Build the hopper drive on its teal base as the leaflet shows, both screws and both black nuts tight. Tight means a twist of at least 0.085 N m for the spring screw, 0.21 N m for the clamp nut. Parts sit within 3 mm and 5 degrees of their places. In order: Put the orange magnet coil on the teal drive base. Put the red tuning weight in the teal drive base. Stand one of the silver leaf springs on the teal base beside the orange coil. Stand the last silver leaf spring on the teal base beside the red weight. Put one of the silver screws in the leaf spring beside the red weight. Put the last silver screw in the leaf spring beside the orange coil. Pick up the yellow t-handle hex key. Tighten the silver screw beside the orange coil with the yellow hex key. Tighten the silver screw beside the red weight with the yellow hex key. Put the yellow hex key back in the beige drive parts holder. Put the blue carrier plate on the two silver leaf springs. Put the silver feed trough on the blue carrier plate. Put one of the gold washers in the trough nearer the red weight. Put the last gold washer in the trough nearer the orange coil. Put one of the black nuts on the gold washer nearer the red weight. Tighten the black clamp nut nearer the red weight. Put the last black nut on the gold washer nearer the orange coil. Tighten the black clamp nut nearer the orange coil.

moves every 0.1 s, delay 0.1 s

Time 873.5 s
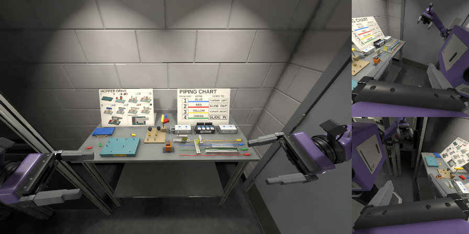C536 R554577297408540504494476597094e629598227 L437580291593529524524503403094e372612210

hold
R500499500
R498497502500500501500
R495493504499500503500
R490487508498501505500
R485481512497502508500
R480474517497503511500e504478512
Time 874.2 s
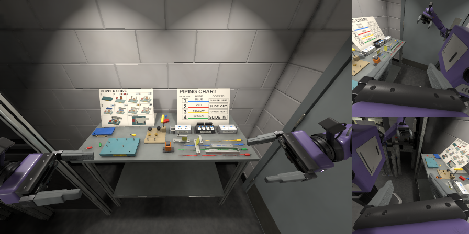C536 R553576298407538504495477597094e629597228 L437580291593529524524503403094e372612210

R476469523496504513500
R472464530495505515500
R468460537494507517500
R464458544493509518500
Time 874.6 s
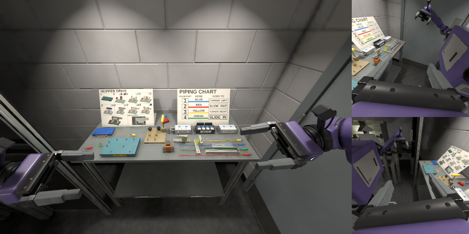C536 R546567304404527505500480598094e630590233 L437580291593529524524503403094e372612210

R461458552493512519500
R458461560492515519500
R456465568491519519500e489458542
R454472575489522517500e484460547
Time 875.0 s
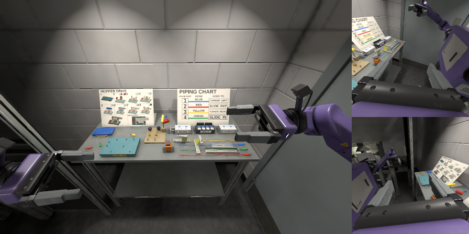C536 R535555318401510513512489599094e630577242 L437580291593530524524503403094e372612210

R453481580488525515500e478461551
R452492583487527513500
R452504584487530510500
R452518582485531506500
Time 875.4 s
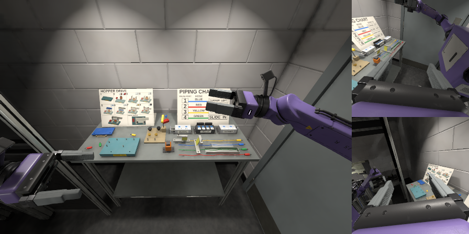C536 R521547340406497534534503594094e624565257 L437580291593530524524503403094e372612210

R453531577484533502500
R455544570483533498500e451476554
R458555561483533495500e448482552
R461565550482532491500e445489550
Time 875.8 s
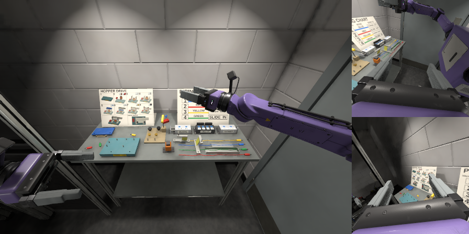C536 R507554363421501561560519578094e613556273 L437580291593530524524503403094e372612210

R465573537481531488500e443493546
R468577524481529485500e442496541
R472578511481527484500e442499536
R475576500482524483500e444501531
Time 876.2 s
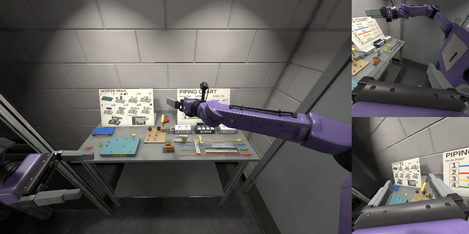C536 R496573377444520580582524551094e597553287 L437580291593530524524502403094e372612210

R479572490482521482500e446503526
R482567484483519483500e450505522
R485560479484516483500e454506518
R488552477485514485500e459507514
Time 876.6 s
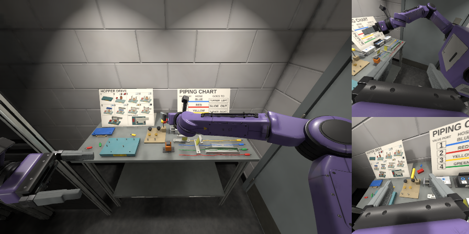C536 R489595377469543585595516527094e581554296 L437580291593530524524502403094e372612210

R491543476488511487500e465505510
R493535478490509489500e472505507
R495526482492506492500e479504505
R497517488494505494500e486504504
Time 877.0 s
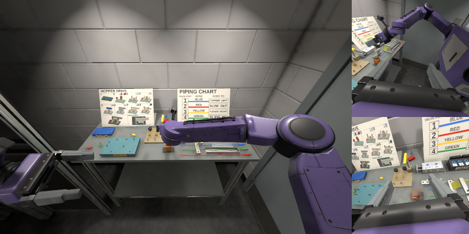C536 R486609370487557581599505513094e570555300 L437580291593529524524502403094e372612210

R499509493e492502502
hold
hold
hold
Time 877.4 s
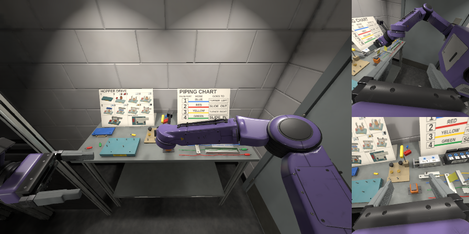C536 R485613367493562578600500509094e566556301 L437580291593529524524503403094e372612210

hold
R500510500
R500520500500500500460
R500530500500500500460
R500533500500500500460
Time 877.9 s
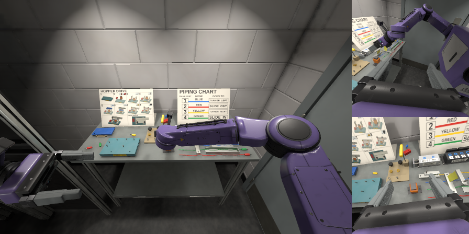C536 R485615367493562578600500509092e566557301 L437580291593529524524503403094e372612210

R500535500500500500485
R500534500
R500534499
R500531499
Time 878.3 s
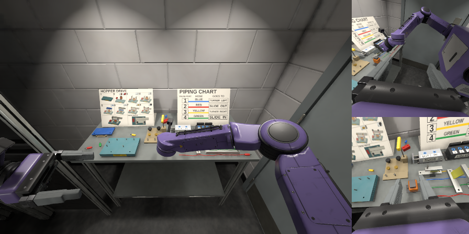C536 R485625367493562578600500509046e564562303 L437580291593529524524503403094e372612210

R500523499
hold
hold
hold
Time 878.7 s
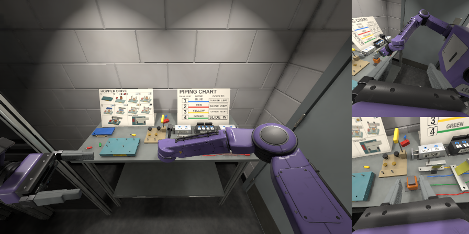C536 R485633367493562578600500509046e563566304 L437580291593529524524502403094e372612210

hold
R500506506
R500512511
R499518517500501500500
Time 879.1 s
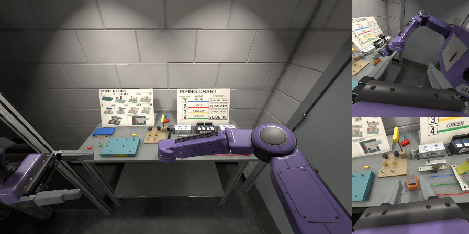C536 R485634367493562578600500509046e563566304 L437580291593529524524503403094e372612210

R499520519
R498520519
R499519517500501501500
R499513512
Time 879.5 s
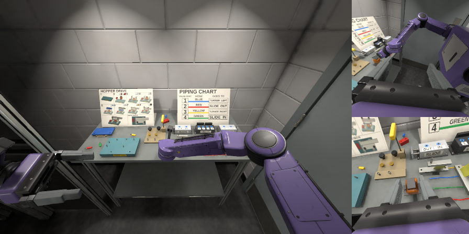C536 R484640373494562578600500508046e561571305 L437580291593530524524502403094e372612210

hold
hold
R500501500
hold
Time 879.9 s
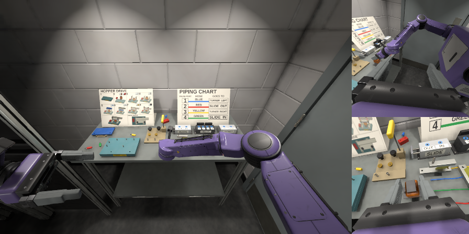C536 R484642375494562578600501507046e559574305 L437580291593529524524503403094e372612210

R500500500500500500460
R501500500500500500460
R501500500500500500463
hold
R500498500
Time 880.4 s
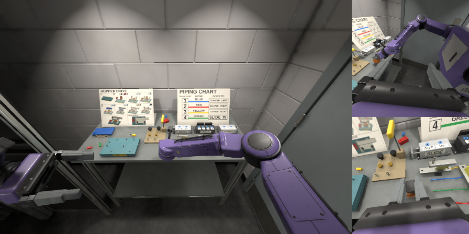C536 R484642375494562578600501507024e559574305 L437580291593529524524502403094e372612210

R500489500
R500477500
R500463500
R500454498501500500500
R503453493
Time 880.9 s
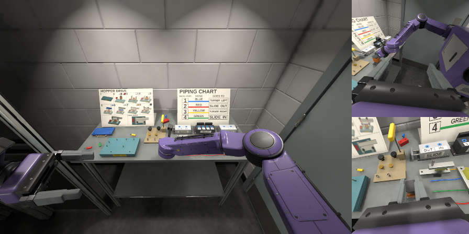C536 R484638375494562578600500507024e560571304 L437580290593529524524502403094e372612210

R506458488
R512466478
R516472469
R519477466
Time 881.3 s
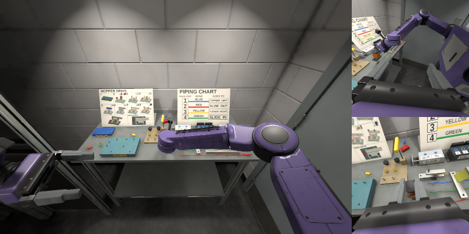C536 R486626373494562578600500507024e564564303 L437580291593529524524502403094e372612210

R518481467
R513487476
hold
hold
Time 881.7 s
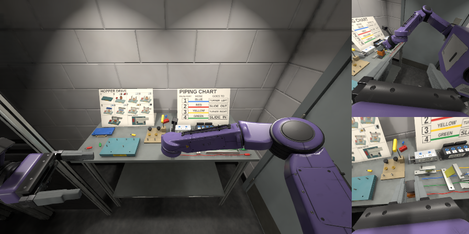C536 R491620363494562578600500507024e570558300 L437580291593529523524502403094e372612210

hold
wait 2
R500497499501500500500
hold
R500498499 B500500503
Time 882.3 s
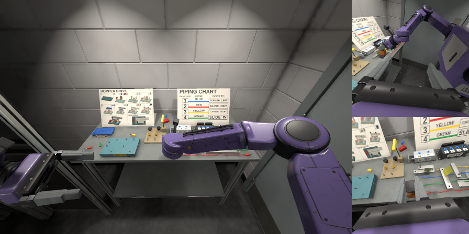C536 R491620362494562578600500507024e571557300 L437580291593529524524502403094e372612210

B501500513
B503500528
R498498498 B505500544
L498500499 B506500557
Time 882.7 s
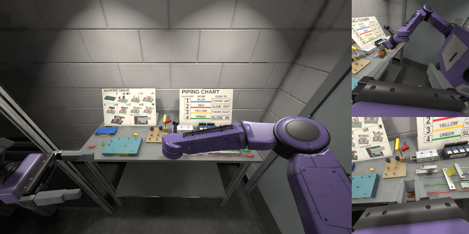C536 R491620362494562579600500507024e571557300 L437580291593530524524502403094e371612210

R497498499 B507500568
L498500498 B507501576
R499497498 B508501580
B508501581
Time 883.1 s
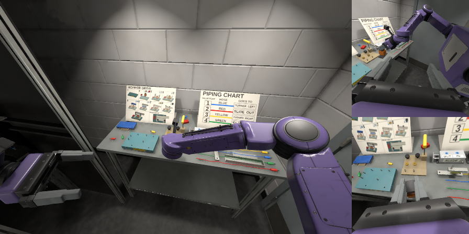C536 R491620362494562579600500507024e571557300 L437580290593530523524502403094e372612210

B508501578
R500498499 B507501574
B506501565
B505500554
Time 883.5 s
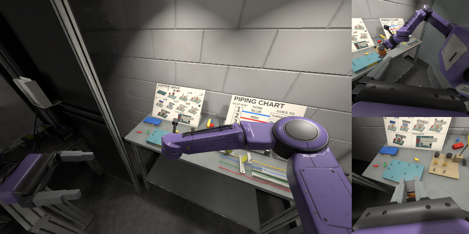C536 R491620362494562579600500507024e571557300 L437580290593529524524502403094e372612210

B504500541
R502498499 L502499499 B503500526
B503500513
R503498499 L502499500 B509500513
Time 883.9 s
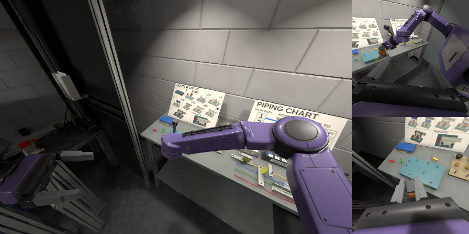C536 R491620362494562579600500507024e571557300 L437580290593529524524502403094e372612210

R502498499 B522501527
B537502546
B549503559
B556503566
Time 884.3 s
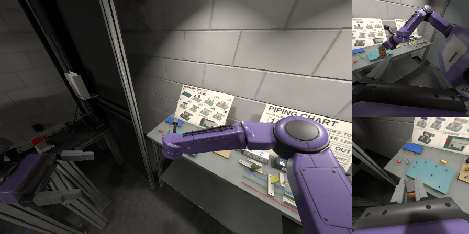C535 R491619362494561579600501507024e570558302 L437580291592530524524503403094e371612212

R498500502 L498501502 B557503568
B551503563
B541502552
B527501534
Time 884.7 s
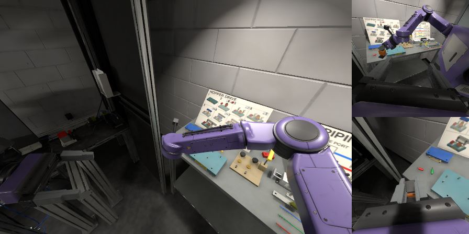C536 R491620362494562578600500507024e571557299 L437580290593530523524502403094e372612209

B513500514
R503496496 L503499496
hold
hold
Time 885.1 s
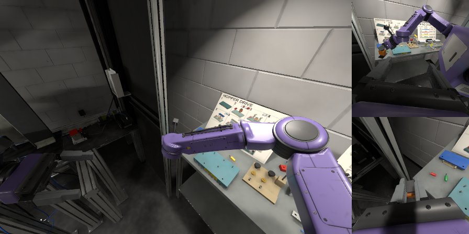C536 R491620362494562578600500507024e571557299 L437580290593529523524502403094e372612209

R500498499 L500500500
hold
hold
hold
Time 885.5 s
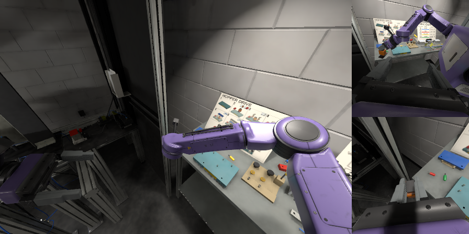C536 R491620362494562579600500507024e571557300 L437580290593529524524502403094e372612210

R503498497
R512499496500497500500
R523501494500494500500
R533501492500491500500
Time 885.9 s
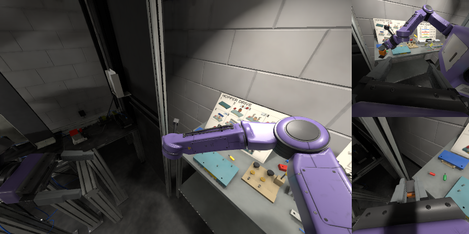C536 R492620362494562579600500508024e572557300 L437580291593529524524502403094e372612210

R538501490501490500500
R540501490501489500500
R539502490501489500500
R538502490500489500500
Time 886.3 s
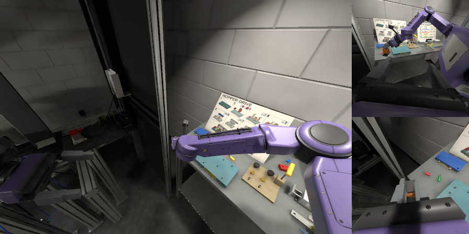C536 R502621360486561578599500517024e585558296 L437580291593529524524502403094e372612210

R538503490500490500500
R539503489500490500500
R539502489500490500500
R539502489500490500500
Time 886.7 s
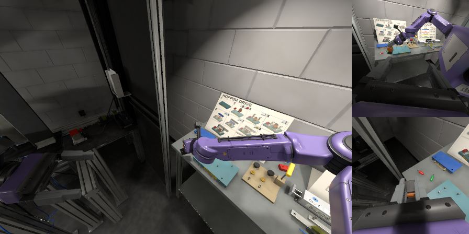C536 R513622357478561576596500528024e600561288 L437580291593529524524502403094e372612210

R538501490501490500500
R538502490501489500500
R538502490501489500500
R539502489500489500500
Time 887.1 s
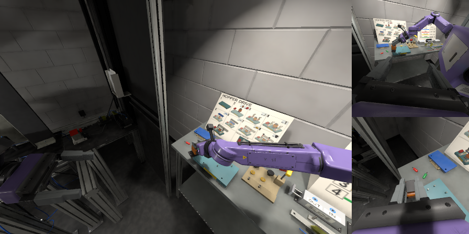C536 R524623354470561573593500538024e612565278 L437580291593529524524502403094e372612210

R538502489500490500500
R538501489500490500500
R537501490501490500500
R537501490501490500500
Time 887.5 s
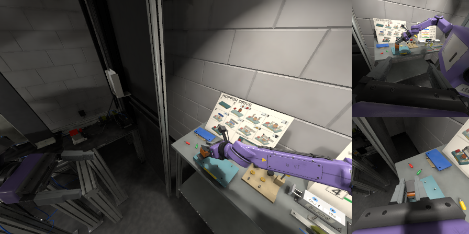C536 R536625351462562569588500548024e622569265 L437580291593529524524502403094e372612210

R535501491501490500500
R526500493
hold
R506499498
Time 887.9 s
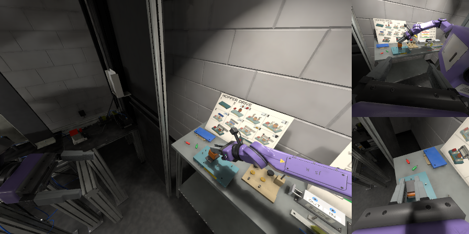C536 R546625349456562565583500556024e627574253 L437580291593529524524502403094e372612210

hold
hold
hold
R510502496500497501500
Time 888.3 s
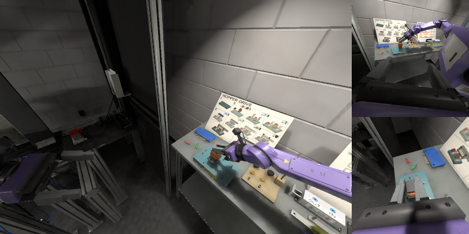C536 R548626348455562565582500557024e628575251 L437580291593529524524502403094e372612210

R519505493500494501500
R526509491500491501500
R527510490501491501500
R521507493501493500500
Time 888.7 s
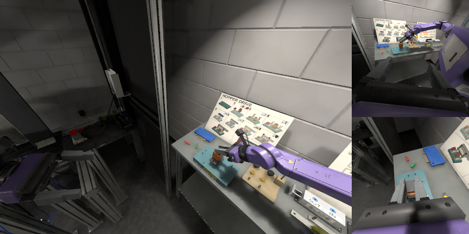C536 R552627347452562562579501561024e629578247 L437580291593529524524502403094e372612210

hold
R505500498501498500500
hold
hold
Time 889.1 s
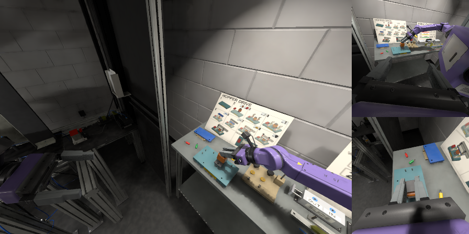C536 R557629346448561559575500566024e630582243 L437580291593530524524502403094e371612210

hold
R501500499
R501501499500501500500
R500505499
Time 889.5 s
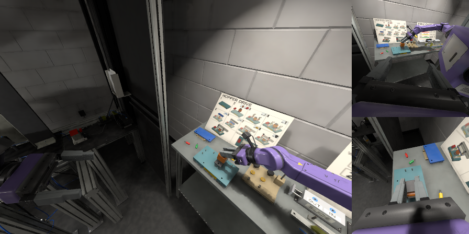C536 R557629346448561560575500566024e630582243 L437580291593530524524502403094e372612210

R500507499
hold
R500503499
hold
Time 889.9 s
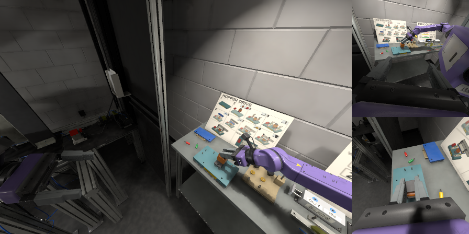C536 R557632346448561560576500565024e630582243 L437580291593530524524502403094e372612210

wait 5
R500497498
hold
hold
hold
R500503499
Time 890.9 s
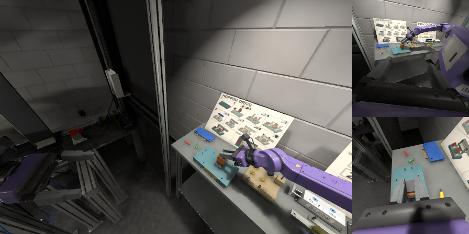C536 R557632345448561560576500565024e630582243 L437580291593530524524502403094e372612210

R500508499
R500509499
R500507499500500499522
R500503499
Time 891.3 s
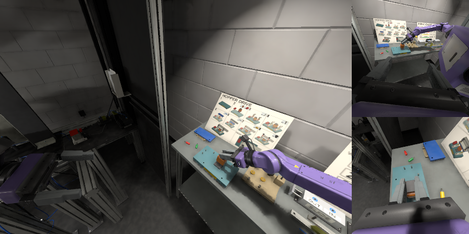C536 R557634345448561560576500565024e630582243 L437580291593530524524502403094e372612210

hold
R500500499500500500500
hold
hold
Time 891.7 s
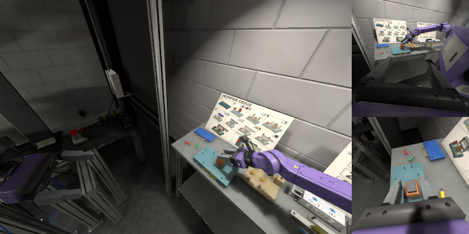C536 R557635346449561560576500565046e630582244 L437580291593529524524503403094e372612210

hold
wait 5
R500501501
hold
hold
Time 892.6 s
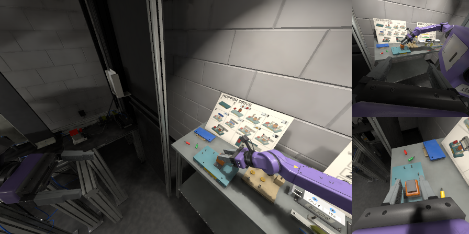C536 R557635346449561560576500565046e630582244 L437580291593529524524502403094e372612210

hold
hold
R504491500499501499500
R509483499498503499500
R521476499495507497500
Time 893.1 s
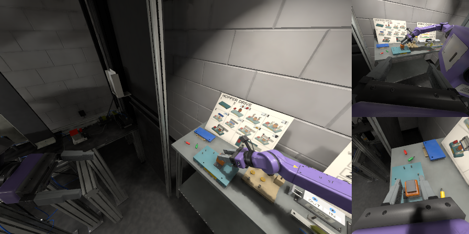C536 R557635346449562560576500565046e630582244 L437580291593529524524502403094e372612210

R533476497493512495500
R548481497490516493500
R559488497487519492500
R566496497486520491500
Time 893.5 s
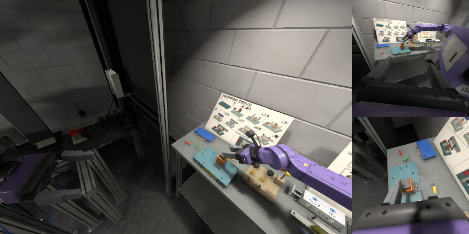C536 R565628345457567560581500558046e631585239 L437580291593529524524502403094e372612210

R568503497485521492500
R561506497486519493500
R555507497487517494500
R554509497487516495500
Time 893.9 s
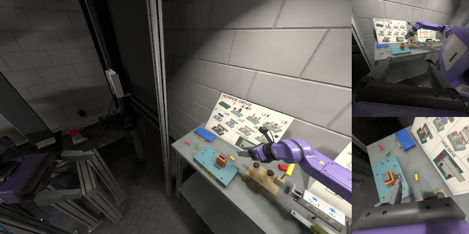C536 R584628344474578557591501540046e630588235 L437580291593529524524502403094e372612210

R559510497486518495532
R565512496484520496500
R569512496483521496500
R571512495483521497500
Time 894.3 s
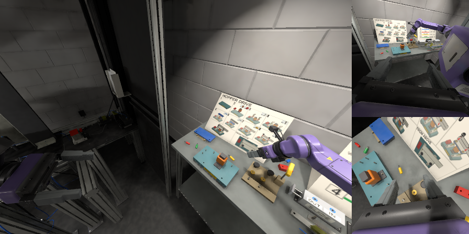C536 R601630344487586549597501524078e631587236 L437580291593529524524503403094e372612210

R571511495482521497500
R570512494482522499500
R568513494482522499500
R564515494483521500500
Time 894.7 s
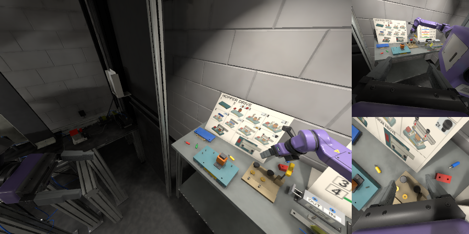C536 R621634342498594535600501503078e630584239 L437580291593529524524503403094e372612210

R558518494484519501500
R550522495486517502500
R543526495487515502500
R536530496489514501500
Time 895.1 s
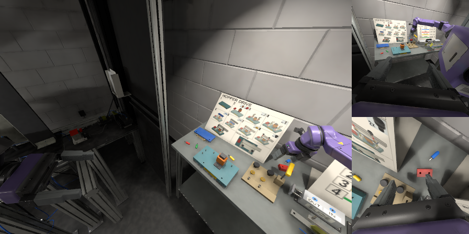C536 R639639340502598518598501482078e629578247 L437580291593529524524503403094e372612210

R530530496491512501500
R521523497
R512514498497505500500
hold
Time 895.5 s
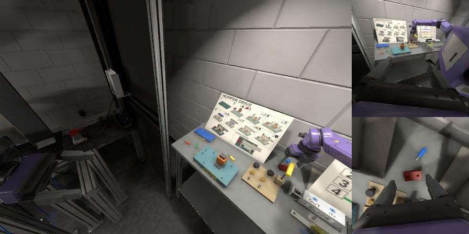C536 R649648339502600507595500470078e627576255 L437580291593529524524502403094e372612210

hold
R500500500
hold
R500501501
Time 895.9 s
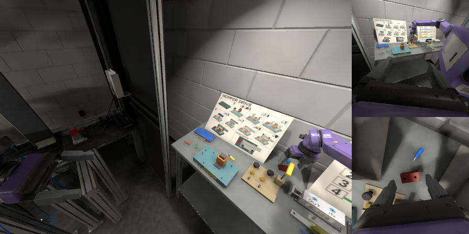C536 R650649339502600506595500468078e627576257 L437580291593529524524503403094e372612210

R500509501500501500500
R499518501
R499525501500502500500
R499527501
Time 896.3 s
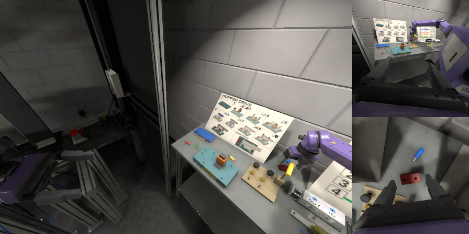C536 R650652339502600506594500467078e626576257 L437580291593529524524503403094e372612210

R500521500
R500513500501501500500
hold
hold
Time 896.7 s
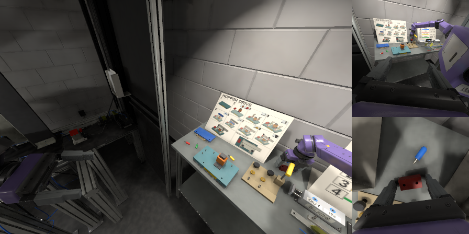C536 R650658339503600506594500466078e626577259 L437580291593530524524502403094e372612210

hold
R500500500500500500460
R500500500500500500460
R500499500500500500460
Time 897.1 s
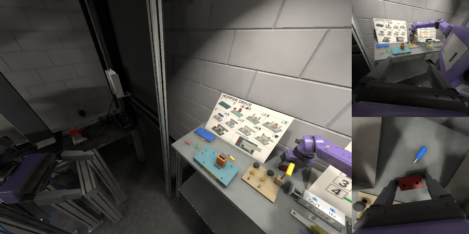C536 R650658339503600507594500465063e626577259 L437580291593529524524502403094e372612210

R500499500500500500460
R500498500500500500490
R500491500500500500490
R500483500500500500490
R499477500
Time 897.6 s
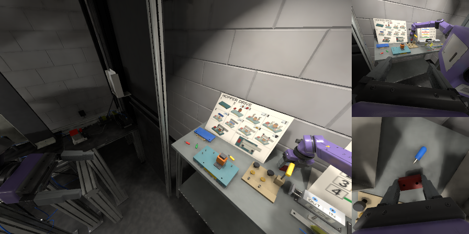C536 R650658339503600507594500466056e626577259 L437580291593530524524502403094e372612210

R499477499
R499482500
R500489500
hold
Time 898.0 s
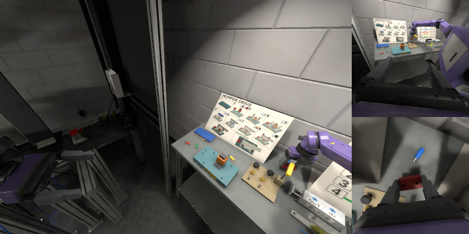C536 R650652339503600507594500465056e626576257 L437580291593529524524503403094e372612210

R500497500
hold
hold
R492487501502498499500
R483475502504496499500
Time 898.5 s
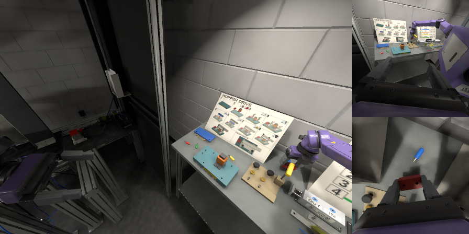C536 R650651339502600507594500465056e626576257 L437580291593530524524502403094e372612210

R473465504505493498500
R467463505505491499500
R461468506504490499500
R456476508503489500500
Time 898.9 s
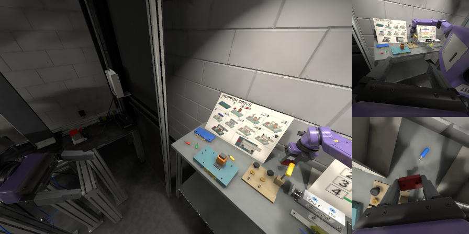C536 R644643340504599511596500471056e628576252 L437580291593530524524502403094e372612210

R447484510501487500500
R438491512500484500500
R430496513499483500500
R426500514498482500500
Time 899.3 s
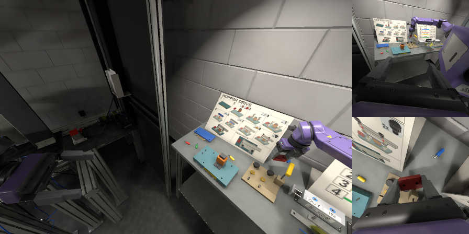C536 R630637343502599514598500483056e628574252 L437580291593530524524502403094e372612210

R425503515497482501500e487487531
R425504517496482501500e483487537
R426504520496482501500
R426503523497481500500
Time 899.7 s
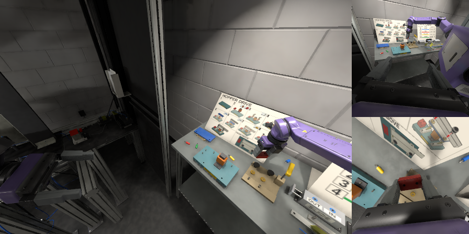C536 R608638347500599511600500501056e625570260 L437580291593530524524502403094e372612210

R427501528497481500500
R429499532498480500500
R433498534498480500500
R437497533499480500500
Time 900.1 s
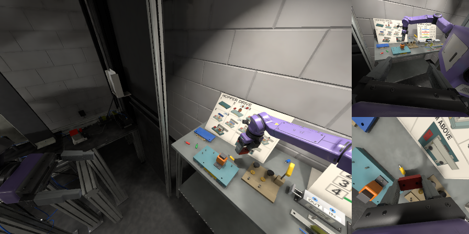C536 R587638355499600507598500520056e616566274 L437580291593530524524503403094e372612210

R444497528500481500500
R449497522500482500500
R448499514500482501500
R444503507501480501500
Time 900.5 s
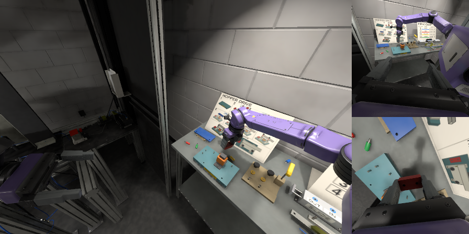C536 R570638364498600506592500539056e605564286 L437580291593530524524502403094e372612210

R438511500501480501500
R435517493501480500500
R441520490500484500500
R452519490500488500500
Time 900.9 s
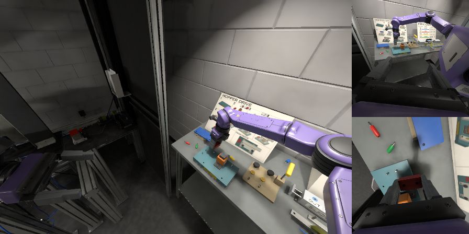C536 R552640365496600505582500557056e596565292 L437580291593530524524502403094e372612210

R469512493500493501500
R484507495
hold
hold
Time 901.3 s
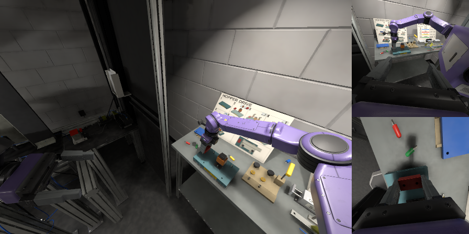C536 R540645363496600505576500565056e592567296 L437580291593529524524502403094e372612210

hold
hold
R499500500
R499501501
hold
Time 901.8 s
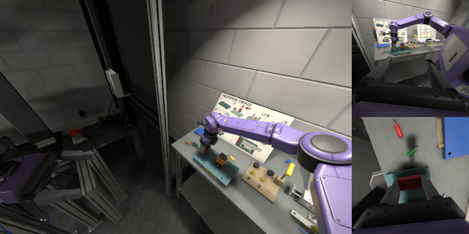C536 R540645362495600505576501565056e592567296 L437580291593529524524502403094e372612210

R499501500
R499503500
R499506499
R500506499
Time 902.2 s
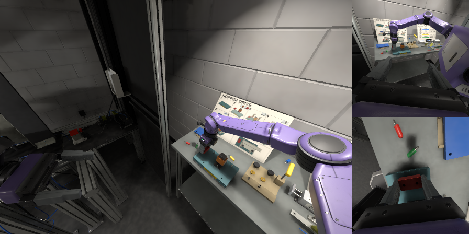C536 R540646363495600505576501565056e591567296 L437580291593529524524502403094e372612210

hold
hold
hold
R500499500
hold
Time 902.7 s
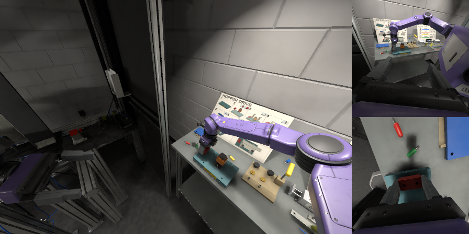C536 R540648363495600505576500565056e591568296 L437580291593529524524502403094e372612210

R500500500
R500505500
R500510500
R500510500
R500507500501500499522
hold
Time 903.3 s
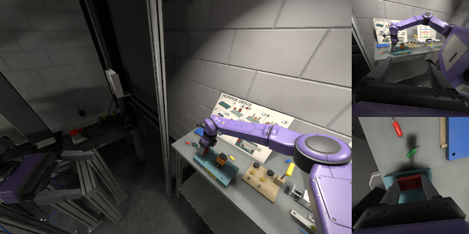C536 R540650363495600505576501565056e591569297 L437580291593529524524502403094e372612210

R500501499
R500501499500500500500
hold
hold
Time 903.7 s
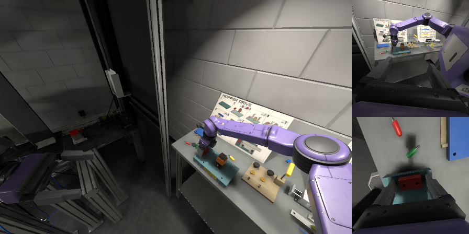C536 R540651363496600506576499565078e591569297 L437580291593529524524503403094e372612210

R500500500
hold
hold
R500486500
R500472500
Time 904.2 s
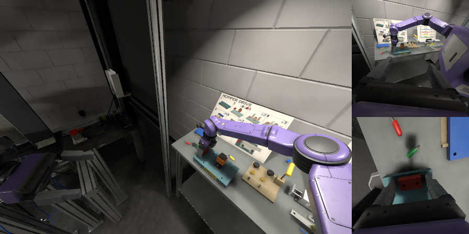C536 R540651363496600505576500565078e591569297 L437580291593529524524502403094e372612210

R500457500
R500448500
R500443499
R500442500
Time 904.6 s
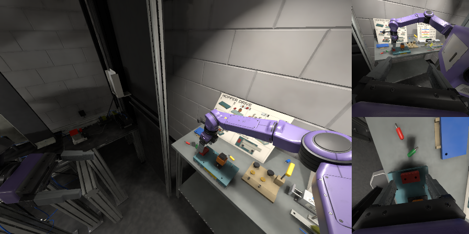C536 R539639363496600506576500565078e591565295 L437580291593529524524502403094e372612210

R500447500
R500455500
R500469500
hold
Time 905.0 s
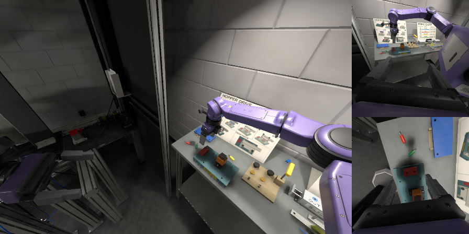C536 R540624363496600506576500565078e591558293 L437580291593529524524502403094e372612210

hold
hold
hold
hold
B500500496
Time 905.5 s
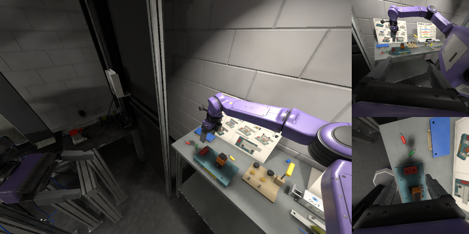C536 R540621363496600505576500565078e591556292 L437580291593529524524502403094e372612210

B498500485
B495500469
R502500499 B492500453
L503499499 B490501439
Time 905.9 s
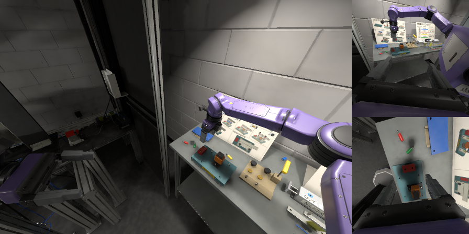C536 R540621363496600505576500565078e592556292 L437580290593529524524502403094e372612210

R503499498 B489501429
B488501423
B488501422
R500500500 B488501423
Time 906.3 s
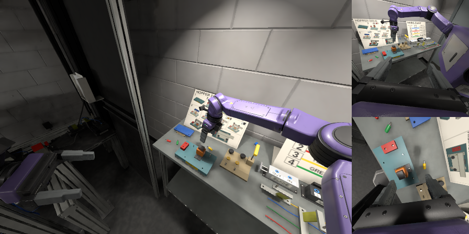C536 R540621363496600505576500565078e591556292 L437580291593530524524503403094e372612210

L500500500 B489501429
L500500500 B490501440
B492500454
B495500470
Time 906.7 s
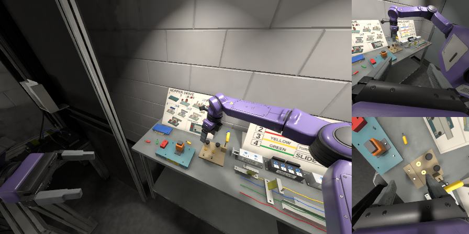C536 R540621363495600505576500565078e591556292 L437580291593530523524503403094e371612211

R498500500 L498500500 B497500485
R497500501 B493500486
L498500500 B483501474
R500499499 B471501453
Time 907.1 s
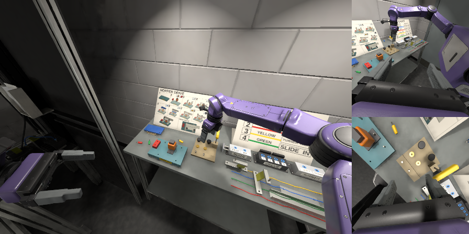C536 R540621362496600505576500565078e591556292 L437580291593530524524502403094e372612210

L502498495 B464502440
R504497495 B462502436
B465502441
R499501501 L499501502 B473501457
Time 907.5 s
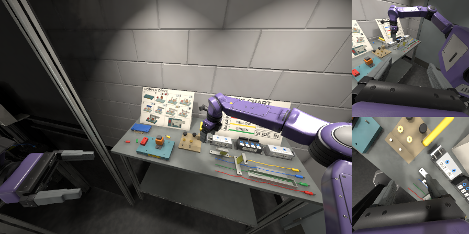C536 R540621363496600506576500565078e591556293 L437580291593530524524503403094e371612211

B486501477
R497501503
R497502504 L498501503
R498502503
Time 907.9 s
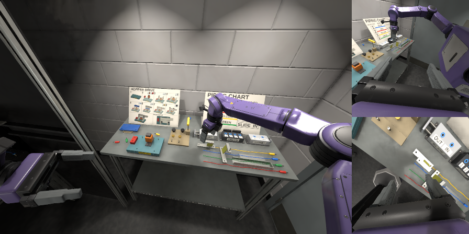C536 R540620363495600506576500565078e591556293 L437580291593529524524503403094e372612211

hold
hold
hold
hold
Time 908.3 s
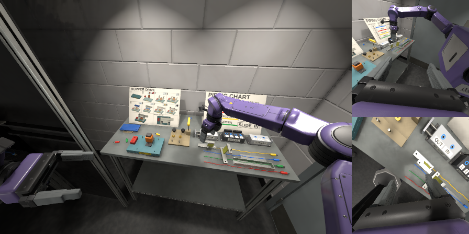C536 R539621363496600505576500565078e591556293 L437580291593529524524503403094e372612211

hold
hold
hold
R504500498503503502500
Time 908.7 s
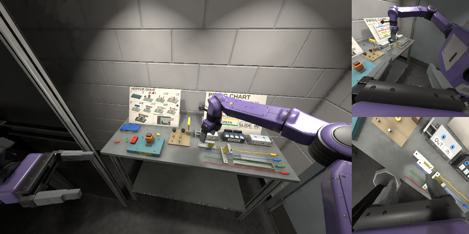C536 R539621363496600505576500565078e591556292 L437580291593529524524502403094e372612210

R508502497506507504500
R512503497508509506500
R514503497509510507500
R514503496509510507500
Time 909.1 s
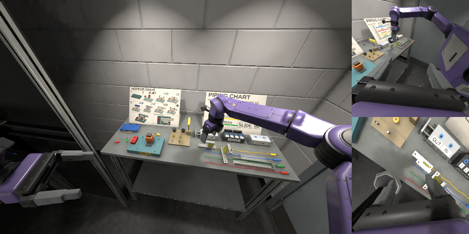C536 R541621362493599510579499561078e595557290 L437580291593529524524502403094e372612210

R514503497509510507500
R513503496509511506500
R514503497510511506500
R515504497510511506500
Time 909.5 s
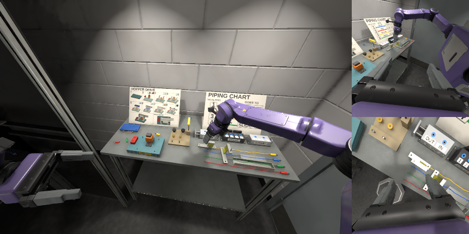C536 R545622361488597520585500553078e603559285 L437580291593529524524502403094e372612210

R517504497511512506500
R520505496513513506500
R522506495515515506460
R524507494517517506500
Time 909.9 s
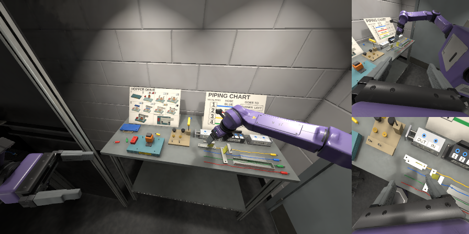C536 R550623360485594532591500542078e611562278 L437580291593529524524502403094e372612210

R526508494518518506500
R526508494519518506500
R527509494519518505500
R527509494519518504500
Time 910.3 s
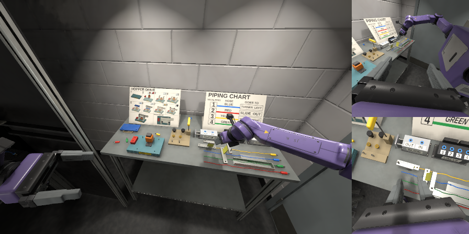C536 R558626359488585551597499525038e619567269 L437580291593529524524502403094e372612210

R527510494519518503500
R526510494518517502500
R524510495517515501500
R522509495516514501500
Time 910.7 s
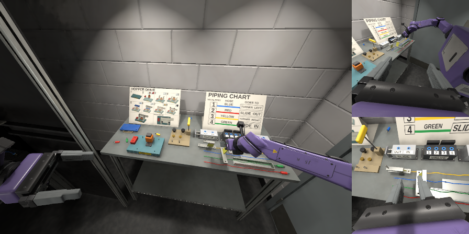C536 R566629357495574568600500507038e625573260 L437580291593529524524502403094e372612210

R519508496514512500500
R518508496512511499500
R515507497511510499500
R511506497
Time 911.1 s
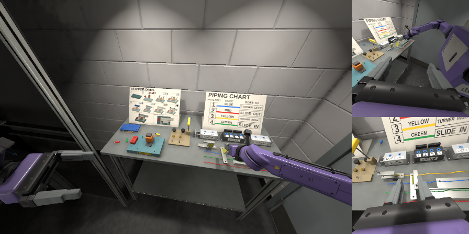C536 R572631356505563578600500494038e627577256 L437580291593529524524503403094e372612210

hold
R503502499502502500500
R501500500
hold
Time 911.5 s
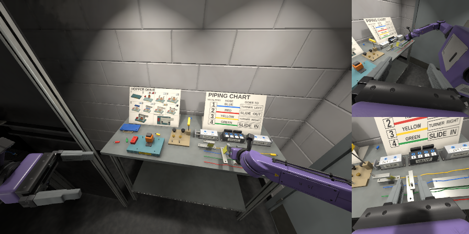C536 R575633355510557581599500488038e627578254 L437580291593529524524503403094e372612210

hold
R501506506
R501512512
R502518518
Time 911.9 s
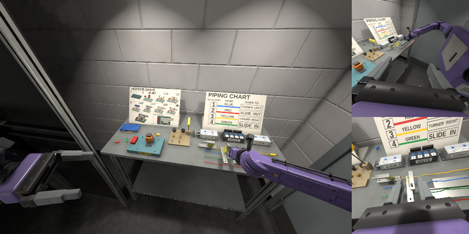C536 R575633356510557581599500487038e627578255 L437580291593529524524503403094e372612210

R502520521
R503520522
R503518520
R502513514
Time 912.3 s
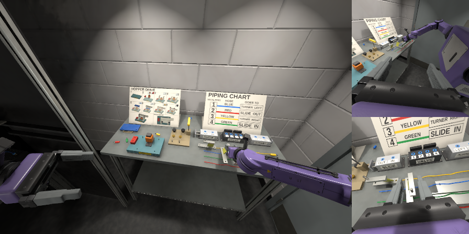C536 R575639362510557581599500487038e625578260 L437580291593530524524502403094e372612210

hold
hold
hold
hold
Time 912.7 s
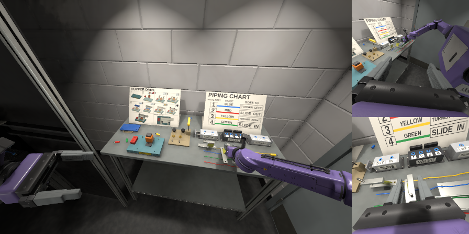C536 R576642365510557581599500487038e624578264 L437580291593529524524503403094e372612210

R500500500500500500462
hold
hold
hold
R500499500
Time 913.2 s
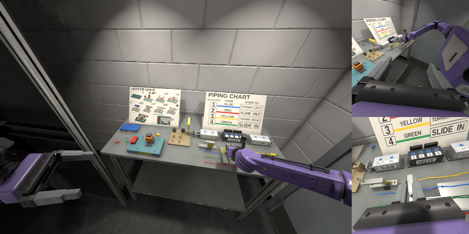C536 R576642365510557581599500487015e624578264 L437580291593529524524503403094e372612210

R500492500
R500484500
R500478500
R500477500
R500482500
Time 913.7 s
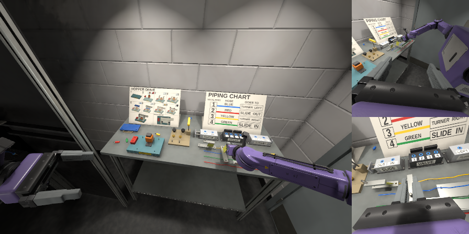C536 R576638365510557581599500487015e624577263 L437580291593529524524502403094e372612210

hold
hold
hold
hold
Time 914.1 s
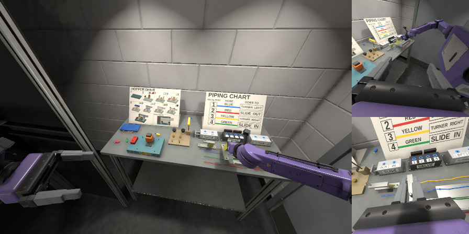C536 R576634365510557581599500487015e624576262 L437580291593529524524502403094e372612210

R487499490499500500500
R475498482497501500500
R463499478
R457499481497501500500
R447499487497500500500
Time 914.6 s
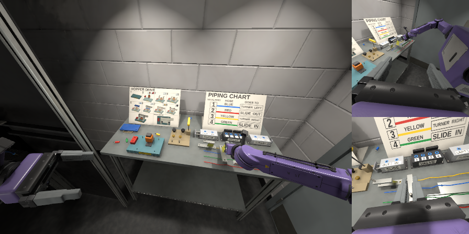C536 R570634361511559580599500487015e623575263 L437580291593530524524503403094e372612210

R437499493
R428497500498500500500e457485556
R423493507
R421490513
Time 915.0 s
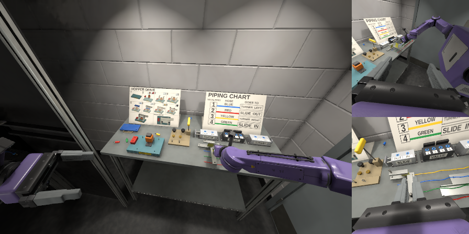C536 R554634358511561579599500487015e616571276 L437580291593530524524503403094e372612210

R420487517501500501500
R421486520502500501500
R421486522503500500500
R421488523503501500500
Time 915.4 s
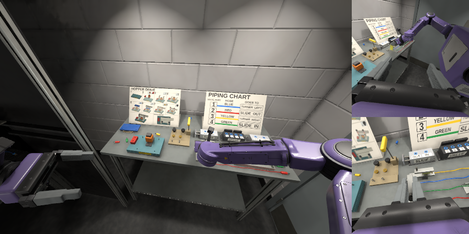C536 R531631363511561579599500486015e598567292 L437580291593530524524502403094e372612210

R421489523
R420491523
R421493522502500500500
R424496520
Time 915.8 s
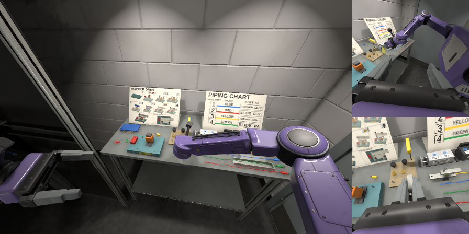C536 R508627370513559580599499485015e576566302 L437580291593530524524502403094e372612210

R428498518502500500500
R436500514
R443502512
R451505510501500501500
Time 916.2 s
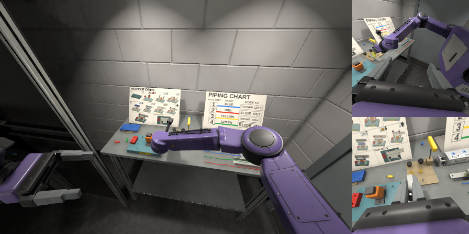C536 R486627376513558580599499484015e554570304 L437580291593530524524502403094e372612210

R457506508
R470505506
hold
hold
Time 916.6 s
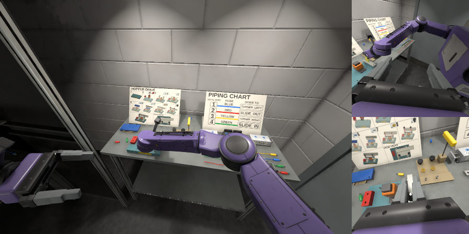C536 R472628378513558581599500484015e540575303 L437580291593530524524502403094e372612210

hold
R501499500
hold
hold
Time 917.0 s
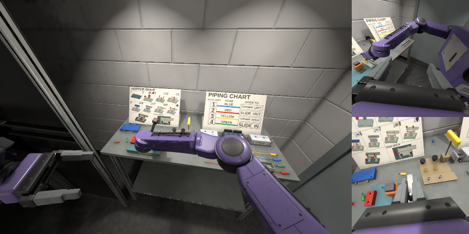C536 R470629379513557581599500484015e538576303 L437580291593530524524502403094e372612210

R500500501
R501501501
hold
R501501501
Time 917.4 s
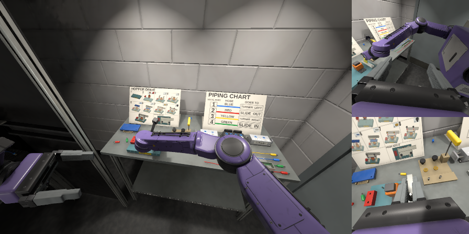C536 R470629379513557581599500484015e538576303 L437580291593529524524502403094e372612210

R501504500
R500507500
hold
hold
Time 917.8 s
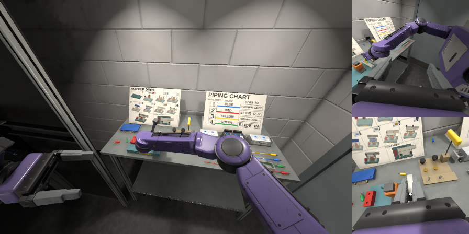C536 R471630379513557581599500484015e538577303 L437580291593529524524502403094e372612210

hold
hold
hold
R500506500
R501511500
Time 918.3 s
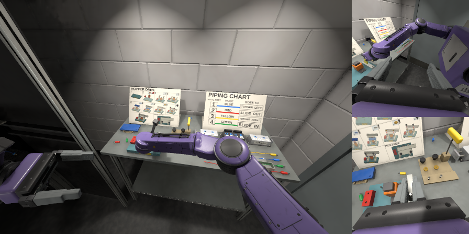C536 R470631379513557581599500484015e538577303 L437580291593529524524502403094e372612210

R501512500
R501508500500500500523
hold
hold
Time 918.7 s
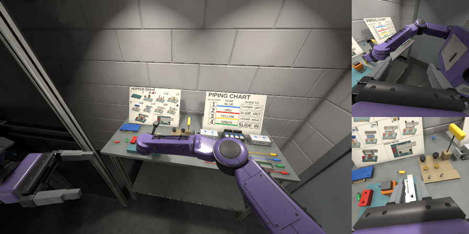C536 R471634379513557581599500484038e538579303 L437580291593529524524502403094e372612210

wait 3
R503491500
R508482501
R519475502
R530474502
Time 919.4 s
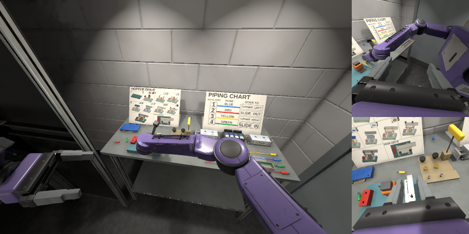C536 R471633379513557581599500484038e538578303 L437580291593529524524502403094e372612210

R542479501499501500500
R553484498
R564492495
R572498491499501500540
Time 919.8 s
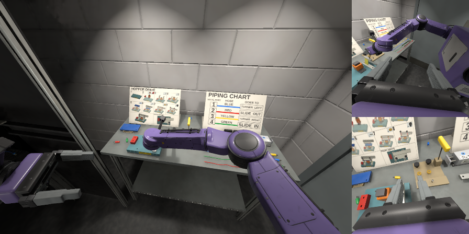C536 R481626379513558581599500484038e549572304 L437580291593529524524502403094e372612210

R578504487498501500540
R580507485498501500533
R582510484498501500500
R581511484498501500500
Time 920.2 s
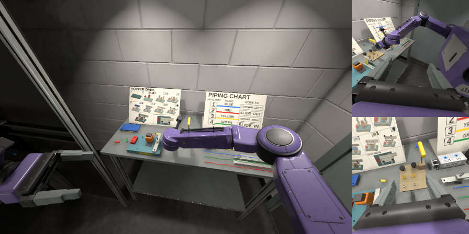C536 R503626377513559580599500483087e570568303 L437580291593529524524502403094e372612210

R581512484498502500500
R578513485498502500500
R570512487498501500500
R559511489498501500500
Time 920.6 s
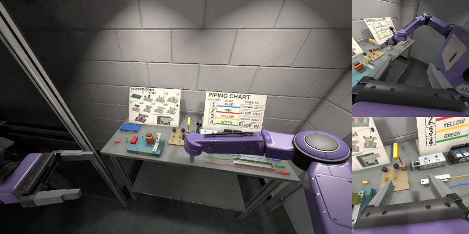C536 R526629372514560579598500482092e591567296 L437580291593529524524502403094e372612210

R550510490
R542508492
R531506494499501500500
hold
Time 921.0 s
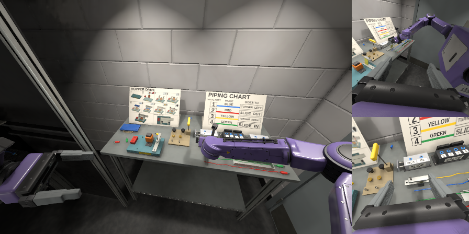C536 R543632369514561578598500482092e604569288 L437580291593529524524502403094e372612210

hold
hold
hold
hold
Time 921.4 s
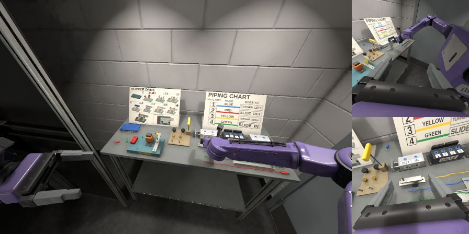C536 R547633368515561578598500481092e607570285 L437580291593529524524503403094e372612210

R501506506
R502512511
R503518517
R503520519
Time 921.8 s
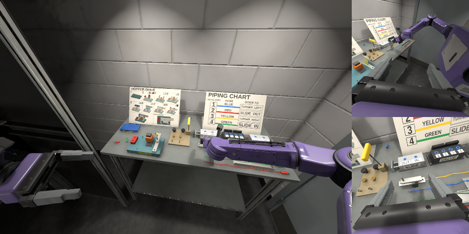C536 R547634369515561577598500481092e606570286 L437580291593529524524503403094e372612211

R503521519
R503519517
R503513513
hold
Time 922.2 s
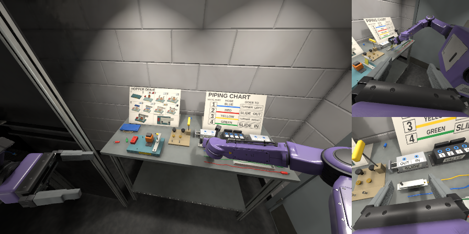C536 R548640375515562577598500481092e604573289 L437580291593530524524502403094e372612210

hold
R500501501
hold
R500500500500500500460
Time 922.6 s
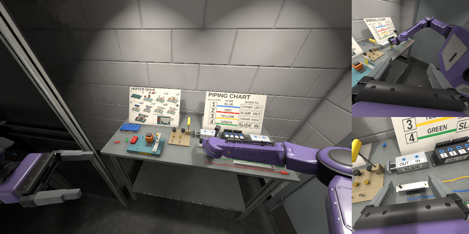C536 R549641377515562577598500481092e603574289 L437580291593529524524502403094e372612210

R500500500500500500460
R500500500500500500460
R500500499500500500490
R500498499500500500490
R500489499500500500490
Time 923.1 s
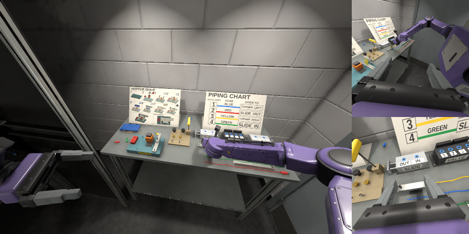C536 R549642377515562577598500481069e603574289 L437580291593529524524502403094e372612210

R500477500
R500462500
R500452500
R500446500
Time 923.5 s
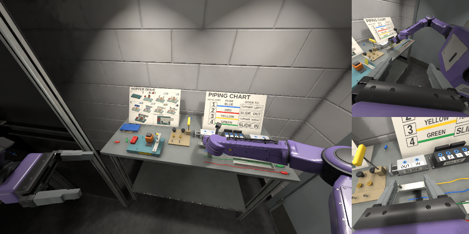C536 R549635377515562577598500481069e604572288 L437580291593529524524502403094e372612210

R500443500
R500442500
R500441500e504481490
R500441500
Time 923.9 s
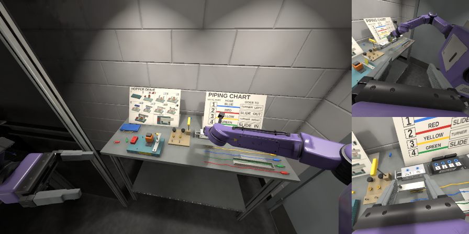C536 R549619377515562577598500481069e606566285 L437580291593529524524502403094e372612210

R500442500
R500448500
R500456500
R500470499
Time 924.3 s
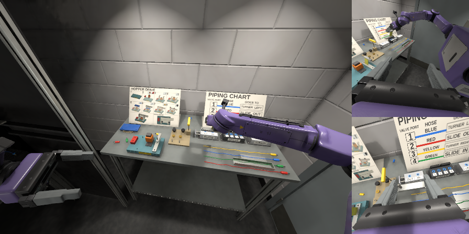C536 R549602377515562577598500481069e606560283 L437580291593529524524502403094e372612210

hold
hold
hold
hold
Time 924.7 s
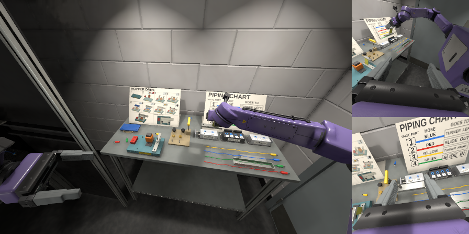C536 R549597377515562577598500481069e606557282 L437580291593529524524502403094e372612210

R500499500
B501500501
B507500511
B517500528
R498501502 B529501545
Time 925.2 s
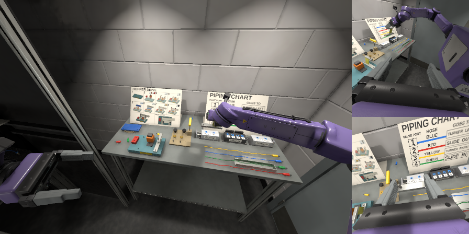C536 R549596377514561578598501481069e607557280 L437579291593530524524503403094e371612212

R496502505 L497502504 B537501552
B539501553
B535501549
B525500537
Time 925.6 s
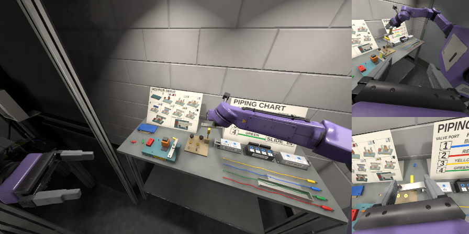C536 R548597376515562577598500481069e607557277 L437580290593530524524502403094e372612210

B512500517
B503499510
R503497495 L503498496 B502500521
L502499498 B505500540
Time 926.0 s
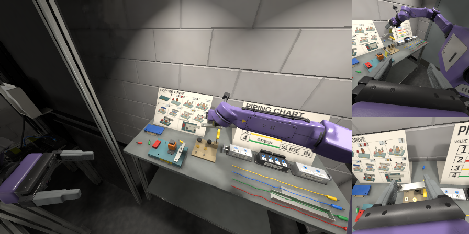C536 R548596377515562577598500481069e606557281 L437580290593529523524502403094e372612211

R498501502 L498501502 B508500555
B510500565
R497500502500499499500 B511500574
L499499498 B512500578
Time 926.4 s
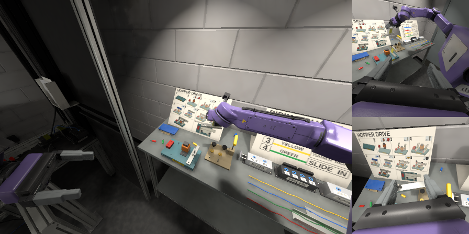C536 R548597377515562577598500481069e608557278 L437580290593530524524502403094e372612212

R499498498 B512500578
B511500574
R499500500 B510500567
B508500556
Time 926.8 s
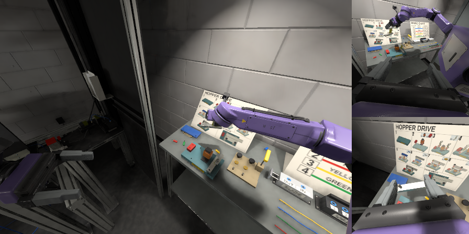C536 R548597377514562577598500482069e607557279 L437580290593529524524502403094e372612213

B506500542
R502499498 B503500525
R503499498 L502499499
R504499499
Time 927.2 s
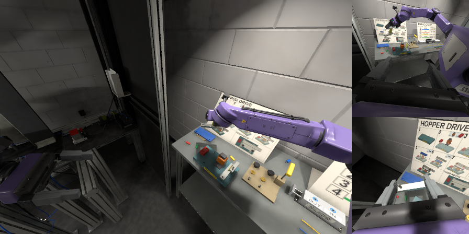C536 R548597377514562577598499482069e606557282 L437580290593529524524502403094e372612210

L502500500
R502499499500501500500
hold
hold
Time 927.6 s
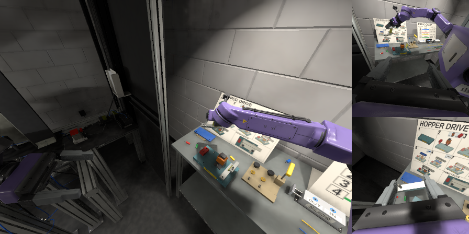C536 R549597377514562577598500482069e606557282 L437580290593530524524503403094e372612210

hold
R500500500
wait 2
L500500500
hold
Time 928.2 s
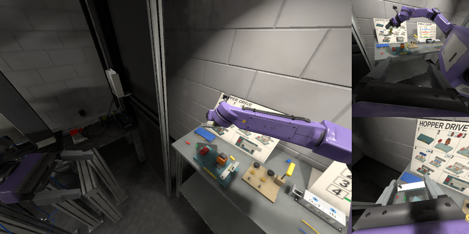C536 R549597377515562577598500481069e606557282 L437580290593529524524502403094e372612210

hold
R500505495500495500500
R499511491500491500500
R499516487500487500500
R499517486500486500500
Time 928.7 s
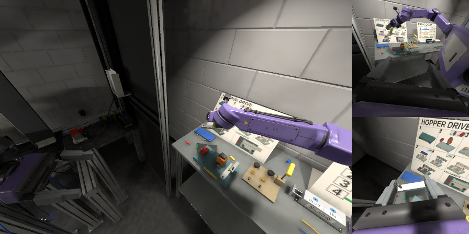C536 R549598375511562578599499486069e607558281 L437580291593529524524502403094e372612210

R499517486500485500500
R499517486500485500500
R499518486500485500500
R499517486500486500500
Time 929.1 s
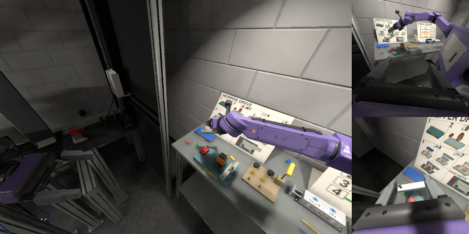C536 R548603371500562579600499501069e613562276 L437580291593529524524502403094e372612210

R499518486500486501500
R499517486500486500500
R499517486500486500500
R499517485500486500500
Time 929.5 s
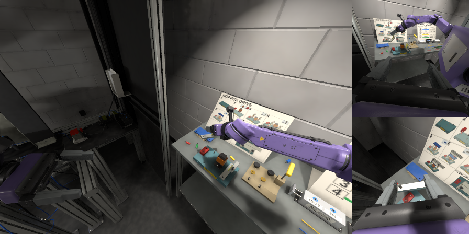C536 R548609368488562578599499515069e618567271 L437580291593529524524502403094e372612210

R499517485500486500500
R499518485500485500500
R499517485500485500500
R499517485500485501500
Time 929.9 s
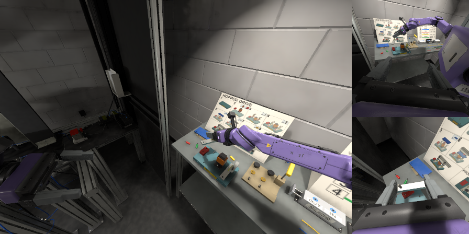C536 R548614363477562575595499530069e622571266 L437580291593529524524502403094e372612210

R499517485500486501500
R499517485500486501500
R499517485500486500500
R499517485500485500500
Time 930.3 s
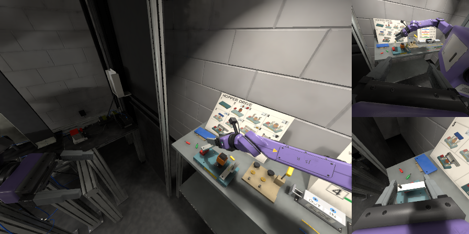C536 R547619359466562571590500543069e624574261 L437580291593529524524502403094e372612210

R500518485500485500500
R500517485500485500500
R500517484500486500500
R500516485500487500500
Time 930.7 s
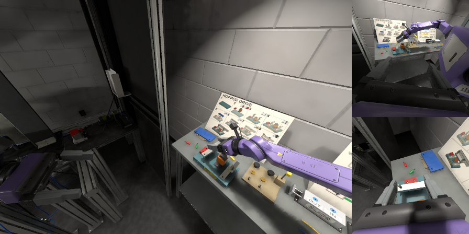C536 R547625354456562565582500557069e626576257 L437580291593529524524502403094e372612210

R500512489500490500500
hold
hold
hold
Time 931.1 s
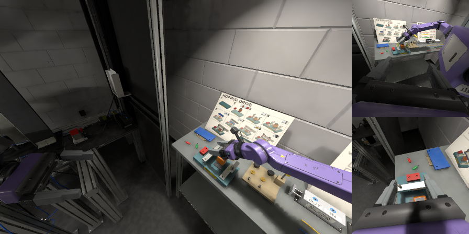C536 R547628351449562560576500565069e627578255 L437580291593529524524502403094e372612210

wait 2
R499501501
R498502502
hold
R498502501
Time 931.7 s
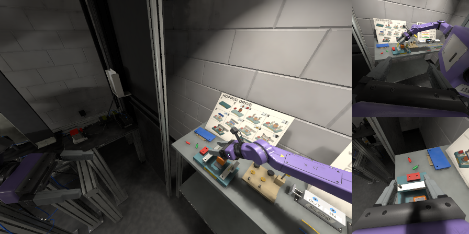C536 R547629351449562560576500565069e627578255 L437580291593529524524503403094e372612210

hold
hold
hold
R500499500501500501500
R500500500
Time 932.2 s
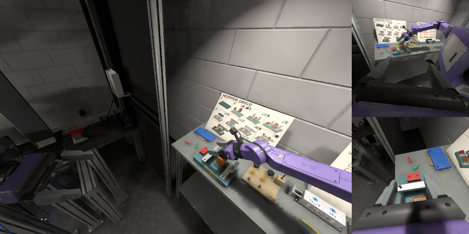C536 R547629352449562560576500565069e627578256 L437580291593529524524502403094e372612210

R500503500
R500506500
R501507500
hold
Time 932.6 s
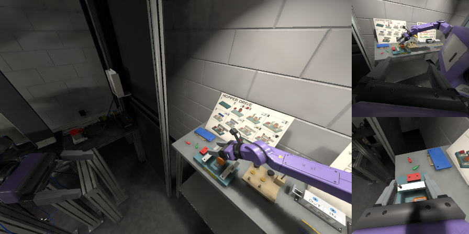C536 R547630352449561560576500565069e627578256 L437580291593529524524502403094e372612210

hold
hold
hold
R500499499
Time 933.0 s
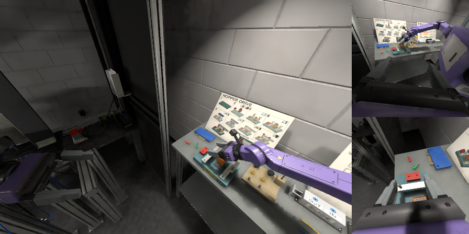C536 R547631352449561560576500565069e627578256 L437580291593529524524502403094e372612210

R500500499
R500505499
R500510499
R500510499
R500507500500500500522
hold
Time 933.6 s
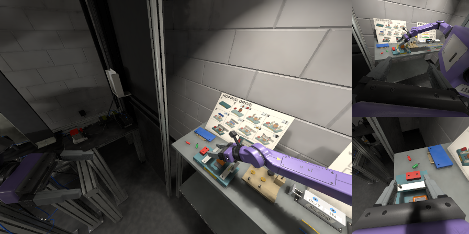C536 R547634352449561560576500565069e627579256 L437580291593529524524502403094e372612210

hold
hold
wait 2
R502493499499502499500
R504486498498504499500
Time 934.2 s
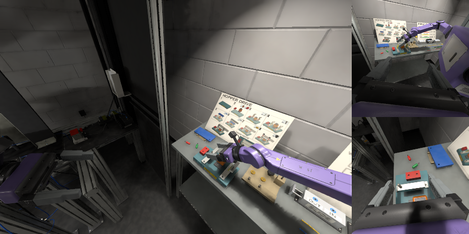C536 R547634352449561560576500565091e627579256 L437580291593529524524502403094e372612210

R509481495496509497500
R514481492493514495500
R520483489491519494500
R524485487490522494500
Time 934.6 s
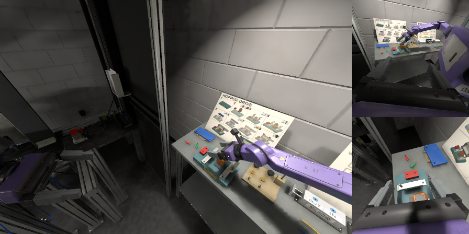C536 R549629350456565562581500558091e627578254 L437580291593529524524502403094e372612210

R526487486489523494500
R527490485488524494500
R527494485487524495500
R527497485487524495500
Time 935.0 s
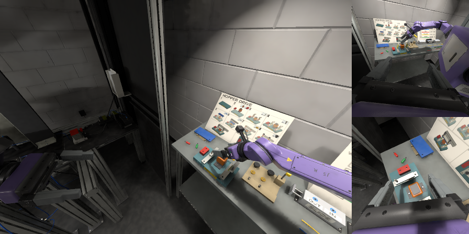C536 R557625346474574562592500538091e628578251 L437580291593529524524503403094e372612210

R526500486486524496500
R525502488486523496500
R525505490486524498500
R525507493486524498460
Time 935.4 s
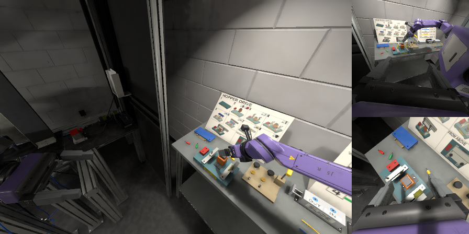C536 R564625342491583555599500515091e628576252 L437580291593529524524503403094e372612210

R525510496486524499460
R525511498486524500460
R525512501487524501481
R525513503487524502500
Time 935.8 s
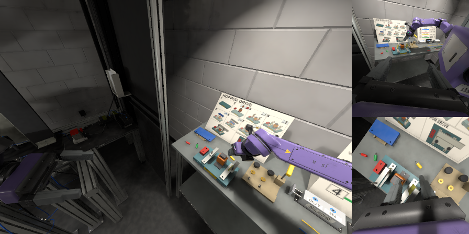C536 R572628341504590544600500490033e627574255 L437580291593529524524503403094e372612210

R526513503488524502500
R526514501488524503500
R527514495488524504500
R526514488488523505500
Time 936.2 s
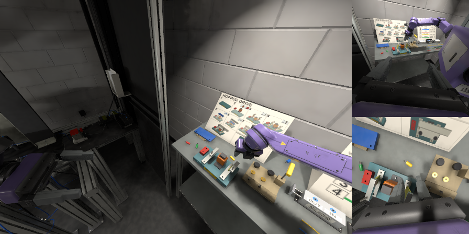C536 R579632342511595530594500466032e625572259 L437580291593529524524503403094e372612210

R525515479488523506500
R524515472488523507500
R519514469489520507500
R514514470490518507500
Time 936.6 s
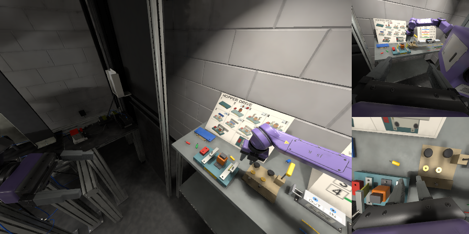C536 R587637336510598516584500445032e626573257 L437580291593529524524502403094e372612210

R508516471491516507500
R504519472491516507500
R500521474492515507500
R498520478493514506500
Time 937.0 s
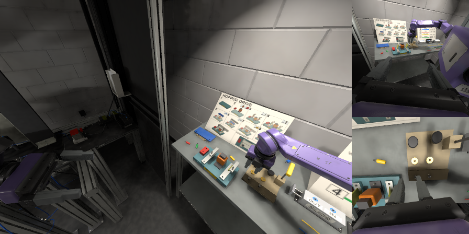C536 R590641327504600505573501432032e628576252 L437580291593529524524502403094e372612210

R497515485495510504500
hold
hold
hold
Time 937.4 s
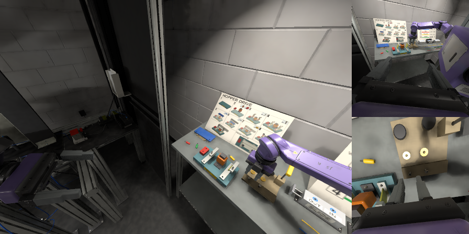C536 R589646323500600500565500424032e629578250 L437580291593530524524503403094e372612210

hold
hold
R501509500
R501518501
R501526501
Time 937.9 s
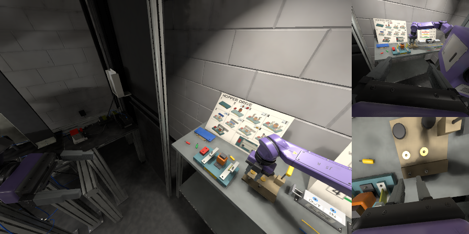C536 R589647323500600500565500424032e629579250 L437580291593529524524503403094e372612210

R501527501
R501521500
hold
hold
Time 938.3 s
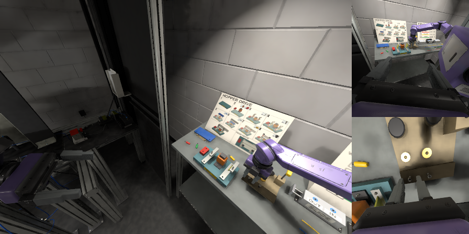C536 R589654323500600499565500424032e628579251 L437580291593530524524502403094e372612210

hold
hold
R500500500500500500468
hold
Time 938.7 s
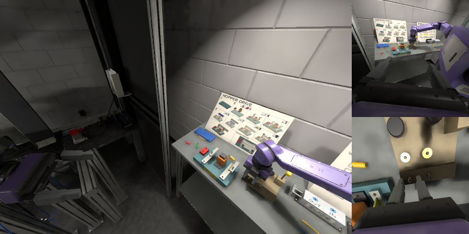C536 R589655323500600500565500424029e628579252 L437580291593529524524503403094e372612210

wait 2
R500499500
R500492500
R500484500
R500478500
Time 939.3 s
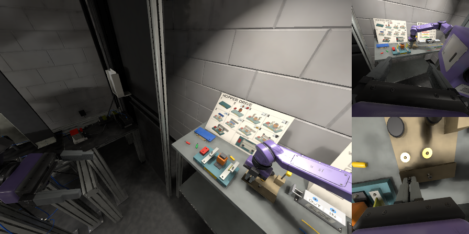C536 R589655323500600500565500424008e628579252 L437580291593529524524502403094e372612210

R500477500
R500483500
hold
hold
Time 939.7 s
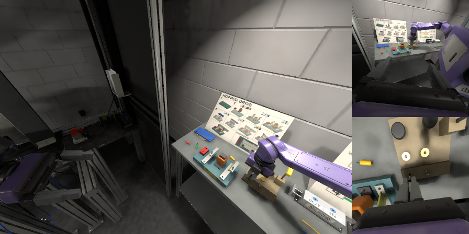C536 R589648323500600500565500424008e629579250 L437580291593529524524503403094e372612210

hold
hold
R492486501
R483471502
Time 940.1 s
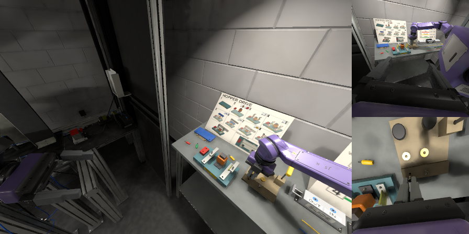C536 R589647323500600500565500424008e629578250 L437580291593529524524503403094e372612210

R473454503
R466444504e493483518
R461445507e490479524
R457453509e486479531
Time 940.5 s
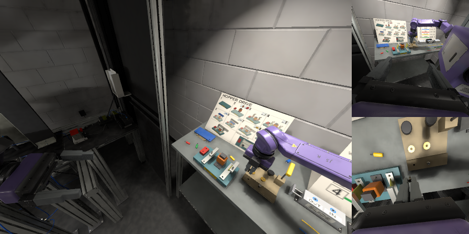C536 R582635324500600500565500424008e628575253 L437580291593529524524502403094e372612210

R456466513499500500500
R454478515
R446489518499500500500
R436497519
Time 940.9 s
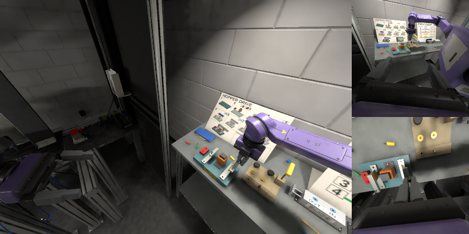C536 R569624328501600499565499424008e623569262 L437580291593530524524503403094e372612210

R429505519
R427512518500500500500
R436520518
R448526518
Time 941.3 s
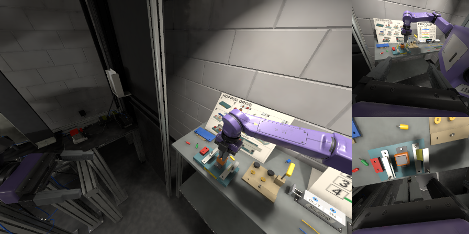C536 R549625333502600498565498424008e613564277 L437580291593530524524502403094e372612210

R461534521500500501500
R471540523
R481543523500500500500
R489542521
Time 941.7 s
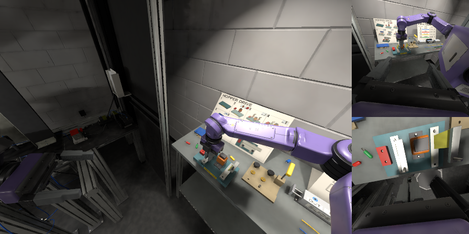C536 R537635339501600497565497424008e602566288 L437580291593530524524503403094e372612210

R495531515
hold
hold
hold
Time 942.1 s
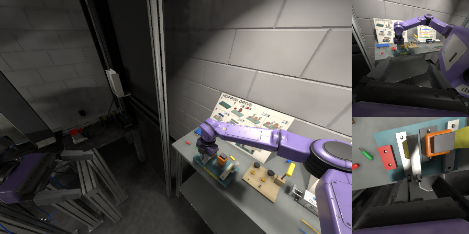C536 R535644343502600498565497424008e597570293 L437580291593530524524502403094e372612210

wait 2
R500501501
R500503501
R500506501
R500509500
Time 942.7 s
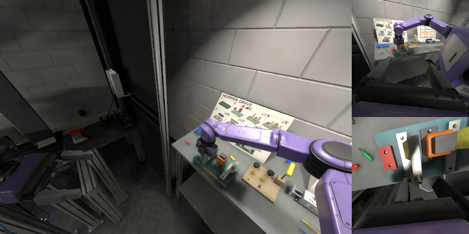C536 R535644344502600498565497424008e597571293 L437580291593529524524502403094e372612210

hold
hold
hold
hold
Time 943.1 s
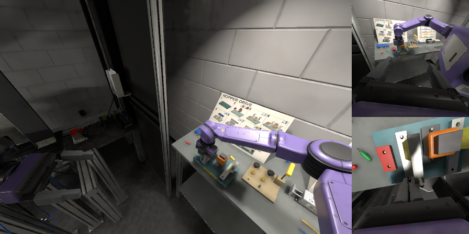C536 R535647344502600498565497424008e597572293 L437580291593529524524502403094e372612210

hold
R501503500
R501505500
hold
hold
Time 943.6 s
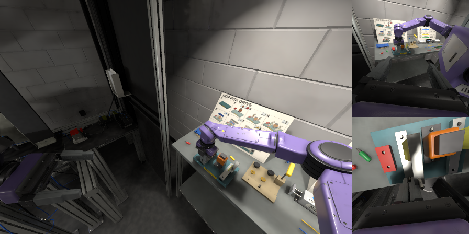C536 R535648344502600498565497424008e597572294 L437580291593529524524502403094e372612210

R500503500
R500504500
hold
R500503500501500500523
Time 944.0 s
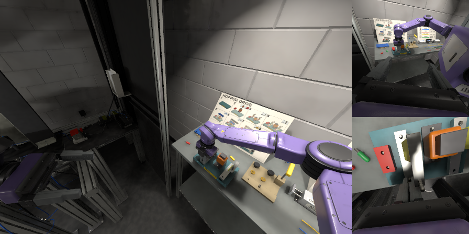C536 R535649344502600497565497424008e597573294 L437580291593529524524503403094e372612210

hold
hold
hold
hold
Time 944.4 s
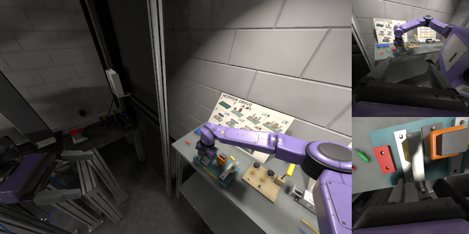C536 R535649344502600498565498424031e597573294 L437580291593529524524502403094e372612210

hold
R501492497
R502485493
R506480484500499500500
R509479474
R515483465
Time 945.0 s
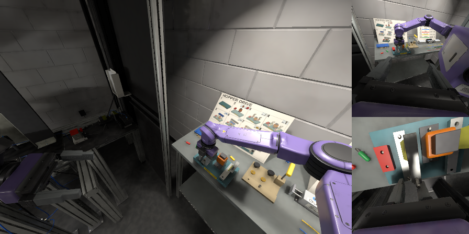C536 R535646342502600498565498424031e599571292 L437580291593529524524502403094e372612210

R520488459
R528494451
R535498445500499501500
R542501441
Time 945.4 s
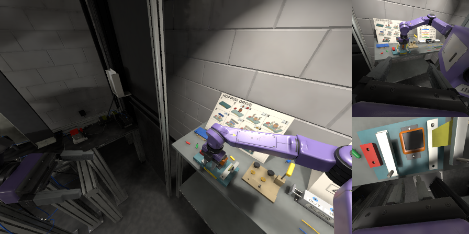C536 R540642332502600499566498425031e607569285 L437580291593529523524502403094e372612210

R546502442
R547503450
R547504460
R548504472
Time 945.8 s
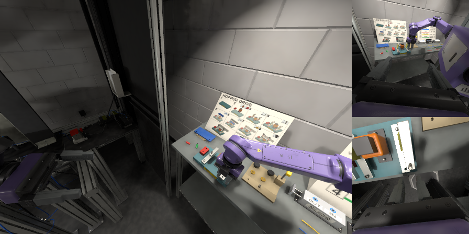C536 R553642315500600500566500425031e621572268 L437580291593529523524503403094e372612211

R551505481
R559506491
R567506500500501500500
R572507509
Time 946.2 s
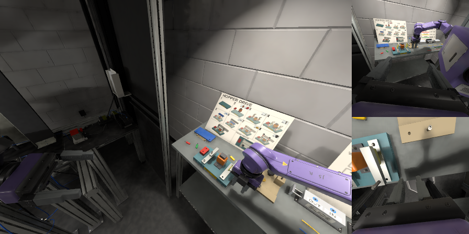C536 R568643308500600499566499425031e628578251 L437580291593529524524502403094e372612210

R572507514
R564507515
R552505513500501499500
R535504508
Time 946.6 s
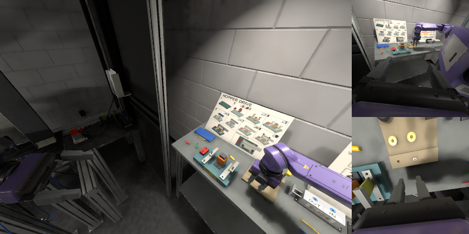C536 R588645311499600500566500425031e630584239 L437580291593529524524503403094e372612210

R520502505
R509501502
hold
R501500500500500500500
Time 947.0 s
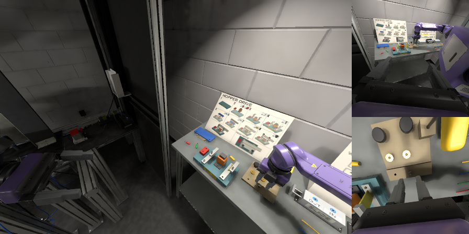C536 R597646313500600500565500424031e631585237 L437580291593529524524503403094e372612210

R501500500
hold
hold
R500509500
R500518500
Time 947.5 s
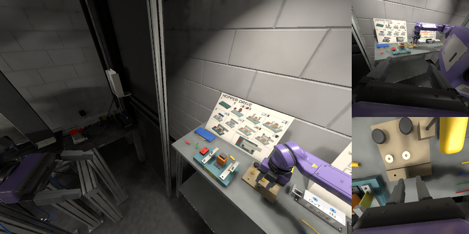C536 R597646313500600500565500424031e631585237 L437580291593529524524503403094e372612210

R500526500
R501527500
R501520501
R501512500
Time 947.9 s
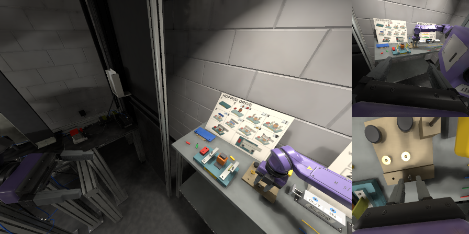C536 R597653313500600500565500424031e631585237 L437580291593530524524502403094e372612210

hold
R500502500
hold
R500500500500500500469
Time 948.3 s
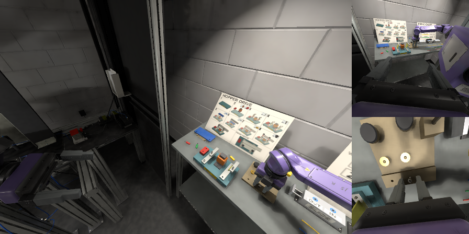C536 R597655313500600500565500424031e631585238 L437580291593529524524503403094e372612210

R500500500
hold
hold
R500499500
R500492500
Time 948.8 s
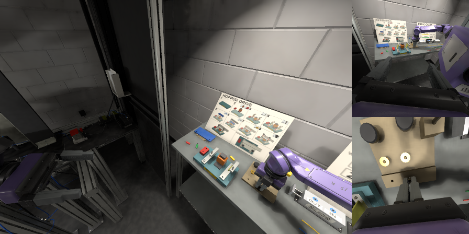C536 R597655313500600500565500424008e631585238 L437580291593529524524503403094e372612210

R500484500
R500478500
R500477500
R500483500
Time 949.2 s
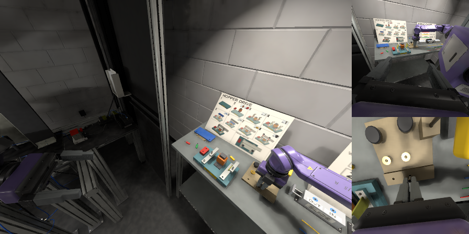C536 R597651313500600500565500424008e631585237 L437580291593529524524502403094e372612210

hold
hold
hold
hold
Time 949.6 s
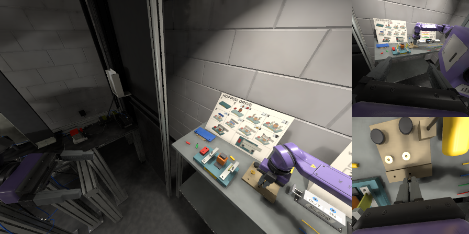C536 R597648313500600500565500424008e631585237 L437580291593529524524502403094e372612210

R488498498
R476497497
R464495495
R457494495
R448492493
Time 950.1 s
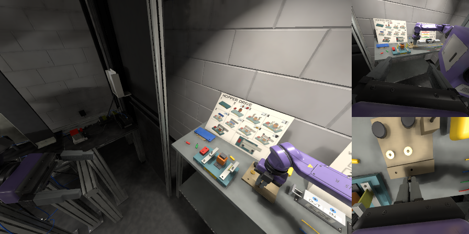C536 R592647313500600500565500424008e630584239 L437580291593530524524503403094e372612210

R440491492
R434490492e492480540
R432489494499499500500e488481548
R439490500e484479549
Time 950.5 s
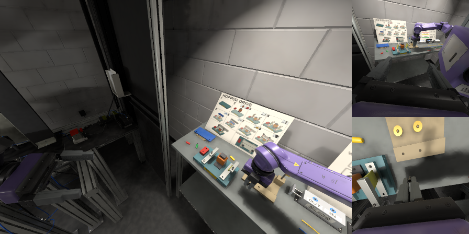C536 R576644311501600500565499424008e629580247 L437580291593530524524503403094e372612210

R448492507e482483548
R460496517e480484544
R470500526e480487540
R479506530e480492536
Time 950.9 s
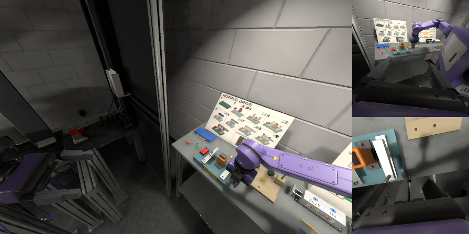C536 R560642312501600499566498425008e625574261 L437580291593529524524503403094e372612210

R485509531
R491508524500501500500
hold
hold
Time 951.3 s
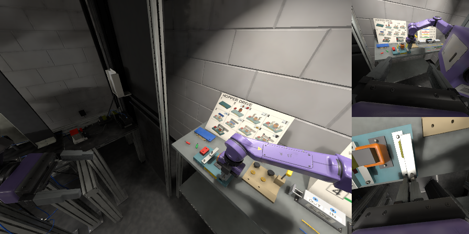C536 R554644320501600498566498425008e619572271 L437580291593530524524503403094e372612210

hold
hold
hold
R500501500
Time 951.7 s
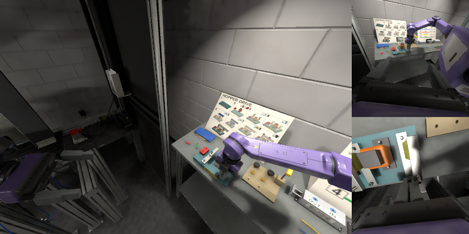C536 R554644322501600499565498424008e618572273 L437580291593529524524503403094e372612210

R500503500
R500506500
R500508500
R500507500
R500505500
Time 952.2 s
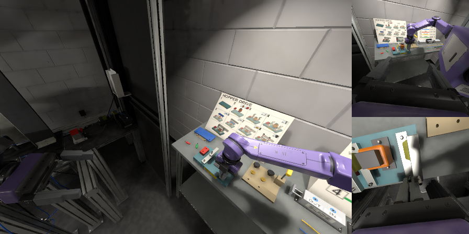C536 R554645322501600498565498424008e618572273 L437580291593529524524503403094e372612210

hold
hold
hold
R500505500
R500508500
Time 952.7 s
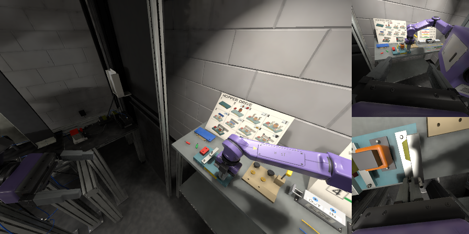C536 R554647322501600499565498424008e618573273 L437580291593529524524503403094e372612210

R500509500
R500506500500500500523
hold
hold
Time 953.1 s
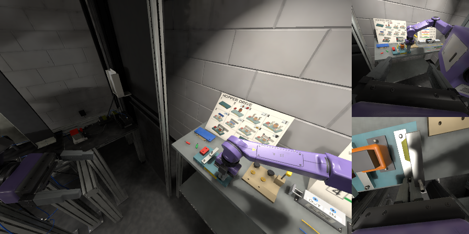C536 R554649322501600499565498424008e618573274 L437580291593529524524503403094e372612211

hold
hold
hold
R501484497500497500500
R502469495500494500500
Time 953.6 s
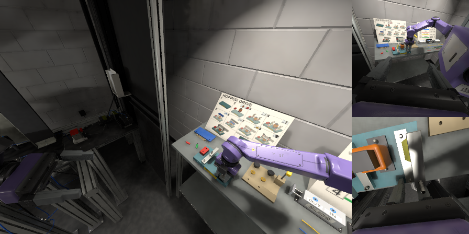C536 R554649322501600498565498424031e618573274 L437580291593529524524502403094e372612210

R506453493500489500500
R509446492500485500500
R514446493500483500500
R519451496500481500500
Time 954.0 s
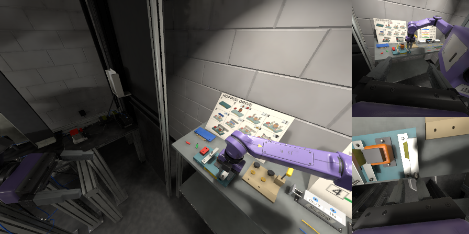C536 R555639321501600499571499430031e620570270 L437580291593529524524502403094e372612210

R528456499500479500500
R536460502500476500500 L500500500
R543467503500474500500
R547476504500473500500
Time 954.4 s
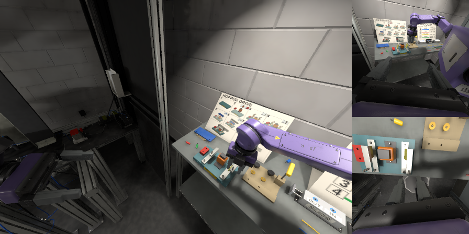C536 R562625320501600500584499446031e623567263 L437580291593529524524502403094e372612210

R548487503500473500500
R549496503499473500540
R549502502499472500540
R550505501499472500540
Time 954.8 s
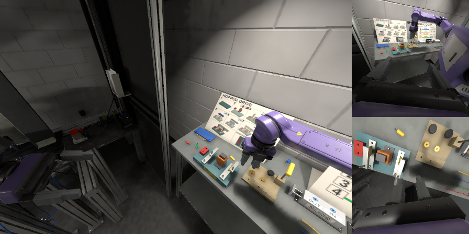C536 R575619321501600500596500471036e626570255 L437580290593529524524503403094e372612210

R550504500500472500527
R550503500500472500500
R550502500500473500500
R548501500500474500500
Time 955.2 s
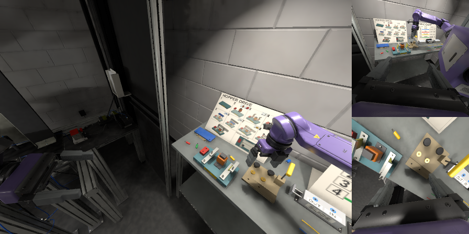C536 R590620321500600500600500499094e629575248 L437580290593529524524502403094e372612210

R543501500500476500500
R537500500500479500500
R536501500500480499500
R537501500500479499500
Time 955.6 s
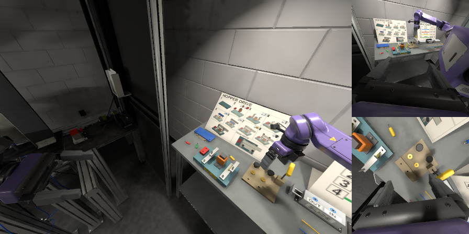C536 R603620321499600500597501524094e630579243 L437580290593529524524502403094e372612210

R538502499500479499500
R536502499500479500500
R535503499500480500500
R534503499500480500500
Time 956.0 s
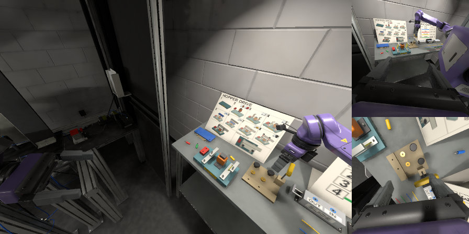C536 R614620321500600500590500544094e630582240 L437580290593529524524502403094e372612210

R532503499500481500500
R528503499500484500500
R520503499500489500500
hold
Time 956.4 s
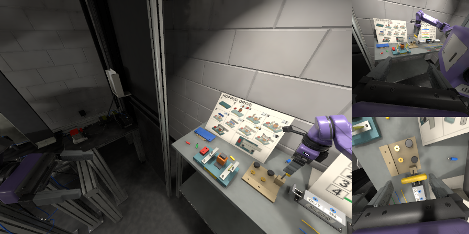C536 R624621321500600500579500561094e631583239 L437580290593529524524503403094e372612210

R505501499500497499500
hold
hold
hold
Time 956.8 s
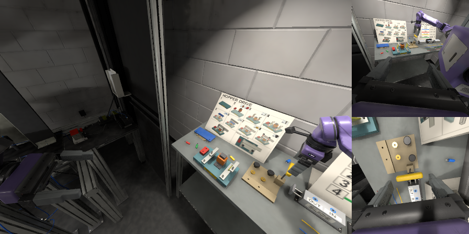C536 R626622321500600500576500565094e630584238 L437580290593529524524503403094e372612210

R500509500
R500518500500501500500
R500526499
R500527499
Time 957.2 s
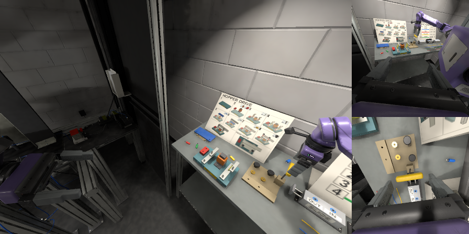C536 R626623321500600500576500565094e631584238 L437580290593529524524503403094e372612210

R500520499500501500500
hold
R500505500
hold
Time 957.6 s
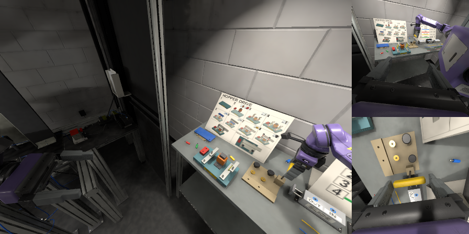C536 R626630320500600500576500564094e630586237 L437580290593530524524503403094e372612210

hold
R499500500500500500460
R500500500500500500460
R500500500500500500460
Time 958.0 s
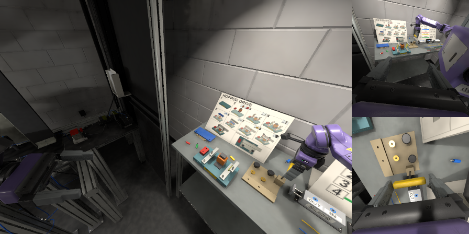C536 R627631320500600500577500564092e631586237 L437580290593529524524503403094e372612210

R500500500500500501490
R500498500500500501490
R500489500500500500490
R500478500
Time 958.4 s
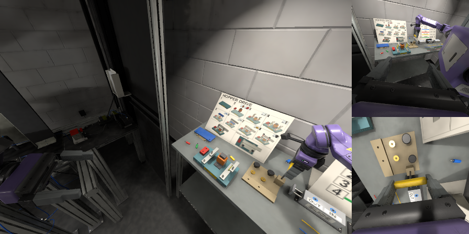C536 R626631320500600500577500564079e631586237 L437580290593529524524503403094e372612210

R500467500
R499461500
R499462500
R500466500
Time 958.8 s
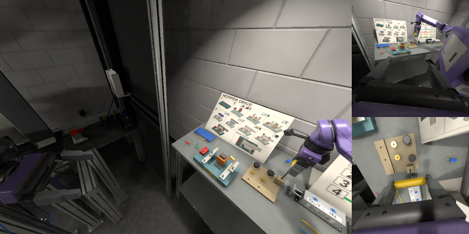C536 R626623320500600500576500564079e631584238 L437580290593529524524502403094e372612210

R500476501
R500486500
hold
R500497500
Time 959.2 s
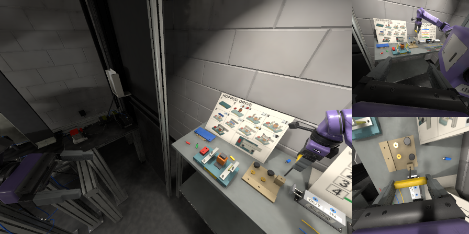C536 R626615320500600500577500564079e630582240 L437580290593529524524502403094e372612210

hold
hold
R488499499500495500500
R476498498500491500500
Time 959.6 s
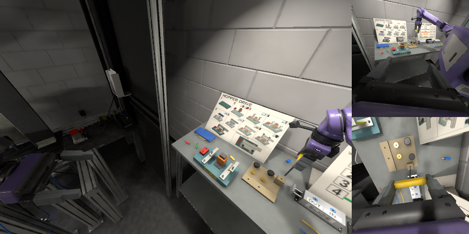C536 R626614320500600500577500564079e630582240 L437580290593529524524503403094e372612210

R466498497500487500500
R462497496500486501500
R458497496500484501500
R455496496500482501500
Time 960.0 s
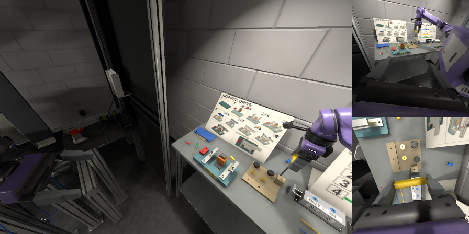C536 R619614320501600500570500572079e630582240 L437580290593530524524503403094e372612210

R455497496500482501500
R458497496500483500500
R461498496500485500500
R461497496500485500500
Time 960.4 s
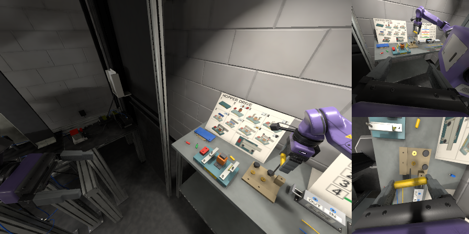C536 R606613319500600500556500583079e630580242 L437580290593530524524502403094e372612210

R456497495500483501500
R448497494499480501500
R441497493500477501500
R436497493500475501500
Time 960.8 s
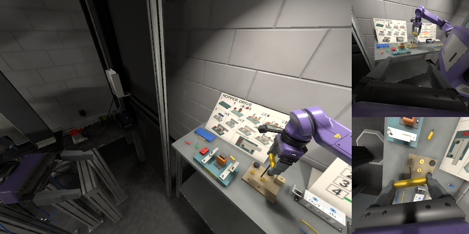C536 R593612318500600500541500591079e629576244 L437580290593530524524503403094e372612210

R434498493500474501500e491478526
R435499495500474501500e488478531
R439502499500475501500
R446504504500476502500
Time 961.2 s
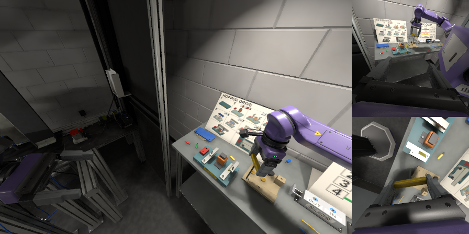C536 R575611316501600500516500599079e627569252 L437580291593529524524503403094e372612210

R456507510500479502500
R465510515500482501500
R474513520500485501500
R480514522500487500500
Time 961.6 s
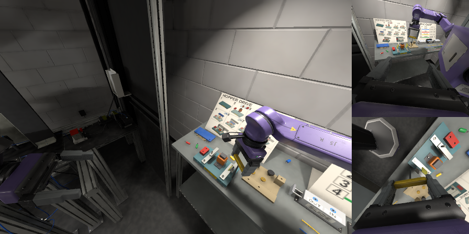C536 R560613318500600499494501600079e622564262 L437580290593530524524503403094e372612210

R487511518500490500500
R492507512
hold
hold
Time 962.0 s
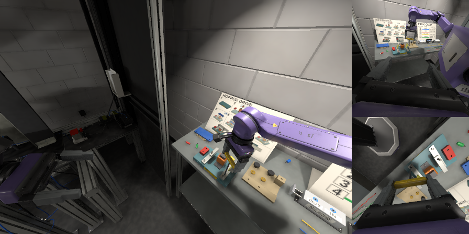C536 R555616323500600499482501598079e618561268 L437580290593530524524502403094e372612210

hold
hold
R501503500
R501506499
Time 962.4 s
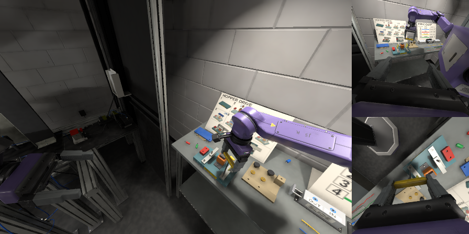C536 R555617324500600499481501598079e618561269 L437580290593529524524503403094e372612210

R501506499
R501505499
R501506500
R500507500
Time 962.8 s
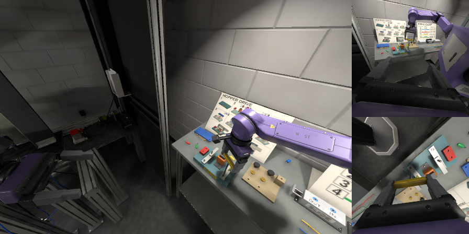C536 R555618323500600499481501598079e618562269 L437580290593529524524503403094e372612210

R500507500
hold
hold
hold
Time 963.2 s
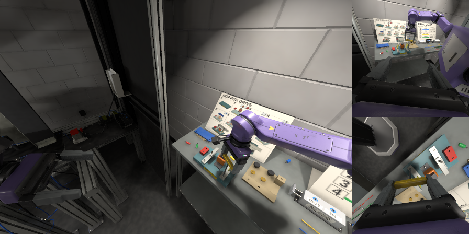C536 R555620323500600499481501598079e618563269 L437580290593529524524503403094e372612210

hold
R500500500501521499500
R500500500501543499500
R501500500501562499500
R501500500500570499500
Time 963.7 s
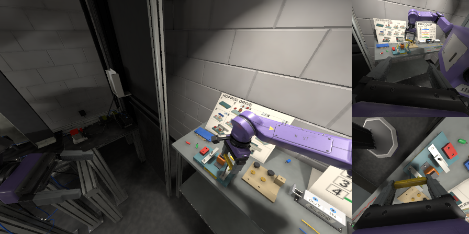C536 R555620323500600499495501600079e619563269 L437580290593529524524503403094e372612210

R501500500500573499500
R501500500500574499500
R500500500500575499500
R500500500500575499500
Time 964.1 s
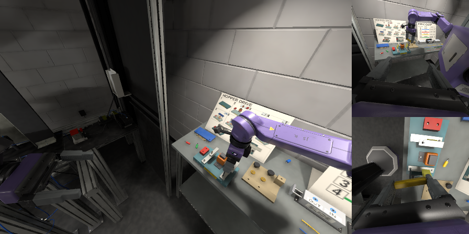C536 R555620323500600499563501578079e619564269 L437580290593529524524502403094e372612210

R500500500500575499500e501507502
R500500500500575499500
R500500500500575499500
R500500500500575499500
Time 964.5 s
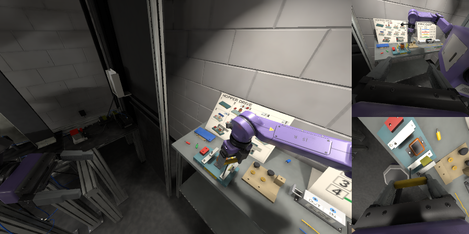C536 R555621323500600499599500513079e619566269 L437580290593529524524503403094e372612210

R500500500500575499500
R500500500500575499500
R500500500500575499500
R500500500500575499500
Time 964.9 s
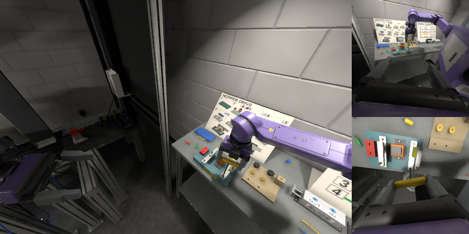C536 R555621323500600499580500440079e619567270 L437580290593529524524503403094e372612210

R500500500500575499500
R500500500500575499500
R500500500500575499500e502510501
R500500500500575499500
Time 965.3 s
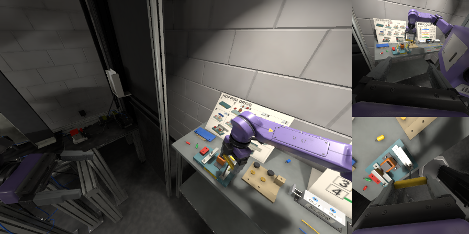C536 R555621323500600499517499401079e619568270 L437580290593529524524503403094e372612210

R500500500500575500500
R500500501501571500500
R500500500501553500500
R500500500500533500500
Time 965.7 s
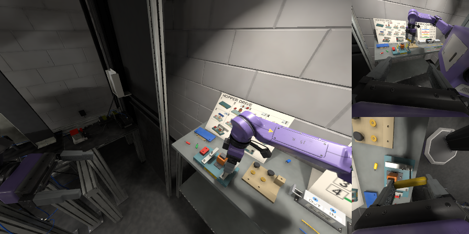C536 R555621323500600499444499417079e619571270 L437580290593529524524502403094e372612210

R500500501500515500500
hold
hold
R500500500
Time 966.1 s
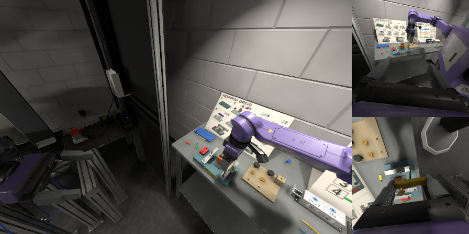C536 R555621323500600499423499436079e619572271 L437580290593529524524503403094e372612210

R500499500501500500500
R500495500
R500491500501496500500
R500490500501477500500
R500492500501455500500
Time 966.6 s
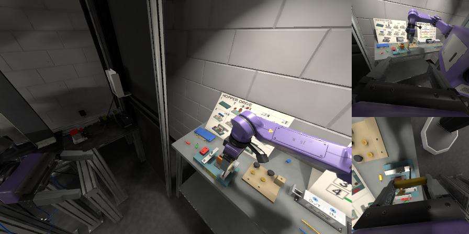C536 R555620323500600499423499436079e619571270 L437580290593529524524502403094e372612210

R500497499500436500500
R500498500500426500500
R500500500499422500500
R500499500500421500500
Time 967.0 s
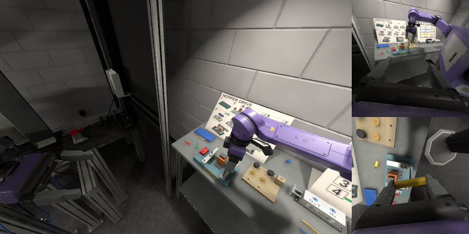C536 R555618323500600500465500406079e619569270 L437580290593529524524503403094e372612210

R500500500500420500500
R500500499500420501500
R500500499500420501500
R501500500500420501500
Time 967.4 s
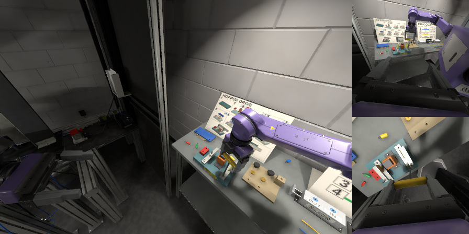C536 R555618323500600500544500410079e619567270 L437580290593529524524502403094e372612210

R501499500500420500500
R501500500500420500500e500497499
R500499500500420500500
R500500500500420501500
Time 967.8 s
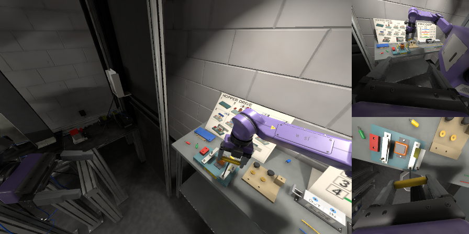C536 R555618323500600500596500470079e619565269 L437580290593529524524502403094e372612210

R500500500500419501500
R500500500500419501500
R500500500500419501500
R500499500500420500500
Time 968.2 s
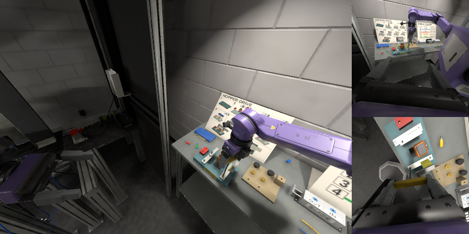C536 R555618323500600500587500550079e619564269 L437580290593529524524502403094e372612210

R500499501500420500500
R500499500500420500500
R500500500500419501500e498496500
R500500500500419501500
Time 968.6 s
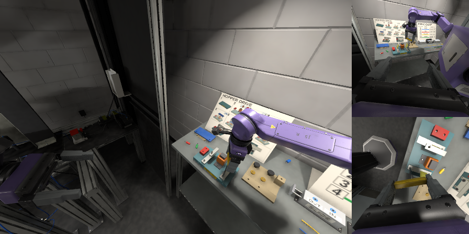C536 R555618323500600500523500597079e618562269 L437580290593529524524502403094e372612210

R500500500500419501500
R500499500500420500500
R500500500500420500500
R500500500500423500500e499497500
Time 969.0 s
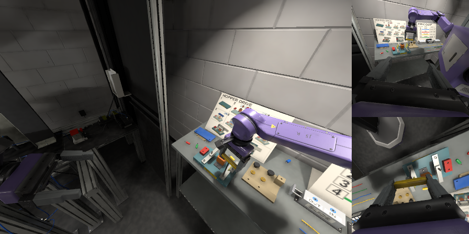C536 R555618323500600500444500583079e618561268 L437580290593529524524502403094e372612210

R500500500500442500500
R500500500
R500500500499484500500
hold
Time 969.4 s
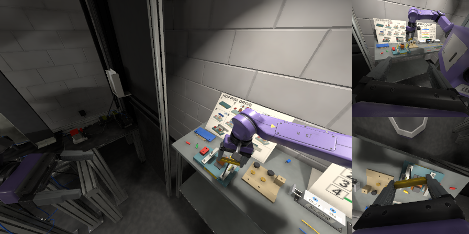C536 R555618323500600500405500531079e618560268 L437580290593529524524503403094e372612210

hold
R500500500500499500500
hold
hold
R500501500
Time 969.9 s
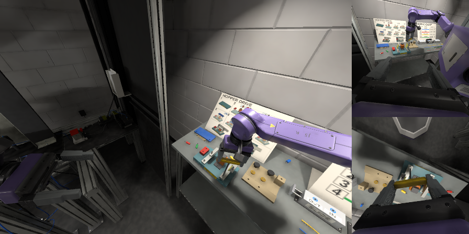C536 R555618323500600499403500525079e618560268 L437580290593529524524502403094e372612210

R500503499
R500506499
R500508499500504500500
R500507500500523500500
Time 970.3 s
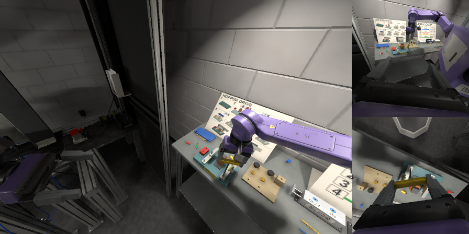C536 R555619323500600499403500525079e618560268 L437580290593529524524502403094e372612210

R500505500500545500500
R500502500500564499500
R500501500500574499500
R501501500500578499500
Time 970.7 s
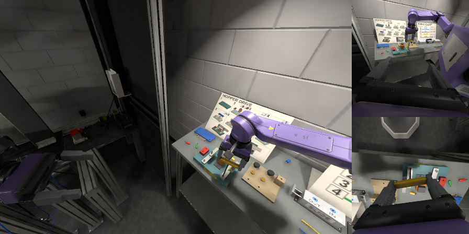C536 R555620323500600499422500563079e618561269 L437580291593529524524503403094e372612210

R501501500500580499500
R501501500501580500500e502509500
R501501500501581499500
R501501500500581499500
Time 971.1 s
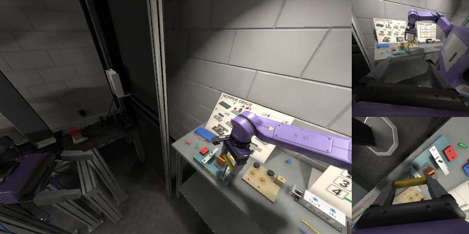C536 R555620323500600499492501600079e618562269 L437580290593529524524502403094e372612210

R500501500500581499500
R500501500500580499500
R500501500500580499500
R500501500500580499500
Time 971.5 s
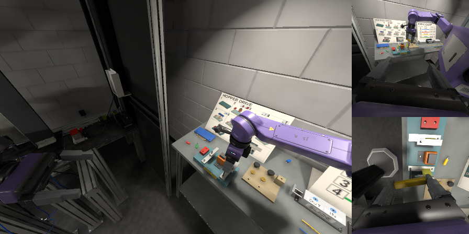C536 R555620323500600499568500574079e619564269 L437580290593529524524502403094e372612210

R500501500500581499500
R500501500500581499500
R500500500500581499500e503510501
R500500500500580499500
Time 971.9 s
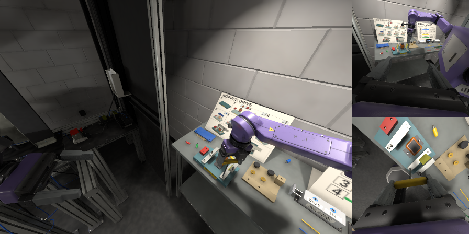C536 R555620323500600500600500501079e619565269 L437580291593529524524503403094e372612211

R500500500500580500500
R501500500500580500500
R500500500500581500500
R500500500500581499500
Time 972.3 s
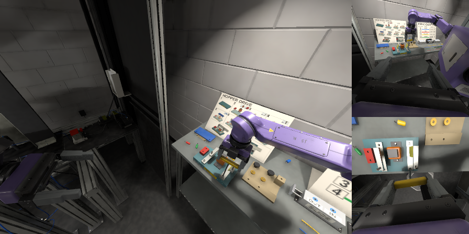C536 R555621323500600500569500427079e619568270 L437580290593529524524503403094e372612210

R500500500500580499500
R500500500500580499500
R500500500500580499500
R500500500500580500500
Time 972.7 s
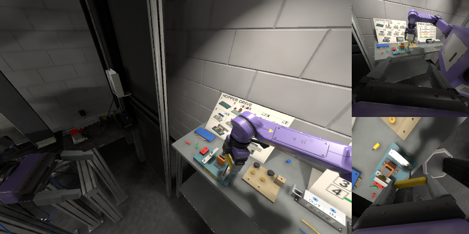C536 R555621323500600500494500400079e620569270 L437580290593529524524502403094e372612210

R500500500500577500500
R500500500500558500500
hold
R500500500500516500500
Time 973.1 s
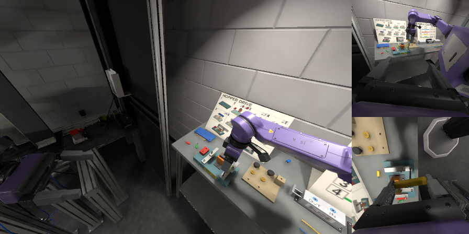C536 R555621323500600500429500430079e620571270 L437580290593529524524503403094e372612210

hold
hold
hold
hold
R500495500
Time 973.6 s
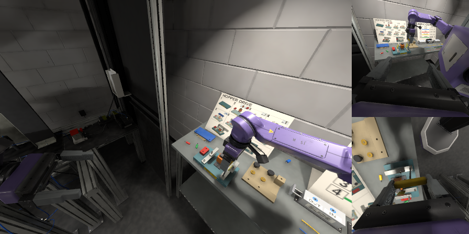C536 R555621323500600500423500436079e620571270 L437580290593529524524503403094e372612210

R500491500500497500500
R500490500500478500500
R500492500500455500500
R500496499500436500500
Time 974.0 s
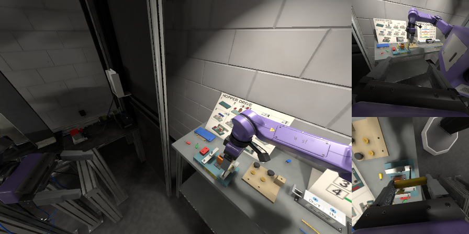C536 R555619323500600500429499430079e619570270 L437580290593529524524502403094e372612210

R500499500500426500500
R500500500500422500500
R500500500500420501500e500497499
R500500499500420501500
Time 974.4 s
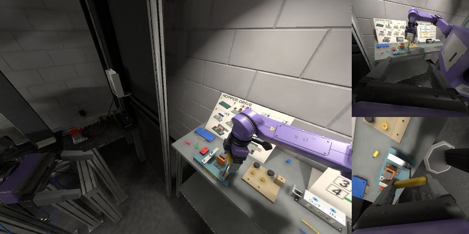C536 R555618323500600499494499400079e619568270 L437580290593529524524502403094e372612210

R500499499500420501500
R500499500500420501500
R500499500500420500500
R500500500500420500500
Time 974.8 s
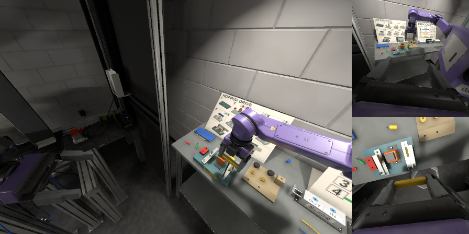C536 R555618323500600499569500427079e619567269 L437580290593529524524502403094e372612210

R500500500500420501500
R500500500500419501500
R501500500500419501500
R501500500500419501500e500498499
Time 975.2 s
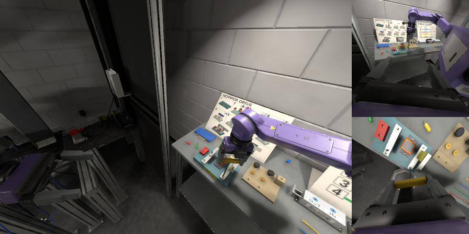C536 R555618323500600499600500501079e619565269 L437580290593529524524502403094e372612210

R500500500500420501500
R500500500500420501500
R500500500500420501500
R500499500500419501500
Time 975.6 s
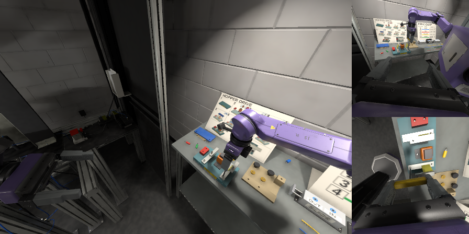C536 R555618323500600499568500574079e619564269 L437580290593529524524503403094e372612210

R500499500500419500500
R500499500500419500500
R500500500500420500500
R500500501500420501500
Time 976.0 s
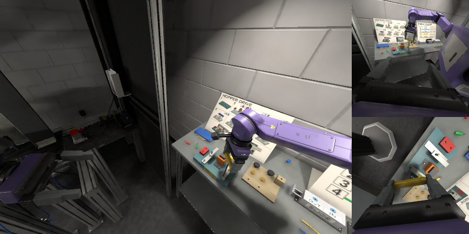C536 R555618323500600500492500600079e618562268 L437580290593529524524502403094e372612210

R500500501500420501500
R500499500500419501500e499498500
R500500500500423500500
R500499500500442500500
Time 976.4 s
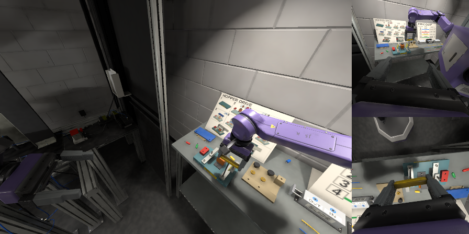C536 R555618323500600500422500562079e618561268 L437580290593529524524502403094e372612210

R500501500500465500500
R500505500
R500509500500498500500
R500509500500521500500
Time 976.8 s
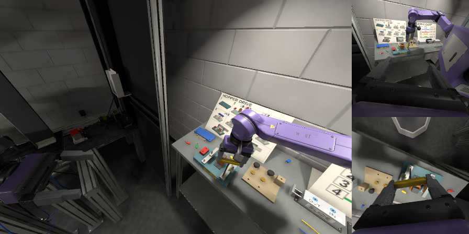C536 R555619323500600500404500527079e618560268 L437580290593529524524503403094e372612210

R500506500500544500500
R500503500500564500500
R500502500500574499500
R500502500500578499500
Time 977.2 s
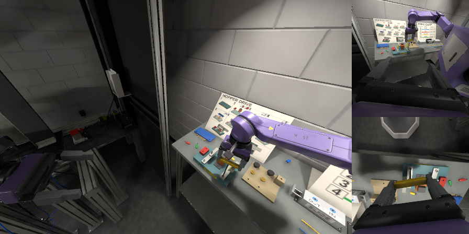C536 R555621323500600499423500563079e618561269 L437580291593529524524503403094e372612210

R500501500500579499500
R501501500500580499500
R501501500501581500500e502509500
R501501500501581500500
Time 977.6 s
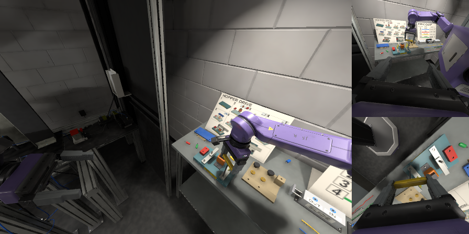C536 R555621323500600499492501600079e618562269 L437580290593529524524502403094e372612210

R500501500500581499500
R500501500500580499500
R500500500500580499500
R500500500500580499500
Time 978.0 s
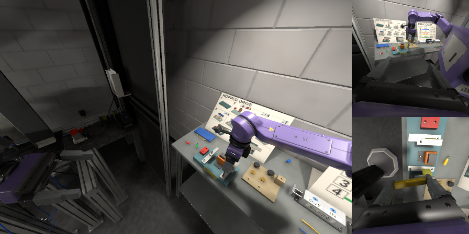C536 R555621323500600499568500574079e619564269 L437580290593529524524502403094e372612210

R500500500500581499500
R500500500500581500500
R500500500500581500500e502509501
R500500500500580499500
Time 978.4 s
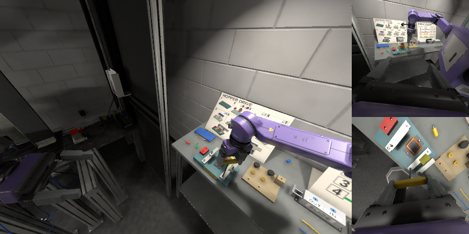C536 R555621323500600499600500500079e619565269 L437580290593529524524503403094e372612210

R500500500500580499500
R500500500500580499500
R500500500500580500500
R500500500500580500500
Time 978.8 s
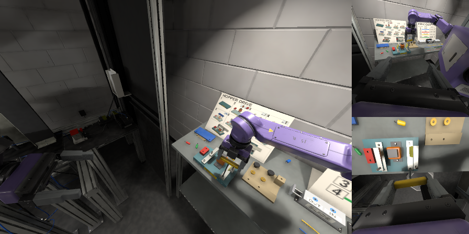C536 R555621323500600499569500427079e619568270 L437580290593529524524503403094e372612210

R500500500500580499500
R500500500500580499500
R500500500500581499500
R500500500500581499500
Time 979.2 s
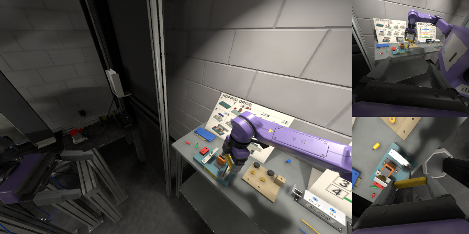C536 R555621323500600500494500400079e619569270 L437580290593529524524502403094e372612210

R500500500500577500500
R500500500500558500500
hold
hold
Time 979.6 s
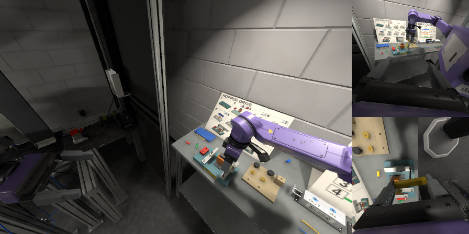C536 R555621323500600499429500430079e619571270 L437580290593529524524503403094e372612210

hold
R500500500500502500500
hold
hold
R500495500
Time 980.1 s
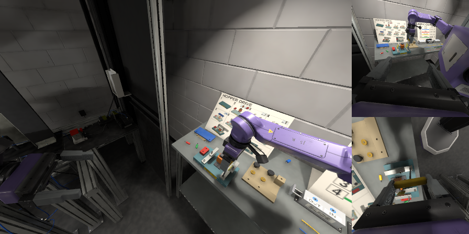C536 R555621323500600499423500436079e619571270 L437580290593529524524503403094e372612210

R500491500500497500500
R500490500500478500500
R500492500500455500500e499498501
R500497499500436500500e500499500
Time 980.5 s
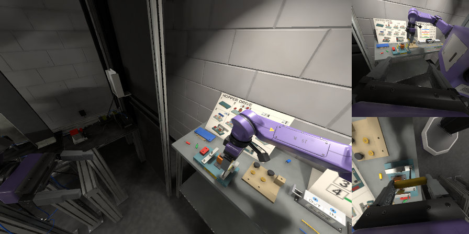C536 R555619323500600499429500430079e619570270 L437580290593529524524502403094e372612210

R500499500500426501500
R500500500500422501500
R500500500500420501500
R500499500500420500500
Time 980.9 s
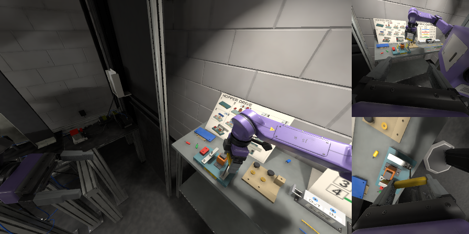C536 R555619323500600499494499400079e619570270 L437580290593529524524502403094e372612210

R500500499500420500500
R500499500501420500500
R500500500500420501500
R500500500500419501500
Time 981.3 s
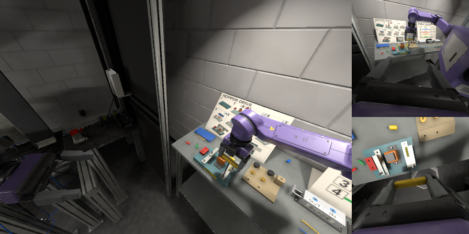C536 R555619323500600500569499427079e619567270 L437580290593529524524502403094e372612210

R501500500500419501500
R500500500500419501500
R500499500500420501500
R500499500500420500500
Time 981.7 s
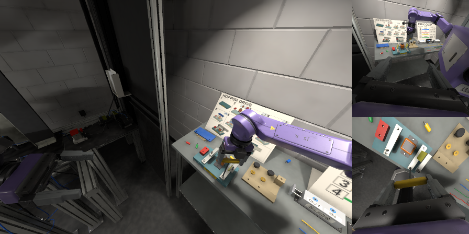C536 R555619323500600500600500501079e619566269 L437580290593529524524502403094e372612210

R500499500500420500500e499497500
R500500500500419501500
R500500500500419501500
R500500500500419501500
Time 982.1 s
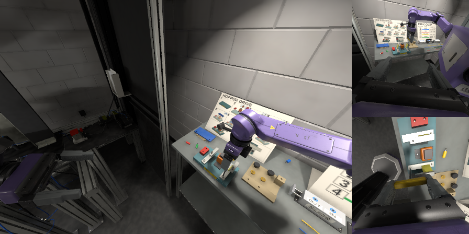C536 R555618323500600500567500574079e619564269 L437580290593529524524502403094e372612210

R500500500500420501500
R500499500500420500500
R500500500500420500500
R500499500500420500500
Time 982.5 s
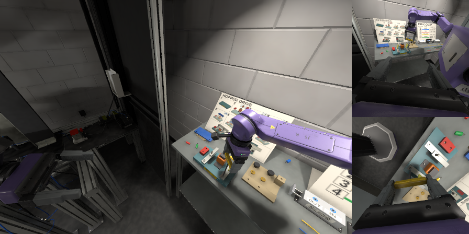C536 R555619323500600500492500600079e618563269 L437580290593529524524503403094e372612210

R500500500500419500500
R500499500500419501500
R500500500500423501500e499498500
R500500500500442500500
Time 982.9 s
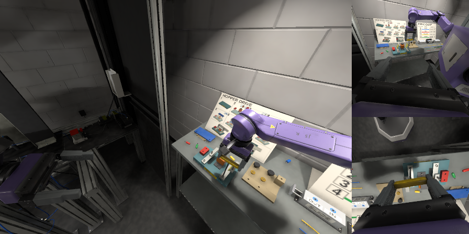C536 R555618323500600500421500562079e618561268 L437580290593529524524502403094e372612210

hold
R500505500
R500509500500498500500
R500509500500521500500
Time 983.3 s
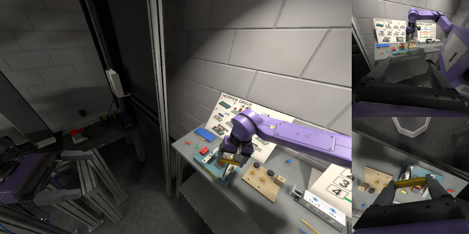C536 R555619323500600500404500527079e618560268 L437580290593529524524503403094e372612210

R500506500500544500500
R500503500500564500500
R500502500500574500500
R501502500500578500500
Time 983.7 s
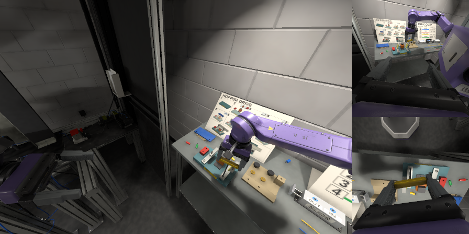C536 R555621323500600499422501563079e618561269 L437580291593529524524503403094e372612210

R501501500500580500500
R500501500500580500500e502509501
R500501500500580499500
R500501500500580499500
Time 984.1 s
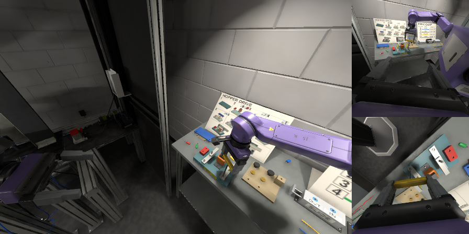C536 R555621323500600500492500600079e619563269 L437580291593529524524503403094e372612210

R500501500500581499500
R500501500500581499500
R500501500500581499500
R500500500500580499500
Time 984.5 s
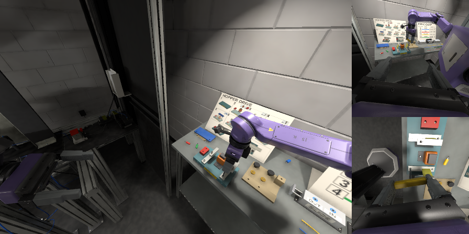C536 R555621323500600499568500574079e619565269 L437580290593529524524503403094e372612210

R500500500500580500500
R500500500500580500500
R500500500500581499500
R500500500500581499500e501509502
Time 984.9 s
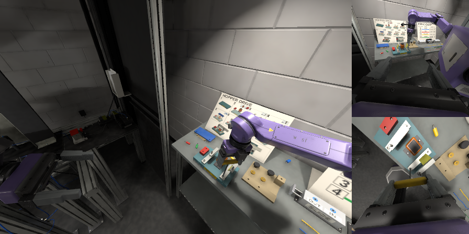C536 R555621323500600499600500501079e619566269 L437580290593529524524502403094e372612210

R500500500500581499500
R500500500500580499500
R500500500500580500500
R500500500500580500500
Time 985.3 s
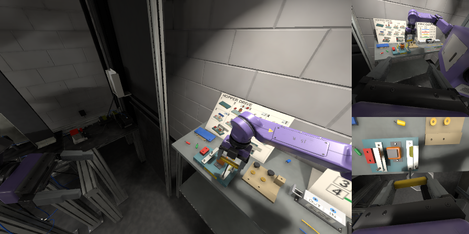C536 R555621323500600499569499427079e619568270 L437580290593529524524502403094e372612210

R500500500500580499500
R500500500500580499500
R499500500500580499500
R500500500500581499500
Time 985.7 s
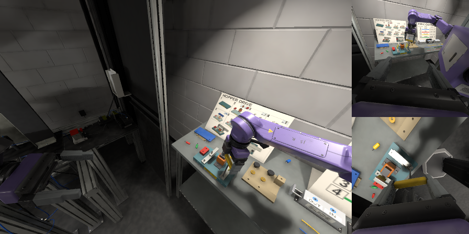C536 R555621323500600499494499400079e619570270 L437580290593529524524503403094e372612210

R500500500500577500500
R500500500500558500500
hold
R500500500500516500500
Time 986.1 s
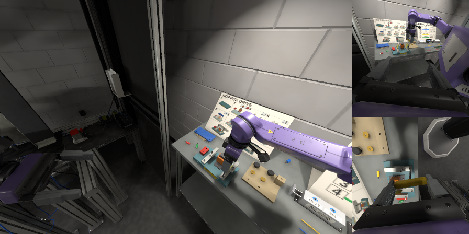C536 R555621323500600499429500430079e619571270 L437580290593530524524503403094e372612210

hold
hold
hold
hold
R500495500
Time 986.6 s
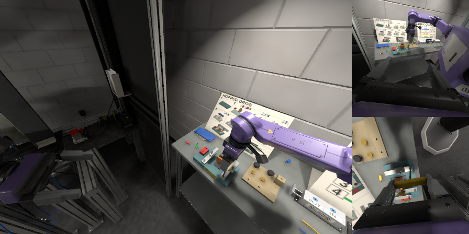C536 R555621323500600499423500436079e619571270 L437580290593529524524503403094e372612210

R500491500500496500500
R500490500500478500500
R499492500501455500500
R500496499501436500500
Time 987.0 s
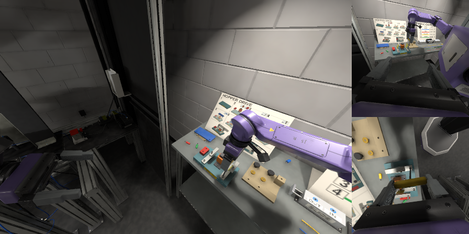C536 R555619323500600499429499430079e619570270 L437580290593529524524502403094e372612210

R500499500500426501500e500497499
R500499500500422501500
R500500500500421500500
R500500500500420500500
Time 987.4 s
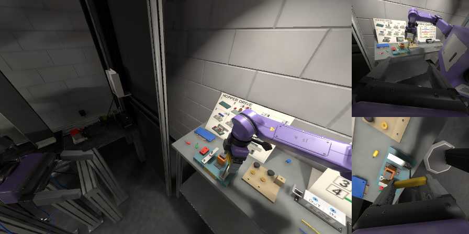C536 R555619323500600499494499400079e619569270 L437580290593529524524502403094e372612210

R500500499500420500500
R500500499500420500500
R500499500500420501500
R500499500500419501500
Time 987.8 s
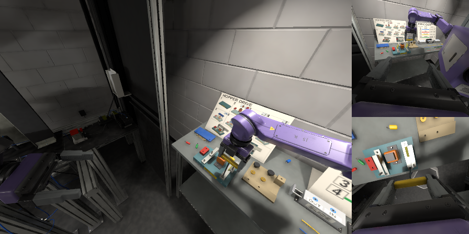C536 R555619323500600500569499427079e619567270 L437580290593529524524502403094e372612210

R501499500500419501500
R500500500500419501500
R500500500500420500500e500497499
R500500500500420500500
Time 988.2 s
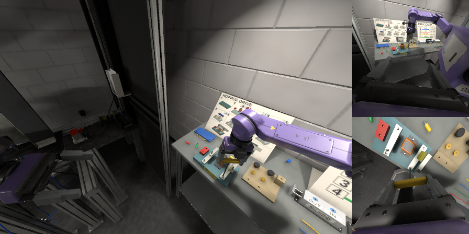C536 R555619323500600500600500501079e619565269 L437580290593529524524502403094e372612210

R500500500500420500500
R500500500500419501500
R500500500500419501500
R500500500500419501500
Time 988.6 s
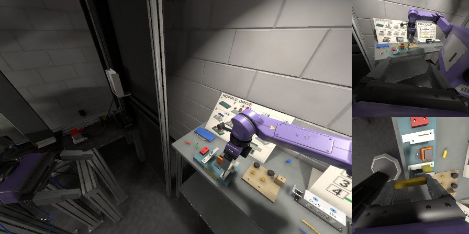C536 R555619323500600500568500574079e619564269 L437580290593529524524502403094e372612210

R500499500500420501500
R500499500500420500500
R500499501500420500500
R500500500500420500500e499497500
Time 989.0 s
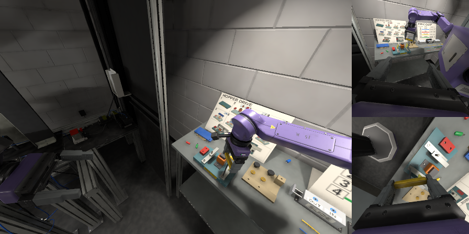C536 R555618323500600500492500600079e618562268 L437580290593529524524502403094e372612210

R500500500500419501500
R500500500499419501500
R500500500499423500500
R500500500500442500500
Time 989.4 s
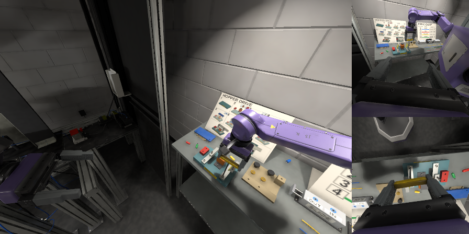C536 R555619323500600500421500562079e618561268 L437580290593529524524503403094e372612210

R500500500
R500505500500484500500
R500509500500498500500
R500509500500521500500
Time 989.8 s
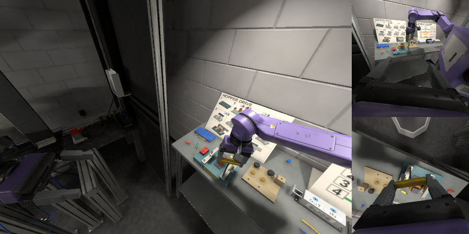C536 R555619323500600500404500527079e618560268 L437580290593529524524502403094e372612210

R500506500500544500500
R500503500500564500500
R500501500501574500500
R500501500501578500500e502508501
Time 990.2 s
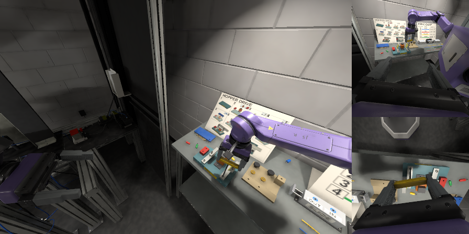C536 R555621323500600499422501563079e618561269 L437580291593529524524503403094e372612211

R500501500500580500500
R500501501500580500500
R501501501500581500500
R500501500500580500500
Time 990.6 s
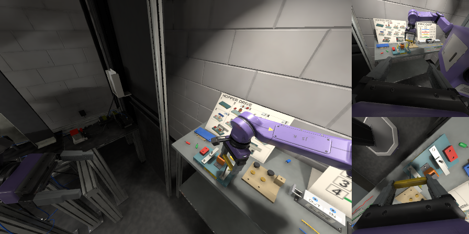C536 R555621323500600499492501600079e618563269 L437580291593529524524503403094e372612210

R500501500500581499500
R500501500500580499500
R500501500500581499500e501509502
R500501500500581499500
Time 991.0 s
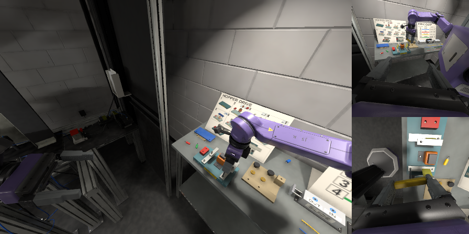C536 R555621323500600499568500574079e619564269 L437580290593529524524503403094e372612210

R500501500500581499500
R500500500500580500500
R500500500500580500500
R500500500500580500500
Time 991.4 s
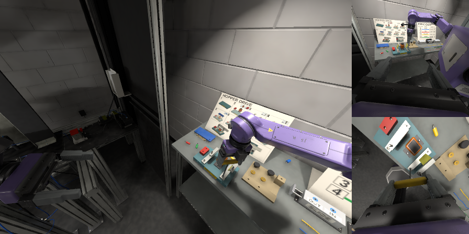C536 R555621323500600499600500500079e619567270 L437580290593529524524502403094e372612210

R500500500500581499500
R499500500500581499500
R499500500500581499500
R499500500500580499500
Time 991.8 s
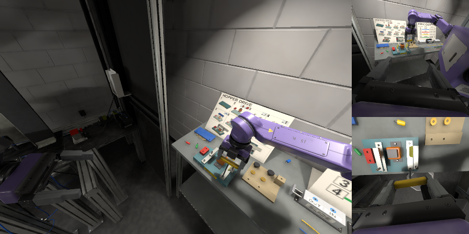C536 R555621323500600499568499427079e619568270 L437580290593529524524503403094e372612210

R500500500500580500500
R500500500500580500500
R500500500500580500500e501509501
R500500500500580500500
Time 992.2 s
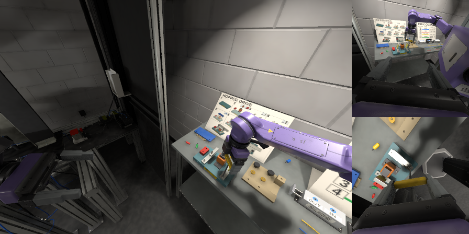C536 R555621323500600499493499400079e619569270 L437580290593530524524503403094e372612210

R500500500500577500500
R500500500500558500500
hold
hold
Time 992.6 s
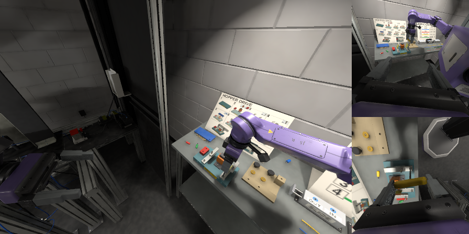C536 R555621323500600499428500430079e619571270 L437580290593529524524502403094e372612210

hold
R499500500500502500500
hold
hold
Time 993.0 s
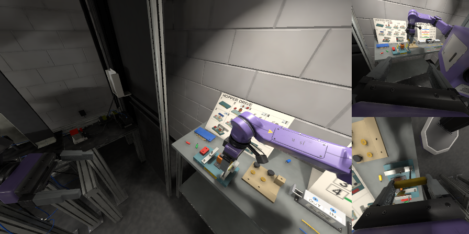C536 R555621323500600499423500436079e620572270 L437580290593529524524503403094e372612210

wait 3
R500495500
R500491500500496501500
R500490500500477501500
R500492500501455501500
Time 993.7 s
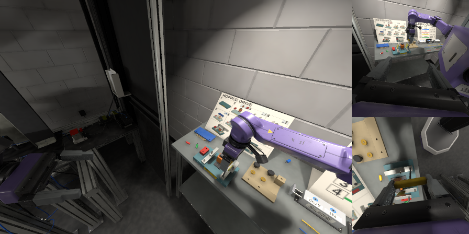C536 R555621323500600499423500436079e619571270 L437580290593530524524502403094e372612210

R500497499501436500500
R500499500501426500500
R500500500500422500500
R500499500500421500500
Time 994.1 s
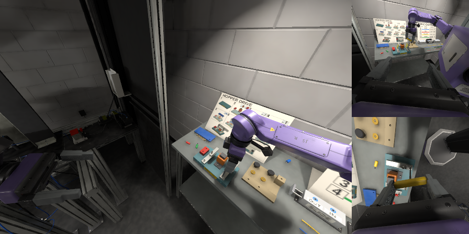C536 R555619323500600500465500406079e619570270 L437580290593529524524503403094e372612210

R500499500500420500500
R500499500500420500500
R500500499500420500500e500497499
R501500500500420500500
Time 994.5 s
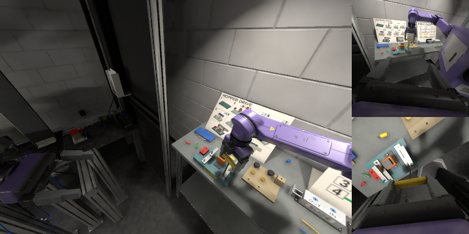C536 R555619323500600500544500410079e619567270 L437580290593529524524502403094e372612210

R501500500500420501500
R501500500500420501500
R500500500500420501500
R500500500500419500500
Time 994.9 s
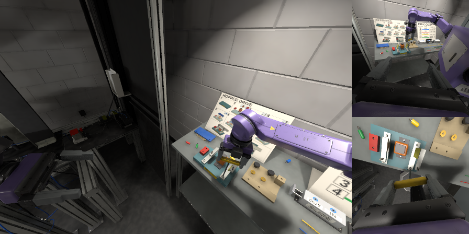C536 R555619323500600500595500470079e619566269 L437580290593529524524502403094e372612210

R500499500500419500500
R500499500500419500500
R500499500500420501500
R500500500500420501500e500497499
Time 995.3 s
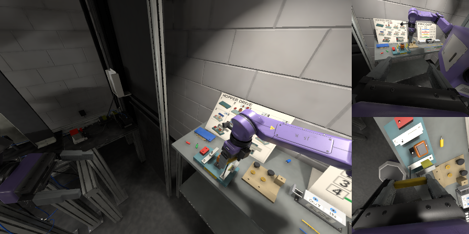C536 R555619323500600500587500550079e619564269 L437580290593529524524502403094e372612210

R500500500500420501500
R500500500500419501500
R500500500500419500500
R500500500500419500500
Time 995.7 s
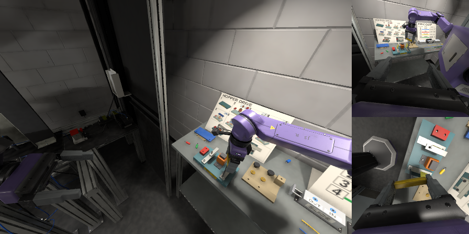C536 R555619323500600500523500597079e619563269 L437580290593529524524503403094e372612210

R500499500500420500500
R500500500500420500500
R500499500500420501500e499496499
R500500500499423500500
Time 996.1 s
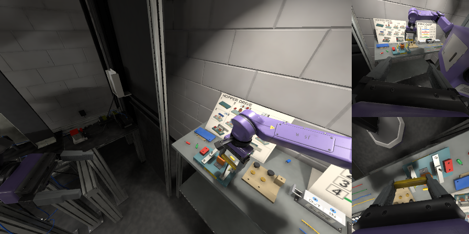C536 R555619323500600500444500583079e618561268 L437580290593529524524502403094e372612210

R500500500499442500500
hold
R500505500500484500500
R500509500500498500500
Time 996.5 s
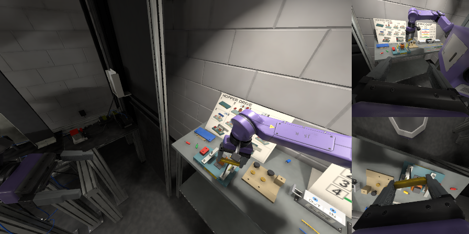C536 R555619323500600499405500531079e618560268 L437580290593529524524502403094e372612210

R500509500500520500500
R500506500500544500500
R500503500501564500500
R500502500501574499500e502508501
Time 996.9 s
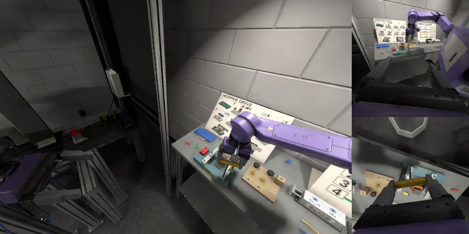C536 R555621323500600499409501540079e618561269 L437580290593529524524503403094e372612210

R500501500501578499500
R500501500500580500500
R501501501500581500500
R501501500500581500500
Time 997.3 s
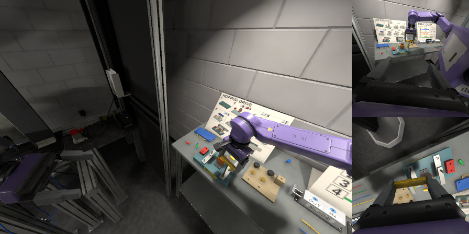C536 R555621323501600499462501593079e618563269 L437580290593529524524502403094e372612210

R500501500500580500500
R500501500501580499500
R500500500500580499500
R500500500500581499500e501508502
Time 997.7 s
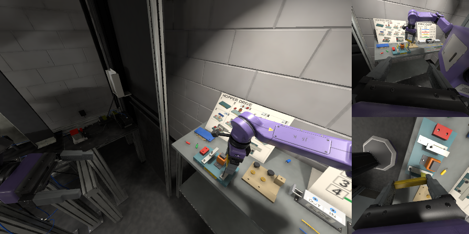C536 R555621323500600499542501591079e619564269 L437580291593529524524503403094e372612211

R500500500500581500500
R500500500500581499500
R500500500500580499500
R500500500500580499500
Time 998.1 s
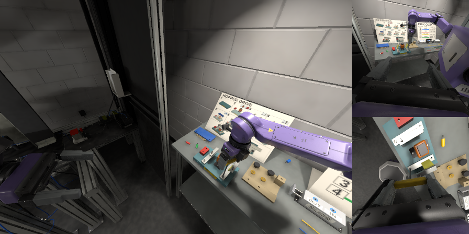C536 R555621323500600499595500531079e619566269 L437580290593530524524503403094e372612210

R500500500500580499500
R500500500500580499500
R500500500500580499500
R500500500500580499500
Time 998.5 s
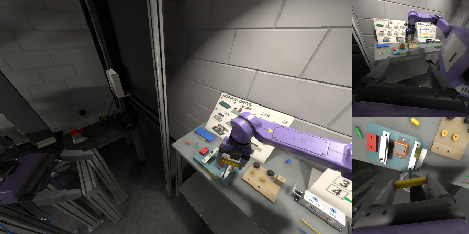C536 R555621323500600499588500452079e619567270 L437580290593529524524502403094e372612210

R499500500500580499500
R499500500500580499500
R499500500500581499500e502509501
R500500500501581500500
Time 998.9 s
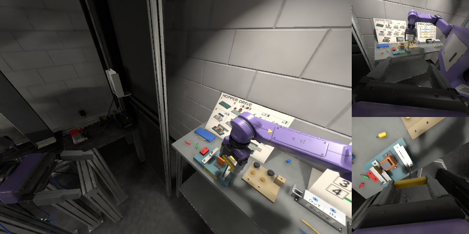C536 R555622323500600499525499403079e619569270 L437580290593529524524502403094e372612210

R500500500501581500500
R500500500501577500500
R500500500500558500500
hold
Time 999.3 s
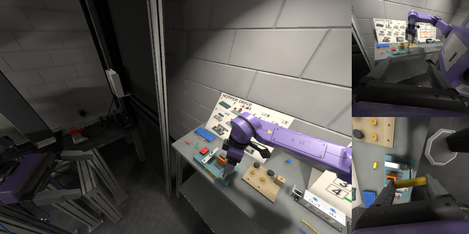C536 R555622323500600500446500416079e619571271 L437580291593529524524503403094e372612210

hold
hold
hold
hold
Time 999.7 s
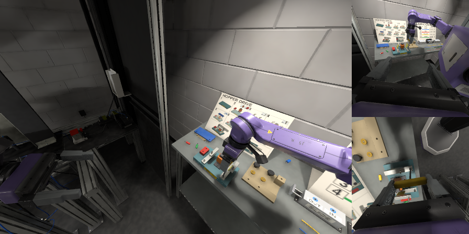C536 R555622323500600499423500436079e619572271 L437580290593529524524502403094e372612210

R500495500
R500491500500497501500
R500490500500478501500
R499492500500456501500
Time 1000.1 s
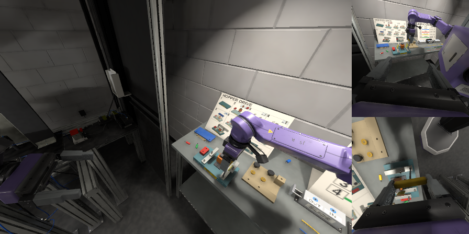C536 R555620323500600499424499435079e619572270 L437580290593529524524502403094e372612210

R500497499500436500500
R500499500501426500500
R500500500501422500500
R500500500500421500500
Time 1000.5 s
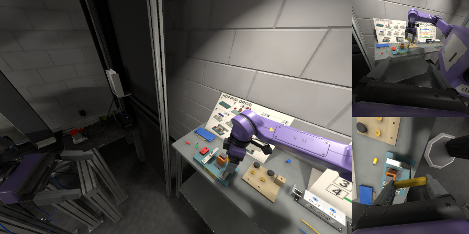C536 R555619323500600500474500403079e619570270 L437580290593529524524502403094e372612210

R500499499500420500500
R500499500500420500500e500496499
R500499500500420501500
R500500500500420501500
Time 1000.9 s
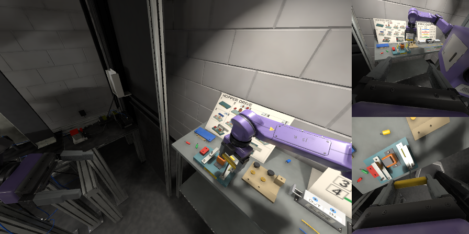C536 R555619323500600500552500415079e619568270 L437580290593529524524503403094e372612210

R501500500500419501500
R501500500500419500500
R500500500500419500500
R500500500500420500500
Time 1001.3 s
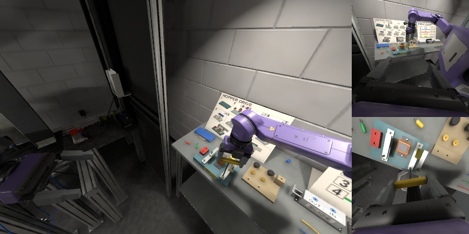C536 R555619323500600500598500480079e619566269 L437580290593529524524502403094e372612210

R500500500500420501500
R500499500500420501500
R500499500500419501500e500497499
R500499500500419501500
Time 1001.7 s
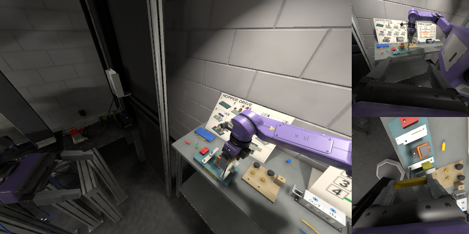C536 R555619323500600500581500558079e619564269 L437580290593529524524502403094e372612210

R500500500500419500500
R500500500500420500500
R500500500500420500500
R500500500500420501500
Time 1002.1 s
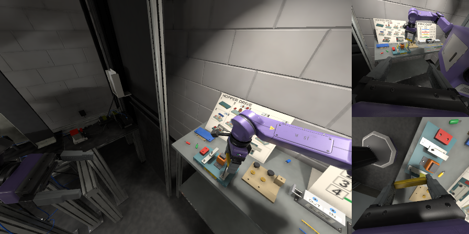C536 R555619323500600500512500599079e618563269 L437580290593529524524503403094e372612210

R500500500500419501500
R500500500499419501500
R500499500500419500500e499497500
R500499500500423500500
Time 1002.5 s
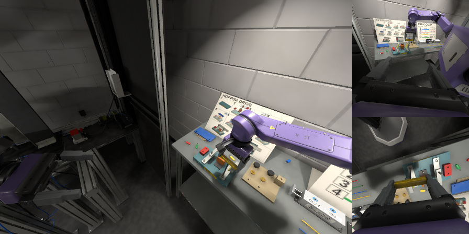C536 R555619323500600500436500577079e618562268 L437580290593529524524502403094e372612210

R500499500500443500500
R500501500500465500500
R500505500
R500509500500498500500
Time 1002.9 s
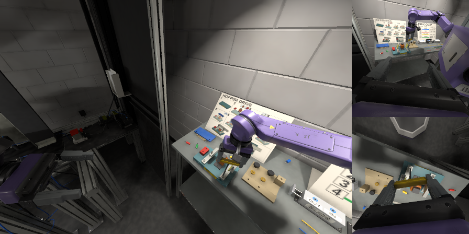C536 R555619323500600500404500529079e618561268 L437580290593529524524502403094e372612210

R500509500500520500500
R500507500500544500500
R500503500500563500500
R500501500501573500500
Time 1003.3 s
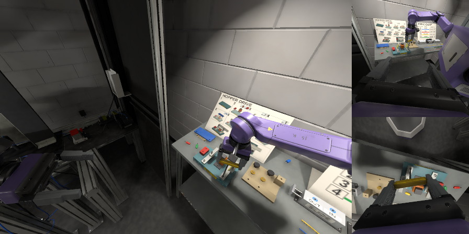C536 R555622323500600499412501548079e618562269 L437580291593529524524503403094e372612210

R500501500500577500500
R500501501500578500500
R500501501500579500500
R500501500500575500500e502507500
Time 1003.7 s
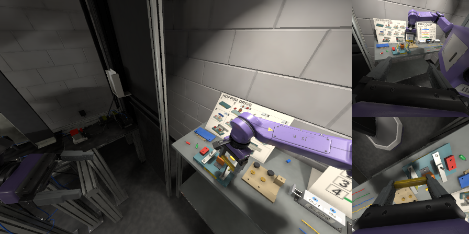C536 R555622323500600499470501596079e618563269 L437580291593529524524503403094e372612210

R500501500501557500500
R500501500501535500500
hold
hold
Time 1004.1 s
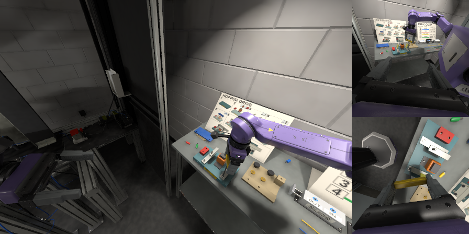C536 R555622323500600500527500596079e619564269 L437580291593529524524503403094e372612210

hold
hold
hold
R500501501500498500500
R500501501500495500500
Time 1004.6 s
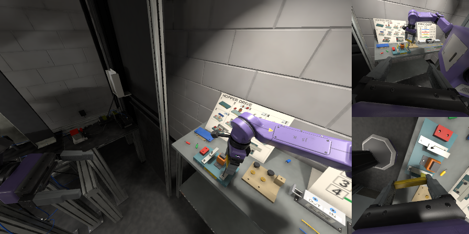C536 R555622323500600500530500595079e619564269 L437580291593529524524503403094e372612211

R500501501500493500500
R500499501500492500500
R499492501500493500500
R498485503
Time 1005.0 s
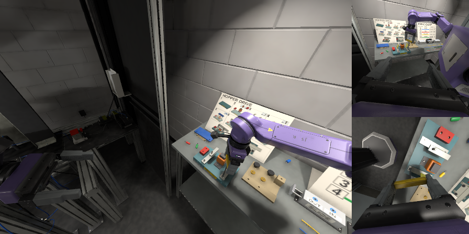C536 R555622323500600499524501597079e619564269 L437580291593529524524503403094e372612210

R490483509501493500500
R483487515500490500500
R476492521500487500500
R473496525500485500500
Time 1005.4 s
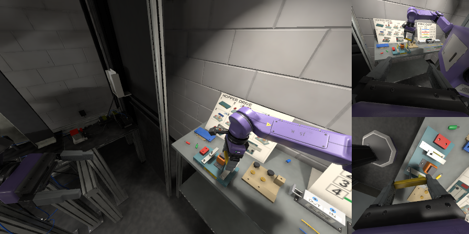C536 R552617326500600500517500599079e617562271 L437580291593530524524503403094e372612211

R472498527500485501500
R471498528501484501500
R471499531501483501500
R471500535501482500500
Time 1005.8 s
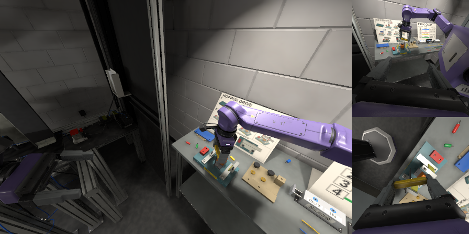C536 R544617334500600499501501600079e609558279 L437580290593530524524502403094e372612210

R475501534500483500500
R480501530500486500500
R488501521
R494500512501495501500
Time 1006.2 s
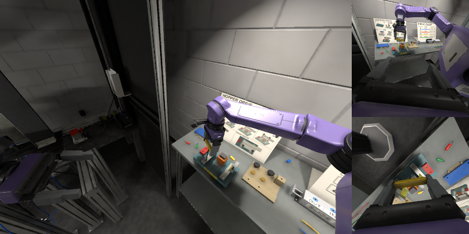C536 R537617343500600499484501599079e600557287 L437580290593529524524502403094e372612210

hold
R500500501
hold
hold
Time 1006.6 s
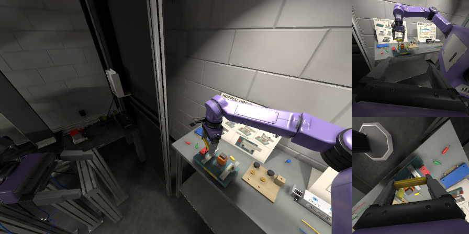C536 R536617345500600500482500598079e597557289 L437580290593530524524503403094e372612210

R501503499
R502506498
R502507497
hold
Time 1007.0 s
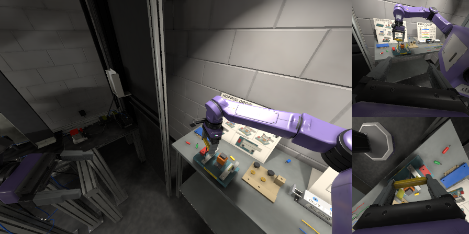C536 R536618345500600500482500598079e598557289 L437580290593529524524502403094e372612210

R501506499
R500507500
hold
R500504500
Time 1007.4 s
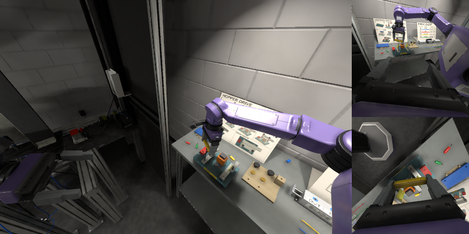C536 R536620345500600500482500598079e598558289 L437580290593529524524502403094e372612210

hold
hold
hold
R500501500500521500500e501505501
R501501500499542499500
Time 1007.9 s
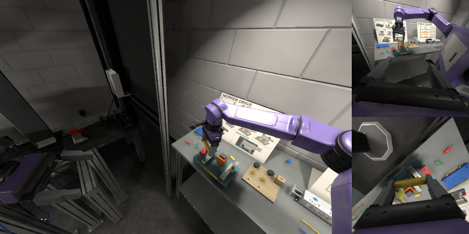C536 R536620345500600500482500598079e598558289 L437580290593529524524503403094e372612210

R501501500499561499500
R501501500500570500500
R501501499500574500500
R501501499500575499500
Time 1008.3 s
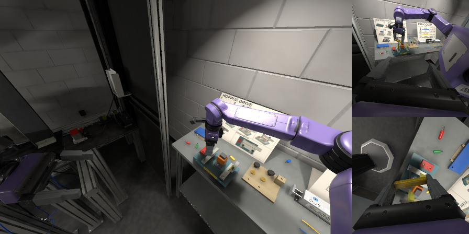C536 R536620345500600500529500596079e599560289 L437580290593529524524502403094e372612210

R500501499500575499500
R500501500499575499500
R500501499499575499500e501509503
R500501499499575500500
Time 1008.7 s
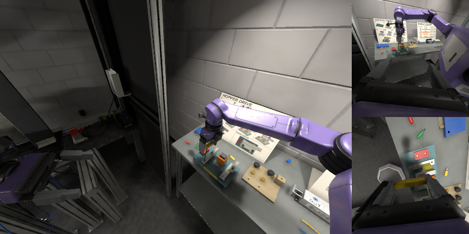C536 R536620345500600500587500549079e599561289 L437580290593529524524502403094e372612210

R500501499500575500500
R500501499499574500500
R500501500499574500500
R500501500499574500500
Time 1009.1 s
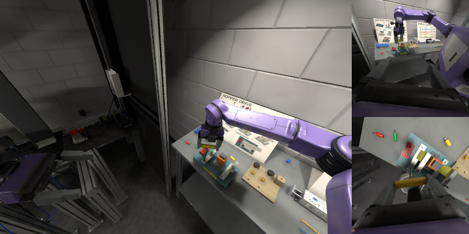C536 R536621345500600500597500475079e600564290 L437580290593529524524503403094e372612210

R500501500499575500500
R500501499499575500500
R500501499499575500500
R500501500499575500500
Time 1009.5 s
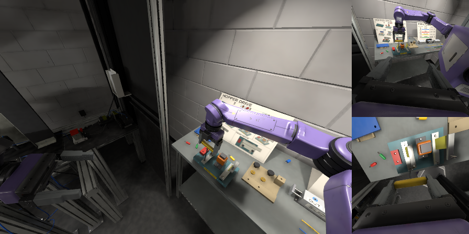C536 R536621345500600500553500415079e600566290 L437580290593529524524503403094e372612210

R500501500499575500500
R500501500499575500500e500513503
R500501500499575500500
R500501500499571500500
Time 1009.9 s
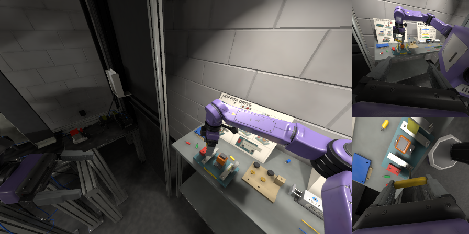C536 R536621345500600500479500402079e600568291 L437580290593529524524502403094e372612210

R500501500499554500500
hold
hold
hold
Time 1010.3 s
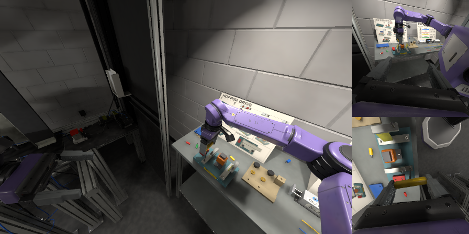C536 R536621345500600500427500432079e600571291 L437580290593529524524502403094e372612210

hold
hold
R500495499
R500491499500496500500
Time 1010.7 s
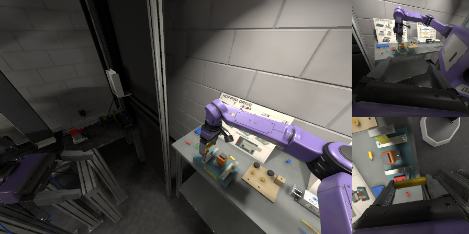C536 R536621345500600500423500436079e600572291 L437580290593529524524503403094e372612210

R500490499500477500500
R500491499500455500500
R500496499500435500500
R500499500500426500500
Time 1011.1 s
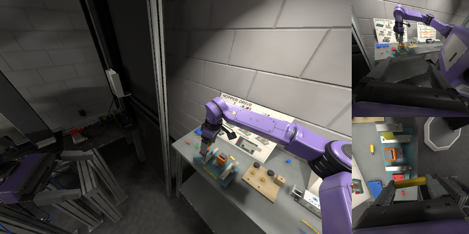C536 R536618345500600500441500419079e600570291 L437580291593529524524503403094e372612210

R500500500500422501500
R500500500500421501500
R500499500500420501500
R500499500500420500500
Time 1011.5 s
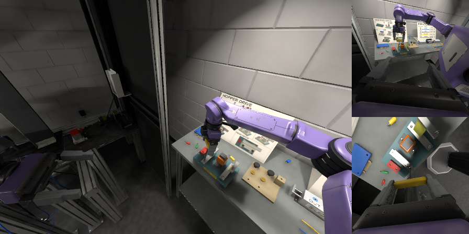C536 R536618345500600499515500401079e600567290 L437580290593529524524502403094e372612210

R501500500500420500500
R500500500500419500500
R501500500500419501500
R500499500500419501500
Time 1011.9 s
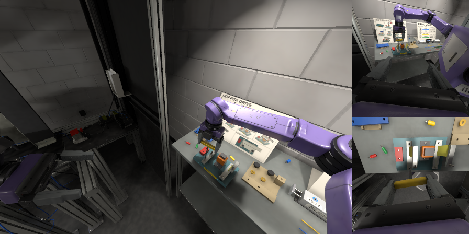C536 R536618345500600499583499444079e599564290 L437580290593529524524502403094e372612210

R500499500500420501500
R500499500500420501500
R500500500500420501500e499496499
R501500500500420501500
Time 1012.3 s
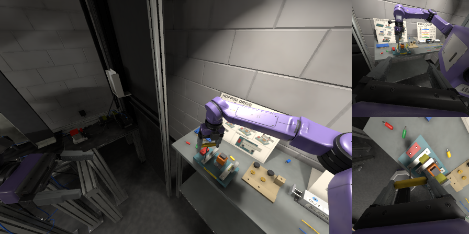C536 R536618345500600500597500523079e599561289 L437580290593529524524503403094e372612210

R501500500500419501500
R501499500500419501500
R500500500500419500500
R500500500500420500500
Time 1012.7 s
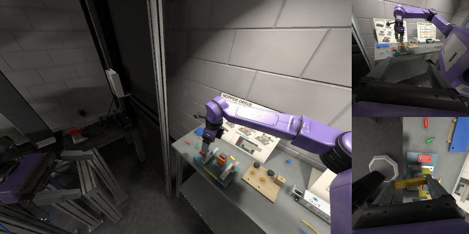C536 R536618345500600499550501587079e599560289 L437580290593529524524502403094e372612210

R499499501500420501500
R500500500500420501500
R500499500500419501500
R500500500500419501500
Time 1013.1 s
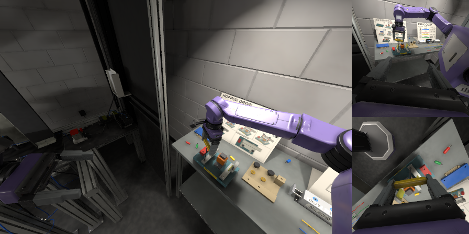C536 R536618345500600499471500596079e598558289 L437580290593529524524502403094e372612210

R500500500500419500500
R499500500500423500500
R500499500500442500500
hold
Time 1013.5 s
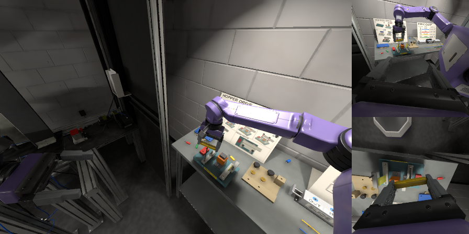C536 R536618345500600500410500544079e598556288 L437580290593529524524502403094e372612210

hold
R500500500
R500500500500498500500
hold
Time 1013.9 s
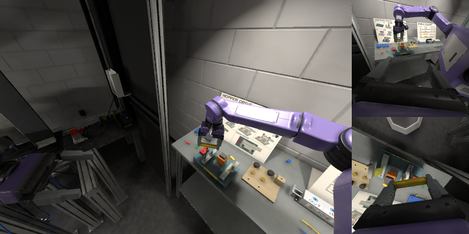C536 R536618345500600499403500525079e597555288 L437580290593529524524502403094e372612210

hold
R500501500
R500503500
R500507500
R500509500500503500500e502508502
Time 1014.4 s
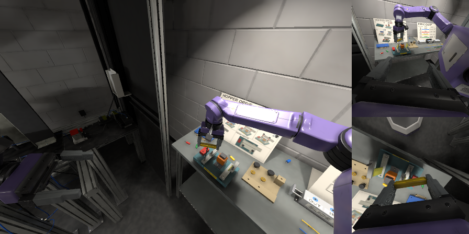C536 R536618345500600499403500524079e597555288 L437580290593529524524502403094e372612210

R500508500500522500500
R500505500500545500500
R500502500500564500500
R500501500500575500500
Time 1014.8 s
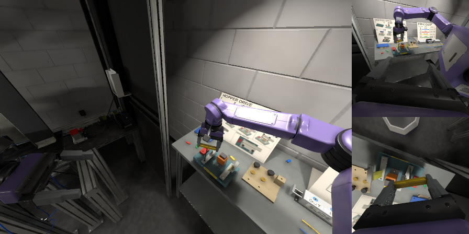C536 R536620345500600499408500539079e598557289 L437580290593529524524502403094e372612210

R500501500500579500500
R501501500500580499500
R501501500500580500500
R501501499500580499500
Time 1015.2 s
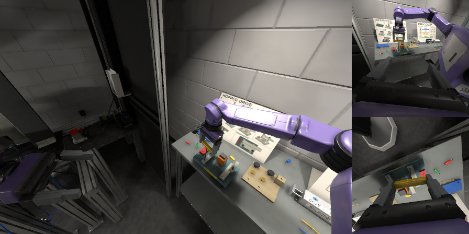C536 R536620345500600500461500592079e598558289 L437580290593529524524503403094e372612210

R500501499500580499500
R500501499500580499500e502509502
R500501500500581500500
R500501500500581500500
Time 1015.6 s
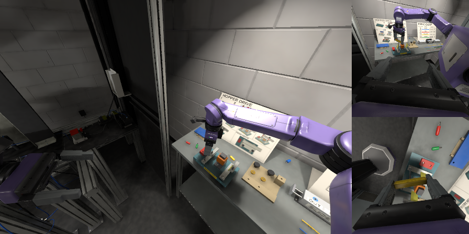C536 R536620345500600500540500592079e599560289 L437580290593529524524503403094e372612210

R500501500500581500500
R500501499500581500500
R500501500500581500500
R500501500500580500500
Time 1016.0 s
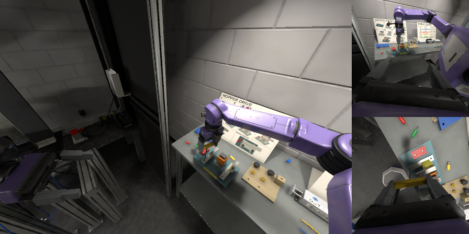C536 R536620345500600500595500532079e599562290 L437580291593529524524503403094e372612211

R500501500499580500500
R500501500499580500500
R500501500499581500500
R500501500500581500500
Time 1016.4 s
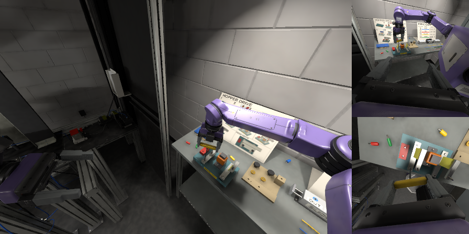C536 R536620345500600500588500453079e600564290 L437580291593529524524503403094e372612211

R500501500500581500500e501512503
R500501500500580500500
R500501500499580500500
R500501500499580500500
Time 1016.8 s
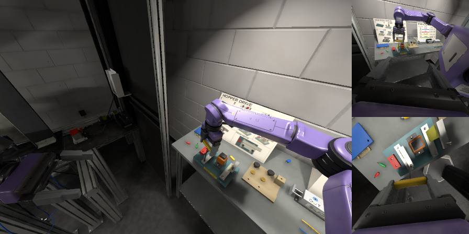C536 R536621345500600500525500403079e600567291 L437580291593529524524503403094e372612210

R500501500499581500500
R500501500500577500500
R500501500500558500500
R500501500500535500500
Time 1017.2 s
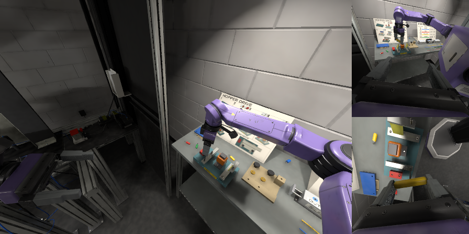C536 R536621345500600500447500415079e600570291 L437580290593529524524503403094e372612210

hold
hold
hold
hold
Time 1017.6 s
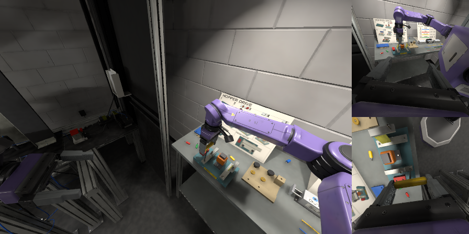C536 R536621345500600500424500435079e600571291 L437580290593529524524503403094e372612210

R500496500
R500492500500497500500
R500491500500478501500
R500491499500455501500
R500495499500436501500
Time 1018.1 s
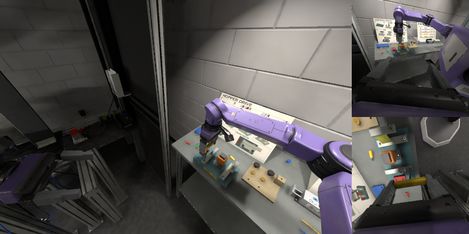C536 R536620345500600500426500433079e600570291 L437580290593530524524502403094e372612210

R500498499500425500500
R500499500500422500500
R500500500500420500500
R500500500500420500500
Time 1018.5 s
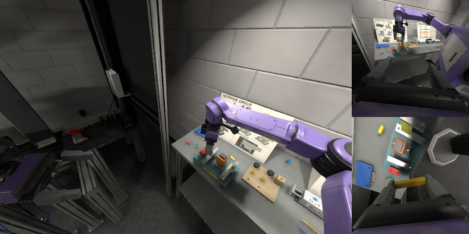C536 R536619345500600500485499401079e600567291 L437580290593529524524503403094e372612210

R501500500500420500500
R501499500500420501500
R501500500500420501500e500495498
R500499500500420501500
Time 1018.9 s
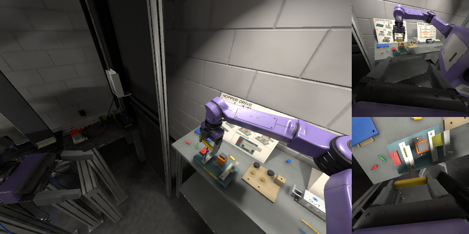C536 R536619345500600499562499422079e599564290 L437580290593529524524503403094e372612210

R500500500500420501500
R500500500500419500500
R500499500500419501500
R500500500500419501500
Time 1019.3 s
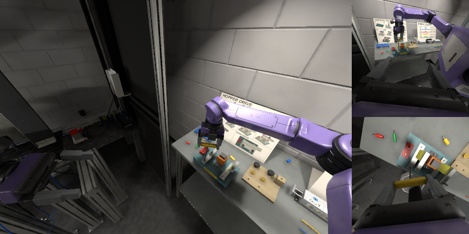C536 R536618345500600499600500492079e599562290 L437580290593529524524502403094e372612210

R501499500500420501500
R501500500500420501500
R501499500500420501500
R500500500500419500500
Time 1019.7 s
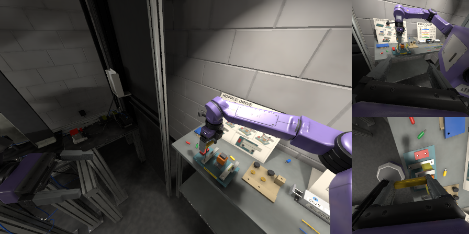C536 R536618345500600500574500568079e599560289 L437580290593529524524502403094e372612210

R500499500500419501500
R500500500500419501500
R500500500500420501500
R500500500500420501500
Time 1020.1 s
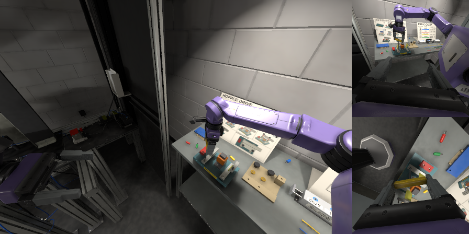C536 R536618345500600499500501600079e598558289 L437580290593529524524502403094e372612210

R500500500500420500500e499498500
R499500500500419500500
R499499500500423500500
R499500500500442500500
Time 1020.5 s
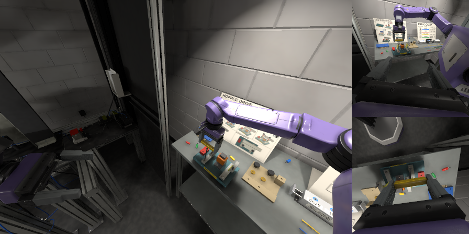C536 R536618345500600500427500569079e598557288 L437580290593529524524503403094e372612210

R500500500500465500500
R500505500500484500500
R500509500500498500500
R500509500500521500500
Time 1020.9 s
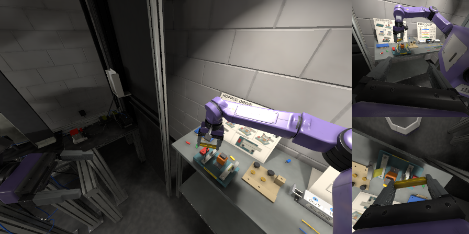C536 R536619345500600500403500526079e597556288 L437580290593529524524502403094e372612210

R501507500500544500500
R501503500500564500500
R501501500500574500500
R501501500500578500500
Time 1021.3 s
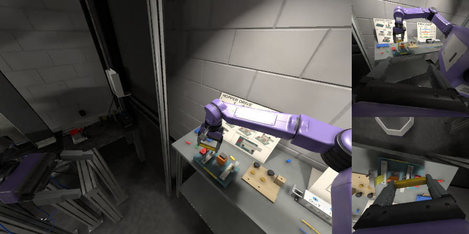C536 R536621345500600500416500554079e598558289 L437580290593529524524503403094e372612210

R500501500500580499500
R500501500500580499500
R500501499500580499500e502508502
R501501499500580499500
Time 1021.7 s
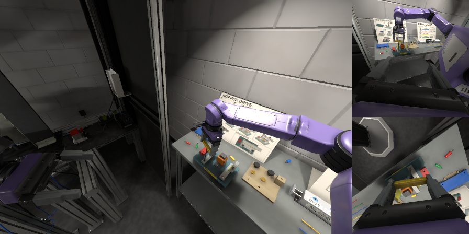C536 R536621345500600500481500598079e598559289 L437580290593529524524502403094e372612210

R501501499500581500500
R501501500500581500500
R501501500500581500500
R500501500500580499500
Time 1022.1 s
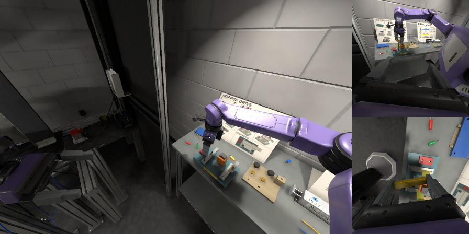C536 R536621345500600500559500581079e599561289 L437580290593529524524503403094e372612210

R500501499500580499500
R500501499500580499500
R500501499500581500500
R500501500499581500500
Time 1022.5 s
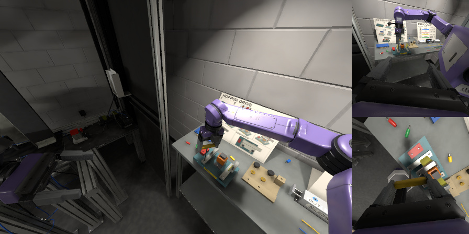C536 R536621345500600500599500513079e600563290 L437580290593529524524502403094e372612210

R500501500499581500500e500510503
R500501500499581500500
R500501500499581500500
R500501500500580500500
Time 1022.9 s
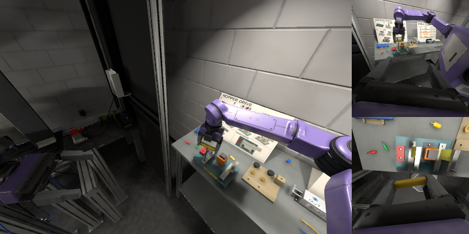C536 R536621345500600500577500436079e600565290 L437580290593529524524502403094e372612210

R500501500500580500500
R500501500500580500500
R500501500499581500500
R500501500499581500500e501513502
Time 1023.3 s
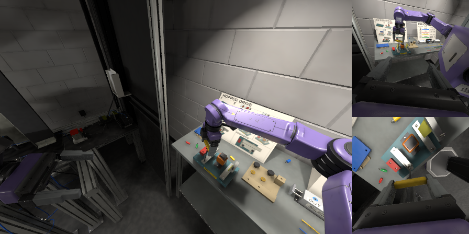C536 R536621345500600500505500400079e600568291 L437580291593529524524503403094e372612211

R500501500499577500500
R500501500500558500500
hold
hold
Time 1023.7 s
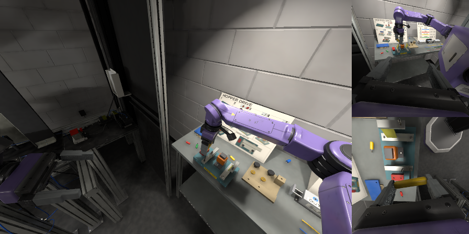C536 R536621345500600500433500425079e600571291 L437580290593529524524502403094e372612210

hold
hold
hold
R500496500
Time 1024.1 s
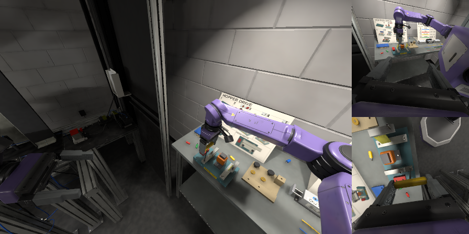C536 R536621345500600500424500435079e600571291 L437580291593529524524503403094e372612211

R500492500499497500500
R500491500499478500500
R500491500500455500500
R500495499500435501500
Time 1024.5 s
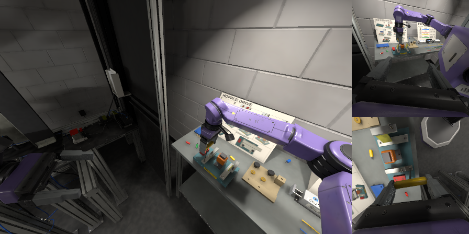C536 R536619345500600499429500429079e600570291 L437580290593529524524502403094e372612210

R500498499500425501500
R501499500500422501500
R501500500500421500500
R500500500500420500500
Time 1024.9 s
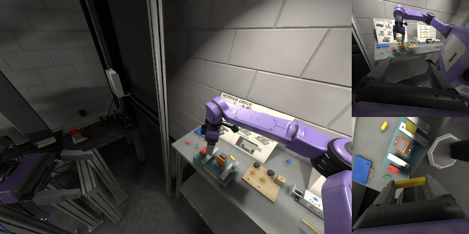C536 R536618345500600499496499400079e600567291 L437580290593529524524502403094e372612210

R500500499500420500500
R500499500500420501500
R500500500500420501500
R501499500500420501500
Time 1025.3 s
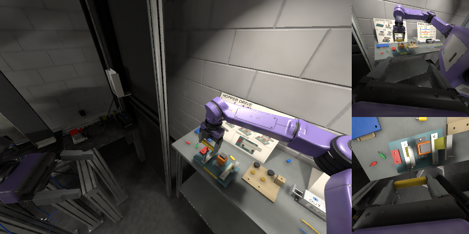C536 R536618345500600499570499428079e600564290 L437580290593529524524502403094e372612210

R501500500500419501500
R501499500500419501500e500496499
R500500500500419501500
R500500500500420501500
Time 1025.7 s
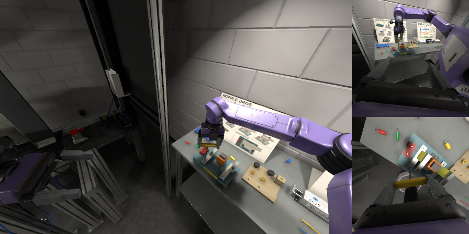C536 R536618345500600499600500502079e599562289 L437580290593529524524503403094e372612210

R500500500500420501500
R500500500500420501500
R500499500500419501500
R500499500501419501500
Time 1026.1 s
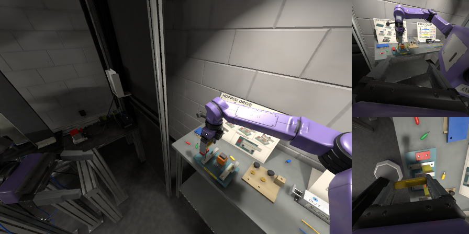C536 R536619345500600499567501575079e599561289 L437580290593529524524502403094e372612210

R500500500500420500500
R500500500500420500500
R500500501500420500500
R500500500500419501500
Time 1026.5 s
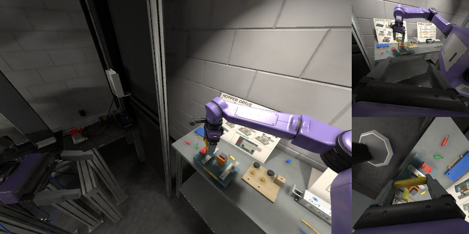C536 R536619345500600500491500600079e598558289 L437580290593529524524502403094e372612210

R500499500500419501500
R500499500500419501500
R500499500500423500500
R500500500500442500500
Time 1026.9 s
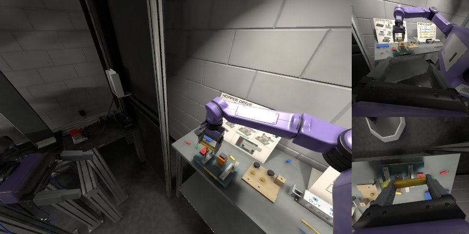C536 R536619345500600500421500561079e598557288 L437580290593529524524502403094e372612210

R500501500
R500505500
R500509500500498500500
R500509500500521500500e502508502
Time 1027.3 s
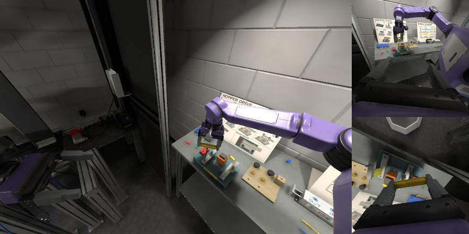C536 R536619345500600500403500525079e597556288 L437580290593529524524502403094e372612210

R500506500500544500500e502508502
R501503500500564500500e502508502
R501502500500574500500
R501501500500578500500
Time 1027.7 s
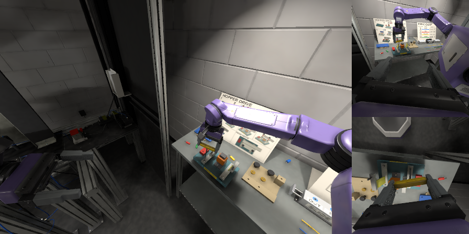C536 R536621345500600500421500562079e598558289 L437580291593529524524503403094e372612210

R501501500500580499500
R500501500500580499500
R500501499500581499500
R500501499500581499500
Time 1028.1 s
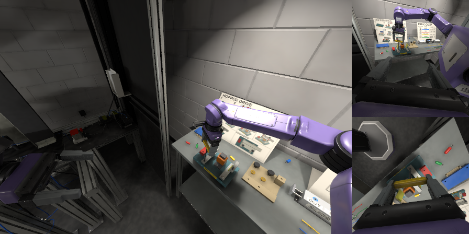C536 R536621345500600500491500600079e598559289 L437580290593529524524503403094e372612210

R501501499500581500500e503508501
R501501500500580500500
R501501500500580500500
R500501500500580499500
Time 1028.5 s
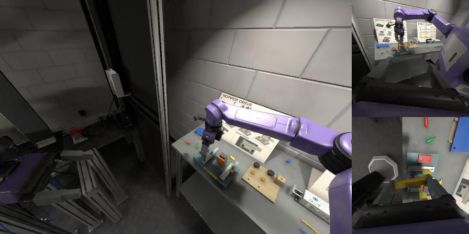C536 R536621345500600500567500575079e599561289 L437580290593529524524503403094e372612210

R500501499500581499500
R500501499499581499500
R500501500500581499500e502510502
R500501500499580500500
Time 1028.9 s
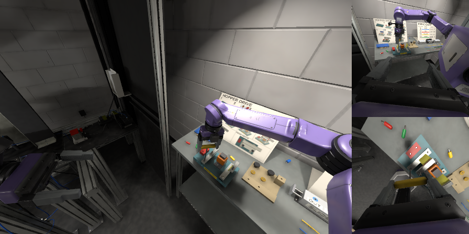C536 R536621345500600500600500502079e599563290 L437580290593529524524503403094e372612210

R500501500500580500500
R500501500500580500500
R500501500500581500500
R500501500499581500500
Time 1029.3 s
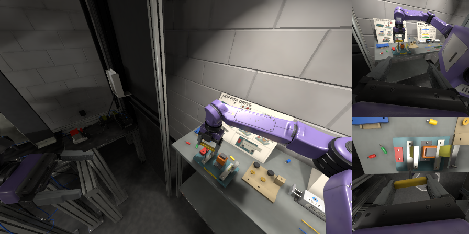C536 R536621345500600500570500428079e600566290 L437580291593529524524503403094e372612210

R500501500499581500500
R500501500499581500500
R500501500500580500500
R500501500500580500500
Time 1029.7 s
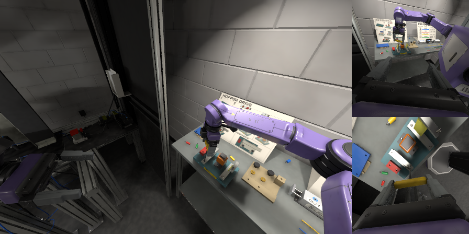C536 R536621345500600500495500400079e600568291 L437580290593529524524502403094e372612210

R500501500500577500500
R500501500500558500500
R500501500499536500500
hold
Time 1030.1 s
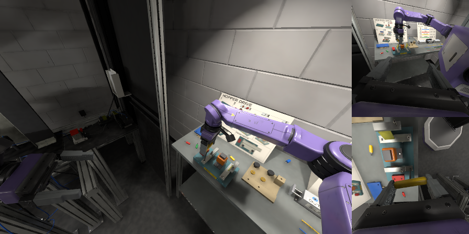C536 R536621345500600500429500429079e600571291 L437580290593529524524503403094e372612210

hold
hold
hold
R500496499
R500492499500496500500
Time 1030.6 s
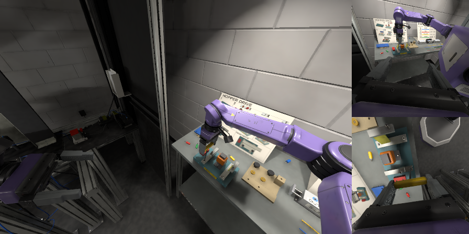C536 R536621345500600500423500436079e600571291 L437580290593529524524503403094e372612210

R500491499500477500500
R500491499500454501500e500495499
R500495499500435501500e500492498
R500498500500425501500e500493498
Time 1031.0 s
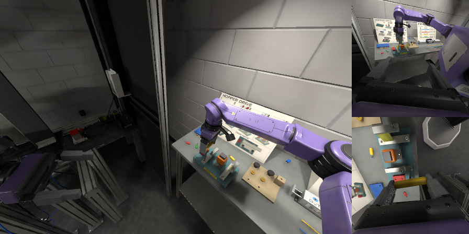C536 R536619345500600500434500425079e600570291 L437580290593529524524502403094e372612210

R501500501500422500500
R501500501500421500500
R500500500500420500500
R500499499500420500500
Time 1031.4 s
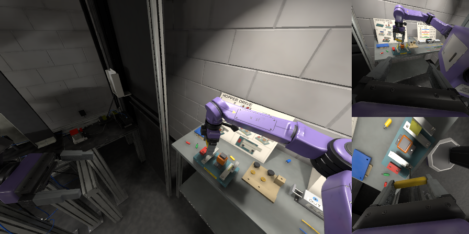C536 R536619345500600499506499400079e600567290 L437580290593529524524502403094e372612210

R500500499500419501500
R501499500500419501500
R501500500500420501500
R501499500500420501500
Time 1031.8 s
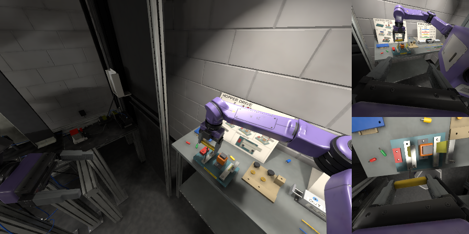C536 R536619345500600499577499436079e600564290 L437580290593529524524503403094e372612210

R500500500500420501500
R500500500500419501500
R500500500500419501500
R500500500500420500500
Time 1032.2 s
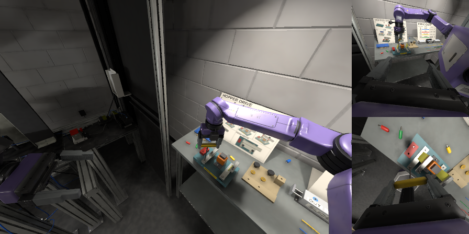C536 R536619345500600499599500512079e599561289 L437580290593529524524503403094e372612210

R500499500501420501500e500496499
R500499500500420501500
R500499500500419501500
R501500500500419500500
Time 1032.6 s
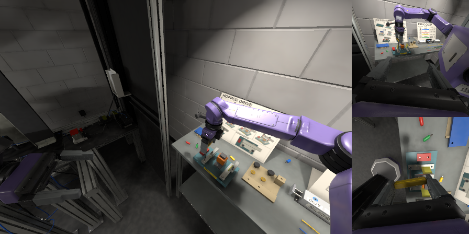C536 R536619345500600500559500581079e599560289 L437580290593529524524503403094e372612210

R500500501500419500500
R500500500500420500500
R500500500500420501500
R500499500500420501500
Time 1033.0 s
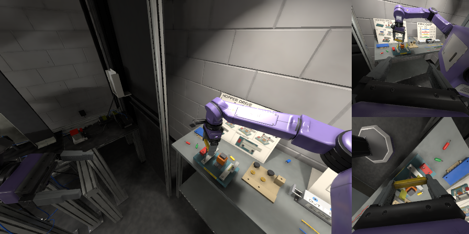C536 R536619345500600500480500598079e598558289 L437580290593529524524502403094e372612210

R500499500500419501500
R500499500500423500500
R499500500500442500500
R500501500
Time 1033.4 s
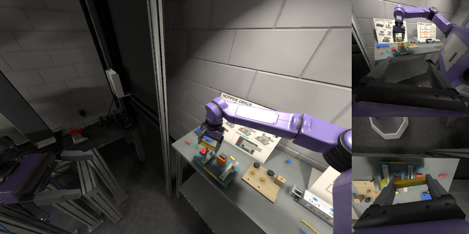C536 R536619345500600500415500553079e598557288 L437580290593529524524502403094e372612210

R500505500500484500500
R500509500500498500500
R500509500500520500500
R500506500500544500500e502509502
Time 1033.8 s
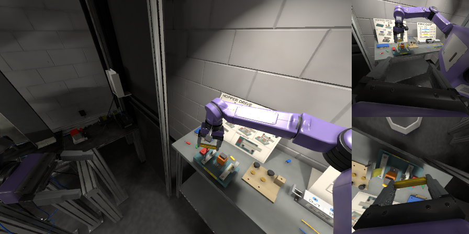C536 R536620345500600500403500525079e598556288 L437580290593529524524502403094e372612210

R501503500500564499500
R501501500500574499500
R501501500500578500500
R501501500500580500500
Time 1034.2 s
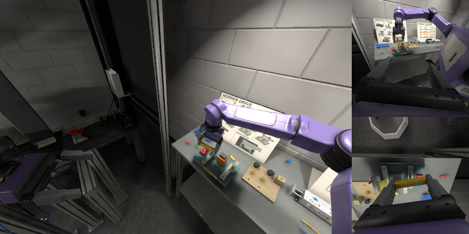C536 R536621345500600500428500569079e598558289 L437580290593529524524502403094e372612211

R501501499500580500500
R501501499500581499500
R500501499500581499500
R500501500500581499500
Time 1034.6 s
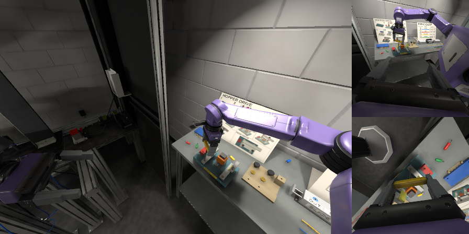C536 R536621345500600500501500600079e599560289 L437580291593529524524503403094e372612211

R500501500500580499500e502509502
R501501500500580500500
R501501499500580500500
R501501500500581500500
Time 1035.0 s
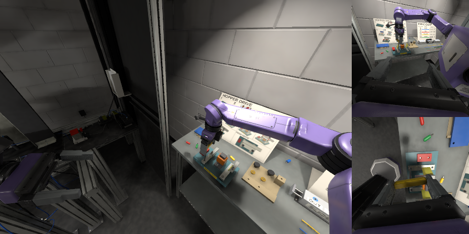C536 R536621345500600500574500568079e599562290 L437580291593529524524503403094e372612211

R500501499500581499500
R500501500499581499500
R500501500499581499500
R500501500499580499500
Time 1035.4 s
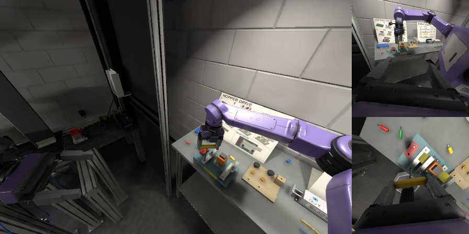C536 R536621345500600500600500492079e600564290 L437580290593529524524503403094e372612210

R500501500500580499500
R500501500500580499500
R500501500500581500500
R500501500500581500500
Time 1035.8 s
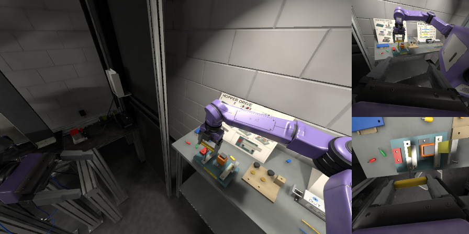C536 R536621345500600500562500422079e600566290 L437580290593529524524502403094e372612210

R501501500500581500500e502514502
R500501500500580500500
R500501500500580500500
R501501500499577500500
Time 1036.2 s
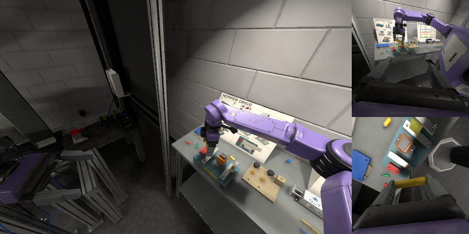C536 R536621345500600500485500401079e600569291 L437580290593529524524503403094e372612210

R501501500499558500500
R501501500499536500500
hold
hold
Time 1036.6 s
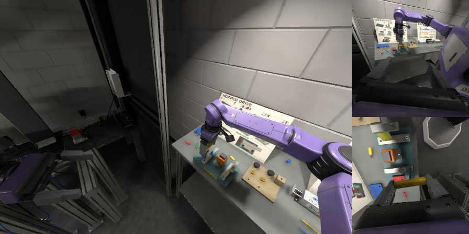C536 R536621345500600500427500432079e600572291 L437580290593529524524502403094e372612210

hold
R500501499500500500500
hold
hold
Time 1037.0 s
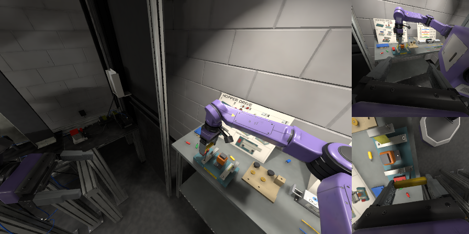C536 R536621345500600500423500436079e600572291 L437580290593529524524502403094e372612210

R500501500
R500500500
R500496500
R500492500499495500500
R500491500499477500500
R500491499500454500500
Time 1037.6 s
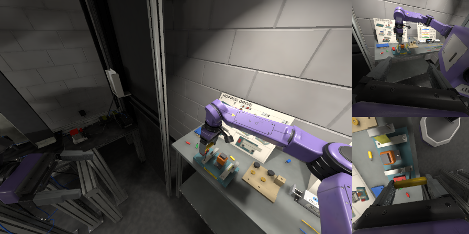C536 R536621345500600500424500435079e600572291 L437580290593530524524502403094e372612210

R500496499500436500500
R500498499500426500500
R500499500500422501500
R501500500500420501500
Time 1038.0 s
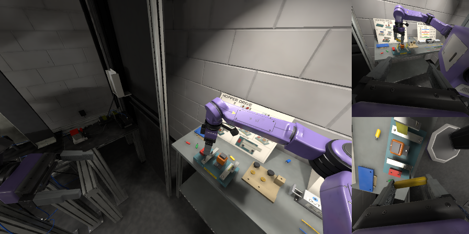C536 R536619345500600499475499403079e600569291 L437580290593529524524503403094e372612210

R500500500500420501500
R501500500500420500500
R500500500500420500500
R500499500500420500500
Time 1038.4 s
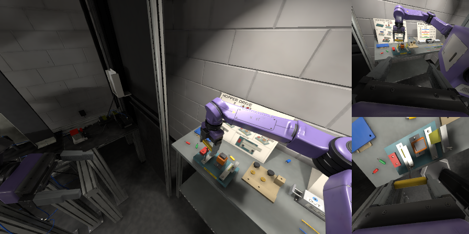C536 R536619345500600499554499416079e600566290 L437580290593529524524503403094e372612210

R500499500500419501500
R501499500500419501500
R501500499500419501500
R501500500500420501500
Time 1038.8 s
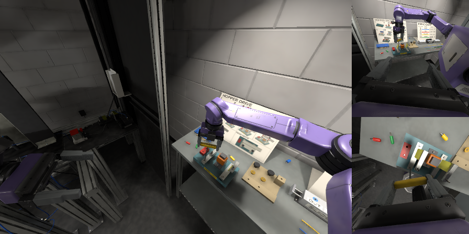C536 R536619345500600499598500482079e599563290 L437580290593529524524502403094e372612210

R500500500500420501500e500495498
R500500500500420501500
R500499500500420501500
R500499500500419501500
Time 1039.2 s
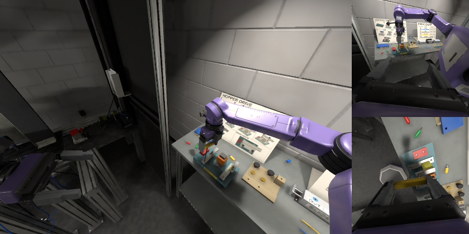C536 R536619345500600500580500560079e599561289 L437580290593529524524502403094e372612210

R500499500500419500500
R500500500500419500500
R500500501500420500500
R500500500500420501500
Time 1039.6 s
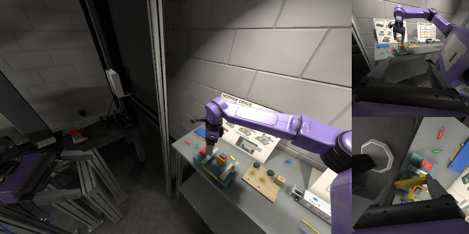C536 R536619345500600500511500599079e598559289 L437580290593529524524502403094e372612210

R500500500500420501500
R500499500500419501500e499498500
R500500500500419500500
R500500500500423500500
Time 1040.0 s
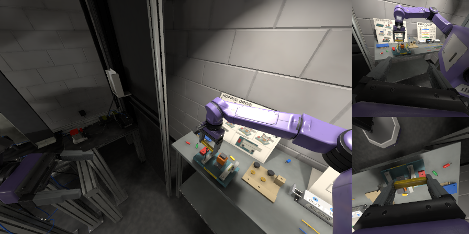C536 R536619345500600500435500576079e598557288 L437580290593529524524503403094e372612210

R500500500500442500500
R500500500
R500505500
R500509500500498500500
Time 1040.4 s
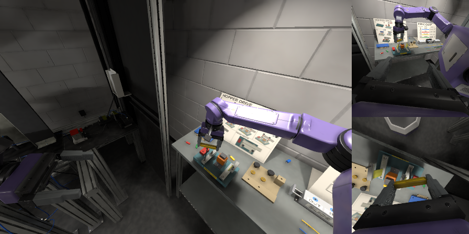C536 R536619345500600500404500527079e598557288 L437580290593529524524502403094e372612210

R500509500500521500500
R500507500500544500500
R501503500500564500500
R501501500500574499500
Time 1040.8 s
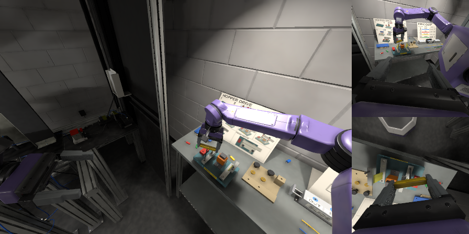C536 R536621345500600500411500546079e598558289 L437580290593529524524502403094e372612210

R501501500500578499500
R501501500500580499500
R501501500500580499500e503508501
R501501499500581499500
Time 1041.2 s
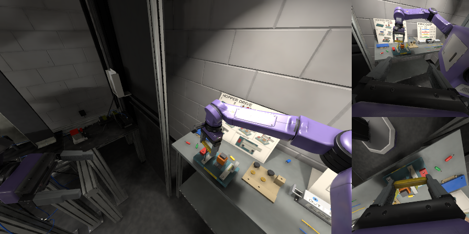C536 R536621345500600500471500596079e598559289 L437580290593529524524502403094e372612210

R501501499500581499500
R501501499500581500500
R501501500500581500500
R500501499500580499500
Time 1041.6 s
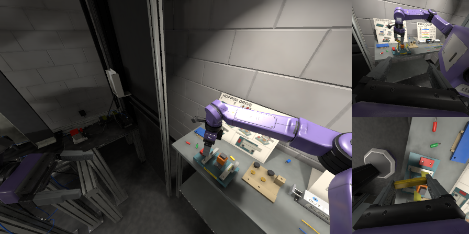C536 R536622345500600500550500586079e599561289 L437580290593529524524503403094e372612210

R500501500499580499500
R500501499499580499500
R500501500499581499500
R500501499500581499500
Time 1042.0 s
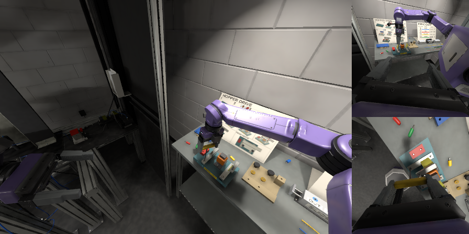C536 R536622345500600500597500522079e600563290 L437580290593529524524502403094e372612210

R500501499500581499500e502511502
R500501499500580499500
R501501500500580500500
R501501500499580500500
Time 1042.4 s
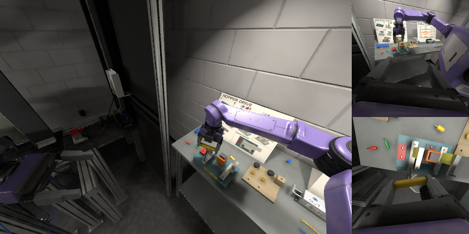C536 R536622345500600500583500444079e600565290 L437580290593529524524503403094e372612210

R501501500499581500500
R500501500499581499500
R500501500499581499500
R500501500499581499500
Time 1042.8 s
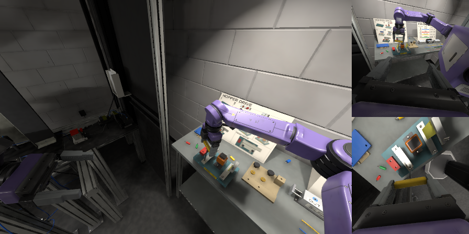C536 R536622345500600500515500401079e600568290 L437580290593529524524502403094e372612210

R500501500500580499500
R501501500500577500500
R501501500500558500500
hold
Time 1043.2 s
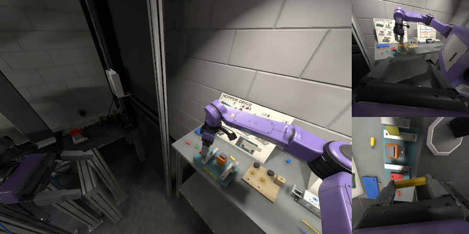C536 R536622345500600500439500421079e600571291 L437580290593529524524502403094e372612210

hold
hold
hold
hold
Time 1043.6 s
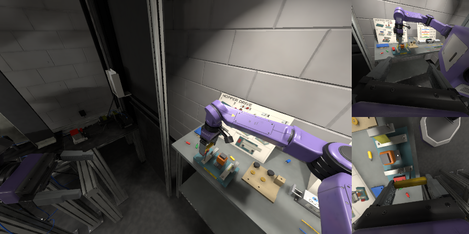C536 R536622345500600500423500436079e601572291 L437580291593529524524503403094e372612210

R500496500
R500492499500496500500
R500491499500477500500
R500491499500455500500
R500496499500436500500
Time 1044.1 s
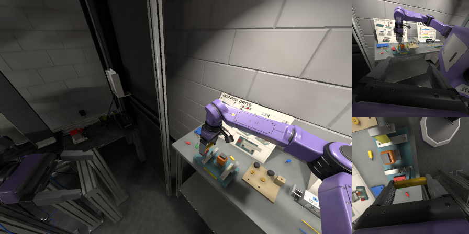C536 R536620345500600500426500433079e600571291 L437580290593529524524502403094e372612210

R500498500500426500500
R500499500500422500500
R500499501500420500500
R501500500500420500500e499494499
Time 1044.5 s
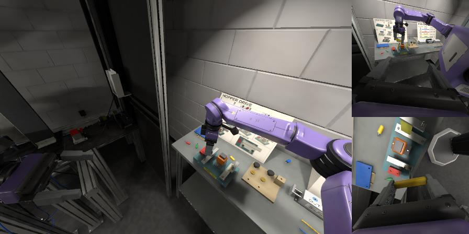C536 R536619345500600500485500401079e600568291 L437580290593529524524502403094e372612210

R501499500500420501500
R501500499500420501500
R501499500500419501500
R500500500500419500500
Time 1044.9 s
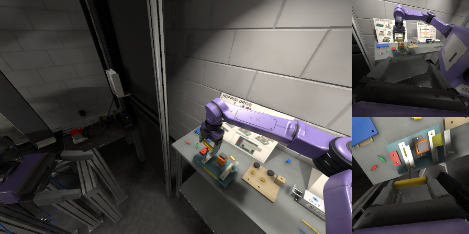C536 R536619345500600500562500421079e600565290 L437580290593529524524502403094e372612210

R500500500500419500500
R500500500500420500500
R500500500500420501500
R500500500500420501500
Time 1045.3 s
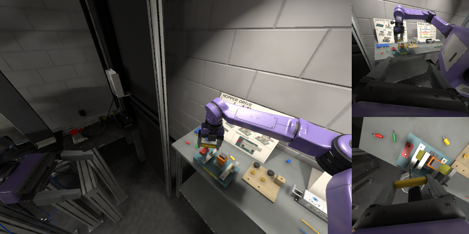C536 R536619345500600500600500492079e599563290 L437580290593529524524502403094e372612210

R500499500500419501500
R501500500500419501500
R500499500500419501500
R500500500500420500500
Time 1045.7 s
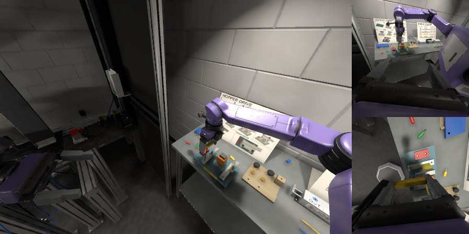C536 R536619345500600500574500568079e599560289 L437580290593529524524502403094e372612210

R500499500500420500500
R500499500500420500500e499496499
R500500500500420501500
R500500500500419501500
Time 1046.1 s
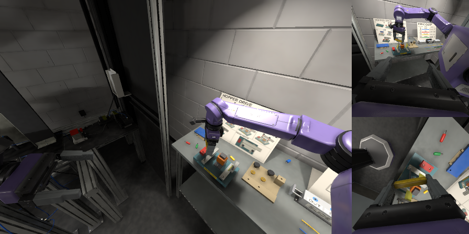C536 R536619345500600500501500600079e598558289 L437580290593529524524502403094e372612210

R500500500500419501500
R500499500500419500500
R500499500500423500500
R500499500500442500500
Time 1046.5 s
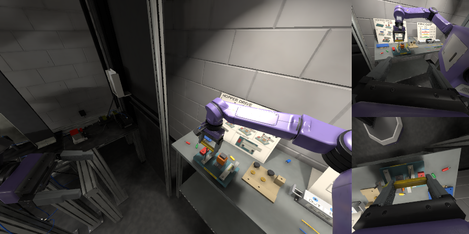C536 R536619345500600500427500568079e598557288 L437580290593529524524502403094e372612210

R500501500
R500505500
R500509500500498500500
R500509500500520500500
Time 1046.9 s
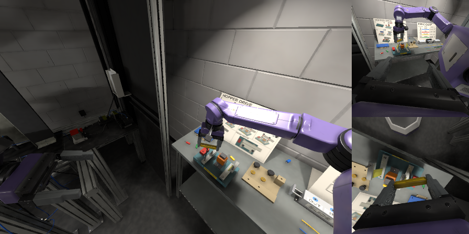C536 R536619345500600500403500526079e598556288 L437580290593529524524502403094e372612210

R500507500500544499500
R500503500500564499500
R501502500500574499500e502508502
R501501500500578499500
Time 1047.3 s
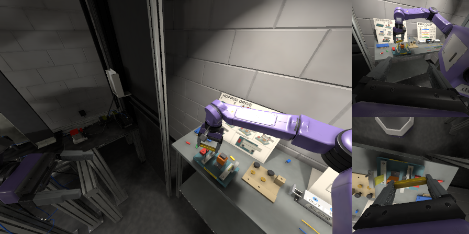C536 R536622345500600500416500554079e598558289 L437580290593529524524503403094e372612210

R501501500500579500500
R501501500500580500500
R501501499500576500500
R501501499500557500500
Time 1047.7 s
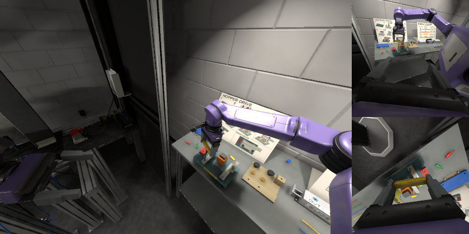C536 R536622345500600500480500598079e599560289 L437580290593529524524503403094e372612210

R501501500500535500500
hold
hold
R500501500
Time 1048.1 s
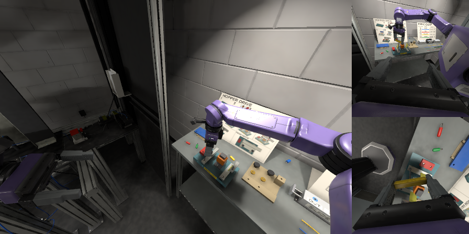C536 R536622345499600500528500596079e599561289 L437580291593529524524503403094e372612210

hold
hold
R500501500499498499500
R500501500499495499500
R500501500499493499500
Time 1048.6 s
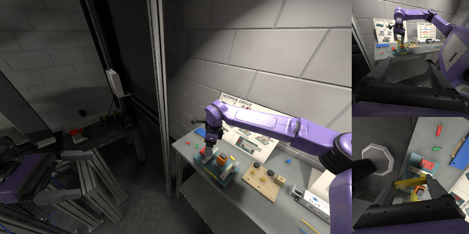C536 R536622345500600500529500596079e599561289 L437580291593529524524503403094e372612210

R501500499500492500500
R501492499
R503484496500497500500
R508476489499502500500
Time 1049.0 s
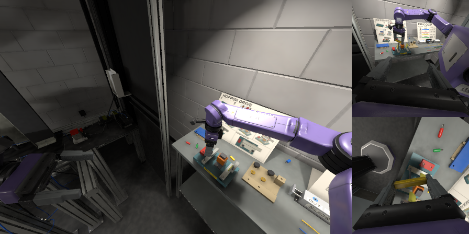C536 R536622345500600500523500597079e599561289 L437580290593529524524502403094e372612210

R515471480500506500500
R528467473500509500500
R542464469500512500500
R555464471499514500500
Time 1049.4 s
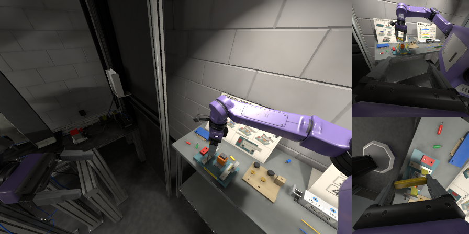C536 R540614340500600500527500596079e603558285 L437580290593529524524502403094e372612210

R564467475499514500500
R566473480499514499500
R564480484499513499500
R560489487499512499500
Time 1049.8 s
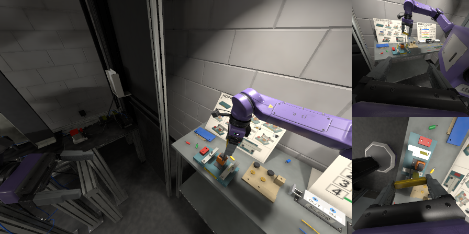C536 R556604333499600500540500592079e614557272 L437580290593529524524503403094e372612210

R559495489499511499500
R563503489500511499500
R569510488500512499500
R574518486500513499500
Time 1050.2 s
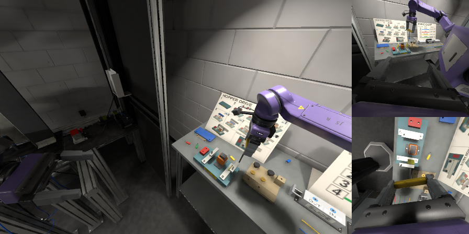C536 R574601329500600500550500586079e622560261 L437580290593529524524502403094e372612210

R576524486499514500500
R576528486499514499500
R575530487499514499500
R575531487499514499500
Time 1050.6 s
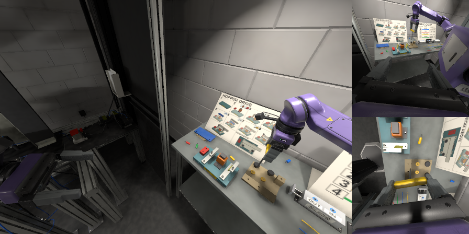C536 R596607326499600500562500579079e628570250 L437580290593529524524503403094e372612210

R573531487500514499500
R565527489500512499500
R553523490500510499500
R536515494
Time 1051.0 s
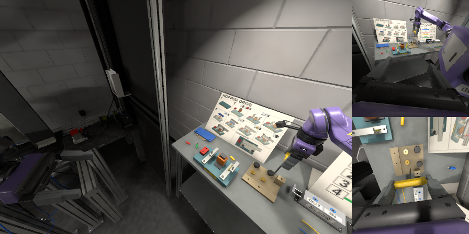C536 R617616322499600500572500569079e630580241 L437580290593529524524502403094e372612210

hold
hold
hold
hold
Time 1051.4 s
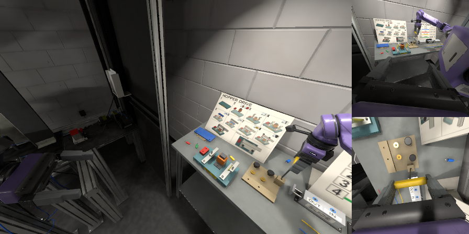C536 R626619320500600500576500565079e630584239 L437580290593529524524503403094e372612210

hold
R501503499
R501505499
R501505499
R501504499
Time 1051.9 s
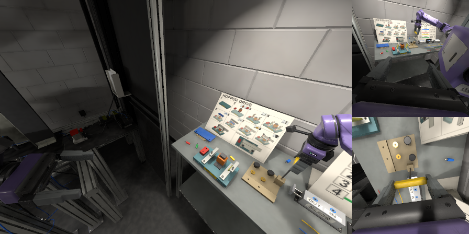C536 R626620320500600500576500565079e630584239 L437580290593529524524503403094e372612210

R501506500
R500508500
R500507500
hold
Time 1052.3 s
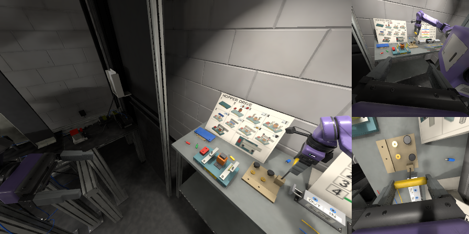C536 R627622320500600500576500565079e630584238 L437580290593529524524503403094e372612210

hold
hold
hold
R501508498502500502500
R502517497503500503500
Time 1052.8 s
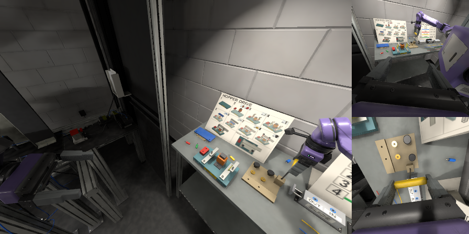C536 R627623320500600500576500565079e631585238 L437580290593529524524503403094e372612210

R502523497504500503500
R502524498
R501518499
R500511500500500501515
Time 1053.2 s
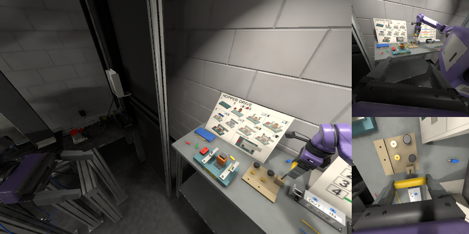C536 R627628320498600503576500565079e630588235 L437580290593529524524503403094e372612210

hold
R500501500
R500500500500500500500
hold
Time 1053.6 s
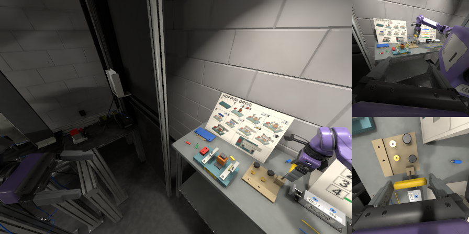C536 R627631319497600503576501565094e630589235 L437580290593529524524503403094e372612210

hold
R498491502501500500500
R494482506502500502500
R486475515505499504500
R479473525507499506500
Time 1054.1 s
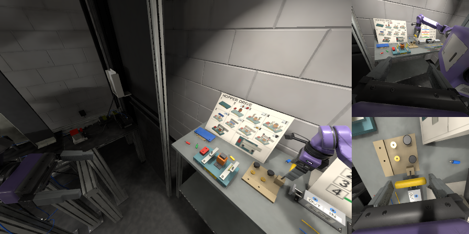C536 R626628320496600504576500565094e630589235 L437580290593529524524503403094e372612210

R473478531508499507500
R469486536509500508500
R463497543510500509500
R456506550512500511500
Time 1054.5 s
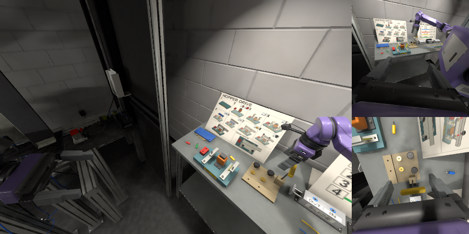C536 R619622329490599511575500566094e631583240 L437580290593529524524503403094e372612210

R450513557513500512500e494474530
R447517560515500513500
R445519562515500513500
R444519562516500513500
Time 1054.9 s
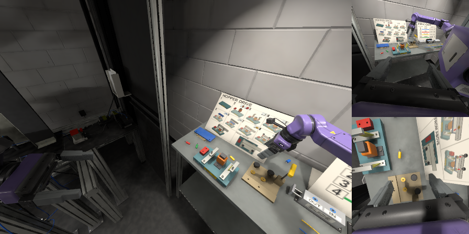C536 R605626345479595523575500566094e629575248 L437580290593530524524503403094e372612210

R446518559515500513500
R449516555514500513500
R455514550513500512500
R459513546512500511500
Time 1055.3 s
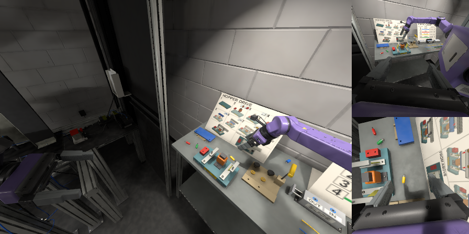C536 R589631362467587536574501567094e625571260 L437580290593530524524503403094e372612210

R458514548513499511500
R454516552514499511500
R450518556515499512500
R448521559515500513500
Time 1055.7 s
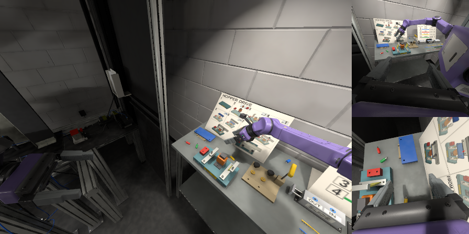C536 R577635377458578545574501568094e619572271 L437580291593530524524503403094e372612210

R448525558515500513500
R450528556514500513500
R457528548513500511500
R466525539510500509500
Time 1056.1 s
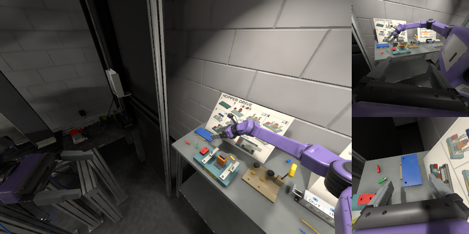C536 R562641394448565555573500569094e610580284 L437580290593530524524503403094e372612210

R478519525507501506500
hold
hold
hold
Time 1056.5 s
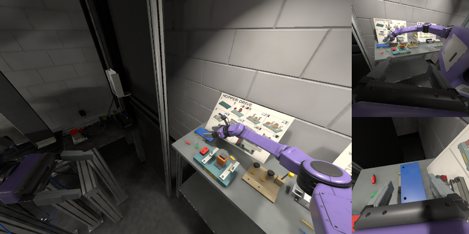C536 R554647402444558559573500568094e602590290 L437580290593530524524502403094e372612210

hold
hold
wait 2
R496506504
R492512508
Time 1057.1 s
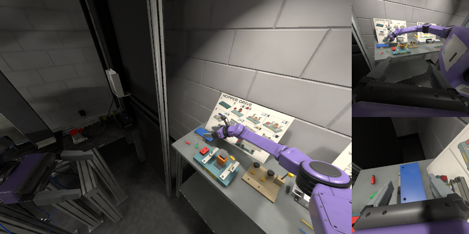C536 R554647402444557560573500568094e602591290 L437580290593529524524502403094e372612210

R487517512
R485520514
R485520513
R487518512
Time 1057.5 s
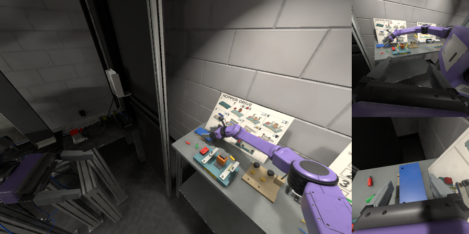C536 R551651405444557560573500568094e597594293 L437580290593530524524503403094e372612210

R491513509
hold
R498504502
hold
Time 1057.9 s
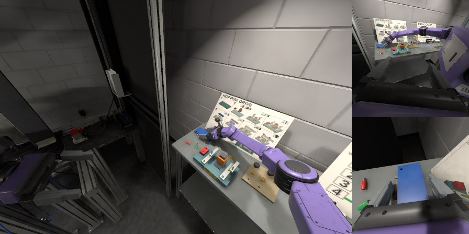C536 R548656408444557560573500568094e591598296 L437580290593530524524502403094e372612210

hold
R500500500500500500460
R500500500500500500460
R500500500500500500460
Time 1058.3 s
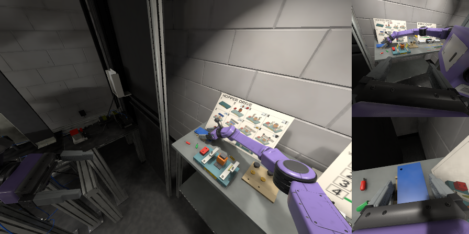C536 R548656408444557560573500568082e590598296 L437580290593529524524503403094e372612210

R500500500500500500490
R500498500500500500490
R500491500500500500490
R500481500
R500469500
R500460500
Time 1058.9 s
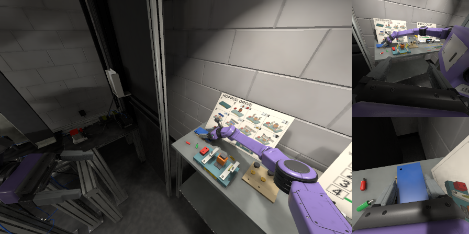C536 R548655408444558560573500568072e591597296 L437580290593530524524502403094e372612210

R500459499
R500464499
R500475499
hold
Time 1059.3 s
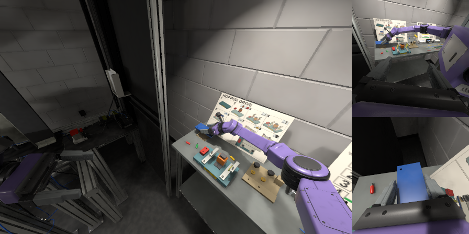C536 R548644408444558560573500568072e594591295 L437580290593529524524502403094e372612210

hold
hold
hold
hold
R500497499501500500500
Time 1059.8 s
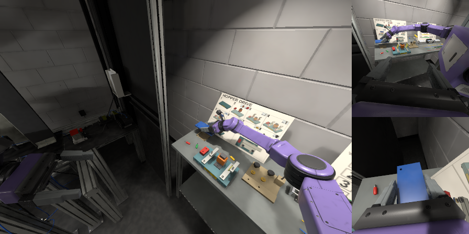C536 R548641408444558560573500568072e595589295 L437580290593530524524502403094e372612210

B496500500
B483500499
B468500498
B458500497
B460500497
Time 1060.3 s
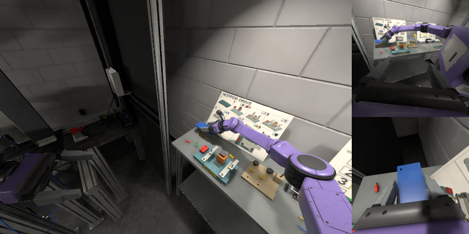C536 R548642407444558559573500568072e595589292 L437580290593530523524502403094e372612207

B471500497
hold
R500505506
hold
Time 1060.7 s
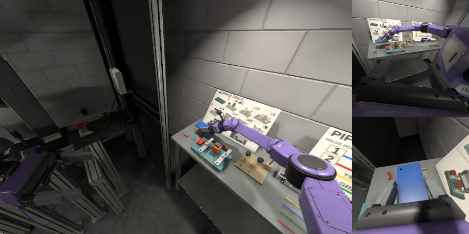C535 R548640409444557561573499568072e595589297 L437580291593529524524503403094e372612213

hold
hold
hold
hold
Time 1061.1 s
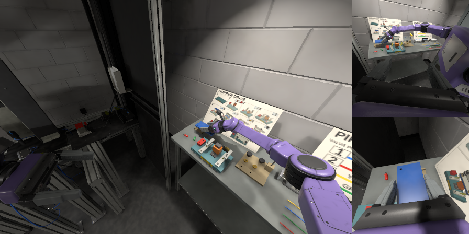C536 R548641408444557560573500568072e595589295 L437580290593530523524502403094e372612210

hold
hold
hold
hold
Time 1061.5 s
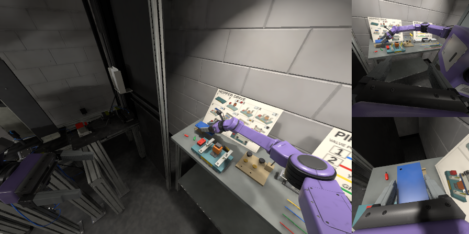C536 R548641407444558560573500568072e595589294 L437580290593530524524502403094e372612209

hold
hold
hold
R505487488
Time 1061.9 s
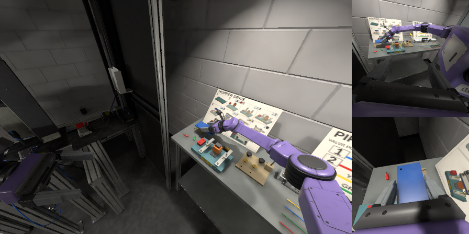C536 R548641408444557560573500568072e595589295 L437580290593530524524502403094e372612210

R509476476
R514465463500501500500
R516462456
R515465452
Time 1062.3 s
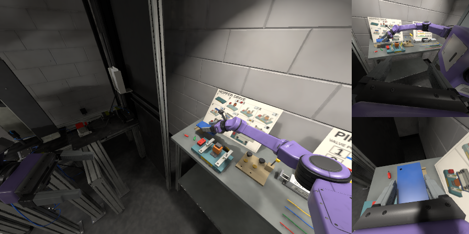C536 R550637403445558560574500568072e601585291 L437580290593529523524502403094e372612210

R514470449500501501500
R514474442
R515476435500501501500
R514479433
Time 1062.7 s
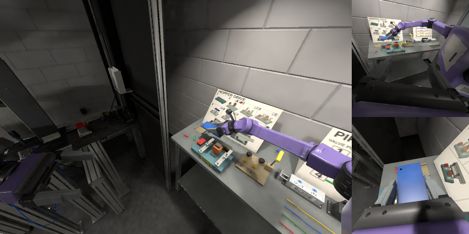C536 R555628389446558561575500567072e614577279 L437580290593529523524502403094e372612210

R512482436500501501500
R510487445
R507490456
R504493471
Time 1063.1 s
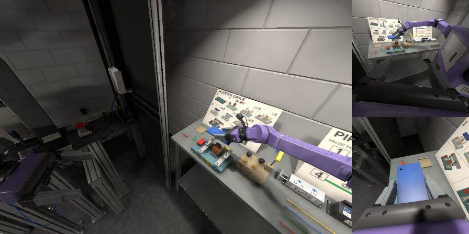C536 R559622371446557562575500566072e624575262 L437580290593529523524502403094e372612210

R502495483500500500500
hold
hold
hold
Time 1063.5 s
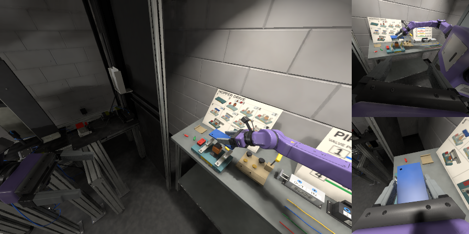C536 R560621363446557562576500566072e627576255 L437580290593530524524502403094e372612210

hold
hold
hold
hold
R500497498
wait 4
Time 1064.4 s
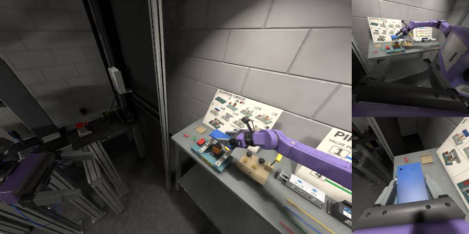C536 R560621363446557562575500566072e627576255 L437580290593530524524502403094e372612210

R494503495
R488508490
R483512486500499500500
R482512485
R486509488
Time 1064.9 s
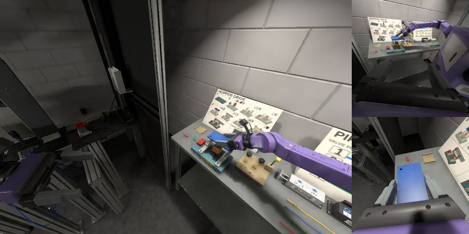C536 R557623361446558562575500566072e627576255 L437580290593530524524502403094e372612210

hold
R496501496
hold
hold
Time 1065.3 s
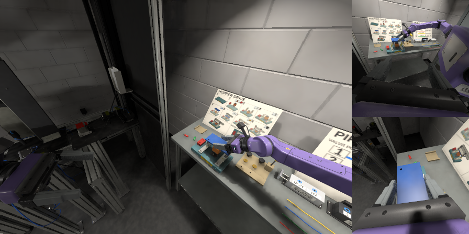C536 R554625359446558561575500566072e627577255 L437580290593530524524502403094e372612210

hold
R500499499
R500501499
R500504499
R500507499
R500506499
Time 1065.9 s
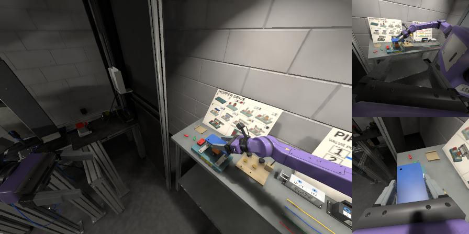C536 R554626358446558561575500566072e627577255 L437580290593530524524502403094e372612210

hold
hold
hold
hold
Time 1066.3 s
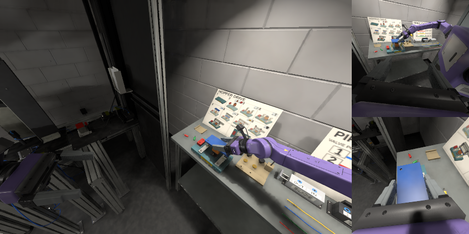C536 R554628358446558561575500566072e627577255 L437580290593530524524502403094e372612210

R500502499
R500507499
R500511499
R500512499
R500508499
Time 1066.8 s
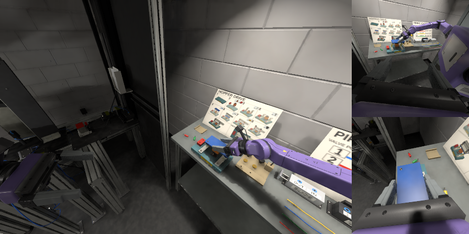C536 R554630358446558561575500566072e627577255 L437580290593530524524502403094e372612210

R500505500500500500522
hold
hold
R500502499500500500500
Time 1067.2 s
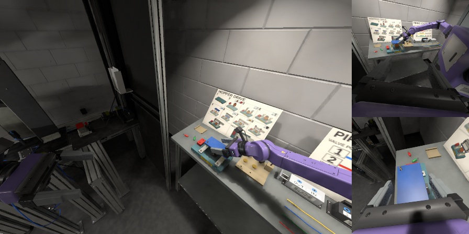C536 R554632359446557561575500566094e627578256 L437580291593529524524503403094e372612210

hold
hold
hold
hold
hold
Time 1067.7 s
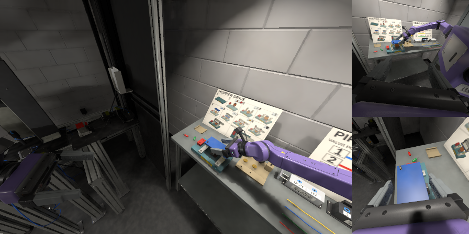C536 R554632359446557561575500566094e627578256 L437580290593529524524502403094e372612210

hold
R500500501
hold
R500500501
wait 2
R502493499500502500500
R504486497499505499500
R509482494498511499500
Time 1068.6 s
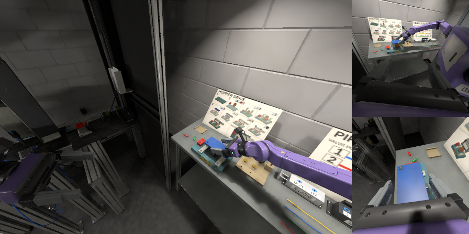C536 R554632359446557561575500566094e627578256 L437580290593529524524502403094e372612210

R514482491497517498500
R520483488497522498500
R524483488497525498500
R528484488497527498500
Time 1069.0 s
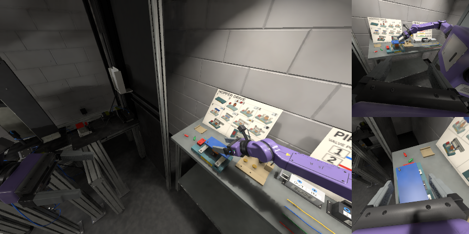C536 R558627356455560566583500556094e628578252 L437580290593529524524502403094e372612210

R530486488497528498500
R531489488496529498500
R533492487496529499500
R534495486496528499500
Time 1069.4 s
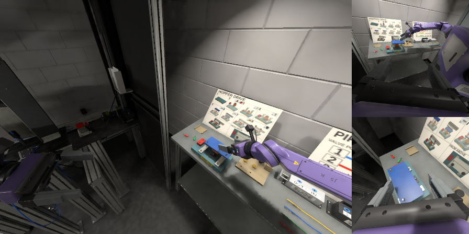C536 R566623353476563574595500531094e630580245 L437580290593529524524502403094e372612210

R536498486496528499500
R536500485495528499500
R537503484495528500500
R538506482495528500500
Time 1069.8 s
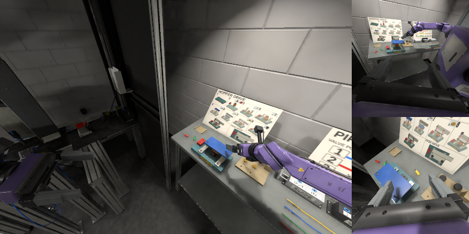C536 R576622349497566575600500503094e630582242 L437580290593529524524503403094e372612210

R538509480495528500500
R539512479495528500500
R539514477495528501500
R539516476495528501500
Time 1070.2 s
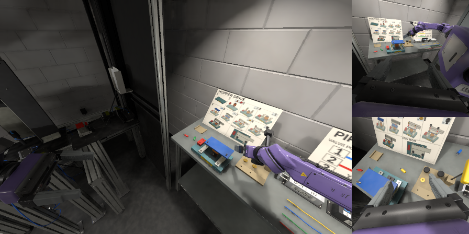C536 R587624343518569570597501475094e630584240 L437580290593529524524502403094e372612210

R539518474496528501500
R539519472496528501500
R539520470497528501500
R538519468497529501500
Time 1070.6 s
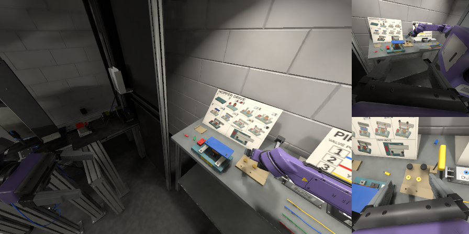C536 R599628336535572560586501449094e631586237 L437580290593529524524502403094e372612210

R537519466497529501467
R537518464497529501500
R536518462498528501500
R536517460498528501500
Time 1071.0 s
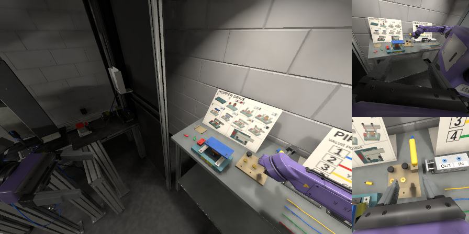C536 R610633327549574546567501426061e631588233 L437580290593529524524502403094e372612210

R535516459498528501500
R534514456498528500500
R532513455499528500500
R531511452499528499500
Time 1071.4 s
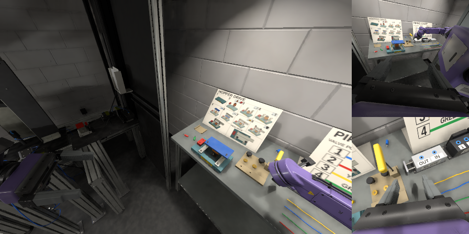C536 R620638316559575530544501410061e630592227 L437580290593529524524503403094e372612210

R530510451499529499500
R529509448499529499500
R528509447499529499500
R527508445499528499500
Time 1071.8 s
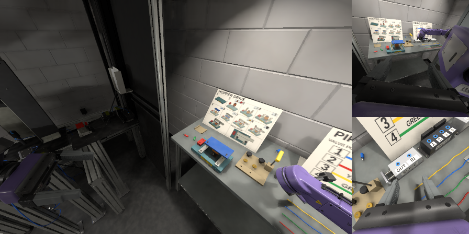C536 R629641302566575512517501401061e628594219 L437580290593529524524502403094e372612210

R525507443498528499500
R524506441498528499500
R523506439498528499500
R521506437499528499500
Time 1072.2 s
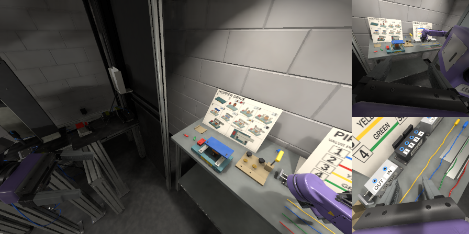C536 R637643286567574493488501401061e626595210 L437580290593529524524502403094e372612210

R520505437499528499500
R517504440498526499500
R515503445498524499500
R514503448498522499500
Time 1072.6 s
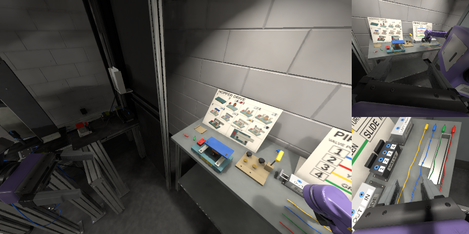C536 R643644268563573474461501408061e621596199 L437580291593529524524502403094e372612210

R513503449498522500500
R513504444499523500500e483489474
R514504441499524500500e483482473
R512503444499523499500e485479477
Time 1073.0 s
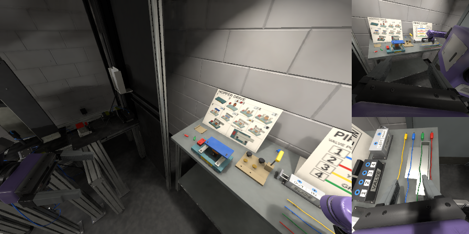C536 R647645252555573460441500419061e616594191 L437580290593529524524502403094e372612210

R510502453499519499500e488479482
R507500469499513499500e493485490
R504500483e496493495
Re499497499
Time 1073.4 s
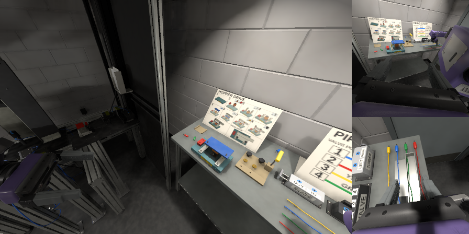C536 R651646237546572448425500433061e612589185 L437580291593529524524503403094e372612210

hold
hold
hold
R503506497
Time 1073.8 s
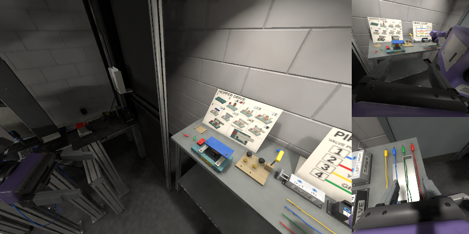C536 R651646236545572447424500435061e612588184 L437580290593529524524502403094e372612210

R505512493
R508519490e495506495
R509521488e495504495
R509521488e495504495
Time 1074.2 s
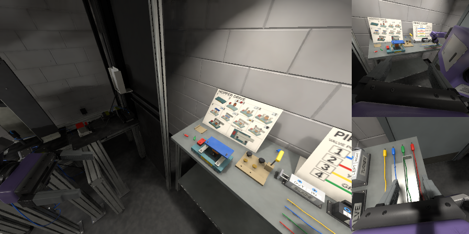C536 R653649234545572447424500435061e611589184 L437580290593529524524503403094e372612210

R508519489
R506514493
hold
hold
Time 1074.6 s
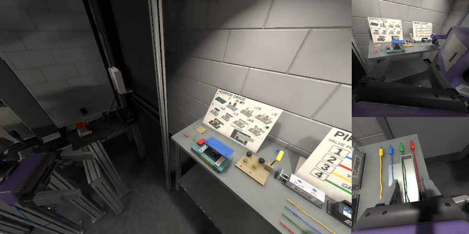C536 R655655231545572447424500435061e610590183 L437580290593529524524503403094e372612210

hold
hold
R500500500500500500460
R500500500500500500460
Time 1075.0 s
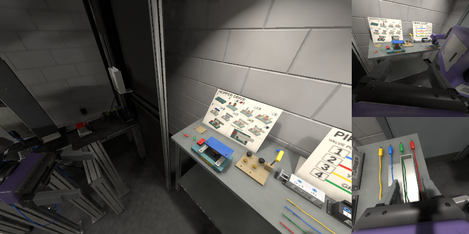C536 R655655230545572447424500435060e610591182 L437580290593529524524503403094e372612210

R500500500500500500460
R500500500500500500490
R500498500500500500490
R500492500500500500490
R500484500
R500478500
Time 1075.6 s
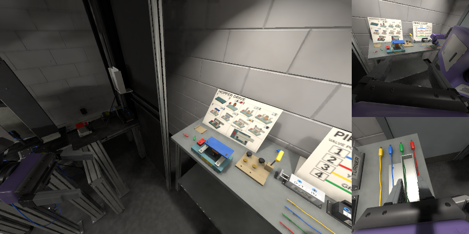C536 R655655230545572447424500435037e609591182 L437580290593529524524502403094e372612210

R500477500500500500500
R499482500
hold
hold
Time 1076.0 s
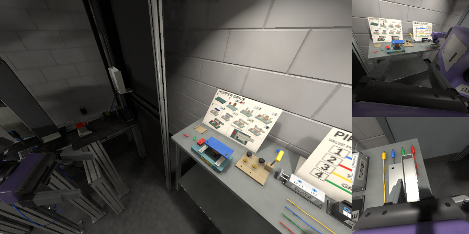C536 R655649230545572447424500435037e609588181 L437580290593529524524503403094e372612210

R500498500
hold
hold
R498493512500495500500
R496488526501489501500
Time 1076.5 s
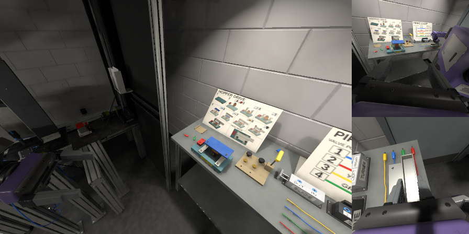C536 R655648230545572447424500435037e609587181 L437580290593530524524503403094e372612210

R493481542501482501500
R491477551501478501500
R491477552501478501500
R492480548501479501500
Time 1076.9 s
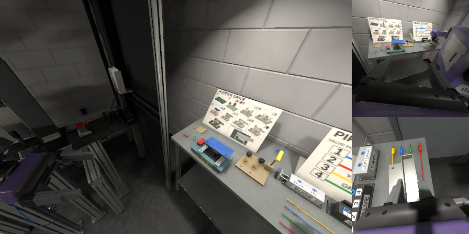C536 R654644240551573454433500425037e612586184 L437580290593530524524503403094e372612210

R492481547501480502500
R492481550502479502500
R491479555502477502500
R490478559501475502500
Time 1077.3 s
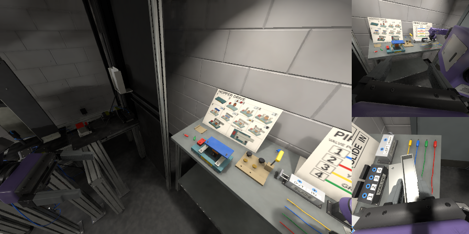C536 R651638254558574467451499413037e616585190 L437580290593529524524503403094e372612210

R488477560501473502500
R486477560501473502500
R485476558501472502500
R483476556501472502500
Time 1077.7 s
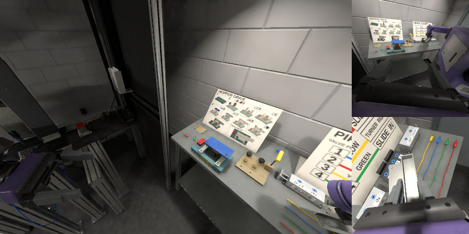C536 R648632272563576483475499403037e621586197 L437580290593530524524502403094e372612210

R481476554500472501500
R479477552500473501500
R478478550500473501500
R476479548501473501500
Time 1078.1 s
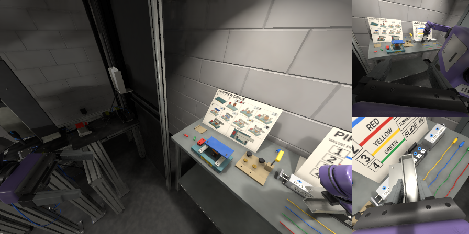C536 R643625288564577501503499400037e625586205 L437580290593530524524503403094e372612210

R475480546501472501500
R473481544501472500500
R472483542500472500500
R470486540500472500500e505497519
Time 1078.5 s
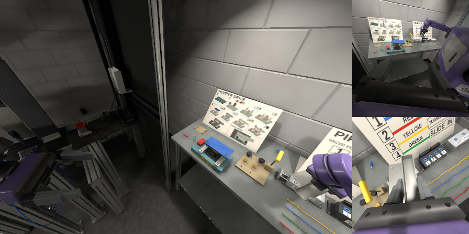C536 R636619302560578519531499405037e627587212 L437580290593530524524503403094e372612210

R469488538501472500500
R468490537501472500500
R467492534501473500500
R466494533501473500500
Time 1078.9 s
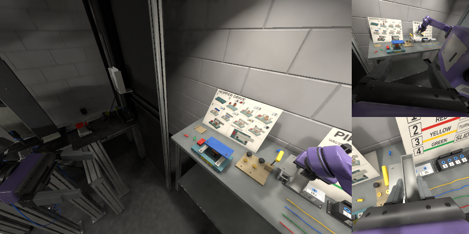C536 R627615314553578535556499417037e629586217 L437580290593530524524502403094e372612210

R465496531501473500500
R464498530501472500500
R463499529502472500500
R463500527502472500500
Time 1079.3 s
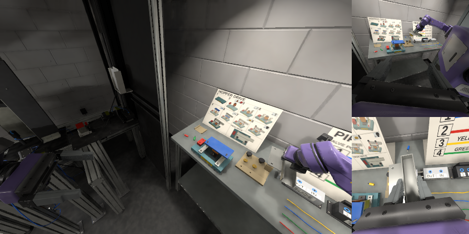C536 R617614323541577548577499436037e630586222 L437580290593530524524502403094e372612210

R462501526502472500500
R462502526502473500500
R462503525502473500500
R462503525502473500500
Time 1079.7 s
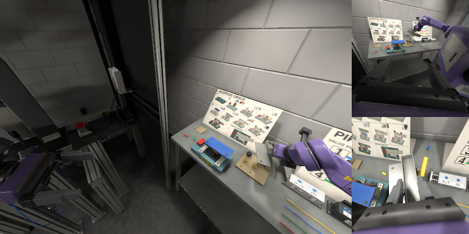C536 R606614332526576559592500460037e630586226 L437580290593530524524503403094e372612210

R461503524502472500500
R461503524502472500500
R461504524502472500500
R462504524502473500500
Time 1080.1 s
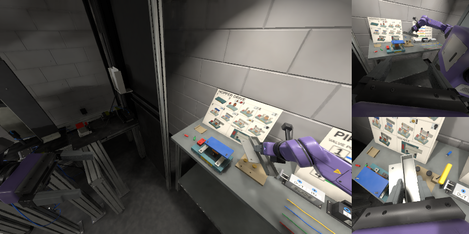C536 R595615339509575565599500487037e631585231 L437580290593530524524503403094e372612210

R462504524501473501500
R462504524501473501500
R462504524501473501500
R463504523502473501500
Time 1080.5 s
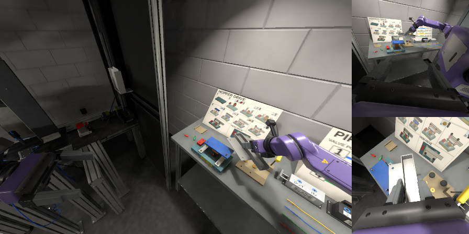C536 R583616346490574566599500515037e631583238 L437580290593530524524503403094e372612210

R468503520501476501500
R474502516501481501500
R484501510501488501500
R491501505
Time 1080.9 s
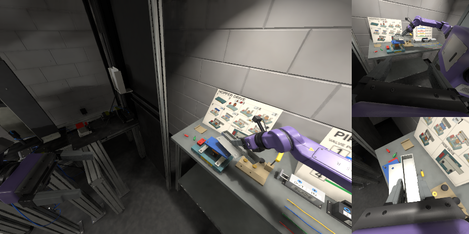C536 R573617353473574562592500540037e630580246 L437580290593530524524502403094e372612210

R497500502
R499500500500499500500
hold
hold
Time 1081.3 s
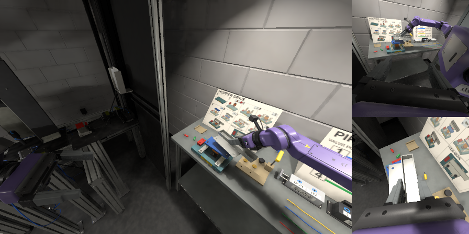C536 R571617354470573561590500545037e629580248 L437580290593529524524503403094e372612210

R496501503500497500500
R492503506501493501500
R486506511501488501500
R483508514501485501500
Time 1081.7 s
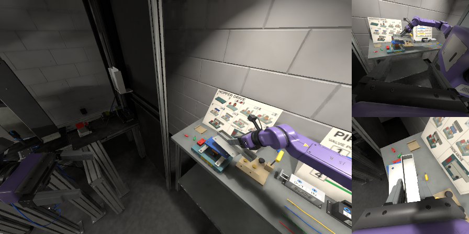C536 R570618355467573560588500548037e629579249 L437580290593529524524503403094e372612210

R482509514501485501500
R483508513501486501500
R486507511501488501500
R488506509501490500500
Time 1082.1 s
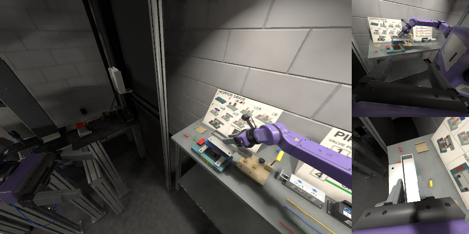C536 R564621359458572555580500561037e627578254 L437580290593530524524502403094e372612210

R492505506501493500500
hold
hold
hold
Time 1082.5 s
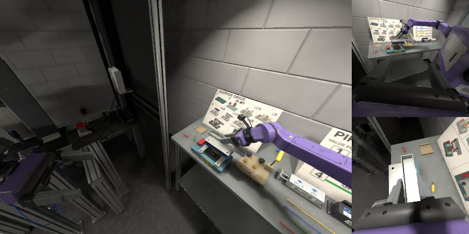C536 R562622361454572552575500566037e626578258 L437580290593530524524502403094e372612210

hold
R500499499
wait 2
R500500499
R500501499
R500505499
R500508499
hold
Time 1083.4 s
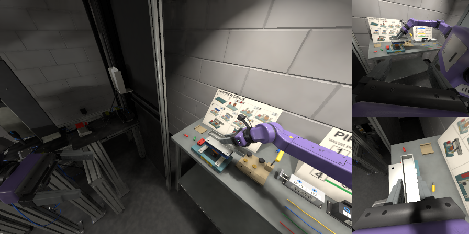C536 R562623361454572552575500567037e626578258 L437580290593529524524502403094e372612210

hold
hold
hold
hold
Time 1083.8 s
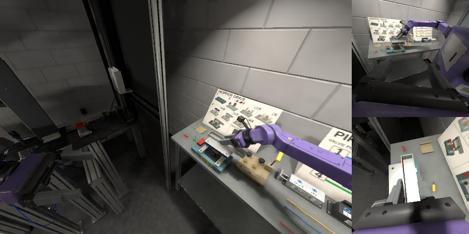C536 R562625361454572552575500566037e626578258 L437580290593530524524502403094e372612210

R500505500
R500509500
R500510500
R500507500500500500523
hold
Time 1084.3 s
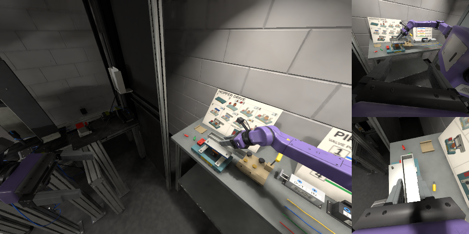C536 R562627361454572552575500566037e626579258 L437580290593530524524502403094e372612210

hold
hold
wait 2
R502491498500501500500
R506483497500502501500
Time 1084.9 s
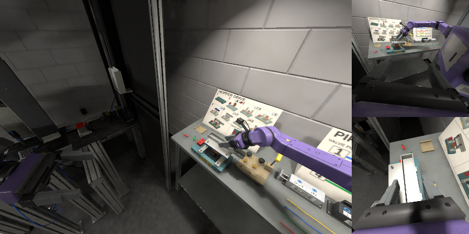C536 R562628361454572552575500566060e626579258 L437580290593529524524502403094e372612210

R517475493502506502500
R528473490503510503500
R536476487504512503500
R540481486504513503500
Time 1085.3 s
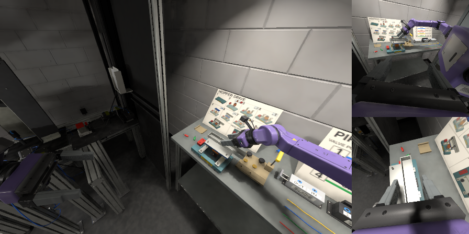C536 R566622359455571555578500563060e628579254 L437580290593529524524502403094e372612210

R547487484505514503500
R554493483505516503484
R556500483506518503500
R554507483506518503500e503511453
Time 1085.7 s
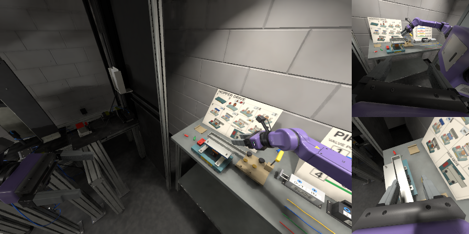C536 R579617355462566564586500551046e630582242 L437580290593529524524502403094e372612210

R545516484506517503500e499511459
R536524485505516502500e498508466
R527532486505516502500e498506470
R519540486505515501500
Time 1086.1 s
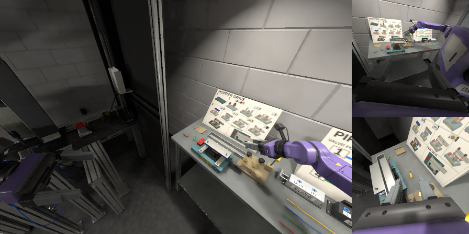C536 R593620351472561574594500535044e630586229 L437580291593529524524503403094e372612210

R514551486506516501500
R510558486506516501500
R506555488506514501500
R504546490505512501500
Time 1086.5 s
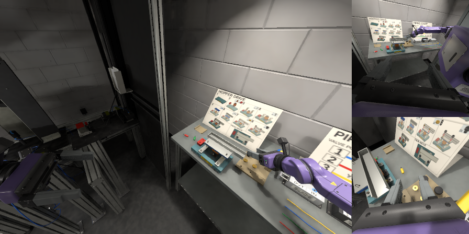C536 R599634347484557581598499519044e630587223 L437580290593529524524502403094e372612210

R501530493
hold
R500507498
hold
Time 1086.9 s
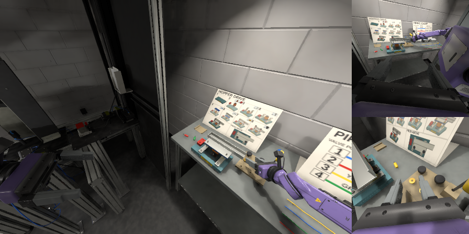C536 R600645344492553584600500510044e629591222 L437580290593530524524503403094e372612210

hold
hold
R500505506
R499511512
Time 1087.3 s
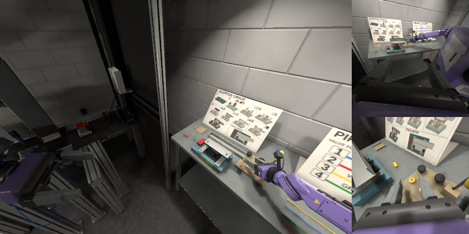C536 R600646344493553584600500509044e629591222 L437580290593529524524503403094e372612210

R499516519
R499519522
R499519522
R499518520
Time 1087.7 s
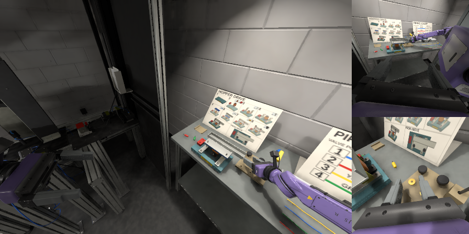C536 R599650348492553584600500509044e630590228 L437580290593529524524503403094e372612210

R500513514
hold
R500503503
hold
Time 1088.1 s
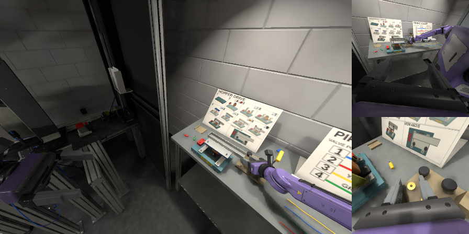C536 R599654353492553584600500509044e630588236 L437580290593530524524502403094e372612210

hold
R500500500500500501460
R500500500500500501460
R500500500500500501460
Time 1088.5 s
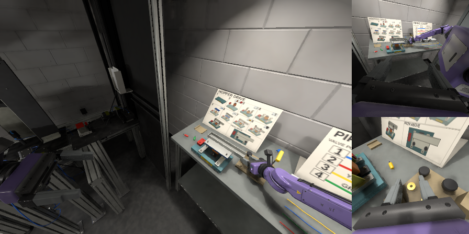C536 R599654353492553584600500509042e630587237 L437580290593529524524503403094e372612210

R500500500500500500490
R500498500500500500490
R500490500500500500490
R500482500
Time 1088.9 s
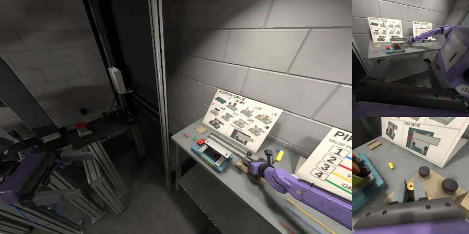C536 R599654353492553584600500509020e630587237 L437580290593529524524503403094e372612210

R500482499
hold
hold
hold
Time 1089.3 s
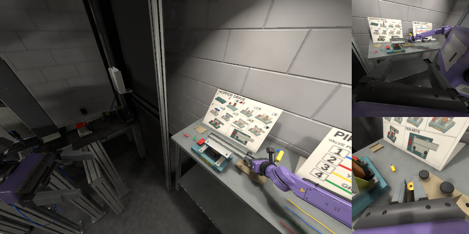C536 R599650353492553584600501509020e631588234 L437580291593529524524503403094e372612211

hold
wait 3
R498487502
R497474505
R495461507
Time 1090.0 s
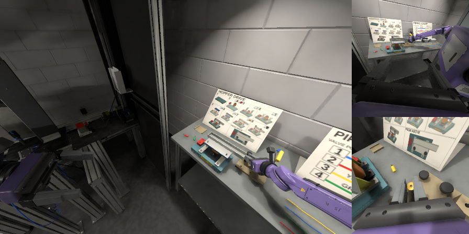C536 R599649353492553584600501509020e630589234 L437580290593529524524503403094e372612210

R493454508
R490451509
R486451510
R481455510
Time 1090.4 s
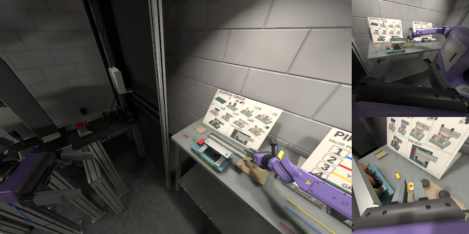C536 R598637356492553584600501509020e631588233 L437580291593529524524503403094e372612210

R474461509500499500500
R462465509
R450469508
R437475508501500499500
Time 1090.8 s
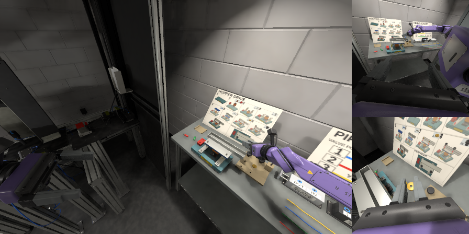C536 R591625358492553584600501509020e631586236 L437580290593529524524503403094e372612210

R429480508
R427487509
R429492509501500500500
R437497508
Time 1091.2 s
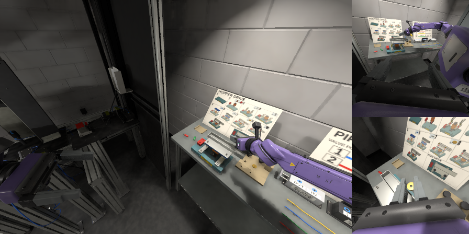C536 R572618361492553585600500509020e629578250 L437580290593530524524503403094e372612210

R445502507
R451508507
R455514507
R460519507499500500500
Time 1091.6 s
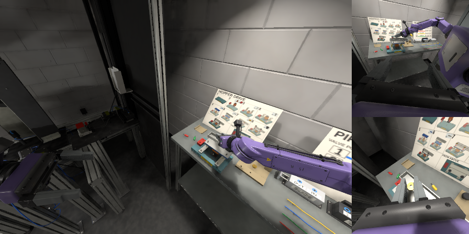C536 R554618363492552585600500509020e622571265 L437580290593530524524503403094e372612210

R466521506
R477517504
R487511502
hold
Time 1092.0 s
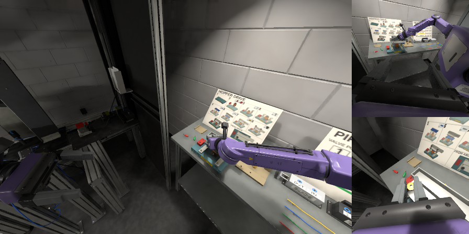C536 R543623365492553584600500509020e615569276 L437580290593530524524502403094e372612210

hold
hold
hold
R499501500
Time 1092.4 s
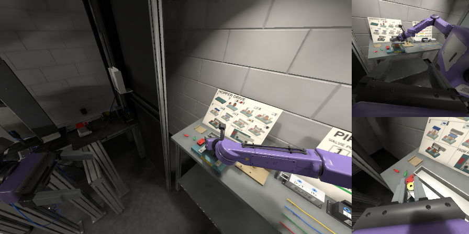C536 R542625366492553584600500509020e614569277 L437580290593530524524503403094e372612210

R500502500
R500505500
R500508500
R500508500
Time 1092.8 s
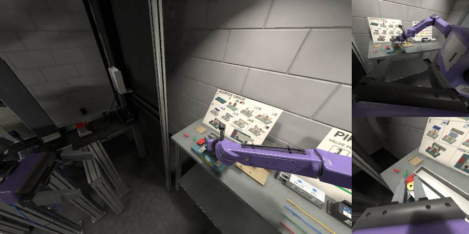C536 R542625366492553584600500509020e614569278 L437580290593529524524503403094e372612210

hold
hold
hold
hold
R500502500
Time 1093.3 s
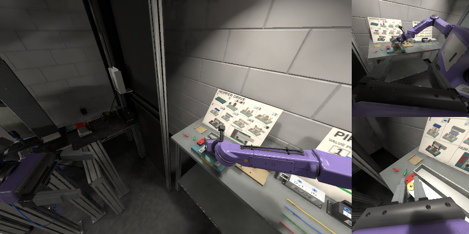C536 R542627366492553584600500509020e614570278 L437580290593529524524502403094e372612210

R500504500
R500505500
R500504500500500500515
R500502500500500500514
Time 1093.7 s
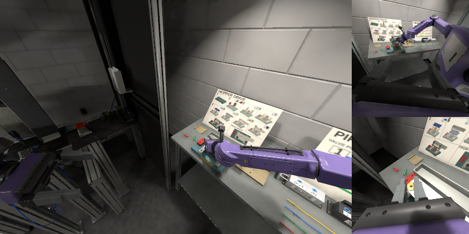C536 R542628366492553584600500509026e614570278 L437580290593529524524502403094e372612210

hold
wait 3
R501491499
R504481498499502500500
R512473496499504500500
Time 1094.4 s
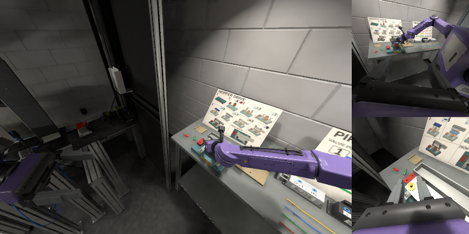C536 R542628366492553585600500509034e614570278 L437580291593529524524503403094e372612210

R522471492499508500500
R532476488498510500500
R539481486498512500500
R543487484497513500500
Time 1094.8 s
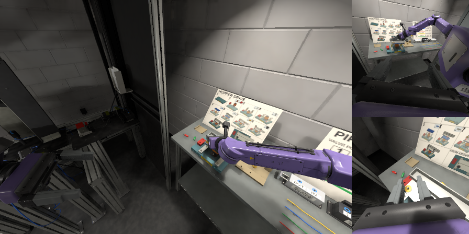C536 R547620364497554584600500504034e617568274 L437580290593529524524502403094e372612210

R546492483497514500500
R552496481497515500500
R557500478496517500510
R565501475496518500500
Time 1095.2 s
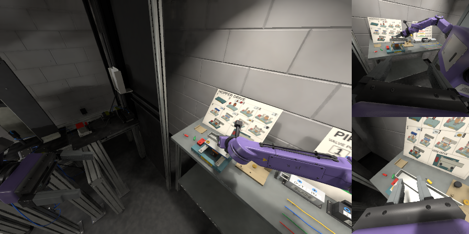C536 R560617359508556582600500490034e622569265 L437580290593529524524502403094e372612210

R571502472496519501500
R573503470496520501500
R571505470496519501500
R562510472497518501500
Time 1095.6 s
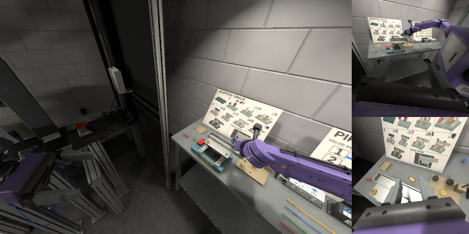C536 R579617351522559577596500472044e628575252 L437580290593529524524502403094e372612210

R551516475497516501500
R540527478497515501500
R533538480497515501500
R525552482497515501500
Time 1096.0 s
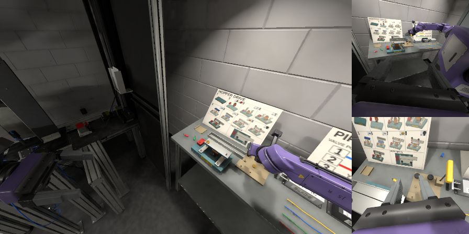C536 R596621344534562571590501457044e630584240 L437580291593529524524503403094e372612211

R520562484497515501500
R514561487497514501500
R509552491497511501500
R505535494
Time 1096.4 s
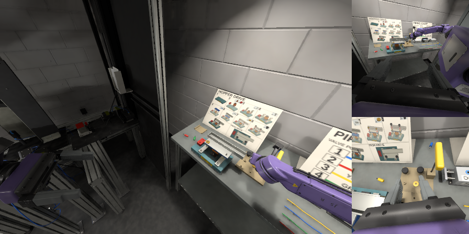C536 R603637339543564563583500444044e630585240 L437580291593530524524503403094e372612211

R502519497499504500500
R501508498
hold
hold
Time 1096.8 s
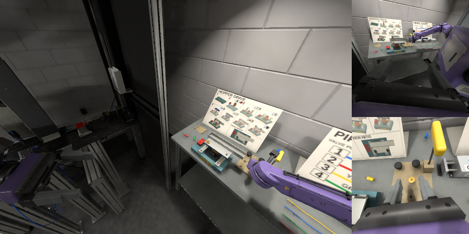C536 R604646338547565559579500438044e630583244 L437580290593529524524502403094e372612210

hold
R503506504
R506512508
R510518512500500501500
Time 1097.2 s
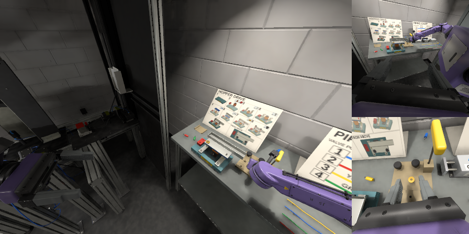C536 R605646338547566559579500438044e630583244 L437580290593529524524503403094e372612210

R511520515
R511520515
R510519513
R507513509
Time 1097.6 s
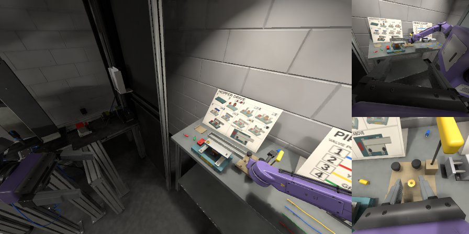C536 R608652342547566559578500438044e629581248 L437580290593530524524503403094e372612210

hold
R502503502
hold
hold
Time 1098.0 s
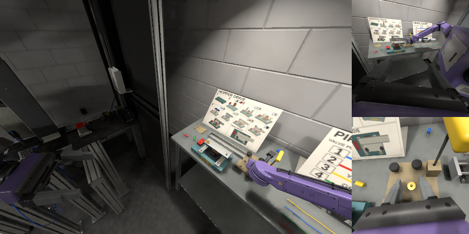C536 R609655344546566559579500438044e628581251 L437580290593529524524502403094e372612210

R500500500500500500460
R500500500500500500460
R500500500500500500461
hold
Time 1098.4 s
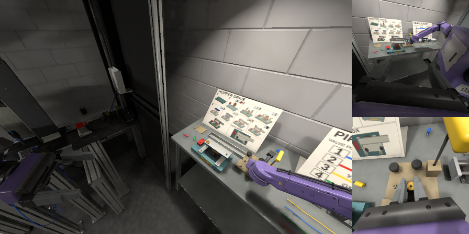C536 R609655344546566559579500438020e628581251 L437580290593529524524502403094e372612210

R500498500
R500490500
R500482500
R500482500
hold
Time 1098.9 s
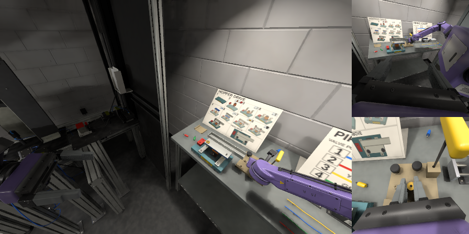C536 R609652344546566559579500438020e629581250 L437580290593529524524502403094e372612210

hold
hold
hold
R496486501500495500500
R493473502500490500500
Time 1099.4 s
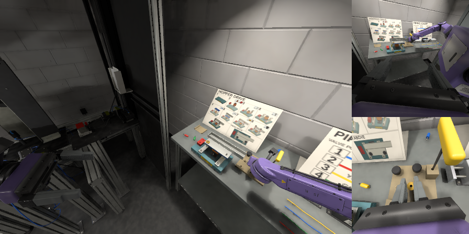C536 R609650344546566559579500438020e629581248 L437580290593529524524502403094e372612210

R490463503501486500500
R489459504501484500500
R487455505501482500500
R483451506501479500500
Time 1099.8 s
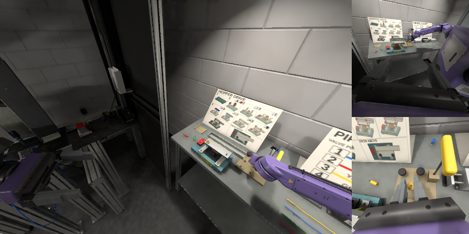C536 R607642344539566564585500447020e630584242 L437580291593529524524503403094e372612211

R478450506500476500500
R472452504500474500500
R467459503500474500500e500503490
R461466502501473500500
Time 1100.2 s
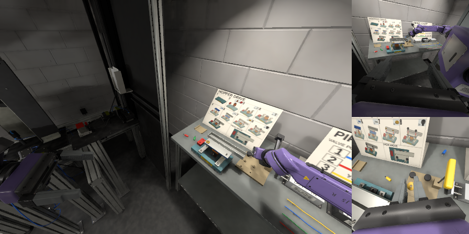C536 R601627346524566571595500467020e630588235 L437580290593529524524502403094e372612210

R457476500500473500500
R454482499500473500500
R452488498500473500500
R451494497500473500500
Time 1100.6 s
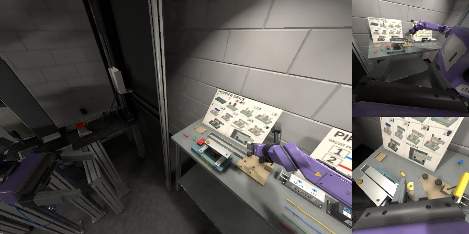C536 R589619346505566575600500494020e631588233 L437580290593529524524503403094e372612210

R451499497501472501500
R453503496500473501500
R457508496500474501500
R462511496500476500500
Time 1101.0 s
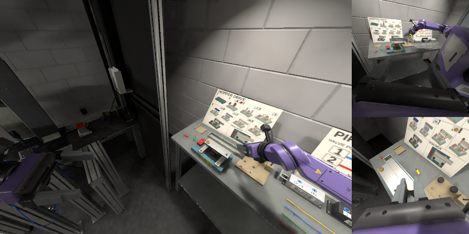C536 R575617345484566574598500522020e631587235 L437580290593529524524503403094e372612210

R468514497500478500500
R474515497500481500500
R478516497500483501500
R482515497500485501500
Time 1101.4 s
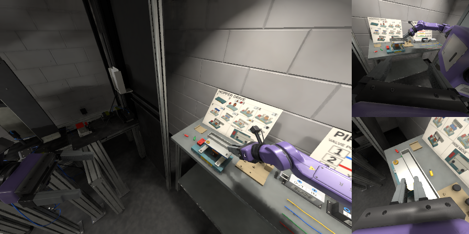C536 R565621345467566568590500544020e631585238 L437580290593529524524503403094e372612210

R488511498
R493507499500494500500
hold
hold
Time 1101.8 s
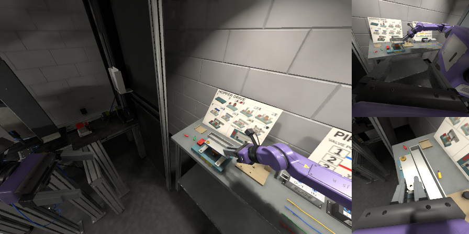C536 R560625344458566563584500555020e630584240 L437580290593529524524503403094e372612210

hold
hold
R501501499
R501502499
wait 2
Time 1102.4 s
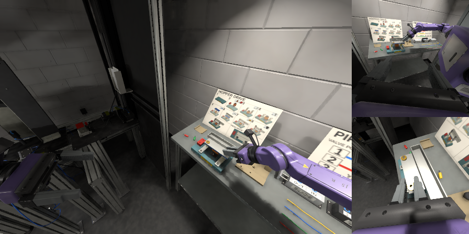C536 R560625344458566563583500555020e630584240 L437580290593529524524502403094e372612210

R501504500
R500507500
R500507500
R500505500
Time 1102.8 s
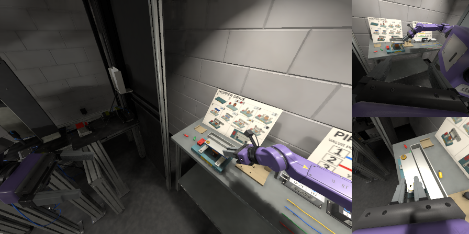C536 R560626344458566563583500555020e630584240 L437580290593529524524503403094e372612210

hold
hold
hold
R500503499
R500505499
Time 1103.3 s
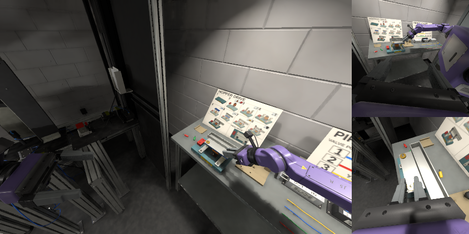C536 R560627344458566563583500555020e630584240 L437580290593529524524502403094e372612210

R500505499
R500504500500499500515
R500502500500499500514
R500501500
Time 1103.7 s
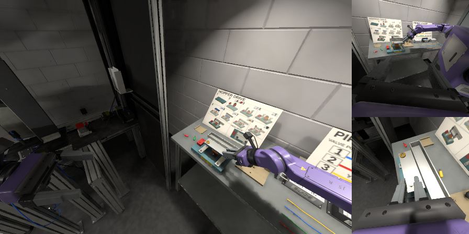C536 R560629344458566563583500556035e630584240 L437580290593529524524502403094e372612210

hold
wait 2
R500489500
R502479501499500500500
R507473504497498498500
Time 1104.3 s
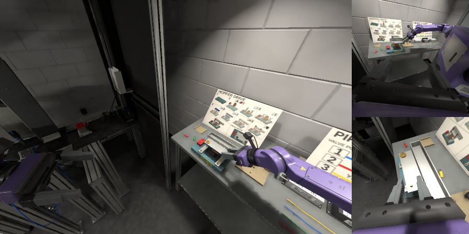C536 R560629344458566563583500556034e630584240 L437580291593529524524503403094e372612210

R514476506494495496500
R524481511490491493500
R533485514487488490500
R541489518485485488500
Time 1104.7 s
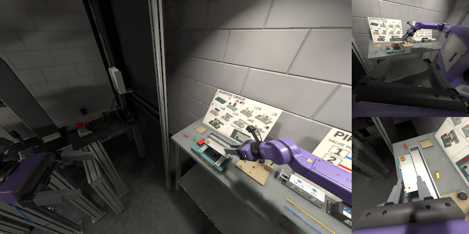C536 R563622345458570558581500559034e630582242 L437580291593529524524503403094e372612211

R546492520484483486500
R549497521484483485500
R549501520485483484517
R545508518486484484500
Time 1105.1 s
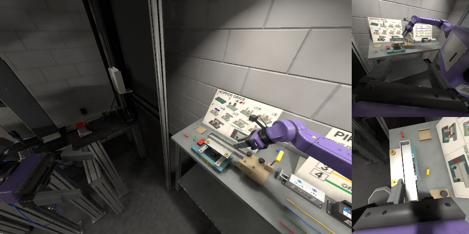C536 R576619350460583540571500571034e628574250 L437580290593529524524503403094e372612210

R540514514488485485500
R534519510489486486500
R530524507491487486500
R530532506491487485500
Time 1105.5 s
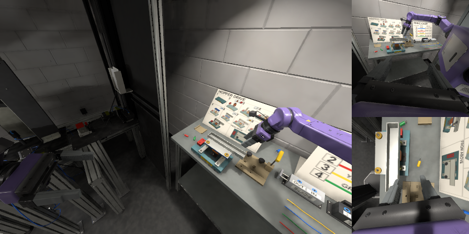C536 R589622355469592522558500581051e624567261 L437580290593529524524503403094e372612210

R533540506490486483500
R536547508490485481500
R538550509490484480500
R535546510492485482500
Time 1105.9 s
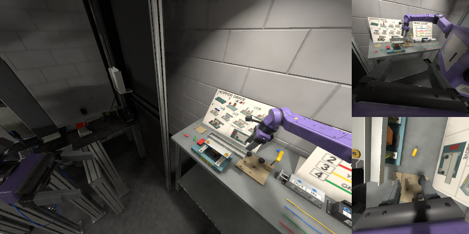C536 R598633357482598509547501589051e618565270 L437580291593529524524503403094e372612210

R530538508494488485500
R520525506497492490500
R512514503
R505505501500498497500
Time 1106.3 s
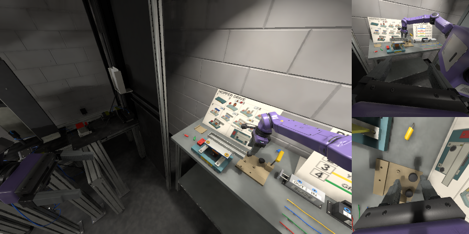C536 R607645360497600500534501594051e612567279 L437580290593530524524502403094e372612210

R502502500
hold
hold
R500509500
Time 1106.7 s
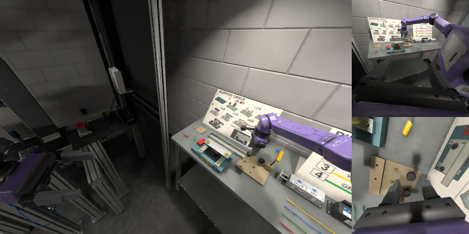C536 R609646360500600500532500595051e612567280 L437580290593529524524503403094e372612210

R500518501
R500526501
R500527501
R500521501
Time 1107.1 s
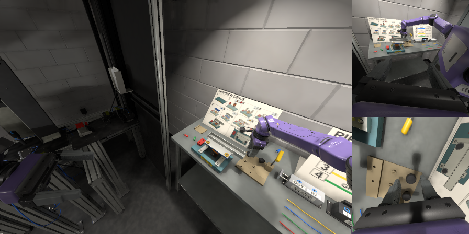C536 R609651360500600500533500595051e611569281 L437580290593529524524503403094e372612210

hold
hold
hold
hold
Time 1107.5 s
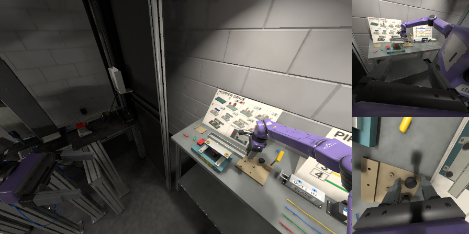C536 R609655361500600500533500595051e611571282 L437580290593529524524503403094e372612210

R500500500500500500460
R500500500500500500460
R500500500500500500469
hold
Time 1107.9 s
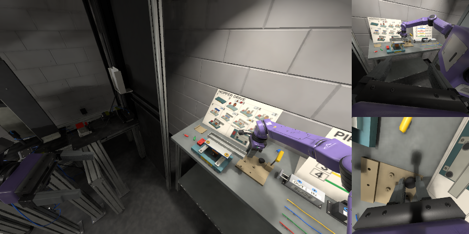C536 R609656361500600500533500595028e611571282 L437580290593529524524502403094e372612210

R500498500
R500490500
R500482500
R500482500
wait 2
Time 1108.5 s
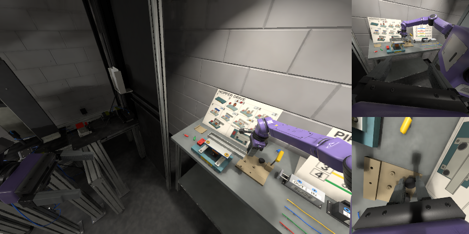C536 R609652361500600500533500595028e611570281 L437580290593529524524502403094e372612210

hold
hold
R490489501500496500500
R479479502500491500500
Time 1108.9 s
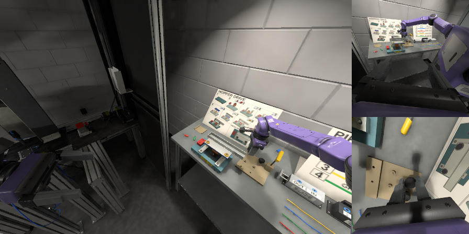C536 R609651361500600500533500595028e611569281 L437580290593529524524502403094e372612210

R469471504500488500500
R464468504500486500500
R458462505500484500500
R451455506500481500500
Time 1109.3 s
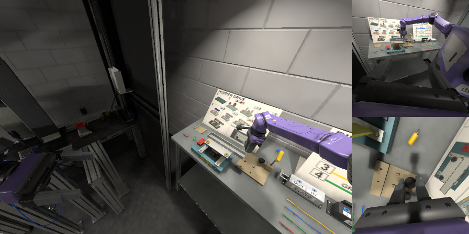C536 R602644362500600500523500597028e610566281 L437580291593529524524503403094e372612210

R446449507500479500500
R442446507500477500500
R438448507500476500500
R436453507499475500500
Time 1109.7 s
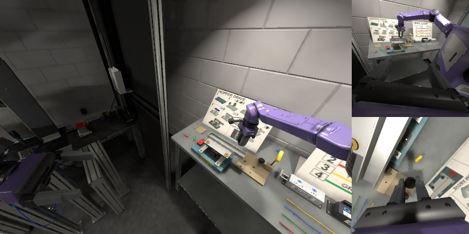C536 R587630363500600500504500600028e605559283 L437580290593530524524503403094e372612210

R439465505499477500500
R444476503499479500500
R443488500500480501500
R440496497500480501500
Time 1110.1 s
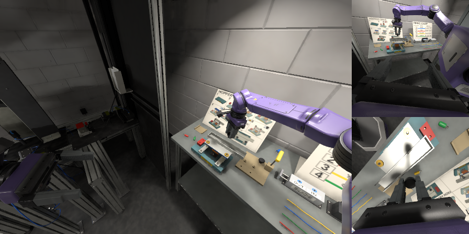C536 R569618365501600500479500598028e597553287 L437580290593529524524502403094e372612210

R441504495500480501500
R446510495500482500500
R455517495500483500500
R463520497500484501500
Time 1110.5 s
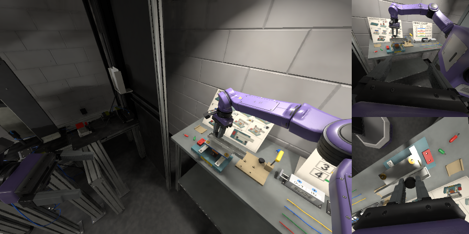C536 R552618364500600500460500592028e591552291 L437580290593530524524503403094e372612210

R476517497500476501500
R486511499500467501500
R495505499500459501500
R498502499500457500500
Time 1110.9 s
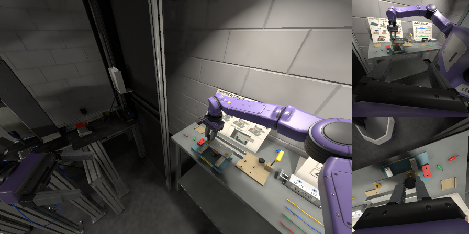C536 R543623363500600500441500581028e587554293 L437580290593529524524502403094e372612210

R499500500500467500500
R500500500
hold
hold
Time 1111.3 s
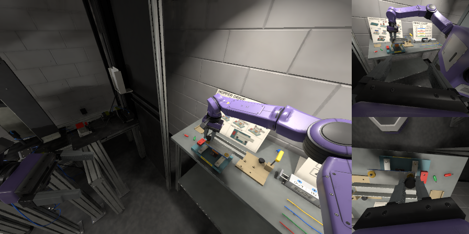C536 R542624363500600500416500554028e587554294 L437580290593529524524503403094e372612210

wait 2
R500500499
R500501499
R500504499
R500506499
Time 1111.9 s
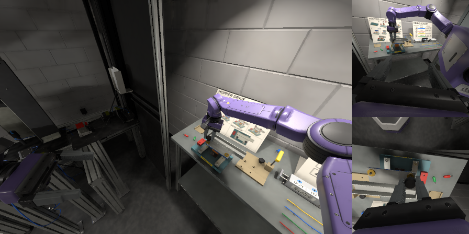C536 R542624363500600500414500552028e587554294 L437580290593529524524502403094e372612210

hold
hold
hold
R500500500
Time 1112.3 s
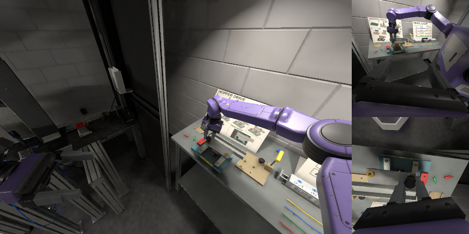C536 R542625363500600500414500552028e587555294 L437580290593529524524502403094e372612210

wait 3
R501500500500503500500
R501500500500522500500
R501500500500544500500
R501500500500563500500
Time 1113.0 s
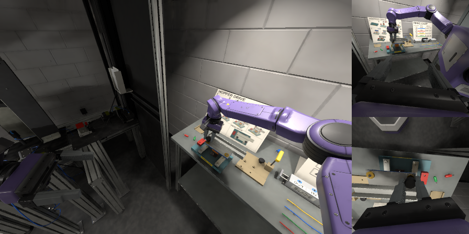C536 R542625363500600500419500559028e587555294 L437580290593529524524502403094e372612210

R501500500500572500500
R501500500500576499500
R501500500500578499500
R501500500500578499500
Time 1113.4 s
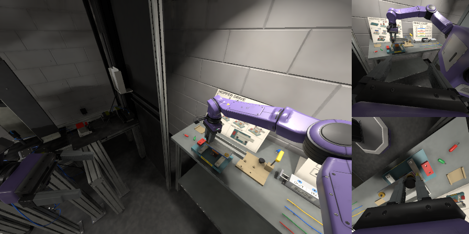C536 R542625363500600500477500597028e587555294 L437580290593529524524502403094e372612210

R501500500500578499500
R501500500500578499500
R501500499500579499500
R501500499499579499500
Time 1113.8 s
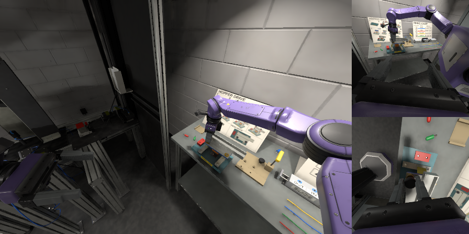C536 R542625363500600500554500584028e587555294 L437580290593529524524502403094e372612210

R501500499499579499500
R501500499499578499500
R501500499499578499500
R501500499500578499500
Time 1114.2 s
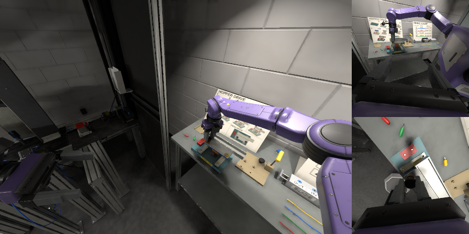C536 R542625363500600500598500520028e587555294 L437580290593529524524502403094e372612210

R500500499500578499500
R500500499500578500500
R500500499499579500500
R500500499499579500500
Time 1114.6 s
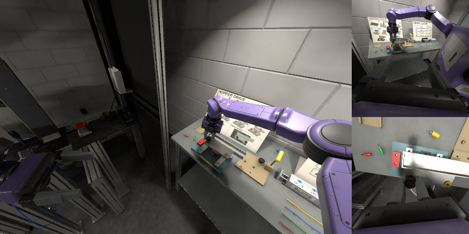C536 R542625364500600500583500444028e587555294 L437580290593529524524502403094e372612210

R500500499499579500500e497496500
R500500499499578500500
R500500499499578500500
R500500499499578500500
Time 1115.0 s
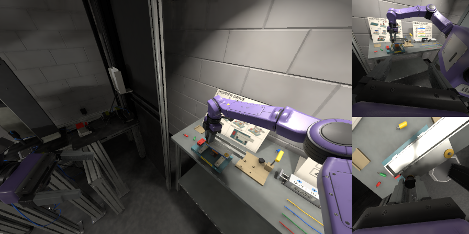C536 R543626363500600500518500402028e587555294 L437580290593529524524503403094e372612210

R499500499499578500500
R499500499499578500500
R499500499499575500500
R499500500499556500500
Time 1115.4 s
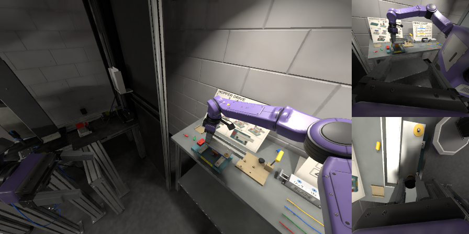C536 R542626363500600500442500418028e587554294 L437580290593530524524503403094e372612210

R500500500499535500500
hold
hold
hold
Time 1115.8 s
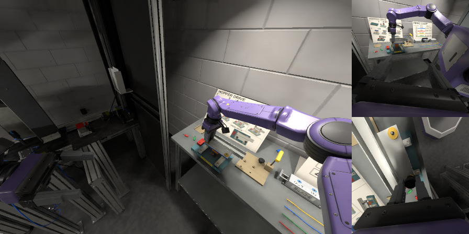C536 R542626363500600500415500447028e586554294 L437580291593529524524503403094e372612210

hold
hold
R500500500500500500515
R500500500500500500514
hold
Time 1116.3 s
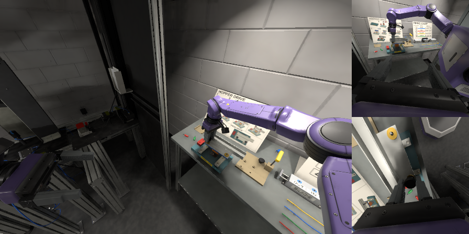C536 R543626363500600500415500447044e586554294 L437580291593529524524503403094e372612210

hold
R500500500500496500500
R500500500500478500500
R500500500500457500500
R500500500499438501500
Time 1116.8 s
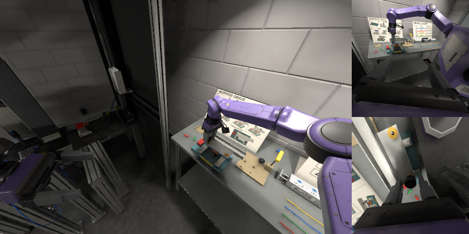C536 R543626363500600500417500444042e586554294 L437580290593529524524503403094e372612210

R500500500499429501500
R500499500500425501500
R500499500500424500500
R500499500501423500500
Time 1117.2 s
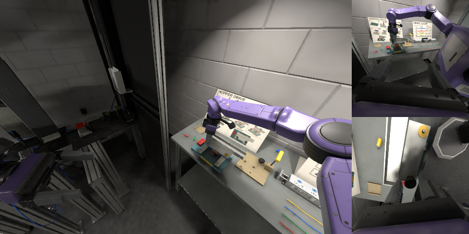C536 R543626363500600499468499405042e587554294 L437580290593529524524502403094e372612210

R500500500500423500500
R500500500500423500500
R500500500500423500500
R500500500500423500500
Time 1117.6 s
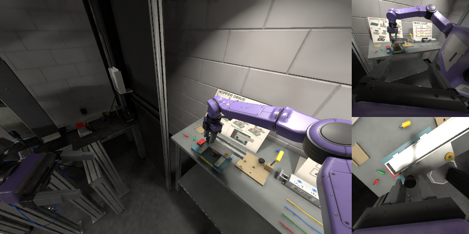C536 R542626363500600500544500410042e587555294 L437580290593529524524503403094e372612210

R500500500500423501500
R500500500500423501500
R500500500500423501500
R500500500500422501500
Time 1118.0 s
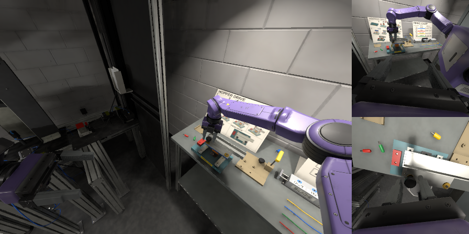C536 R542626363500600500595500468042e587555294 L437580290593529524524502403094e372612210

R500500500500422500500
R500500500500423500500
R500500500500423500500
R500500499500423501500
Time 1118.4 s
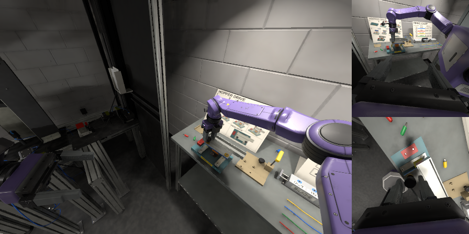C536 R542626363500600500589500545042e587555294 L437580290593529524524502403094e372612210

R500500499500423501500
R500500500500423501500
R500500500500423501500
R500500500500423500500
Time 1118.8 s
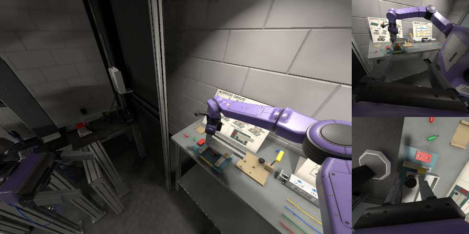C536 R542626363500600500532500595042e587556294 L437580290593529524524502403094e372612210

R500500500500423500500
R501500500500423500500
R501500500500423501500
R501500500500423501500
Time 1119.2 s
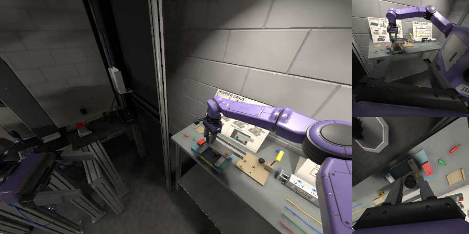C536 R542626363500600500455500589042e587556294 L437580290593529524524502403094e372612210

R500500500500426501500
R500500500500444500500
hold
hold
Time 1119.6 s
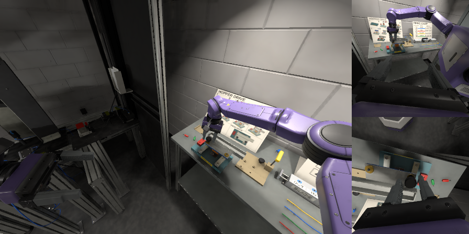C536 R542626363500600500406500535042e588556294 L437580290593529524524502403094e372612210

R500499499500495500460
R500499499500498500460
R500500499500500500460
R500500500500500500490
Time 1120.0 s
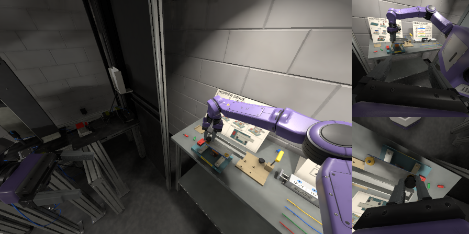C536 R542626363500600500402500522029e588556294 L437580290593529524524502403094e372612210

R500500500500504500490
R500500500500522500490
R500500500500543500500
R500500500500562500500
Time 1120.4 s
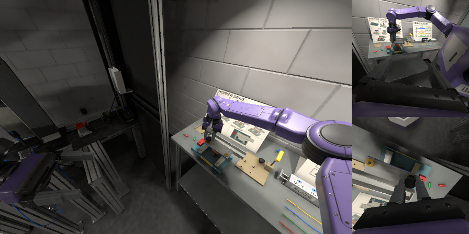C536 R542626363500600500405500531028e588556294 L437580290593529524524503403094e372612210

R500500500500571500500
R500500500500575500500e499497499
R500500500500576500500
R500500500500577499500
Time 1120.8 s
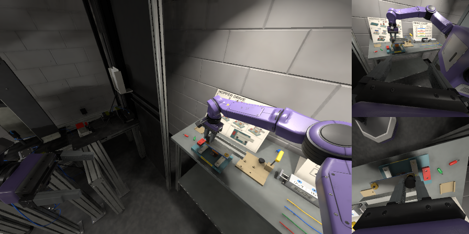C536 R542626363500600500447500585028e588556294 L437580290593529524524502403094e372612210

R501500500500577499500
R501500500500577499500
R501500499500577499500
R501500499500577499500
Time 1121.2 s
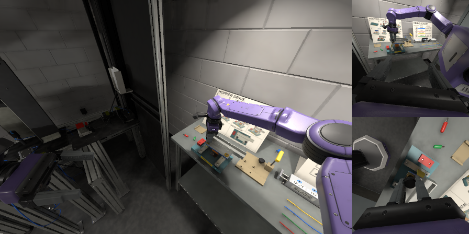C536 R542626363500600500522500598028e587555294 L437580290593529524524502403094e372612210

R501500499500578499500
R501500499499578500500
R501500499499578500500
R501500499499577500500
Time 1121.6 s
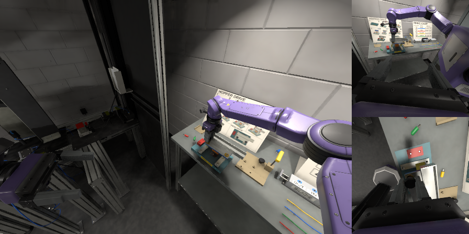C536 R542626363500600500585500553028e588555294 L437580290593529524524502403094e372612210

R500500499499577499500
R500500499499577499500
R500500499499577500500
R500500499499577500500
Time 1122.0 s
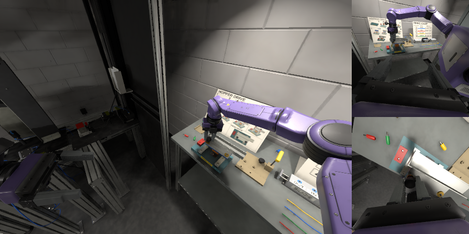C536 R542626363500600500597500477028e587555294 L437580290593529524524502403094e372612210

R500500499499577500500
R500500499499577500500e497497500
R500500499499578500500
R500500499499578500500
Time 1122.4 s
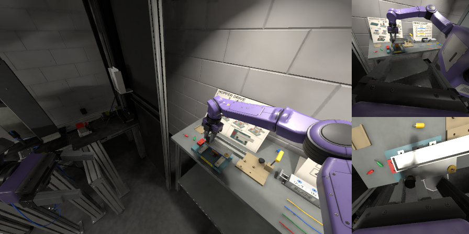C536 R542626363500600500553500415028e587555294 L437580290593529524524502403094e372612210

R500500499499578500500
R500500499499577500500
R500500499499577500500
R500500499499577500500
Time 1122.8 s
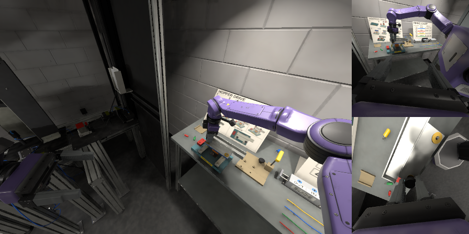C536 R543626363500600500477500403028e587554294 L437580290593529524524502403094e372612210

R500500499499574500500
R500500499499555500500
R500500499499534500500
hold
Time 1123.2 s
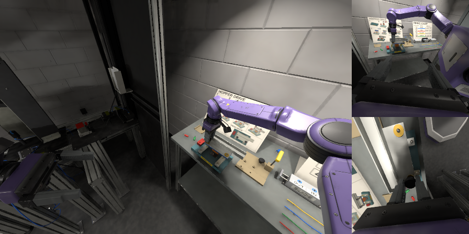C536 R543626363500600500420500440028e587554294 L437580290593529524524502403094e372612210

hold
hold
hold
R500500500500500500514
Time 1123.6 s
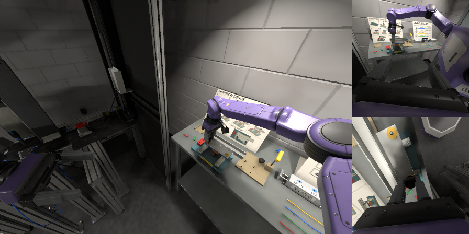C536 R543626363500600500415500447028e587554294 L437580290593529524524502403094e372612210

hold
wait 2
R500500500499496500500
R500500500499478500500
R500500500500457500500
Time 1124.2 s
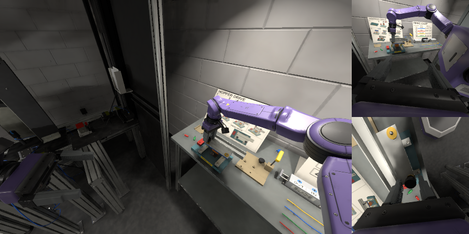C536 R542626363500600500415500447042e587554294 L437580290593529524524502403094e372612210

R500500500500439501500
R500499499500429501500
R501499500500425501500
R501499500500423500500
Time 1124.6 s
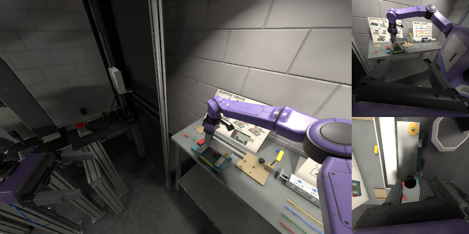C536 R542626363500600500450500413042e587554294 L437580290593529524524502403094e372612210

R500500500500423500500
R500500500500423500500
R500500500500423500500
R500500500500423500500
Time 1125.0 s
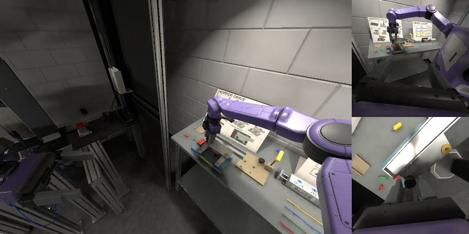C536 R542626363500600500526500403042e587555294 L437580290593529524524502403094e372612210

R500500500500423501500
R500500500500423501500
R500500500500423501500
R500500500500423501500
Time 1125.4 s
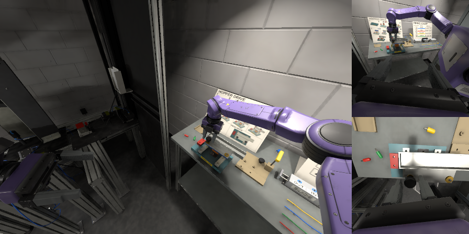C536 R542626363500600499587500450042e587555294 L437580290593529524524502403094e372612210

R500500500500423501500
R500500500500423501500
R500500500501423500500
R500500500501422500500
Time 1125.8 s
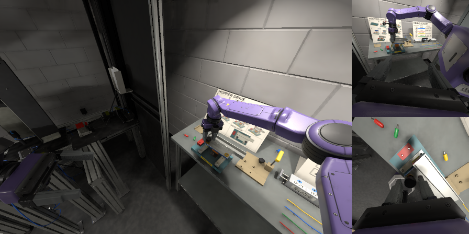C536 R542626363500600499597500526042e587556294 L437580290593529524524502403094e372612210

R500500500501422500500
R500500500500423500500
R500500500500423500500
R500500499499423500500
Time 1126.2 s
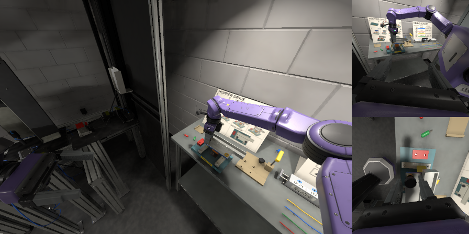C536 R542626363500600500549500587042e587556294 L437580290593529524524502403094e372612210

R500500500500423501500
R501500499499423501500
R501500500500423501500
R501500500500423500500
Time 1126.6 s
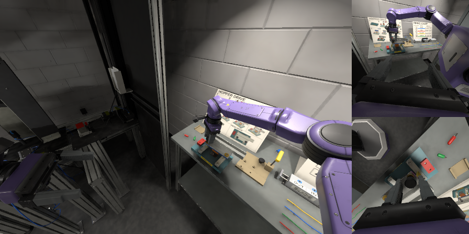C536 R542626363500600500474500596042e588556294 L437580290593529524524502403094e372612210

R500500500500423500500
R500500500500426500500
R500500500500444500500
R500500500
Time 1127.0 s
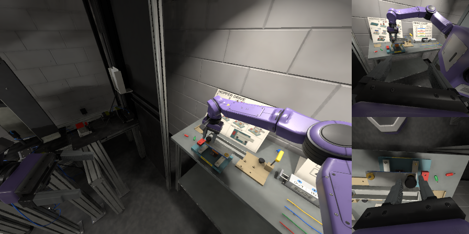C536 R543626363500600500413500550042e588556294 L437580290593529524524502403094e372612210

hold
R500500500500495500460
R500500500500498500460
R500499500500500500471
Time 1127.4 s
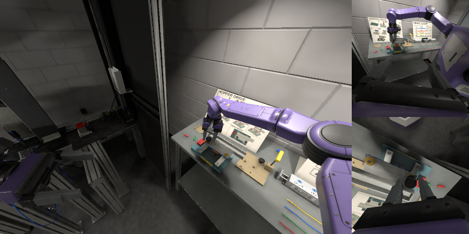C536 R542626363500600500403500522029e588556294 L437580290593529524524502403094e372612210

hold
R500499500500504500500
R500499500500522500500
R500500500500543500500
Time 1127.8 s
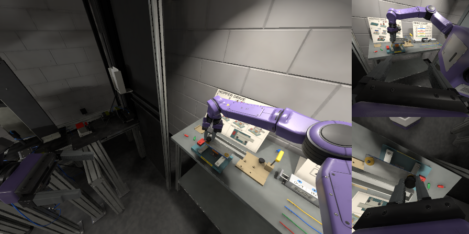C536 R542626363500600500403500523028e588556294 L437580290593529524524502403094e372612210

R500500500500562500500
R501500500500571500500e499497499
R501500500500575500500
R501500500500576500500
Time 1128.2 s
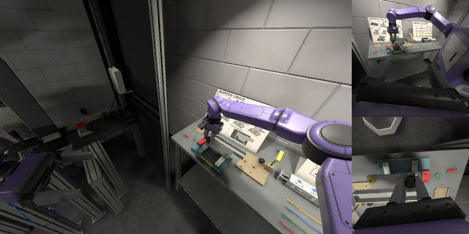C536 R542626363500600500432500573028e588556294 L437580290593529524524502403094e372612210

R501500500500577499500
R501500500500577499500
R501500499500577499500
R501500499500577500500
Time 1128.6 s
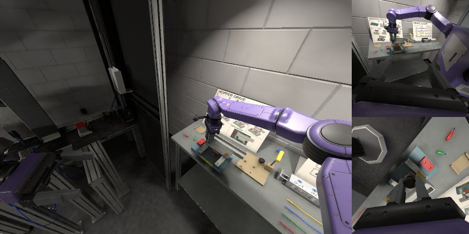C536 R542626363500600500503500600028e587555294 L437580290593529524524502403094e372612210

R501500499500578500500
R501500499499578500500
R501500499499578500500
R501500499499577500500
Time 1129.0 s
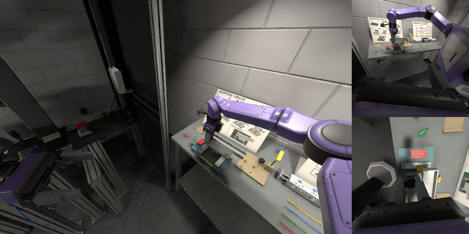C536 R543626363500600500573500568028e588555294 L437580290593529524524502403094e372612210

R501500499499577500500
R501500499499577500500
R501500499499577500500
R501500499499577500500
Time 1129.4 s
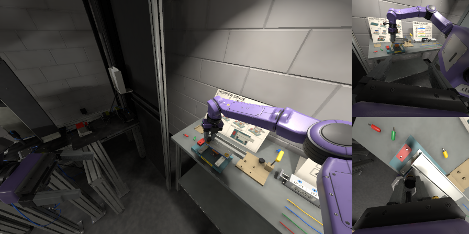C536 R543626363500600500600500497028e588555294 L437580290593529524524502403094e372612210

R500500499499577500500
R500500499499578500500
R500500499499578500500e497496500
R500500499499577500500
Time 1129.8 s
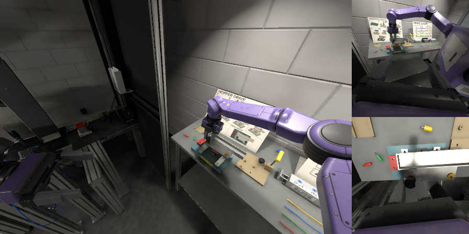C536 R543626363500600500568500427028e587555294 L437580290593529524524502403094e372612210

R500500499499577500500
R500500499499577500500
R500500499499577500500
R500500499499577500500
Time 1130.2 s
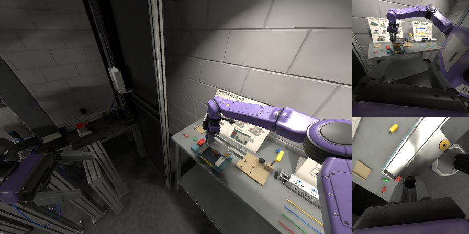C536 R543626363500600500497500400028e587555294 L437580290593529524524503403094e372612210

R500500499500577500500
R500500499500574500500
R500499499500556500500
hold
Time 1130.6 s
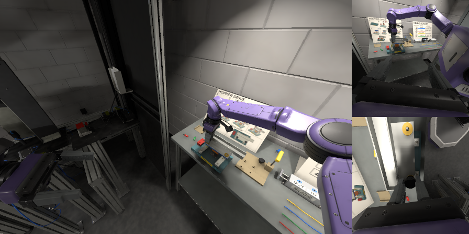C536 R542626363500600500428500431028e587554294 L437580290593529524524502403094e372612210

hold
hold
hold
hold
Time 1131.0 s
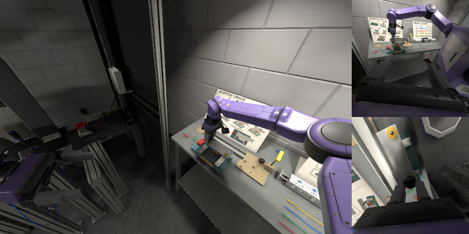C536 R542626363500600500415500447028e587554294 L437580290593529524524502403094e372612210

R500499500499500500514
hold
hold
hold
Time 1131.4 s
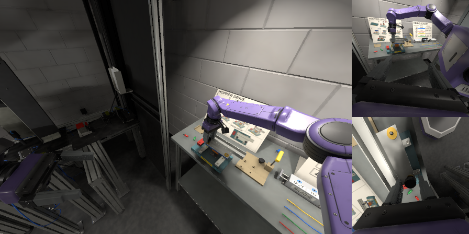C536 R542626363500600500415500447042e586554294 L437580291593529524524503403094e372612210

R501501500500497500500
R501501500500479500500
R501500499500457500500
R500500499500438501500
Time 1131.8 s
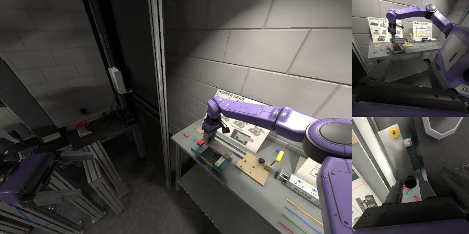C536 R543626363500600499420500440042e586554294 L437580290593529524524502403094e372612210

R500500500500429501500
R500500500500425501500
R500500500501424500500
R500499500501423500500
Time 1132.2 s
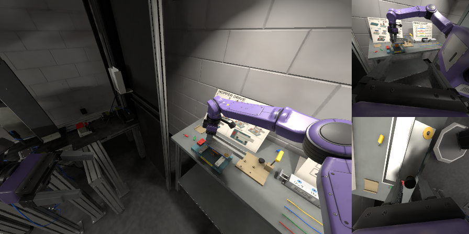C536 R543626363500600499477499403042e587555294 L437580290593529524524502403094e372612210

R500499500501423500500
R500499500500423500500
R500500500500423500500
R500500500500423500500
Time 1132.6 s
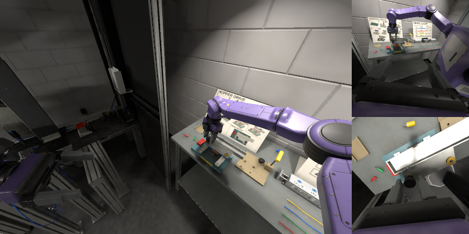C536 R543626363500600500553500415042e587555294 L437580290593529524524503403094e372612210

R500500500500423500500
R500500500500423501500
R500500500500423501500
R500500500500423501500
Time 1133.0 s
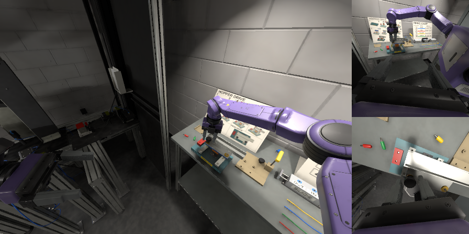C536 R542626363500600500597500477042e587555294 L437580290593529524524502403094e372612210

R500500500500423500500
R500500500500423500500
R500500500500422500500
R500500500500422500500
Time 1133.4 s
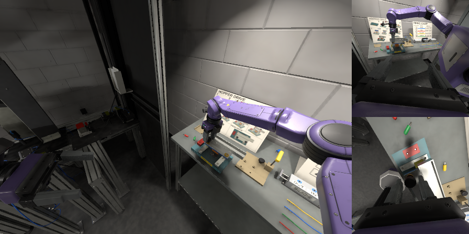C536 R542626363500600500585500553042e587556294 L437580290593529524524502403094e372612210

R500500500500422500500
R500500500500423500500
R500500500500423501500
R501500500500423501500
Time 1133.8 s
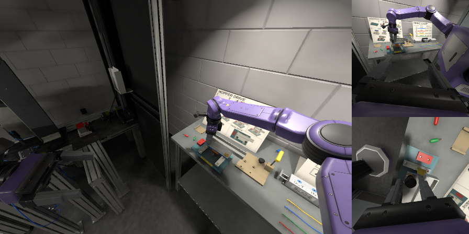C536 R542626363500600500522500598042e587556294 L437580290593529524524502403094e372612210

R501500500500423501500
R501500500500423500500
R500500500500423500500
R500500500500423500500
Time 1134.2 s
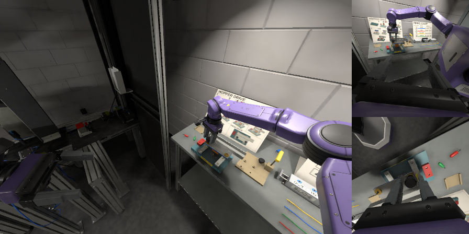C536 R543626363500600500447500585042e588556294 L437580290593529524524503403094e372612210

R500500500500426500500
R500499500500445500500
R500499499500466500500
hold
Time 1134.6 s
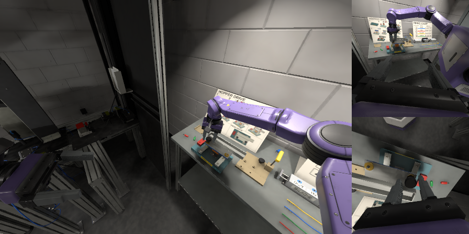C536 R543626363500600500405500530042e588556294 L437580290593529524524502403094e372612210

R500500499500495500460
R500500500500498500460
R500500500500500500463
hold
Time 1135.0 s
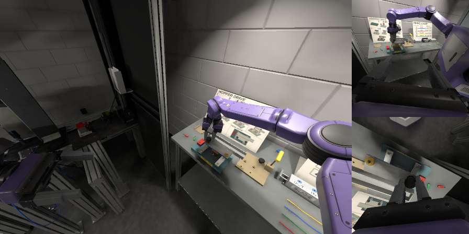C536 R543626363500600500402500522028e588556294 L437580290593529524524502403094e372612210

R501500500500504500500
R501500500500522500500
R501500500500543500500
R501500500500562500500
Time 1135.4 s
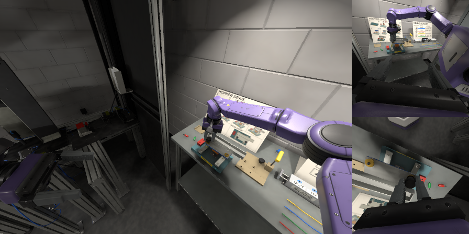C536 R542626363500600500405500530028e588556294 L437580290593529524524502403094e372612210

R501500500500571500500
R501500500500576500500
R501500500500577500500e497497500
R501500500500577500500
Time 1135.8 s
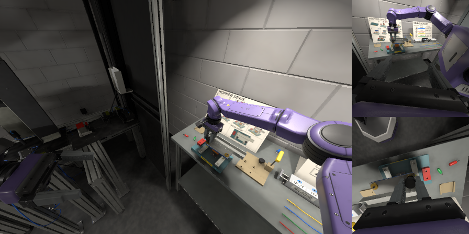C536 R542626363500600500447500585028e588556294 L437580290593529524524502403094e372612210

R501500500500577500500
R501500500499578500500
R502500499499578500500
R502500499499578500500
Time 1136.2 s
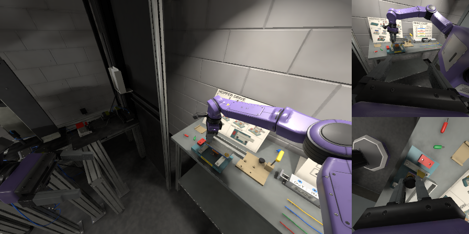C536 R542626363500600500522500598028e588555294 L437580290593529524524502403094e372612210

R502500499499578499500
R502500499499578500500
R502500499499578500500
R501500498499578500500
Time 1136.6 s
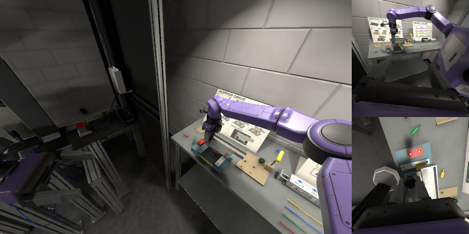C536 R543626363500600500585500553028e588555294 L437580290593529524524502403094e372612210

R501500498499578500500
R501500498499577500500
R501500498499577500500
R501500498499577500500
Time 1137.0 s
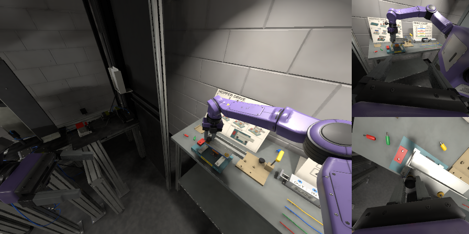C536 R543626363500600501597500478028e587555294 L437580290593529524524502403094e372612210

R500500498499578500500
R500500498499578500500
R500500498499578500500
R500500498499577500500
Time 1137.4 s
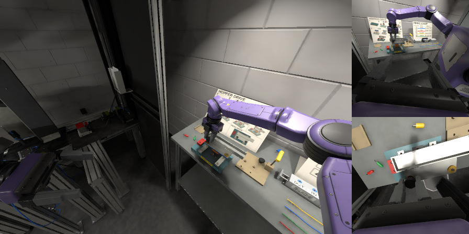C536 R543626363500600500553500415028e587555294 L437580290593529524524502403094e372612210

R500500499499577500500
R500500499499577500500
R500500499500577500500e498497500
R500500499500577500500
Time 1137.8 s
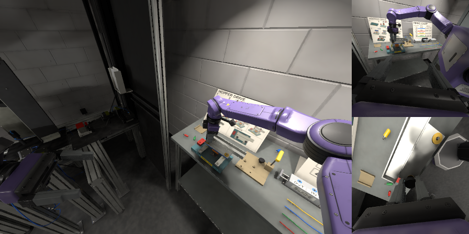C536 R543626363500600500477500403028e587555294 L437580290593529524524502403094e372612210

R500500499500574500500
R500500500500556500500
hold
R500500500
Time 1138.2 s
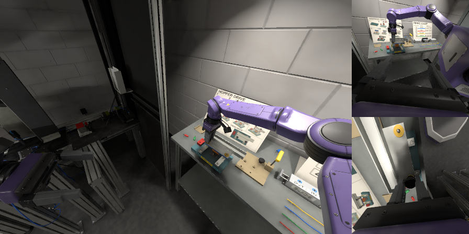C536 R543626363500600500420500440028e587554294 L437580290593529524524502403094e372612210

hold
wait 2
R500500500500501500515
R500500500500500500514
hold
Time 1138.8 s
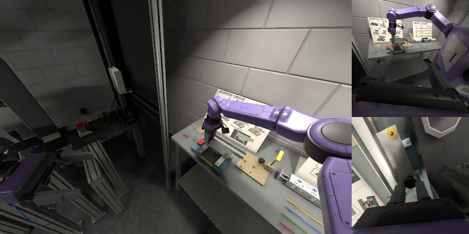C536 R543626363500600500415500447028e587554294 L437580290593529524524503403094e372612210

hold
hold
hold
R500500500500497500500
R500500500500479500500
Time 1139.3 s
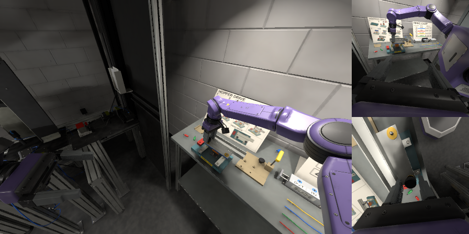C536 R543626363500600500415500447042e587554294 L437580290593529524524502403094e372612210

R500500500500457500500
R500500500500438500500
R500500500500429500500
R500500500500425500500
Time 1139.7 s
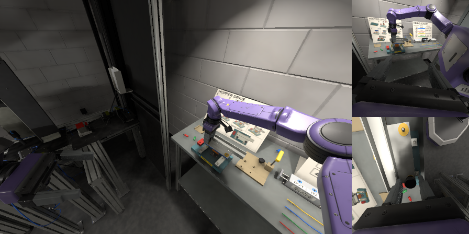C536 R543626363500600500435500424042e587554294 L437580290593529524524502403094e372612210

R500500500500424500500
R501500500500423500500
R501500500500423500500
R501500500500423500500
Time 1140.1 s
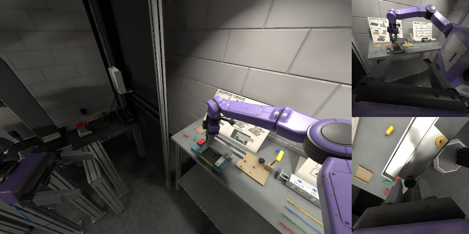C536 R542626363500600500506500400042e587555294 L437580290593529524524502403094e372612210

R500500500500423500500
R500500500500423500500
R500500500500423500500
R500500500500423500500
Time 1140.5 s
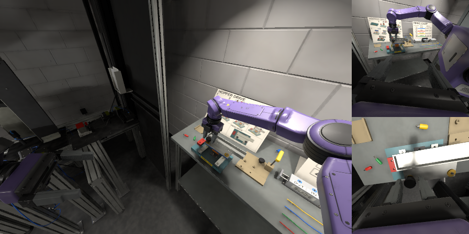C536 R543626363500600500575500434042e587555294 L437580290593529524524502403094e372612210

R500500500500423501500
R500500500499423501500
R500500500500423500500
R500500500500422500500
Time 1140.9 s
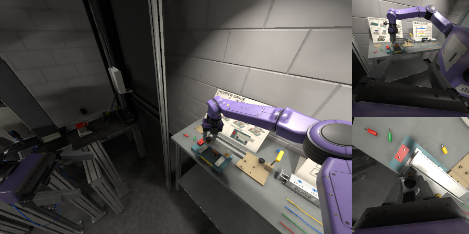C536 R543626363500600500600500507042e588555294 L437580290593529524524502403094e372612210

R500500500500422500500
R500500500500423500500
R500500500500423500500
R500500500500423501500
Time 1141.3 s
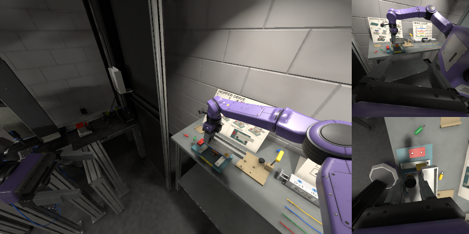C536 R543626363500600500565500576042e587556294 L437580290593529524524502403094e372612210

R500500500500423501500
R500500499500423501500
R500500499500423500500
R500500499500423500500
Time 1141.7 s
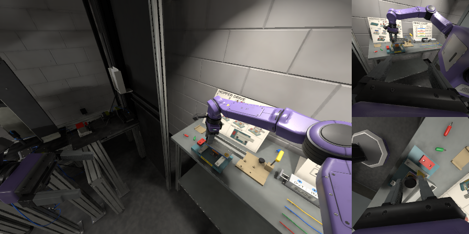C536 R542626363500600500493500600042e588556294 L437580290593529524524502403094e372612210

R500500500500423500500
R500500500500423500500
R500500500500426500500
R501500500500444500500
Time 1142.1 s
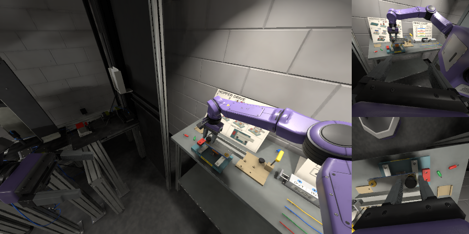C536 R543626363500600500425500566042e588556294 L437580290593529524524502403094e372612210

hold
hold
R500500500500495500460
R500500500500498500460
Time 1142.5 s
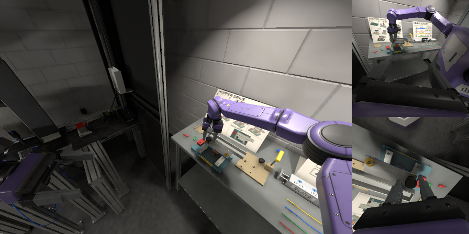C536 R543626363500600500403500524042e588556294 L437580290593529524524503403094e372612210

R500500500500499500460
R501500500500500500500
R501500500500504500500
R501500500500522500500
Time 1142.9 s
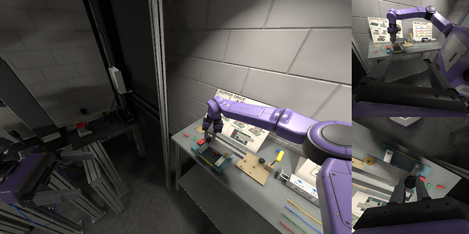C536 R543626363500600500402500522028e588556294 L437580290593529524524502403094e372612210

R501500500500544500500
R501500500500562500500
R501500500500572500500e498497500
R501500500500575500500
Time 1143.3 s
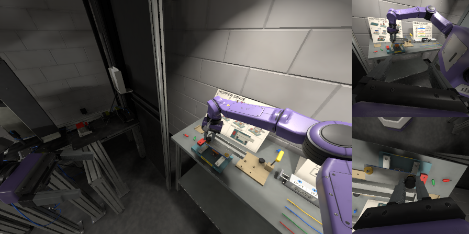C536 R543626363500600500414500551028e588556294 L437580290593529524524502403094e372612210

R501500500500577500500
R501500500500577500500
R501500500499578500500
R501500500499578500500
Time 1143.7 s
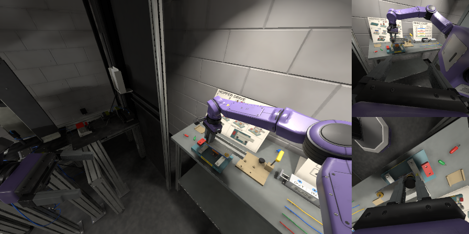C536 R542626363500600500473500596028e588556294 L437580290593529524524502403094e372612210

R502500499499578500500
R502500499499578499500
R502500499499578500500
R502500499499578500500
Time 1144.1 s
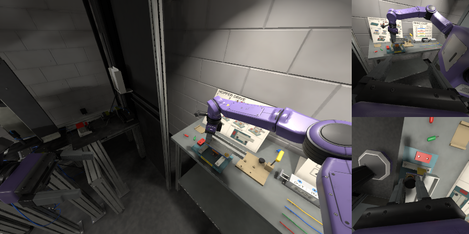C536 R542626363500600500549500587028e588556294 L437580290593529524524502403094e372612210

R501500499499578500500
R501500499499578500500
R501500499499578500500
R501500498499578500500
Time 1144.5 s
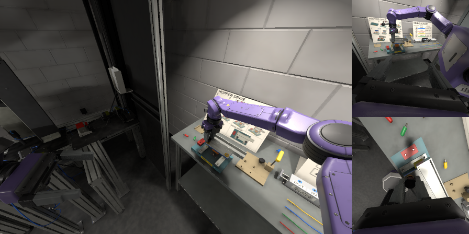C536 R543626363500600500596500526028e588556294 L437580290593529524524502403094e372612210

R501500498499578500500
R501500498499577500500
R501500498499577500500
R501500498499577500500
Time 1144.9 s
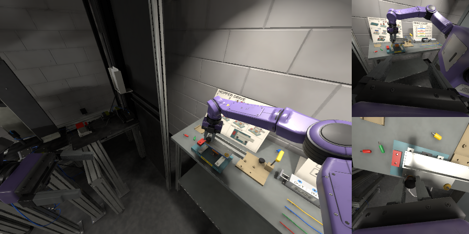C536 R543626363500600500587500450028e588555294 L437580290593529524524502403094e372612210

R500500498499578500500
R500500499499578500500e498496499
R500500499499578500500
R500500499499577500500
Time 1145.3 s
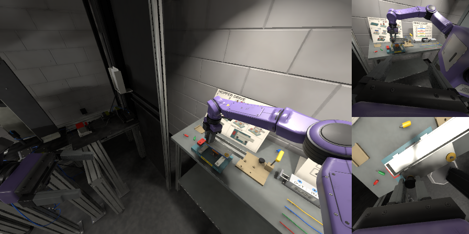C536 R543626363500600500526500403028e587555294 L437580290593529524524502403094e372612210

R500500499500577500500
R500500499500577500500
R500500499500574500500
R500500499500555500500
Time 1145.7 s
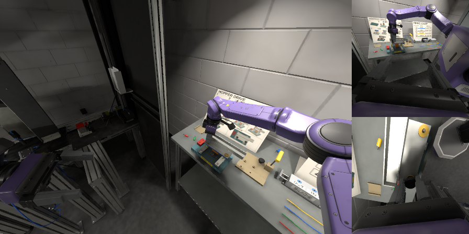C536 R543627363500600500450500414028e587555294 L437580290593529524524503403094e372612210

R500500500500534500500
hold
hold
hold
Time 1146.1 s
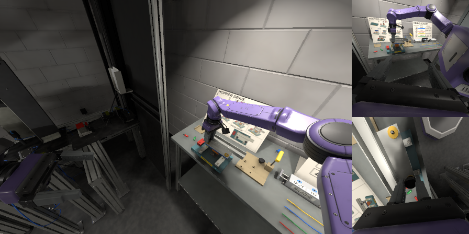C536 R543627363500600500416500446028e587554294 L437580290593529524524502403094e372612210

hold
R501500500500500500515
R501500500500500500514
hold
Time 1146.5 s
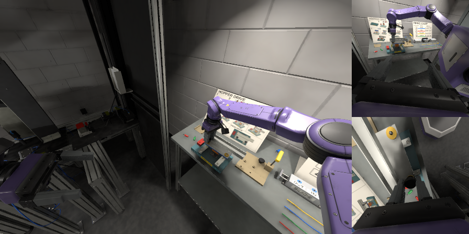C536 R543627363500600500415500447044e587555294 L437580290593529524524503403094e372612210

hold
R500499499500496500500
R500499500500478500500
R500500500500457500500
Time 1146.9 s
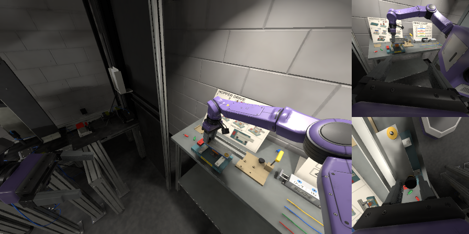C536 R543627363500600500416500446042e587555294 L437580290593529524524503403094e372612210

R500500500500439500500
R500500500500429500500
R500500500500425500500
R500500500500423500500
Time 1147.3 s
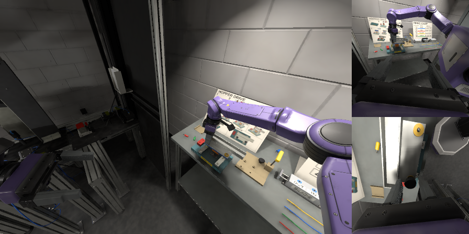C536 R543627363500600500459500409042e587555294 L437580290593529524524502403094e372612210

R500500500500423500500
R500500500500423500500
R500500500500423500500
R500500500500423500500
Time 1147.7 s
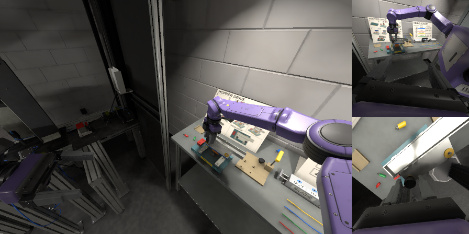C536 R543627363500600500535500406042e587555294 L437580290593529524524502403094e372612210

R500500500500423500500
R500500500500423500500
R500500500500423501500
R500500500500423501500
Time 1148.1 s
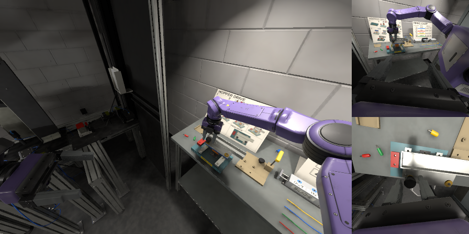C536 R543627363500600500591500459042e587555294 L437580290593529524524502403094e372612210

R500500500500423500500
R500500500500423500500
R500500500500423500500
R500500500500422500500
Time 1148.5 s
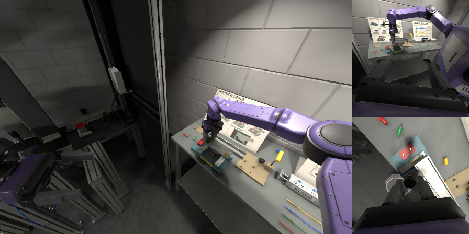C536 R543627363500600500594500535042e588556294 L437580290593529524524502403094e372612210

R500499500500422500500
R500499500500423500500
R500500499500423500500
R500500499500423500500
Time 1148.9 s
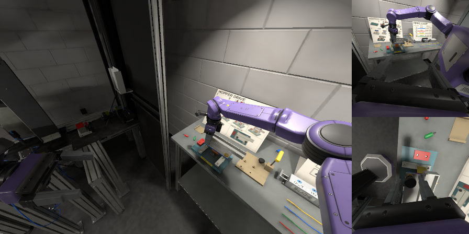C536 R543627363500600500541500591042e588556294 L437580290593529524524502403094e372612210

R500500499500423501500
R501500500499423501500
R501500500499423500500
R501500500500423500500
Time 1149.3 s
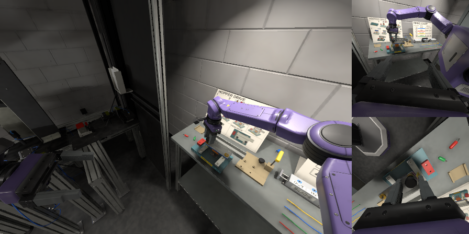C536 R543627363500600500464500593042e588556294 L437580290593529524524503403094e372612210

R500500500500423500500
R500500500500426500500
R500500500500444500500
hold
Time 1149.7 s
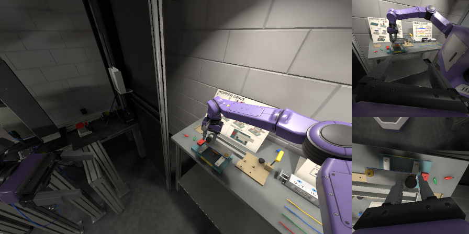C536 R543627363500600500409500542042e588556294 L437580290593529524524503403094e372612210

hold
R500499500500495500460
R500499500500498500460
R500499500500500500469
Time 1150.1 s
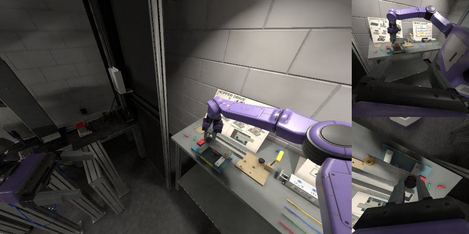C536 R542627363500600500402500522029e588556294 L437580290593529524524502403094e372612210

hold
R501499500500504500500
R501499500500522500500
R501499500500544500500
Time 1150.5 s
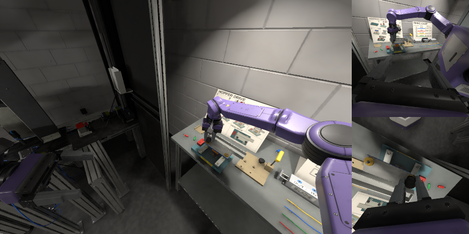C536 R543627363500600500403500523028e588556294 L437580290593529524524502403094e372612210

R501499500500563500500
R501499500500573500500
R501499500500577500500
R501499500500579500500e498496499
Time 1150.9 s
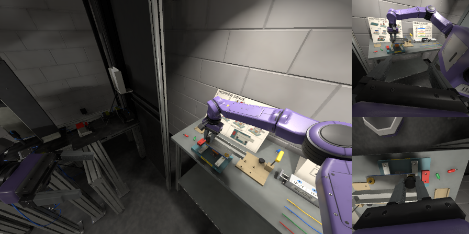C536 R542627363500600500432500573028e588557294 L437580290593529524524502403094e372612210

R501499500500579500500
R501499500500579499500
R502499499500579499500
R502499499500580499500
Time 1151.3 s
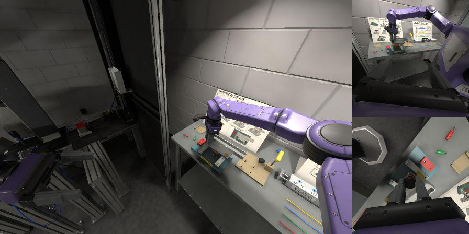C536 R542627363500600500505500600028e588556294 L437580290593529524524502403094e372612210

R502499499500580499500
R502499499499580499500
R502499499499579499500
R502499499499579500500
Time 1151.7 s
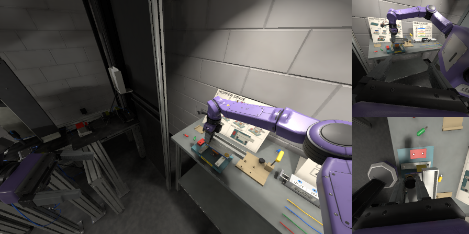C536 R543627363500600500575500566028e588555294 L437580290593529524524502403094e372612210

R501499499499579500500
R501499498499579500500
R501499498499579500500
R501499498499579500500
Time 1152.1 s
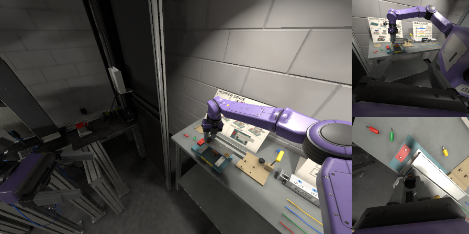C536 R543627363500600500600500492028e588555294 L437580290593529524524502403094e372612210

R501499498499579500500
R501499498499580500500
R501499498499580500500
R501499498499580500500
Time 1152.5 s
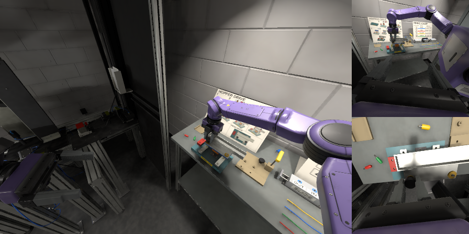C536 R543627363500600500563500423028e588555294 L437580290593529524524502403094e372612210

R501499498499579500500
R500499499499575500500
R500499499499557500500
R500499499499536500500
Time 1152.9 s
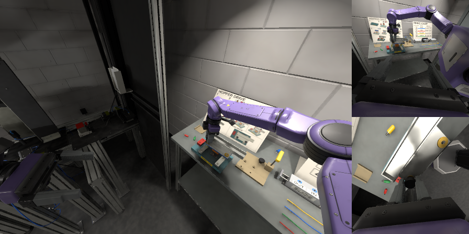C536 R543627363500600500490500400028e588555294 L437580290593529524524502403094e372612210

hold
hold
hold
hold
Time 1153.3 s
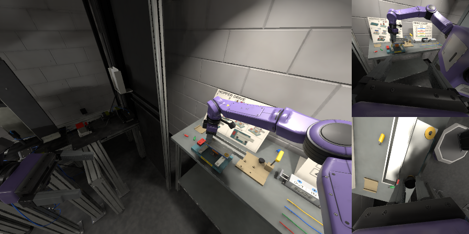C536 R543627363500600500470500405028e587555294 L437580290593529524524502403094e372612210

hold
hold
hold
hold
R500498498
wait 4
R500498499499509500500
R500498499499518500500
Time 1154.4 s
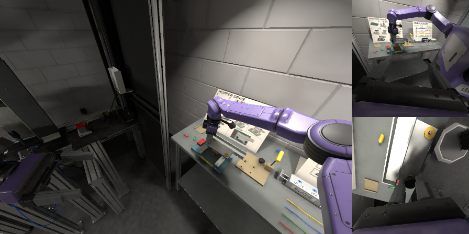C536 R543627363500600500469500405028e588555293 L437580290593529524524502403094e372612210

R500498499499526500500
R500498499499530500500
R500498499500531500500
R501498499500530500500
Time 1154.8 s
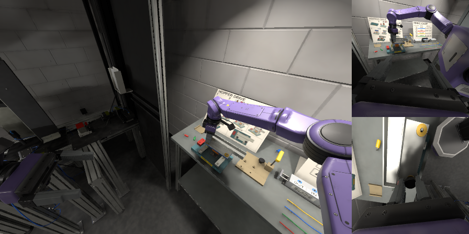C536 R543627363500600500452500412029e587555294 L437580290593530524524502403094e372612210

R501499499500523500500
R500499499500515500500
R500499499
hold
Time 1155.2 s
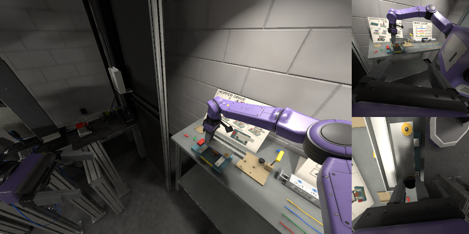C536 R543627363500600500432500427028e587555294 L437580290593529524524502403094e372612210

hold
hold
R500499499500502500518
hold
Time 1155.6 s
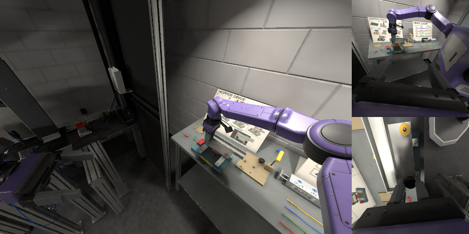C536 R543627363500600500431500428028e587555294 L437580290593529524524502403094e372612210

hold
hold
hold
hold
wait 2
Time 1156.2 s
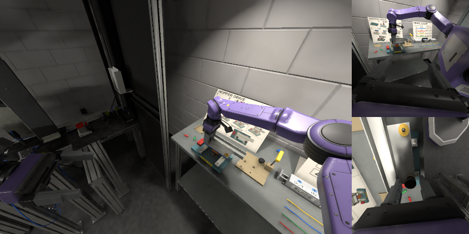C536 R543626363500600500429500429046e587555294 L437580290593529524524503403094e372612210

R500500500
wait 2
R504492500
R509484499
R522477499
R537476498500501500500
R553483498
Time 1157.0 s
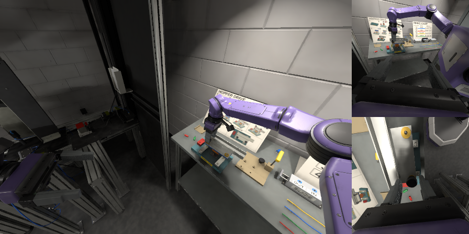C536 R545623363500600500429500429046e589554293 L437580290593529524524502403094e372612210

R565490498500502500500
R574500499500502500500
R577507499
R572512499499502500500
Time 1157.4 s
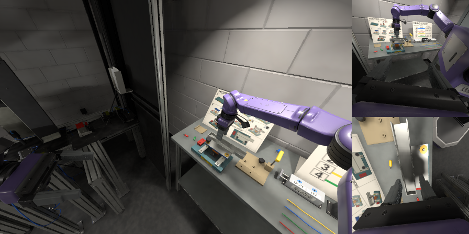C536 R561619363500600500428500430046e597553287 L437580290593529524524503403094e372612210

R564515498499502500505
R558520495e519509487
R555526493500502499500
R557535490500502499500
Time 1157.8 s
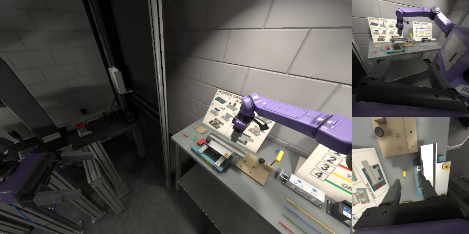C536 R582623362499600500427499432051e604556282 L437580290593529524524502403094e372612210

R559542488
R562547486500502500500
R562549486500502500500
R555544488500502500500
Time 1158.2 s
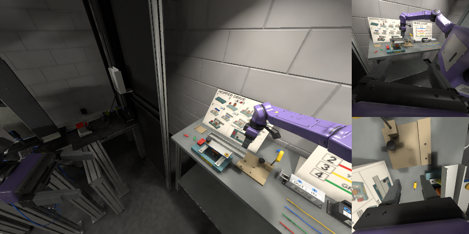C536 R599634359500600500426500433051e611560278 L437580290593529524524502403094e372612210

R545536490
R529523493
hold
hold
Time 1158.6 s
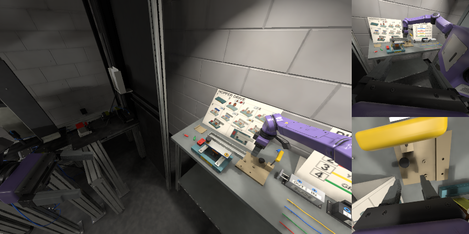C536 R613646356499600499425499434051e615567276 L437580290593530524524503403094e372612210

hold
hold
hold
R505506496
R509511492
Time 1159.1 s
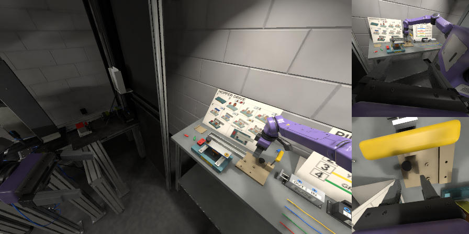C536 R615647355500600500425499434051e615567275 L437580290593529524524502403094e372612210

R513517488
R515519486501500500500
R515519486
R514518486
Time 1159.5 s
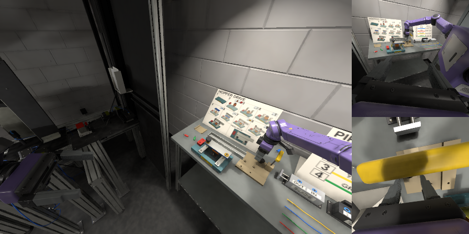C536 R619651352500600500425500434051e617569274 L437580290593529524524502403094e372612210

R510513490
hold
hold
hold
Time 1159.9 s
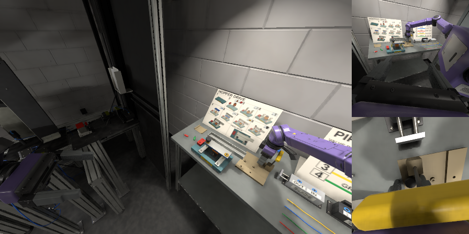C536 R621655349500600500425500434051e619571271 L437580290593529524524503403094e372612210

hold
R500500500500500500460
R500500500500500500460
R500500500500500500464
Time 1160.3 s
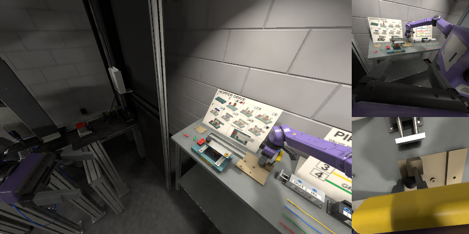C536 R622655349500600500425500434029e619571271 L437580290593529524524503403094e372612210

hold
R500494500
R500485500
R500481500
R500484500
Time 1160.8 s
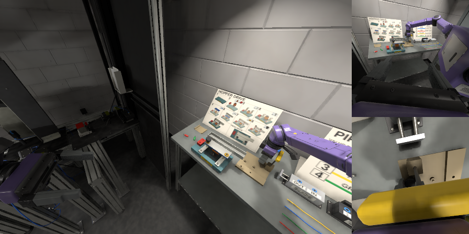C536 R622654349500600500425500434028e619570270 L437580290593529524524502403094e372612210

hold
R500496500
hold
hold
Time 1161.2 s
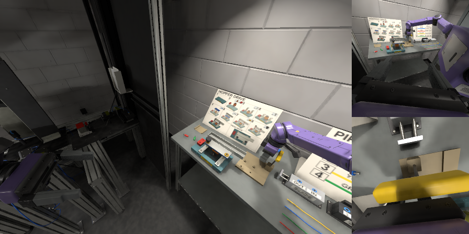C536 R622650349500600500425500434028e620569269 L437580290593529524524502403094e372612210

hold
R491490500500497500500
R482481500500493500500
R474473501500489499500
R470469501500487500500
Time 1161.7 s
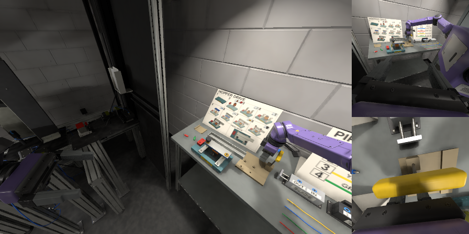C536 R620649349500600500426500433028e620568269 L437580290593530524524502403094e372612210

R464462501500484500500
R459456501500482500500
R454450501500479500500
R450448501499478500500
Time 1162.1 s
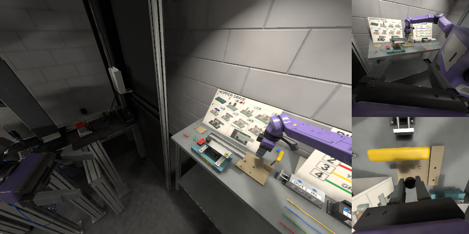C536 R610638350500600501437501422028e619564268 L437580290593529524524502403094e372612210

R446449499499478500500
R445453497499478500500
R448463495499480500500
R453473493500483500500
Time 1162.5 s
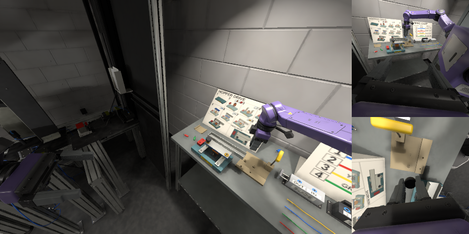C536 R595623350500600501456501410028e616557269 L437580290593529524524502403094e372612210

R452483490500484500500
R448492488500483500500
R444503485500482501500
R443512484500481501500
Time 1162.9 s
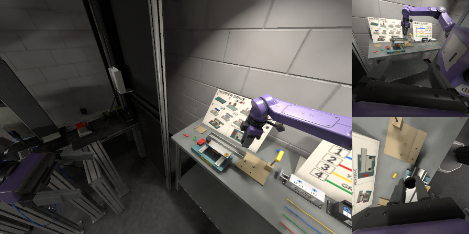C536 R581617347501600500472501404028e613552270 L437580290593530524524503403094e372612210

R450520485499483501500
R460522488500482500500
R475517492500468500500
R486511496500449501500
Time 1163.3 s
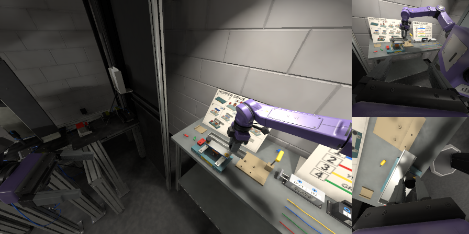C536 R565621343501600500491500400028e610552274 L437580290593529524524502403094e372612210

R494504498500433501500
R498502499500424500500
R500500499500421500500
R500500500500420500500
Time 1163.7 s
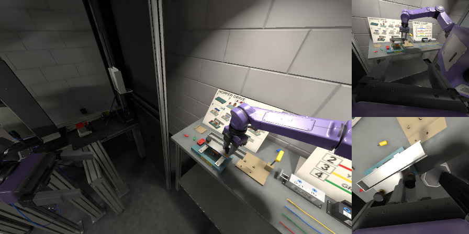C536 R562623342500600500546500411028e609552275 L437580290593530524524503403094e372612210

R500500500500420500500
R500500500500419500500
R500500500500419500500
R500500500500419500500
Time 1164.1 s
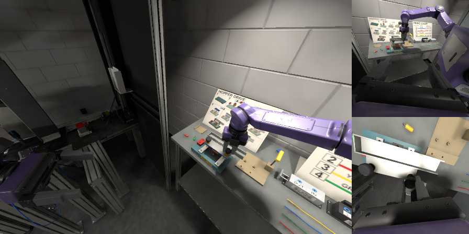C536 R562624342500600500596500472028e609552275 L437580290593529524524502403094e372612210

R500499500500419500500
R501499500500419500500
R501499500500419500500
R501500500500419500500
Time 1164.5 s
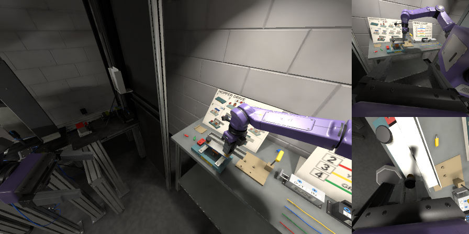C536 R562624342500600500585500552028e609551275 L437580290593529524524502403094e372612210

R500500500500419500500
R500500500500419500500
R500500500500419500500
R500500500499419500500
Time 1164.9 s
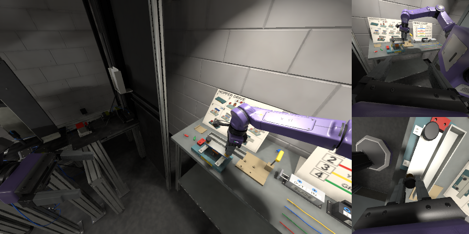C536 R562623342500600501520499598028e609551275 L437580290593529524524502403094e372612210

R500500500499419500500
R500500500499423500500
R500500500500442500500
R500500500500464500500
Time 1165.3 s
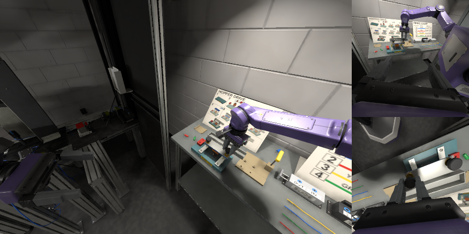C536 R562623342500600500442500581028e609551275 L437580290593529524524503403094e372612210

hold
hold
hold
hold
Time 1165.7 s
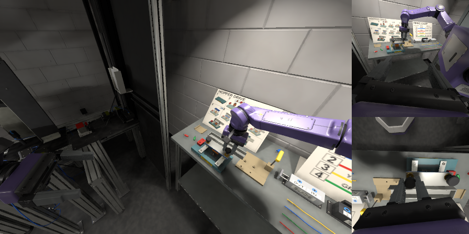C536 R562624342500600500420500560028e609551275 L437580290593529524524503403094e372612210

hold
R500501499
R500502499
R500504499
R500506499
hold
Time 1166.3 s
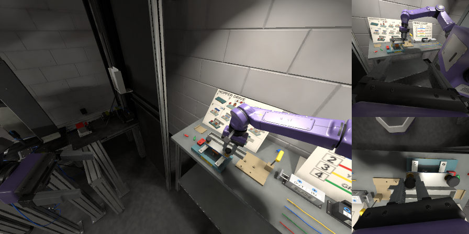C536 R562624342500600500419500559028e609551275 L437580290593529524524503403094e372612210

hold
hold
R500500500
hold
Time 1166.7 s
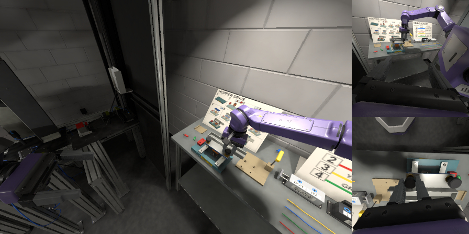C536 R562625342500600500419500559028e609551275 L437580290593529524524503403094e372612210

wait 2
R500500500500503500500
R500500500500521500500
R500500500500542500500
R500500500500561500500
R500500500500570500500
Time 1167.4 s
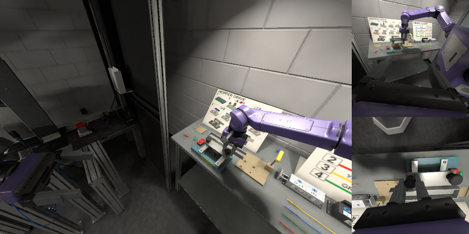C536 R561625342500600500429500570028e609551275 L437580290593529524524502403094e372612210

R500500500500574500500
R501500500500575500500
R501500500500575500500
R501500500500576500500
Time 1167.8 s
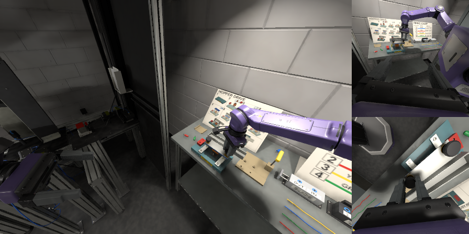C536 R561625342500600500493500600028e609552275 L437580290593529524524502403094e372612210

R501500500500576499500
R501500500500576499500
R501500500500576499500
R501500500500576500500
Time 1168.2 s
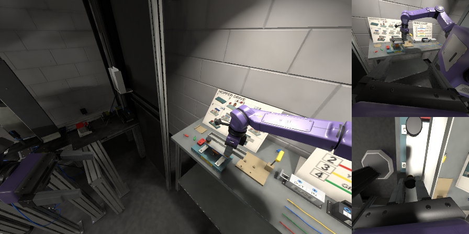C536 R562625342500600500565500576028e609552275 L437580290593529524524502403094e372612210

R501500499500576500500
R500500499500576500500
R500500499500576500500
R500500499500576500500
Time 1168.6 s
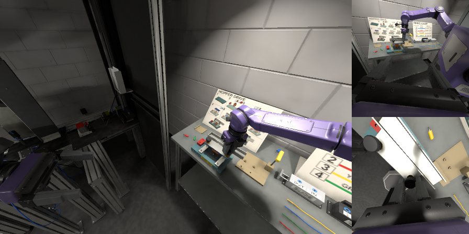C536 R562625342500600500600500509028e610553275 L437580290593529524524502403094e372612210

R500500499500576500500
R500500499500576500500
R500500499500576500500
R500500499500576500500
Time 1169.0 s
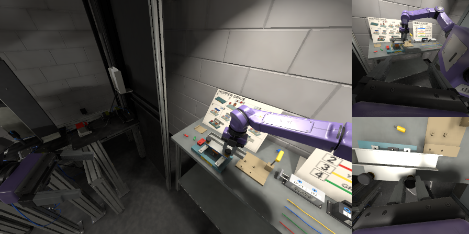C536 R562625342500600501578500437028e610553275 L437580290593530524524502403094e372612210

R500500499500576500500e499498500
R500500499500576500500
R500500499500576500500
R500500499500576500500
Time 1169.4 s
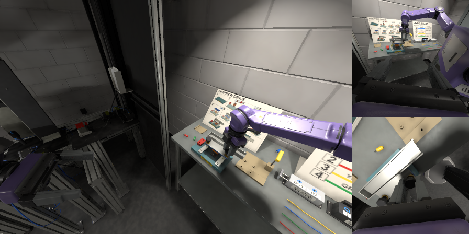C536 R562625342500600501512501401028e610553275 L437580290593530524524502403094e372612210

R500500500500576500500
R500500500500572500500
R500500500500554500500
R500500500500533500500
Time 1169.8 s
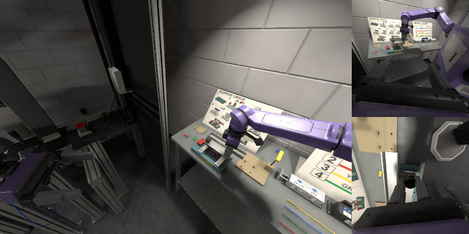C536 R562626342500600500439500421028e610553275 L437580290593529524524502403094e372612210

hold
hold
R500500500500502500500
hold
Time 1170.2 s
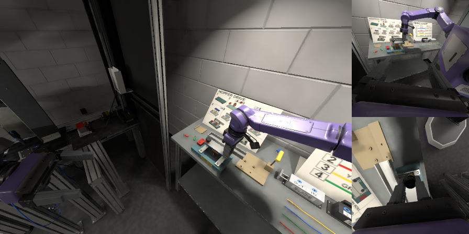C536 R562626342500600500419500441028e610554275 L437580290593529524524503403094e372612210

hold
R500500500500500500514
hold
hold
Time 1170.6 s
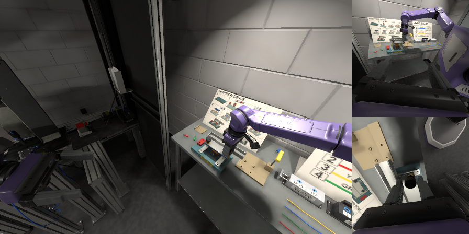C536 R562626342500600500419500441042e610554275 L437580290593529524524503403094e372612210

hold
R500500500500497500500
R500500500500479500500
R500500500500457500500
R500500500500438500500
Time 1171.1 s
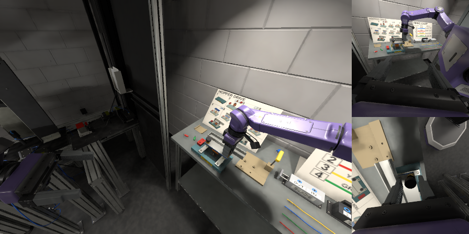C536 R562626342500600500424500435042e610554275 L437580290593529524524503403094e372612210

R500500500500428500500
R500500500500425500500
R500500500500423500500
R500500500500423500500
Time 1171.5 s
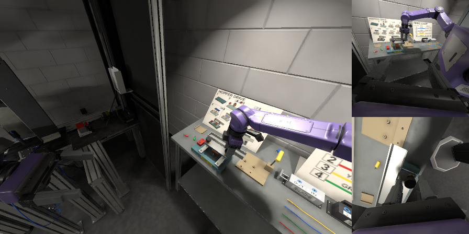C536 R562626342500600500484500401042e610553275 L437580290593529524524503403094e372612210

R500500500500422500500
R500500500500423500500
R500500500500423500500
R500500500500423500500
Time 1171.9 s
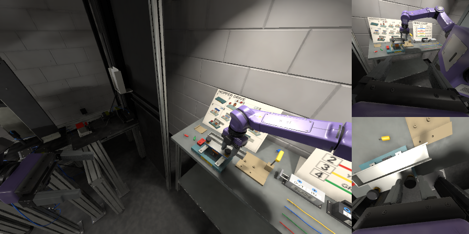C536 R562626342500600500559500419042e610553275 L437580290593529524524502403094e372612210

R500500500500422500500
R500500500500422500500
R500500500500422500500
R500500500500423500500
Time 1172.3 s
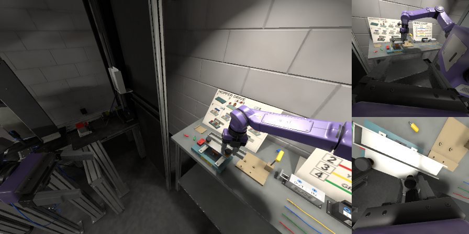C536 R562626342500600500599500485042e609552275 L437580290593529524524502403094e372612210

R500500500500423500500
R500500500500423500500
R500500500500423500500
R500500500500423500500
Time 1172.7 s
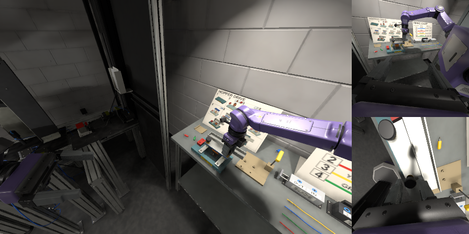C536 R562626342500600500580500560042e609552275 L437580290593529524524502403094e372612210

R500500500500423500500
R500500500500422500500
R500500500500422500500
R500499500500422500500
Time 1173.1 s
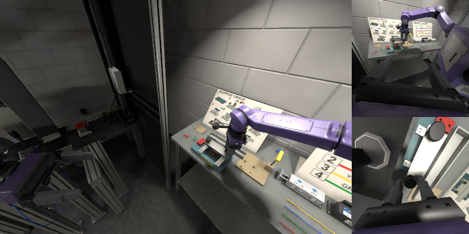C536 R562626342500600500514500599042e609552275 L437580290593529524524502403094e372612210

R500499500500423500500
R500499500500423500500
R500500500500423500500
R500500500500423500500
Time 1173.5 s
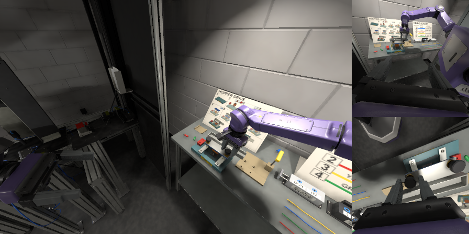C536 R562626342500600501440500580042e609551275 L437580290593529524524502403094e372612210

R500500500500426500500
R500500499500444500500
hold
hold
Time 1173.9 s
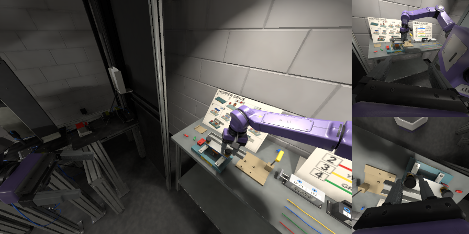C536 R562626342500600501402500522042e609551275 L437580290593529524524502403094e372612210

R500500500500494499460
R500500500500498499460
R500500500500499500471
R500500500500500500500
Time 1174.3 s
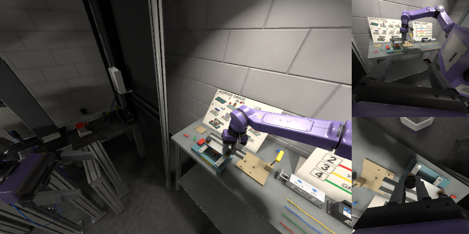C536 R562626342500600501401500513028e609551275 L437580290593529524524503403094e372612210

R500500500500504500500
R500500500500522500500
R500500500500544500500
R500500500500562500500
R500500500500572500500
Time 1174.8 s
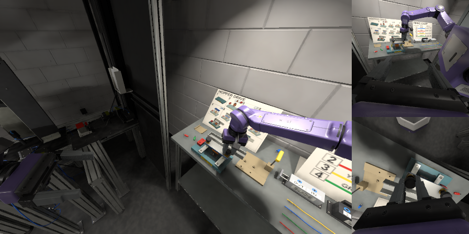C536 R562626342500600500404500528028e609551275 L437580290593529524524503403094e372612210

R500500500500575500500
R500500500500577500500
R501500500500577500500
R501500500500577500500
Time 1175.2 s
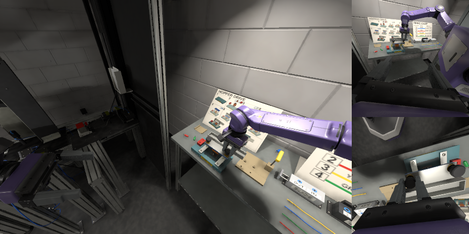C536 R561626342500600500448500585028e609552275 L437580290593529524524502403094e372612210

R501500500500577500500
R501500500500578500500
R501500500500578500500
R501500500500578500500
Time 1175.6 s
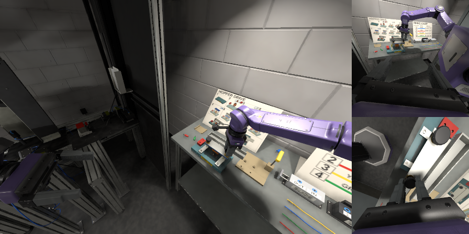C536 R562626342500600500524500597028e609552275 L437580290593529524524502403094e372612210

R501500500500577500500
R501500500500577500500
R501500500500577500500
R500500499500578500500
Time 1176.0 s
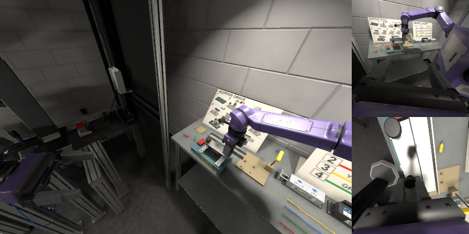C536 R562626342500600500586500551028e610552275 L437580290593529524524502403094e372612210

R500500499500578500500
R500500499500578500500
R500500499500577500500
R500500499500577500500
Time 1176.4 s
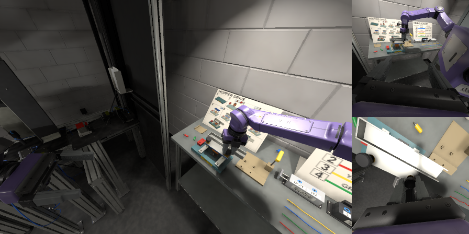C536 R562626342500600500597500475028e610553275 L437580290593530524524502403094e372612210

R500500499500577500500
R500500499500578500500e499498500
R500500499500578500500
R500500499500578500500
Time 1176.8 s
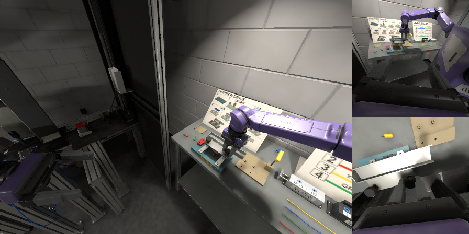C536 R562626342500600500551500414028e610553275 L437580290593530524524502403094e372612210

R500500499500577500500
R500500500500577500500
R500500500500577500500
R500500500500574500500
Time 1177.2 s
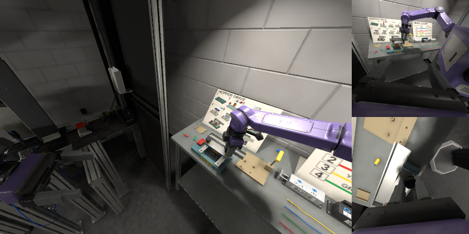C536 R562626342500600500475500403028e610553275 L437580290593529524524502403094e372612210

R500500500500556500500
hold
R500500500500516500500
hold
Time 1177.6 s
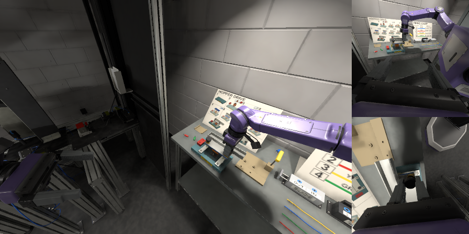C536 R562626342500600500422500438028e610554275 L437580290593529524524503403094e372612210

hold
hold
hold
R500500500500500500514
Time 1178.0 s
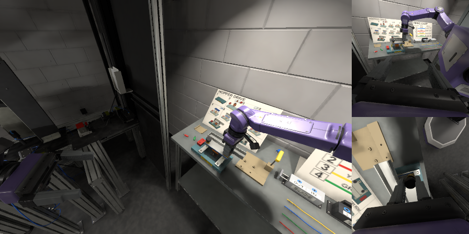C536 R562626342500600500419500442028e610554275 L437580290593529524524503403094e372612210

hold
hold
hold
R500500500500496500500
R500500500500478500500
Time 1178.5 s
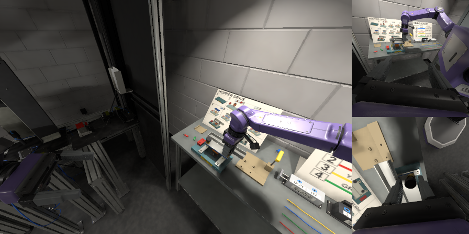C536 R562626342500600500419500442042e610554275 L437580290593529524524502403094e372612210

R500500500500456500500
R500500500500438500500
R500500500500428500500
R500500500500425500500
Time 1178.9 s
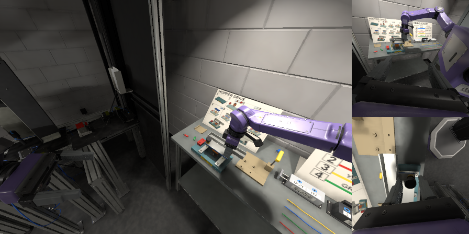C536 R562626342500600500449500414042e610554275 L437580290593529524524502403094e372612210

R500499500500424500500
R500499500500423500500
R500499500500423500500
R500500500500422500500
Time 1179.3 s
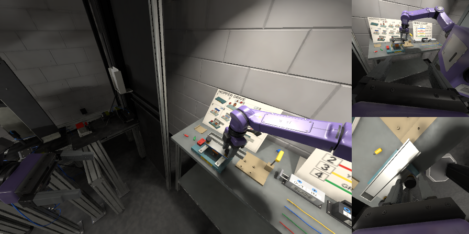C536 R562626342500600500523500403042e610553275 L437580290593529524524502403094e372612210

R500500500500422500500
R500500500500422500500
R500500500500423500500
R500500500500423500500
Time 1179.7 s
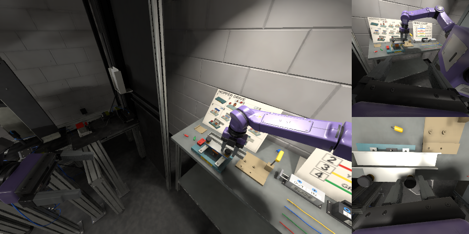C536 R562626342500600500586500449042e609553275 L437580290593529524524502403094e372612210

R500500500500423500500
R500500500500423500500
R500500500500423500500
R500500500500423500500
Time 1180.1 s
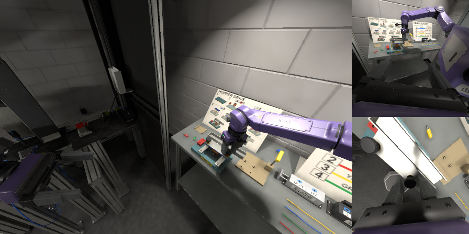C536 R562626342500600500597500524042e609552275 L437580290593529524524502403094e372612210

R500500500500422500500
R500500500500422500500
R500500500500422500500
R500500500500423500500
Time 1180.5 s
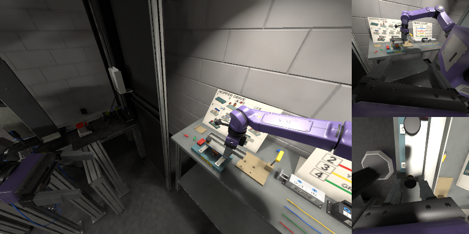C536 R562626342500600500551499586042e609552275 L437580290593529524524502403094e372612210

R500500500500423500500
R500500500499423500500
R500500500499423500500
R500499500499422500500
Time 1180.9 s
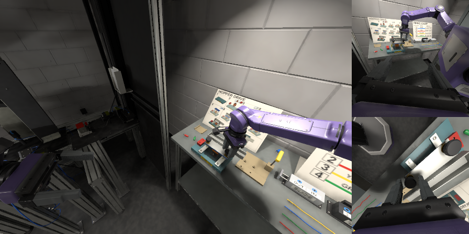C536 R562626342500600500475500597042e609552275 L437580290593529524524503403094e372612210

R500499500500422500500
R500499500500422500500
R500500499500426500500
R500500499500445500500
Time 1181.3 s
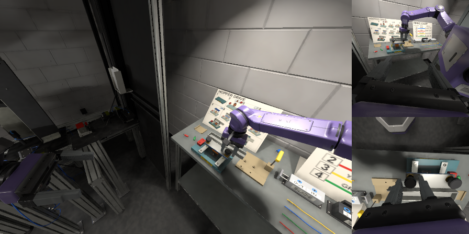C536 R562626342500600500413500550042e609551275 L437580290593529524524502403094e372612210

R500500500500466500500
R500500500
R500500500500495500460
R500500500500499500460
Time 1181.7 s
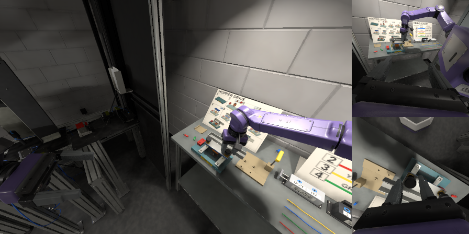C536 R562626342500600501401500514042e609551275 L437580290593529524524502403094e372612210

R500500500500500500466
hold
R500500500500503500500
R500500500500522500500
R500500500500543500500
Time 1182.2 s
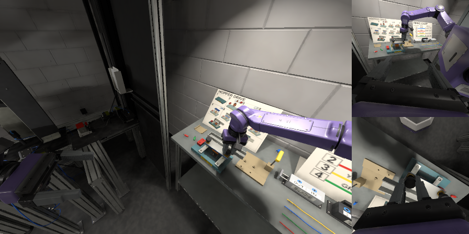C536 R562626342500600501401500515028e609551275 L437580290593529524524503403094e372612210

R500500500500562500500
R500500500500572500500
R500500500500575500500
R500500500500577500500
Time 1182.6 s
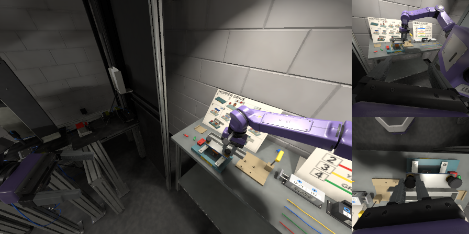C536 R562626342500600500426500567028e609551275 L437580290593529524524503403094e372612210

R500500500500577500500
R500500500500578500500
R500500500500577500500
R500500500500578500500
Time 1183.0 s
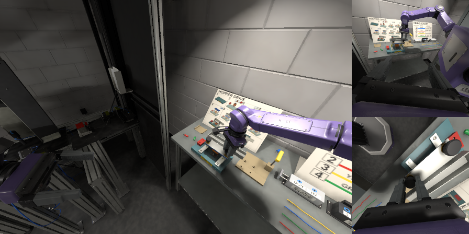C536 R562626342500600500495500600028e609552275 L437580290593529524524503403094e372612210

R500500500500577500500
R500500500500578500500
R500500500500577500500
R500500500500578500500
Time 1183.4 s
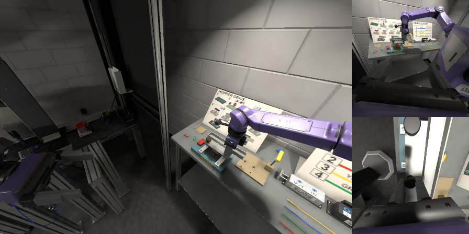C536 R562626342500600500567500574028e609552275 L437580290593529524524503403094e372612210

R500500500500577500500
R500500500500578500500
R500500500500577500500
R500500500500578500500
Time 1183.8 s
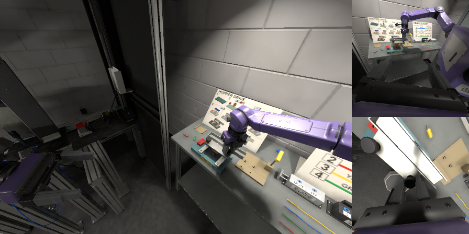C536 R562626342500600500600500505028e609553275 L437580290593529524524503403094e372612210

R500500500500577500500
R500500500500578499500
R500500500500577499500
R500500500500578500500
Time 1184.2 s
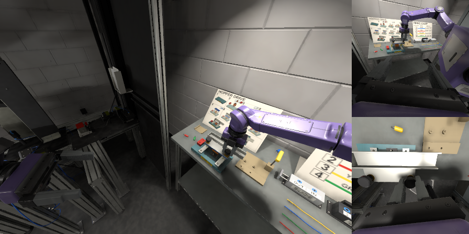C536 R562626342500600500574500432028e610553275 L437580290593529524524503403094e372612210

R500500500500577500500
R500500500500578500500
R500500500500577500500
R500500500500578500500e499498500
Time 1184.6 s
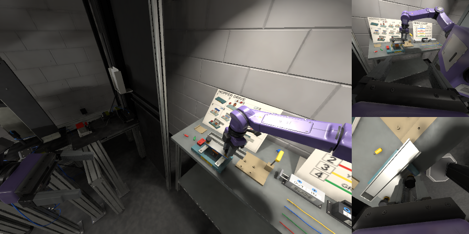C536 R562626342500600500504500400028e610554275 L437580290593529524524503403094e372612210

R500500500500577500500
R500500500500574500500
R500500500500556500500
hold
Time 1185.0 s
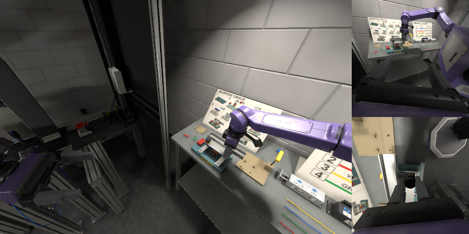C536 R562626342500600501433500426028e610554275 L437580290593529524524503403094e372612210

hold
hold
hold
hold
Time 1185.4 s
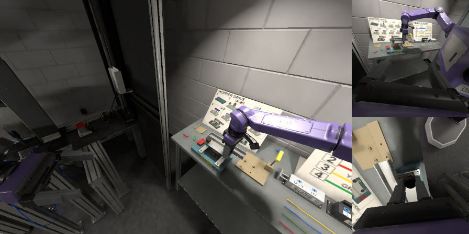C536 R562626342500600501419500441028e610554275 L437580290593529524524503403094e372612210

R500500500500500500514
hold
hold
hold
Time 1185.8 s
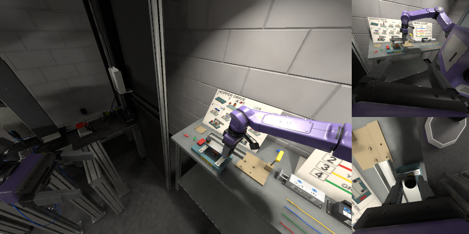C536 R562626342500600501419500441042e610554275 L437580290593529524524502403094e372612210

R500500500500497500500
R500500500500478500500
R500500500500457500500
R500500500500438500500
R500500500500429500500
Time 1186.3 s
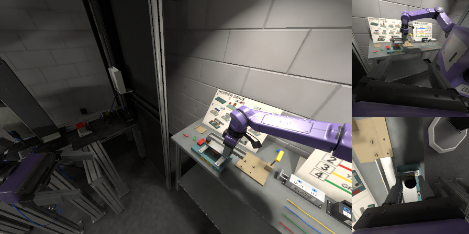C536 R562626342500600500434500425042e610554275 L437580290593529524524502403094e372612210

R500500500500425500500
R500500500500423499500
R500500500500423499500
R500500500500422500500
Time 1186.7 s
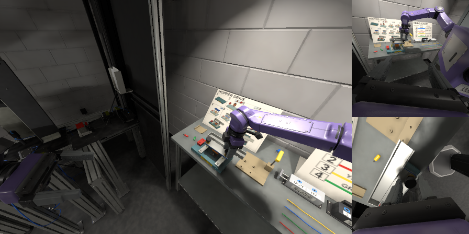C536 R562626342500600500504500400042e610553275 L437580290593529524524503403094e372612210

R500499500500423500500
R500499500500423500500
R500499500500423500500
R500500500500422500500
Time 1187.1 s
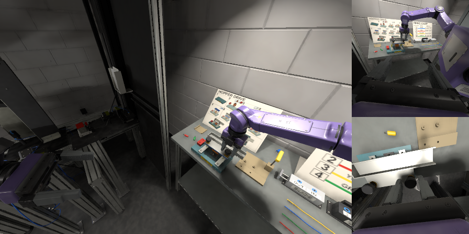C536 R562626342500600500574500432042e609553275 L437580290593529524524502403094e372612210

R500500500500422500500
R500500500500422500500
R500500500500423500500
R500500500500423500500
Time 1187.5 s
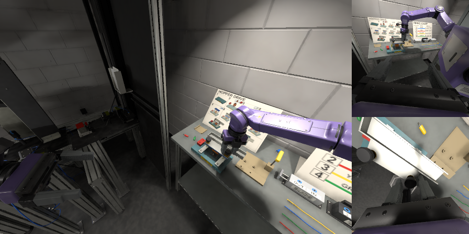C536 R562626342500600500600500505042e609552275 L437580290593529524524502403094e372612210

R500500500500423500500
R500500500500423500500
R500500500500422500500
R500500500500422500500
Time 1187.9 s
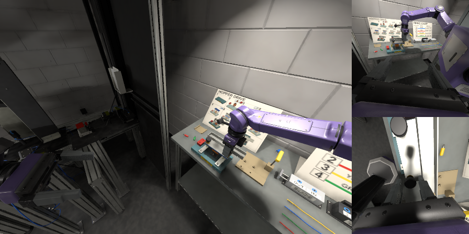C536 R562626342500600500567500574042e609552275 L437580290593529524524502403094e372612210

R500500500500422500500
R500500499500423500500
R500500499500423500500
R500500499500423500500
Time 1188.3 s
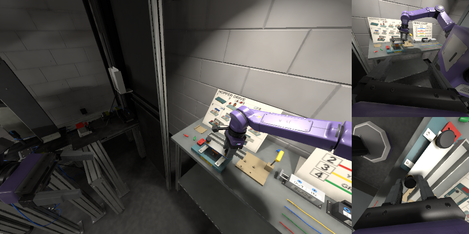C536 R561626342500600501494499600042e609552275 L437580290593529524524502403094e372612210

R500500500500423500500
R500500500500423500500
R500500500500423500500
R500500500500426499500
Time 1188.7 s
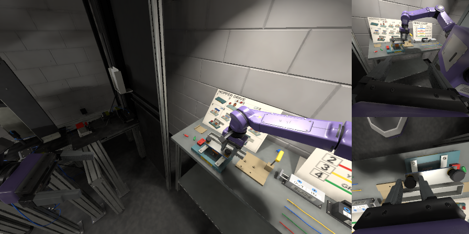C536 R561626342500600501425499567042e609552275 L437580290593529524524503403094e372612210

R500500500500444499500
hold
hold
R501499500499494500460
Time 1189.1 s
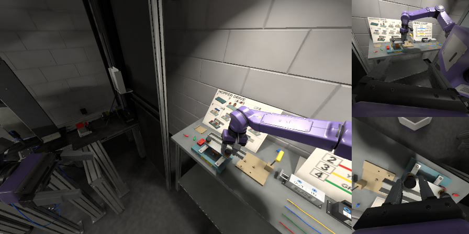C536 R561626342500600501401500516042e609551275 L437580290593529524524503403094e372612210

R501499500499498500460
R500500500500499500471
R500500500500500500500
R500500500500504500500
R500500500500522500500
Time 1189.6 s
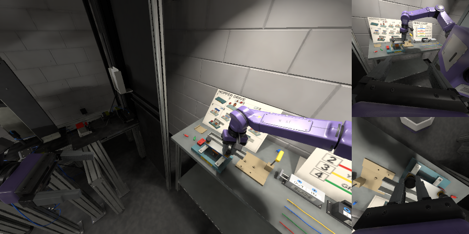C536 R562626342500600500401500513028e609551275 L437580290593529524524502403094e372612210

R500500500500544500500
R500500500500562500500
R500500500500572500500
R500500500500575500500
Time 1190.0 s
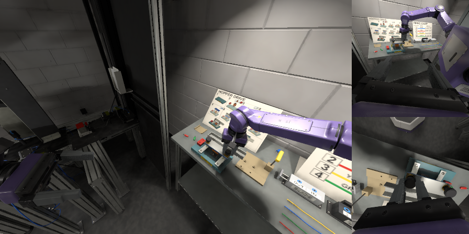C536 R562626342500600500410500544028e609551275 L437580290593529524524503403094e372612210

R500500500500577500500
R500500500500577500500
R500500500500577500500
R500500500500577500500
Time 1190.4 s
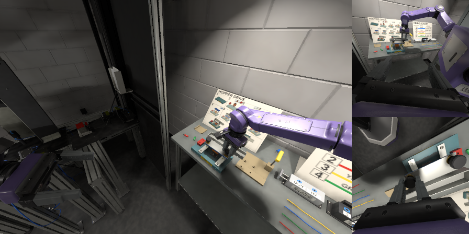C536 R562626342500600500466500594028e609552275 L437580290593529524524503403094e372612210

R500500500500577500500
R500500500500578500500
R500500500500578500500
R500500500500578500500
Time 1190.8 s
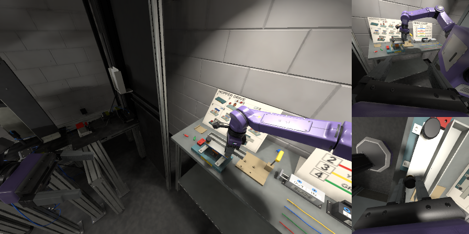C536 R562626342500600500542500591028e609552275 L437580290593529524524503403094e372612210

R500500500500577500500
R500500500500577500500
R500500500500577500500
R500500500500578500500
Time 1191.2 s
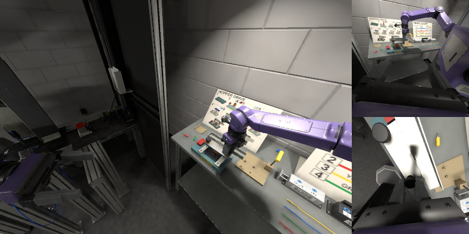C536 R562626342500600500594500534028e609553275 L437580290593529524524503403094e372612210

R500500500500578500500
R500500500500578500500
R500500500500577500500
R500500500500577500500
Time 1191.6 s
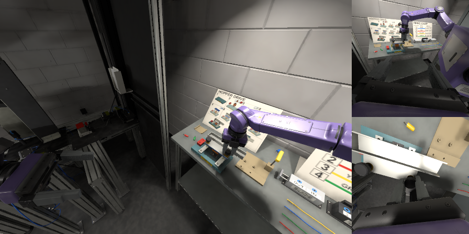C536 R562626342500600500590500457028e610553275 L437580290593529524524503403094e372612210

R500500500500577500500
R500500500500578500500
R500500500500578500500
R500500500500578500500
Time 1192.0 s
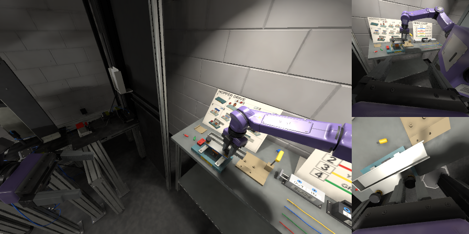C536 R562626342500600500533500406028e610554275 L437580290593529524524503403094e372612210

R500500500500577500500e499498500
R500500500500577500500
R500500500500574500500
R500500500500556500500
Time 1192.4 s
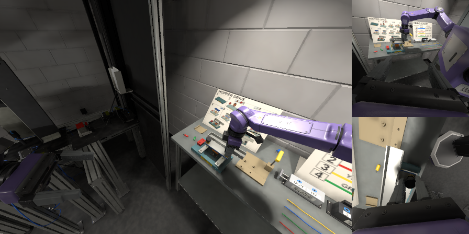C536 R562626342500600501456501410028e610554275 L437580290593529524524503403094e372612210

hold
hold
hold
R500500500500502500500
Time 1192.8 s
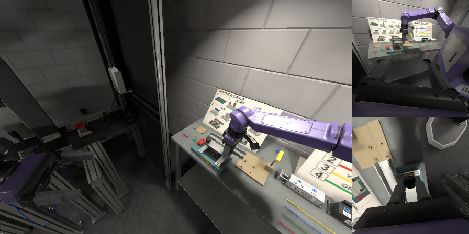C536 R562627342500600501420500440028e610554275 L437580290593529524524503403094e372612210

hold
hold
R500500500500500500515
R500500500500500500514
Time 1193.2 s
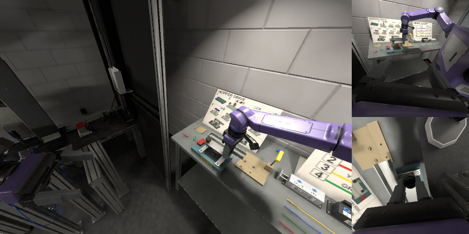C536 R562627342500600501419500442028e610554275 L437580290593529524524503403094e372612210

hold
hold
R500500500500497500500
R500500500500478500500
R500500500500457500500
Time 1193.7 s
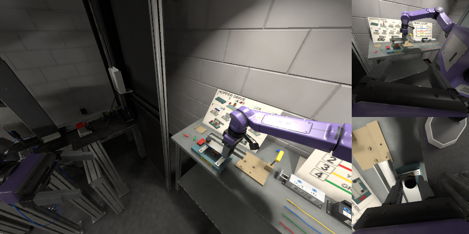C536 R562627342500600501419500441042e610554275 L437580290593529524524502403094e372612210

R500499500500438500500
R500499500500428500500
R500499500500425500500
R500500500500423500500
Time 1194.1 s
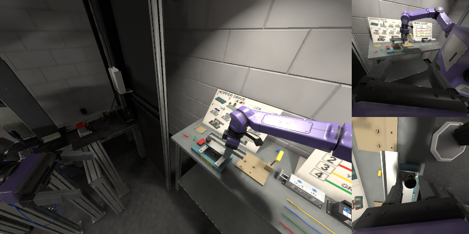C536 R562626342500600500457500410042e610554275 L437580290593529524524502403094e372612210

R500500500500423500500
R500500500500423499500
R500500500500423499500
R500500500500423500500
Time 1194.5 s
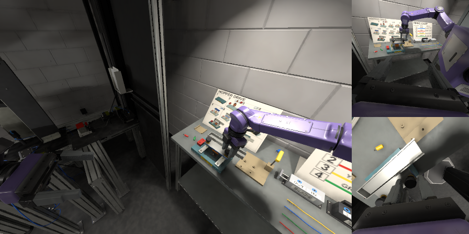C536 R562626342500600500533500406042e610553275 L437580290593529524524502403094e372612210

R500500500500422500500
R500500500500422500500
R500499500500422500500
R500500500500423500500
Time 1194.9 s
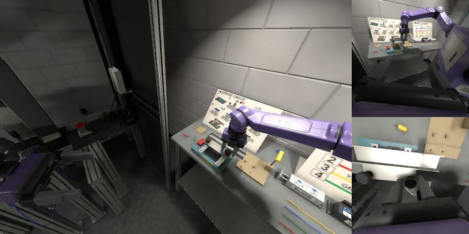C536 R562626342500600500590500457042e609553275 L437580290593529524524502403094e372612210

R500500500500423500500
R500500500500423500500
R500500500500423500500
R500500500500422500500
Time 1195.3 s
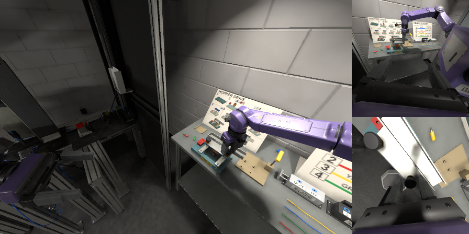C536 R562626342500600500594500534042e609552275 L437580290593529524524502403094e372612210

R500500500500422500500
R500500500500422500500
R500500500500423500500
R500500500500423500500
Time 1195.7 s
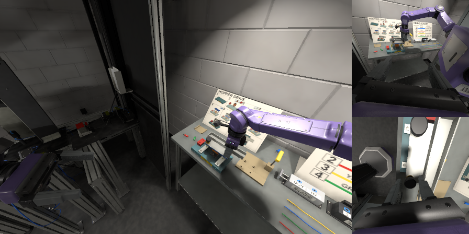C536 R561626342500600501542499591042e609552275 L437580290593529524524502403094e372612210

R500500500500423500500
R500499499500423500500
R500499499500423500500
R500499499500422500500
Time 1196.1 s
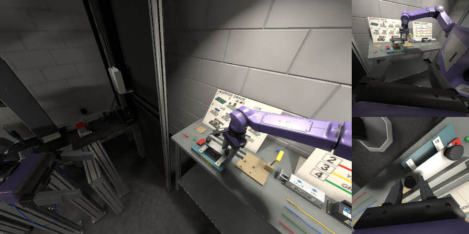C536 R561626342500600501466499594042e609552275 L437580290593529524524502403094e372612210

R500500500500422499500
R501500500500426499500
R500500500500445499500
R500500500499466500500
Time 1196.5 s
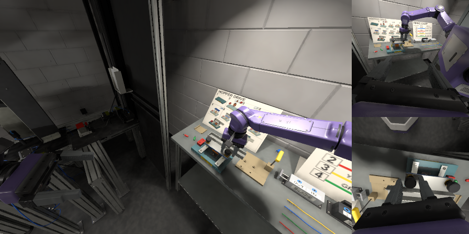C536 R561626342500600501409500542042e609551275 L437580290593529524524503403094e372612210

hold
R500500500500494500460
R500500500500499500460
R500500500500500500471
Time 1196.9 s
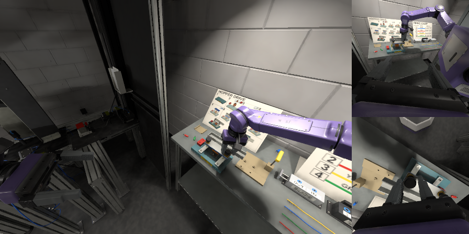C536 R562626342500600500401500514029e609551275 L437580290593529524524503403094e372612210

hold
R500500500500504500500
R500500500500522500500
R500500500500543500500
R500500500500562500500
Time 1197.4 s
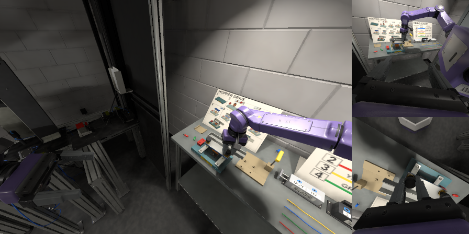C536 R562626342500600500403500522028e609551275 L437580290593529524524503403094e372612210

R500500500500571500500
R500500500500575500500
R500500500500577500500
R500500500500577500500
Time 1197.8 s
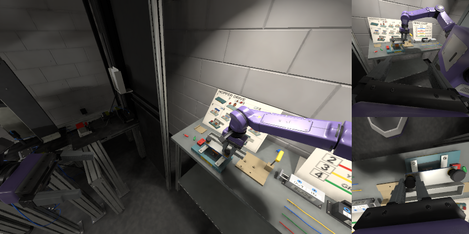C536 R562626342500600500440500580028e609552275 L437580290593529524524503403094e372612210

R500500500500578500500
R500500500500577500500
R500500500500578500500
R500500500500577500500
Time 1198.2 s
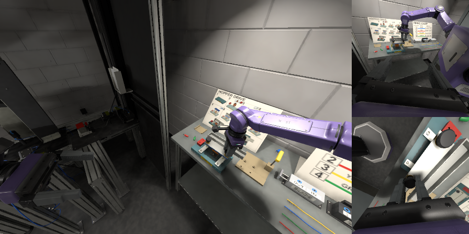C536 R562626342500600500514500599028e609552275 L437580290593529524524503403094e372612210

R500500500500578500500
R500500500500577500500
R500500500500578500500
R500500500500577500500
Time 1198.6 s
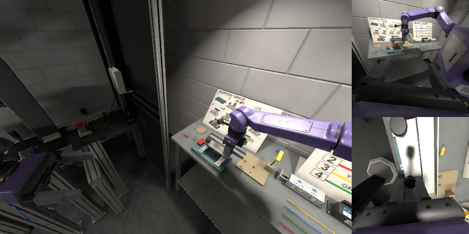C536 R562626342500600500580500560028e609552275 L437580290593529524524503403094e372612210

R500500500500578500500
R500500500500577500500
R500500500500578500500
R500500500500577500500
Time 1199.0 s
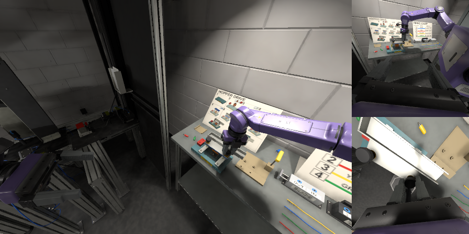C536 R562627342500600500599500485028e610553275 L437580290593529524524503403094e372612210

R500500500500578500500
R500500500500577500500
R500500500500578500500
R500500500500577500500
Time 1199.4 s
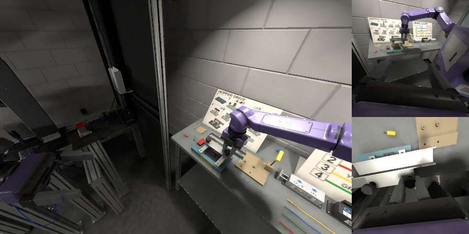C536 R562627342500600500559500419028e610553275 L437580290593529524524503403094e372612210

R500500500500578500500
R500500500500577500500e499499500
R500500500500578500500
R500500500500577500500
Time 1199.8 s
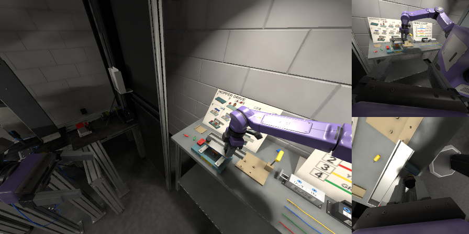C536 R562627342500600500484500401028e610554275 L437580290593529524524502403094e372612210

R500500500500574500500
R500500500500556500500
hold
hold
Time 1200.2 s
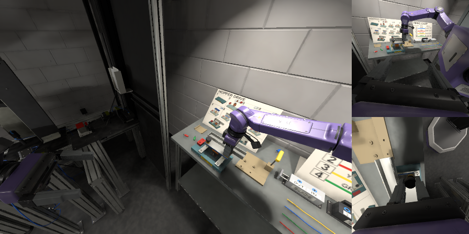C536 R562626342500600500424500435028e610554275 L437580290593529524524502403094e372612210

hold
hold
hold
R500500500500500500514
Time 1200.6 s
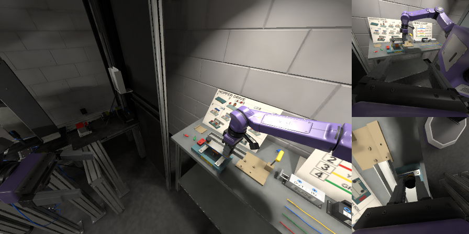C536 R562626342500600500419500441028e610554275 L437580290593529524524503403094e372612210

hold
hold
hold
R500500500500497500500
R500500500500479500500
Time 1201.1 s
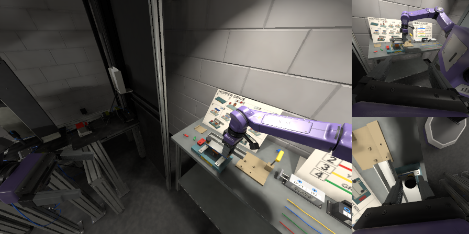C536 R562626342500600500419500441042e610554275 L437580290593529524524502403094e372612210

R500500500500457500500
R500500500500438500500
R500500500500428500500
R500500500500425500500
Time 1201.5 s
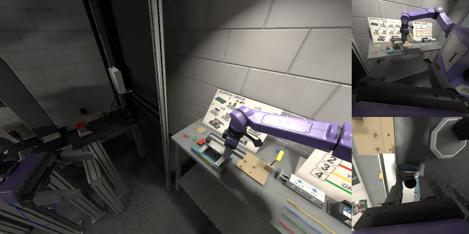C536 R562626342500600500449500414042e610554275 L437580290593529524524502403094e372612210

R500500500500423500500
R500499500500423500500
R500499500500423500500
R500499500500423500500
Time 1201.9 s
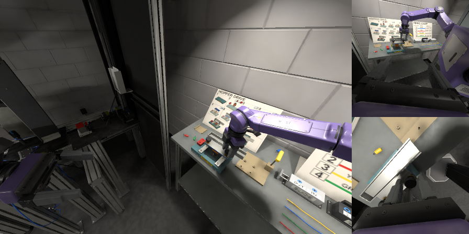C536 R562626342500600500524500403042e610553275 L437580290593529524524502403094e372612210

R500500500500423500500
R500500500500422500500
R500500500500422500500
R500500500500422500500
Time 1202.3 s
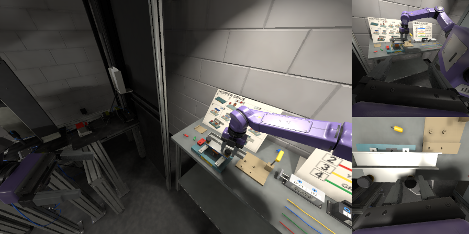C536 R562626342500600500586500448042e609553275 L437580290593529524524502403094e372612210

R500500500500423500500
R500500500500423500500
R500500500500423500500
R500500500500423500500
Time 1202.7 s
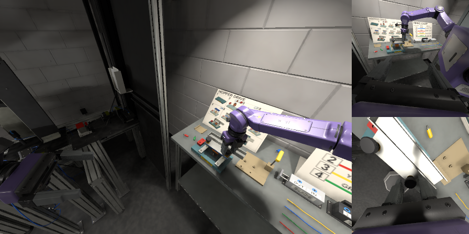C536 R562626342500600500597500524042e609552275 L437580290593529524524502403094e372612210

R500500500500422500500
R500500500500422500500
R500500500500422500500
R500500500500423500500
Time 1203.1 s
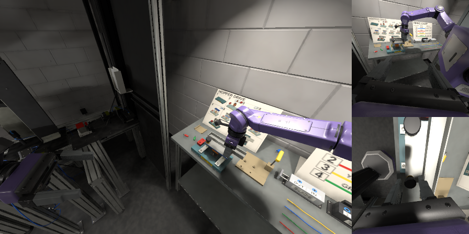C536 R562626342500600500551499586042e609552275 L437580290593529524524502403094e372612210

R500500500500423500500
R500500500500423500500
R500500499499423500500
R500500499499423500500
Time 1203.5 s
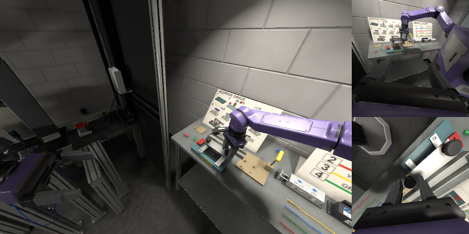C536 R561626342500600501475499597042e609552275 L437580290593529524524502403094e372612210

R500500499500422500500
R500499500500422500500
R500499500500426500500
R501499500500445500500
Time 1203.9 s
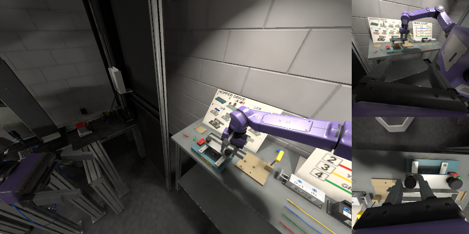C536 R561626342500600500414500550042e609552275 L437580290593529524524502403094e372612210

R500500500500466500500
hold
R500500500500494500460
R500500500500498500460
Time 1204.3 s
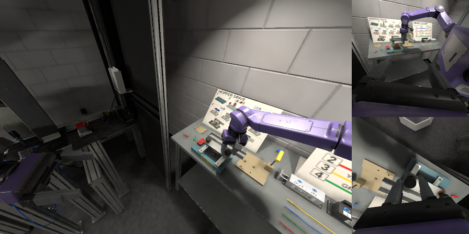C536 R562626342500600500401500514040e609551275 L437580290593529524524502403094e372612210

R500500500500500500471
hold
R500500500500504500500
R500500500500523500500
R500500500500545500500
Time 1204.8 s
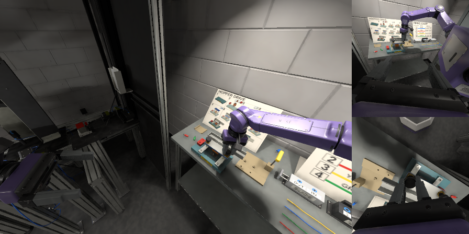C536 R562626342500600500401500514028e609551275 L437580290593529524524503403094e372612210

R500500500500564500500
R500500500500574500500
R500500500500578500500
R500500500500579500500
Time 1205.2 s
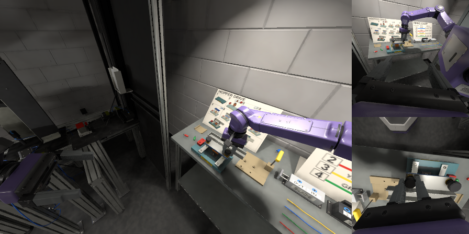C536 R562626342500600501421500561028e609552275 L437580290593529524524503403094e372612210

R500500500500580500500
R500500500500580500500
R500500500500580500500
R500500500500580500500
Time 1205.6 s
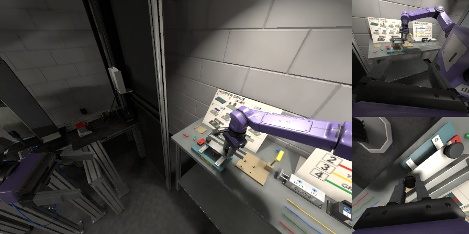C536 R562626342500600500489500599028e609552275 L437580290593529524524503403094e372612210

R500500500500580500500
R500500500500580500500
R500500500500580500500
R500500501500580500500
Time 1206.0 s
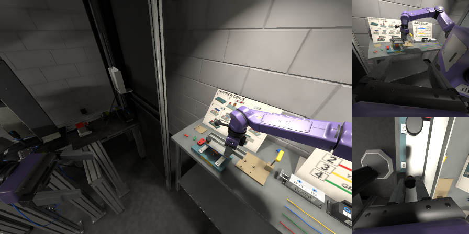C536 R562626342500600500565500576028e609552275 L437580290593529524524503403094e372612210

R500500500500580500500
R500500500500580500500
R500500500500580500500e500498499
R500500500500580500500
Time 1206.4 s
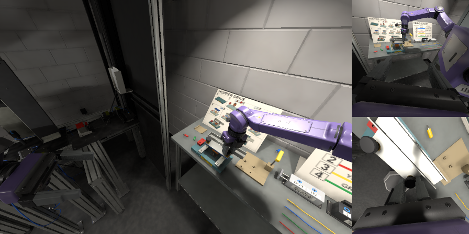C536 R562626342500600500600500505028e609553276 L437580291593529524524503403094e372612210

R500500500500580500500
R500500500500580500500
R500500500500580500500
R500500500500580500500
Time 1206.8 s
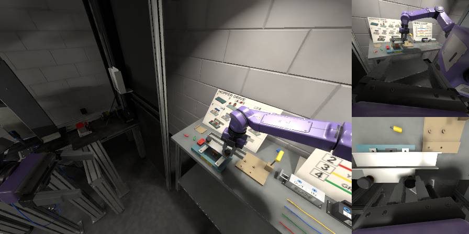C536 R562627342500600500572500431028e609553275 L437580290593529524524503403094e372612210

R500500500500580500500
R500500500500577500500
R500500500500558500500
R500500500500536500500
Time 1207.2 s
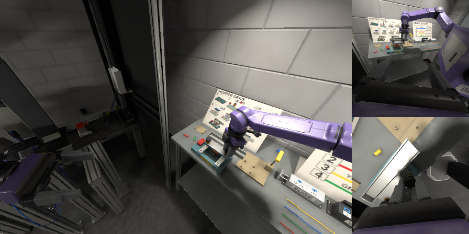C536 R562627342500600500500500400028e610553275 L437580290593529524524503403094e372612210

hold
hold
hold
hold
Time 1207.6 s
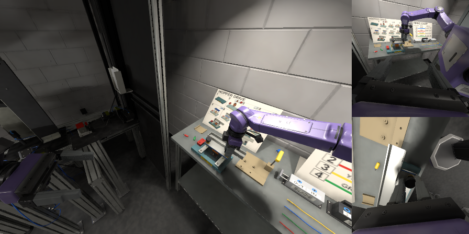C536 R562627342500600500471500404028e610553275 L437580290593529524524503403094e372612210

R500500500500501500518
hold
hold
hold
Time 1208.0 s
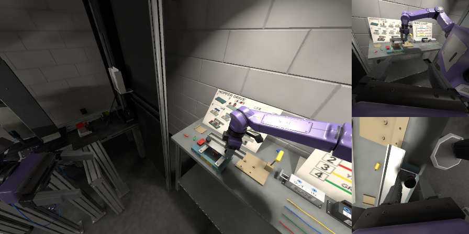C536 R562627342500600500470500405046e610553275 L437580291593529524524503403094e372612210

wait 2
R499492498
R495484496
R488477490
R480474483500500500540
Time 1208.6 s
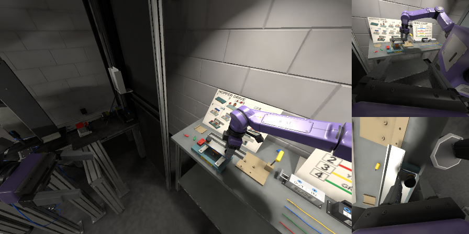C536 R561625341500600500470500405046e610553275 L437580290593529524524502403094e372612210

R470472474500500499540
R463471468500500500536
R461472466
R464475468
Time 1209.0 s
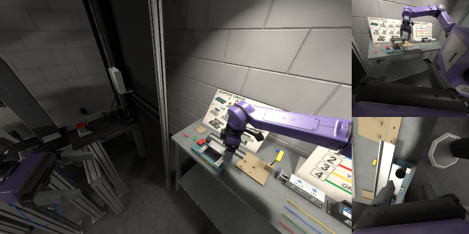C536 R554617335500600501470501405094e609549273 L437580290593529524524502403094e372612210

R468477472
R472480475
R480486482
R488492489
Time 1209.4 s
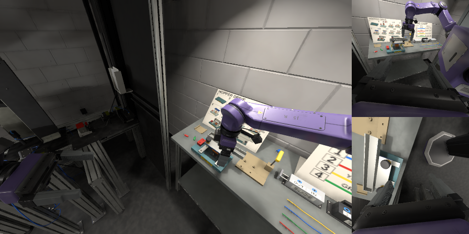C536 R544610327500600501469501405094e607545272 L437580291593529524524502403094e372612210

hold
hold
hold
hold
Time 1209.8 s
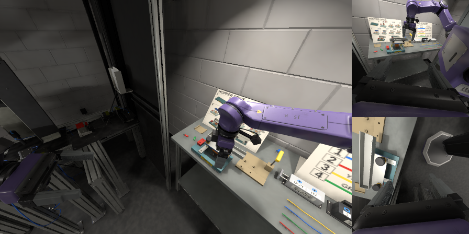C536 R541608324500600500469500405094e607544272 L437580290593529524524503403094e372612210

hold
hold
hold
R500500500
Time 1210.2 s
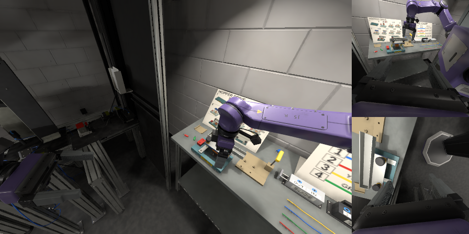C536 R541608324500600500469500405094e607544272 L437580290593529524524503403094e372612210

hold
hold
hold
hold
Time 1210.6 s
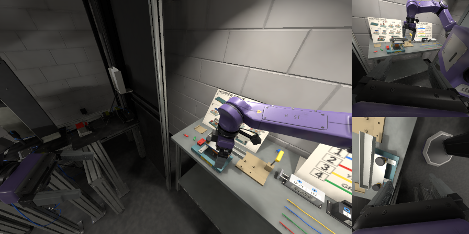C536 R541608324500600500469500405094e606544272 L437580290593529524524502403094e372612210

done
